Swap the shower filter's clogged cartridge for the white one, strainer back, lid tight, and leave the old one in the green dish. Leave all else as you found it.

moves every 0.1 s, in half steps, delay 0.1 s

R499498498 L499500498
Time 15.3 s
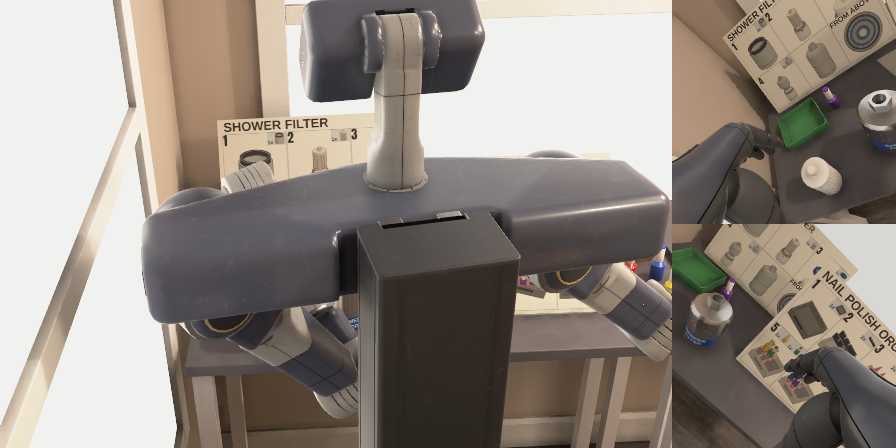C530 R552697553500600500480500598096t515488623i521606624m504606625r487607622l472604602e618690505 L470696555500600500520500402096t515512623i521394624m504394625r487393622l472396602e507697485

R498496496 L498496496
R498488496e500488500 L498486496e500488500
R497474499e500474500 L497474499e500474500
R499464498e499464498 L497464499e499464498
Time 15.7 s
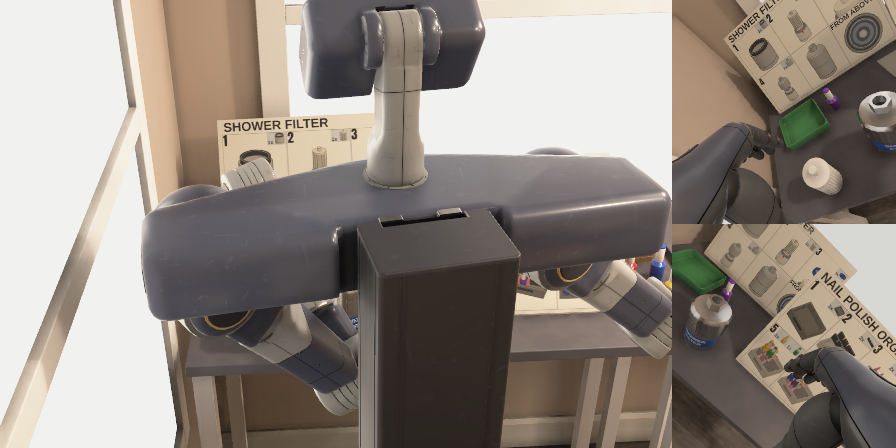C530 R552695553500600500480500598096t515488623i521606624m504606625r487607622l472604602e618689506 L470693555500600500520500402096t515512623i521394624m504394625r487393622l472396602e507696485

R498456496e499458503 L498456496e501458502
R498446496e498454512 L498448496e503452507
R497448499e498454512 L499450498e503454507
R497456499e500458504 L499456498e501458502
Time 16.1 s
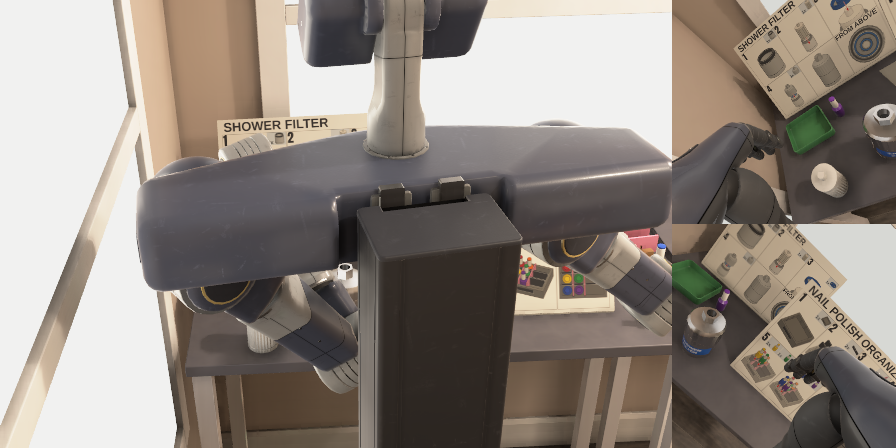C530 R552685553500600500480500598096t515488623i521606624m504606625r487607622l472604602e618680507 L470683555500600500520500402096t515512623i521394624m504394625r487393622l472396602e507687486

R499460498e500460500 L499460498e500460500
R498458496e500460500 L497458497e501460502
R498456496e501458502 L497458497e501458502
R498456496e501458502 L499458498e500460500
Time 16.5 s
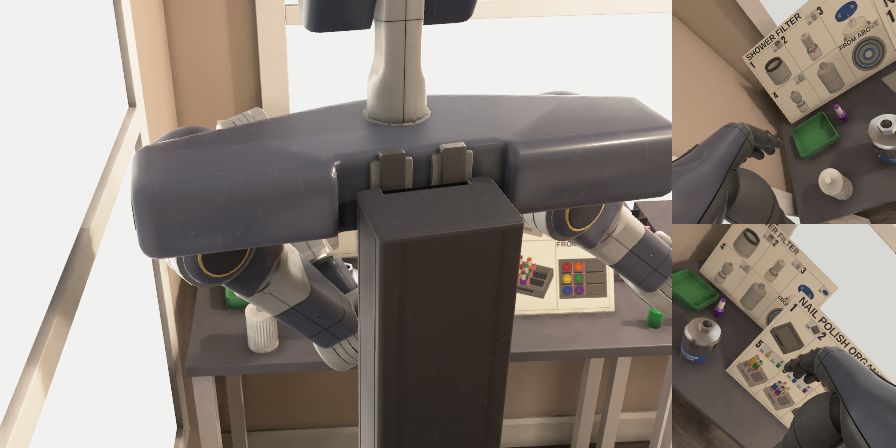C530 R552675553500600500480500598096t515488623i521606624m504606625r487607622l472604602e618671507 L470674555500600500520500402096t515512623i521394624m504394625r487393622l472396602e507677487

R499462498e499462498 L499462498e499462498
R497462499e499462498 L498462496e499462498
R497458497e501460502 L498458496e500460500
R498458496e500460500 L498460496e500460500
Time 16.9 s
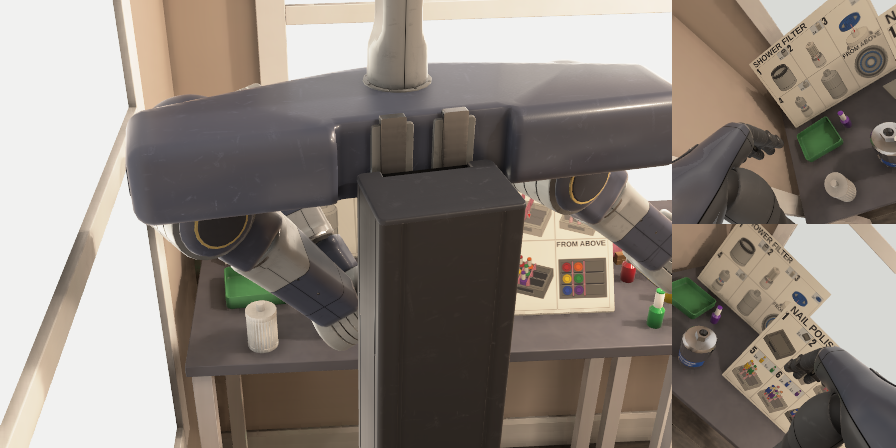C530 R552667553500600500480500598096t515488623i521606624m504606625r487607622l472604602e618662507 L470665555500600500520500402096t515512623i521394624m504394625r487393622l472396602e507668486

R498460496e499462498 L497462499e500460500
R499460498e499460498 L497460499e500460500
R499460498e500458500 L498458496e498460501
R497464497e501462497 L498462496e498464496
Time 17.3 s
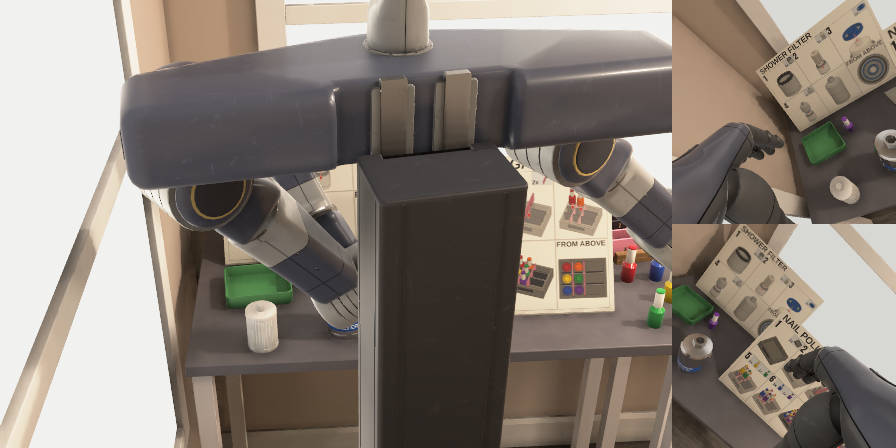C530 R552658553500600500480500598096t515488623i521606624m504606625r487607622l472604602e618653507 L470656555500600500520500402096t515512623i521394624m504394625r487393622l472396602e507659486

R497472497e500466489 L498474496e496468491
R498484496e500480489 L498486496e497480493
hold
L497498499
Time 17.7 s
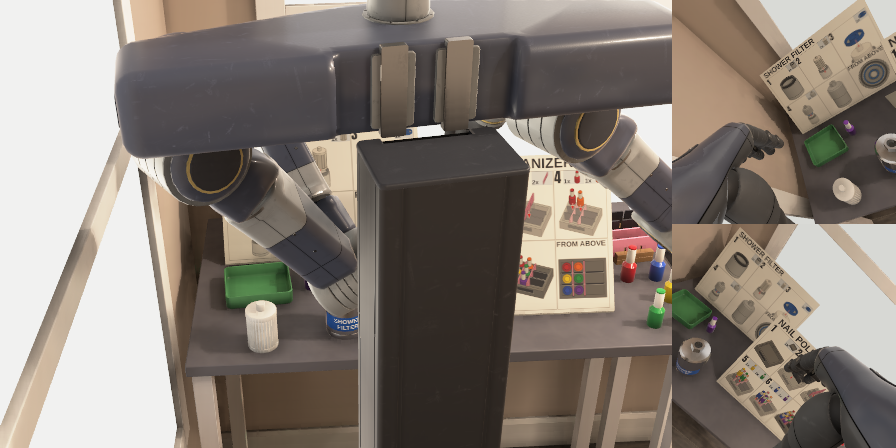C530 R552653553500600500480500598096t515488623i521606624m504606625r487607622l472604602e618646505 L470651555500600500520500402096t515512623i521394624m504394625r487393622l472396602e506653485

hold
hold
L498498496
B501498499
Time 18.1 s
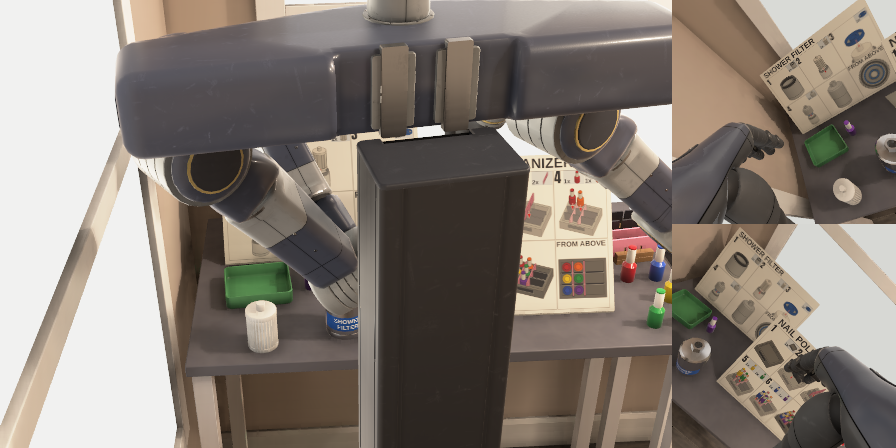C530 R552653553500600500480500598096t515488623i521606624m504606625r487607622l472604602e618646505 L470651555500600500520500402096t515512623i521394624m504394625r487393622l472396602e507653485

B503491497
B507481493
B510471489
B513462486
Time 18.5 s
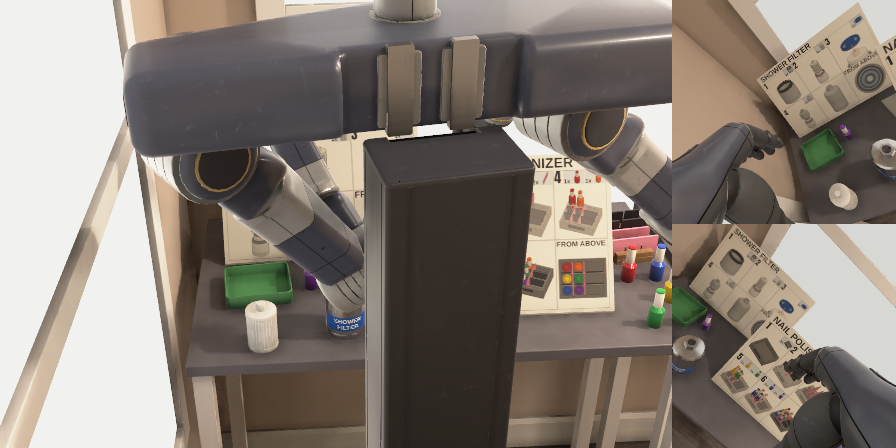C530 R557652554500600500482500598096t515488623i521606624m504606625r487607622l472604602e622646506 L476651558501600500518500402096t515512623i521394624m504394625r487393622l472396602e511653488

B516454484
B518449481
B519446480
B519445480
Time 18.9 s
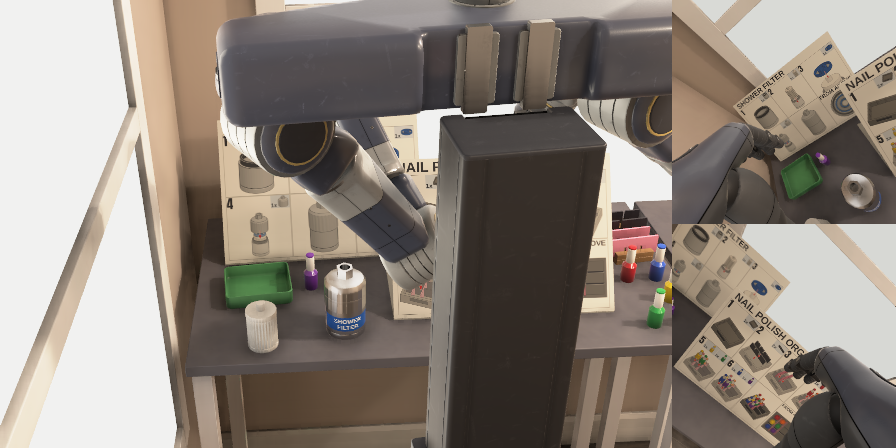C530 R583653564500600500487500599096t515488623i521606624m504606625r487607622l472604602e643646512 L502651572500600500513500401096t515512623i521394624m504394625r487393622l472396602e530653498

B519445480
B518447480
B516452482
B514459485
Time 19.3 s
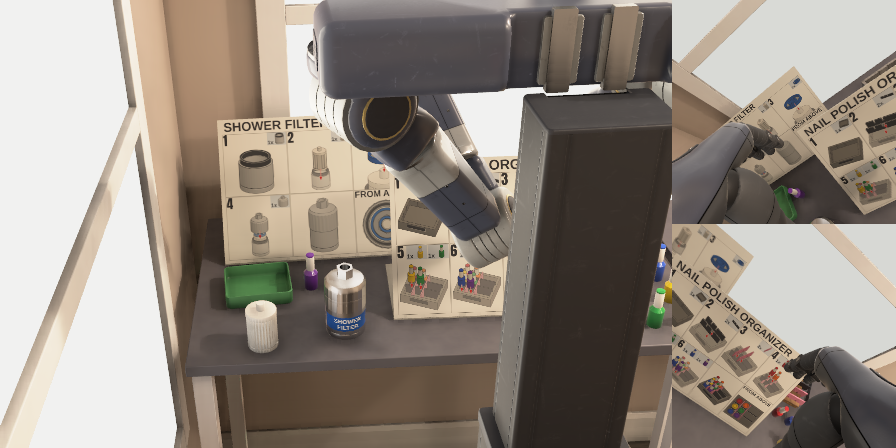C530 R613653573500600500493500600096t515488623i521606624m504606625r487607622l472604602e669646517 L532651585500600500507500400096t515512623i521394624m504394625r487393622l472396602e556653510

B512467488
R490496496 B509476491
B505487495
hold
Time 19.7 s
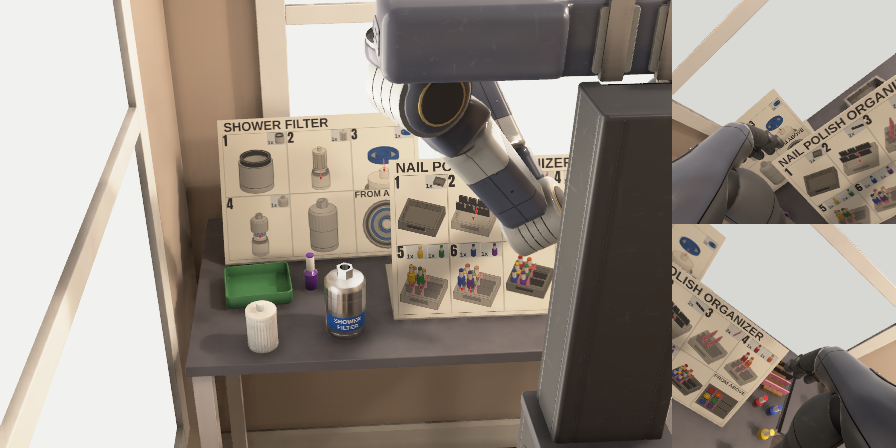C530 R629653577499600500497500600096t515488623i521606624m504606625r487607622l472604602e685646520 L549651592500600500503500400096t515512623i521394624m504394625r487393622l472396602e572653517

hold
hold
hold
hold
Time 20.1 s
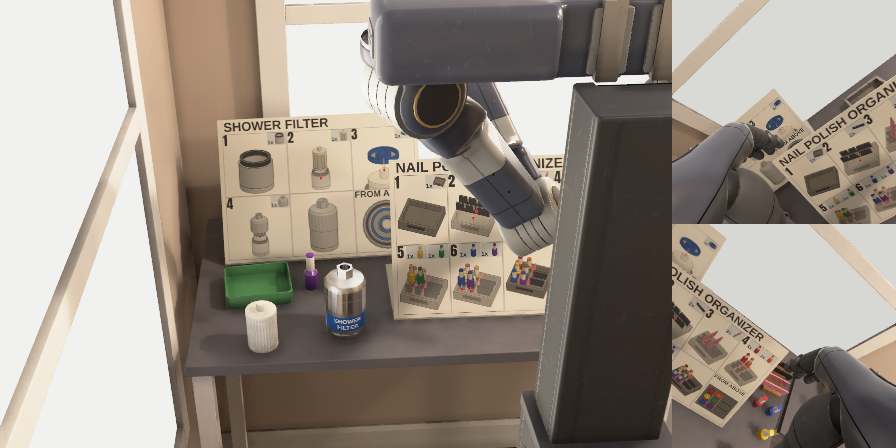C530 R627652576500600500496500600096t515488623i521606624m504606625r487607622l472604602e686646520 L548651592500600500504500400096t515512623i521394624m504394625r487393622l472396602e573653518

hold
hold
hold
hold
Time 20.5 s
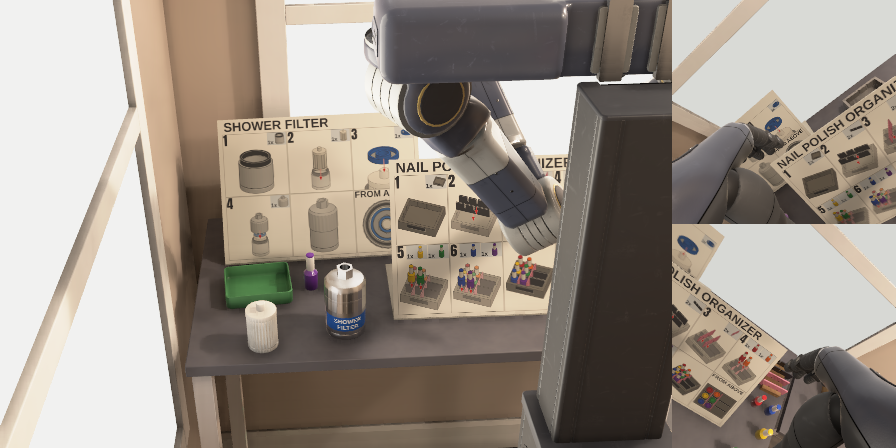C530 R629653577500600500497500600096t515488623i521606624m504606625r487607622l472604602e686646519 L549651592500600500503500400096t515512623i521394624m504394625r487393622l472396602e573653518

R491498504499498507500 L486506493500506500500
R488498514495494519500 L475516491500512500500
R481500528491490534500 L454530485500522500500
R472500540485486547500 L436544477502532499500
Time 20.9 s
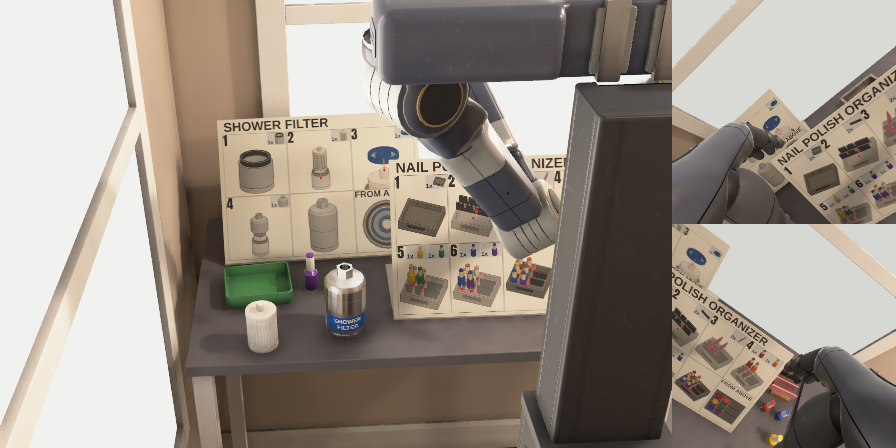C530 R626653579489599497493503600096t515488623i521606624m504606625r487607622l472604602e685647518 L545654591500600500496500400096t515512623i521394624m504394625r487393622l472396602e571654518

R466500547485486556500 L422552475501540497500
R462500549485484561500 L417556472499542498500e449524517
R461502551485484561500 L418558472500540500500e451520517
R463504551485484561500 L423558472500540500500e450518515
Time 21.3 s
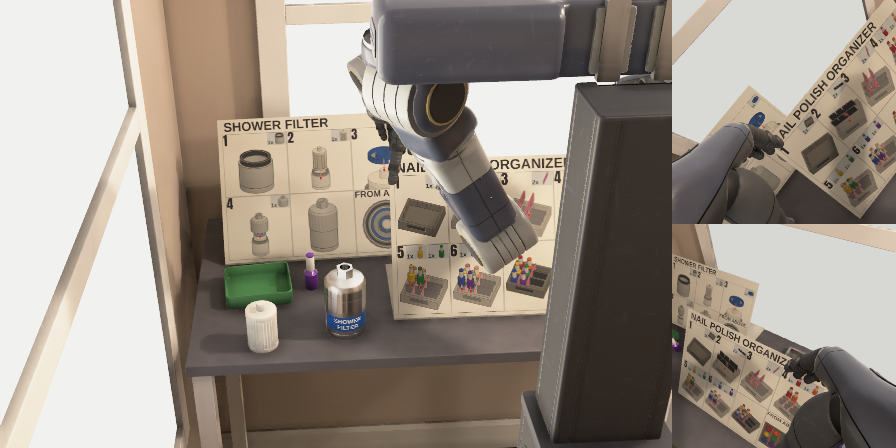C530 R617653589450585480478510597096t515488623i521606624m504606625r487607622l472604602e680652517 L528666585500600500467500406096t515512623i521394624m504394625r487393622l472396602e560660519

R462504549483484562500 L428562474500538500500e451516512
R462506549483484562500 L433568476500534500500e453514507
R460506550485484561500 L437574479500532500500e458512503
R458506548485486561500 L444576480500530500500e461510501
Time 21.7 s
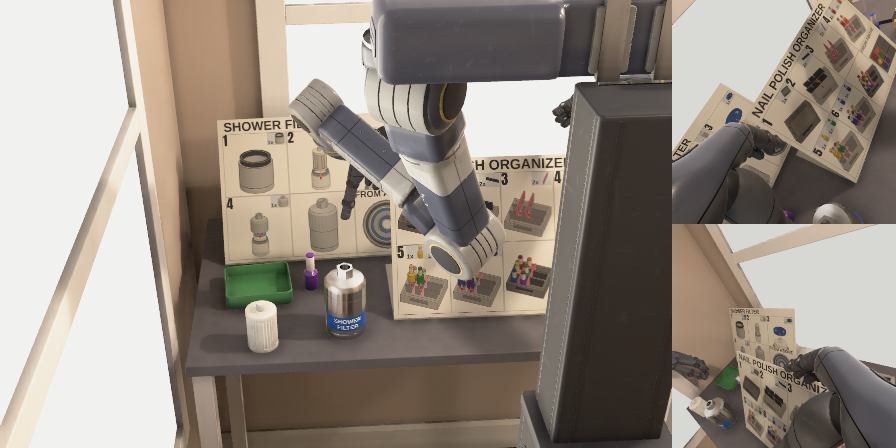C530 R608653600422550462461509592096t515488623i521606624m504606625r487607622l472604602e673655524 L513680580500600500442500418096t515512623i521394624m504394625r487393622l472396602e549664521

R459508548484486559500 L456574484500522500500e471510493
R462508542484486555500 L471570488500514500500e481510486
R472504531489490541500 L488552492e491508484
R482502519494496527500 L497532497e499504487
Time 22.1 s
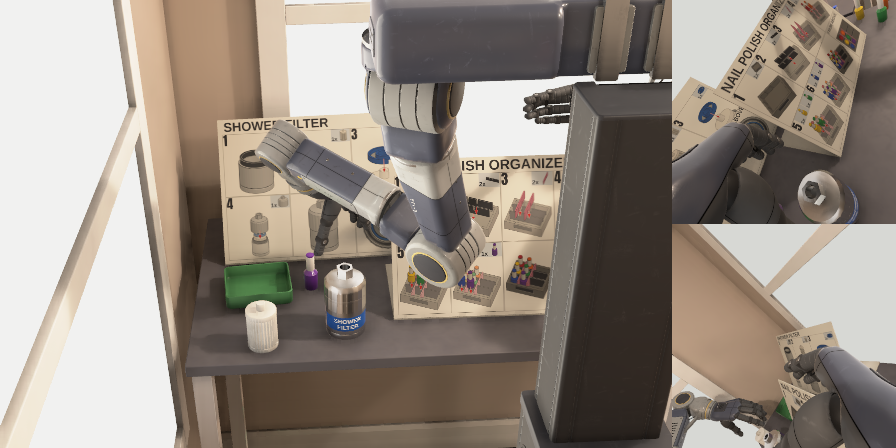C530 R599653610415509448448500585096t515488623i521606624m504606625r487607622l472604602e665655536 L505697577501600499431500428096t515512623i521394624m504394625r487393622l472396602e542666520

R492500508497498512500 L501514497501500502500e501502493
hold
hold
hold
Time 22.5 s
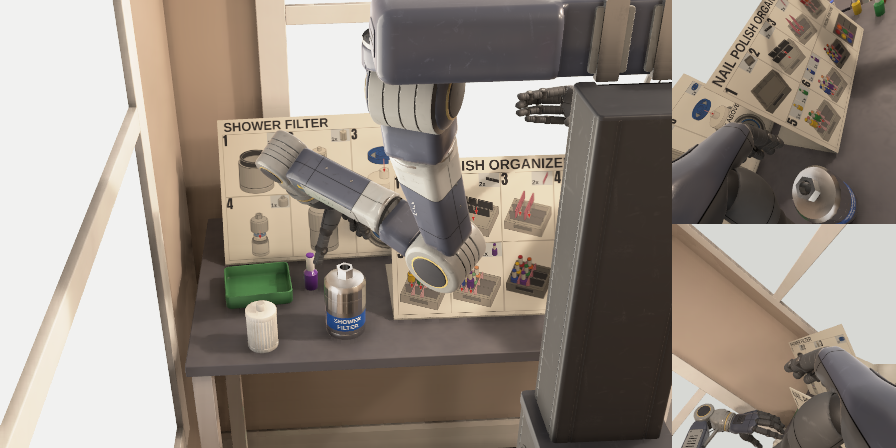C530 R597652612415500447447498585096t515488623i521606624m504606625r487607622l472604602e661654540 L505700577500600500431500428096t515512623i521394624m504394625r487393622l472396602e542667518

hold
hold
R498498496
R499498494
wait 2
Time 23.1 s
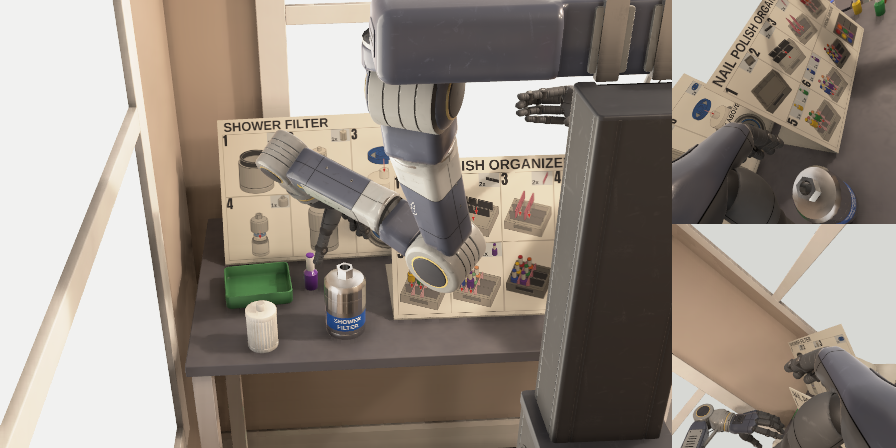C530 R597653612415500447447498585096t515488623i521606624m504606625r487607622l472604602e661655539 L505700577500600500431500428096t515512623i521394624m504394625r487393622l472396602e542667518

hold
L502508499t500496501i500504501m500504500r500504500l500503502
L503522501t500495501i500502501m500501500r500505500
L505542502t500483504i500508503m500505501
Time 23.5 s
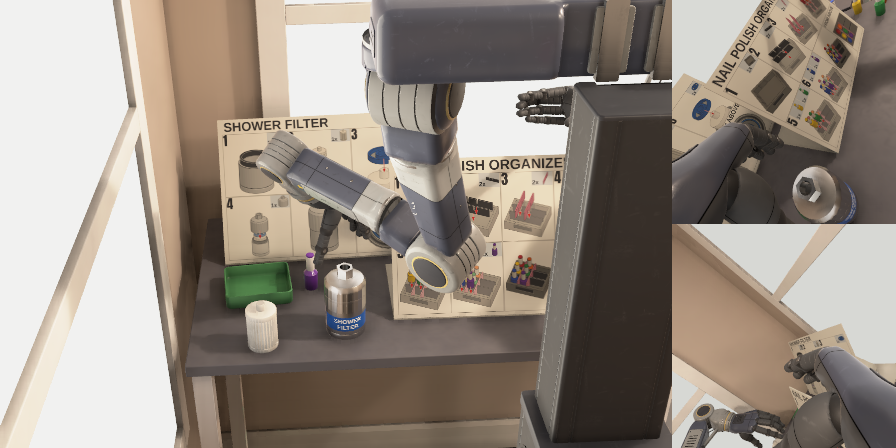C530 R597653612415500447447498585096t515488623i521606624m504606625r487607622l472604602e661655539 L505700577500600500431500428096t515511623i521395625m504395625r487394622l472396603e542667517

L505558502t500499500i500502500m500503500
L502566499i500501500
L501568497t500503499i500498499m500502500r500504500l500503502e497504484
L501558497503500501500t500498500i500498499m500505500r500505500e501502491
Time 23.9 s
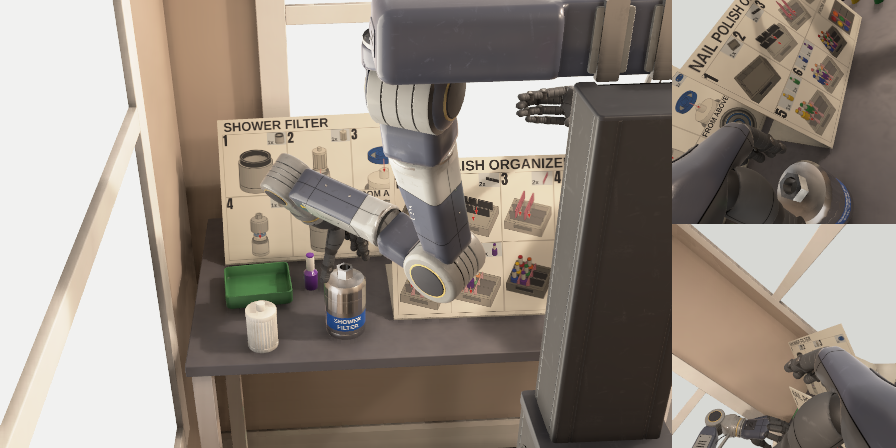C530 R597653612415500447447498585096t515488623i521606624m504606625r487607622l472604602e662655539 L506712578500600499431500428090t515506625i521403627m504399625r488398622l472399604e541669513

L499546498r500505500l500503502e498500494
L499528498t500498499i500497498m500504499r500505500
L498514496t500498499i500492498m500505500r500505500l501503501
Lt500497500m500505500r500505500l500505502
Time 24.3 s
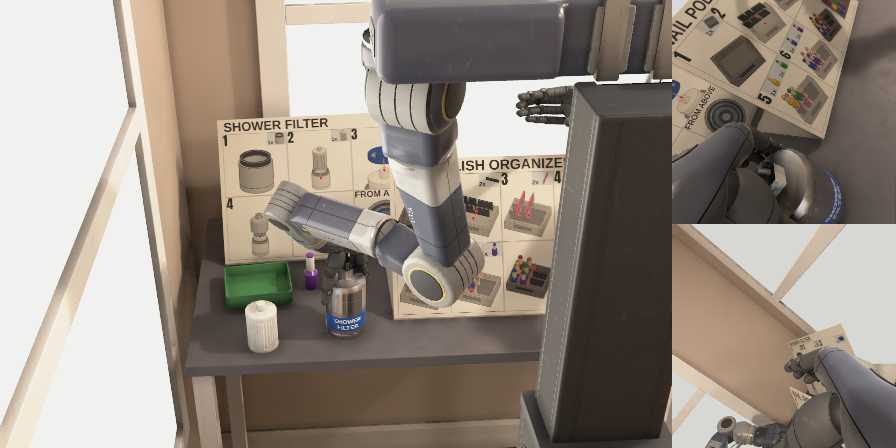C530 R597652612415500447447498585096t515488623i521606624m504606625r487607622l472604602e661655539 L506723578500600500431500428084t515503625i521404627m504404625r488404622l472403606e541669511

Lt500495500m500505500r500505500l500505502
Lt500495500m500505500r500505500l500506501
Lm500505500r500505500l500505500
Lt500496500m499500500r500505500l500503500
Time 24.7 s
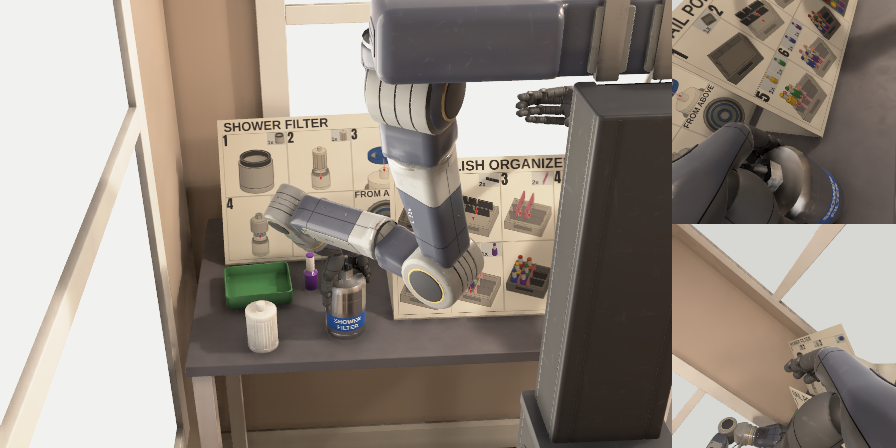C530 R597653612415500447447498585096t515488623i521606624m504606625r487607622l472604602e661655539 L506723578500600500431500428080t515498625i521397625m504410625r488411621l473411609e540669511

Lt500495500m500499500r500505500l499499499
Lt500487500i500506502m500503500r500495500l499490497
Lt501474498i500513503m500508499
Lt502463495i500519504m500512499
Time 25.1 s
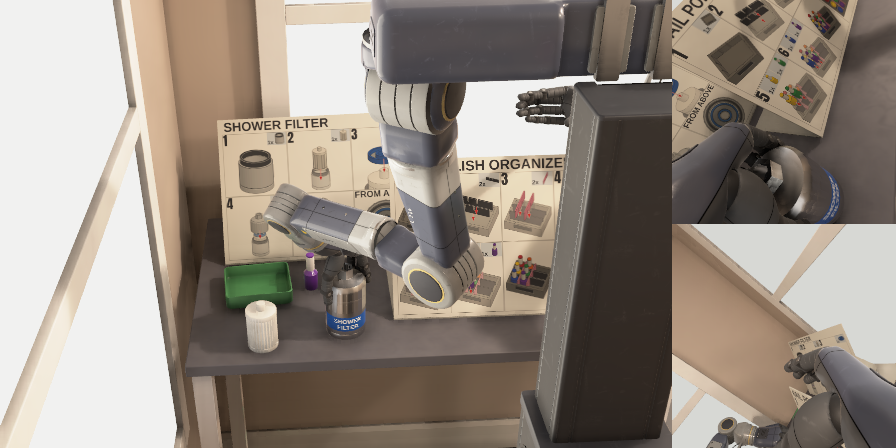C530 R597653612415500447447498585096t515488623i521606624m504606625r487607622l472604602e661655539 L506723578500600500431500428076t515495624i521398625m504409625r488415622l473416611e540669510

Lm500513498
R499500498t500504501i500496501m500496500r500496500l500497502 Lt502464493i499515502m501516498r500502500l499500500
R494500496m500495500r500495500 L502494499m501515498r500502500
R487500490i500495501m500495500r500495500l500497502 L504484500
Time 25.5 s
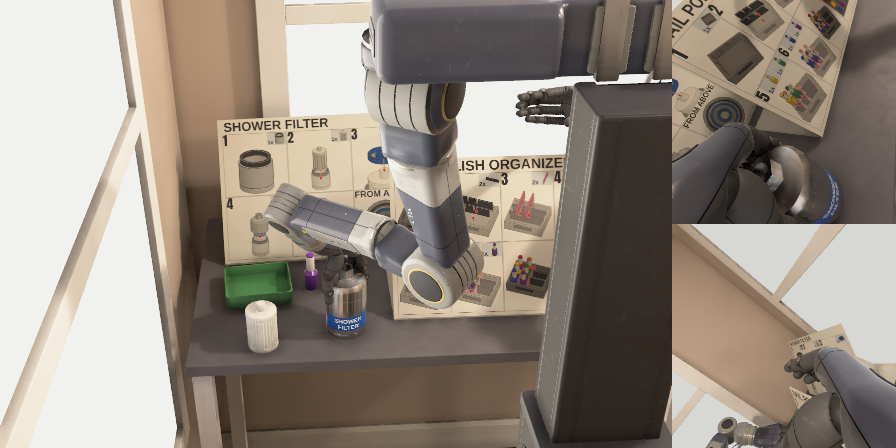C530 R597653612415500447447498585096t515489623i521605625m504606625r488606622l472604603e661655539 L506723578500600500431500428071t515493625i521403627m503410625r488409622l473409609e540669511

R481500486t500505501m500499500r500497500l500497501 L512460502501508497500
R480502483498500501500t500514502i500493501m500498500l500498501 L523438503499520498500
R482502484t500505501i500499500 L543418508500532500500
R486502488t500509501i500495501m500496500 L557410512500542500500e518486547
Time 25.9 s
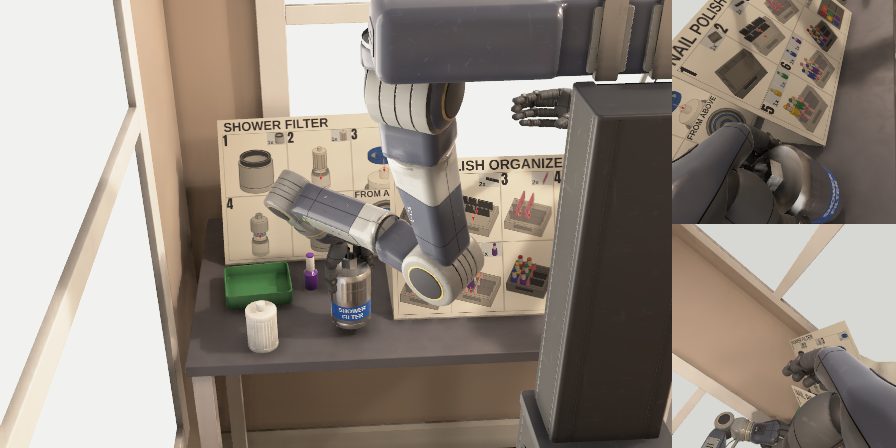C530 R593653609415500447447499585088t515497625i521598626m504601625r488600622l472599605e660656537 L508716579501600500426500433069t516492625i521405627m504410625r488411622l472411609e541668513

R492500492t500493499i500503499m500499500 L565410516500548500500e520482557
L564416516500548500500e517480556
L549438512500536500500
L527458508500522500500e492494523
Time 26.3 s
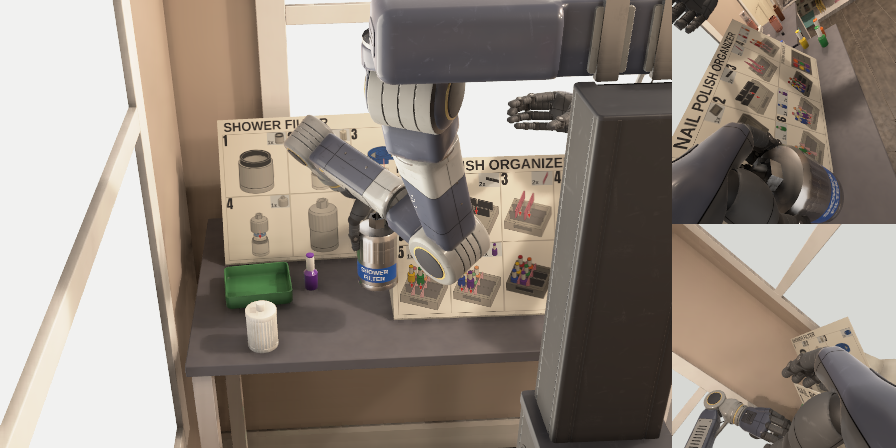C530 R591653608415500447447499585086t515497625i521598626m504599625r488600622l472599605e659657536 L522697583500600500407500462069t516492625i521405627m504410625r488411622l472411609e544665522

L518470506502516499500e458510498
L519474503499516498500e438516487
L522476501499516498500e439512489
L525476502499516498500e446506497
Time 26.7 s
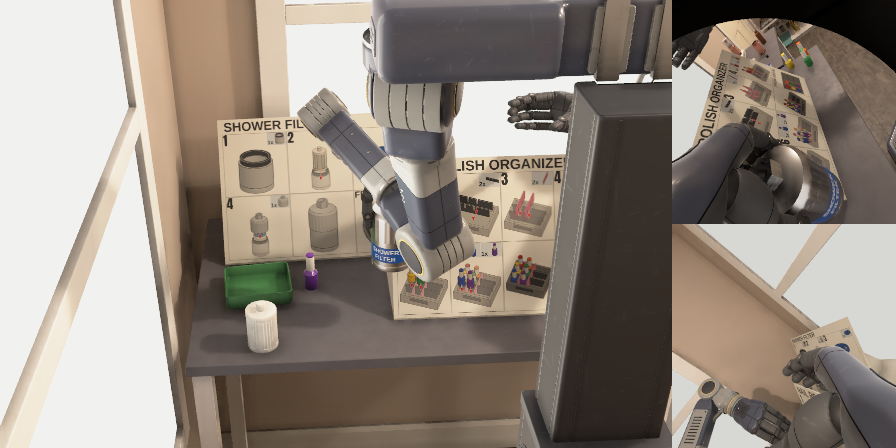C530 R592653608415500447447499585090t515494625i521599625m504599625r488600622l472599605e659657536 L527690585499600500403499477069t516492625i521405627m504410625r488411622l472411609e537667523

L526474504499516498500t501464493i500512502e449502502
L528468505502520499500e444496511
L533464506502524499500e442492518
L533464506499524498500e446486527
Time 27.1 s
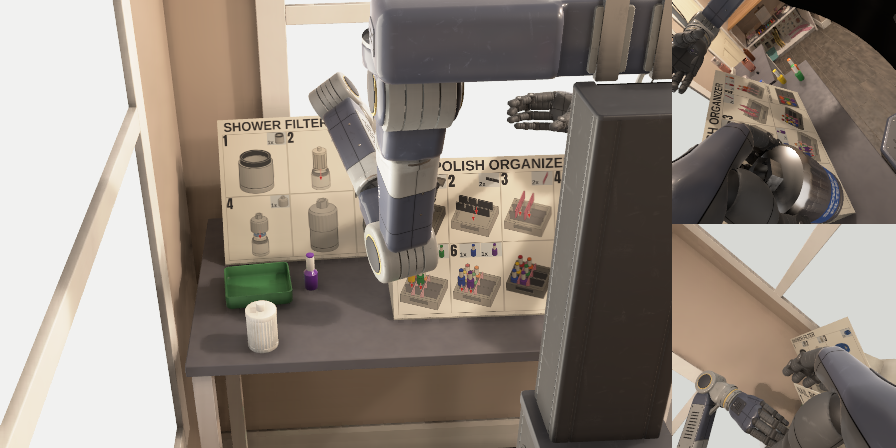C530 R591653608415500447447499585090t515494625i521599625m504599625r488600622l472599605e659657536 L533685586500600500400500490070t516492625i521403627m504410625r488411622l472411609e525667522

L533462506499524498500e451482534
L543452508500532500500e451472547
L560436514500546500500e446452573
L571422518500554500500e451432595
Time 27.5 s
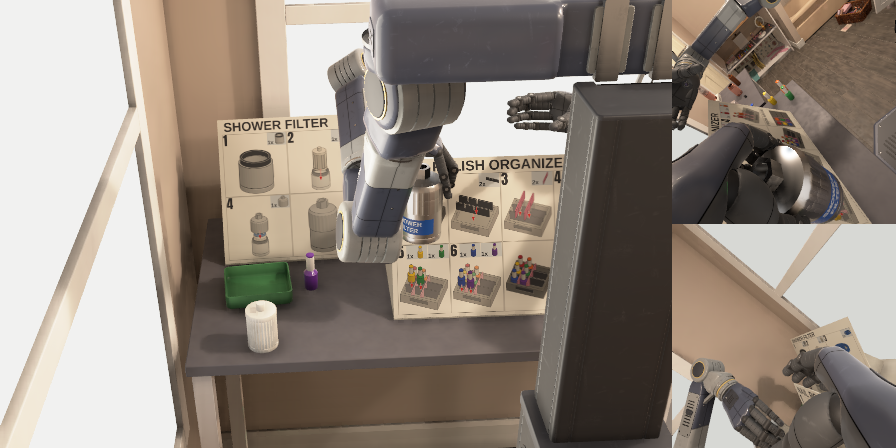C530 R591653608415500447447499585090t515494625i521599625m504599625r488600622l472599605e659657536 L541677588500600500401500511070t516492625i521403627m504410625r488411622l472411609e513663530

L575418518500556500500e470418602
L577416517499556498500e490406604
L577414517501556497500e508394601
L574416516501556497500e524384592
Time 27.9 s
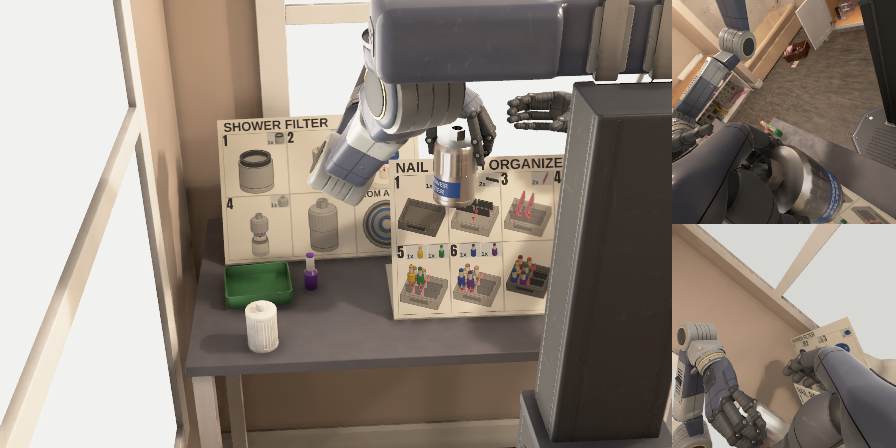C530 R591654608415500447447499585090t515494625i521599625m504599625r488600622l472599605e659658536 L556660593499600499414500551070t516492625i521403627m504410625r488411622l472411609e506645551

L572420515501554497500e536376580
L559432512501544497500e540390559
L543452508501530497500e533416536
L523472503500518500500e520446517
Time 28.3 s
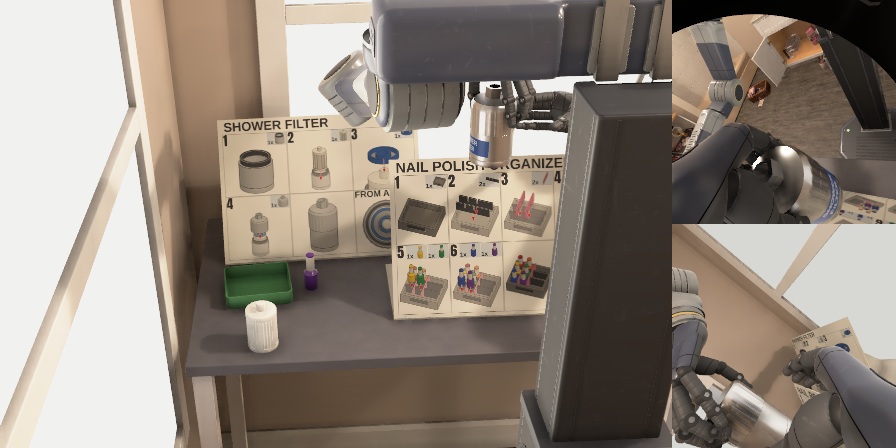C530 R592653608415499447447499585090t515494625i521599625m504599625r488600622l472599605e660658536 L572644598500600500440500580070t515492625i521403627m504410625r488411622l472411609e512620569

L506486499e512476508
Le503494501
hold
hold
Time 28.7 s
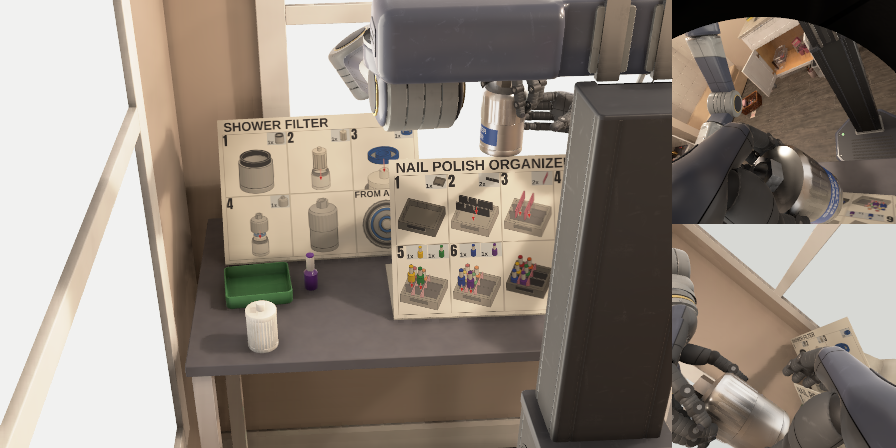C530 R592654608415499447447499585090t515494625i521599625m504599625r488600622l472599605e660658536 L575641598499600499447500585070t515492625i521403627m504410625r488411622l472411609e515614571

L498494496
R498498496
R492498491
R482498484 L498496494502500499500e494488502
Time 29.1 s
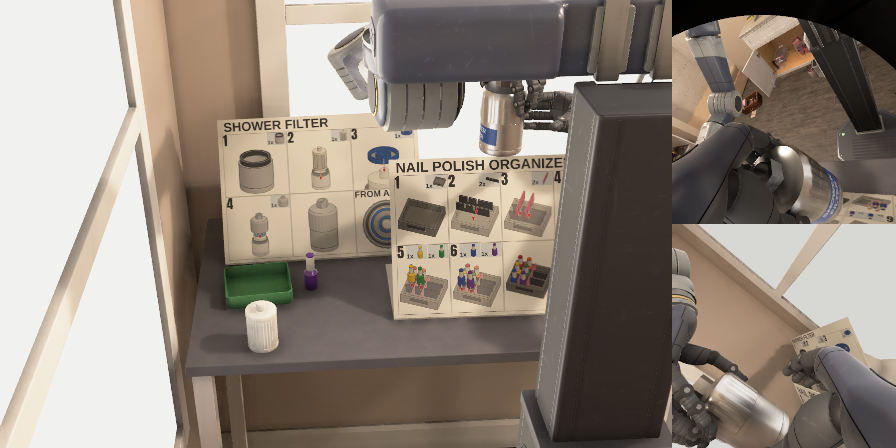C530 R591653608415500447447499585090t515494625i521599625m504599625r488600622l472599605e659658536 L575641598500600500447500585070t515492625i521403627m504410625r488411622l472411609e515614571

R467498473 L497496493e492488501
R451498462t500502500i500496500m500497500r500497500 L495494493503500501500e494488502
R445500458500492500500t500504500i500494500m500495500r500495500l500499501 Le499490503
R446498460500482500500i500494500m500495500r500495500
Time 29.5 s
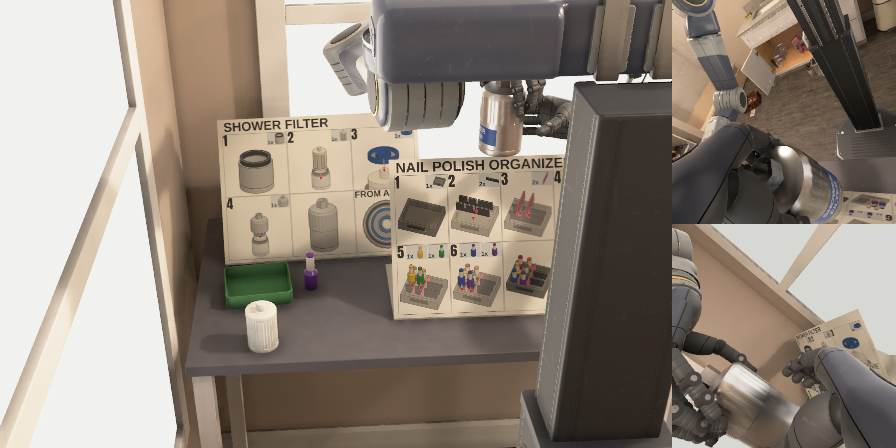C530 R583654602416500446446499584087t515495625i521597625m504598625r488599622l472599605e657661532 L574641598499600501447499585070t515492625i521403627m504410625r488411622l472411609e513612571

R450498469502472499500t500503499i500494500m500495500r500495500l500497501
R458500479502464499500t500503499i500499500m500495500r500495500l500495502 Li498513502m501515499
R470498485500468500500t500504500m500499500r500495500l500495502
R480498489500480500500t500506500m500502500r500495500l500494502
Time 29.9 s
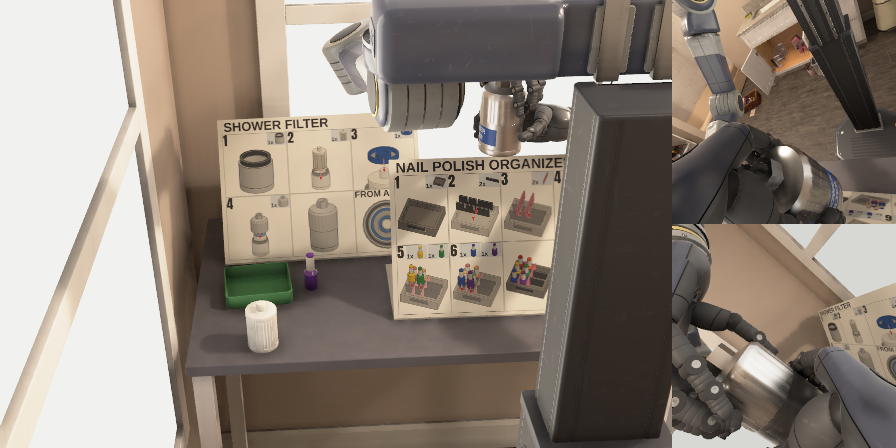C530 R574654596430500429429498570077t515500624i521592625m504592625r488592622l472592608e655658539 L574641598499600501447499585070t516491625i521403627m504409626r488411622l472411609e513612571

R490498491502490499500t500506500r500495500l501500500
Rt500505500r500495500l500502499
Rt500505500i500496500m500498500r500498500l500502500
Rt501518500i500489501m500494500r500498500l499499500
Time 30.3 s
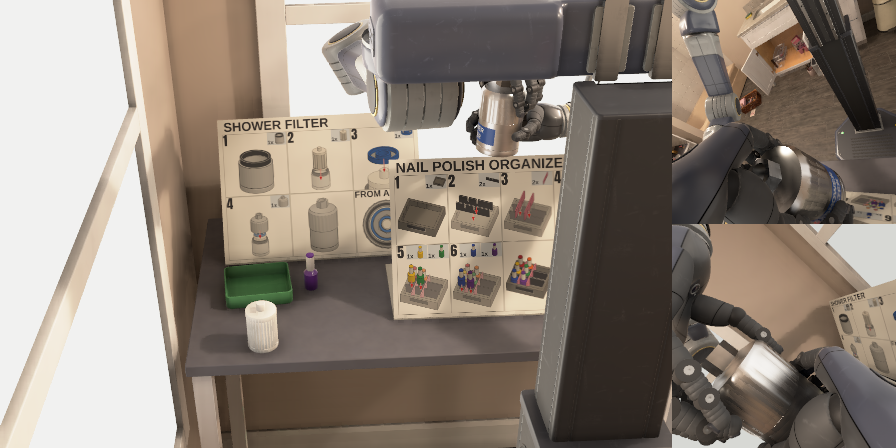C530 R572654595435501424424498565073t515505624i521593625m504594625r488587622l473591609e653655544 L574641598499600501447499585070t516491625i520403627m504409626r488411622l472411609e513612571

Rt502531496i500482500m500490499r500496500
Rt502535494i500483499m500491499r500495500l500497501
Rt502536492i499480498m500490499l500495501
Rt502536492i499480498r500494500
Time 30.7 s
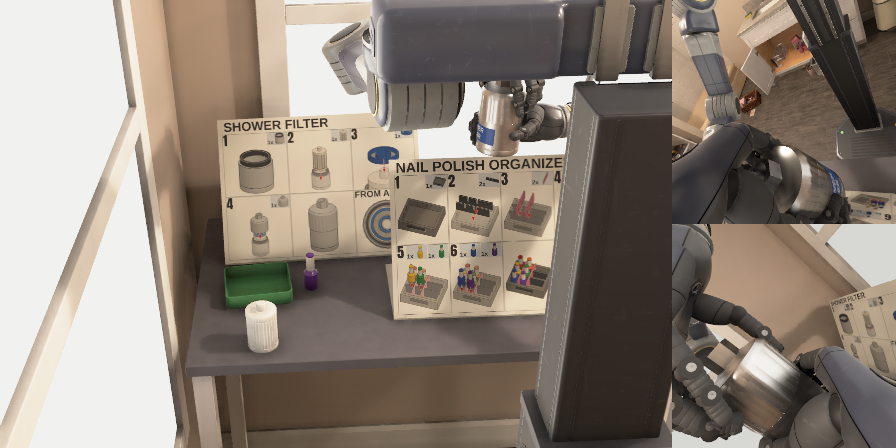C530 R572654595435501424424498565060t515511624i521586625m504587625r488588622l472591609e653656544 L574641598499600501447499585070t516491625i520403627m504409626r488411622l472411609e513612571

Rm500491499l501495501
hold
Rl502496501
Lt500465493i501513502m500516498
L500496496500496500500
R498498496500510500500 L500496496500460500500e459496491
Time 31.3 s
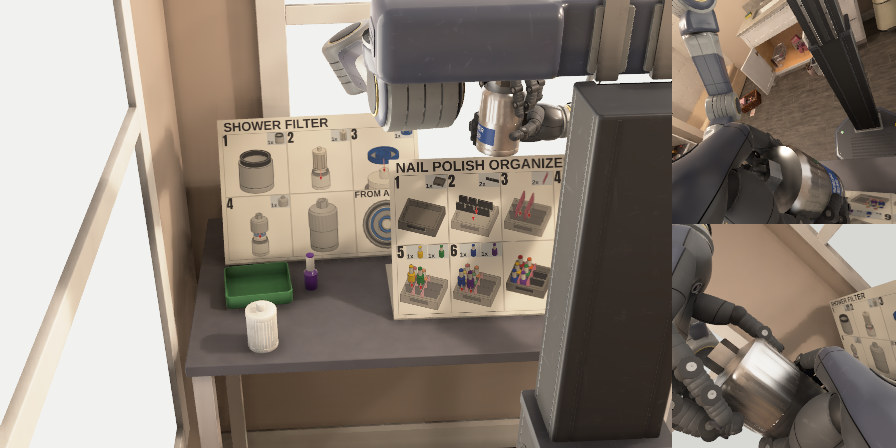C530 R572654594435501424424498565060t516511624i521585625m504586625r487587622l472589609e653656543 L574641598499600501447499585070t515491625i521404627m504409626r488411622l472411609e513612571

R498498496500522500500e510520463 L499496494500420500500
R498498496499530498500r500494500l501495501 L496494491500400500500t504464493i499510501e415530464
R498498496497532499500 L496494491500394500500t511465494m499518498e423540457
R498498496500530500500 L497494493500394500500
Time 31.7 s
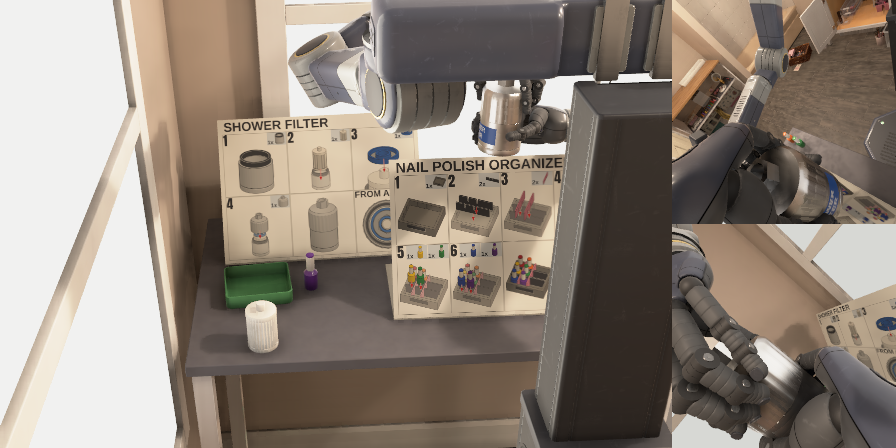C530 R572654595423501436436498577056t516512624i521583625m504584625r487585622l472589609e655660536 L574641598498600500408498540069t510491624i522406627m504409626r488411622l472411609e500615567

R501498497500530500500 L499494494501394497500
R502498499498530501500 L502496495501396497500
R502498499500528500500 L502496495500400500500
R501498497500528500500t500535492m500495500r501495499l503496501 L501496493500400500500
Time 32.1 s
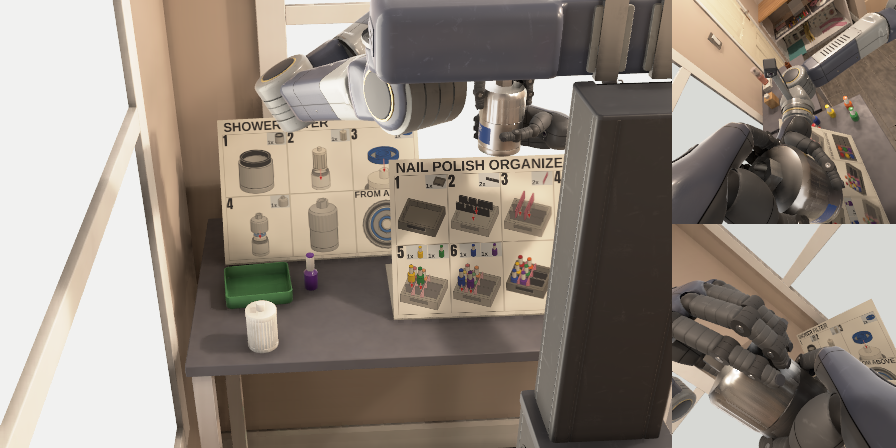C530 R571654595411501455455498589056t516512624i521583625m504583625r487584622l471588609e652665522 L574641597498600499407498463069t515491625i521405627m503409626r488411622l472411609e488621558

R501498497500528500500 L503496492502400499500e505482511
R501498497500528500500 L504496494502400499500
R501498497501528502500 L503496497500398500500
R501498497501528502500 L503496497500396500500i498510502e572462547
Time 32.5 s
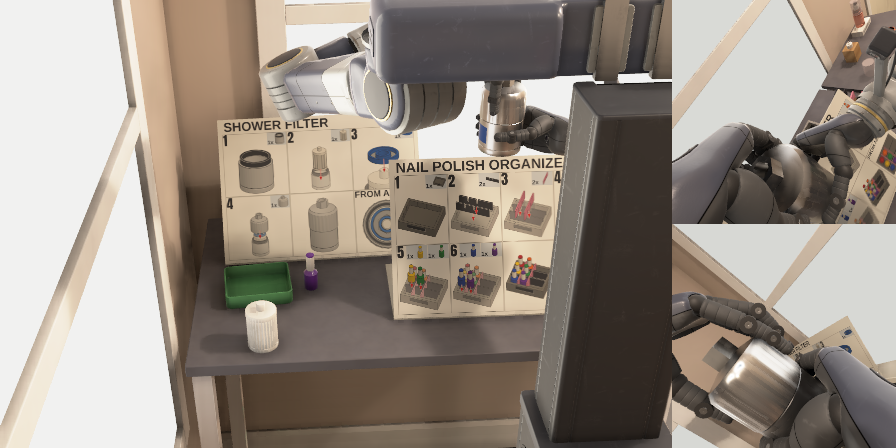C530 R571654596403501475475498597056t515512624i521583625m504583625r488585621l472589609e644669510 L574641597500600498459498409069t516490625i521405627m503409626r488411622l472411609e489618560

R501498497500528500500 L503496497501398502500t502468494m501515498e579444549
R501496497500520500500 L503498497501424502500t501484499i499505501m501508500l500499500e561446535
Rr500495500l504496501 L501498497501462502500t499500500i501502500m500500501e531464517
R499496498501502502500 L499498498501486502500t500501500i501501500m500498500r500498500l500498499e509478507
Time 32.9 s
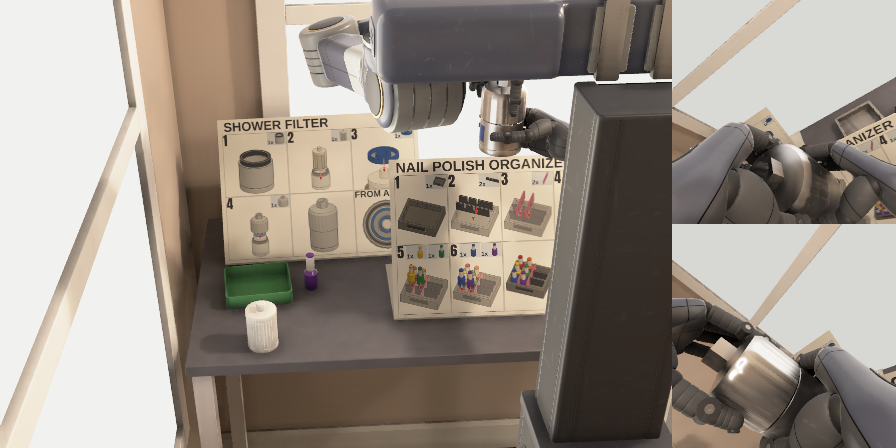C530 R571654597400501492492498600056t515512624i521583625m504583625r488585621l472589609e634671499 L575640596501600499520499402071t516491625i521403627m503409626r488411622l472410609e503608569

R497498499500502500500 L497498497501494502500t500502500i500498500m500497500r500496500l500497499e502480504
R498498496 L497498497t500503500i500497500m500496500r500495500l500496499e501484502
Lt500512499i500496499m500492500r500492500l500493497e498492501
Lt500515499i500495499m501491500r500491500l500492497
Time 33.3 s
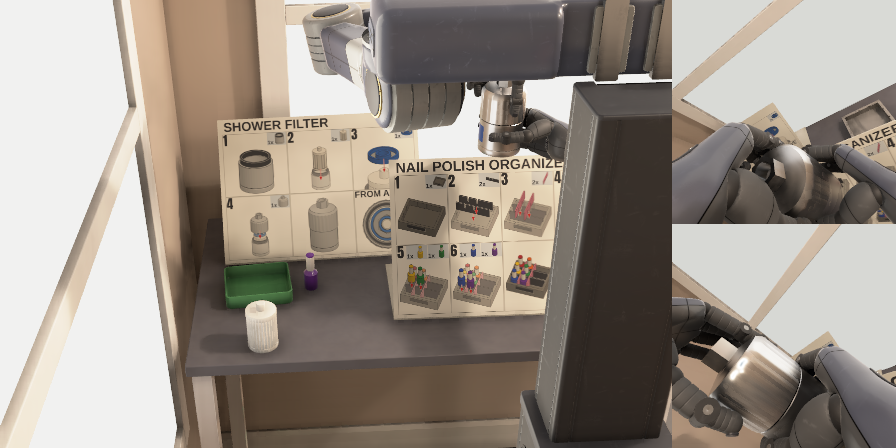C530 R571654597400501493493498600056t514512624i521583625m504583625r487585622l472590609e633671498 L575640597500600499524499403078t516495625i522400626m503405626r488406622l472407608e504604570

Lt499512499i499494498m501495499
Lt499505499i499495498m501499499
Lt499500500i500498499l500498499
hold
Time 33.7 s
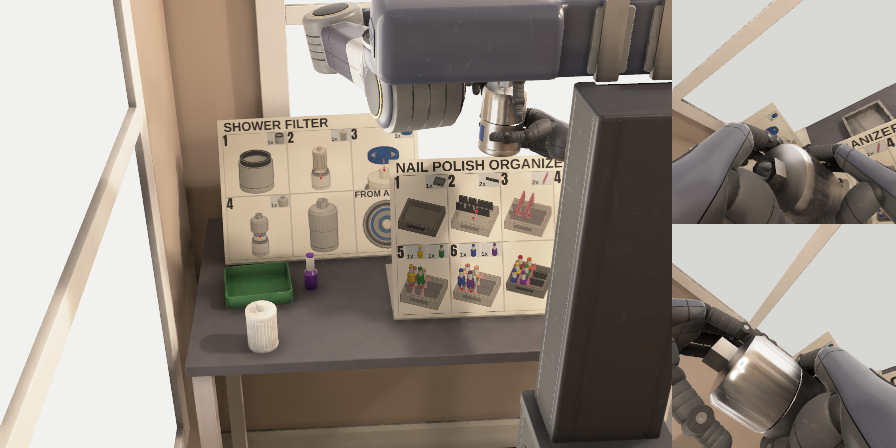C530 R571654597400500493493498600056t514512624i520583625m504583625r487585622l471590609e633671498 L575640597500600499524499403096t515509624i521395624m504398625r488399622l472400604e504603570

R498494496l505496501 L499498494
R500494496 Li500497499
R500496496 Li500496499
hold
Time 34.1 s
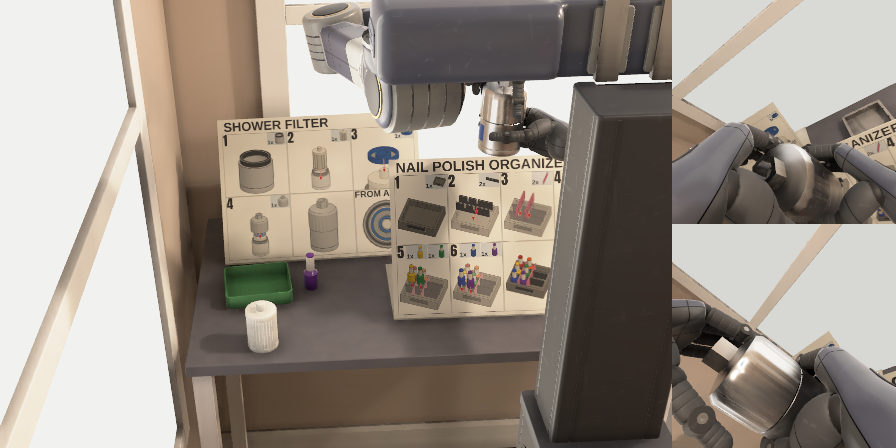C530 R571653597400500493493498600056t514512624i520583625m504583625r487585622l472591608e633671498 L575640596500600499524499403096t515508624i521396625m504399625r488398622l472399604e504603570

hold
R499498498502488499500 L497500499499544498500t500504499m500495500r500495500l500497498e454488483
R498498496502474499500 L496500500497588499500
R499498498501470497500 L491498499500602500500i500501500r500496500e403514452
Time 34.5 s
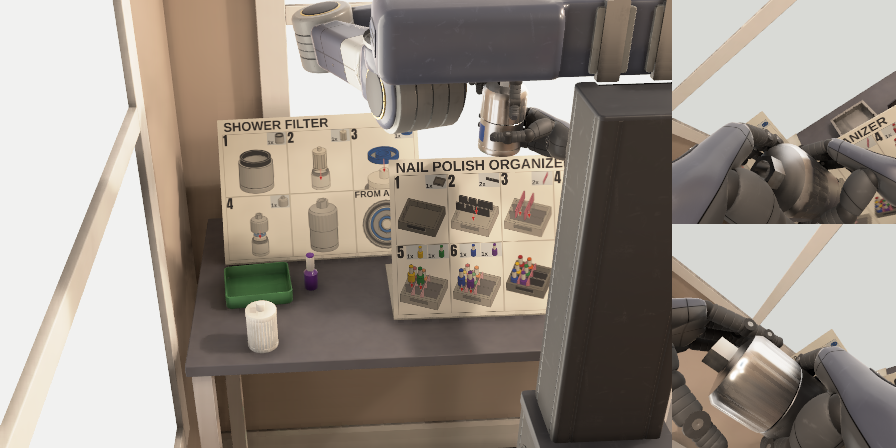C530 R571653597401500487487498599056t514512624i521583625m504583625r487585622l472591608e635671500 L575641596500600498502498400096t515510624i521393624m504396625r488396622l472398603e500602569

R499498498501472497500 L493498499501602497500l500499500e415524449
R501496497501474497500 L496498500501598497500l500501501
R500496496501474497500 L497496499501594497500l500500501
R503498497501474497500e542478558 L500496500501594497500
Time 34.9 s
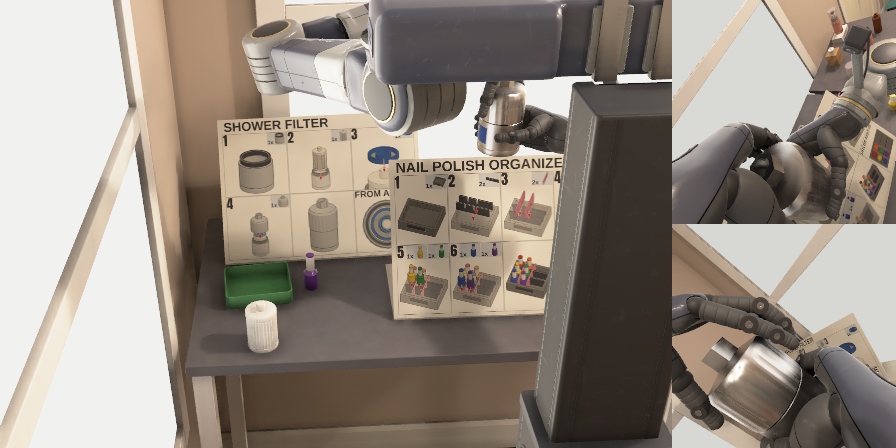C530 R571654596406502466466498594056t514512624i521583625m504583625r487585622l472591608e647669513 L573641597499600498433498426096t515512623i521395624m504394625r488393622l472396603e483606559

R504498498501474497500 L501496502501592497500l500499499
R502498499501474497500 L500498500499594498500t500496501i500505501m500505500r500505500l500502501
R499498498501474497500 L500500500499600498500l500502501
R501498497501472497500 L500500500501604497500t500495501i500509501m500505500r500505500l500505503e560500538
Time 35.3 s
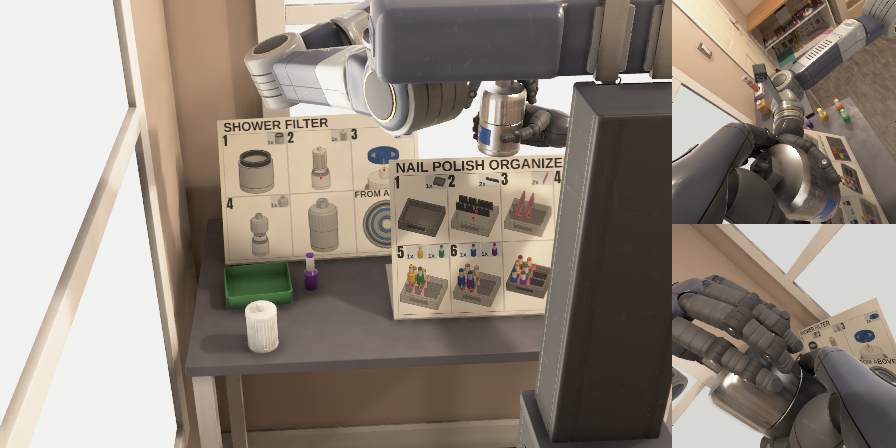C530 R571654595415503447447498585056t514512624i521583625m504583625r487585622l472591608e654664525 L573641597499600498401498489096t515510624i521397625m504396625r488396622l473400605e484612558

R503496497499472498500i500483499m500495499l506495501 L504498498502606499500t500493500i500507500m500505500r500505500l500505502
R503496497499472498500 L506498498502606499500t500494500i500506500m500505500r500505500l500504502
R502496495499470498500 L507498495502606499500t500495500i500506500m500505500r500505500e593470541
R501496497500476500500 L505498496502588499500t500494500i500507500m500505500r500505500l500507502e581464531
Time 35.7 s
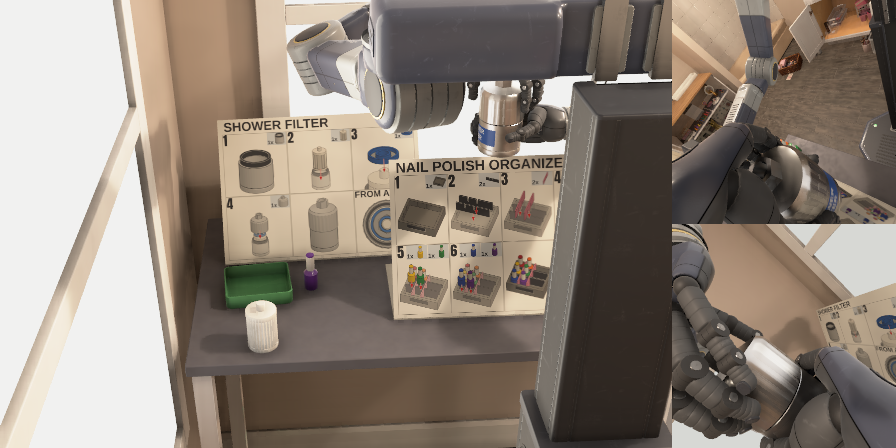C530 R572654594429504430430499571056t515512624i521583625m504583625r487585622l472591608e655658538 L574641598500600500424500565083t515502624i521406625m504403625r488402622l473405607e499610567

R501496497502488499500 L501498497500546500500t500494500i500502500m500505500r500505500l500503501
L498498496t500494500m500505500r500505500l500504501
Lt500494500m500505500r500505500l500507500
Lt500495500m500505500r500505500
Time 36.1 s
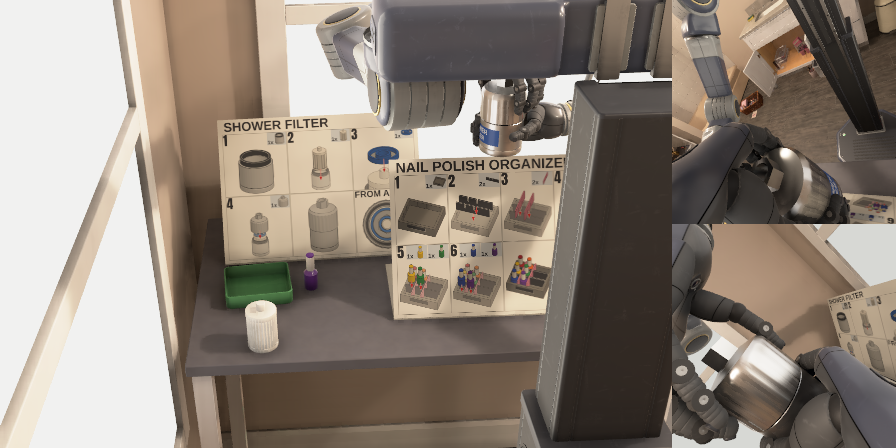C530 R572654594435504424424499565056t515512624i521583625m504583625r487585622l472591608e655654544 L574640598500600500447500585073t515496624i521408625m504408625r488409622l473411609e510606572

R498498496500500500500 Li500505500m500501500r500505500l499500500
R499498498 Lt501482500i500512501m500505500l500496500
Lt502468496i500519500m500509499
Lt502462494i499521500m500511499
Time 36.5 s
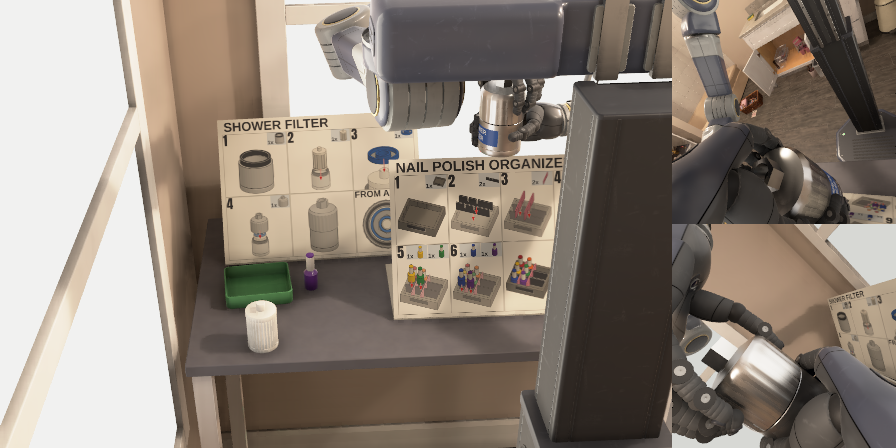C530 R572654594435504424424499565056t515512624i521583625m504583625r487585622l472591608e654654544 L574641598500600500446500584069t515494624i521409625m504409625r488414622l472413609e510606572

R500496496502504499500 L498498494500484500500t502464494i499522499
R498496496502516499500 L499498494503444501500t502463493i499523499m500512499r500502500l500502500
R498496496500526500500 L499500494503410501500t504464493e422528470
R498496494500530500500 L499498494499398498500
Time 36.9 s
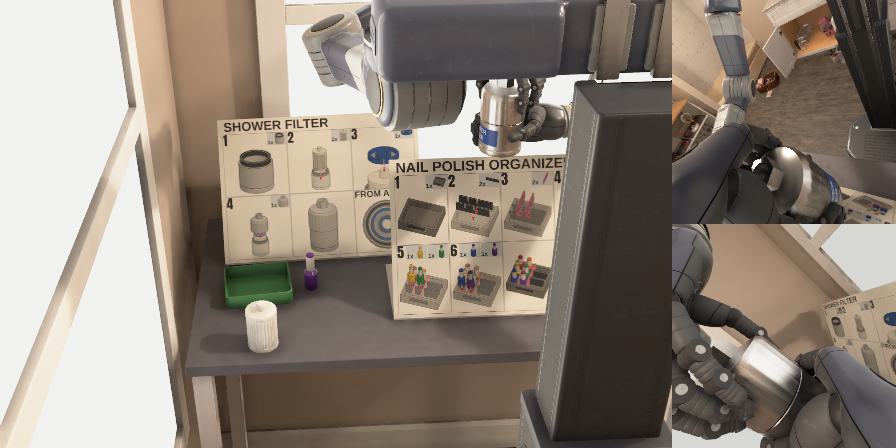C530 R572654595429504429429499571056t514512624i521583625m504583625r487585622l472591608e655656541 L574641598499600501425499566068t514492625i521409625m504409625r488415622l473414609e505608570

R496496495499530498500 L499498494499396498500e422516459
R498496496499528498500 L500498496500396500500
R498498496502528499500 L502498495500398500500
R501498497502528499500e491520454 L503498497500402500500
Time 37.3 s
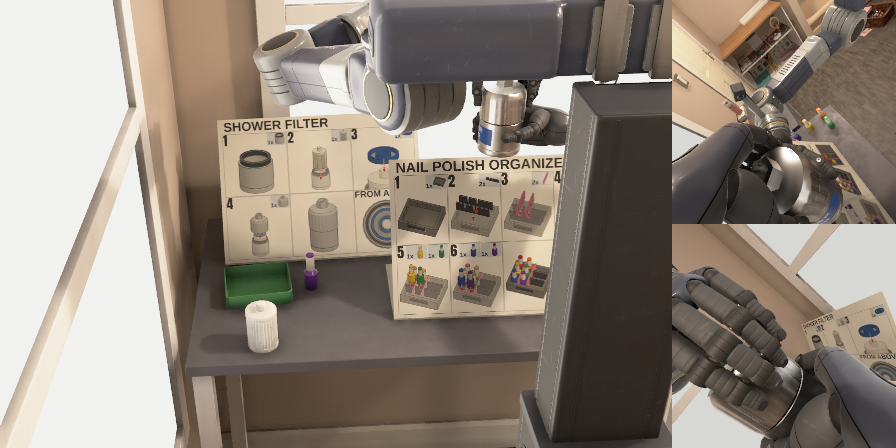C530 R571654595415504447447499585056t514512624i521583625m504583625r488585622l472591608e654663528 L574640597499600500400499493068t515492625i521409625m503409625r488415622l473415609e487611561

R501496497499526498500 L503498497500408500500
R499496498499524498500 L504498498500410500500e499486503
R498496496502524499500t503535492 L504498498500408500500
R498498496502526499500 L504500498500406500500
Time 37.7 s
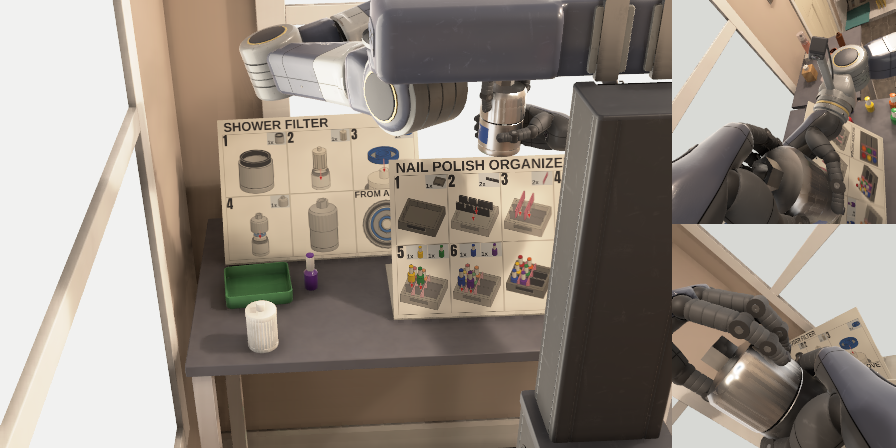C530 R571654596406503465465500594056t514512624i521583625m504583625r488585622l472591608e651667517 L574640597500600499429499430068t515492625i521409625m503409625r488416622l473415609e482608558

R498498496501526497500 L504500498500402500500e557470541
R498496496501528497500 L504500498500398500500
R498496496502528499500 L502498499499398503500t503466494m501512499e594476547
R498496496500522500500 L502498499499422503500t501483499i500511500m501506500
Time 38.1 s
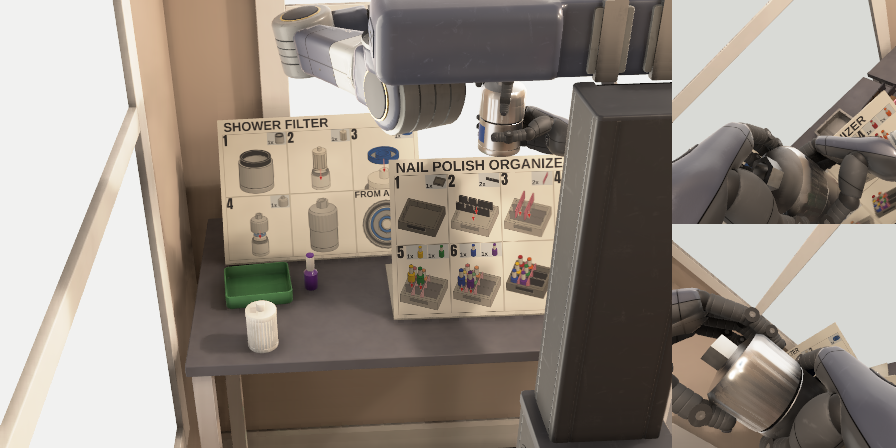C530 R570654597401504485485500599056t515512624i521583625m504583625r487585622l472591608e641671505 L575640597501600500496500400068t515492625i521409625m503409625r488416622l473415609e493603566

L501500497501460502500t500501500i500499500m499500500r500499500e539482516
R498498494 L499502498499486503500t500501500i500498500m500498500r500498500l500498500
L499500498499494503500t501502500i500497500m500497500r500497500l501499500e508480503
R498496496502502499500e500498500 Lt501502500i500496500m500496500r500496500l500495500e503482501
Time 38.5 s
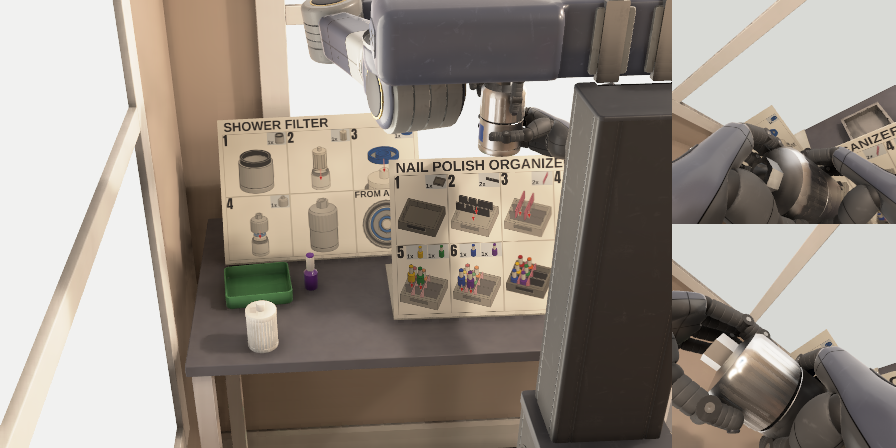C530 R570654597400504492492500600056t516512624i521583625m504583625r487584622l473591608e635671499 L575640598500600500524500403072t514495624i521407625m503408625r488414622l473413609e503599570

L498500496500498500500t501511499i500492500m500492500r500489500l500489497
Lt501516499i500490500m500489500r500488500l499487495
Lt501511500i500494500m500493500r500489500
L501498497t500502500i500501500m501500500r500495500l500497498
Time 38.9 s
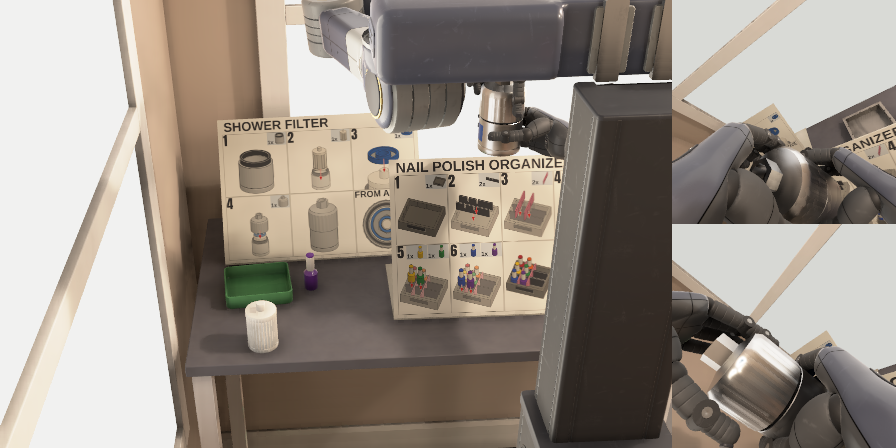C530 R570654597400504493493499600056t516512624i521583625m504583625r487584622l473591608e634671499 L575640598500600500525500403096t515509624i521397625m503398625r487402622l472402605e504597571

R500498496499492498500 L500498496500528500500t500503499i500498499m501497500r500493500l500495497
R500498496501478497500 L500498496500572500500t500503499r500494500e427504472
R498498496502472499500 L496500495500596500500m500496500
R501498497502472499500t500535493r500495499l503495501 L496500495499602498500
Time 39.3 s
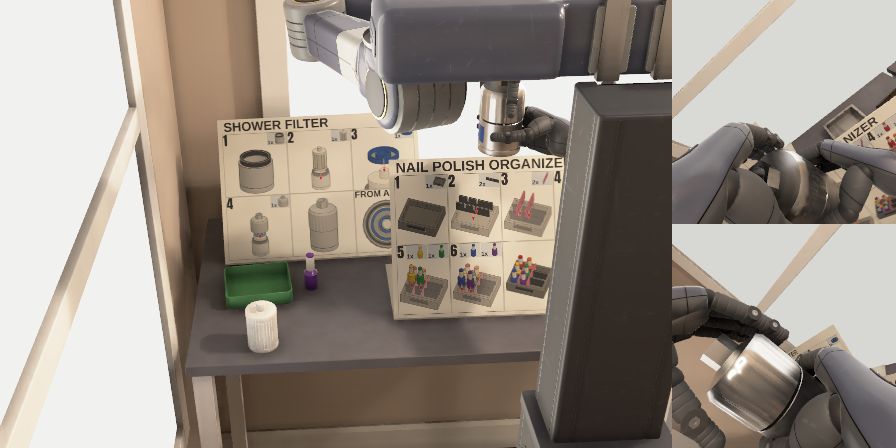C530 R570654596402504483482499598056t516512624i521583625m504583625r487584622l473591608e640671503 L575640597500600499490499401096t515512623i521395624m504394626r487394622l472396602e497597568

R501498497502474499500 L496498495499600498500e431516455
R501498497502474499500 L497496497501594497500
R503496497501476497500t501535492l503495501 L498496496501590497500e470524476
R503496497499476498500 L501498497501588497500
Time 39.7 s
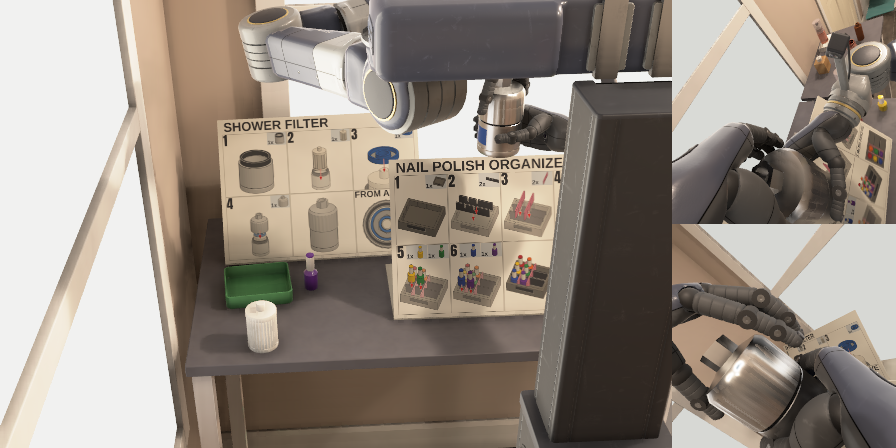C530 R570654596407505463463498593056t515512624i521583625m504583625r487585621l473590608e651667515 L574640597499600499425499433096t515512623i521394624m504394626r487393622l472396602e482601559

R503498497500476500500 L499498498501588497500t500495501i500503501m500501500r500501500l500501501
R504498498502474499500 L499498498499592498500i500505502m500505500r500505500l500503502
R502496499502474499500 L499498498500596500500t500495501i500506501
R501496497502472499500 L499500498502602499500t500493501i500507501m500504500r500504500e562502539
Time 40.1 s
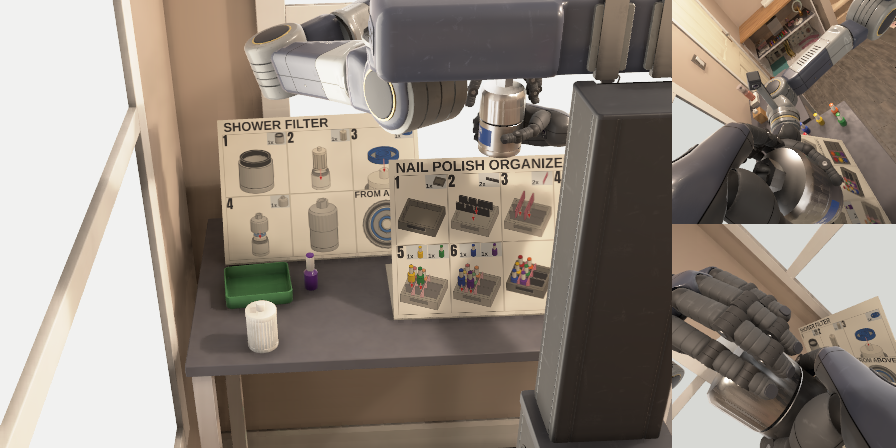C530 R571654595416505445445498584056t515512624i521583625m504583625r487585621l473590608e656663527 L574640597500600499400500496095t515508624i521398625m504397625r487397622l472397603e484608559

R503498497501472497500 L501500497502604499500t500493501m500504500r500504500
R503496497501472497500m501495499l502494501 L501498497502606499500i500505500m500505500r500504500e588480543
R500496496502472499500 L501498497500606500500t500496500r500504500l500498499
R500496496500478500500 L501496497501578502500i500504500m500505500r500504500
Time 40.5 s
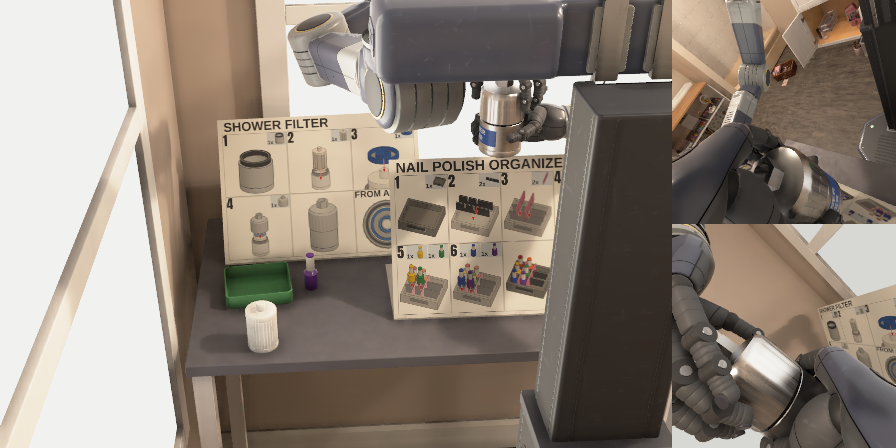C530 R572654594430506428428498570056t515512624i521583625m504583625r487584621l473589608e657657539 L574640598501600500428501569082t515501625i521406626m504402625r487402622l472398604e499607568

L500498496501534502500t500497500i500504500m500505500r500504500l500498499
Lt500497500i500504500m500505500r500504500
Lt500497500i499500500m500505500r500504500
Lt500497500i500499500m500505500r500504500
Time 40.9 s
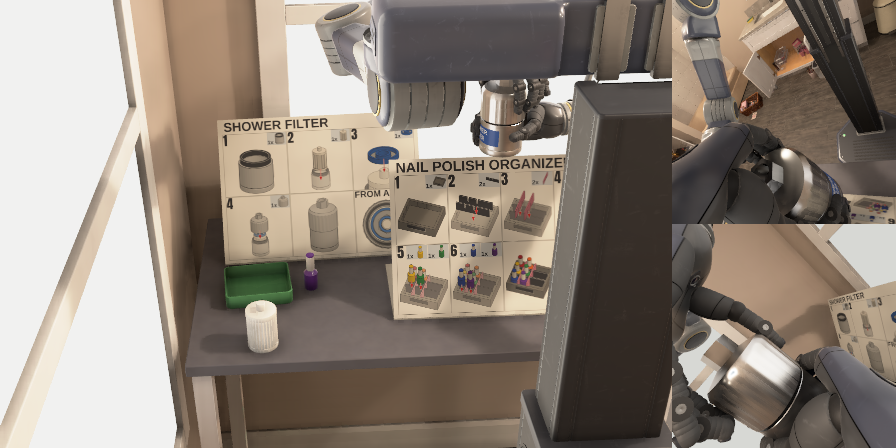C530 R572654594435505424424498565056t515512624i520583625m504583625r487584621l473589608e656654545 L574640597500600499447501585074t515497625i521409626m504408625r488407622l472396603e509604572

Lt500497500m500501500r500504500
Lt500501500r500505500
Lt500486500i500508501m500504500l500501500
Rl501495501 Lt501472497i499516500m500509499l500501501
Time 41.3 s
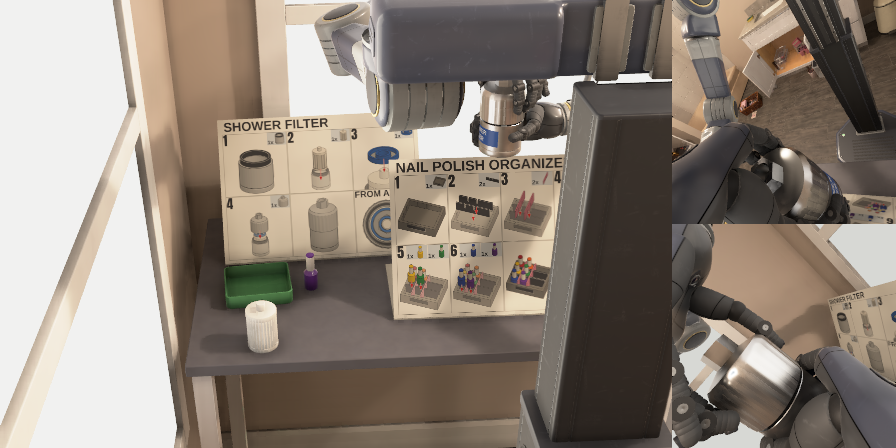C530 R572654594435505424424499565056t515512624i520583625m504583625r487584621l473589608e656654545 L574640598500600500447500585073t515496625i521408626m504408625r488412622l472396603e509604572

R500496496502508499500 L498498496502472499500t502464495i499520500m500511499e473500494
R498498496502520499500 L498498494502430499500m500511499
R496498495500526500500 L497498493500404500500t503466494i499521499m500513499r500502500
R496496495500530500500 L499496494500396500500e416520460
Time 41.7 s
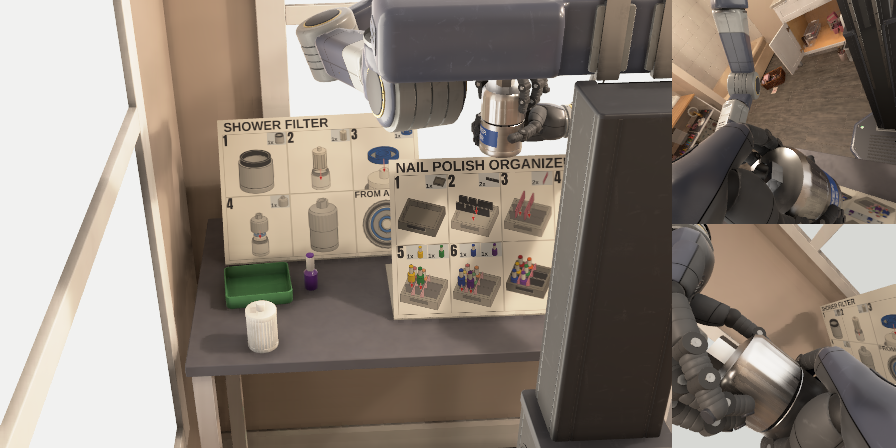C530 R572654594428506430430498572055t514512624i520583625m504583625r487585621l473589608e656656541 L574640598500600500421500562068t514492625i521409626m504409625r488413622l472397603e502606569

R498496496501530497500 L500496496502394499500
R500498496501528497500t503535493m500495499r501494500l502494501 L502496495502396499500e431492460
R501498497500528500500 L503498497500400500500
R501498497500526500500 L503498497500408500500
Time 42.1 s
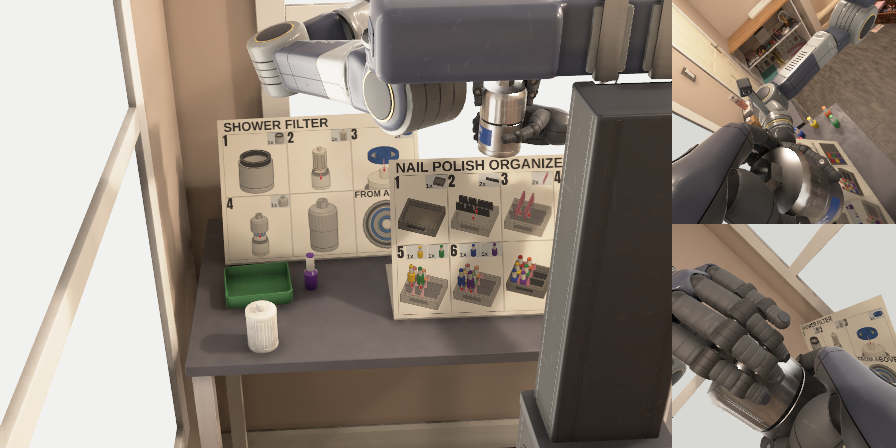C530 R571654595415506448448498585055t515512624i521583625m504583625r487585621l472589608e656663528 L574640597499600500401499487068t515492625i521409626m504409625r488415622l472397603e485608560

R501498497499524498500 L503498497500412500500
R501496497501524497500e485516459 L503498497500412500500
R499496498502524499500 L503498497500412500500e523470518
R501496497502526499500e470514454 L504496498500410500500
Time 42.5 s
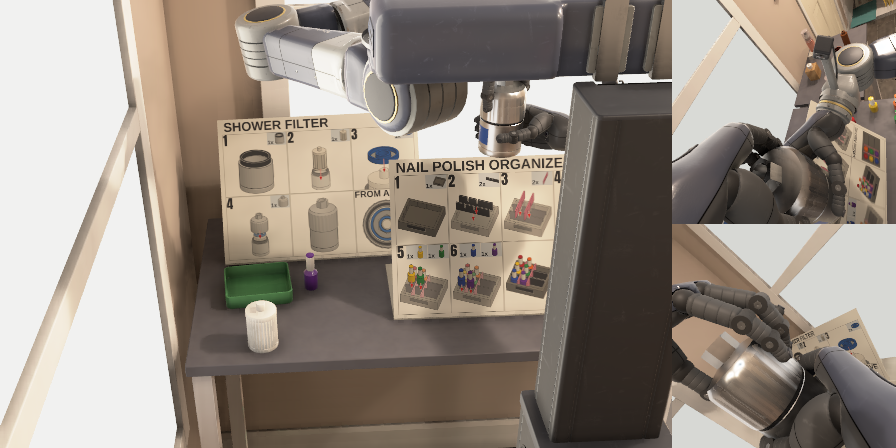C530 R571654596406506465465499594055t515512624i520583625m504583625r488584621l473588608e651667517 L574640597500600500431500428068t515492625i521409625m504409625r487415622l472397603e480600558

R500498496502526499500 L504498498500408500500
R500498496500526500500 L502498499501402502500e581474546
R499496498500528500500 L503498501501398502500t502468495e596468546
R499496498499522498500 L502498499501422502500t501484499i500510500m500506499
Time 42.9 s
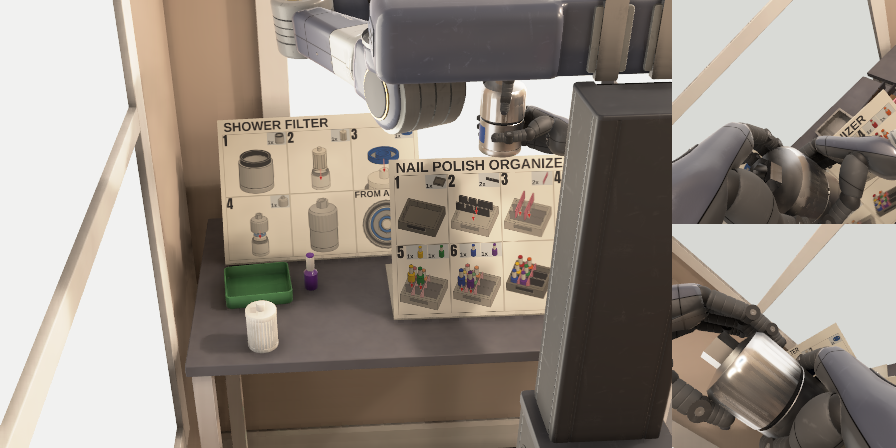C530 R570654597401506485485499599055t516512624i520583625m504583625r488584621l473588608e642670505 L575640597500600500495500400068t515492625i521409626m504409625r487415622l472397603e492595566

R500496496 L501498497501462502500t500499500i500499500m500499500
R498498496502502499500l500495501 L499498498498486501500t500501500i500498500m500498500r500498500
R498498496502502499500 L497500499498492501500t501502500i500497500m500497500r500496500
Lt501503500i500496500m500496500r500495500
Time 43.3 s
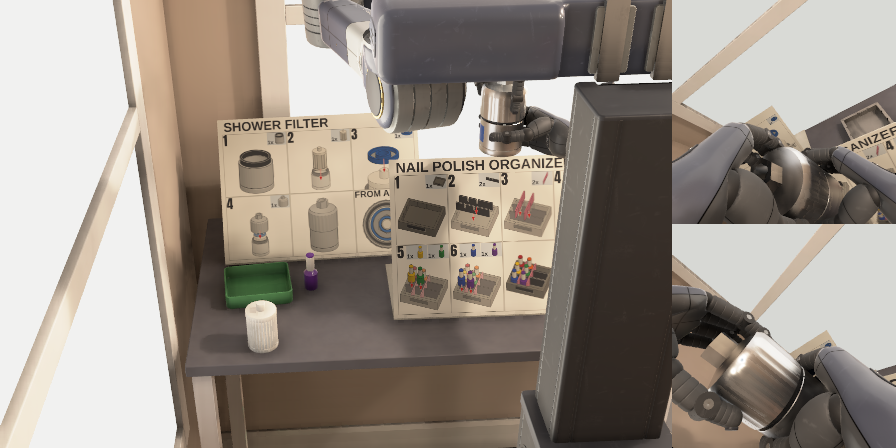C530 R571654597400506492492498600055t516512624i520583625m504583625r488584622l473587608e635671500 L575639598500600500523500403073t514495625i521407625m504408625r487414622l472397603e503593570

Lt501511499i500492500m500492500r500489500l500499500
Lt501515499i500489499m500489500r500486500
Lt500512499i500493499m500493500r500488500l500499499
Lt500505500i500499500m500498500
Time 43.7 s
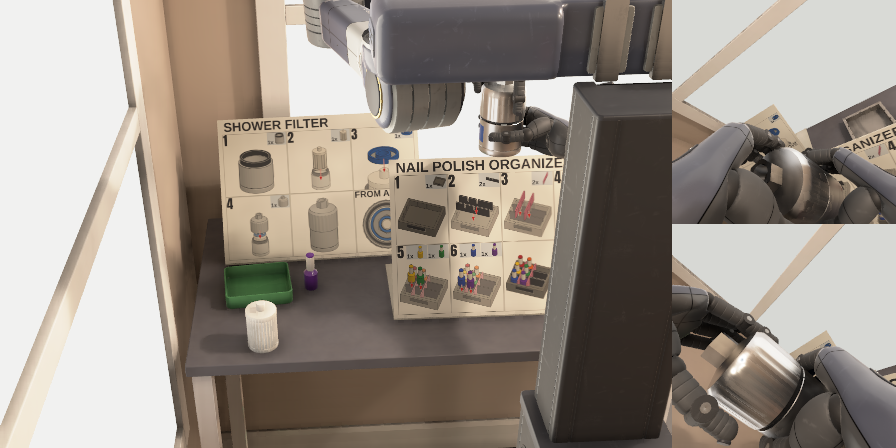C530 R570654597400506493493498600055t516512624i520583625m504583625r488584622l472588608e634671499 L575640598500600500525500403096t515508624i521396625m503398626r487400622l472398603e504593570

R498498496500496500500 L498498496500516500500t500503500i500499500m500497500r500495499
R498498496500484500500 L498500496500558500500
R498498496502474499500 L496500495500592500500r500497500e407516461
R501498497502472499500 L496498495499602498500
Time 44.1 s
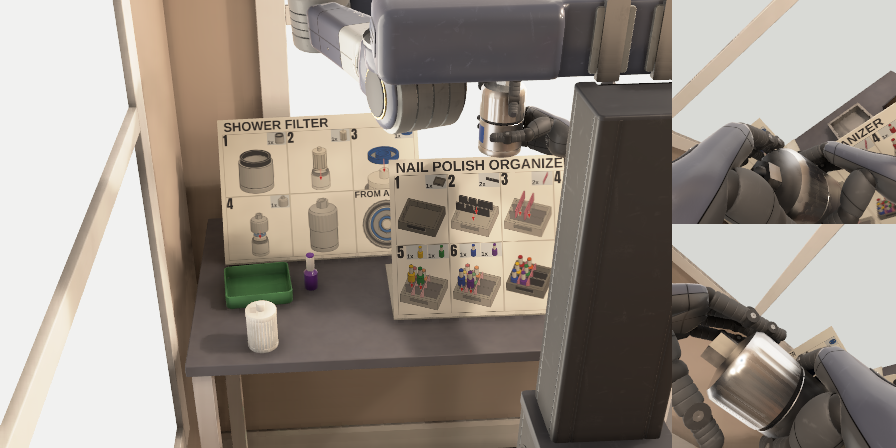C530 R570654596401506485484498599055t516512624i520583625m504583625r488584622l472588608e639671502 L575640597499600499495499400096t515513623i521396625m503394626r487394621l473399604e498594568

R500498496499472498500t500535492m500495499 L497496497501600497500e419512452
R501496497501474497500 L497498497501592497500
R501496497502476499500 L498498496501586497500
R503496497500478500500 L500498496499584498500
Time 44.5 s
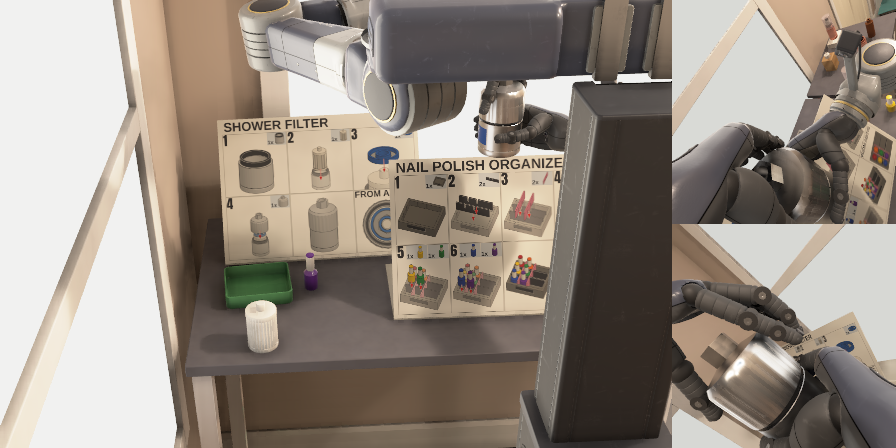C530 R570654596407507464464498593055t515512624i520583625m504583625r488584622l472588608e651667515 L574640597499600500430499429096t515513623i521396625m503394626r487393622l473399604e482597559

R503496497500478500500 L499496498500584500500e502532499
R501498497502476499500 L497498499500588500500t500494502i500504501m501505500r500505500l500501500
R501498497502474499500 L499500498499594498500
R501496497502474499500 L499500498499598498500t500492501i500503500l500504502e556516535
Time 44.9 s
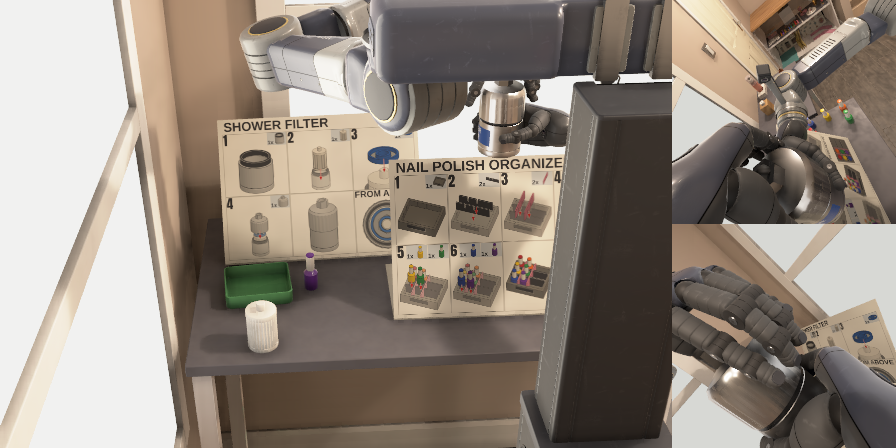C530 R571654595415506448447498585055t515512624i520583625m504583625r488584622l472588608e656663525 L574640597499600499401499487096t515509624i521400626m504396626r487396622l473401605e482605558

R501496497500472500500 L499500498502602499500i500495499m500504500r500504500l499506503
R504496498500472500500 L499498498502606499500t500497500m500504500r500504500
R506496498502472499500e501462563 L500498496500606500500t499496500m500504500r500504500l500505502e596476542
R503496497502474499500 L502498495500596500500t500495500m500505500r500504500l500504501
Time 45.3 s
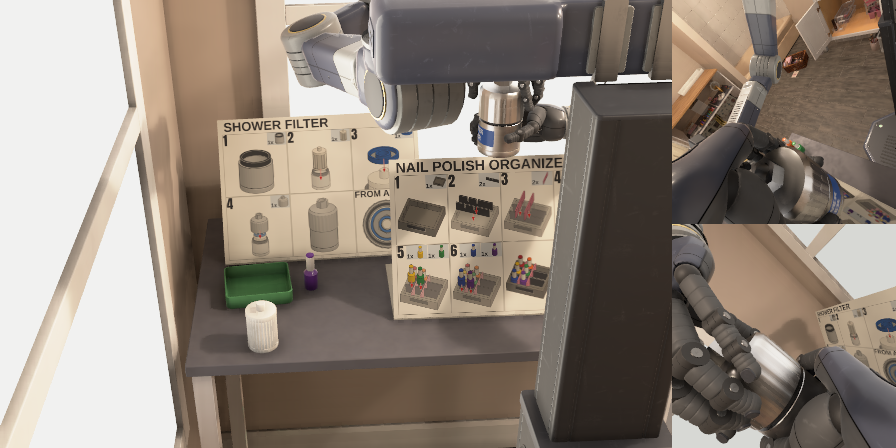C530 R571654594428506431431497572055t515512624i520583625m504583625r488584622l472588608e657658538 L574640598500600499421501561088t515503625i521399626m504401626r487401622l472408608e497607567

R500496496500484500500 L501498497502556499500t500496500r500504500l500504501
L498498496503518501500t500497500m500505500r500504500l500505500
L496498495t500496500m500505500r500504500l500505500
Lm500505500r500504500l500504500
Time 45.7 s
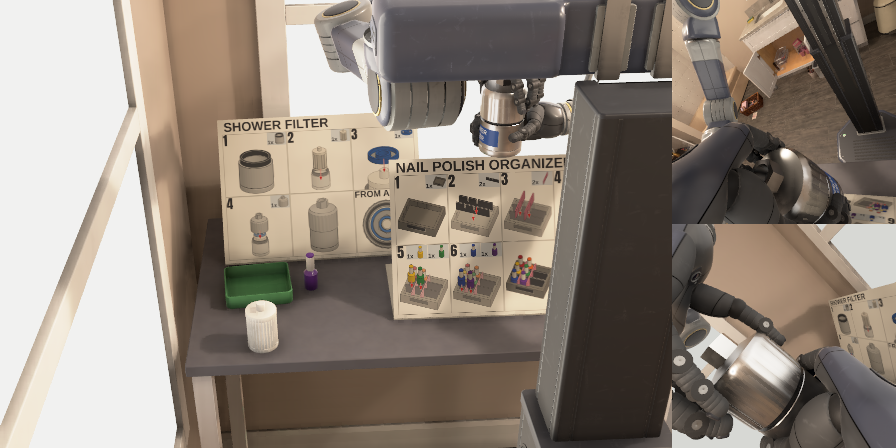C530 R572654594435506424424497564055t515512624i520583625m504583625r488584622l472588608e656653545 L574639598500600500448501585080t515498625i521398626m504407625r487406622l473414609e509603572

Lt500497500m499500500r500504500l500505500
Lt500496500m500499500r500504500l500505500
Lt500493500i500502501m500503500r500498500l500488498
Lt501479499i500510502m500508499
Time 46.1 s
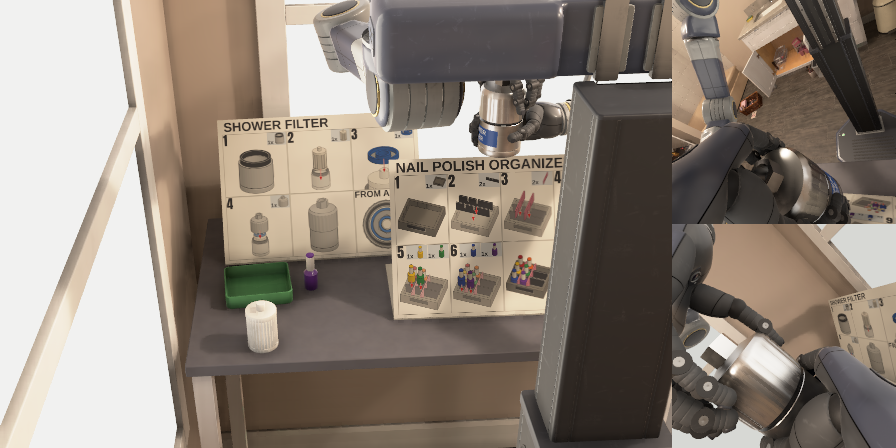C530 R572654594435506424424498565055t515512624i520583625m504583625r488584622l472588608e656653545 L574640598500600500447500585077t515495625i521398626m504407626r488411622l473420609e509603572

R500496496502504499500 L500498496500490500500t502467495i499517503m500512499
R498498496502514499500 L499498494500452500500t502466495i499515503m500513499e455508486
R497498497502524499500 L499500494500414500500t502465493i499514501m500516498r500502500l500502501
R496496495501528497500 L499498492500398500500t502465493r500503500l500503501e409522460
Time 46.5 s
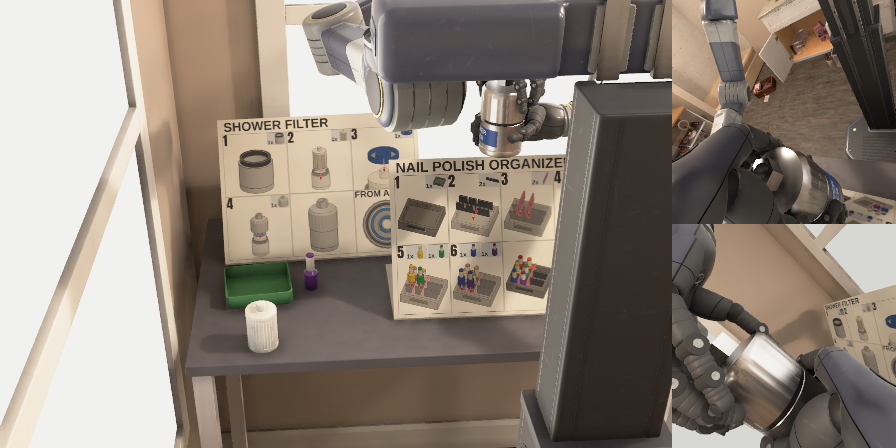C530 R572654594430507429429497570055t514512624i520583625m504583625r488584622l472588608e657655542 L574640598499600500428499569071t515492625i521404627m504408625r487408622l472406607e504604570

R496496495500530500500 L499496492499396498500i499514501e414512456
R498498496500530500500 L501498493499396498500t502465493i499511501m501516498e426500458
R498498496499528498500 L505498496499398498500
R499496498502526499500 L506496498501406497500
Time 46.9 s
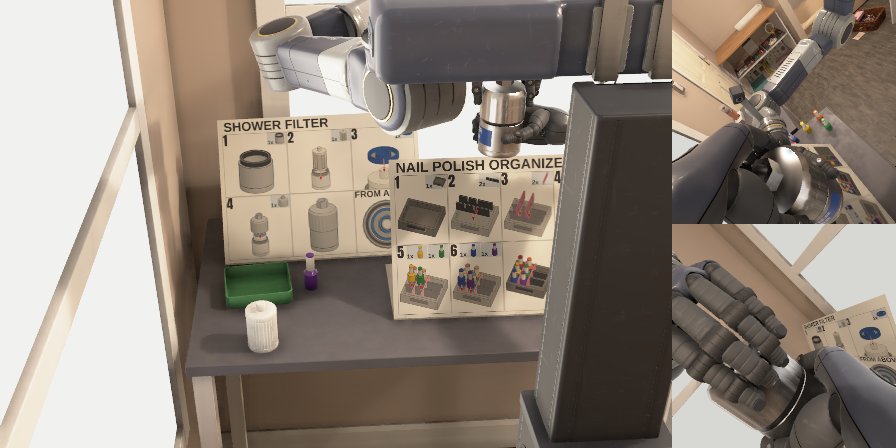C530 R571654595416506446446498584055t514512624i520583625m504583625r488584622l472588608e657662529 L574640597499600500400499497069t515491625i521406627m503408625r487410622l472409608e486606561

R499496498502524499500 L504496498502412499500
R498498494500522500500 L504498498500416500500
R498498494500522500500e483514460 L504498498499416498500
R498498496501522497500 L504498498500414500500e525472522
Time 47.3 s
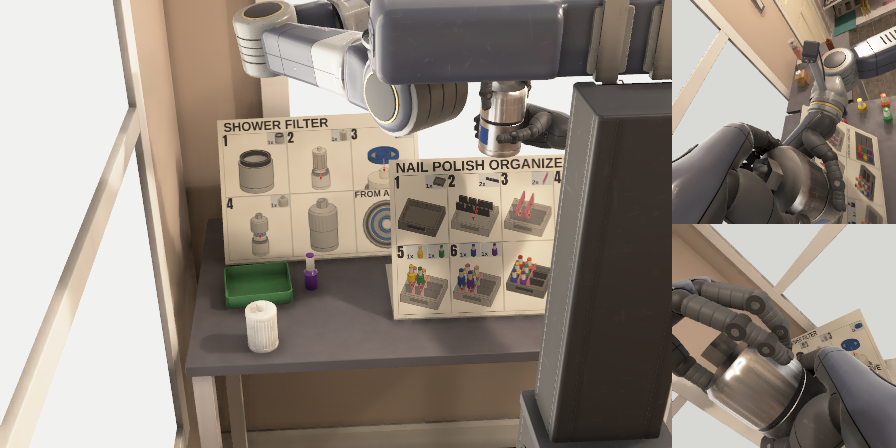C530 R571654596407506463463497593055t514513624i520583625m504583625r488584622l472588608e653666518 L574639597500600500423500436069t516491625i521406627m504408625r487410622l472409608e480599557

R498498494501524497500 L502498499500410500500
R498498494500526500500 L503498501501406502500e566468542
R498498496500526500500 L503498501501402502500
R498496496502526499500 L503498501501402502500t500465493e597478544
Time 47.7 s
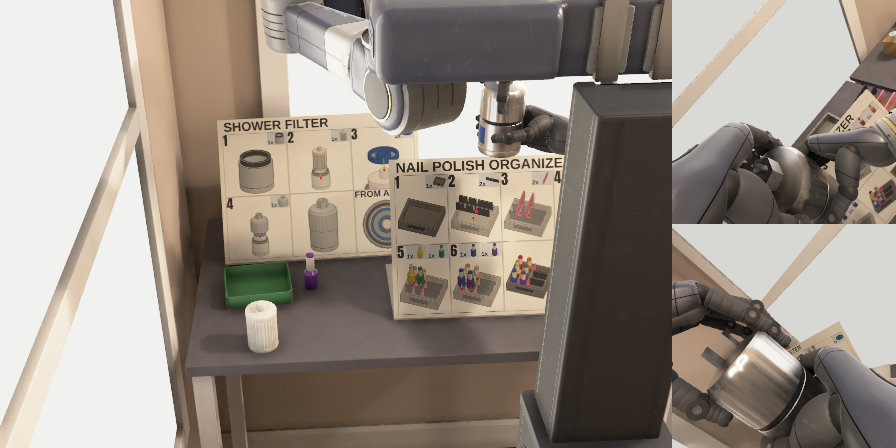C530 R570654596402506482482498598055t514513624i520583625m504583625r488584622l472588608e645670507 L575639597501600499482499402069t516491625i521406627m504408625r487410622l472409608e489592563

R498496496502518499500 L501496502501434502500
hold
L497498499501494502500
hold
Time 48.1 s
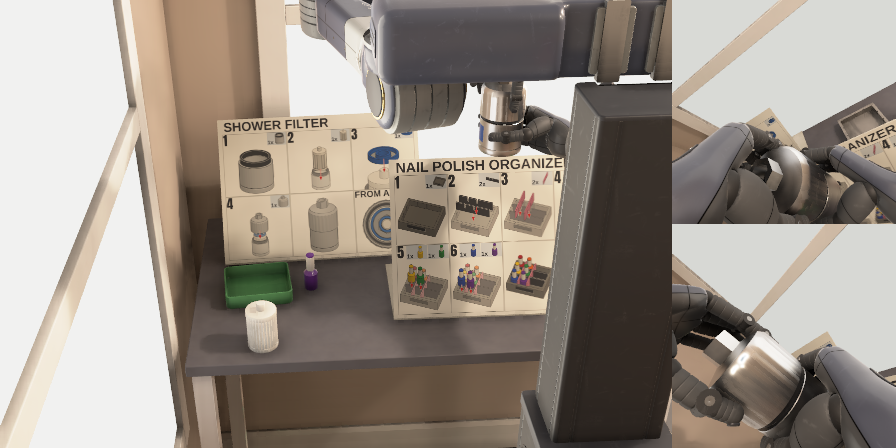C530 R570654597400506492492497600055t515513624i520583625m504583625r488584622l472588608e636671500 L575639597501600500520500402069t515491625i521406627m504408625r487410622l472409608e502589569

L497498499501500502500
R499498494
L500488500
L500480500
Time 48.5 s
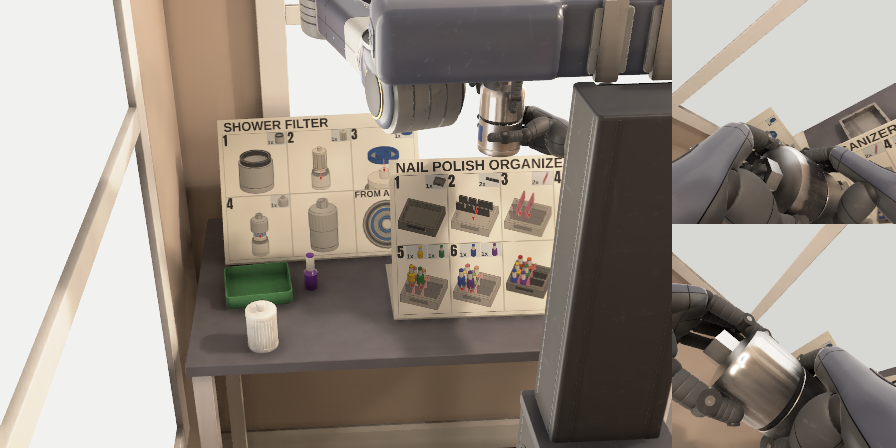C530 R570654597401506492492497600055t515513624i520583625m504583625r488584622l472588608e636671500 L575639597500600500520500402069t515491625i521406627m504408625r487410622l472409608e502589570

L499482498
hold
hold
hold
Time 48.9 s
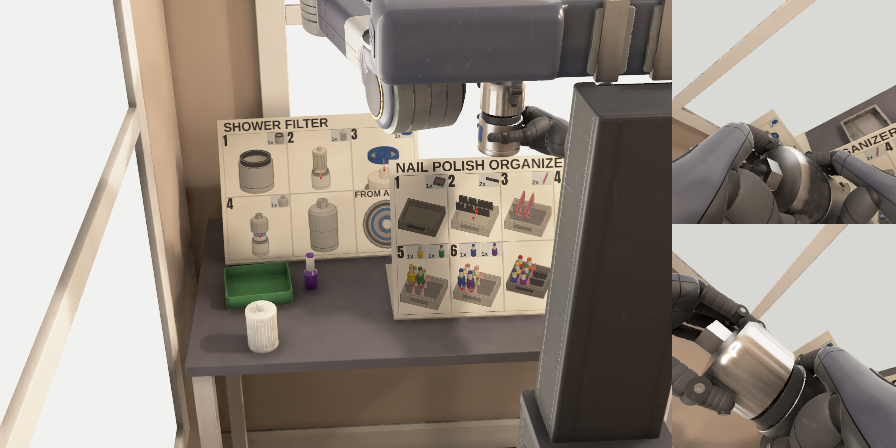C530 R570654597401507492492497600055t515513624i520583625m504583625r488584622l472588608e635671499 L575636597500600500521500402069t515491625i521406627m504408625r487410622l472409608e502588570

L499490498
L499478498
L498460496
Ri502483498m500495499r500495499l502494501 L495448493
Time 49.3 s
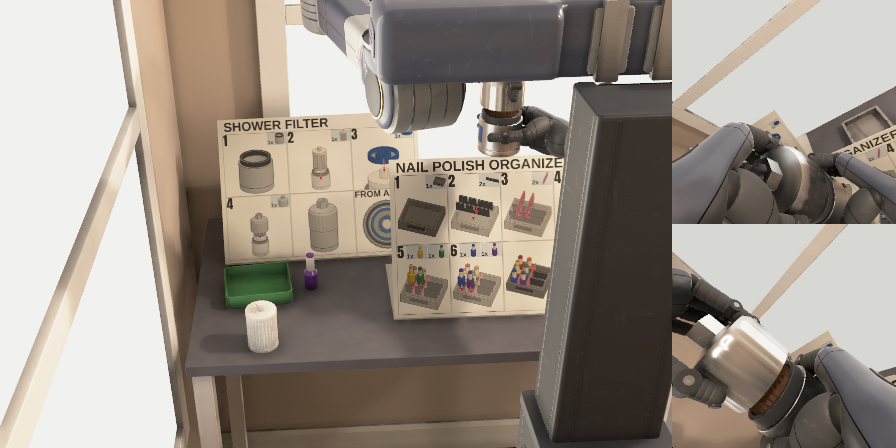C530 R570654597401507492492497600055t515513624i520583625m504583625r488584622l472588608e635671499 L575633598500600500521500402069t515491625i521406627m504408625r487410622l472409608e502587569

L474454485e477466486
L450468475e451454471
L428494463e426472460
L414520456e413506454
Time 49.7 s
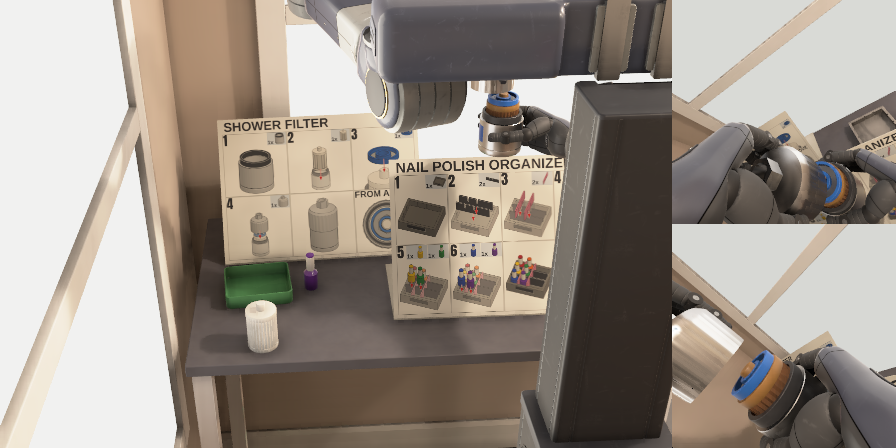C530 R570654597401506492492497600055t515513624i521582625m504583624r488584621l473588608e635671499 L568625594500600501521501402069t515491625i521406627m504408625r487410622l472409608e497580566

L421548462e421530458
Ri500484499 L435574469e436542462
L448594474e451550467
L458604477e459562470
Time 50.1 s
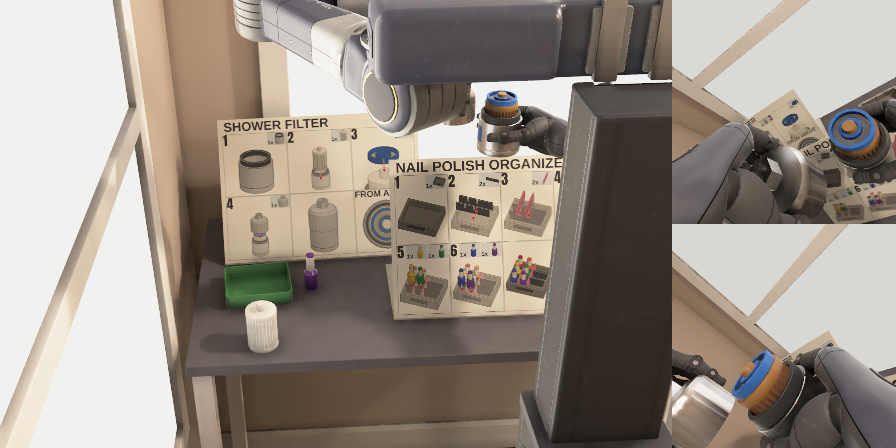C530 R570654597401507492492497600055t515513624i521583625m504583624r487584621l473588608e635671499 L551638586500600500521500402069t515491625i521406627m504408625r487410622l472409608e480585556

L460608478e461568469
L460606478
L458606477
L458606477e471546458
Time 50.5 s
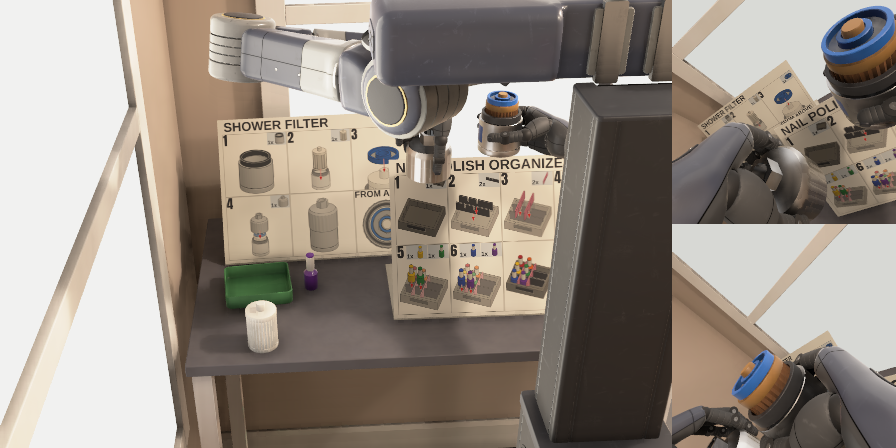C530 R570654597401507492492497600055t515513624i521583625m504583624r487584621l473588608e636671500 L542663582500600500520500402069t515491625i521406627m504408625r487410622l472409608e471599548

L460606478e479542461
L460606478e481542460
L458608479e485544461
L458606479e488542462
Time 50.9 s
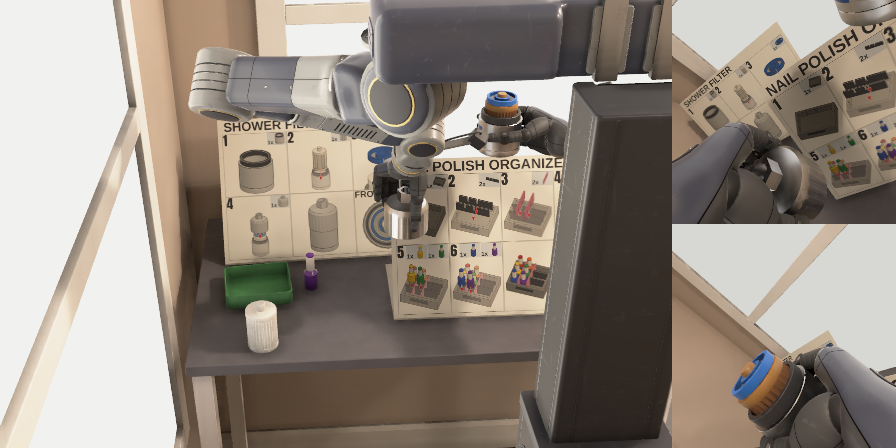C530 R570654597401507492492497600055t515513624i521583625m504583624r487584621l473588608e635671499 L532687577500600500521500402069t515491625i521406627m504408625r487410622l472409608e465609539

L458606479e493544464
L458606479e496544465
L458606479e499552457
L459604480e500562439
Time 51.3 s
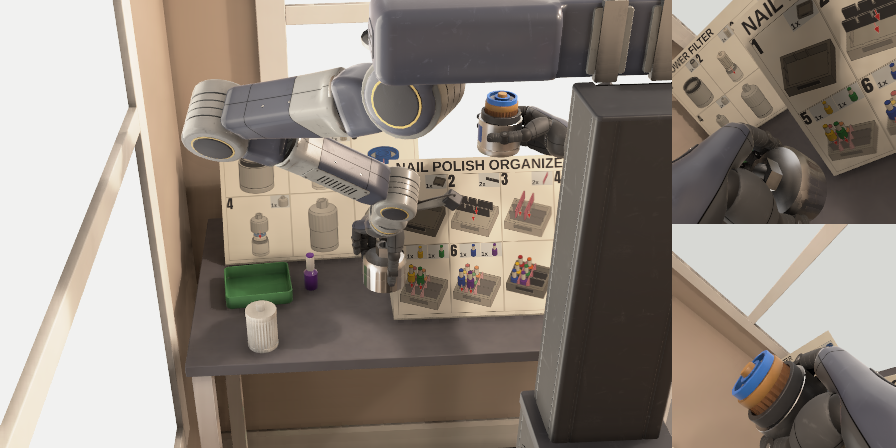C530 R570654597401507492492497600055t515513624i521583625m504583624r487584621l473588608e636671500 L523712573500600500520500402069t515491625i521406627m504408625r487410622l472409608e463619530

L464596481e504574413
L471584482e514580401
L482564488e520562424
L493544494e520540461
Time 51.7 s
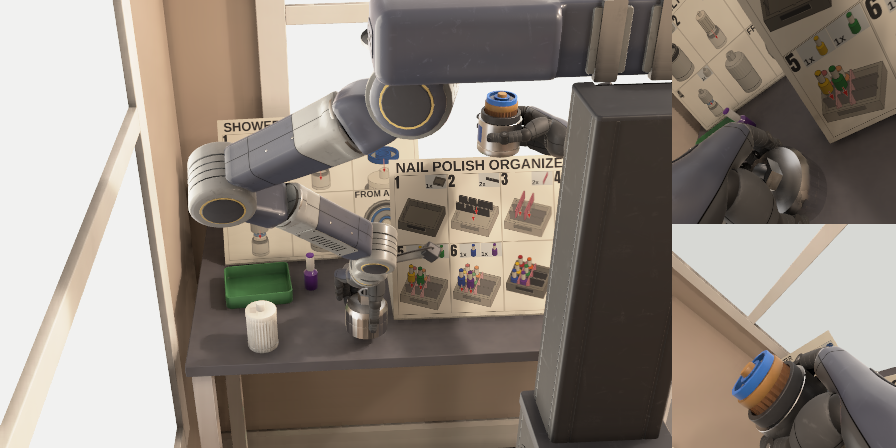C530 R570654597401507492492497600055t515513624i521583625m504583624r487584621l473588608e636671500 L515733569500600500521500402069t515491625i521406627m504408625r487410622l472409608e464635512

L499526498e513522486
L500514500t500474496i500508501m501513499e507512497
L502504499500498500500t500491499i500503500m501505500e506506498
L499504498500496500500t500501500i500499500m500499500r500499500l500499500e506506499
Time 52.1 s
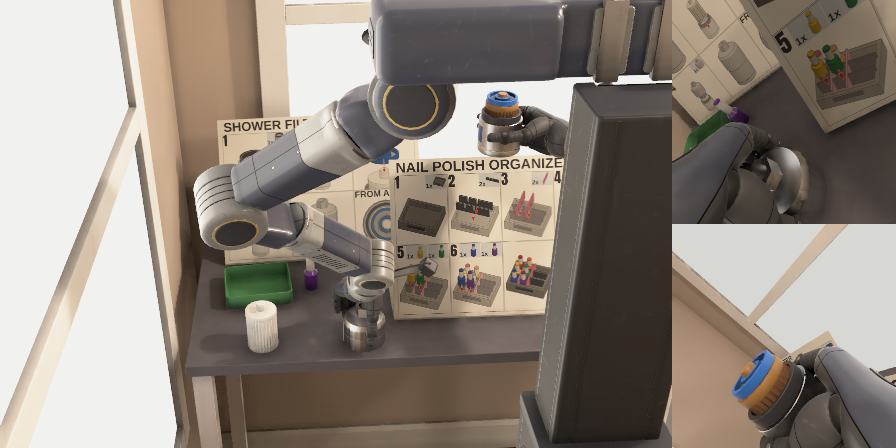C530 R570654597401507492492497600055t515513624i521583625m504583624r487584621l473588608e636671500 L515738569500600500521500402069t514491625i521406627m504408625r487410622l472409608e467640507

L499504498500496500500t500502500m500498500r500497500l500498499
Lt501503500i500500501m500497500r500496500l500497499
Lt501503500i500497500m500496500r500495500l500496498
L501498497t501514499i500493498m500494500r500494500l500493497
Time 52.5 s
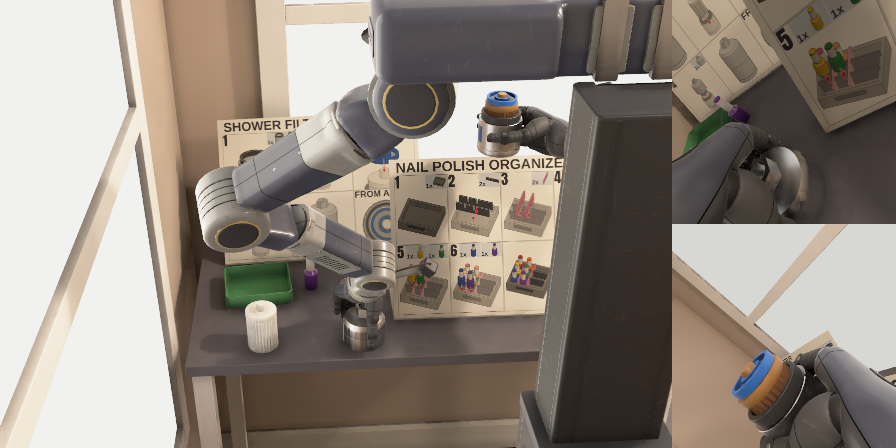C530 R570654597401507492492497600055t515513624i521583625m504583624r487584621l473588608e636671500 L515739569500600500523500403076t515495624i521403627m504405625r487407622l473408608e468641507

Li500492497m500497500r500496500
Lt500507500i500492497m500501500
R501498497500498500500 L501488497t500499500i500492497
R501498497500494500500 L502472499i500494498
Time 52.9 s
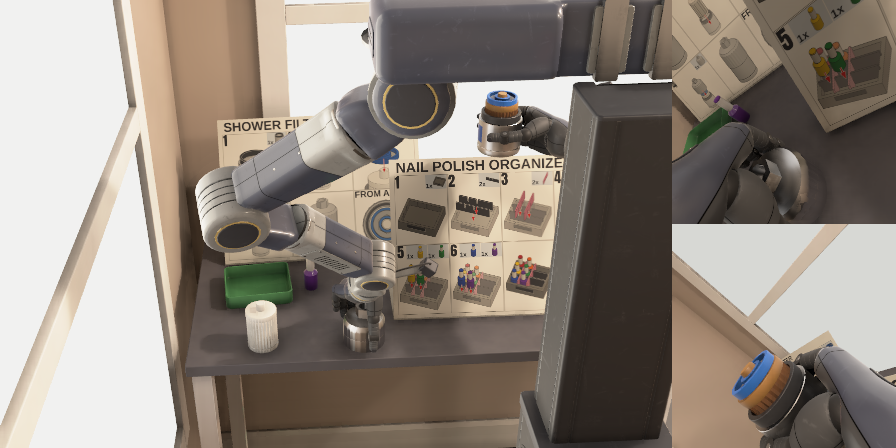C530 R570654597401507492492497600055t515513624i521583625m504583624r487584621l473588608e636671499 L515738569500600500523500403092t515507624i521397625m504402625r487403622l473402606e468641507

R503498497500488500500 L502444499i500497499
R503498497500482500500 L504414500i501500500
R503496497500482500500 L512396503501504502500t500494500i500510501m500505500r500504500l500504502e468446516
R506496498500486500500 L527390508500508500500i500512501e474444531
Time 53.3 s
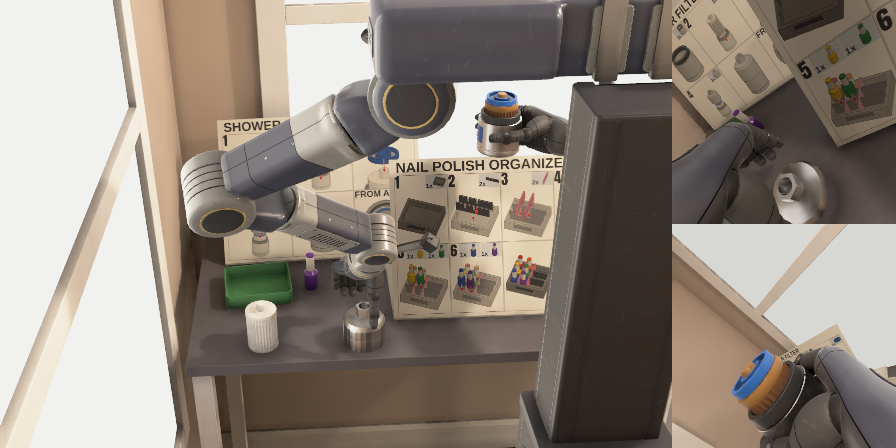C530 R570654596402506481481497598055t515513624i521583625m504583624r487584621l473588608e643670505 L515724569500600500523500403090t515504624i521395624m504403625r487403622l473402606e464635506

R504496498502490499500 L539390514500512500500t500497500i500508501m500501500e482448540
L547392519500516500500t500489501i500504501m500504500r500503500l500502501e489452550
L552394521500518500500t500499500i500504500m500502500e496454558
Rr500494499l500494501 L552394521500518500500e501454558
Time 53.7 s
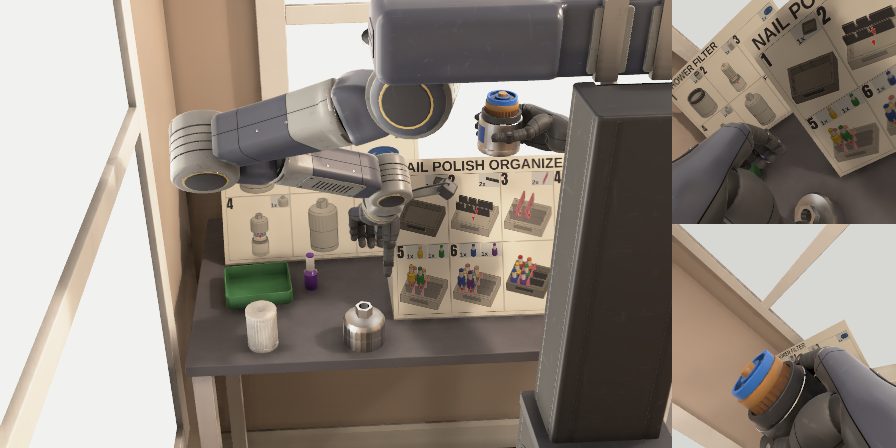C530 R570654596403507476475497597055t515513624i521583625m504583624r487584621l473588608e648669510 L524700573500600500512500401073t515495625i521406626m504408625r487407622l473406608e459623514

L552394521500518500500e504450559
L554396520500518500500e510448563
R503498497 L554396520500518500500e514442564
L552396521500518500500
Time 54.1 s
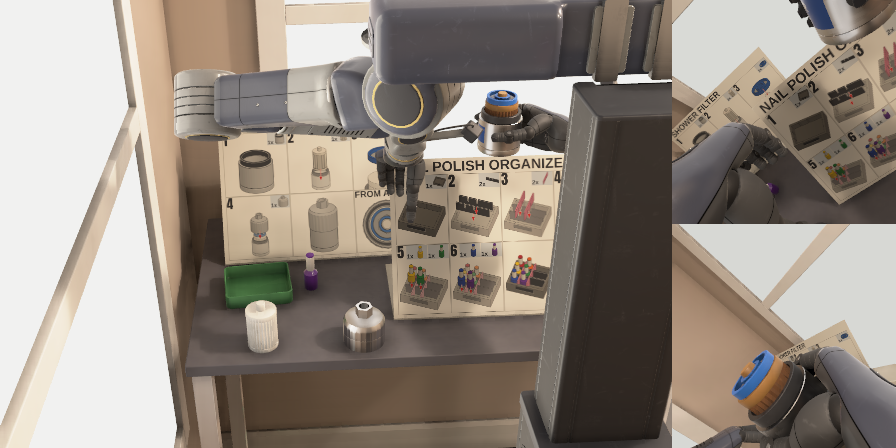C530 R570654596403507476475497597055t515513624i521583625m504583624r487584621l472588608e648669510 L535676579500600500499500400073t515497624i521409625m504409625r487408622l473407608e460612528

L552394521500518500500
L552394519500516500500e526440552
Re502500504 L552396519500516500500e529436547
L552396521500518500500e528442540
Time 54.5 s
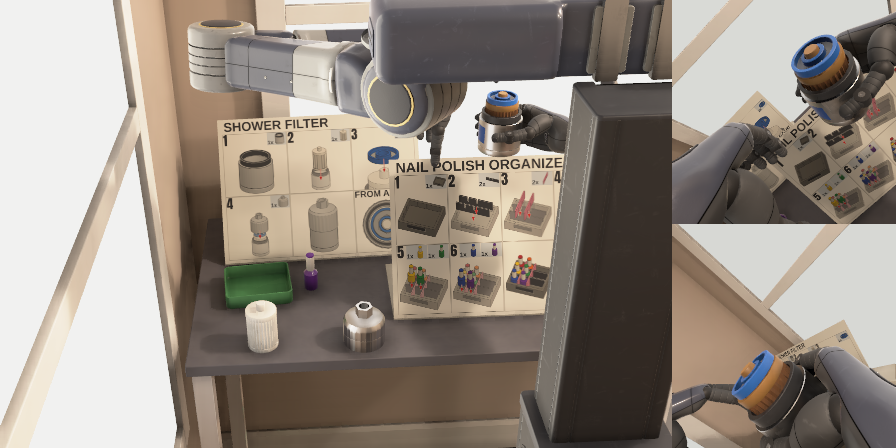C530 R570654596403507476476497597055t515513624i521583625m504583624r487584621l472588608e648669510 L546653584499600500485500401074t515497624i521409625m504409625r487408622l473407608e464599540

L557402521499520498500e536450539
L562416524499520498500e541458541
L572436530500524500500e548472547
L583460536500528500500e559488553
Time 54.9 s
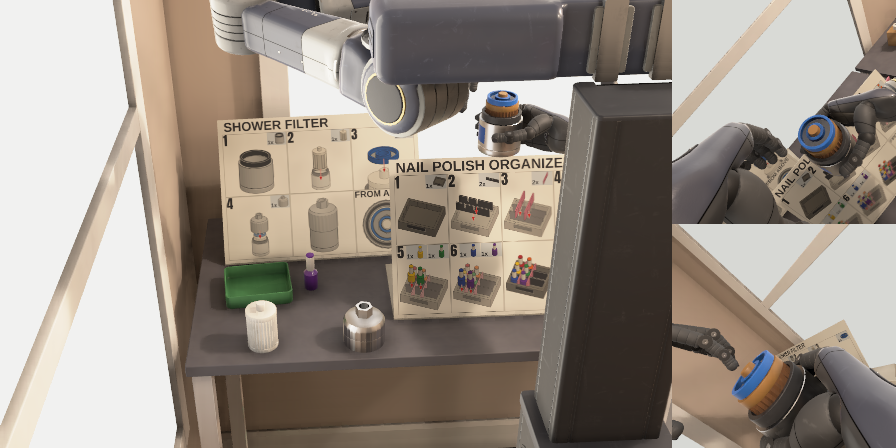C530 R570654596403506476476497597055t515513624i521583625m504583624r487584621l472588608e647669509 L559633590500600500470500405074t515497624i521409625m504409625r487408622l473407608e472587550

L577480532500526500500e555500546
L558490523502518499500e539502531
L533496512502510499500
hold
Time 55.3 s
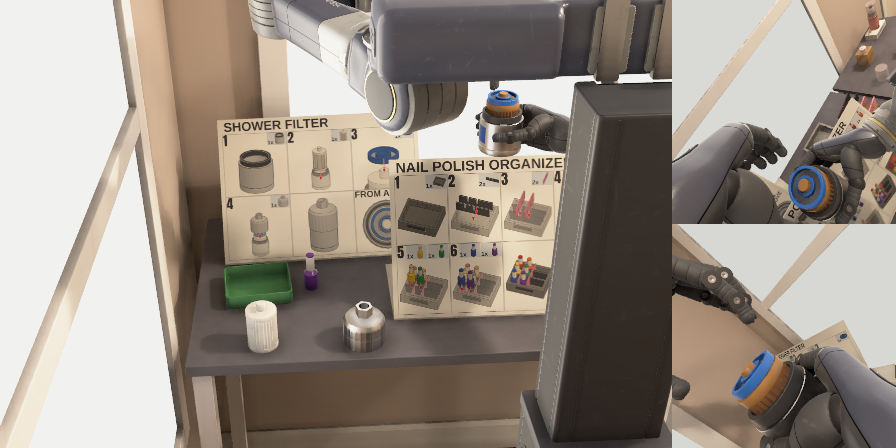C530 R570654596403506476476497597055t515513624i521583625m504583624r487584621l472588608e648669509 L574629597499600500454500411074t515497624i521409625m504409625r487408622l473407608e484585560

hold
hold
hold
L501508497499500498500
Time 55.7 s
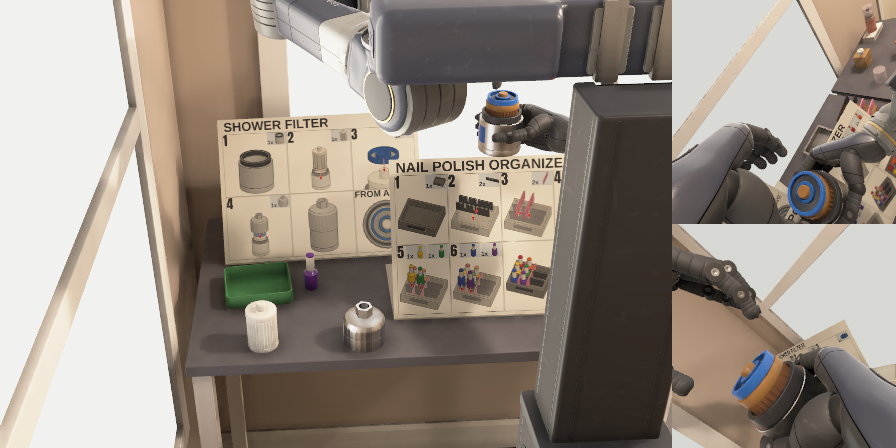C530 R570654596403507476476497597055t515513624i521583625m504583624r487584621l472588608e647669509 L575629597499600500454500411074t515497624i521409625m504409625r487408622l473407608e485585560

L501518497
L500532496500502500500
L499542494t500495500i500505500m500504500r500503500l500504501
L500542496t500494500m500505500r500504500
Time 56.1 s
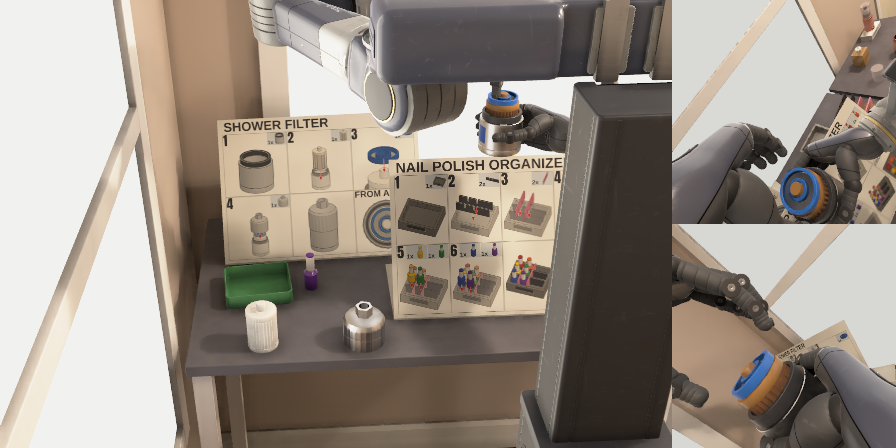C530 R570654596403507476476497597055t515513624i521583625m504583624r487584621l472588608e648669509 L575634597500600500453500412073t515497624i521409625m504409625r487408622l473407608e484588560

L498536496t500494500i500505500m500505500r500504500l500505501e496518500
L501522497t500494500i500505500m500505500r500504500l500506500e496510500
L501510497t500495500i500505500m500505500r500505500l500506500e496506500
Rt500534492l502494501 L501504497t500495500i500505500m500505500l500505500e500500500
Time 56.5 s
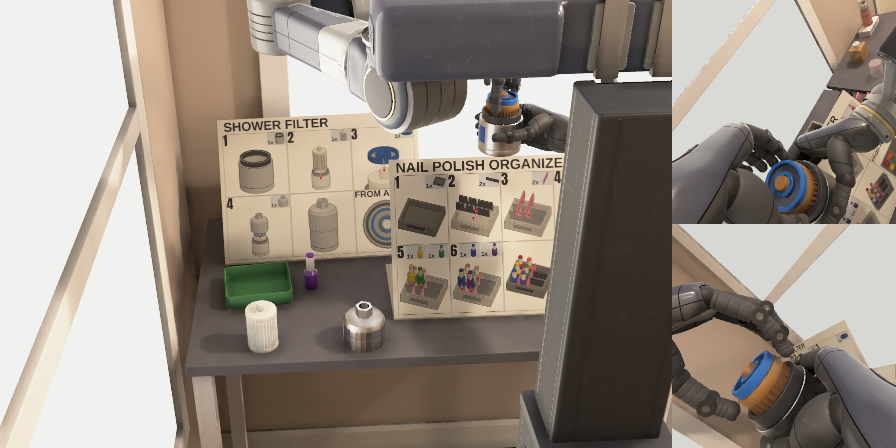C530 R570654596403507476476497597055t515513624i521583625m504583624r487584621l472588608e647668509 L575641597500600500453500412059t515490624i521416625m504416625r488414622l473415609e484592560

Lt500496500i500505500m500505500r500505500l500505500
Lt500496500i500505500m500505500r500505500l500505500
Lt500501500i501500500m500505500r500505500l500505500
Lt500499500i500501500m501500500r500506500
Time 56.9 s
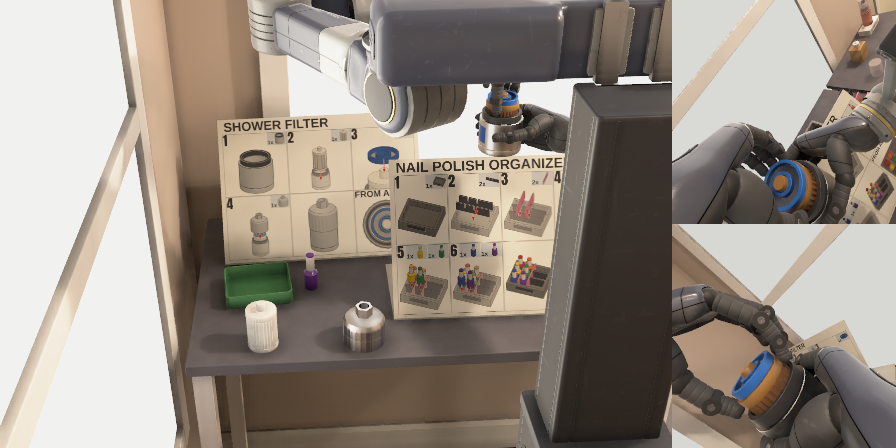C530 R570654596403507476475497597055t515513624i521583625m504583624r487584621l473588608e648670510 L575641597500600500453500412052t515487624i521420625m504421625r488420622l473422609e484592560

Lt500485498i500507499m500502499l500501500
Lt502471494i499514498m500506498
Lt503463491i499519497m500510498
Lt503466491
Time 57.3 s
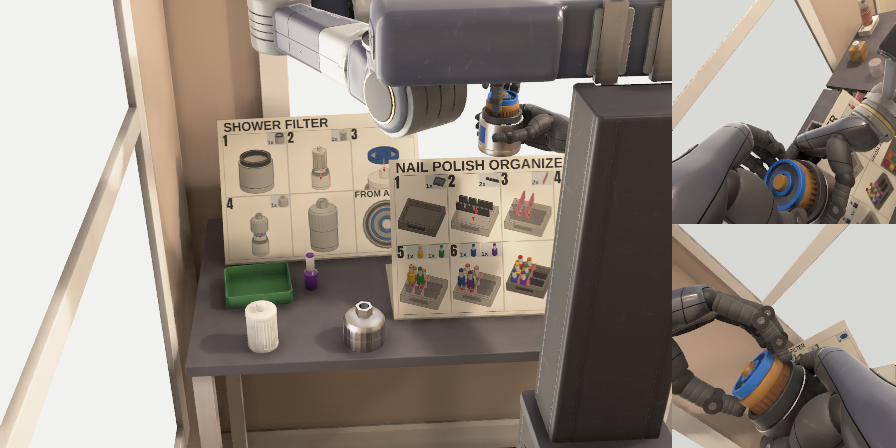C530 R570654596403506476476497597055t515513624i521583625m504583624r487584621l473588608e648670510 L575641597500600500453500412049t515484624i521420625m504421625r488425622l473424609e484592560

Lt503466491i499522496m501513498r500503500l500502500
Lm501513497
L500490496
L500480496t502466490
L501458497
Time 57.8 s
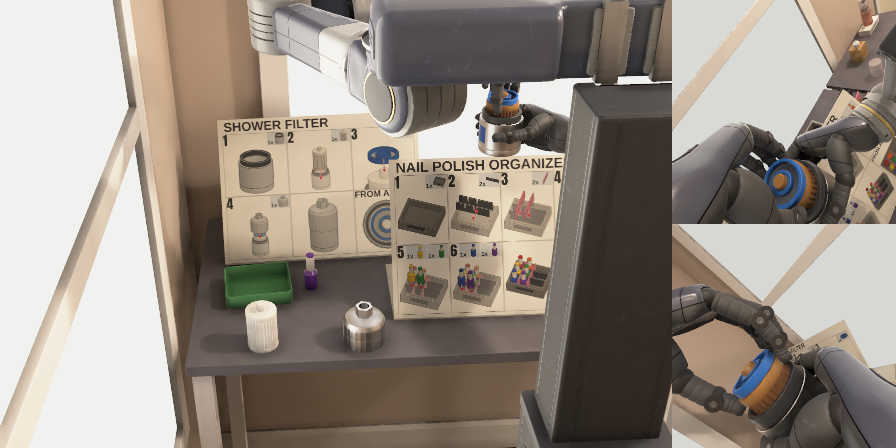C530 R570654596403506476475497597055t515513624i521583625m504583624r487584621l473588608e648670510 L575641597500600500453500412048t516483624i521420625m504421626r488428622l473425609e484592560

L499438498
L499428498e501464497
L495428498e498464494
Ri500484499m501495499r501494500l500493502 L473446498e480480483
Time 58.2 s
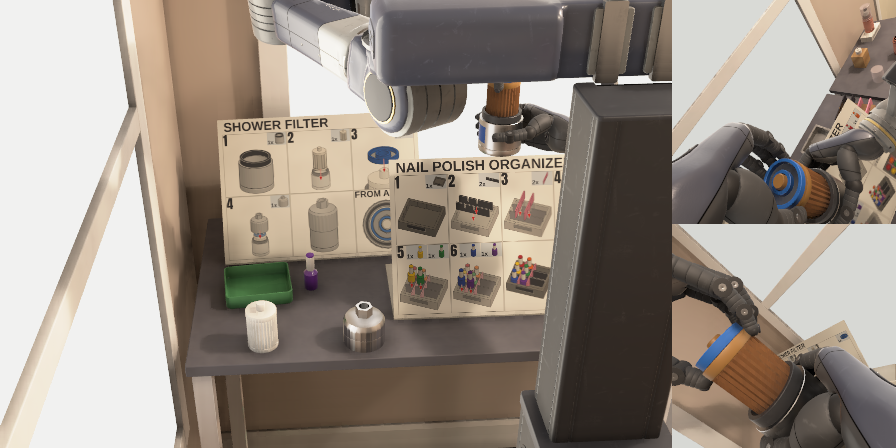C530 R570654596403507476475497597055t515513624i521583625m504583624r487584621l473588608e648669510 L574629597500600500453500412048t515483624i521420625m504421626r488428622l473425609e484586560

L449468502e459498470
L422492505499498498500e439520454
Rt499534492l501495501 L404514508e432534442
L401538507e433544435
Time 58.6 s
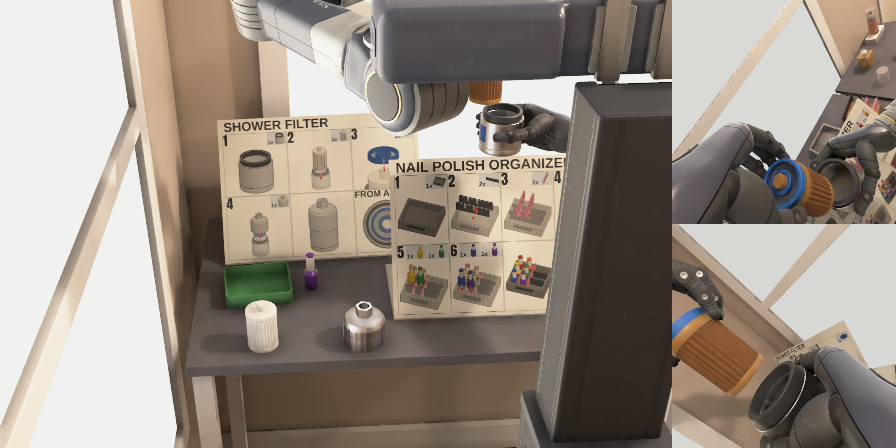C530 R571654596403507476476497597055t515513624i521583625m504583624r488584621l472588609e648669509 L564622598501600500453500411048t515483624i521420625m504421626r488428622l473425609e476585553

L409556506e445552437
Re504500505 L417568505e453556435
L420574506501498502500e459558435
L421576508e469554437
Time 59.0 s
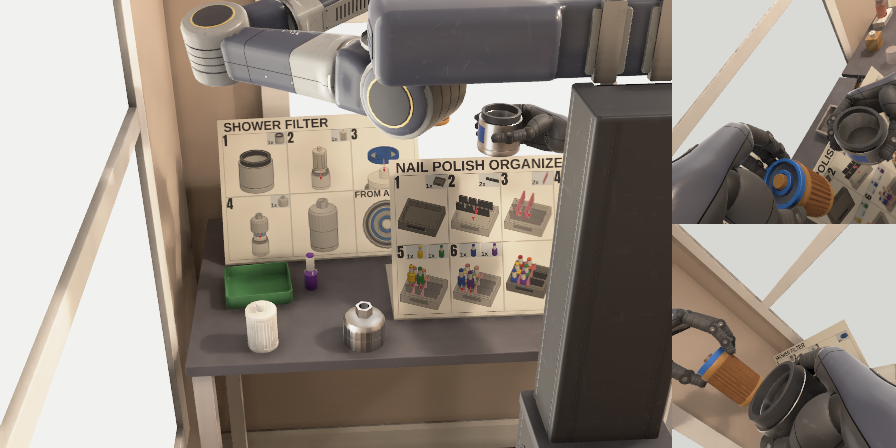C530 R570654596403507476475497597055t515513624i521583625m504583624r488584621l472588608e648669510 L543634600501600499454500411048t515483624i521420625m504421626r488428622l473425609e463596538

L420578506e474554435
L420576506e479552435
L420576506e488550442
L420576506500498500500e493544447
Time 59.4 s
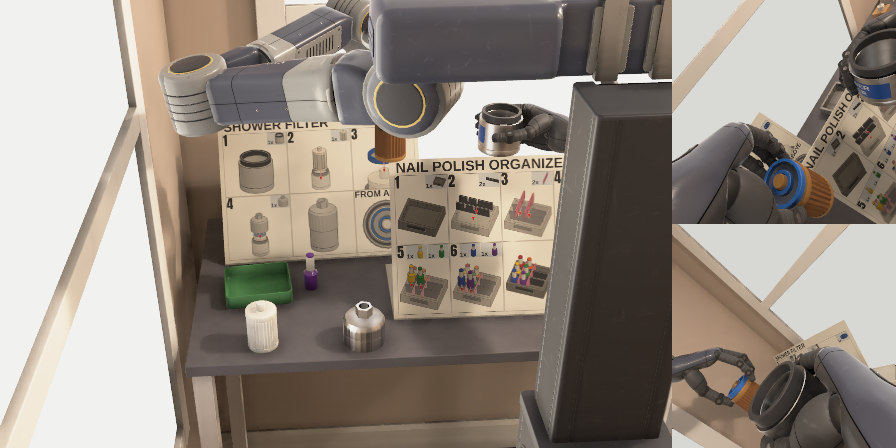C530 R570654596403507476476497597055t515513624i521583625m504583624r488584621l472588608e648669509 L525651602501600500454500411048t515483624i521420625m504421626r488428622l473425609e457608523

L420576506e497538451
L420578506e502538458
L420578506e506538467
L420576506e507534475
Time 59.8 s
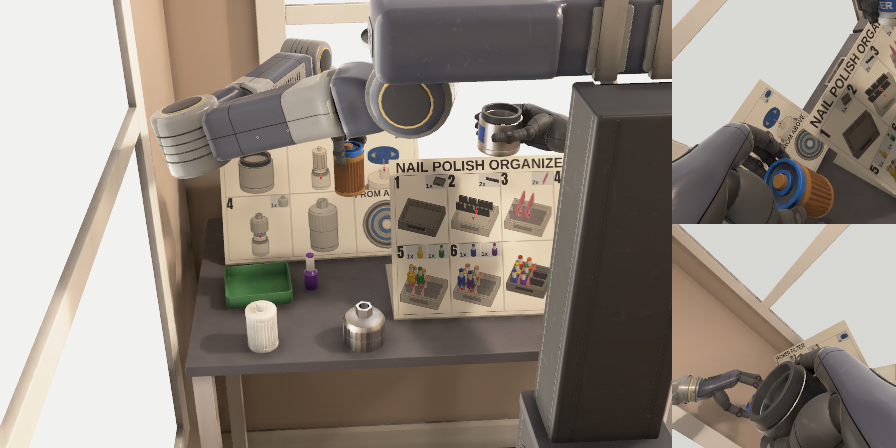C530 R570654596403507476476497597055t515513624i521583625m504583624r488584621l472588608e648669510 L506669603501600500455500411048t515483624i521420625m504421626r488428622l473425609e457618512

L420574506
L421576508501498502500
L421576508
Rt501534492l501495501 L420574506
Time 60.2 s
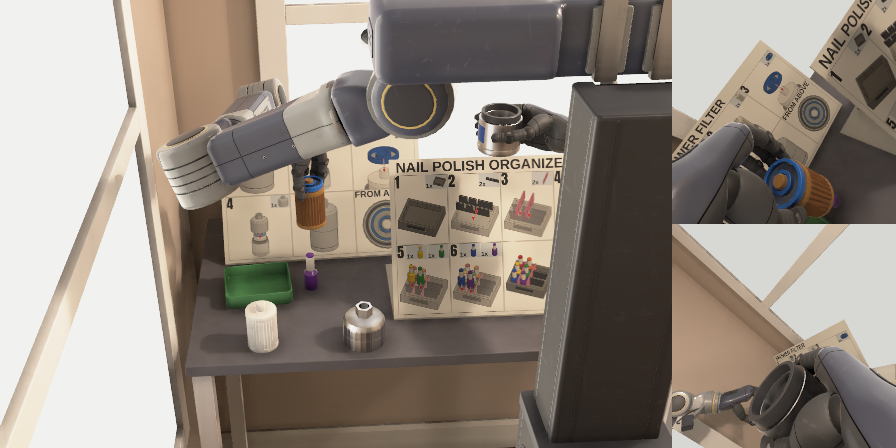C530 R570654596403507476476497597055t515513624i521583625m504583624r488584621l472588608e648669510 L488687605501600500456500410048t515483624i521420625m504421626r488428622l473425609e459626507

L424574506e520534516
L431576506e521530524
L437570505e523528529
L455554502e522522526
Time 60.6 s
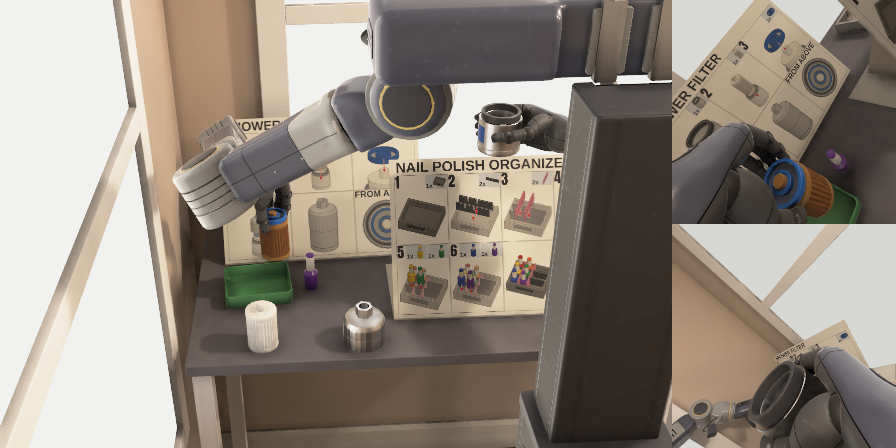C530 R570654596403507476476497597055t515513624i521583625m504583624r488584621l473588608e648669510 L470705607501600499456500410048t515483624i521420625m504421626r488428622l473425609e464634510

L474534500501498502500e515512520
L488512498e507504510
L498500496e502502504
L503496497e501500502
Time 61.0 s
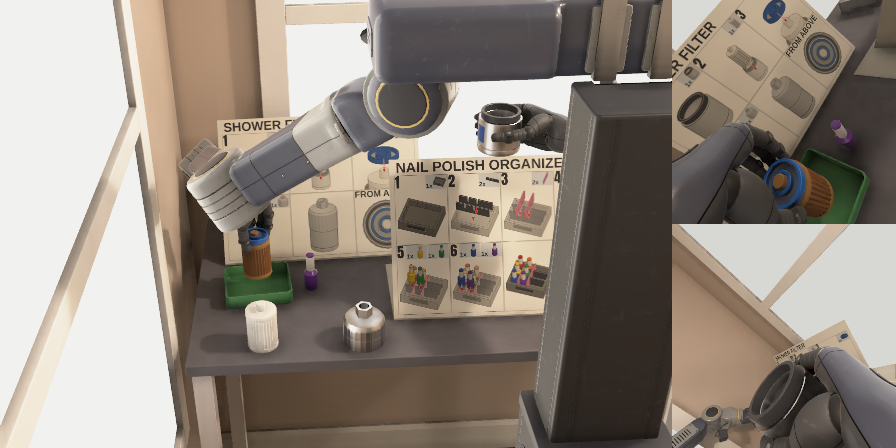C530 R570654596403507476476497597055t515513624i521583625m504583624r488584621l473588608e648669509 L463714607501600500457500410048t515483624i521420625m504421626r488428622l473425609e467638514

Le500498504
hold
L502498499
L502506499
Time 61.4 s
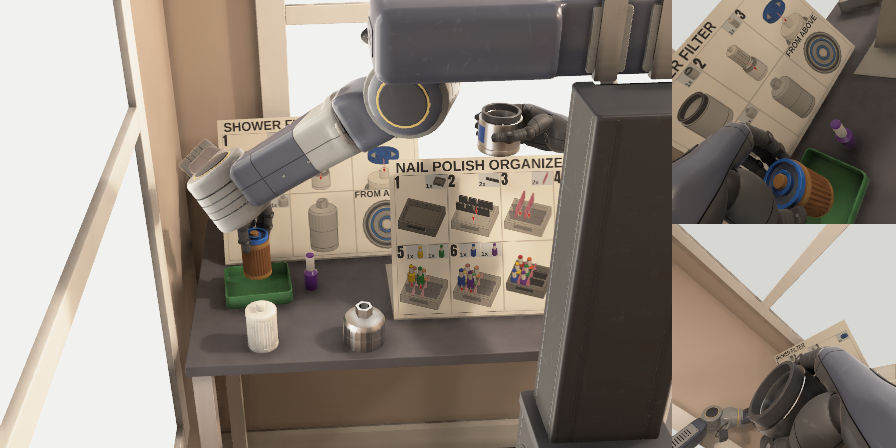C530 R570654596403507476476497597055t515513624i521583625m504583624r488584621l473588608e648669509 L463714607500600500457500410048t515483624i521420625m504421626r488428622l473425609e467638514

L500516500
L499530503503502501500
L497538503
L499538503
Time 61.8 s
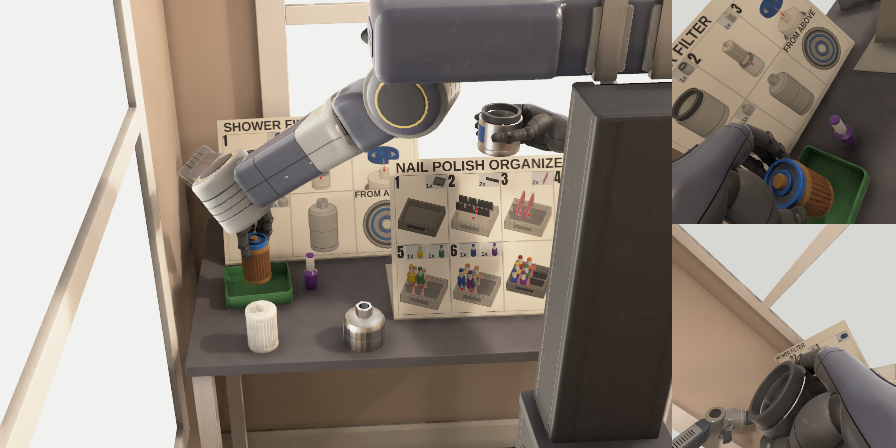C530 R570654596403507476476497597055t515513624i521583625m504583624r488584621l473588608e648669509 L462718608500600500456500410048t515483624i521420625m504421626r488428622l473425609e469640517

L500530500
L502518499
L503508497t502474494i499517498m500510498
L503502497501498502500t500491499i500506500m500503500
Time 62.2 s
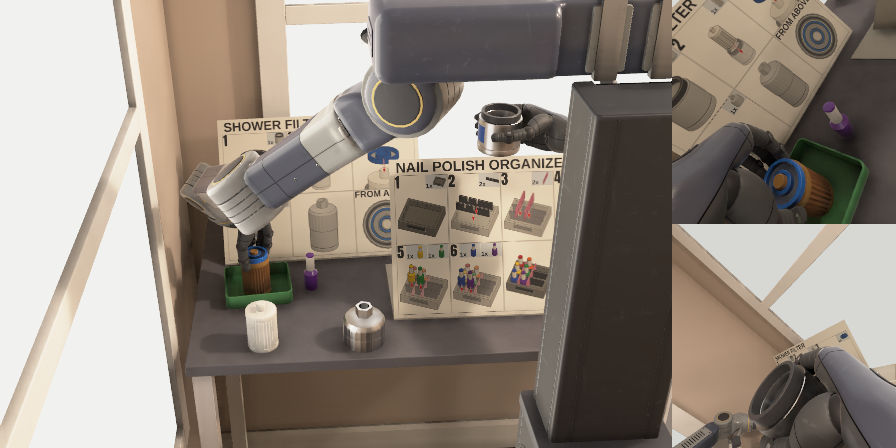C530 R570654596403507476476497597055t515513624i521583625m504583624r488584621l473588608e648669509 L462725609500600501456501410048t515483624i521420625m504421625r488428622l473425609e473642521

L503502497500496500500t500501500i500499500m500499500r500499500l500499500
Lt500502500i500498500m500498500r500497500l500497500
Lt500503500i500497500m500497500r500496500l500496500
Lt500504500i500496500m500496500r500495500l500495500
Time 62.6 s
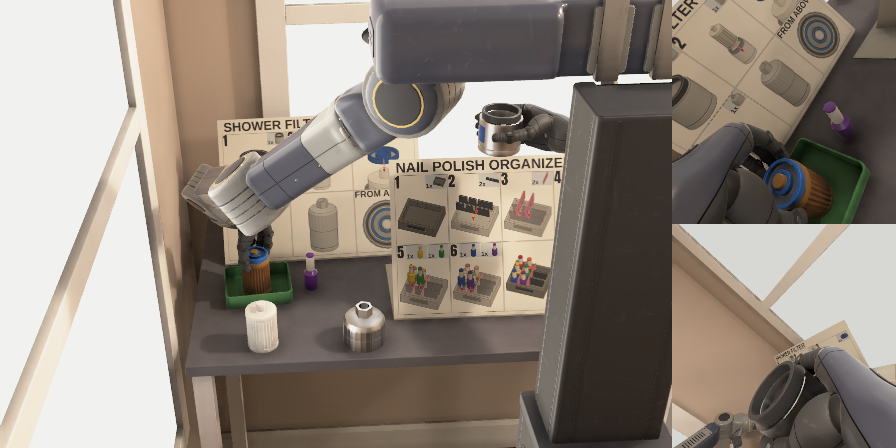C530 R570654596403507476476497597055t515513624i521583625m504583624r488584621l473588608e648669510 L462726609500600501458501409052t515485624i522418626m503419626r488427622l473424609e473643521

L501498497t500510500i500492500m501492500r500487500l501490500
Lt500507500i500495500m501495500
Li499500500m500499500
L503494497t500504500i499498500m500497500r500494499l500496499
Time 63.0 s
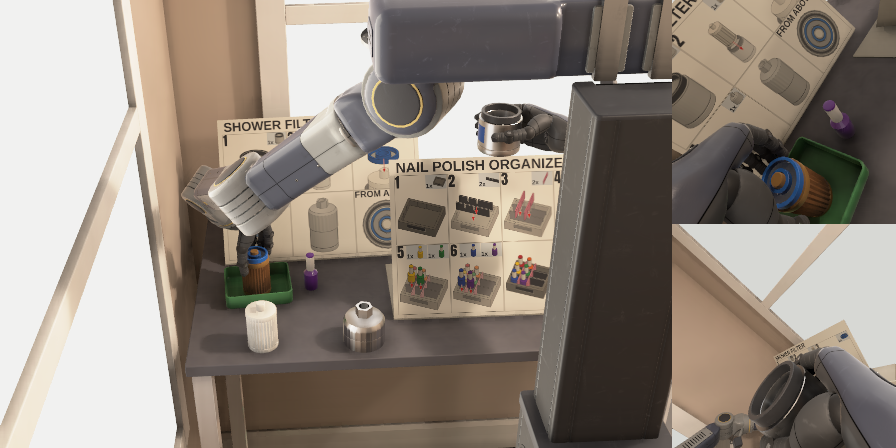C530 R570654596403507476476497597055t515513624i521583625m504583624r488584621l473588608e648669509 L462726609500600501458501409067t515493624i522411626m504412626r488415622l473414609e473643521

L501482497t500504500r500495500l500496499
L500466496e480484484
L504446483498498501500
L507438465
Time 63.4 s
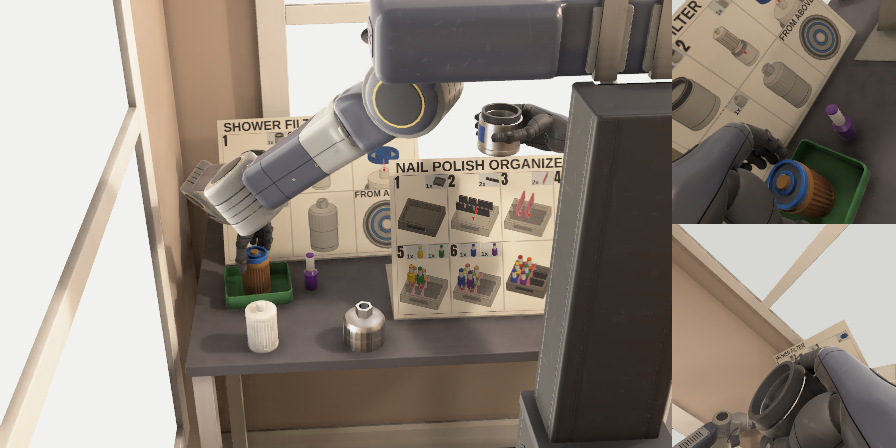C530 R570654596403507476476497597055t515513624i521583625m504583624r488584621l473588608e648669510 L462723609500600501458501409073t515497624i521409626m504409626r487408622l473409608e471641518

L509454435500496500500
L514476409500494500500e487498399
L516490395500494500500e499502392
L517498391500494500500e513504392
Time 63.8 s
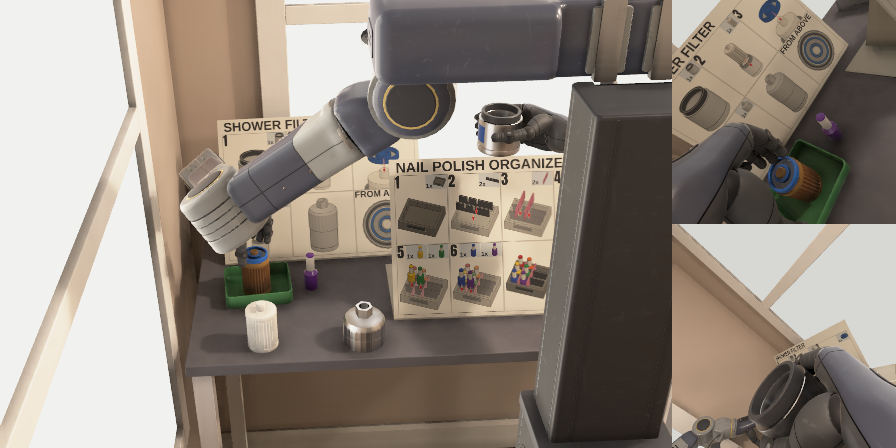C530 R570654596403507476475497597055t515513624i521583625m504583624r488584621l473588608e648669510 L464713596499600500461500408073t515498624i521409626m504409626r487408622l473409608e466639500

L518504394499494498500e522506399
L516504404499494498500e521494411
L513502429e487456445
L506502454498498501500e465434478
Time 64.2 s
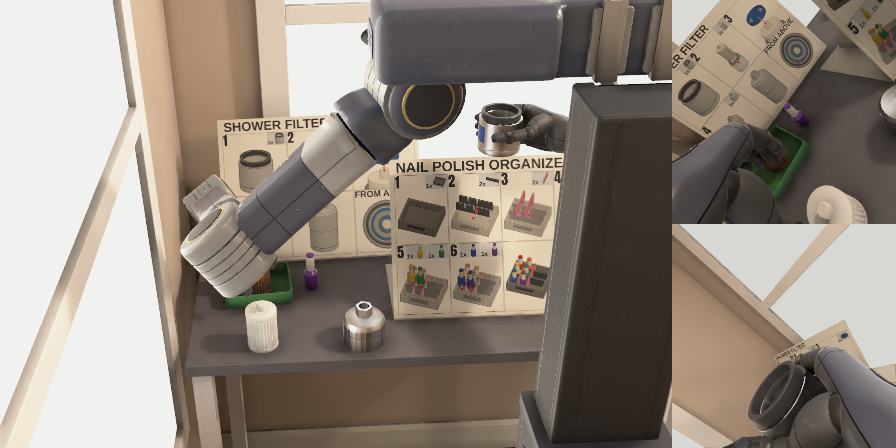C530 R570654596403507476475497597055t515513624i521583625m504583624r488584621l473588608e648669510 L467714573499600501465500406073t515498624i521409626m504409626r487408622l473409608e470639477

L502502475e474456496
Rm499495500r500494499l502495501 L501500491e492486501
Le499498503
hold
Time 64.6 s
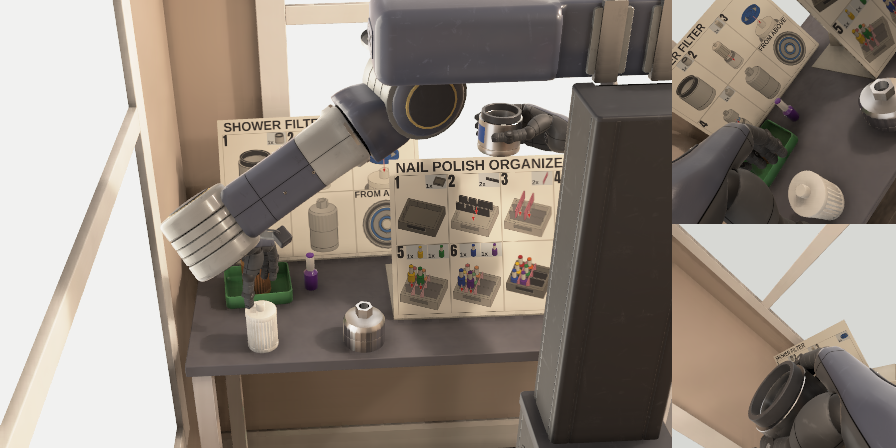C530 R570654596403507476476497597055t515513624i521583625m504583624r488584621l473588608e648669510 L468714567499600500466500406073t515498624i521409626m504409626r487408622l473409608e466630474

hold
hold
L502498499
L504498498
L504498498
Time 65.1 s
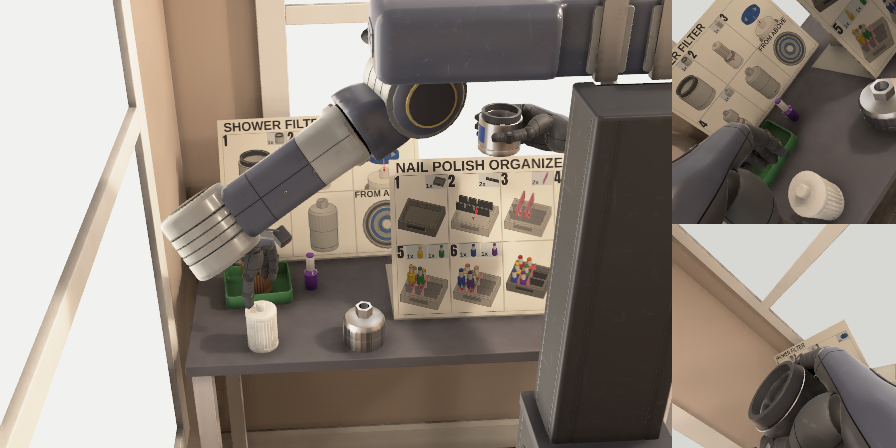C530 R570654596403507476476497597055t515513624i521583625m503583625r487584621l473588608e648669510 L468714567499600500466500406073t515498624i521409626m504409626r487408622l473409608e466630474

hold
hold
L499506498
L499516498
L500532500501500497500
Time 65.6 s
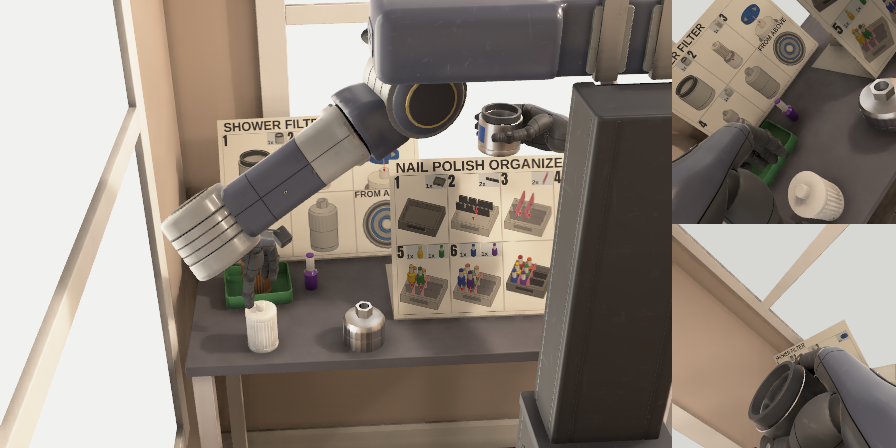C530 R570654596403507476476497597055t515513624i521583625m503583625r487584621l473588608e648669510 L468715567499600500466500406073t515498624i521409626m504409626r487408622l473409608e466630474

L498542501t500496500i500502500m500504500r500503500l499506501
L500542500t500495500i500503500r500504500l499508501
Rt500534493i500483499m501495499l500495501 L501534497t500495500m500505500r500504500l499507501
L501522497t500495500i500503500m500505500r500504500l500505500
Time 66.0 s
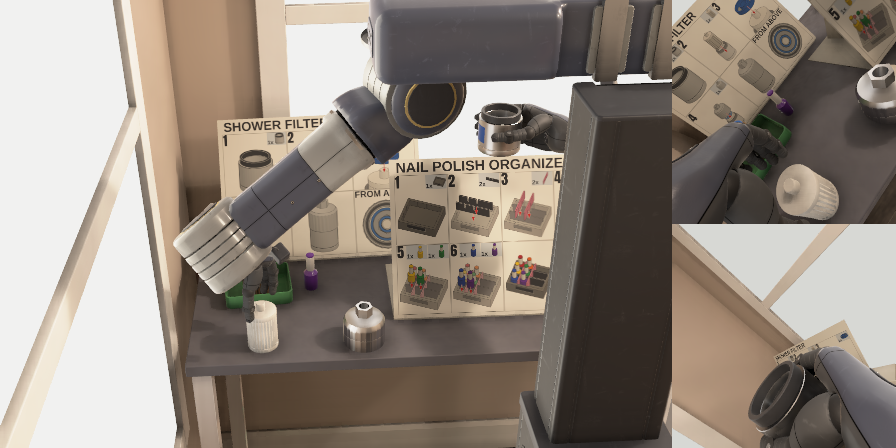C530 R570654596403507476476497597055t515513624i521583625m503583625r487584621l473588608e648669510 L468723567501600500466500406068t515495624i521411626m504412626r488410622l473414609e469637476

L501510497t500496500i500503500m500505500r500504500l500505500
Lt500496500i500503500m500505500r500504500e495496504
Lt500496500i500503500m500506500r500505500l500505500
L502498499t500496500i500503500m500506500r500505500l500505500
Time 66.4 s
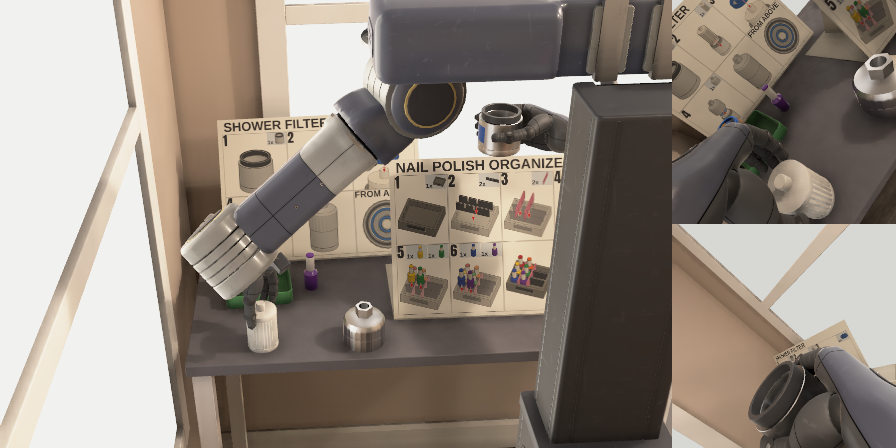C530 R570654596403507476476497597055t515513624i521583625m504583625r487584621l473588608e648669510 L468727567500600500466500406059t515490624i521414626m504418626r488415622l472421609e470639477

Lt500496500i500503500m500502500r500505500l500505500
Lt500501500i500504499m500500499r500505500l500505500
Li500504500r500505500l500505500
Li501505500r500506500l500505500
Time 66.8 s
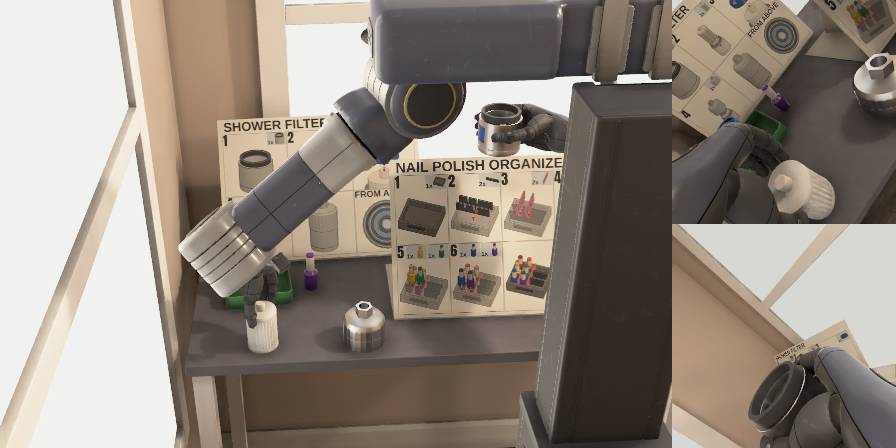C530 R570654596403507476476497597055t515513624i521583625m504583625r487584621l473588608e648669510 L468727567500600500466500406053t515488624i520418626m504421626r488421622l472427609e470638477

Li501505500r500506500l500505500
Lt500493500i500503500m500501500r500501500l500493500
Lt501478497i499508499m500505499
Lt503465492i499515497m500509498
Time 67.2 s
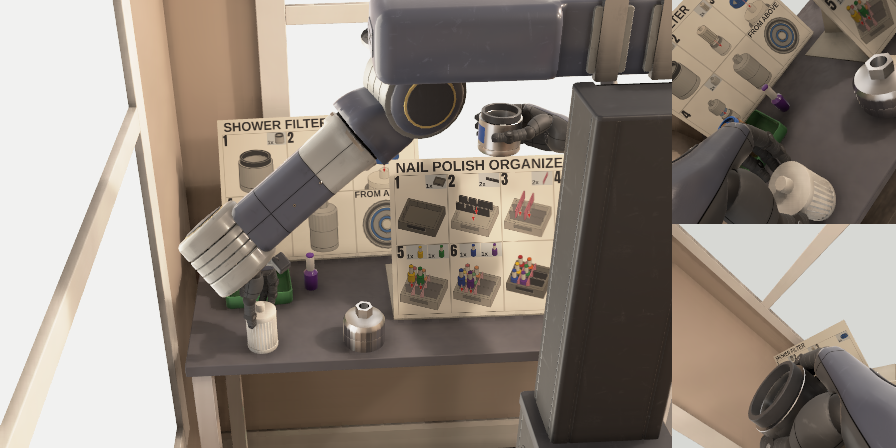C530 R570654596403507476476497597055t515513624i521583625m504583625r487584621l473588608e648669510 L468727567500600500466500406053t515489624i521422626m504421625r488428622l472431609e470638477

L504490498t503464491i499519496m500510498
L506480499t503465490i499523495m500513497r500501500l500501500
R501498497501500502500 L519456503r500503500l500503500
L534434507
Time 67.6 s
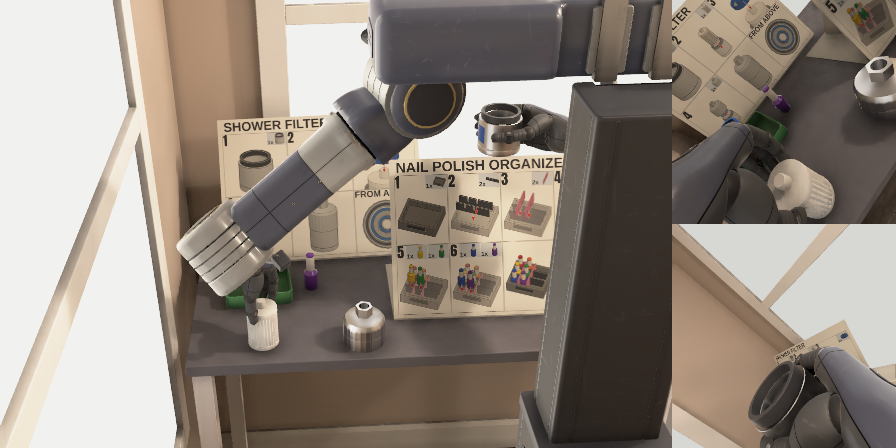C530 R570654596403507476476497597055t515513624i521583625m504583625r487584621l473588608e648669510 L468725567500600500466500406048t515484624i521420626m503421625r488426622l472424609e469637477

R503496497 L555418511498502501500m501513497
L572412515498504501500e463438511
L578410519500504500500e467444519
L578410521
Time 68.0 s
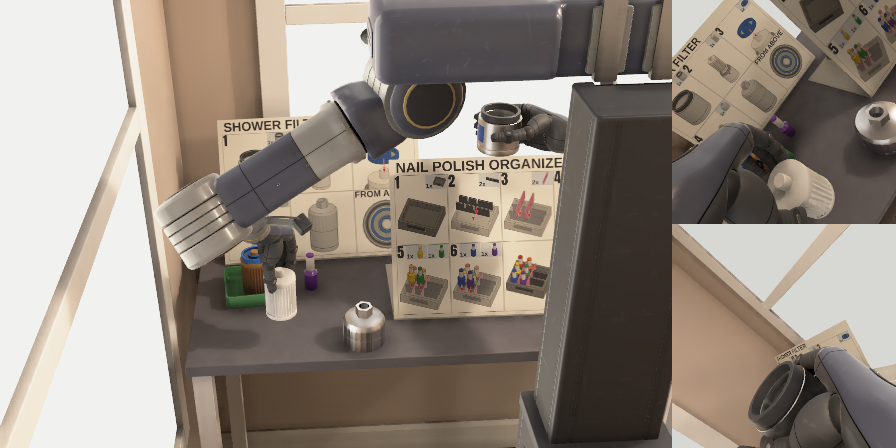C530 R570653596403506476476497597055t515513624i521583625m504583625r487584621l473588608e648669510 L479708571499600500465499406048t515484624i521420626m503421625r488429622l472426609e462626476

L580410520499502498500
L580410518
L578410519502502499500
L578410519502504499500
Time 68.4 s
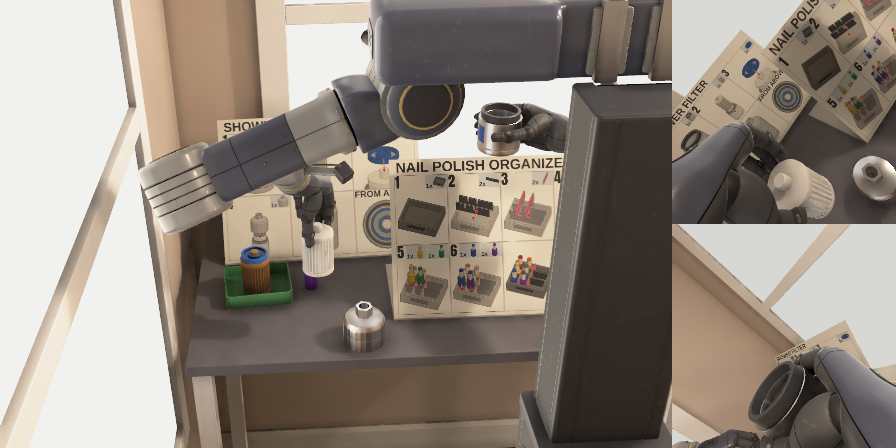C530 R570653596403506476476497597055t515513624i521583625m504583625r487584621l473588608e648669510 L496689576500600499463499407048t515484624i521420626m503421625r488429622l472426609e458619482

L580410518
L580412520500502500500
L578412521500504500500e490472589
L578410519e496462597
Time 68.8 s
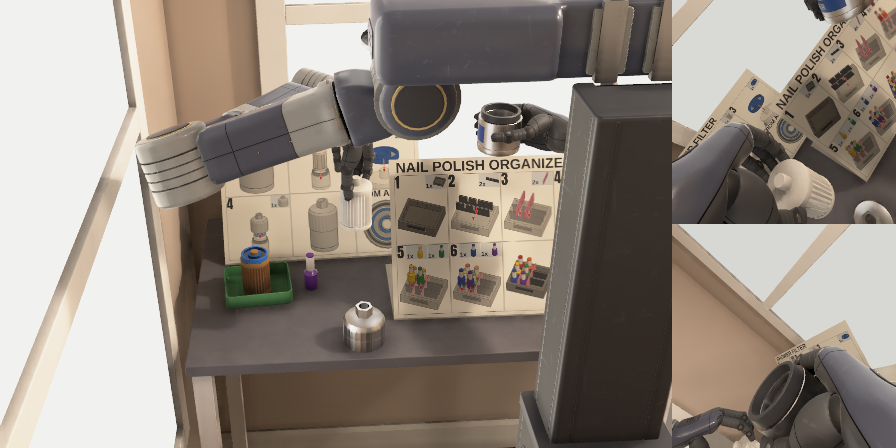C530 R570653596403506476476496597055t515513624i521583625m504583625r487584621l473588608e648669510 L513669581500600500461500408048t515484624i521420626m503421625r488429622l472426609e455616494

L580410518499502498500e502460601
L580412518500502500500t501466490e511456606
R503498497 L580412518500504500500e522448608
L580410518500504500500e531440604
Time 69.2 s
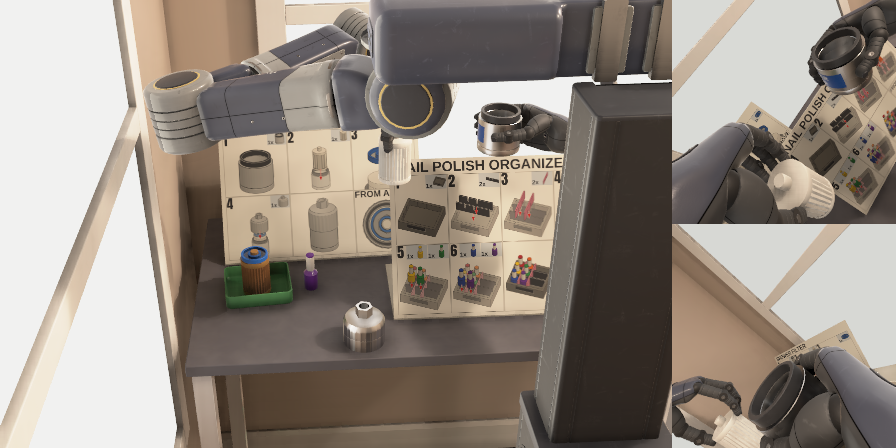C530 R570653596403506476476497597055t515513624i521583625m504583625r487584621l473588608e648669510 L530649586500600500459500409048t515484624i521420626m503421625r488429622l472426609e455607517

L578412519e540436598
L580414518500502500500e550440592
L583424521499504498500e558444584
R501496497500500500500 L587440521495504498500
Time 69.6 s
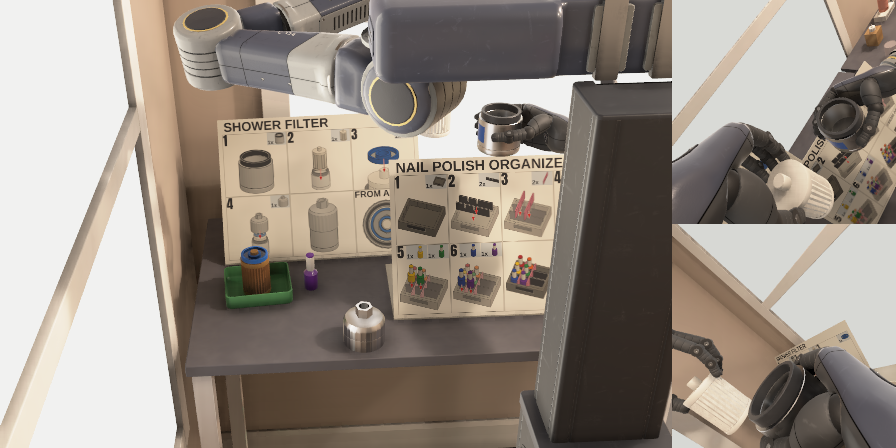C530 R570654596403506476476497597055t515513624i521583625m504583625r487584621l473588608e647669509 L547630591499600500457499410048t514484624i521420626m503421625r488429622l472426609e464593539

L593460525490504496500
L596478526484504494500
L574490521485502495500e566492552
L547494513490502496500e540494528
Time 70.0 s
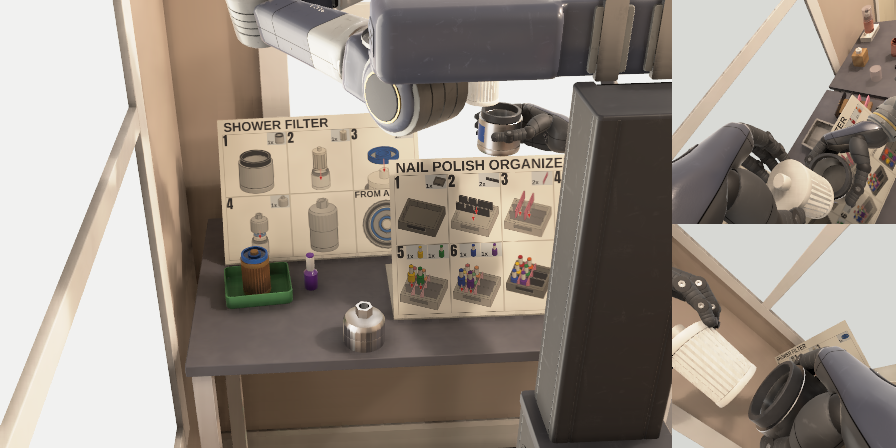C530 R570653596403506476476497597055t515513624i521583625m504583625r487584621l473588608e648669510 L568621597502600491454493411048t514484624i521420626m503421625r488429622l472426609e480586557

R500498496 L521496504
Lt504466490
hold
hold
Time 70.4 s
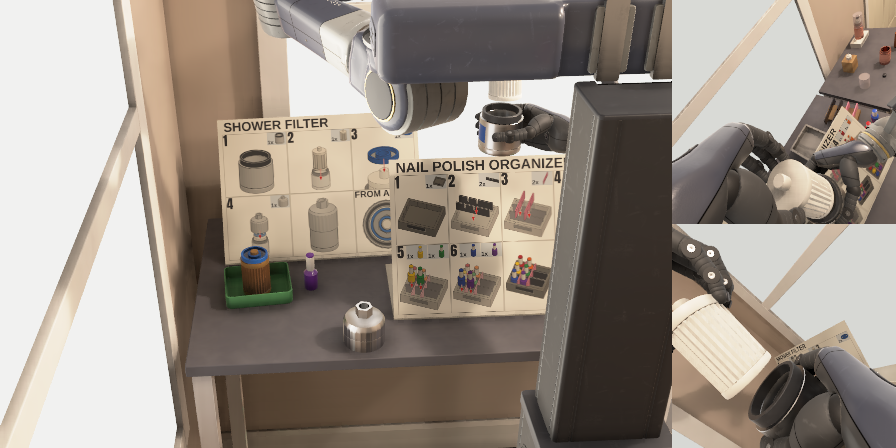C530 R570653596403506476476497597055t515513624i521583625m504583625r487584621l473588608e647669509 L574620599504599486453490412048t514484624i521420626m503421625r488429622l472426609e486585561

hold
hold
hold
R503498497
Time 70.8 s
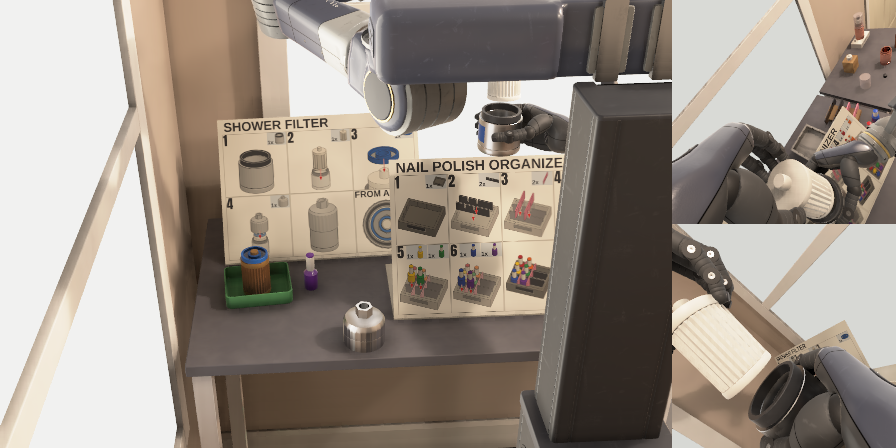C530 R570654596403506476476497597055t515513624i521583625m504583625r487584621l473588608e648669510 L574620599504599487453490412048t514484624i521420626m503421625r488429622l472426609e486585561

L498498496
R501498497
hold
hold
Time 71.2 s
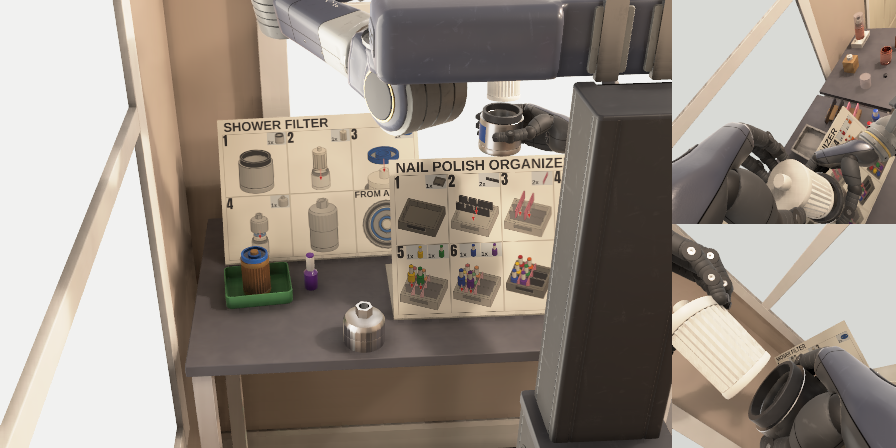C530 R570654596403506476476497597055t515513624i521583625m504583625r487584621l473588608e648669510 L574620599504599487453490412048t514484624i521420626m503421625r488429622l472426609e485585561

L501506497
L500516496501500497500
L500518496
L500516496502500499500
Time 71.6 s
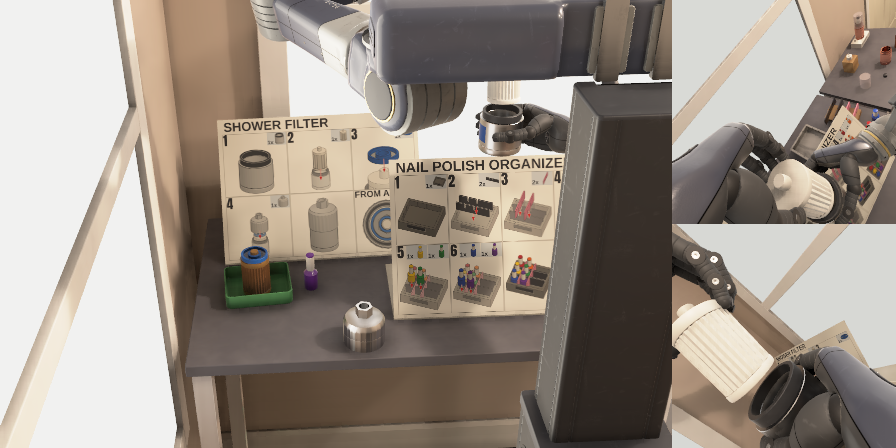C530 R570654596403506476476497597055t515513624i521583625m504583625r487584621l473588608e648669510 L574622599505599487453491412048t514484624i521420626m503421625r488429622l472426609e485587560

L500514496
L501510497
L498504501
Rl499495501 L497500503
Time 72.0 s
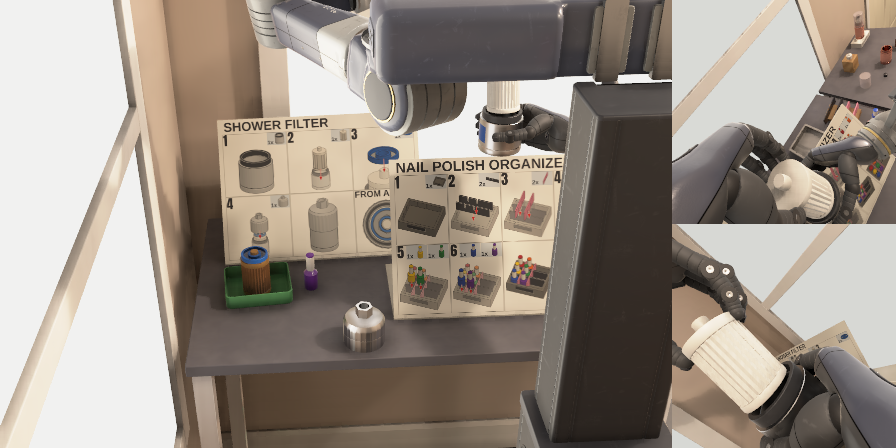C530 R570654596403506476476497597055t515513624i521583625m504583625r487584621l473588608e648669510 L574626599506599487453491412048t514484624i521420626m503421625r488429622l472426609e484589560

L498498505
L499498503502500499500
L502500495507500501500
L503502486515498505500
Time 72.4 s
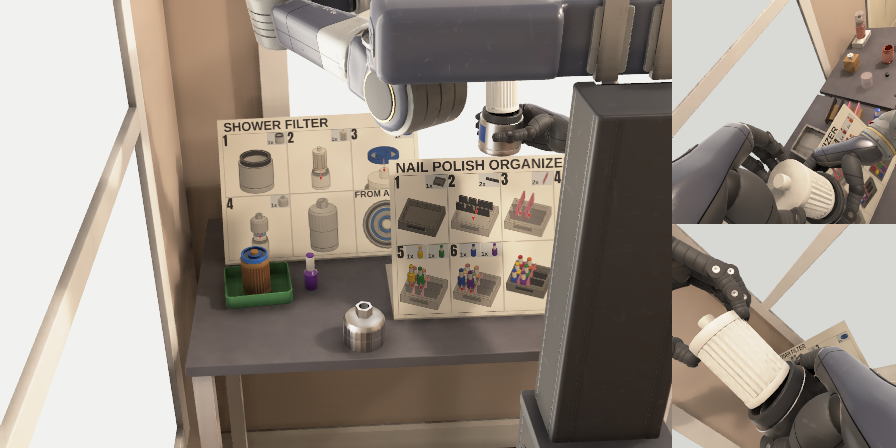C530 R570654596403506476476497597055t515513624i521583625m504583625r487584621l472588608e648669510 L573626601506599488453492412048t514484624i521420626m503421625r488429622l472426609e484589560

L505502481518500506500e498480496
L505502481518500506500e499486498
L503502488e500494500
L501500493503500501500
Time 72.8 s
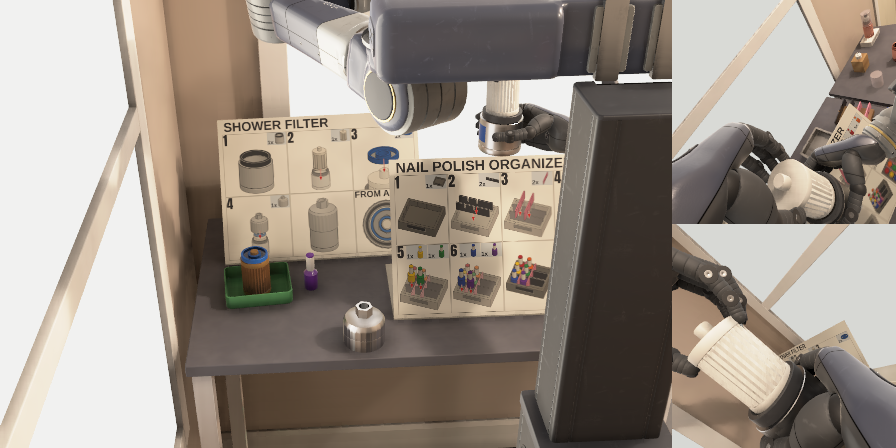C530 R570654596403506476475497597055t515513624i521583625m504583625r487584621l472588608e648669510 L574627598502600500453500412048t514484624i521420626m503421625r488429622l472426609e484586560

hold
hold
Rm500495498l501495501
hold
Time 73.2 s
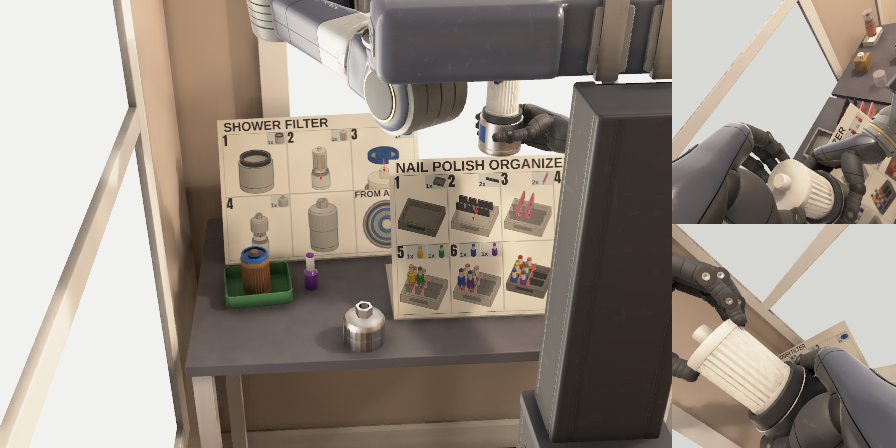C530 R570654596403506476476497597055t515513624i521583625m504583625r487584621l472588608e648669510 L574627598501600501453501412048t514484624i521420626m503421625r488429622l472426609e484586560

Lt504466490i499524495m502514496
L500496496
hold
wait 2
L500502496
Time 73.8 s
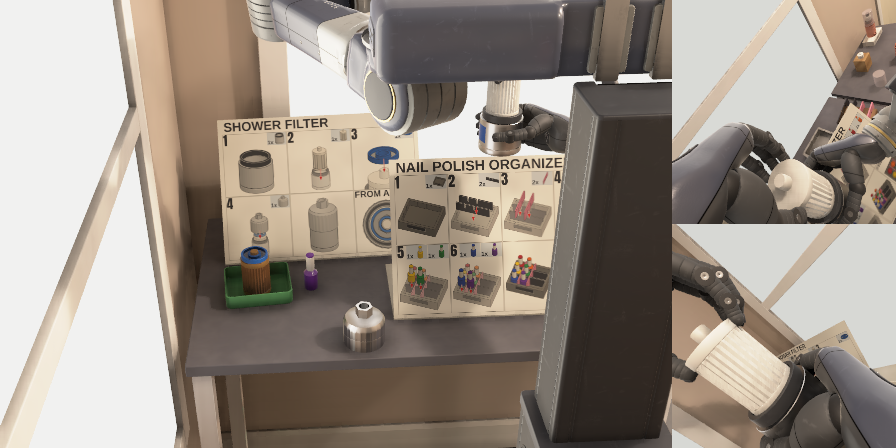C530 R570654596403506476476497597055t515513624i521583625m504583624r487584621l472588608e648669510 L574627598501600501453501412048t515484624i521420626m504421625r488429622l472426609e484586560

L500508496
L500520496
L500530496
L500538496
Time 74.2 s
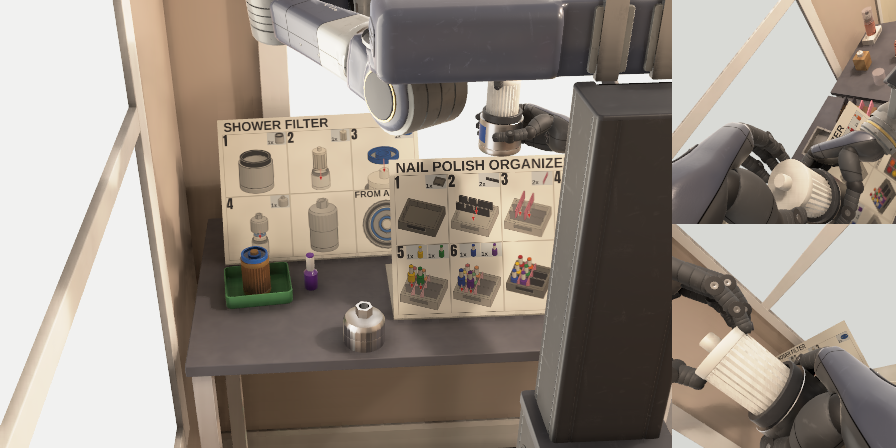C530 R570654596403506476476497597055t515513624i521583625m504583624r487584621l472588608e648669510 L574631597501600501453501412048t515484624i521420626m504421625r488429622l472426609e484587560

L500540496
L500536496
L501528497e496514500
L501516497e496508500
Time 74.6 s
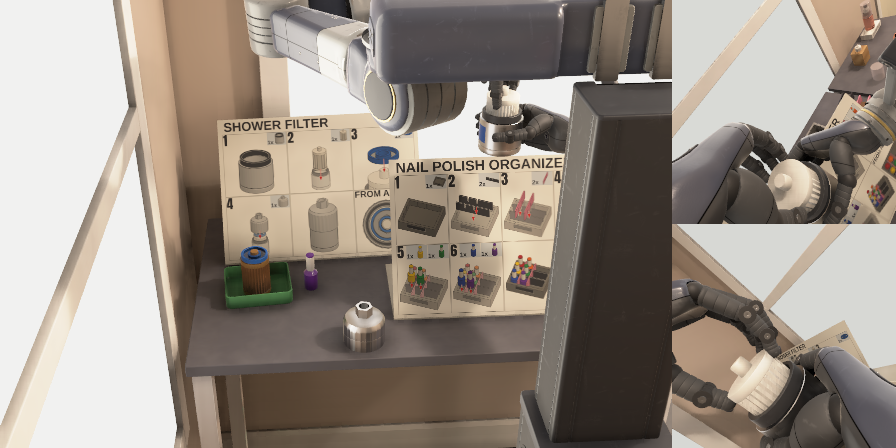C530 R570654596403506476476497597055t515513624i521583625m504583624r487584621l472588608e648669510 L574639597501600501453501412048t515484624i521420626m504421625r488429622l472426609e483593560

Re506500504 L500508496t501474494i499518497m501510498e500502500
L500502496500498500500t500491499i500506500m500504500
L501500497500496500500t500501500i500499500m500499500r500499500l500499500
L501498497t500502500i500498500m500498500r500497500l500497500
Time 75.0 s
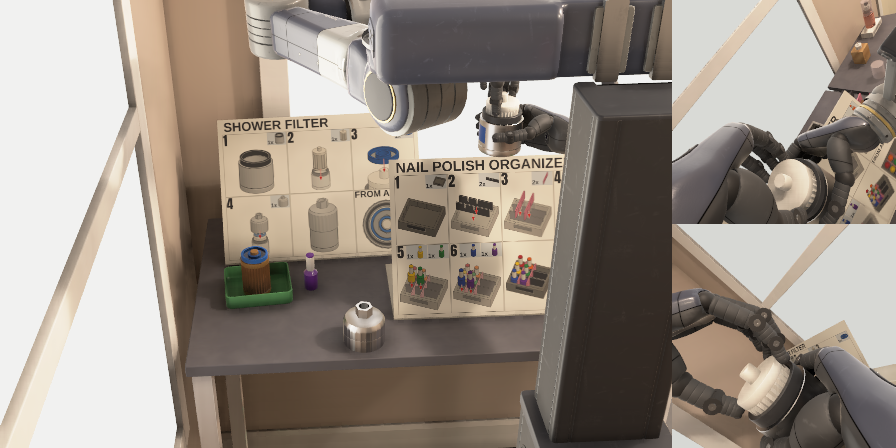C530 R570654596403506476476497597055t515513624i521583625m504583624r487584621l472588608e648669510 L574641597502600501454501411050t515485624i521420626m504421625r488429622l472426609e483593560

Lt500503500i500497500m500497500r500496500l500496500
Lt501503500i500496500m500496500r500495500l500495500
Lt500509500i500492500m500491500r500487500l500487500
Lt500507500i500495500m500494500r500488500
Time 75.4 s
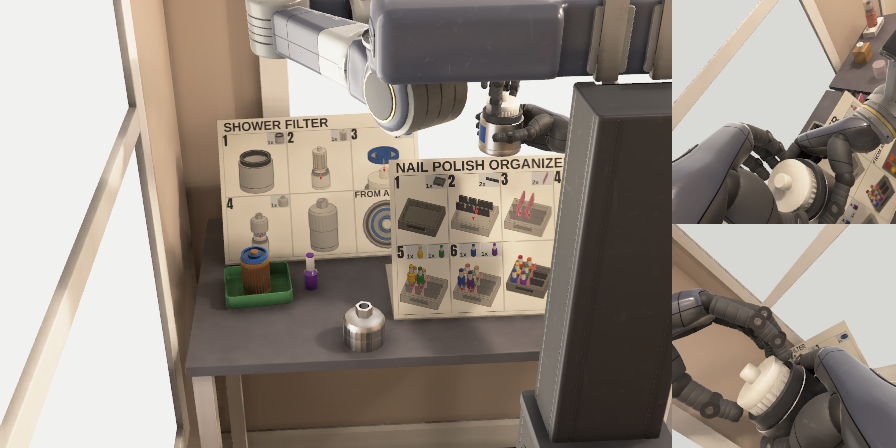C530 R570654596403506476476497597055t515513624i521583625m504583624r487584621l472588608e648669510 L574641597501600501455501411057t515488624i521416626m504417625r488424622l472421609e483593560

Lt500504500i500499500m500498500
hold
L501494497t500499500
L501484497
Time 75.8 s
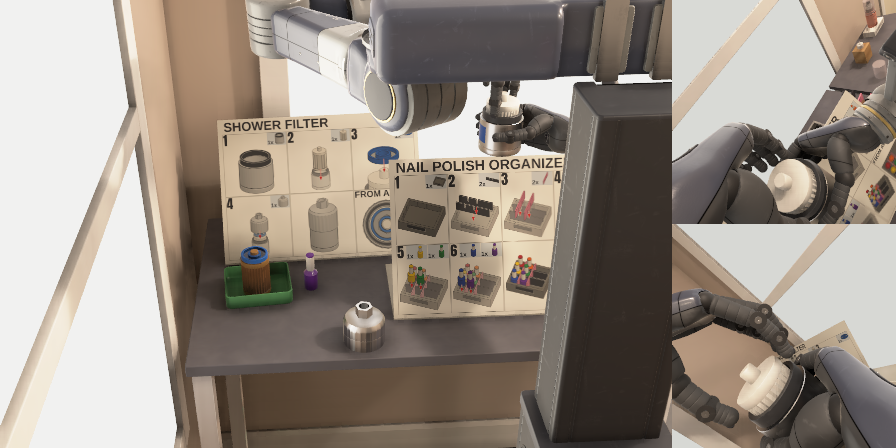C530 R570654596403506476476497597055t515513624i521583625m504583624r487584621l472588608e648669510 L574641597501600501455501411066t515494624i521413626m504413625r488413622l472411609e483593560

L498470496
L497454497t500501500i500499500m500499500r500498500l501499499
L478456500
L453468503499500503500e467484473
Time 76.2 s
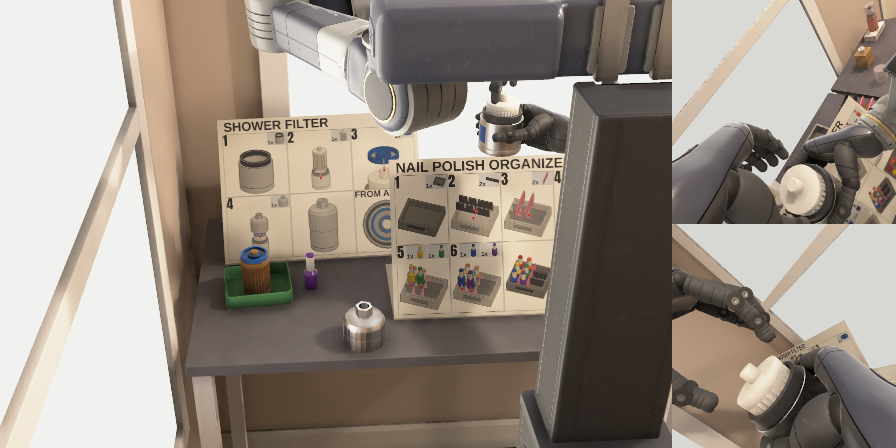C530 R570654596403506476476497597055t515513624i521583625m504583624r487584621l472588608e648669510 L574634597502600501455501411066t515494624i521413626m504413625r488412622l473412609e483590560

L428494505l499497499e449500457
L410520508e434526441
L404546508e432542431
Re505502507 L407562507e442548429
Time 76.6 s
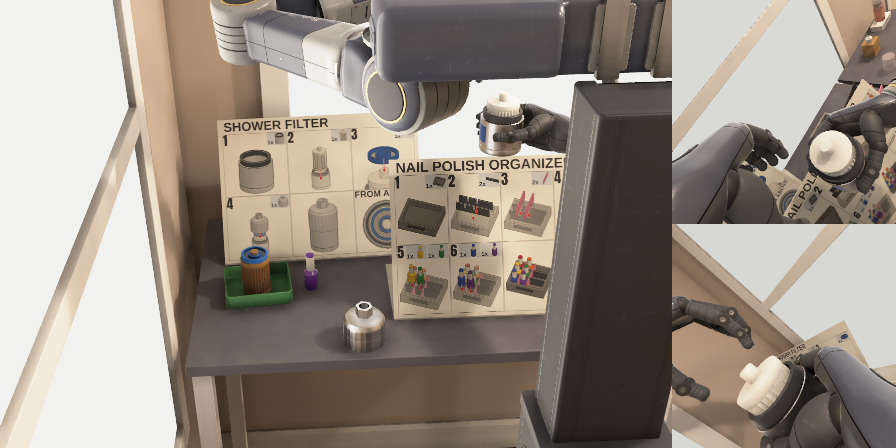C530 R570653596403505476476497597055t515513624i521583625m504583624r487584621l472588608e648669510 L557635599500600500455500411067t515494624i521412626m504412625r488411622l473412610e472591550

L410570508e450554428
L413572509e459548428
L413576509500498500500e468548431
L410574508e475544432
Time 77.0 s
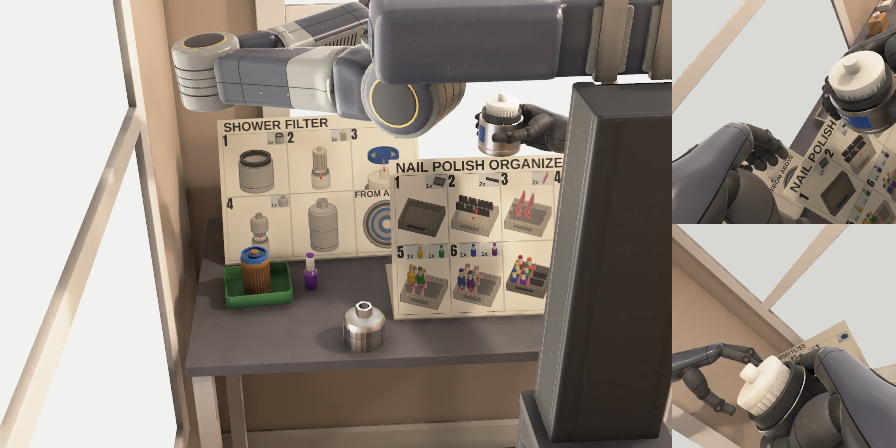C530 R570654596403506476476497597055t515513624i521583625m504583624r487584621l472588608e648669510 L536651601501600500455500411067t515494624i521412626m504412625r488411622l473412610e461602534

L410574508e482538438
L412574507e487534445
L412574507
L411574510
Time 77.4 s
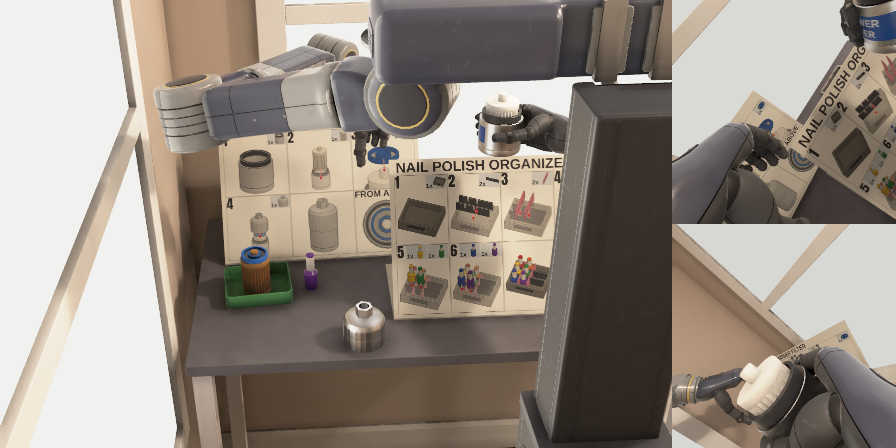C530 R570654596403506476476497597055t515513624i521583625m504583624r487584621l472588608e648669510 L516668603501600500455500410067t515494624i521412626m504412625r488411622l473412610e457611519

L411574510
L413574509e505532476
L412574507
L410574508
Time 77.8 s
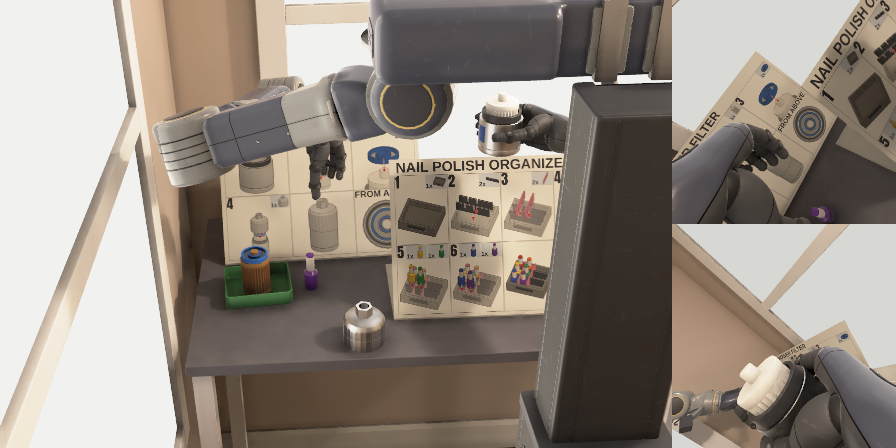C530 R570654596403506476476497597055t515513624i521583625m504583624r487584621l472588608e648669510 L496685605501600500456500410067t515494624i521412626m504412625r488411622l473412610e457619511

L411574510501498502500
L413572509
L414572508e524538520
L417568509e524532531
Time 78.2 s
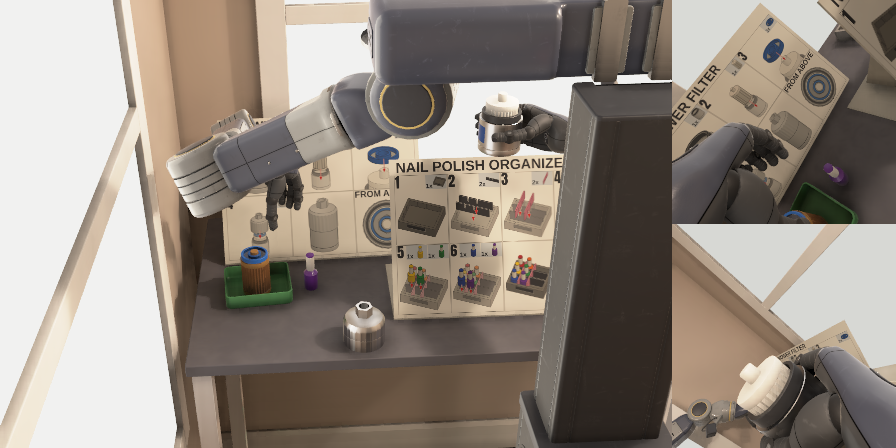C530 R570654596403506476476497597055t515513624i521583625m504583624r487584621l472588608e648669510 L475702608501600500457500410067t515494624i521412626m504412625r488411622l473412610e461630510

L435554506e522526532
L457536501e517516525
L478518499
hold
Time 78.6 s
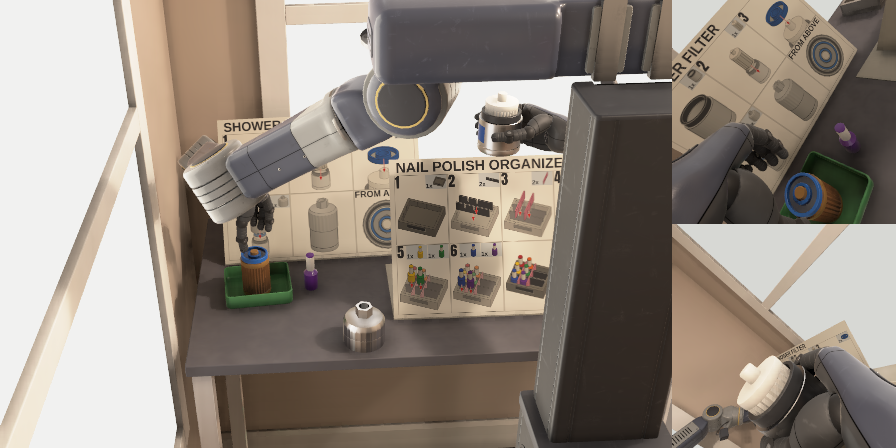C530 R570654596403506476476497597055t515513624i521583625m504583624r487584621l472588608e648669510 L462713609501600500456500410067t515494624i521412626m504412625r488411622l473412610e466635516

L501498497
hold
hold
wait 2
L503496501
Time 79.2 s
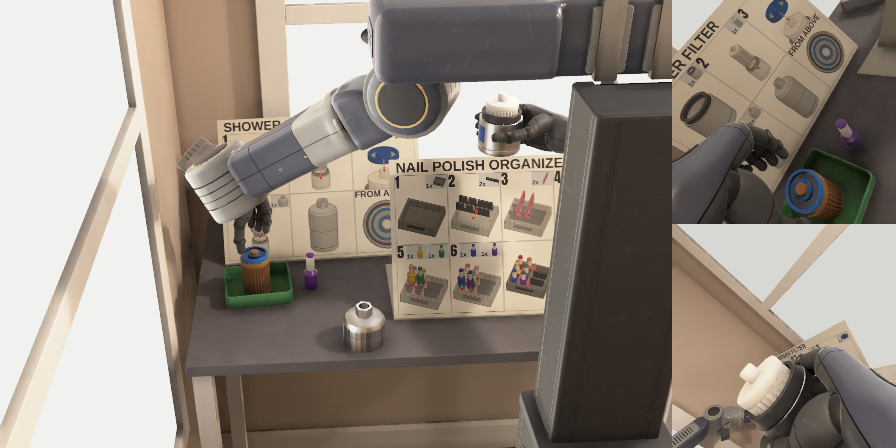C530 R570654596403506476476497597055t515513624i521583625m504583624r487584621l472588608e648669510 L462714609500600500456500410067t515494624i521412626m504412625r488411622l473412610e466636517

hold
hold
L503508497
L503520497t500496500i500502500m500504500r500503500l500501500
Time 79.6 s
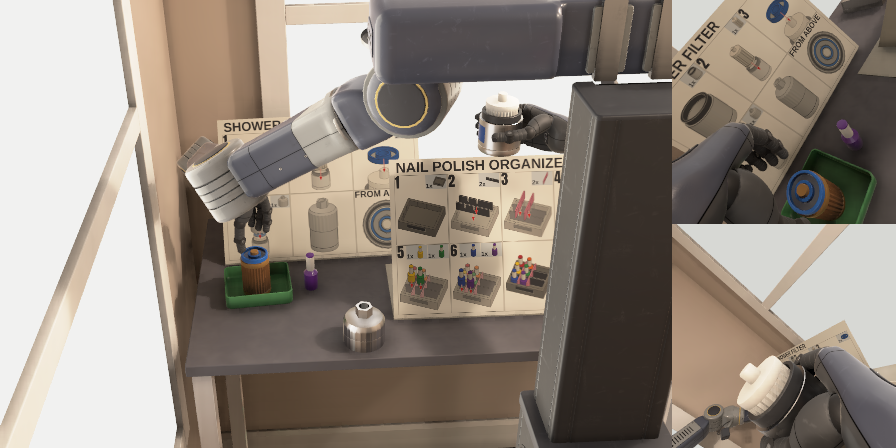C530 R570654596403506476476497597055t515513624i521583625m504583624r487584621l472588608e648669510 L462714609500600500456500410067t515494624i521412626m504412625r488411622l473412610e466635517

L504532498t500495500i500503500m500505500r500504500l500502500
L502538499m500505500l499501499
L504530498501500502500t500496500i500503500m500505500r500504500l499499499
L503514497t500496500i500503500m500505500r500505500l499497498
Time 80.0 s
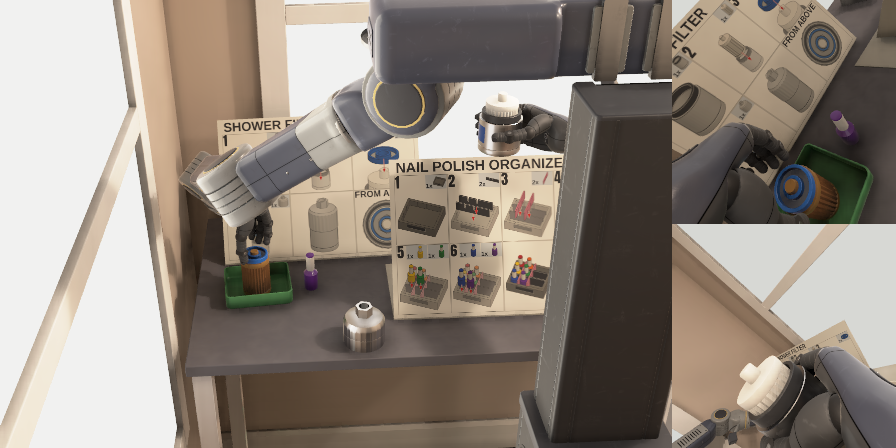C530 R570654596403506476476497597055t515513624i521583625m504583624r487584621l472588608e648669510 L462721609500600500456500410059t515490624i521415626m504417625r488415622l473417611e469639520

L501504497t500496500i500504500m500505500l499497498
Lt500496500i500504500m500505500r500505500l499492498
Lt500496500i500504500m500505500r500505500
Lt500496500i500505500m500505500r500505500
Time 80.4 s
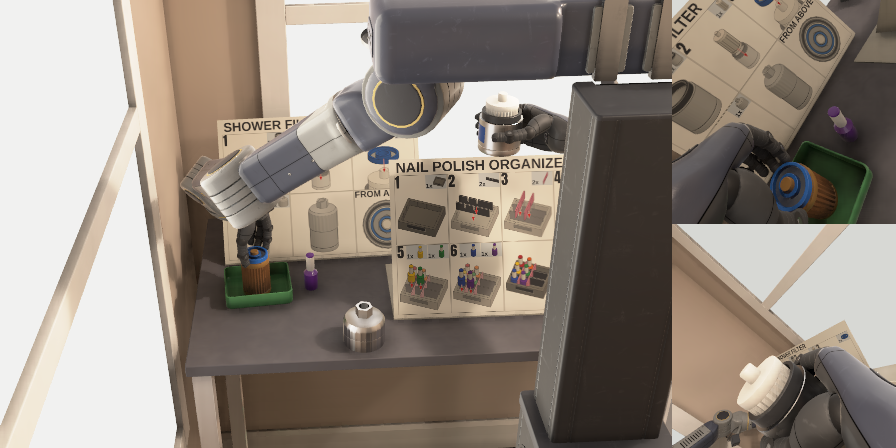C530 R570654596403506476476497597055t515513624i521583625m504583624r487584621l472588608e648669510 L462723609500600500456500410049t515486625i521419626m504423626r488421622l473414610e471640520

Lt500501500i500506500m500500499r500506500
Li500503500r500506499
Lt500494499i500502499m500502499
Lt501487499i500504499m500504500
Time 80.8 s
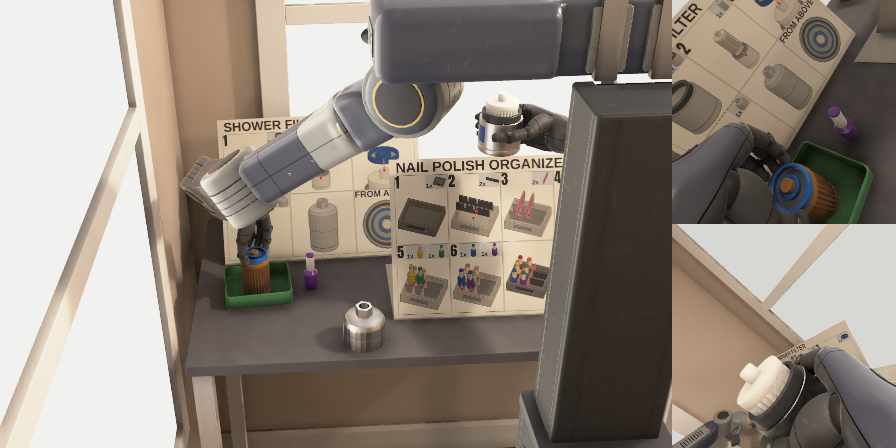C530 R570654596403506476476497597055t515513624i521583625m504583624r487584621l472588608e648669510 L462723610500600500456500410049t515487625i521423626m504424625r488428622l472410609e471640520

Lt501483498i500507499m500505500
Lm500505499
L503496497i499509499m500507499r500501500
L503490497
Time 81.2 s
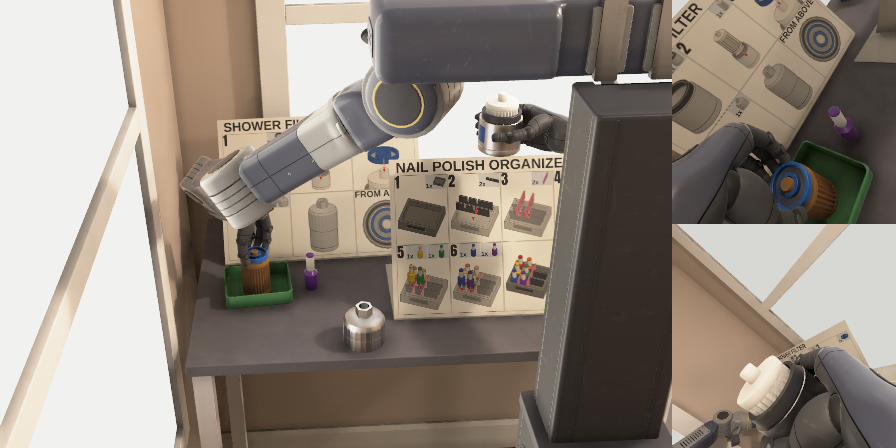C530 R570654596403506476476497597055t515513624i521583625m504583624r487584621l472588608e648669510 L462723609500600500456500410045t516483625i522422626m504424625r488429621l472410609e471640520

R503498497501500502500 L504480498
R502496495 L510460498e480480489
L520438496
R502496495500500500500 L543426493
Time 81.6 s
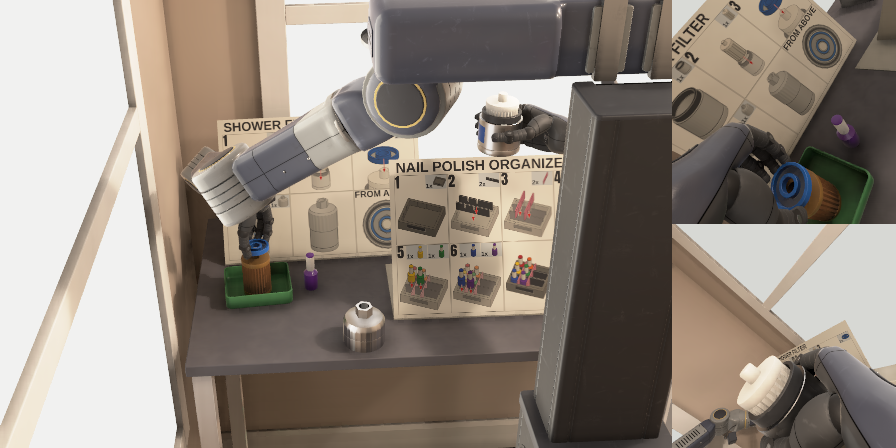C530 R570653596403505476476496597055t515513624i521583625m504583624r487584621l472588608e647669509 L463716609500600500456500410045t516484625i521423626m503425626r488430621l472410609e468638518

L563422490
L578422489499502498500e472458479
L584424488e474452489
L587426489
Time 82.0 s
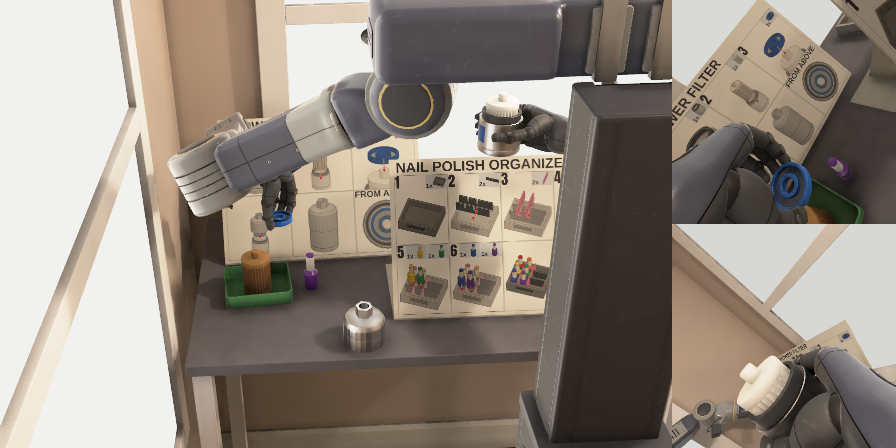C530 R570653596403504476476497597055t515513624i521583625m504583624r487584621l472588608e647669509 L477700608500600500456500410045t516484625i521423626m503425626r488430621l472410609e462630511

L587426489
L586424487
L586424487e488452523
L586426487t499486498m501506498
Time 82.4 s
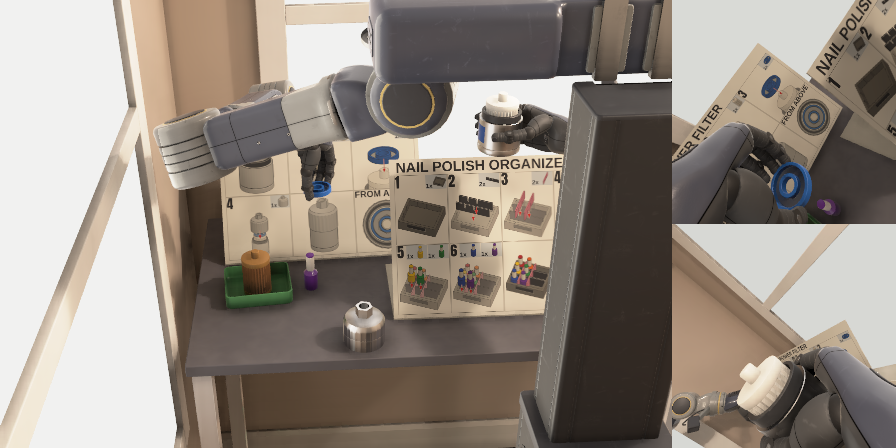C530 R570653596403505476476497597055t515513624i521583625m504583624r487584621l472588608e647669509 L496683606500600500456500410045t516484625i521423626m503425626r488430621l472410609e457620511

L587426489500502500500
Rm500496500 L587424489
L587424489e504460544
L586426487e509458551
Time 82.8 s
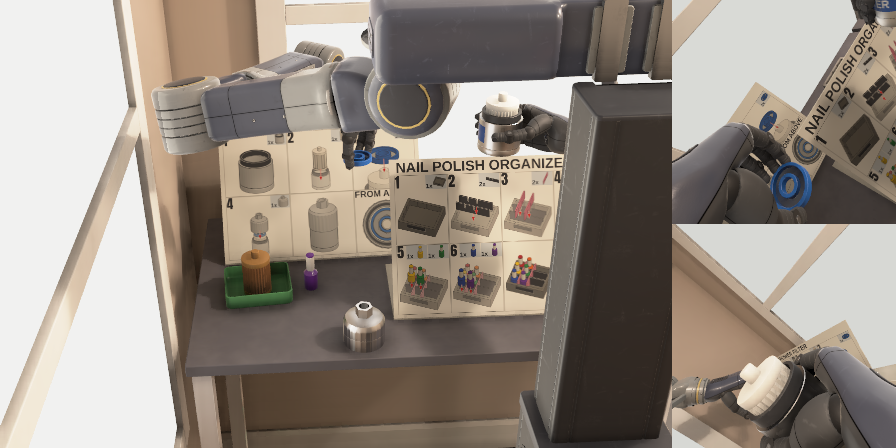C530 R570653596403505476476497597055t515513624i521583625m504583624r487584621l472588608e647669509 L515667604500600500455500411045t515484625i521423626m504424625r488430621l472410609e456611517

L586426487e515462556
L586426487499502498500e521460560
L586426487
L586426487
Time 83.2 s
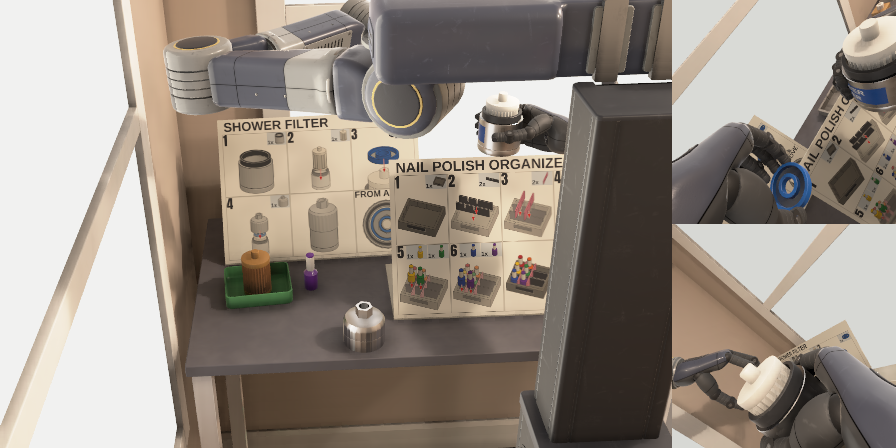C530 R570653596403505476476497597055t515513624i521583625m504583625r487584621l472588608e647669509 L534651603500600500454500411045t515484625i521423626m504424625r488430621l472410609e459601529

L586426487
L587430489e549452568
L589436488e557448567
L590450488497502499500e562460565
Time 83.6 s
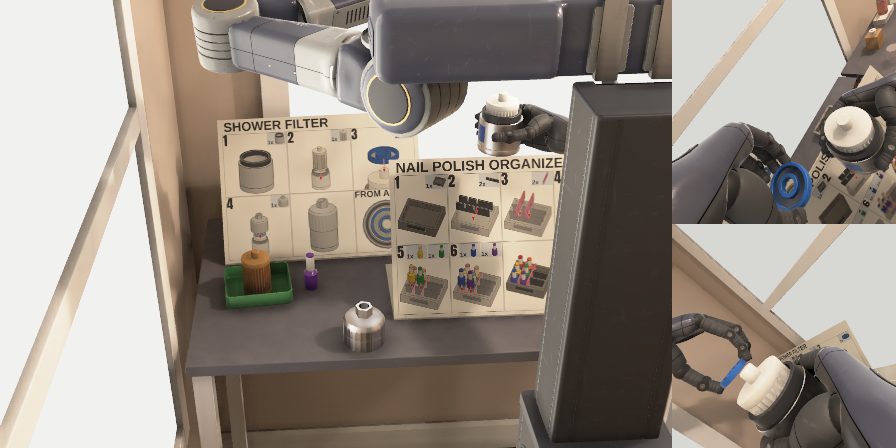C530 R570653596403505476476497597055t515513624i521583625m504583625r487584621l472588608e647669509 L553635601500600500454500411045t515484625i521423626m504424625r488430621l472410609e467592544

L590464488492502497500t501485498e567470561
L575480492480502493500
L555490496470502491500
L532496497472500490500
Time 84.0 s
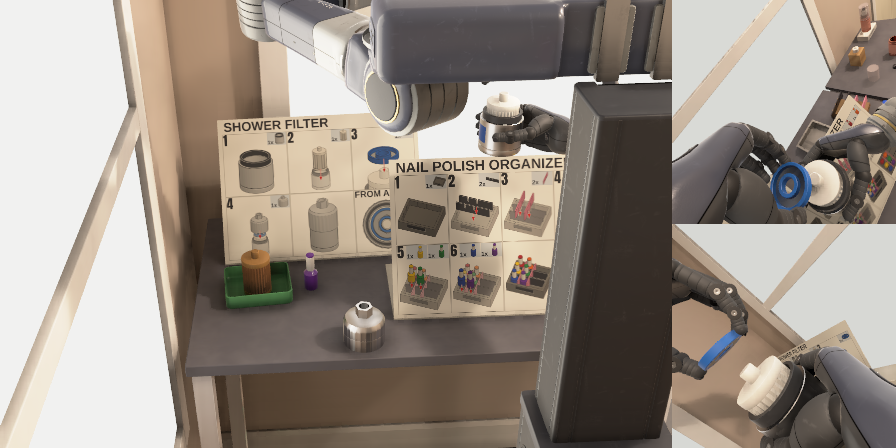C530 R570653596403504476476497597055t515513624i521583625m504583625r487584621l472588608e647669509 L571628599504599489453492412045t515484625i521423626m504424625r488430621l472410609e480585557

L514498498477500492500
hold
L500500496497500497500
L500500496
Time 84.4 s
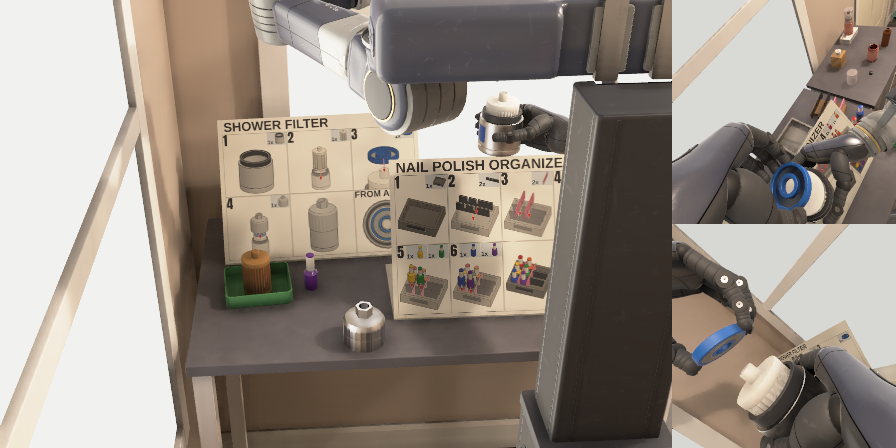C530 R570653596403505476476497597055t515513624i521583625m504583625r487584621l472588608e647669509 L574628599508597475452482414045t515484625i521423626m504424625r488430621l472410609e485588561

hold
hold
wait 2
L498500496
hold
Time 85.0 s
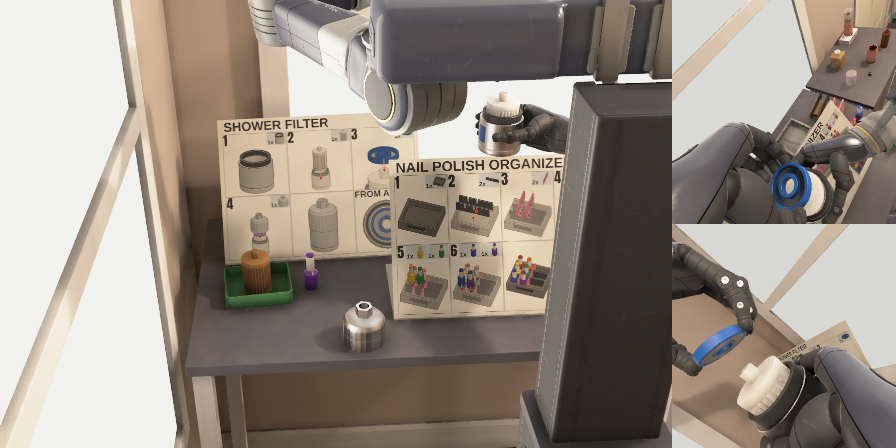C530 R570653596403504476476497597055t515513624i521583625m504583625r487584621l472588608e647669509 L574628599509596475452482414045t515484625i521423626m504424625r488430621l472410609e484588560

hold
L501498497501500502500
hold
L500504496t502485498i500508499m500507498
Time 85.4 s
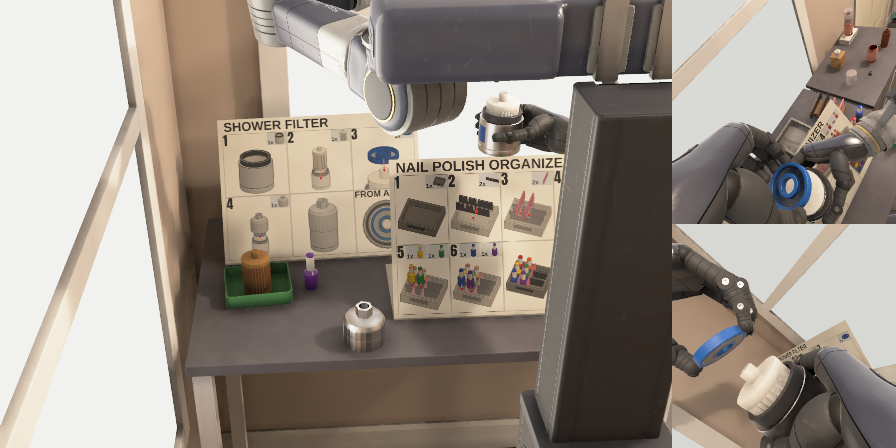C530 R570653596403505476476497597055t515513624i521583625m504583625r487584621l472588608e647669509 L574628599508597475452482414045t515484625i521423626m504424625r488430621l472410609e485588560

L500514496501500502500
L502520495
L502520495503500501500
L502518495503500503500
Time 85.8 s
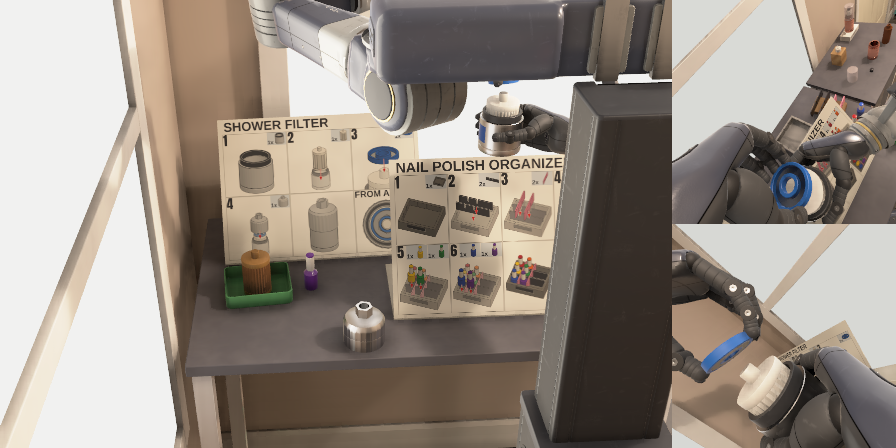C530 R570653596403504476476497597055t515513624i521583625m504583625r487584621l472588608e647669509 L574631599507597476452482414045t516484625i521423626m503425625r488430621l472410609e485589561

L500514496e500498500
L500508496
L499502494
L503500492
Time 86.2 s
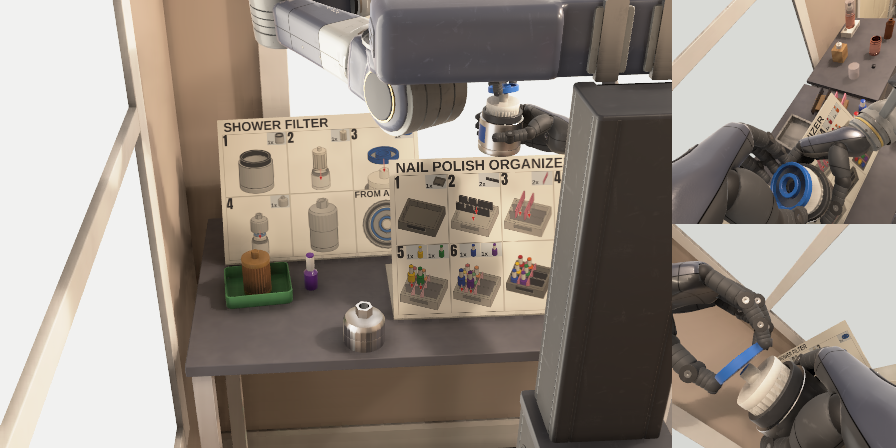C530 R570653596403504476476497597055t515513624i521583625m504583625r487584621l472588608e647669509 L574635598506597477453482414045t516484625i521423626m503425625r488430621l472410609e485589561

L503500492
L502500490505500502500
L501498491517500504500t500485497i499508499m501507498
L502498490525500507500
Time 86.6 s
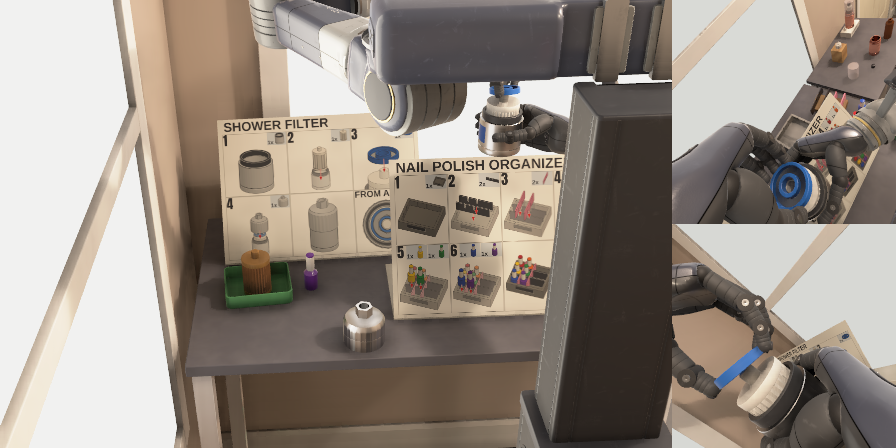C530 R570653596403505476476496597055t514513624i521583625m504583625r487584621l472588608e647669509 L575635597505598478453483413045t516484625i521423626m503425625r488430621l472410609e485589561

L502500490525500509500
L503504492523500508500
L502506495518500506500
L500504496510500504500
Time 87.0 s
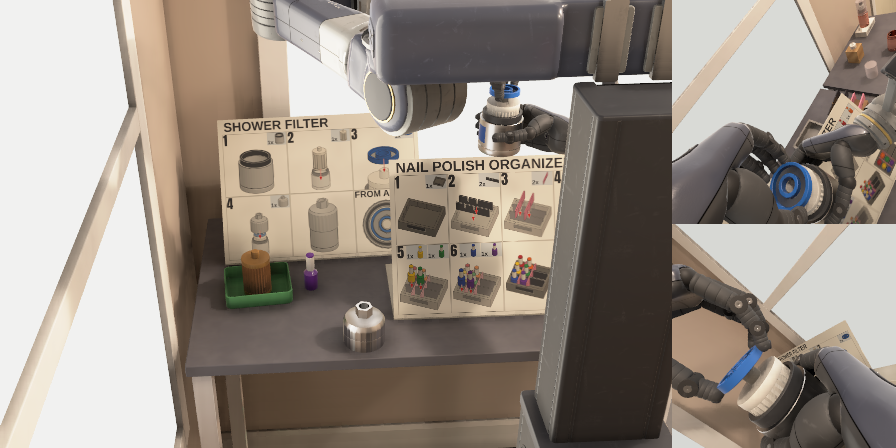C530 R570653596403504476476496597055t514513624i521583625m504583625r487584621l472588608e647669509 L575635597499600496453497412045t516484624i521423626m504425625r488430621l472410609e485586560

hold
L499498498502500499500
Lt499486498
hold
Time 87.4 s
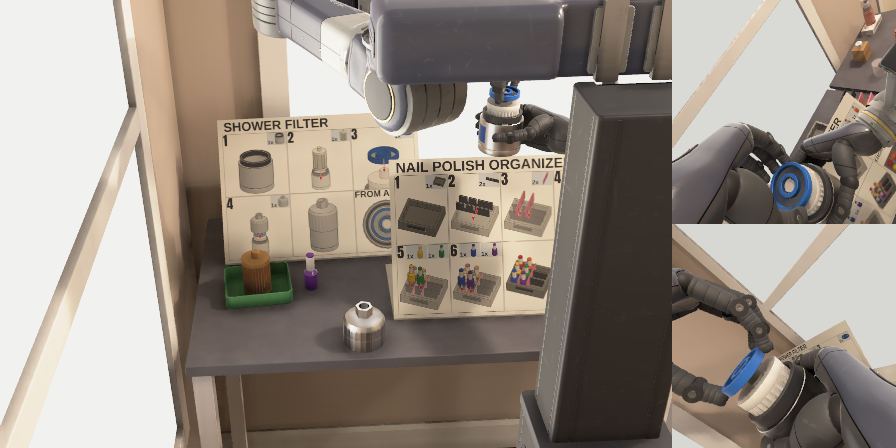C530 R570653596403504476476497597055t514513624i521583625m504583625r487584621l472588608e647669509 L575636597498600501453500412045t516484624i521423626m504425625r488430621l472410609e485585560

hold
hold
L500500496
hold
Rt502534492m500495499 L500498496
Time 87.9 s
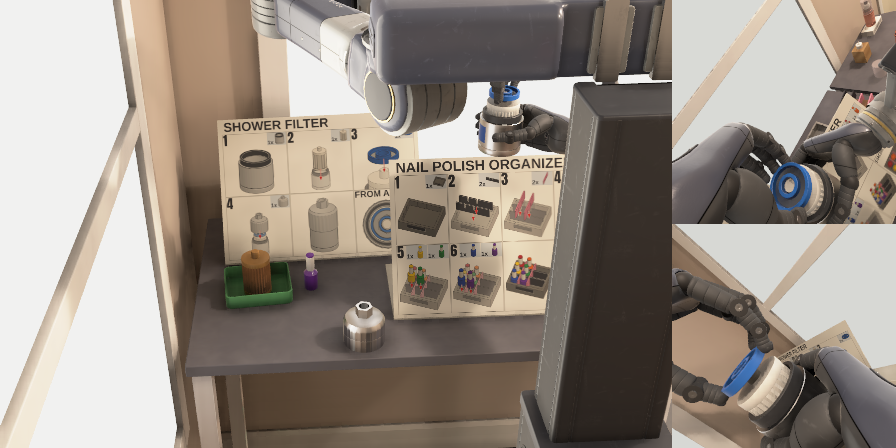C530 R570653596403504476476497597055t514513624i521583625m504583625r487584621l472588608e647669509 L575636597498600502453500412045t515484624i521423626m504425625r488430621l472410609e485585560

Le502490499
hold
hold
L501504497
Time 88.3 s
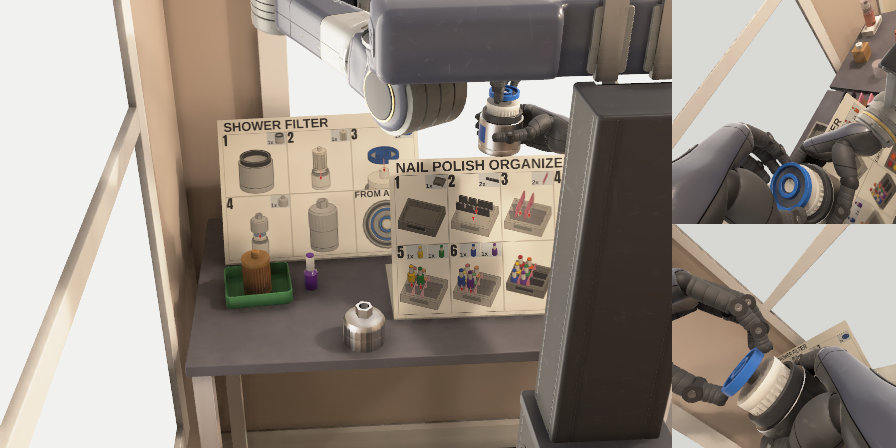C530 R570653596403505476476496597055t515513624i521583625m504583625r487584621l472588608e647669509 L575636597498600502453500412045t515484624i521423626m504425625r488430621l472410609e485584560

L499508498
L499510498
L499508498t500489499i500506500m500505499
L501504497500498500500t500496500i500502500m500502500
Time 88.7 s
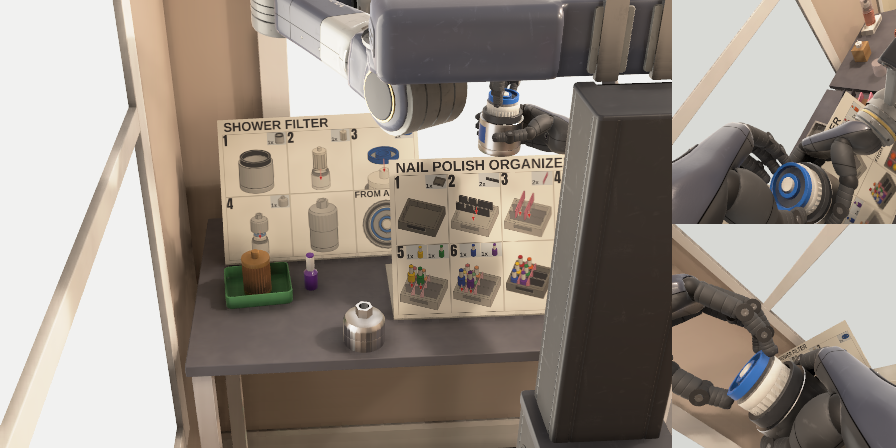C530 R570653596403505476476497597055t515513624i521583625m504583625r487584621l472588608e647669509 L575638597498600501453500412045t515484624i521423626m504425625r488430621l472410609e485585560

L500502496500496500500t500501500i500499500m500499500r500499500l500499500
R501496497 L498500496t500502500i500498500m500498500r500497500l500498499
Lt500503500i500497500m500496500r500496500l500496499
Lt500504500i500496500m500496500r500495500l500495498
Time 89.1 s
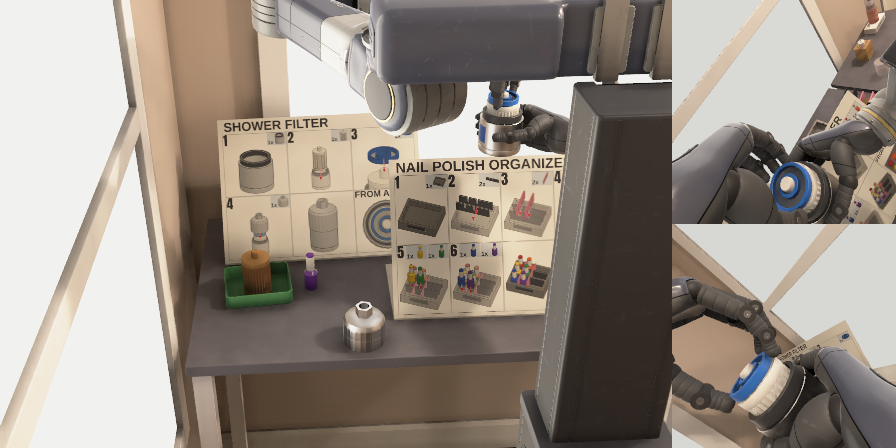C530 R570653596403504476476497597055t515513624i520583625m504583625r487584621l472588608e647669509 L575638597498600501455500411049t515486625i521421626m504423625r488428621l473410609e485585560

Lt500505500i500494500m500493500r500488500l500495498
Lt500503500i500496500l500499500
Lt500501500i500499500m500497500r500493500l500502501
L498488496500498500500t500508500i500492500m500491500r500490500l500496498
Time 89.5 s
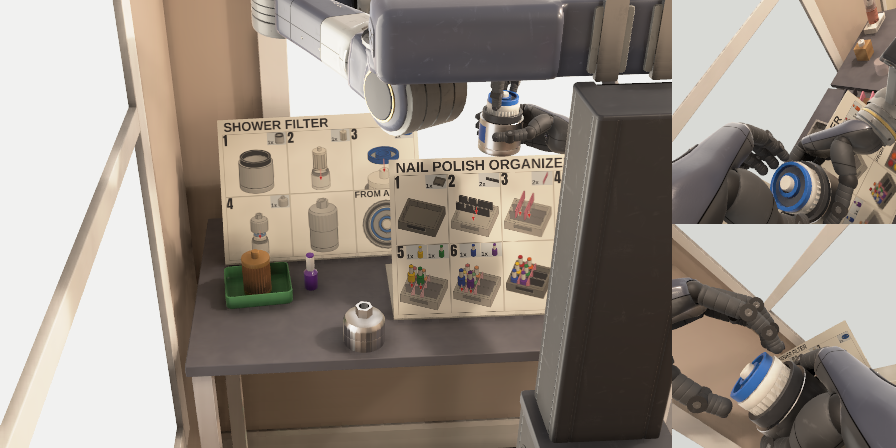C530 R570653596403504476476497597055t515513624i520583625m504583625r487584621l472588608e647669509 L575638597498600501455500411060t515491625i521415626m504416625r488417621l472405607e485585560

L493476494499496498500t500516500i500484500m500484501r500486500l500492496
L474466485498488496500t500516500i500488500m500484500r500484500
L450464474497478499500i500492499r500491500l499493497
L432484468499470498500r500495500l499497499e458482462
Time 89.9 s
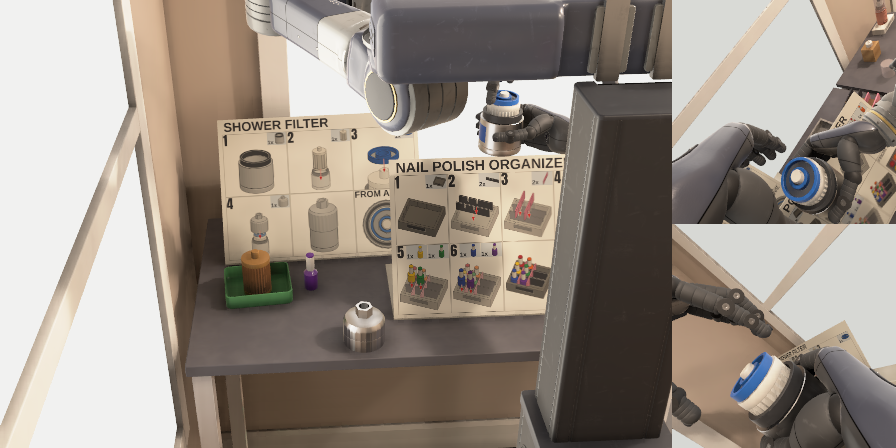C530 R570653596403504476476497597055t515513624i520583625m504583625r487584621l472588608e647669509 L571633595500600500461500408090t515506625i521402626m503400626r488401621l473401605e483584559

L423514463500466500500e454492459
L428548463498468501500e461510464
L437578470498470501500
L445594473500474500500
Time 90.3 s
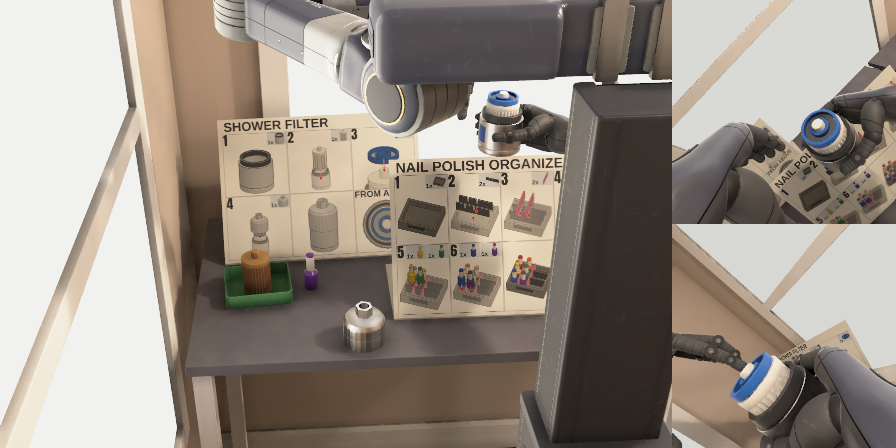C530 R570653596403505476476496597055t515513624i520583625m504583625r487584621l472588608e647669509 L555639588500600500485500401094t515508624i521399625m503398625r487398622l472400605e473582550

L448600474501476502500e474552481
L450602474501476502500e480554483
Re501496502 L450602474500476500500e482560477
L449602472500476500500e481564471
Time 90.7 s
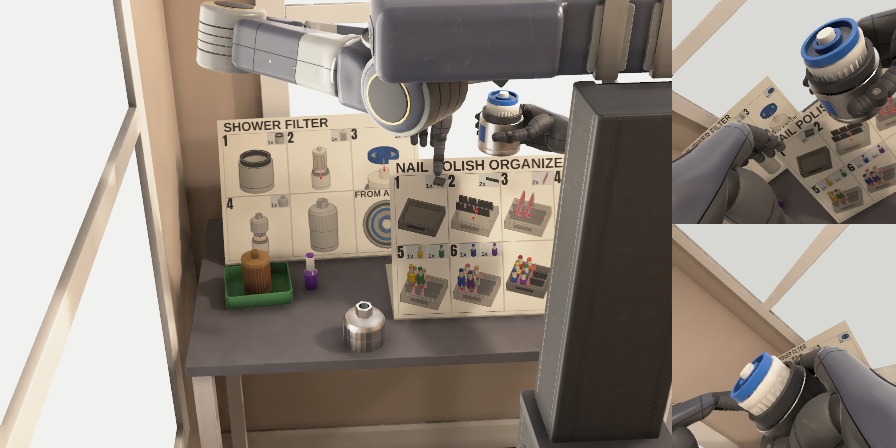C530 R570653596403505476476497597055t515513624i520583625m504583625r487584621l472588608e647669509 L543662582500600500504500400094t515508624i521399625m503398625r487398622l472400605e468594545

L447602473501476502500e485564470
L446602475501476502500e487564464
L448604474500476500500e487560460
L448604474500476500500e493560457
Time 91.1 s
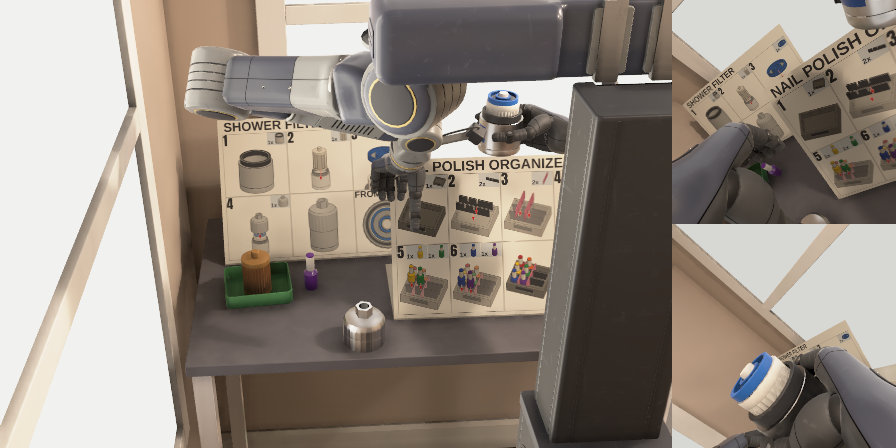C530 R570653596403505476476497597055t515513624i520583625m504583625r487584621l472588608e647669509 L531685577500600500523500403094t515508624i521399625m503398625r487398622l472400605e464608537

L448602474501476502500e495558458
L450600474501476502500e500554463
L452596475500478500500e506548467
L462578482500482500500
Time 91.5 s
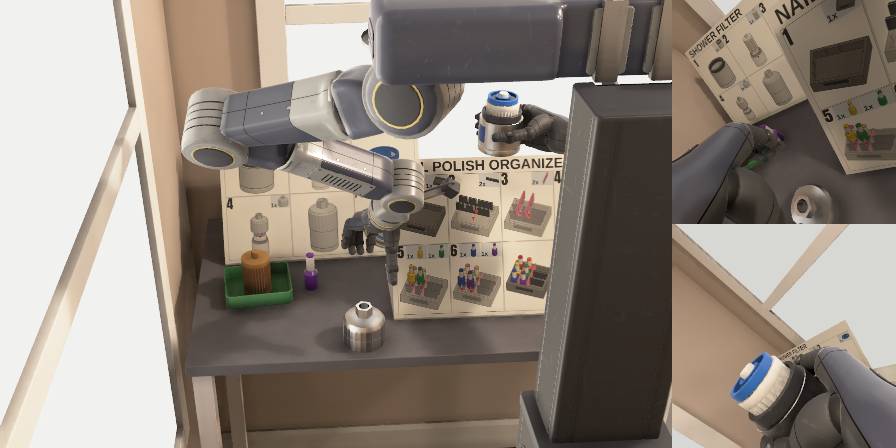C530 R570653596403505476476497597055t515513624i520583625m504583625r487584621l472588608e647669509 L519708571500600500540500408094t515508624i521399625m503398625r487398622l472400605e463621528

L475552487500488500500
L487526490500492500500
L496506495
hold
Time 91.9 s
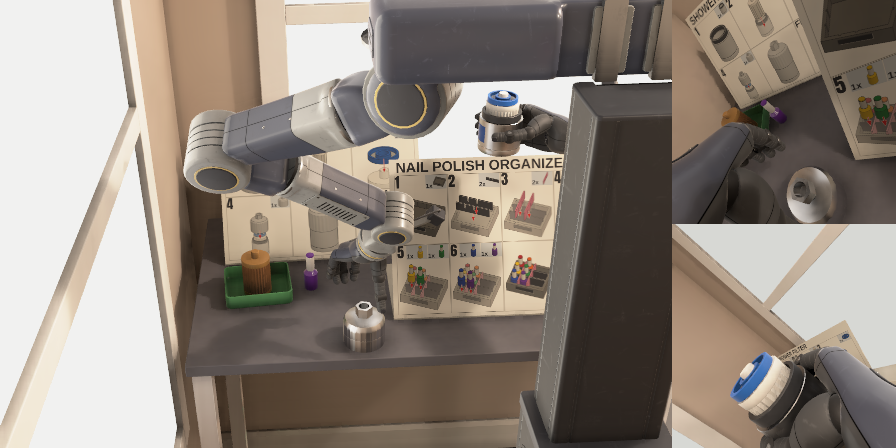C530 R570653596403505476476497597055t515513624i520583625m504583625r487584621l472588608e647669509 L514718569501600500548499412094t515508624i521399625m503398625r487398622l472400605e463627522

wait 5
L502498499
hold
hold
L499508498
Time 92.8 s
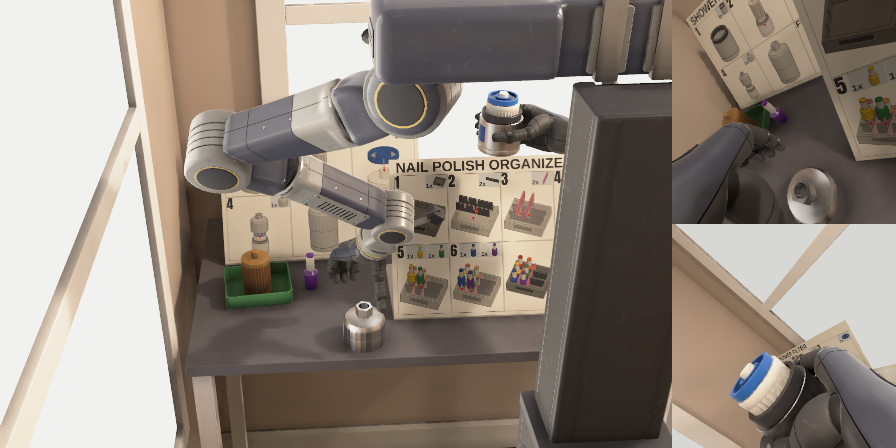C530 R570653596403505476476497597055t515513624i520583625m504583625r487584621l472588608e647669509 L514718569500600500548500412094t515508624i521399625m503398625r487398622l472400605e463627523

L498518496501500502500
L498534496
L501548497e515526505
L501558497e520532500
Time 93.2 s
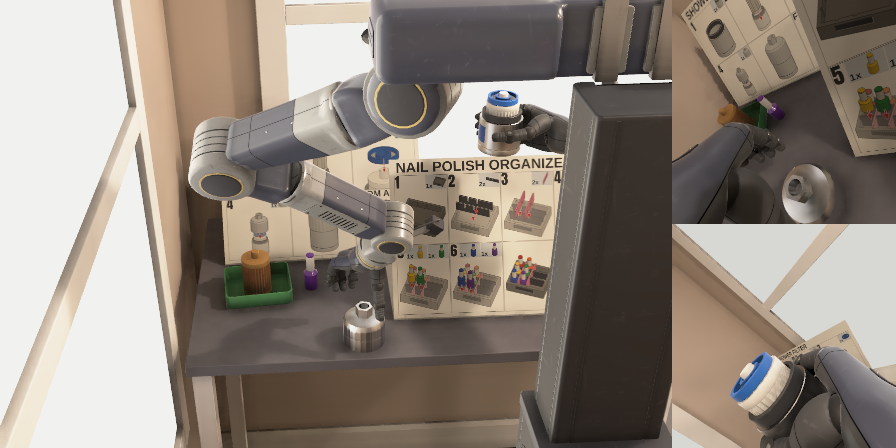C530 R570653596403505476476497597055t515513624i520583625m504583625r487584621l472588608e647669509 L514724569500600500548500412094t515508624i521399625m503398625r487398622l472400605e465630522

L501558497t500496500i500504500m501504500r500504500l500504502e521540487
L501550497t500495500i500505500m501505500r500505500e518536481
L501536497i500505500m500505500r500505500l500504502e514528487
L501520497t500496500i500505500m500505500r500505500l500504502e508516494
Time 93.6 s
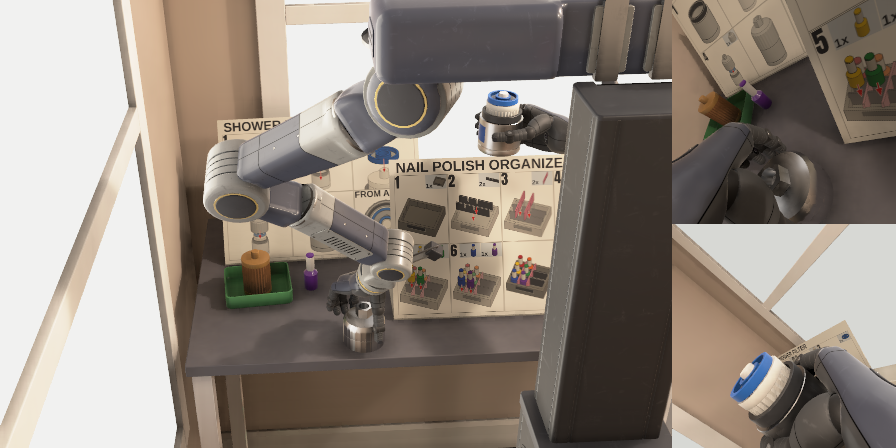C530 R570653596403505476476497597055t515513624i520583625m504583625r487584621l472588608e647669509 L514736569500600500548500412085t515503625i521404625m504402625r488402621l472404606e469638520

L501510497t500495500i500505500m500505500r500505500l500504502e505508496
Lt500495500i500505500m500505500r500505500l500504502
Lt500496500i500505500m500505500r500505500l500504501
Rt500534493m501495499l500496501 Lt500496500i500501500m500505500r500505500l500505501
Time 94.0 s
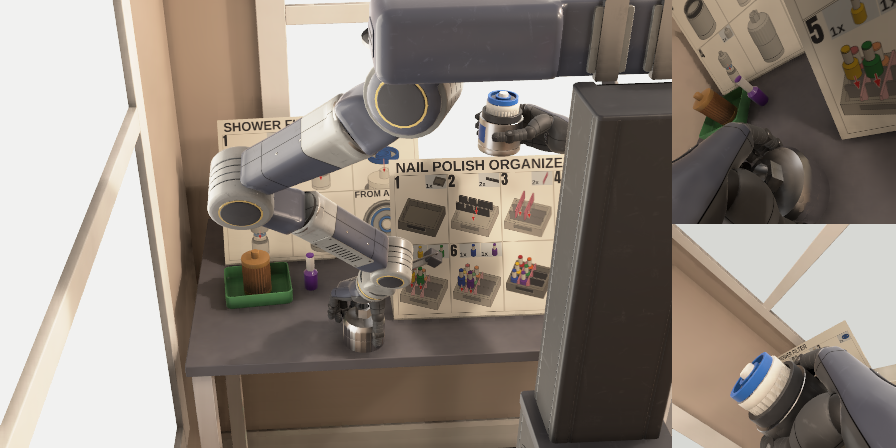C530 R570653596403505476476497597055t515513624i520583625m504583625r487584621l472588608e647669509 L514739569500600500548500412074t515498624i521409625m504408625r488408621l472409609e470640519

Lt500501500i500499500m500505500r500505500l500506500
Lm500501500r500505500l500506500
Lt501486500i500508500m500503500l501500500
Lt501471498i499515500m500507499l500498500
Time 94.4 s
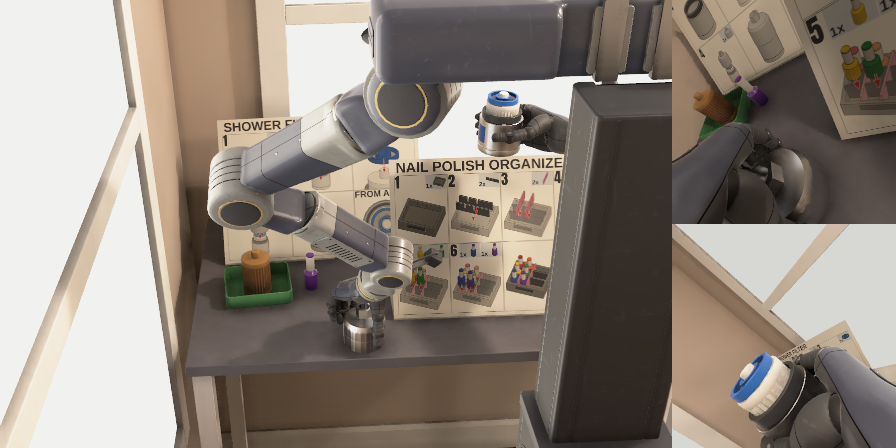C530 R570653596403505476476497597055t514513624i520583625m504583625r487584621l472588608e647669509 L514738569500600500548500412074t515499624i521409625m504411625r488414621l472416609e470640519

Lt502461495i499520499m500511499
Lt502464495i499520499
Lt502464494i499522498m500514498r500502500l500502500
hold
R501498497500504500500 L501492497i499523498l500501500
R501498497500510500500 L502480499
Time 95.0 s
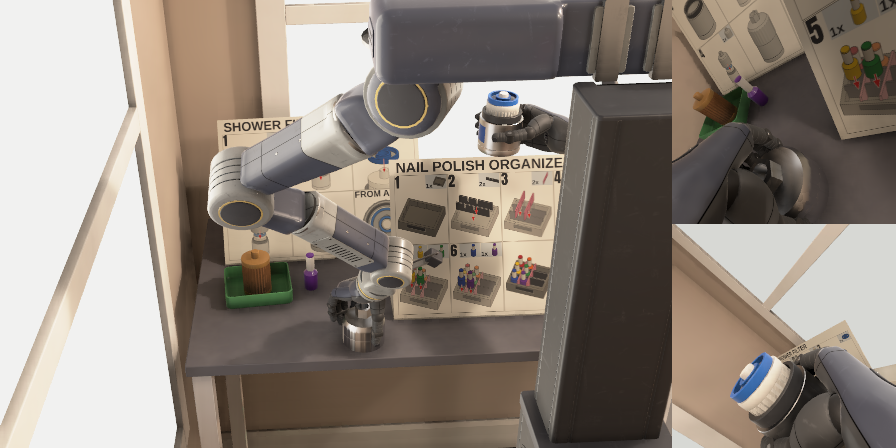C530 R570653596403505476476497597055t514513624i521583625m504583625r487584621l472588608e647669509 L514738569500600500548500412068t515494625i521410625m503411625r488417621l473416609e470640519

R500496496500516500500 L508454503500502500500
R498496496499518498500 L516428506
R498496496499516498500 L528410510500504500500e484466520
R501496497500512500500 L539398514500506500500e488466527
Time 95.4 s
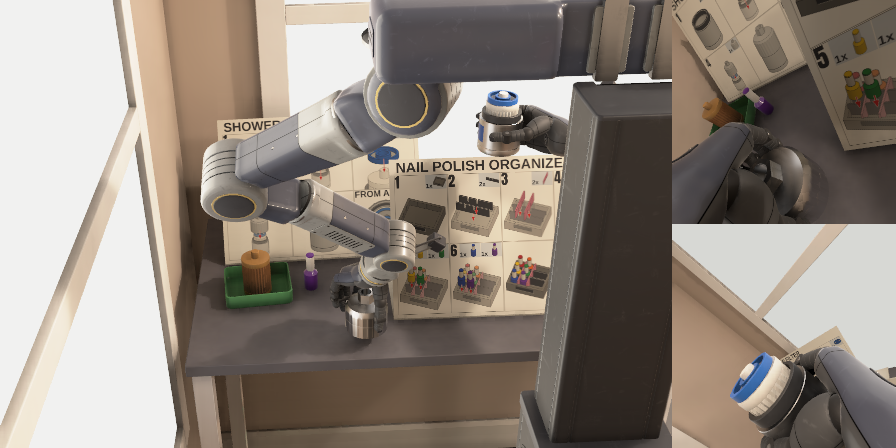C530 R570653597401505486486497599055t514513624i521583625m504583625r487584621l472588608e640670503 L516729570500600500547500412068t515494625i521411625m503411625r488417621l472416609e467636520

L542392517500506500500e493468529
L545392518500506500500e498474531
L545394518500506500500e503478533
Rt502534492l501496501 L542394517500506500500e507478536
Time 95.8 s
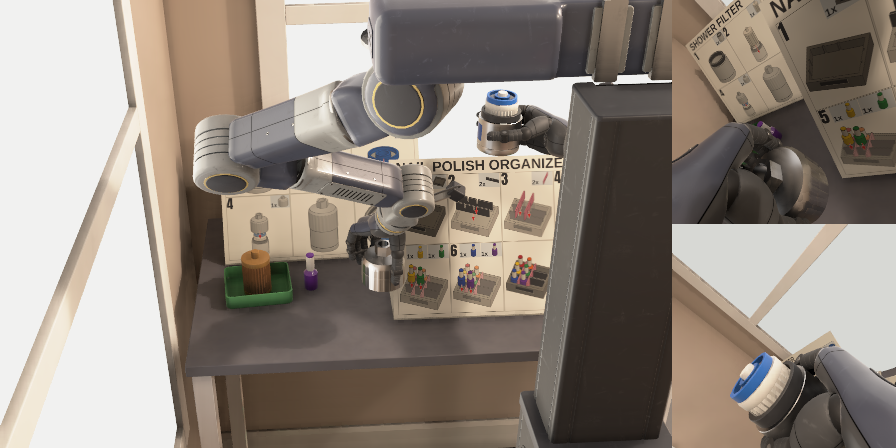C530 R570653597400504492492497600055t514513624i521583625m504583625r487584621l472588608e636671500 L524706574500600500543500410068t515494625i521411625m503411625r488417621l472416609e465629526

L541392515500506500500e514480542
L544392516500506500500e519482549
L542392517500506500500e525480553
L542394517500506500500e531476557
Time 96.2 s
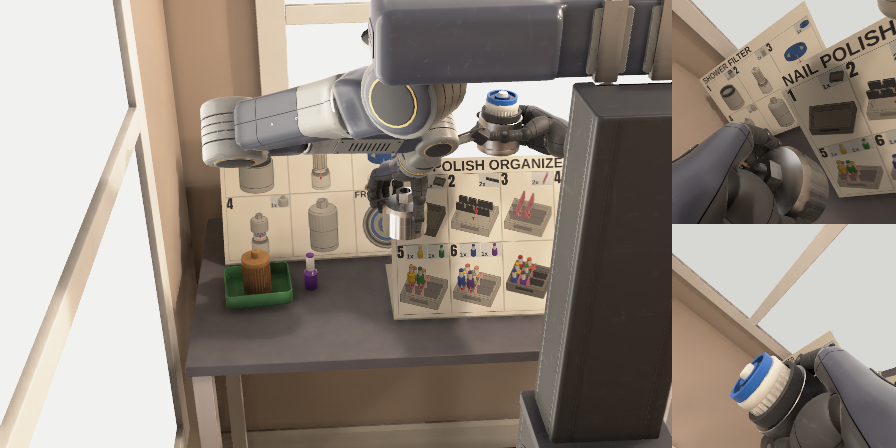C530 R570653597400504492491497600055t514513624i521583625m504583625r487584621l472588608e636671500 L533682578500600500539500408068t515494625i521411625m503411625r488417621l472416609e468625535

L544394516501506502500e536472563
L544392516500506500500e541458565
L543392519500506500500e535416568
L543394519t500464494m501514498e531374563
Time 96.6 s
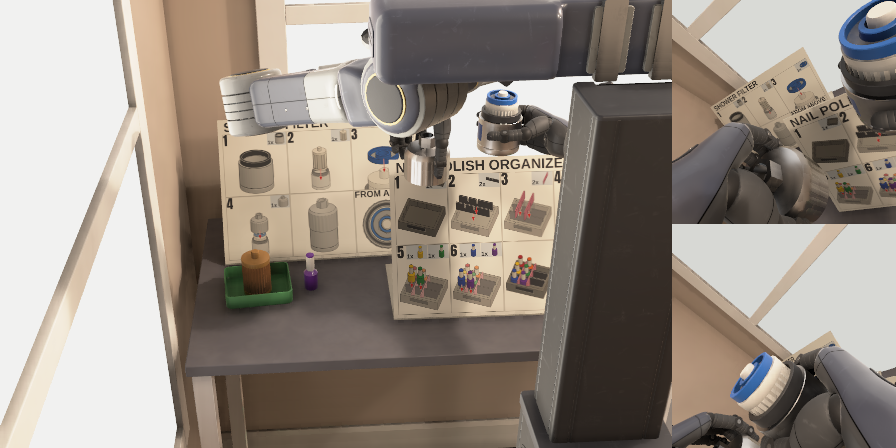C530 R570653597400504492491497600055t514513624i521583625m504583625r487584621l472588608e636671500 L543658583500600500534500406068t515494625i521411625m503411625r488417621l472416609e475618549

Re503498503 L544394516500506500500e531350543
L546400517500506500500e534352525
L554414520499506498500e543400519
L566432526498510496500e549452523
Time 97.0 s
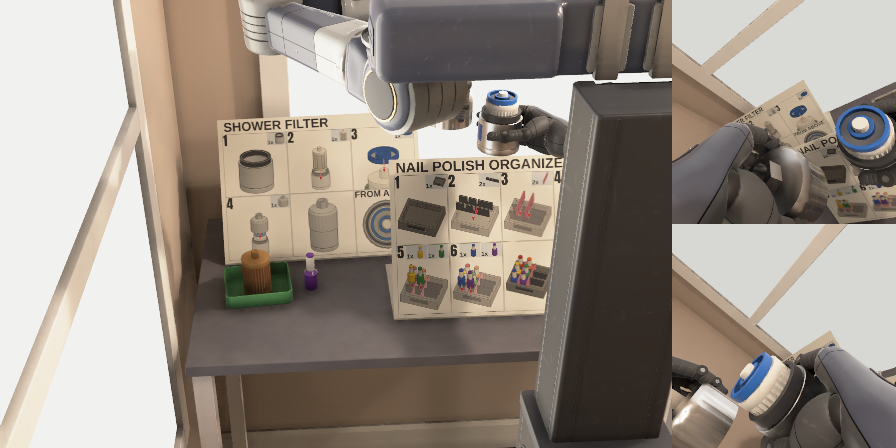C530 R570653597400504491491497600055t514513624i521583625m504583625r487584621l472588608e636671500 L552636588499600500531500405068t514494624i521411625m504411625r488417621l472416609e483587559

L575458533497512493500e556486528
L578480536496510491500e556502530
L563492530496508491500t503464494m501514498r500501500e542504521
L540496518497506493500
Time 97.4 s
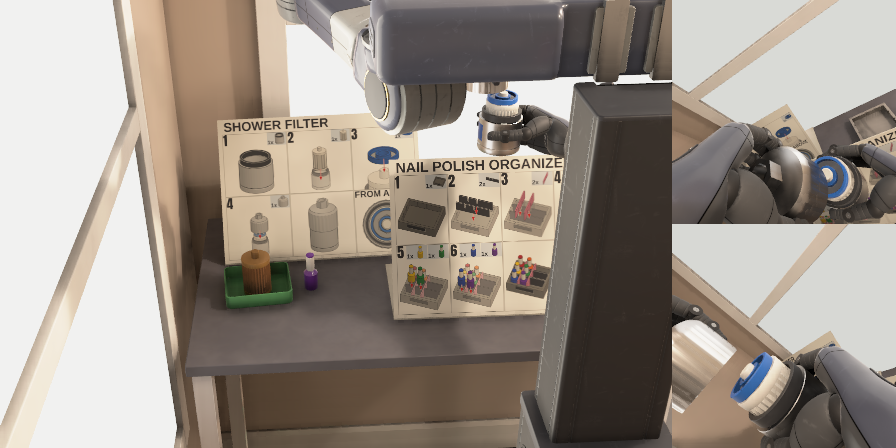C530 R570653597400504491491497600055t514513624i521583625m504583625r487584621l472588608e636671500 L568625595504600497523496403068t513494624i521411625m504411625r488417621l472416609e495581565

L518498506
L506498498
hold
hold
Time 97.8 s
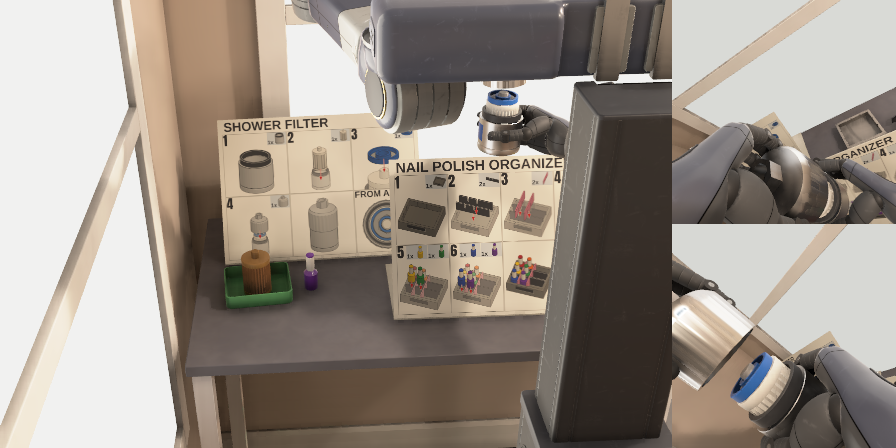C530 R570653597400504492491497600055t514513624i521583625m504583625r487584621l472588608e636671500 L574625598507600495520494402068t514494625i521411625m504411625r488417621l472416609e498582567

hold
Rt503534493r500494500
L498504496
L498512494
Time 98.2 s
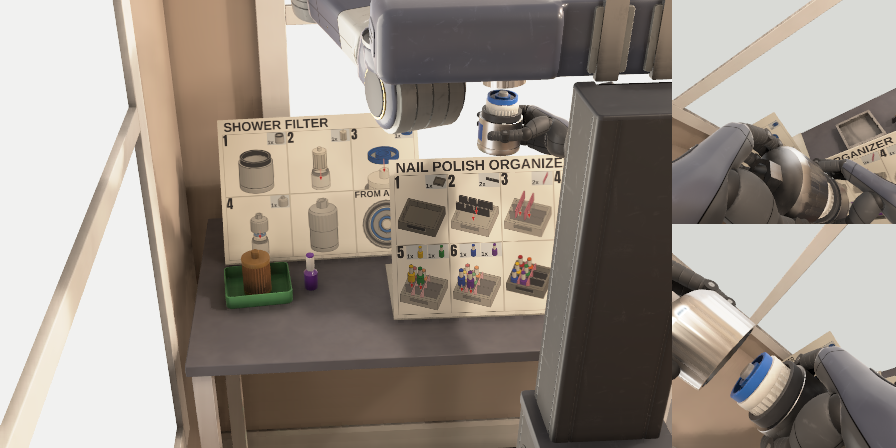C530 R570653597400504491491497600055t515513624i521583625m504583625r487584621l472588608e636671500 L574625598507600496520494402068t514494625i521411625m504411625r488417621l472416609e498582567

L498524494499500498500
L497540497
L497544497
L498536496t504464494
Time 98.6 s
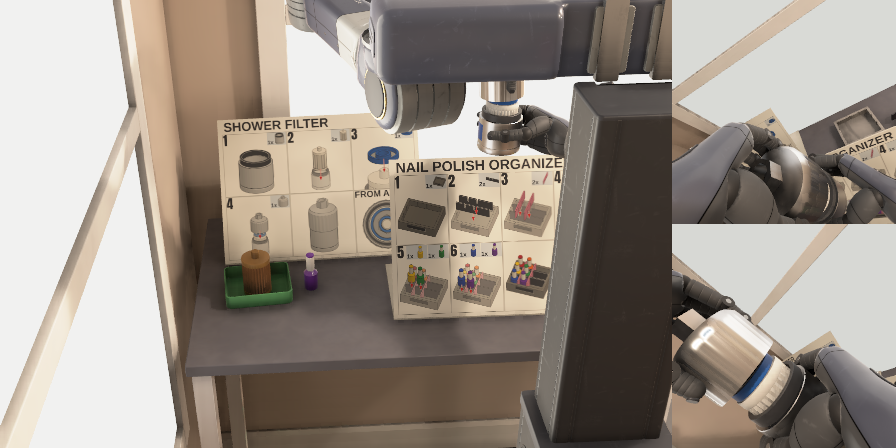C530 R570653597400504491491497600055t515513624i521583625m504583625r487584621l472588608e636671500 L573632598508600495520493402068t514494625i521411625m504411625r488417621l472416609e497585567

L499522498
L501514497
L502506495
L504502494
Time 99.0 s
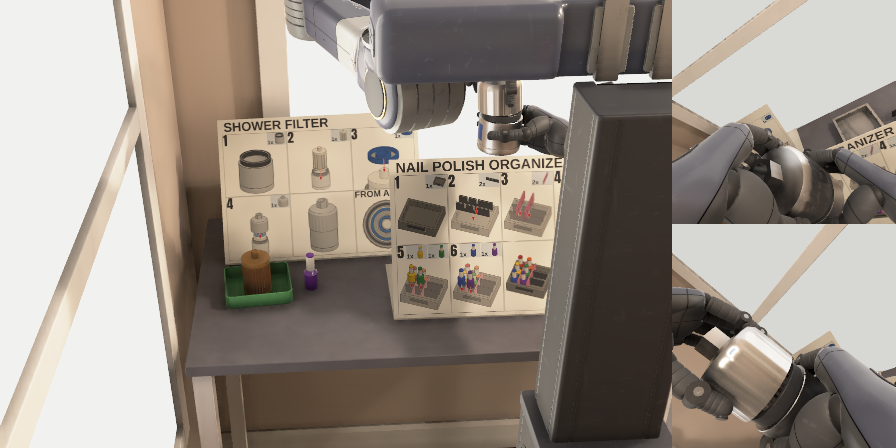C530 R570653597400504491491497600055t515513624i521583625m504583625r487584621l472588608e636671500 L573638598508600495520494402068t515494625i521411625m504411625r488417622l472416609e497589567

L504500494
L506498493e507490501
L506498493502500504500e508490503
L506498493505500507500e513492505
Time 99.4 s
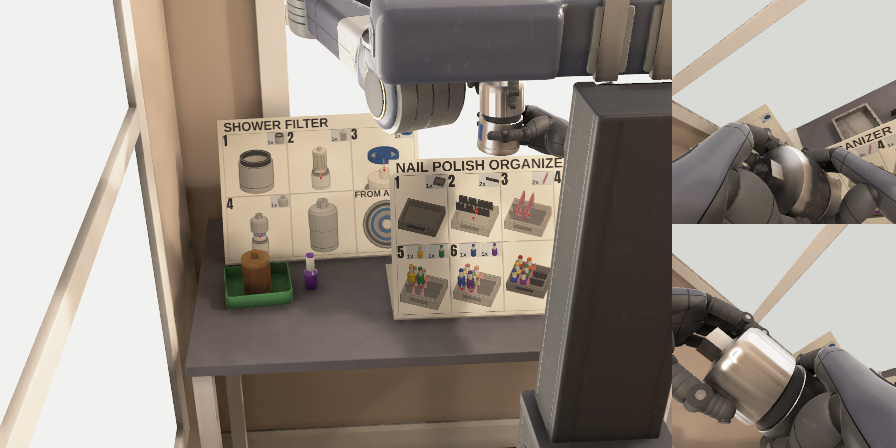C530 R570653597400504492491497600055t515513624i521583625m504583625r487584621l472588608e636671500 L574638598507600495521494402068t515494625i521410625m504411625r488417622l472416609e497588568

L506500493506502508500
L506502493506502508500
L502502495505500507500
L500502496
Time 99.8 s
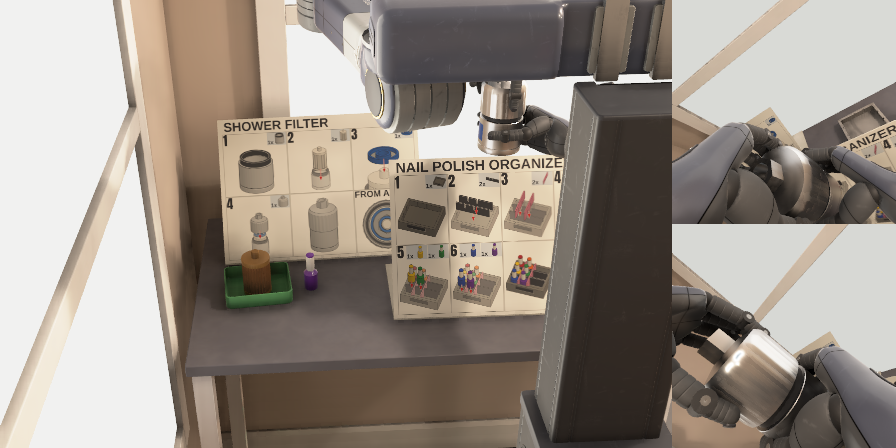C530 R570653597400504492492497600055t515513624i521583625m504583625r487584621l472588608e636671500 L575638597501600500520499402068t515494625i521410625m504411625r488417622l472416609e501587569

L498502496
Lt501464494
L498500496
Rt501534492r501494500
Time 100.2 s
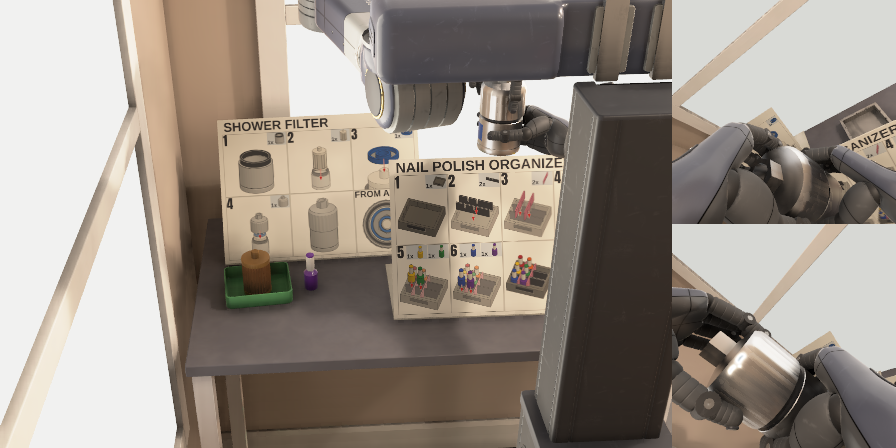C530 R570653597400504492491497600055t515513624i521583625m504583625r487584621l472588608e636671500 L575639597500600500520500402068t515494625i521410625m504411625r488417622l472416609e501587569

hold
L501500497
L501504497
R500498496500494500500 L500506496500524500500
R500496496500482500500 L498506496498566501500e434510474
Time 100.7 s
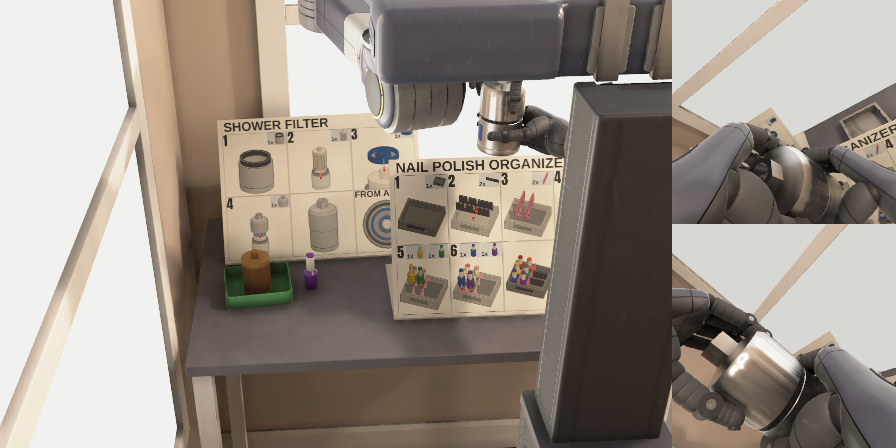C530 R570653597400505492492497600055t514513624i521583625m504583625r488584622l472588608e636671500 L575640597500600500520500402068t515494625i521411625m504411625r488417621l472416609e501587569

R498496496502474499500 L496504495498594501500
R498494496502472499500e576482566 L494502496500602500500e412516451
R501494497499472498500 L497500497499596498500e428484453
R503494497499476498500 L497500497499586498500e454476463
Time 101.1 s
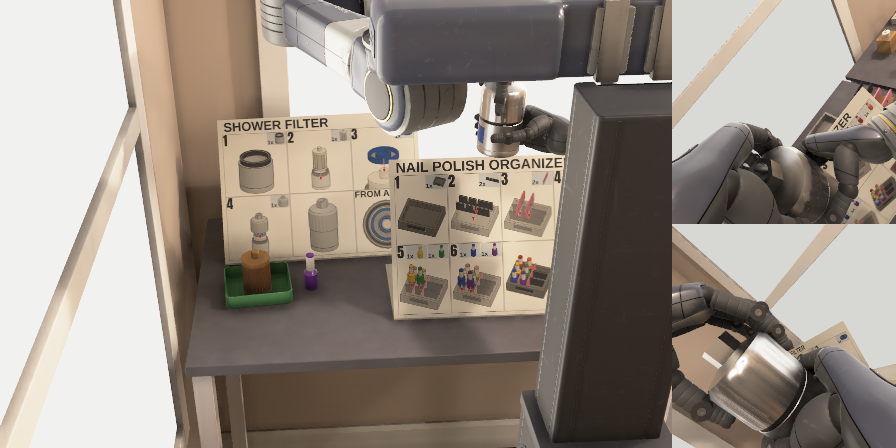C530 R570654596403504475475497597055t514513624i520583625m504583625r488584622l472588608e648669510 L574640597499600499460499408068t515494625i521411625m504411625r488417621l472416609e486589561

R506494498502478499500 L498500496501580497500
R506494498500478500500 L499502498501580497500e483544492
R504496498500478500500t504534493m499495499l502496501 L497502499499580498500
R502496499500478500500 L497502499500582500500
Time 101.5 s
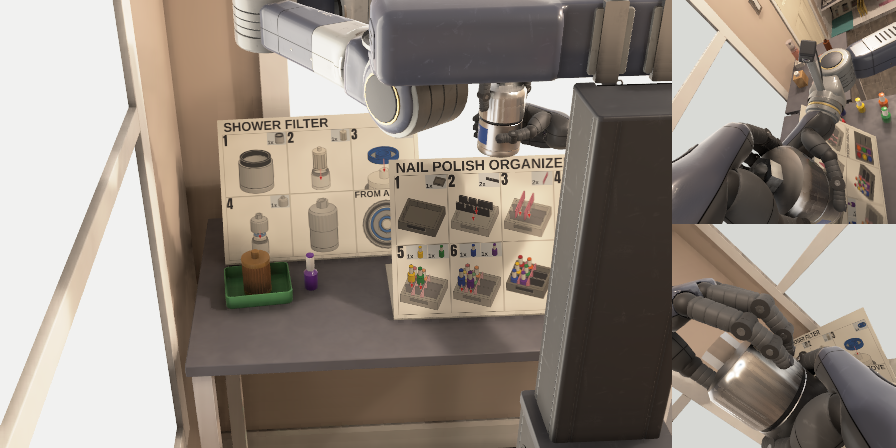C530 R570654595409505458458497591055t513513624i521583625m504583625r488584622l472589608e656665521 L574640597500600500413500450068t515494625i521411625m504411625r488417621l472416609e479590556

R501496497500476500500 L497502499500590500500
R503496497500474500500 L499502498500598500500e557538537
R505496496502472499500 L499502498500602500500
R506494498502470499500 L501502497500604500500e589502547
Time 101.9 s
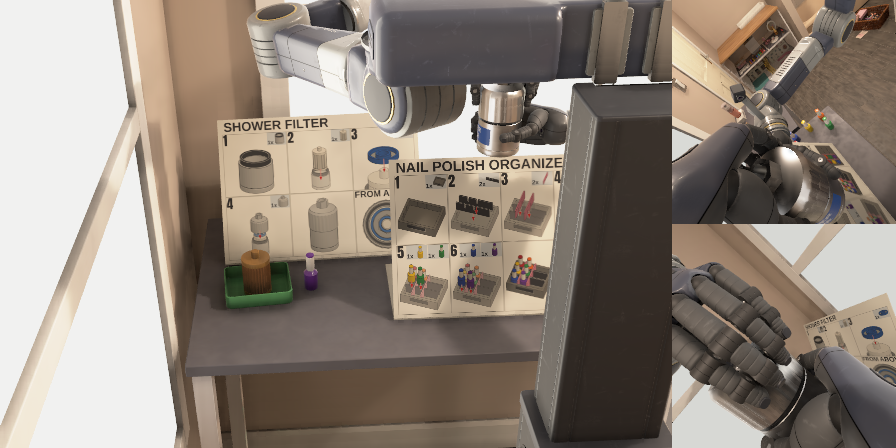C530 R570654595419504442442498581055t514513624i520583625m503583625r488584622l473588608e658660532 L574640598499600500401499515068t515494625i521410625m504411625r488417622l472416609e486601562

R503496497500470500500 L499502498500606500500
R503494497500474500500 L499502498500600500500t500473497i499518500m501511499e601482538
R501494497502484499500 L498502496500564500500t500491500i500506500m500504500
L498500496501526502500t500501500i500499500m500499500r500499500l500499500
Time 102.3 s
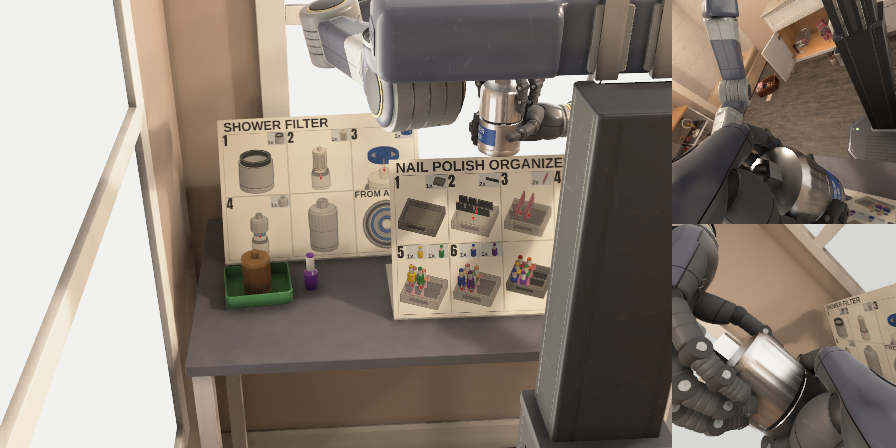C530 R572654594433504425425498567055t514513624i520583625m503583625r488584622l473589608e657654544 L574641598501600500440500580068t515494625i521410625m504411625r488417622l472416609e506600571

R498494494502498499500 L496502495501508502500t500502500i500498500m500498500r500497500l500497500
L495502493501504502500t500502500i500497500m500497500r500496500l501499500
R498498496 Lt500503500i500496500m500496500r500495500l500496500
L499500498500502500500t500511500i500489500m500489500r500484500l500489496
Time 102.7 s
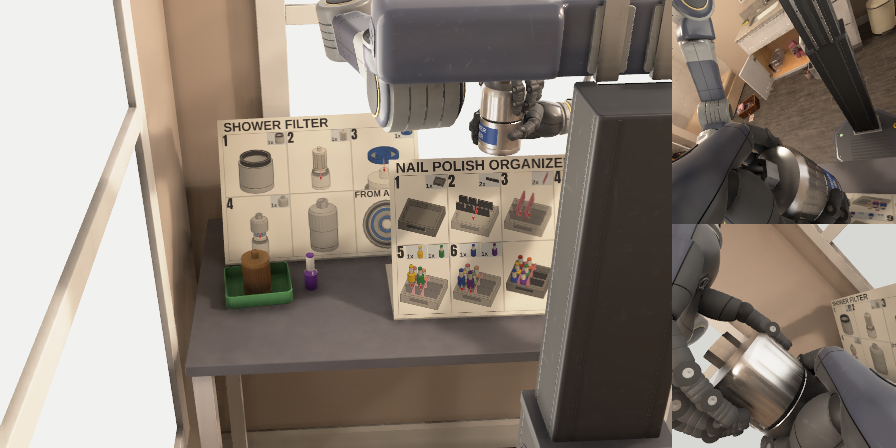C530 R572653594436505424423497564055t515513624i520583625m503583625r488584622l473588608e657653545 L574641598500600500450500587074t515497624i521408625m504408625r488415622l473413609e509599572

Rt504534493m501495499r500495499l500497501 Li500494501m500491500r500485500l500489496
Li500496500l500491496
hold
hold
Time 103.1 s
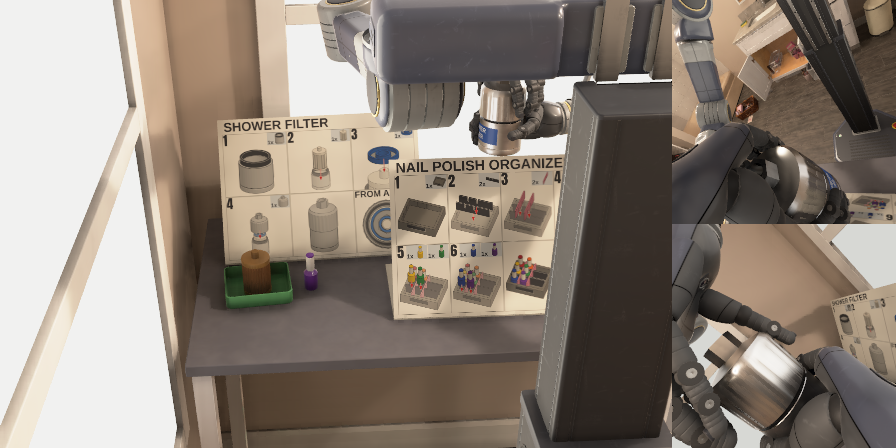C530 R572653594436505424423497564055t515513624i520583625m504583625r487583621l472588609e657653545 L574641598500600500451500587094t515508624i521399626m503399625r487399622l473404607e510599572

L498498494
L498498494
hold
L498498496
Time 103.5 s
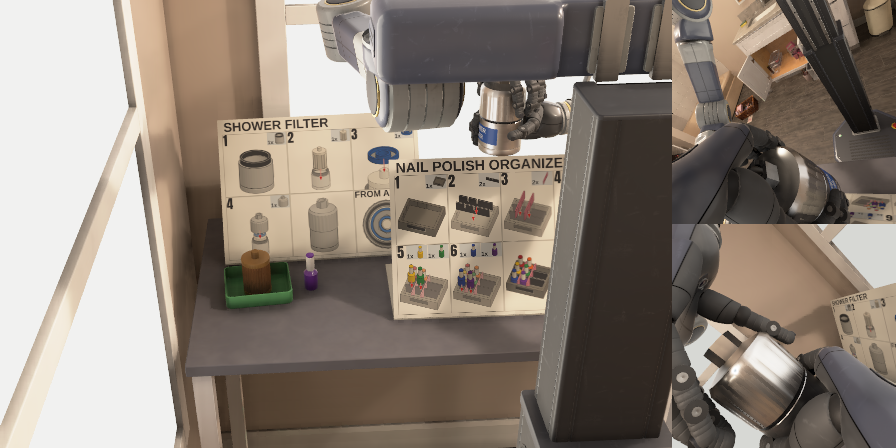C530 R572653594436505424423497564055t515513624i520583625m504583625r487583621l472588609e657653545 L574641598500600500451500587094t515508624i521399626m503399625r487399622l472399604e509599572

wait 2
R500496496500512500500 L499498494500454500500t500504499i500496499m501495500r500495500l500496498
R498498496502524499500 L499498494501410502500e414514471
R498498494504528498500t502534493 L497496493500396500500t500504499r500496500
R498496494502530499500e507524449 L497494493502394499500m500499500e410502456
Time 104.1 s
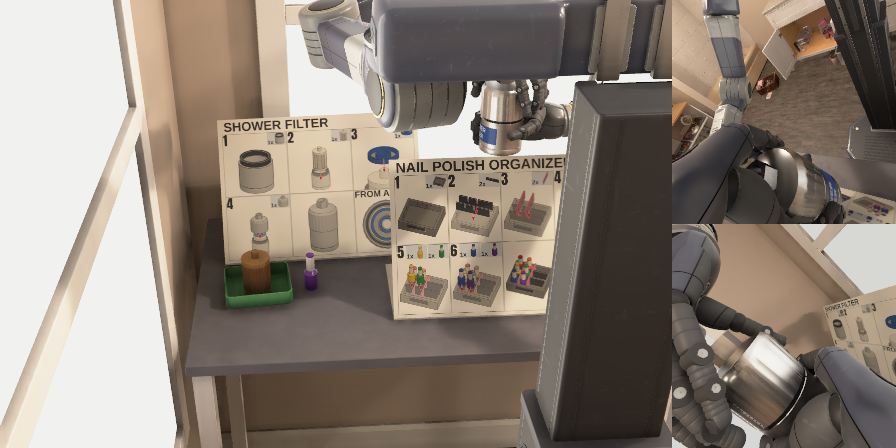C530 R572654594429505430430497571055t516513624i520583625m504583625r487583621l472588609e658656540 L574641598499600500425499566096t515510624i521395625m504395625r487394622l472397603e500601569

R498496496502530499500 L499494494502394499500e418486455
R499496498502528499500 L505496496501398497500e435466460
R501496497502524499500 L506496498501408497500e454446468
R501496497503522501500 L503496497499416498500e475430478
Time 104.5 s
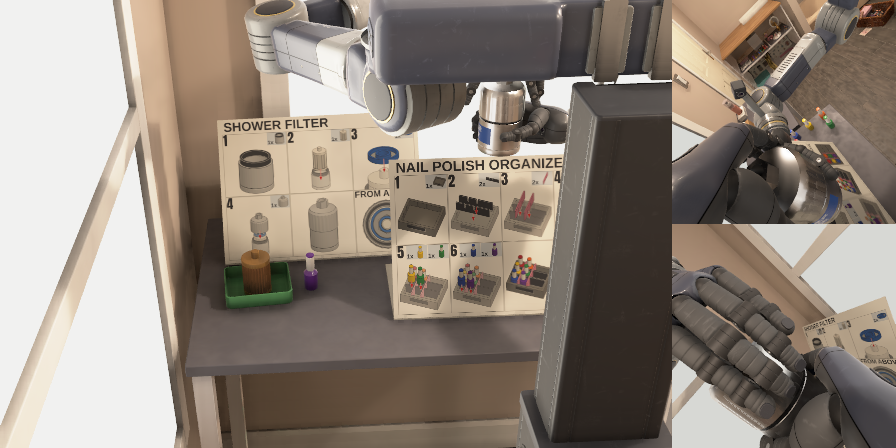C530 R570653595415506447447497585055t515513624i520583625m504583625r487583621l472588609e658662528 L574640597499600500400499493096t515512623i521395624m504394625r487393622l472396602e482598559

R501496497503522501500 L502498495499422498500t500495501i500505501m500505500r500505500l500504502
R498498496502520499500t502534493i501483499l502498500 L502498495502424499500
R498498496502520499500 L502496495500426500500m500505500r500505500e520460507
R501496497502522499500 L505498496500424500500t500490502i500504501m500501500r500506500l500502501e528514525
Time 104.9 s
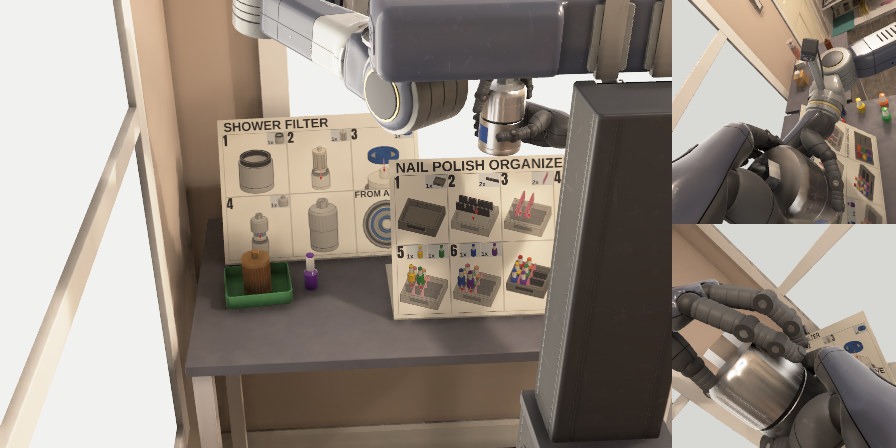C530 R570653595408506462462495592055t515513624i521583625m504583625r487583621l472588609e655665518 L574640597499600500422499437095t515508624i521399625m504398625r487397622l473401605e480582556

R501496497500524500500l500496501 L504498498500412500500t500497500i500502500m500502500r500501500l499503501e546540541
R499498498500526500500 L502498499500400500500t500495500i500504500m500505500r500505500l500505502
R499498498500528500500 L502500499500396500500r500505500l500505502
R499496498502524499500 L502498499501408502500t500496500i500504500m500505500l500506501
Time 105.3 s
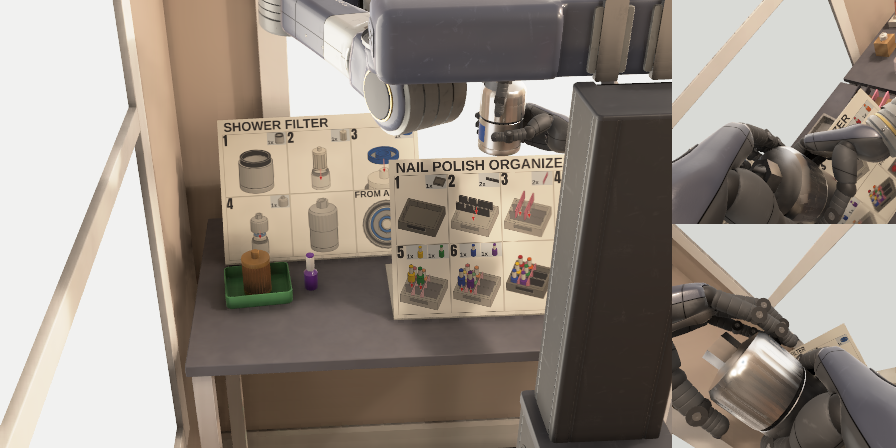C530 R570653596402506480480495598055t515513624i521583625m504583625r487584621l473588608e646670507 L575640597500600499478499403086t515502625i521403626m504401625r487401622l473408608e490585563

R498496496502514499500 L501498497501448502500t500495500i500504500m500505500r500505500l499504500
L500498496501484502500i500504500m500505500r500505500l499503500e522492506
L498500496t500496500i500504500m500505500r500505500l499499499
Lt500496500i500504500m500505500r500505500l499497498
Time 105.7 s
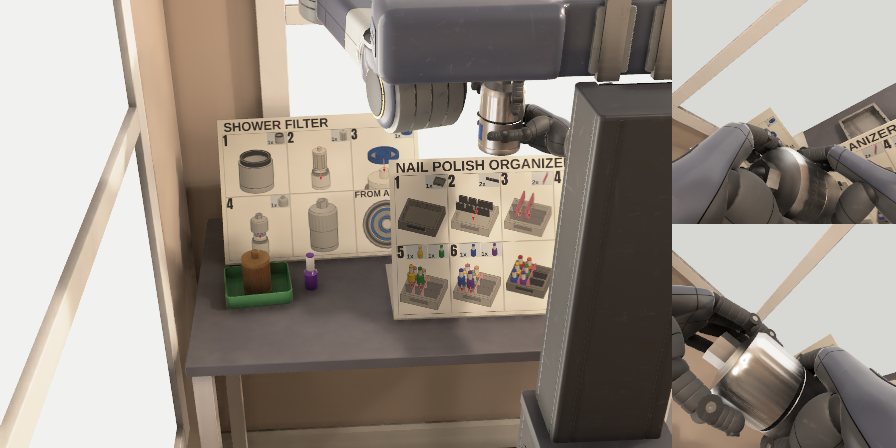C530 R570653597400506492492495600055t515513624i521583625m504583625r487584621l473588608e636671500 L575640597500600500520500402075t515497624i521408626m504407625r488409622l473417611e502583569

L498500496498500501500t500496500i500499500m499500500r500505500
Lt500495500i500502500m500501500r500502500l499494498
Lt501481499i500510500m500505499
Lt502469496i499518500m500511499
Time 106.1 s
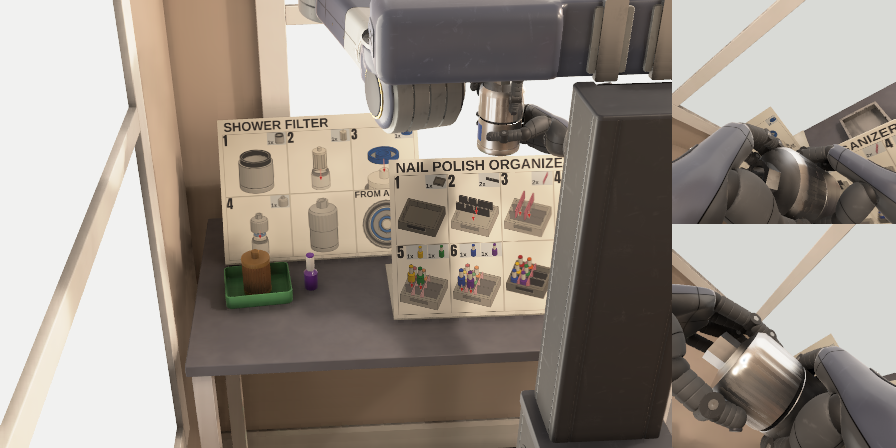C530 R569653597400506492492495600055t515513624i521583625m504583625r487584621l473588608e637671500 L575640597500600500521500402072t515495624i521408626m504408625r488414622l473417611e502583569

Lt502464494i499520499m500512499
Lt502463493i499522499m500514499r500501500l499497499
R500496496 L499500498m501515499r500503500l499499499
R499496494 L500500500i499523498l499499499
Lr500505500l499498498
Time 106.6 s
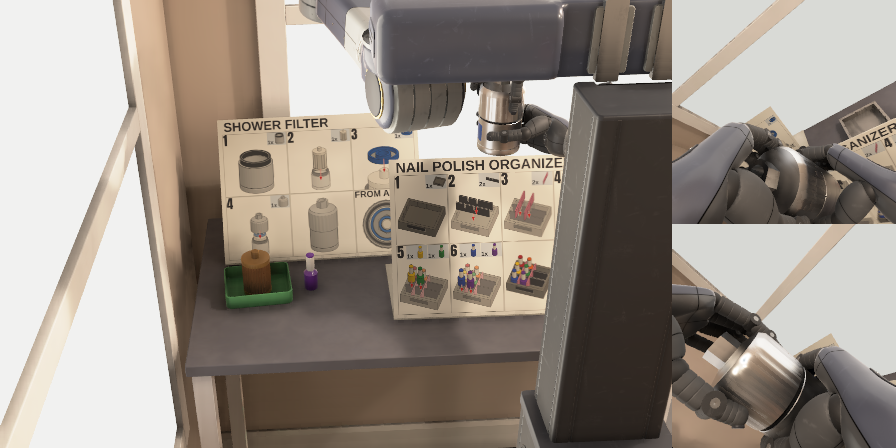C530 R570653597401506492492495600055t515513624i521583625m504583625r487584621l473588608e637671500 L575640597500600500520500402068t515492624i521410625m504409625r487414622l473416611e502583569

hold
hold
R500498496500488500500 L501500497500544500500
R499498494500476500500 L500500496500588500500e413512465
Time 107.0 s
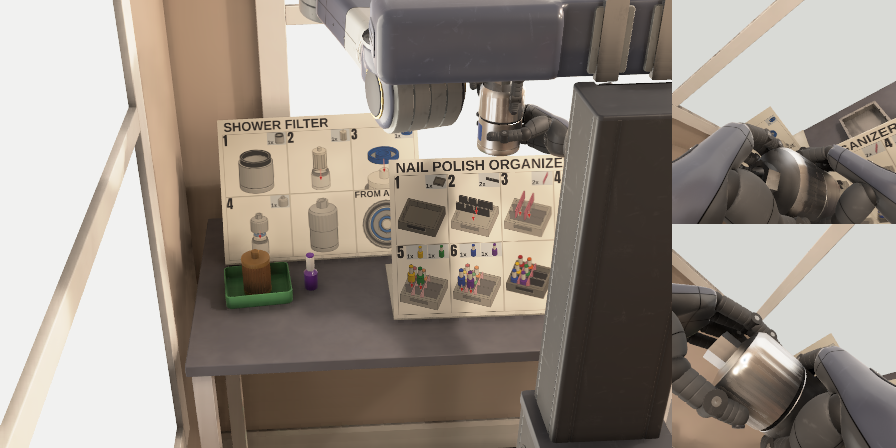C530 R570653597401506492492495600055t515513624i521583625m504583625r487584621l473588608e636671500 L575640597500600499520499402068t515493624i521411625m504410625r487416622l472415609e502583569

R498498494501472497500 L497500497501600497500
R498496496502472499500e567478565 L497500497501600497500e419502452
R500496496502474499500 L498498496501594497500e443476457
R502496495500476500500 L500498496501584497500e461494471
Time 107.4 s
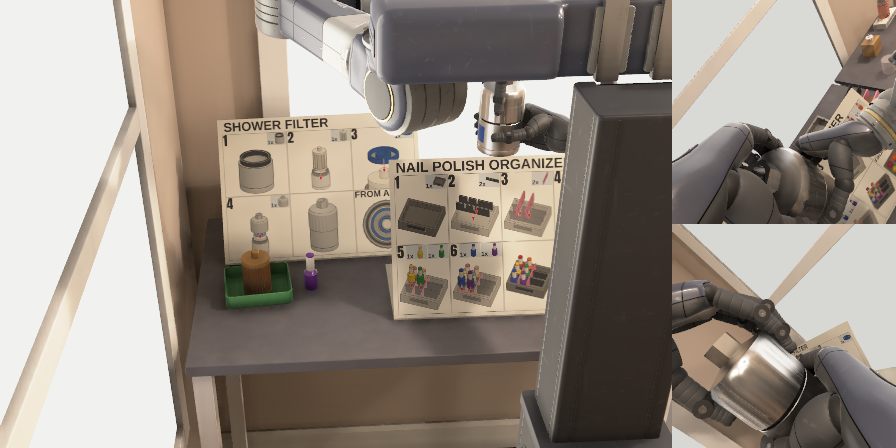C530 R570653596404506472472495596055t515513624i521583625m504583624r487584621l472588608e651668512 L575640597499600499452498412068t516493625i521411625m504411625r487417622l472414609e485585560

R502496495500478500500 L501498497501578497500t500462493i499520499m501512499r501503500
R502496495502480499500 L502498499501578497500
R500496496502480499500 L500498500501578497500
R498496496500476500500 L498500501501584497500
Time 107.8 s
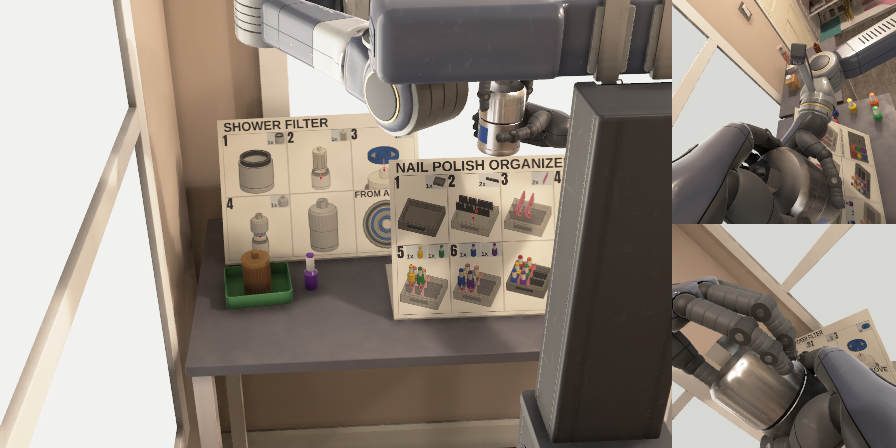C530 R570653595410506456456495590055t515513624i521583625m504583624r487584621l472588608e657664522 L574640597499600499410498456068t516493625i521411625m504410625r488417622l472414609e479589557

R500498496500474500500 L500500500501592497500e544548531
R500498496502472499500 L502500499499600498500
R502496495502472499500 L502498499499604498500e577520543
R501496493503472501500 L503500497499604498500
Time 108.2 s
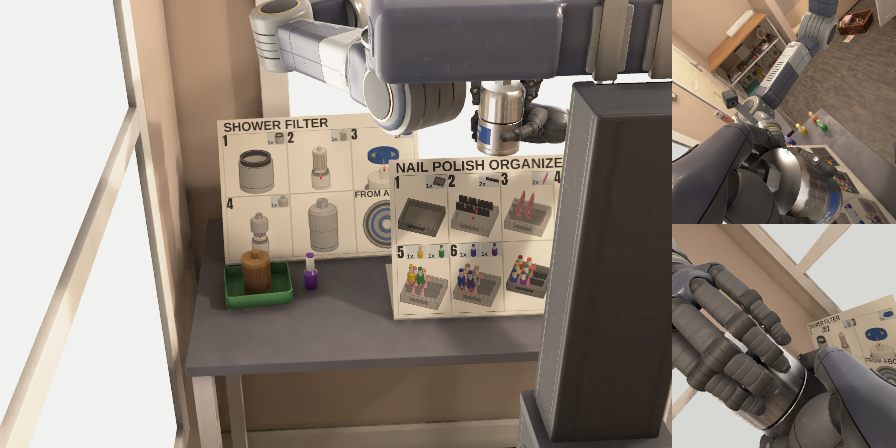C530 R570653594420506440439496579055t516513624i521583625m504583624r487583621l472588608e659659534 L574640597498600500402498522068t516493625i521411625m504410625r488417622l472414609e488600563

R499496494503472501500 L503500497499606498500t498462493i499521499e600492540
R500496496502476499500 L501498497499588498500t499479498i500512500m500507499r500502500
R500494496502488499500 L501498497499548498500t500498500i500501500m500501500r500501500
R498496494502496499500 L500500496499518498500t500501500i500499500m500499500r500499500l500498500
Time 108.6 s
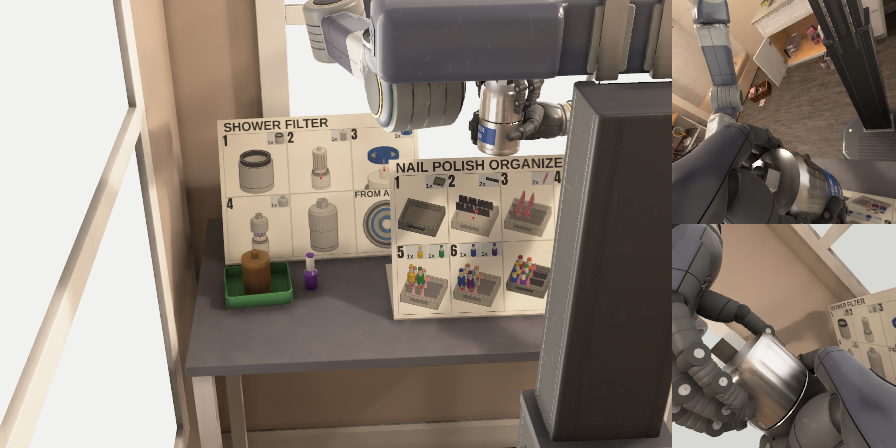C530 R572653594434505425425495565054t516513624i521583625m504583624r487583621l472588609e658653545 L574640598499600500443499582068t516493625i521411625m504410625r488416622l472414609e506599571

R498496494 L499498494500506500500t500502500i500497500m500497500r500497500l500497500
L498498494500504500500t499503500i500497500m500496500r500495500l500496500
R499498498502500499500 Lt499509500i500493500m500493500r500489500l500491498
L501500497t499513499i499491500m500489500r500485500l500487495
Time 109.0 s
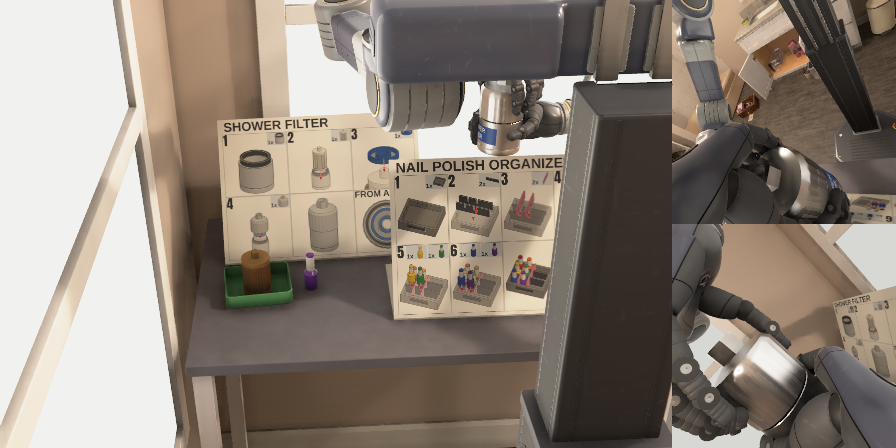C530 R571653593436506423423495564054t515513624i521583625m504583624r487583621l472588608e657652545 L574640597500600500450500587074t517496624i522407625m504407625r488414622l472411609e509599572

Lt499510500i499495501m500493500
Lt499504500i500498500m500497500l500495498
R500496496502506499500 L498498496500480500500t500504499i500495499m500496500r500493499l500496498
R498498496502518499500 L498498496500438500500e440504482
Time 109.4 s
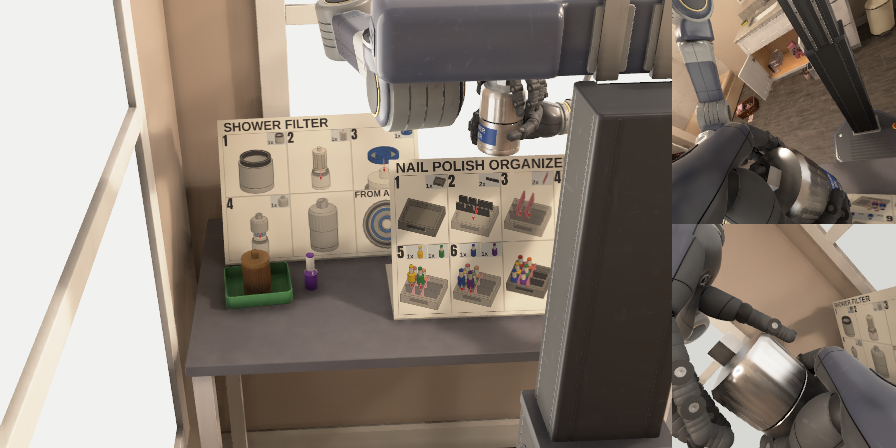C530 R571653594436506423423495564054t515513624i521583625m504583624r487583621l472588608e657652546 L574640598500600500451500587095t515509624i521399626m504398626r488399622l472399604e509599572

R498498496500526500500e514522457 L498498494500406500500
R498496494500528500500 L497498493502396499500
R498496494501530497500 L499498494502396499500t500501500
R498498496499528498500 L500496496500396500500e427482457
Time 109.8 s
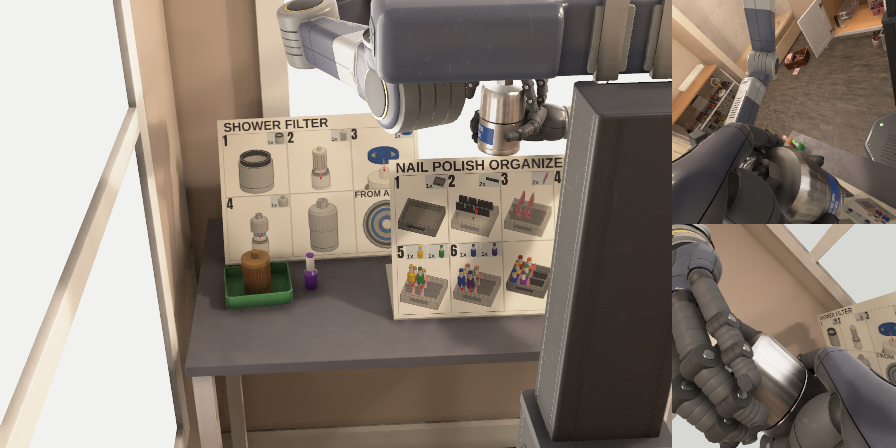C530 R571653594424506436435495576054t515513624i521583625m504583624r487583621l472588608e660657536 L574641597499600500409499543096t515512623i521394624m504394626r488393621l472396602e492600565

R502498499500526500500 L503496497500402500500e442450462
R502498499502524499500 L504498498501414497500e461432469
R502496499502522499500 L504498498501422497500
R501496497500520500500 L503498497500424500500t500494502i500506502m500505500r500506500l500503502
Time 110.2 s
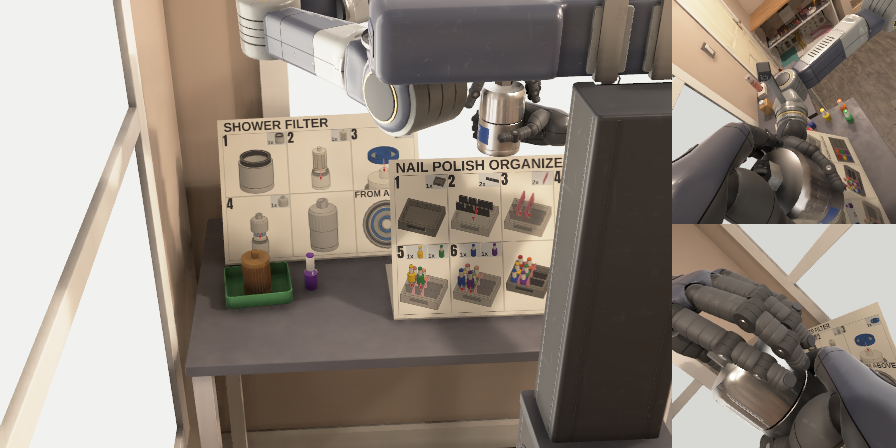C530 R570653595412506453452495588054t515513624i521583625m504583624r487583621l472588608e659663525 L574640597499600500404499471096t515513623i521394624m504394626r488393621l472396602e480591557

R501498497500520500500 L502498495500426500500
R499498498500520500500 L502500495500428500500t500494501i500505501r500505500l500503502e523474512
R498498496502522499500 L503500497500422500500t500495500i500504500m500504500r500506500l501504502e530526531
R498498496501524497500 L504498498500410500500i500503500m500504500r500506500e549536544
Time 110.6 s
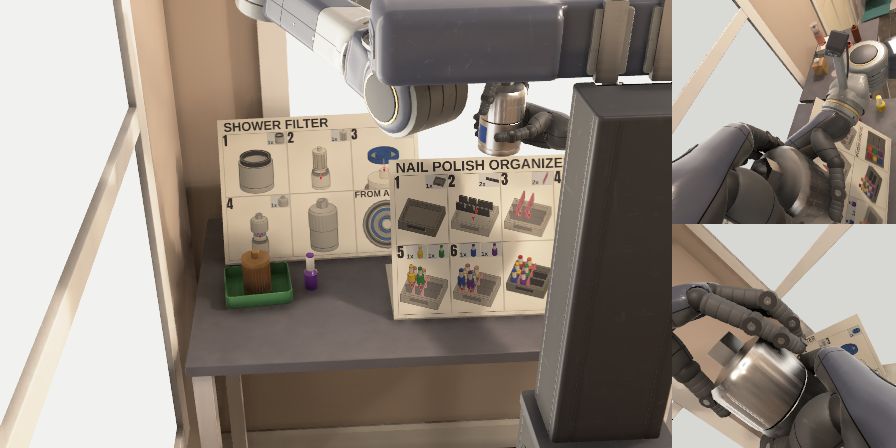C530 R570653596406506467467496594054t515513624i521583625m504583624r487583621l472588608e654667516 L574640597499600500435499424092t515507625i521400626m504399626r488399621l472399604e482578556

R499498498499526498500 L502498499500402500500t499496500i500503500m500504500r500506500l500504502
R501496497500528500500 L503498497500398500500t499495500i500504500m500504500r500506500l500504502
R501496497502524499500 L503498497501416502500t500495500m500505500r500506500l500504502e587486535
L502498495501456502500t500496500i500503500m500505500r500506500l500504502
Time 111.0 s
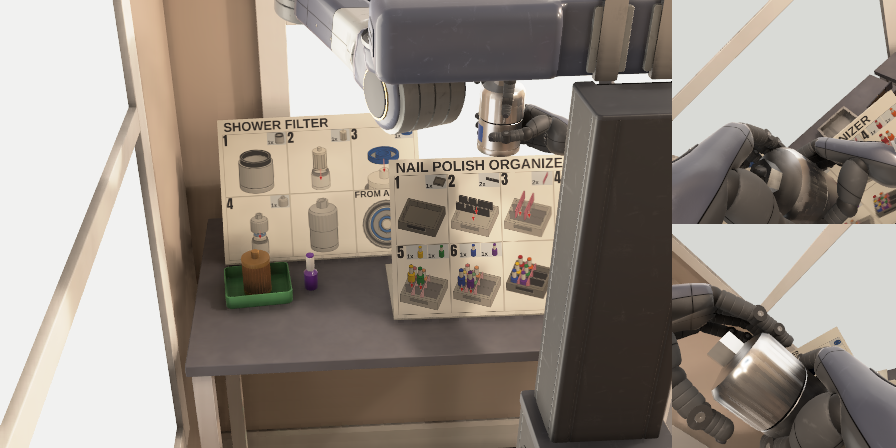C530 R570654597401507487487496599054t515513624i521583625m504583624r487583621l472588608e642670503 L575640597501600499501499400082t515501624i521405626m504403626r488407621l472404607e496582566

L498500496t500496500i500503500m500505500r500506500l500504502
Rt501533493i500483499r501494499l502498500 Lt500495500i500503500m500505500r500506500l500504501
R498498496500500500500 Li500503500m500499500r500506500l500504501
Lt500499500i500503500r500505500l500504500
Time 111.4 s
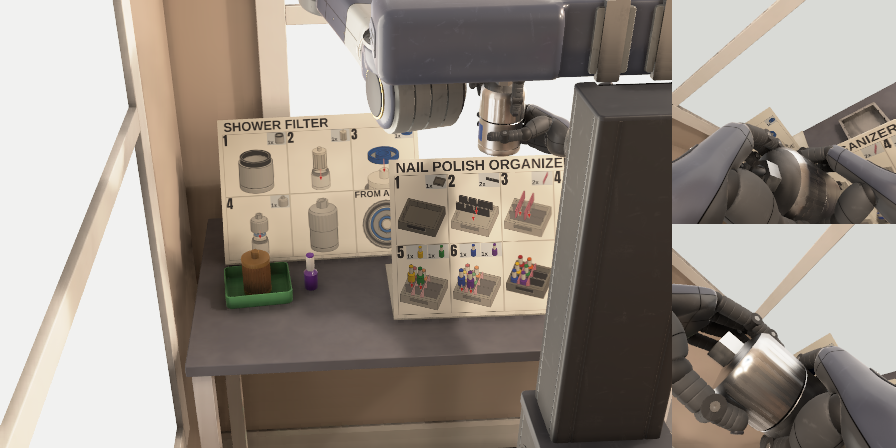C530 R570653597401507492492495600054t515513624i521583625m504583624r487584621l473588608e638671500 L575640597500600500520500402073t515496624i521408626m504409626r488414621l472410609e502580568

R500496496 Lt500494500i500501500m500502500r500497500l500498499
Rl500496501 Lt501480499i500508500m500507499
Lt502466496i500516500m500511499
Lt502464494i499519500m500511499r500502500
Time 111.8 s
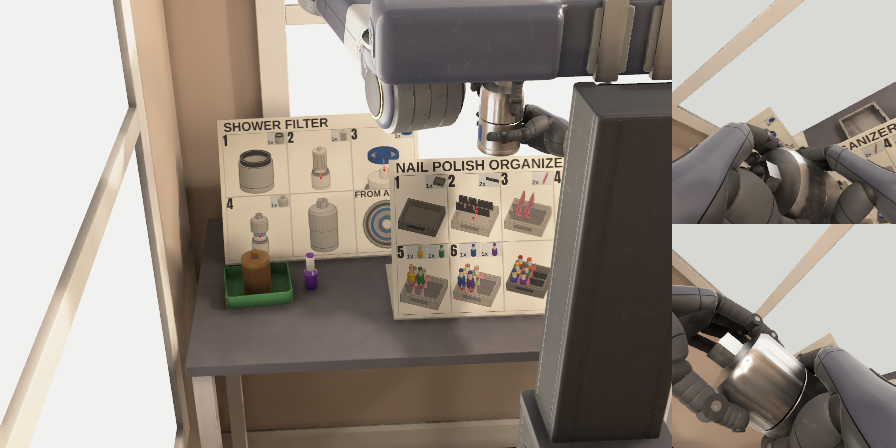C530 R570653597401507492492495600054t514513624i521583625m504583624r488584621l473589608e637671500 L575640597500600500520500402070t515494624i521409626m504409625r488414621l474416610e502580568

L499498498500504500500t502463493i499521499m500514499r500505500l499498499
R500498496500488500500 L499500498500538500500r500505500
R499498494500476500500e589486556 L498500496500580500500i500522499r500505500l499498499e421512468
R499498494501472497500 L498500496500598500500
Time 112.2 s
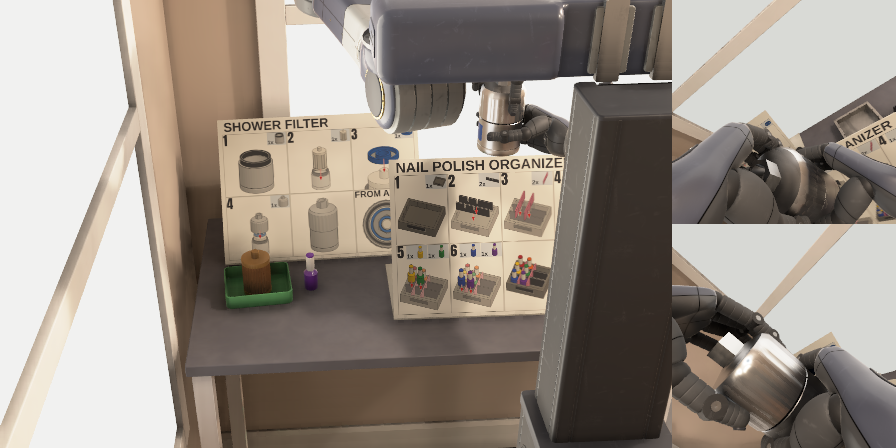C530 R570653597401506488488496599054t514513624i521583625m504583624r488584621l473588608e642670503 L575640597500600499508499400068t516492625i521410625m503409625r487415621l474416611e499581567

R500498496501472497500 L498498496502600499500e419504454
R500496496500474500500 L498498496501592497500e444472456
R499496494500478500500t503533493 L498496496501582497500e463490470
R500496496502480499500 L500496496501576497500
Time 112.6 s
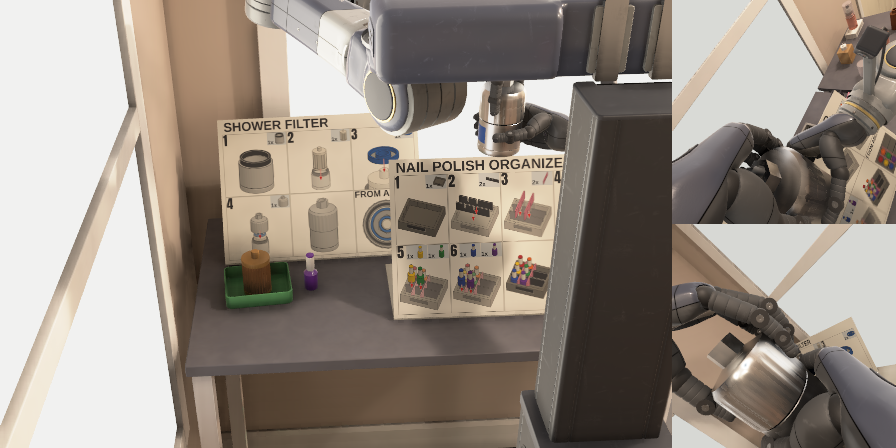C530 R570654596405506468468496595054t514513624i521583625m504583624r488584621l473588608e655666516 L575641597499600499440499420068t516492625i521410626m503409625r487416621l474417611e483580558

R500496496502480499500 L501498497501576497500
R500498496500478500500 L500498500501578497500t499463493m501513499r501502500
R500498496499478498500 L500498500499582498500e518566521
R500498496499476498500 L502500499499590498500
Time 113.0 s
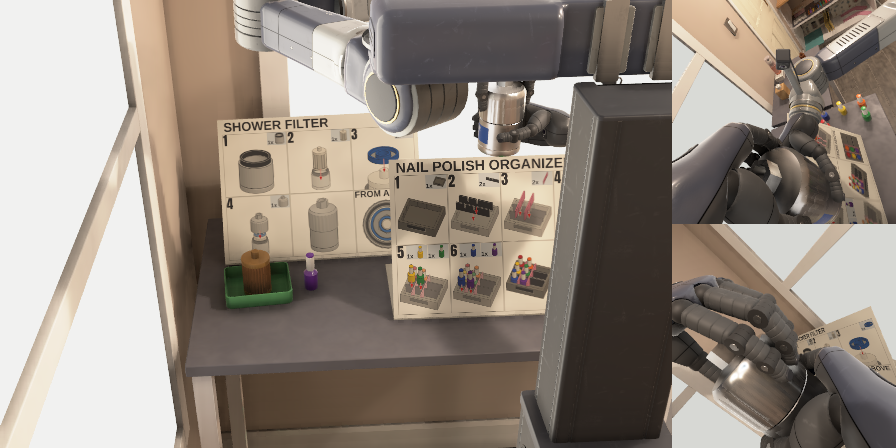C530 R570653595412506453453495588054t515513624i521583625m504583624r488583621l473588608e659663525 L574640597499600500406499466068t517492625i521410626m503410626r487416621l474417611e479591557

R500498496502472499500 L503500497501598497500e558542538
R500498496502472499500 L503500497499604498500r500504500
R500496496500472500500 L503498497499606498500e592508548
R500496496500470500500 L503498497499606498500
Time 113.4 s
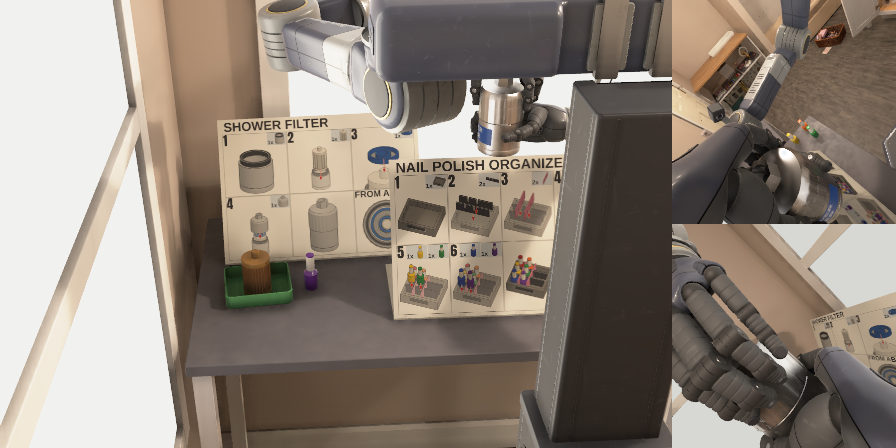C530 R571654594423507437436496577054t515513624i521583625m504583624r488583621l473588608e660657536 L574641597499600500407499537068t516492625i522410626m504410626r488416622l474417611e491600565

R500494496503474501500 L503498497500592500500t499475497i499513500m501508499r500502500l499496499e596484535
R500496496502486499500 L502498495500556500500t499494500i500503500m500502500r500501500l500499500
L501498493500522500500t500501500i500499500m500499500r500499500
R498496494502498499500 L499498494498508501500t500502500i500498500m500498500r500497500l500498500
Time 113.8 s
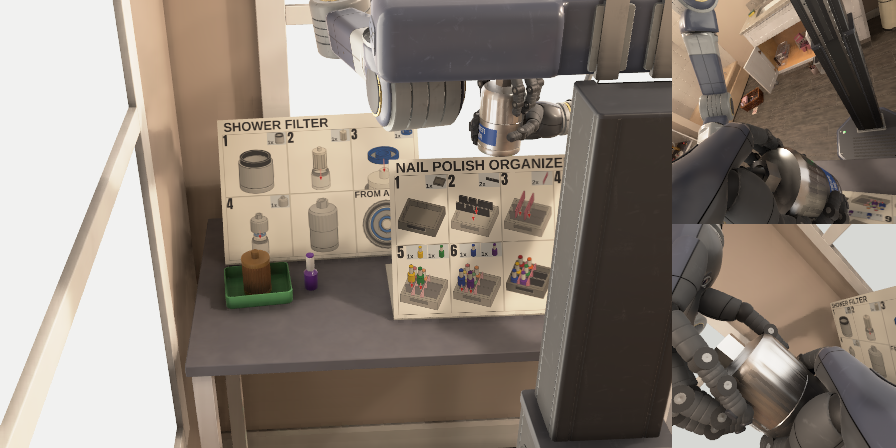C530 R572653594435506424424496565054t515513624i521583625m504583624r488583621l473588608e658652545 L574641598500600501447499585069t516493625i522410626m504409626r488416622l473416611e507598572

L498498494500506500500t500502500i500496500m500496500r500496500l500497499
Lt499506500i500495500m500495500r500492500l500494498
Lt499515499i500491500m500488500r500485500l499489496
Lt499512499i499494500m500492499
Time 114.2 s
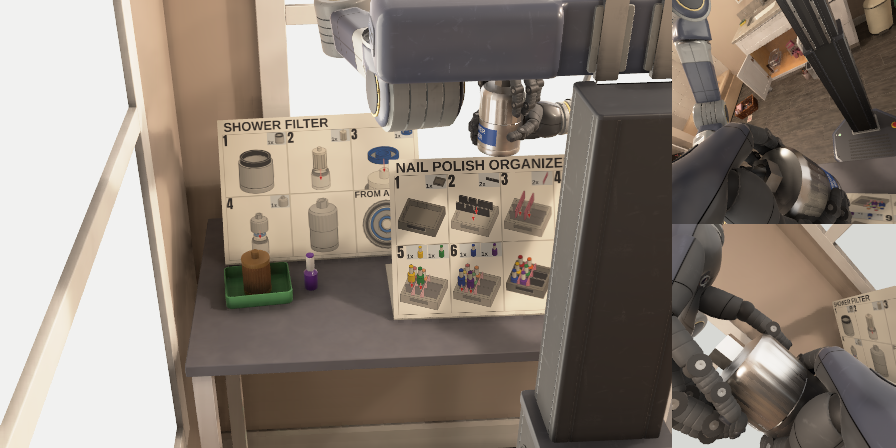C530 R571653593436506424423495564054t515513624i521583625m504583624r488583621l473588608e658652546 L574641597500600501451499587077t517497625i522405626m504405626r487411622l474415610e508598572

Lt499506500i499497500m500497500l498488495
R498496496502504499500 L500498496500492500500t499504499i500495499m500496500r500493500l499491496
R498496496502518499500 L500498496500466500500l499488494
R498498496502530499500e516526450 L499498494500444500500
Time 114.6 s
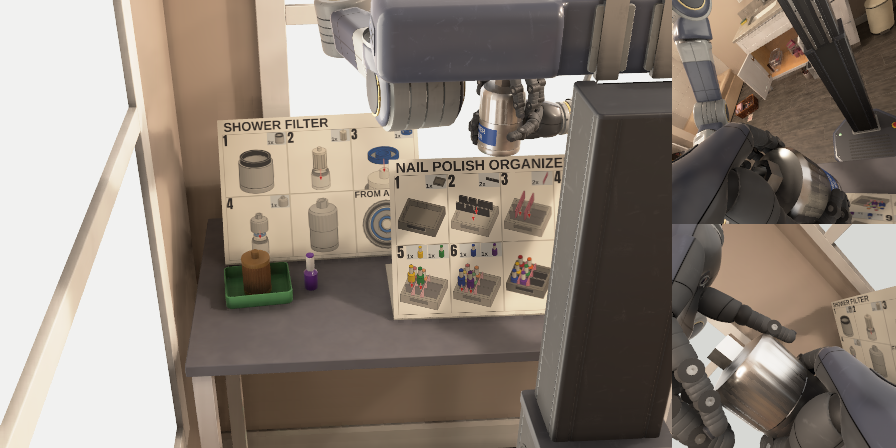C530 R571653593435507424424495565054t515513624i521583625m504583624r488583621l473588608e658652545 L574641598500600501449499586096t515510624i521397625m504397626r487397622l473405607e508598572

R498498496502534499500 L498498494499436498500l499494497
R498496496500534500500 L499498494499436498500l499496498e442506477
R499496498500534500500 L500498496500436500500
R499496498502534499500 L501498497502436499500t500496501i500504500m500505499r500505500l500502501e444496472
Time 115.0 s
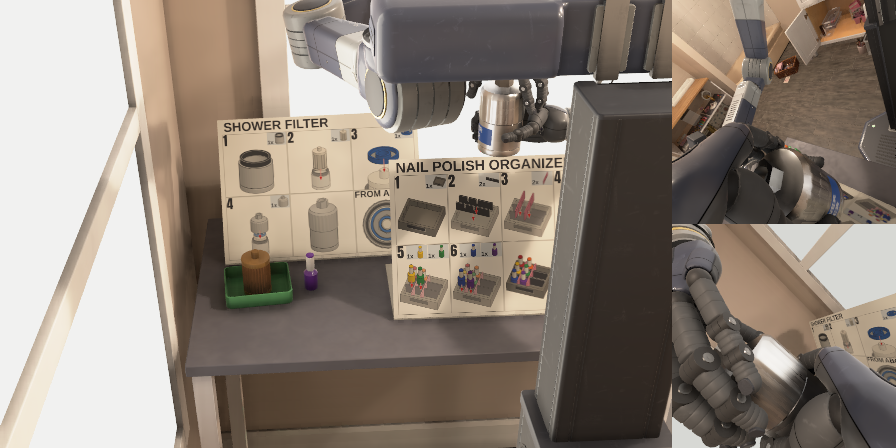C530 R571653594419507442442495581054t515513624i521583625m504583624r488583621l473588608e660659532 L574641597500600500416500554096t515512623i521396625m504394626r487393622l473398604e495600567

R499498498502534499500 L501498497501436497500
R499498498500534500500e479524440 L500498496499436498500t500496501i500503500m500504500
R499496498500534500500 L500498496499436498500t500493501i500497499m500506501r500504500
R498496496502534499500 L500500496500434500500t500494500i500493498m500506500e468462477
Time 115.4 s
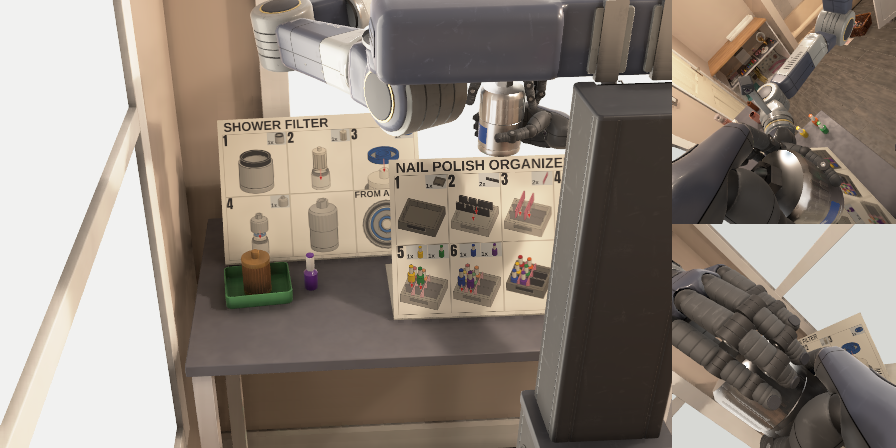C530 R570654596406507466466495594054t515513624i521583625m504583624r488583621l473588608e657666517 L575641597500600500400500508092t515508624i521403627m504399625r487398622l473400604e484598561

R498498496502532499500 L500500496500434500500t500495500m500505500r500504500l500501501
R501496497502528499500 L500498496499444498500t500497500m500505500r500504500
R501496497500516500500 L500498496499470498500t500495500m500505500r500504500l500502501
Lm500505500r500504500l500504502
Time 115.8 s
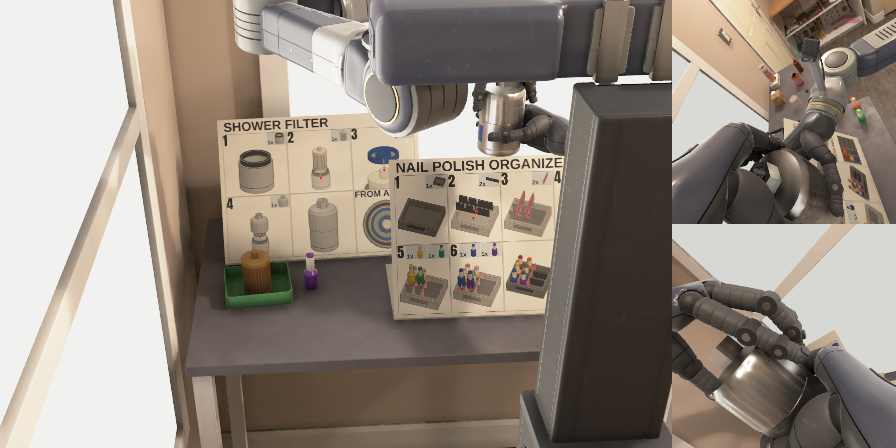C530 R570653597401507490490495599054t515513624i521583625m504583624r488583621l473588608e643671502 L575641597501600500408501462085t515502624i521398626m504405625r487403622l473401605e479589556

L502500499500498500500t500496500m500505500r500504500l500505502
R501498497 Lt500496500m500505500r500504500l500505502
Lt500496500m501500500r500504500
R502496495 Lt500492501i500502501m500502500r500500499l499500500
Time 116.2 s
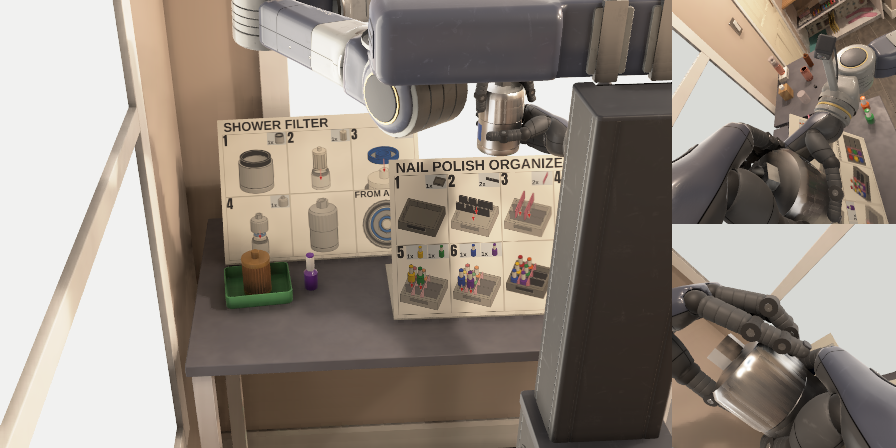C530 R569653597401507492492495600054t515513624i521583625m504583624r488583621l473588608e640671501 L575641597501600500409501457078t515497624i521398625m504410625r488408622l473407608e479588556

Lt501478499i500510502m500506499r500499500l500499500
Lt502466496i499517503m500511499
R499498494499496498500 L501498497500506500500t502466495i499516503m500513499
R499500494499482498500 L502498499500520500500t502466494i499513502m501517498r500502500l500502501e508514508
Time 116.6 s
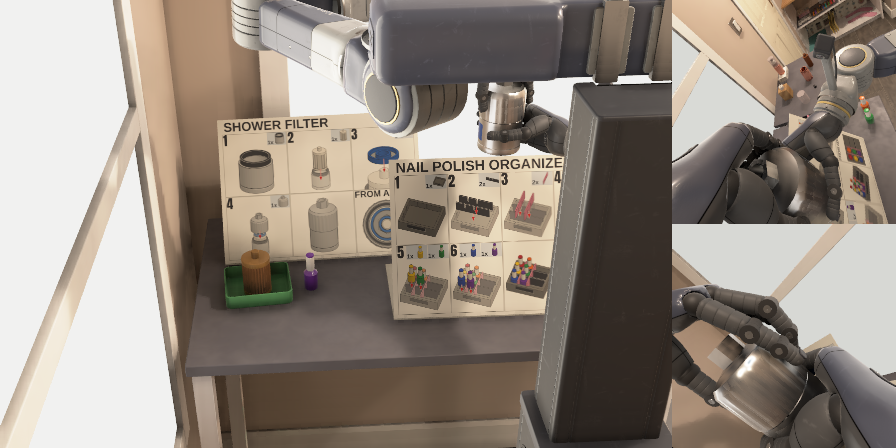C530 R570653597401507492492495600054t515513624i521583625m504583624r488583621l473588608e641671501 L574641597501600500409501458070t515492625i521405627m504408625r488408622l472407608e479588556

R499500494502470499500e589476566 L504500498500532500500t501465493
R500498496502466499500 L504500498500538500500m501515498
R500498496500466500500 L502498499500538500500t499464493i500513501
R499496494500466500500 L501496497502538499500
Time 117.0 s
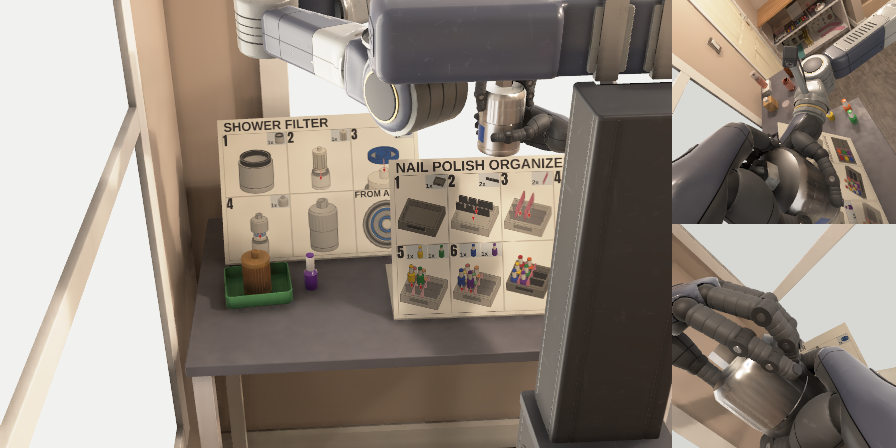C530 R570654596404507473473495596054t515513624i521583625m504583624r488583621l473588608e655667513 L574641597500600499403500477070t517493625i521406627m504410625r488410622l472409608e480593557

R497496493502466499500 L500498496501540497500e519520514
R497496493502466499500 L500498496499540498500
R498498494499466498500 L503498497500538500500i500508501
R500498496499466498500 L504498498501538497500
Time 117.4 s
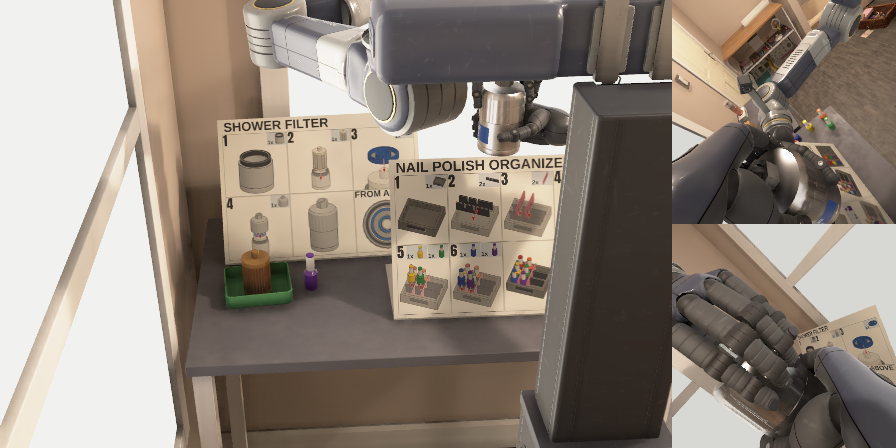C530 R570653595414507449449495586054t515513624i521583625m504583624r488583621l473588608e661661528 L574641597500600500400500506068t517492625i521409627m504410625r488410622l472409609e484597560

R500498496502466499500e500462567 L504498498501540497500
R498498494502466499500 L503498497499540498500
R498496494502470499500 L502498495499540498500
R498496494500484500500 L504498494499538498500e536498519
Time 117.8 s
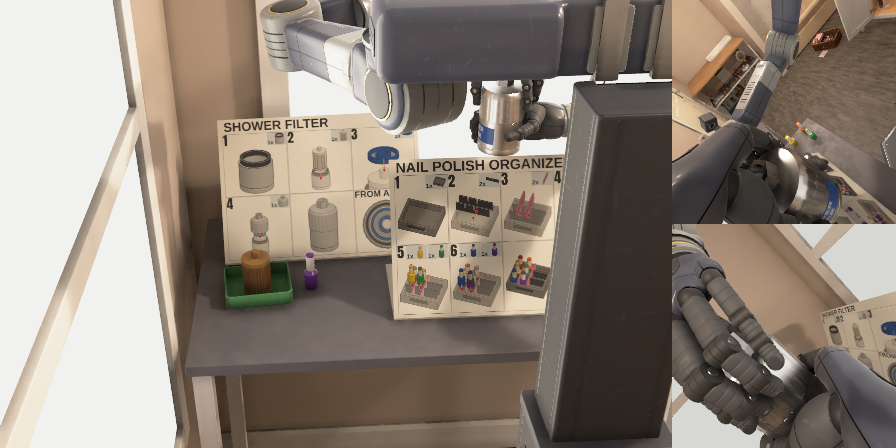C530 R571653594430507429429495570054t515513624i521583625m504582624r488583621l473588608e660653542 L574641597500600500406500534068t517492625i521408627m504410625r488410622l472409609e489600564

L504498494499538498500t497464493i500509501
L504498494499540498500
L506498493499540498500
L504498494499540498500t494465493
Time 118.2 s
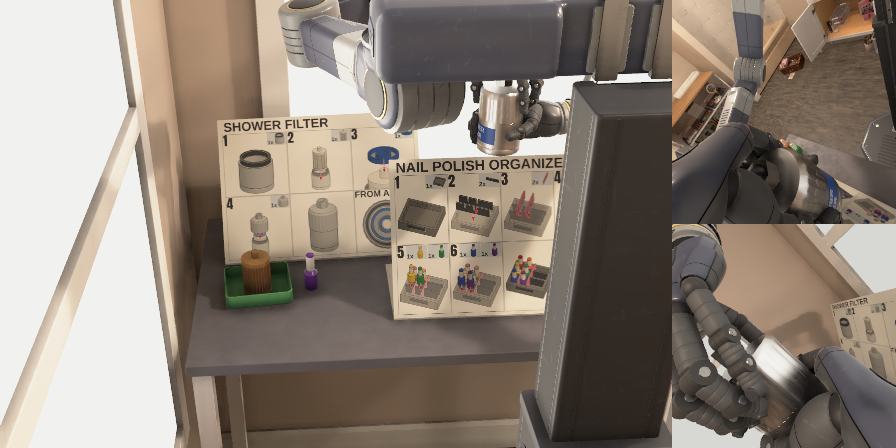C530 R571653594434507425424495565054t515513624i521583625m504582624r488583621l473588608e659652545 L574641597500600499419500558068t519492625i521408627m503410625r488410622l472409609e496599568

L504498494499536498500
L504498494499522498500
hold
Lt492464493i501509501m502515498
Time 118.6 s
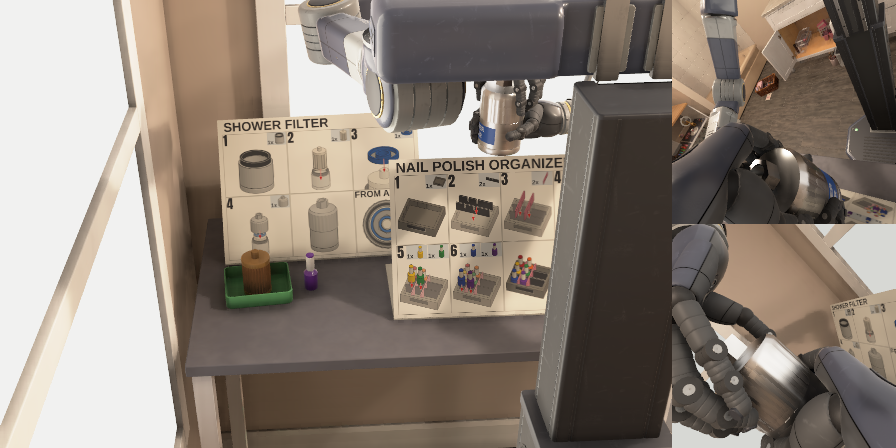C530 R571653594434507425425495566052t515514624i521583625m504581624r488583621l473588608e659652545 L574641598499600499433500574068t519492625i520408627m503410625r488410622l472409609e503599570

hold
R498502496t502522497i499489500m500499500r500497500l500498501
R502502499500494500500t500505500i500497500r500499500l500499500 Lt491464493
R503500501500492500500t500499500i500501500m500501500r500501500l500501500
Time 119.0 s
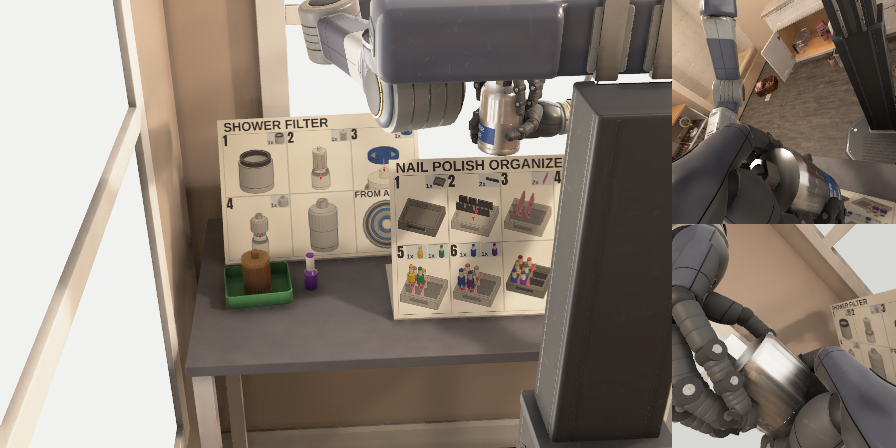C530 R571653593434507425425494566053t515514624i521583625m504581624r488583621l473588608e659652545 L574641598499600499433500574068t519492625i521408627m503410625r488410622l472409609e503599570

R501500502t500498500i501502500m500503500r500503500l500502500
R503500503501496497500t500499500i500504500m500505500r500505500l500504500
R505502502t500497500i500505500m500506500r500506500l500507498 Lt501465494i500508501m502518498
R506502504t501489501i500513500m500513501r500512500l500508497
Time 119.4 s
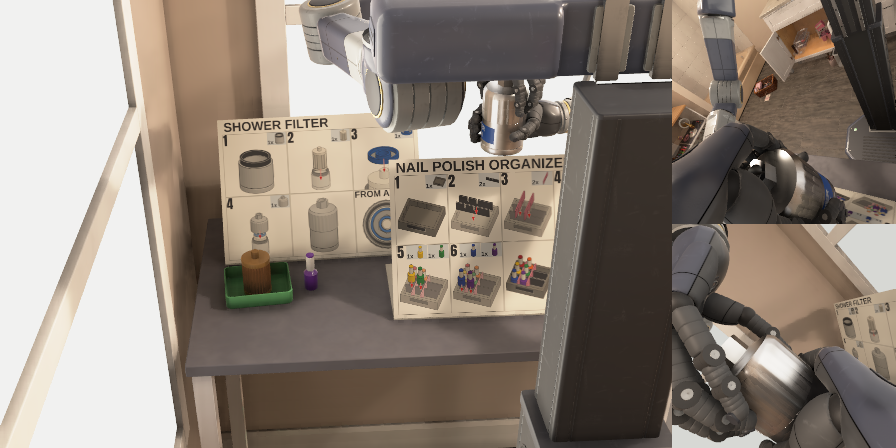C530 R572653594437506423423494563062t514507624i521585625m504583624r488585621l473591608e658651547 L574641598500600500433500575068t508491624i522409627m504408625r488410622l472409609e503600570

R507502506499500498500t501484500i500513500m500515501r500511500l500509496 Lt505466494i499508501
R509502507499502498500t501485499r500509500l499505498 Lt506466494
R513502505499508498500t500490498r500505501
R523502508499518498500t500500501 Lt506466494i498509501m499519498
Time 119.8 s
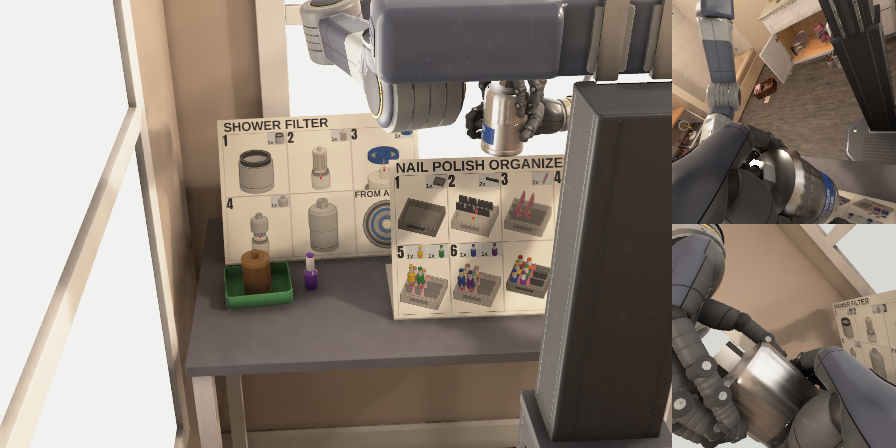C530 R573653596436507423423494563092t515492624i521599625m504599625r488598621l473601604e658650548 L574641597500600499434501575068t510491624i523408627m505408626r488410622l472409609e503600570

R538502512500530500500t500504501e528518453
R553500517500542500500e531526435
R565498516500546500500e525532422 L500496496502500499500t505466494
R572498511500544500500e516532419 L496498495502498499500
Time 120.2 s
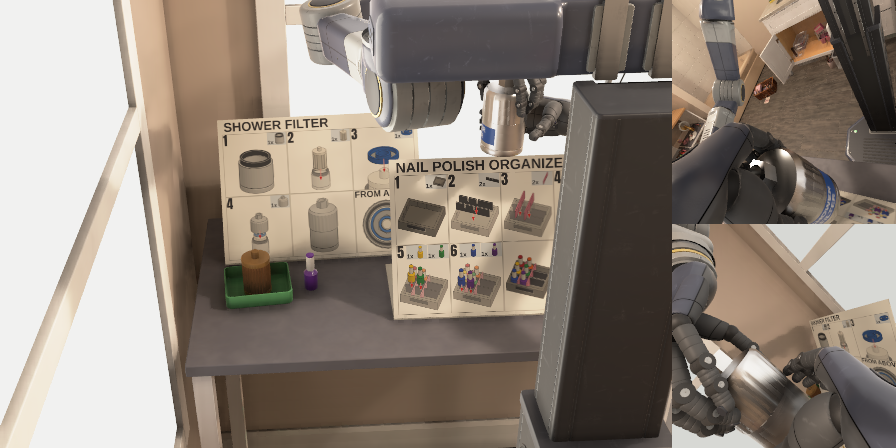C530 R580653600421507439439495579093t515492624i521600625m504600625r488601622l472601604e664654538 L574641597500600499434501575069t513491625i521408627m504408626r488410622l472409609e503600570

R575498507500538500500e506526428 L483506492502490499500e476500490
R567498504500530500500e502518445 L462518488502476499500e448508479
R546498502500520500500 L436536482502460499500e412528457
R526498500502510499500 L415548475500446500500e389536432
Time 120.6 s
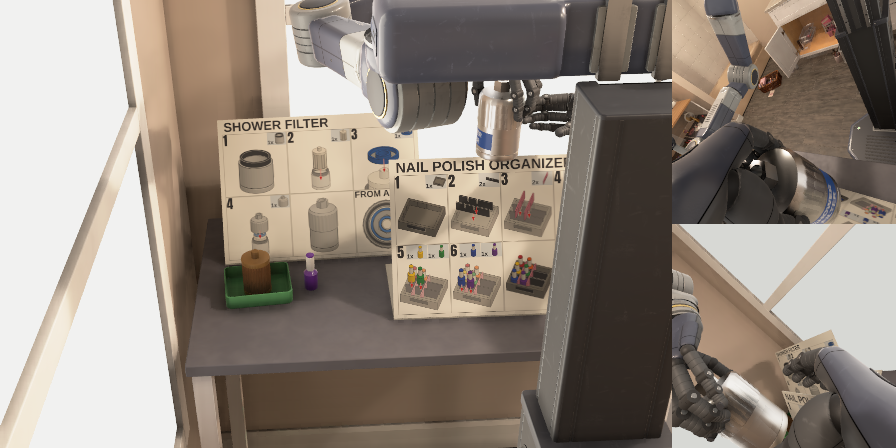C530 R596653604407507465465495593092t515493624i521600625m504600625r488601622l472601604e666660521 L571644596500600500428500569068t515492625i521408627m504409626r488410622l472409609e497601568

R510498498 L405554471499438498500e384538412
R500498496500500500500 L404558469499434498500e393540396
R500498496 L406558468500434500500e408538387
L407556470500436500500e422534379
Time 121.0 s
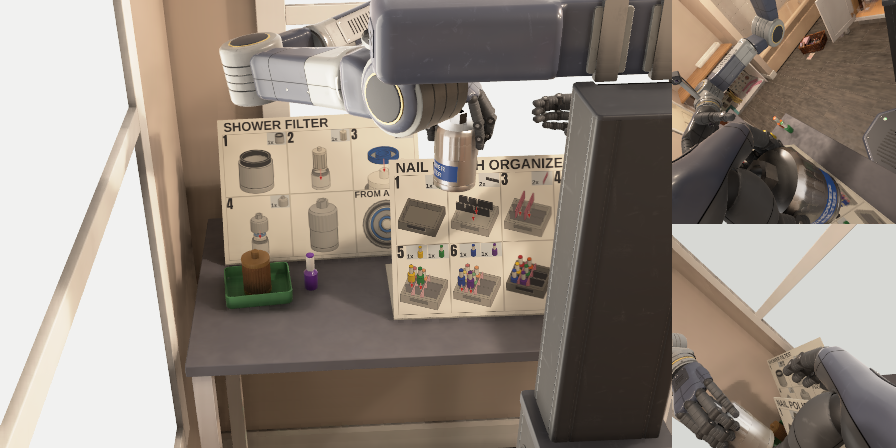C530 R600653605405507469469495595092t515493624i521600625m504600625r488601622l472601604e666661518 L551657590500600500405500530068t515492625i521408627m504409626r488410622l472409609e472609548

L407556470500436500500e438530374
L407558470500436500500e454528372
L411560470500438500500e468524374
L417564472501442502500e485524387
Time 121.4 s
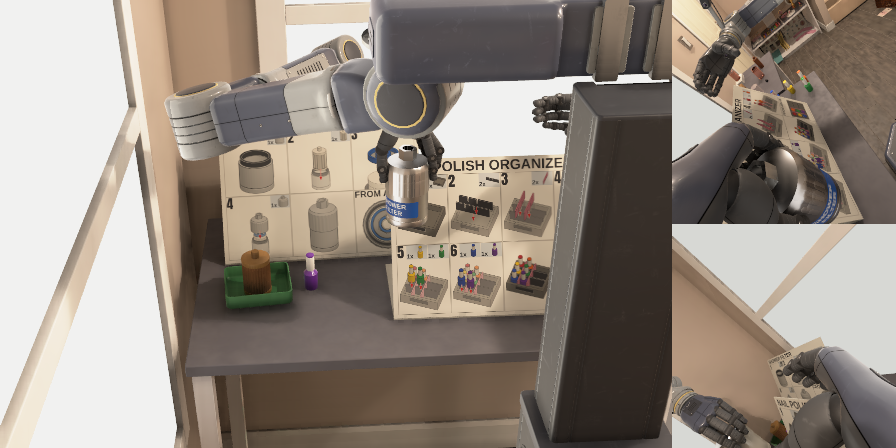C530 R600653604405507469469495595092t515493624i521600625m504600625r488601622l472601604e666661518 L530671584500600500402500480068t515492625i521408627m504409626r488410622l472409609e458617519

L427574477501448502500e499530405
L438582481500456500500e508534423
L449592483500464500500e516540441
L460596487501472502500e521544458
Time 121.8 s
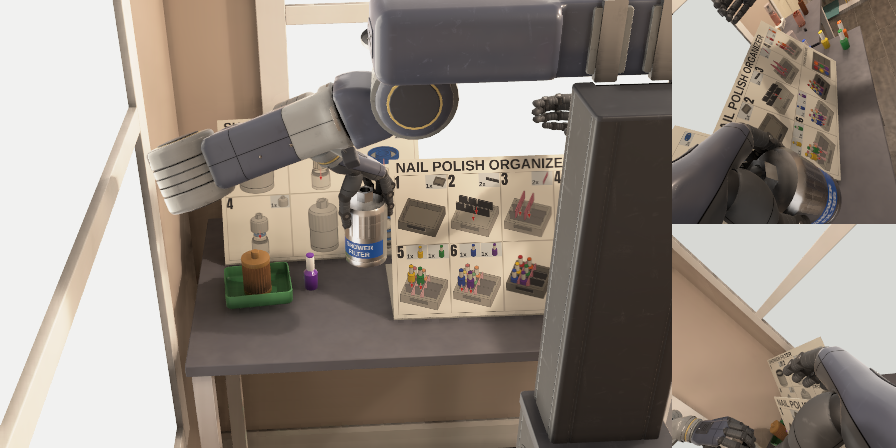C530 R600653604405507469469495595092t515493624i521600625m504600625r488601622l472601604e667661518 L513688579500600500418500443068t516492625i521408627m504409626r488410622l472409609e458624497

L474598489501480502500e525546476
L483594492500488500500e527544491
L493582494e524540501
L498566496503498501500e521534504
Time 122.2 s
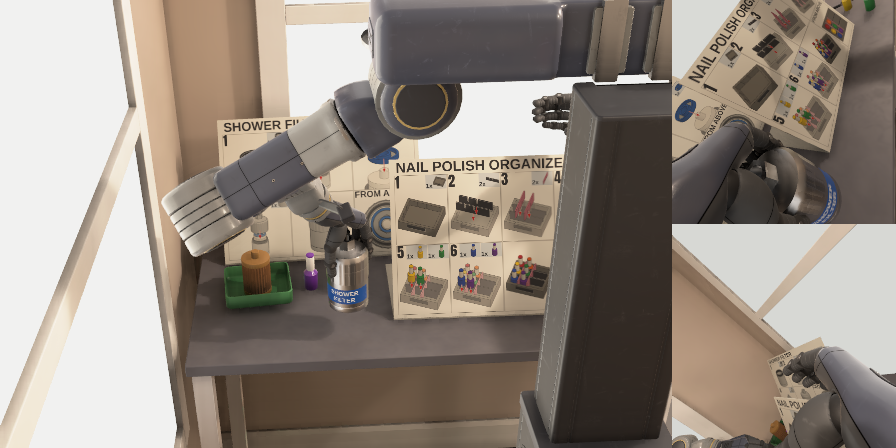C530 R600653604405507469469495595092t515493624i521600625m504600625r488601622l472601604e667661519 L507711576500600500429500430068t516492625i521408627m504409626r488410622l472409609e463634491

L501546497
L501528497
L502514499
L502506499t500477497i500506501m501511499
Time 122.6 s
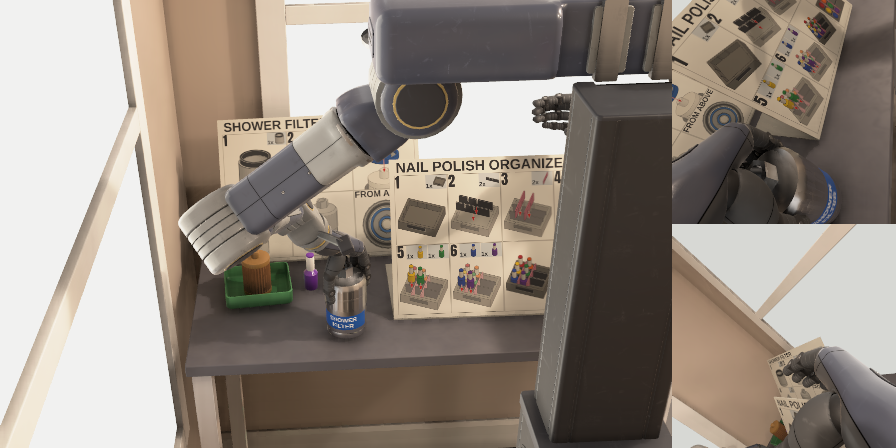C530 R600653604405507469469495595092t515493624i521600625m504600625r488601622l472601604e667661519 L506723576500600501429501429069t516492625i521408627m504409626r488410622l472409609e467640491

L499502498500498500500t499495500i500502500m500503500
L499502498500496500500t499501500i500499500m500499500r500499500l500499500
Lt500502500i500498500m500498500r500497500l500498499
Lt500503500i500497500m500496500r500496500l500496499
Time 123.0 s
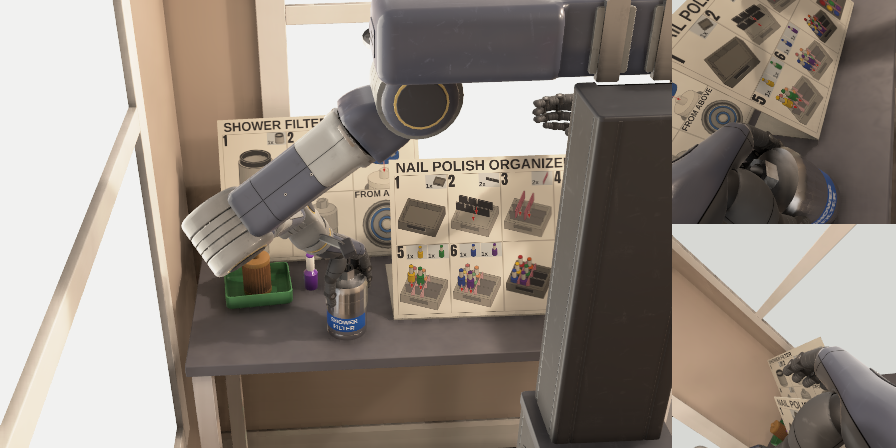C530 R600653604405507469469495595092t515493624i521600625m504600625r488601622l472601604e666661519 L507724576500600501430501428071t516493625i522406627m504408626r488410622l472409608e468641491

Lt500506500i499497500m500495500r500494500l500494498
Lt500512499i499494498m500495500r500495500l499493497
L498494496t500512500i499493498m500494500r500493500l500494497
L498482496i499492497r500494500l500495498
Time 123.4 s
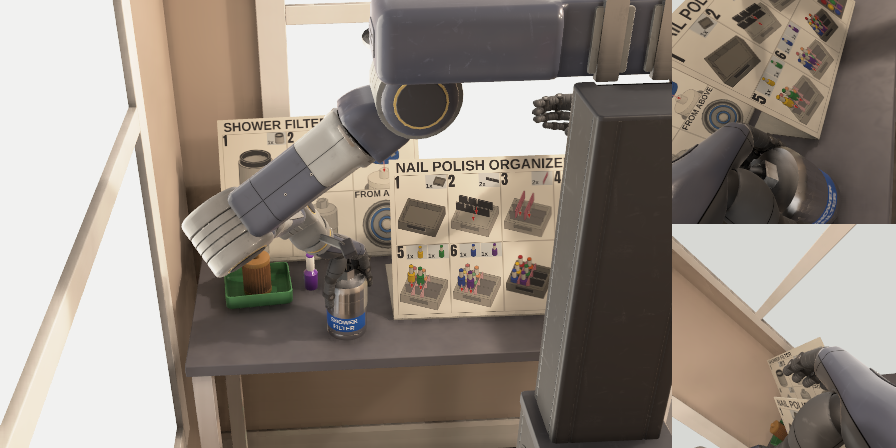C530 R600653604405507469469495595092t515493624i521600625m504600625r488601622l472601604e667661519 L507724577500600501430501428084t516500625i521400626m504403626r487404622l472404607e468641491

L499464498t499503500i500492497
L500438500498500501500i500496499
L502416499i501498499e472456501
L506404498t500499500e471450499
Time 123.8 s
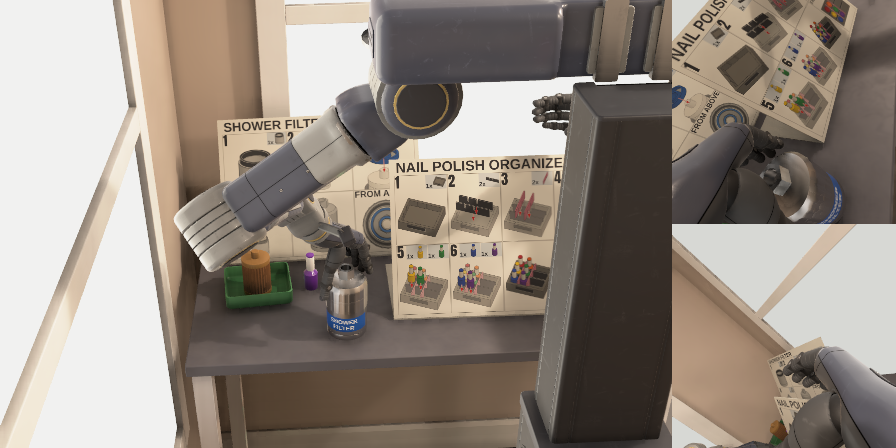C530 R600653604405507469469495595092t515493624i521600625m504600625r488601622l472601604e667661519 L506716576500600501431500428096t515509624i521394624m504398626r487398622l472400604e465637490

L508402499499500498500i500501500e474452500
L511408500i500502501
L511420500i500504501
L508442499i500504501
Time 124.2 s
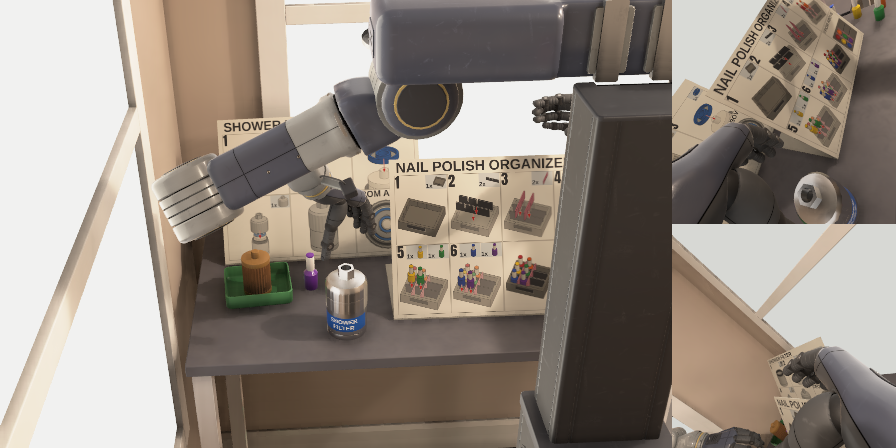C530 R600653604405507469469495595092t515493624i521600625m504600625r488601622l472601604e666661519 L507695577500600500431500428096t515507624i521395624m504398626r487398622l472399604e459626490

L506466498
L504486498
L501496497
hold
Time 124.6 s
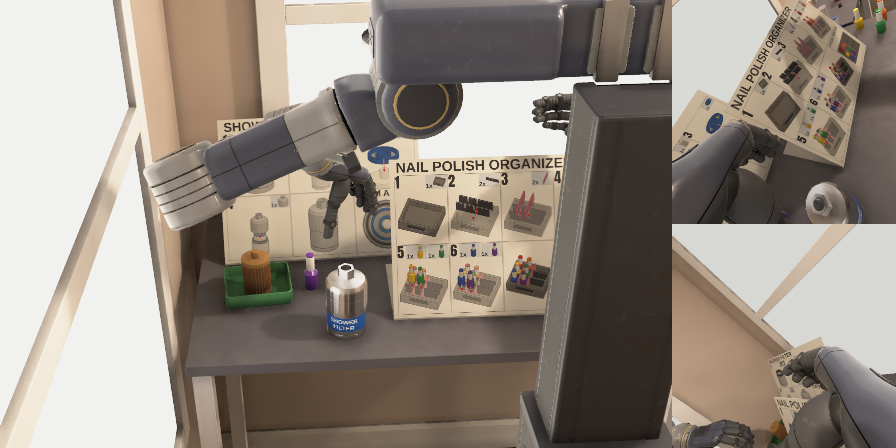C530 R600653604405507469469495595092t515493624i521600625m504600625r488601622l472601604e667661519 L509686577500600500431500428094t515507624i521399625m504398626r487398622l472399604e458623490

hold
hold
hold
hold
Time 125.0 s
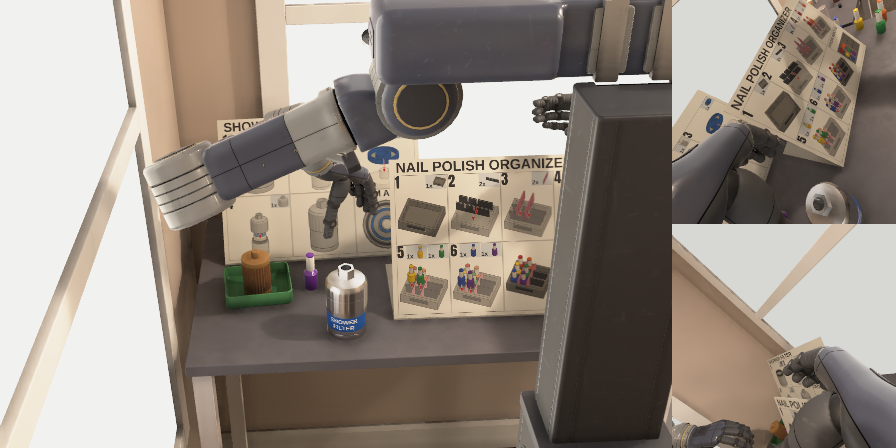C530 R600653604405507469469495595092t515493624i521600625m504600625r488601622l472601604e667661519 L508686577500600500431500428094t515507624i521399625m504398626r487398622l472399604e458623490

hold
hold
hold
hold
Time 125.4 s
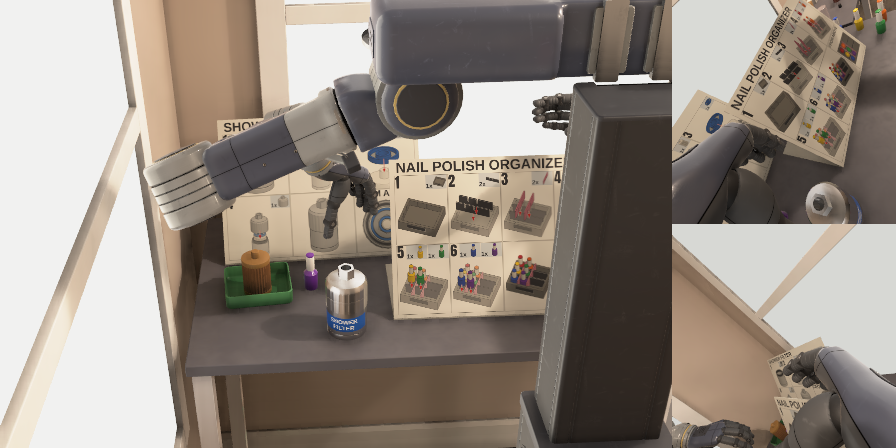C530 R600653604405507469469495595092t515493624i521600625m504600625r488601622l472601604e667661519 L508686577500600500431500428094t515507624i521399625m504398626r487398622l472399604e458623490

done
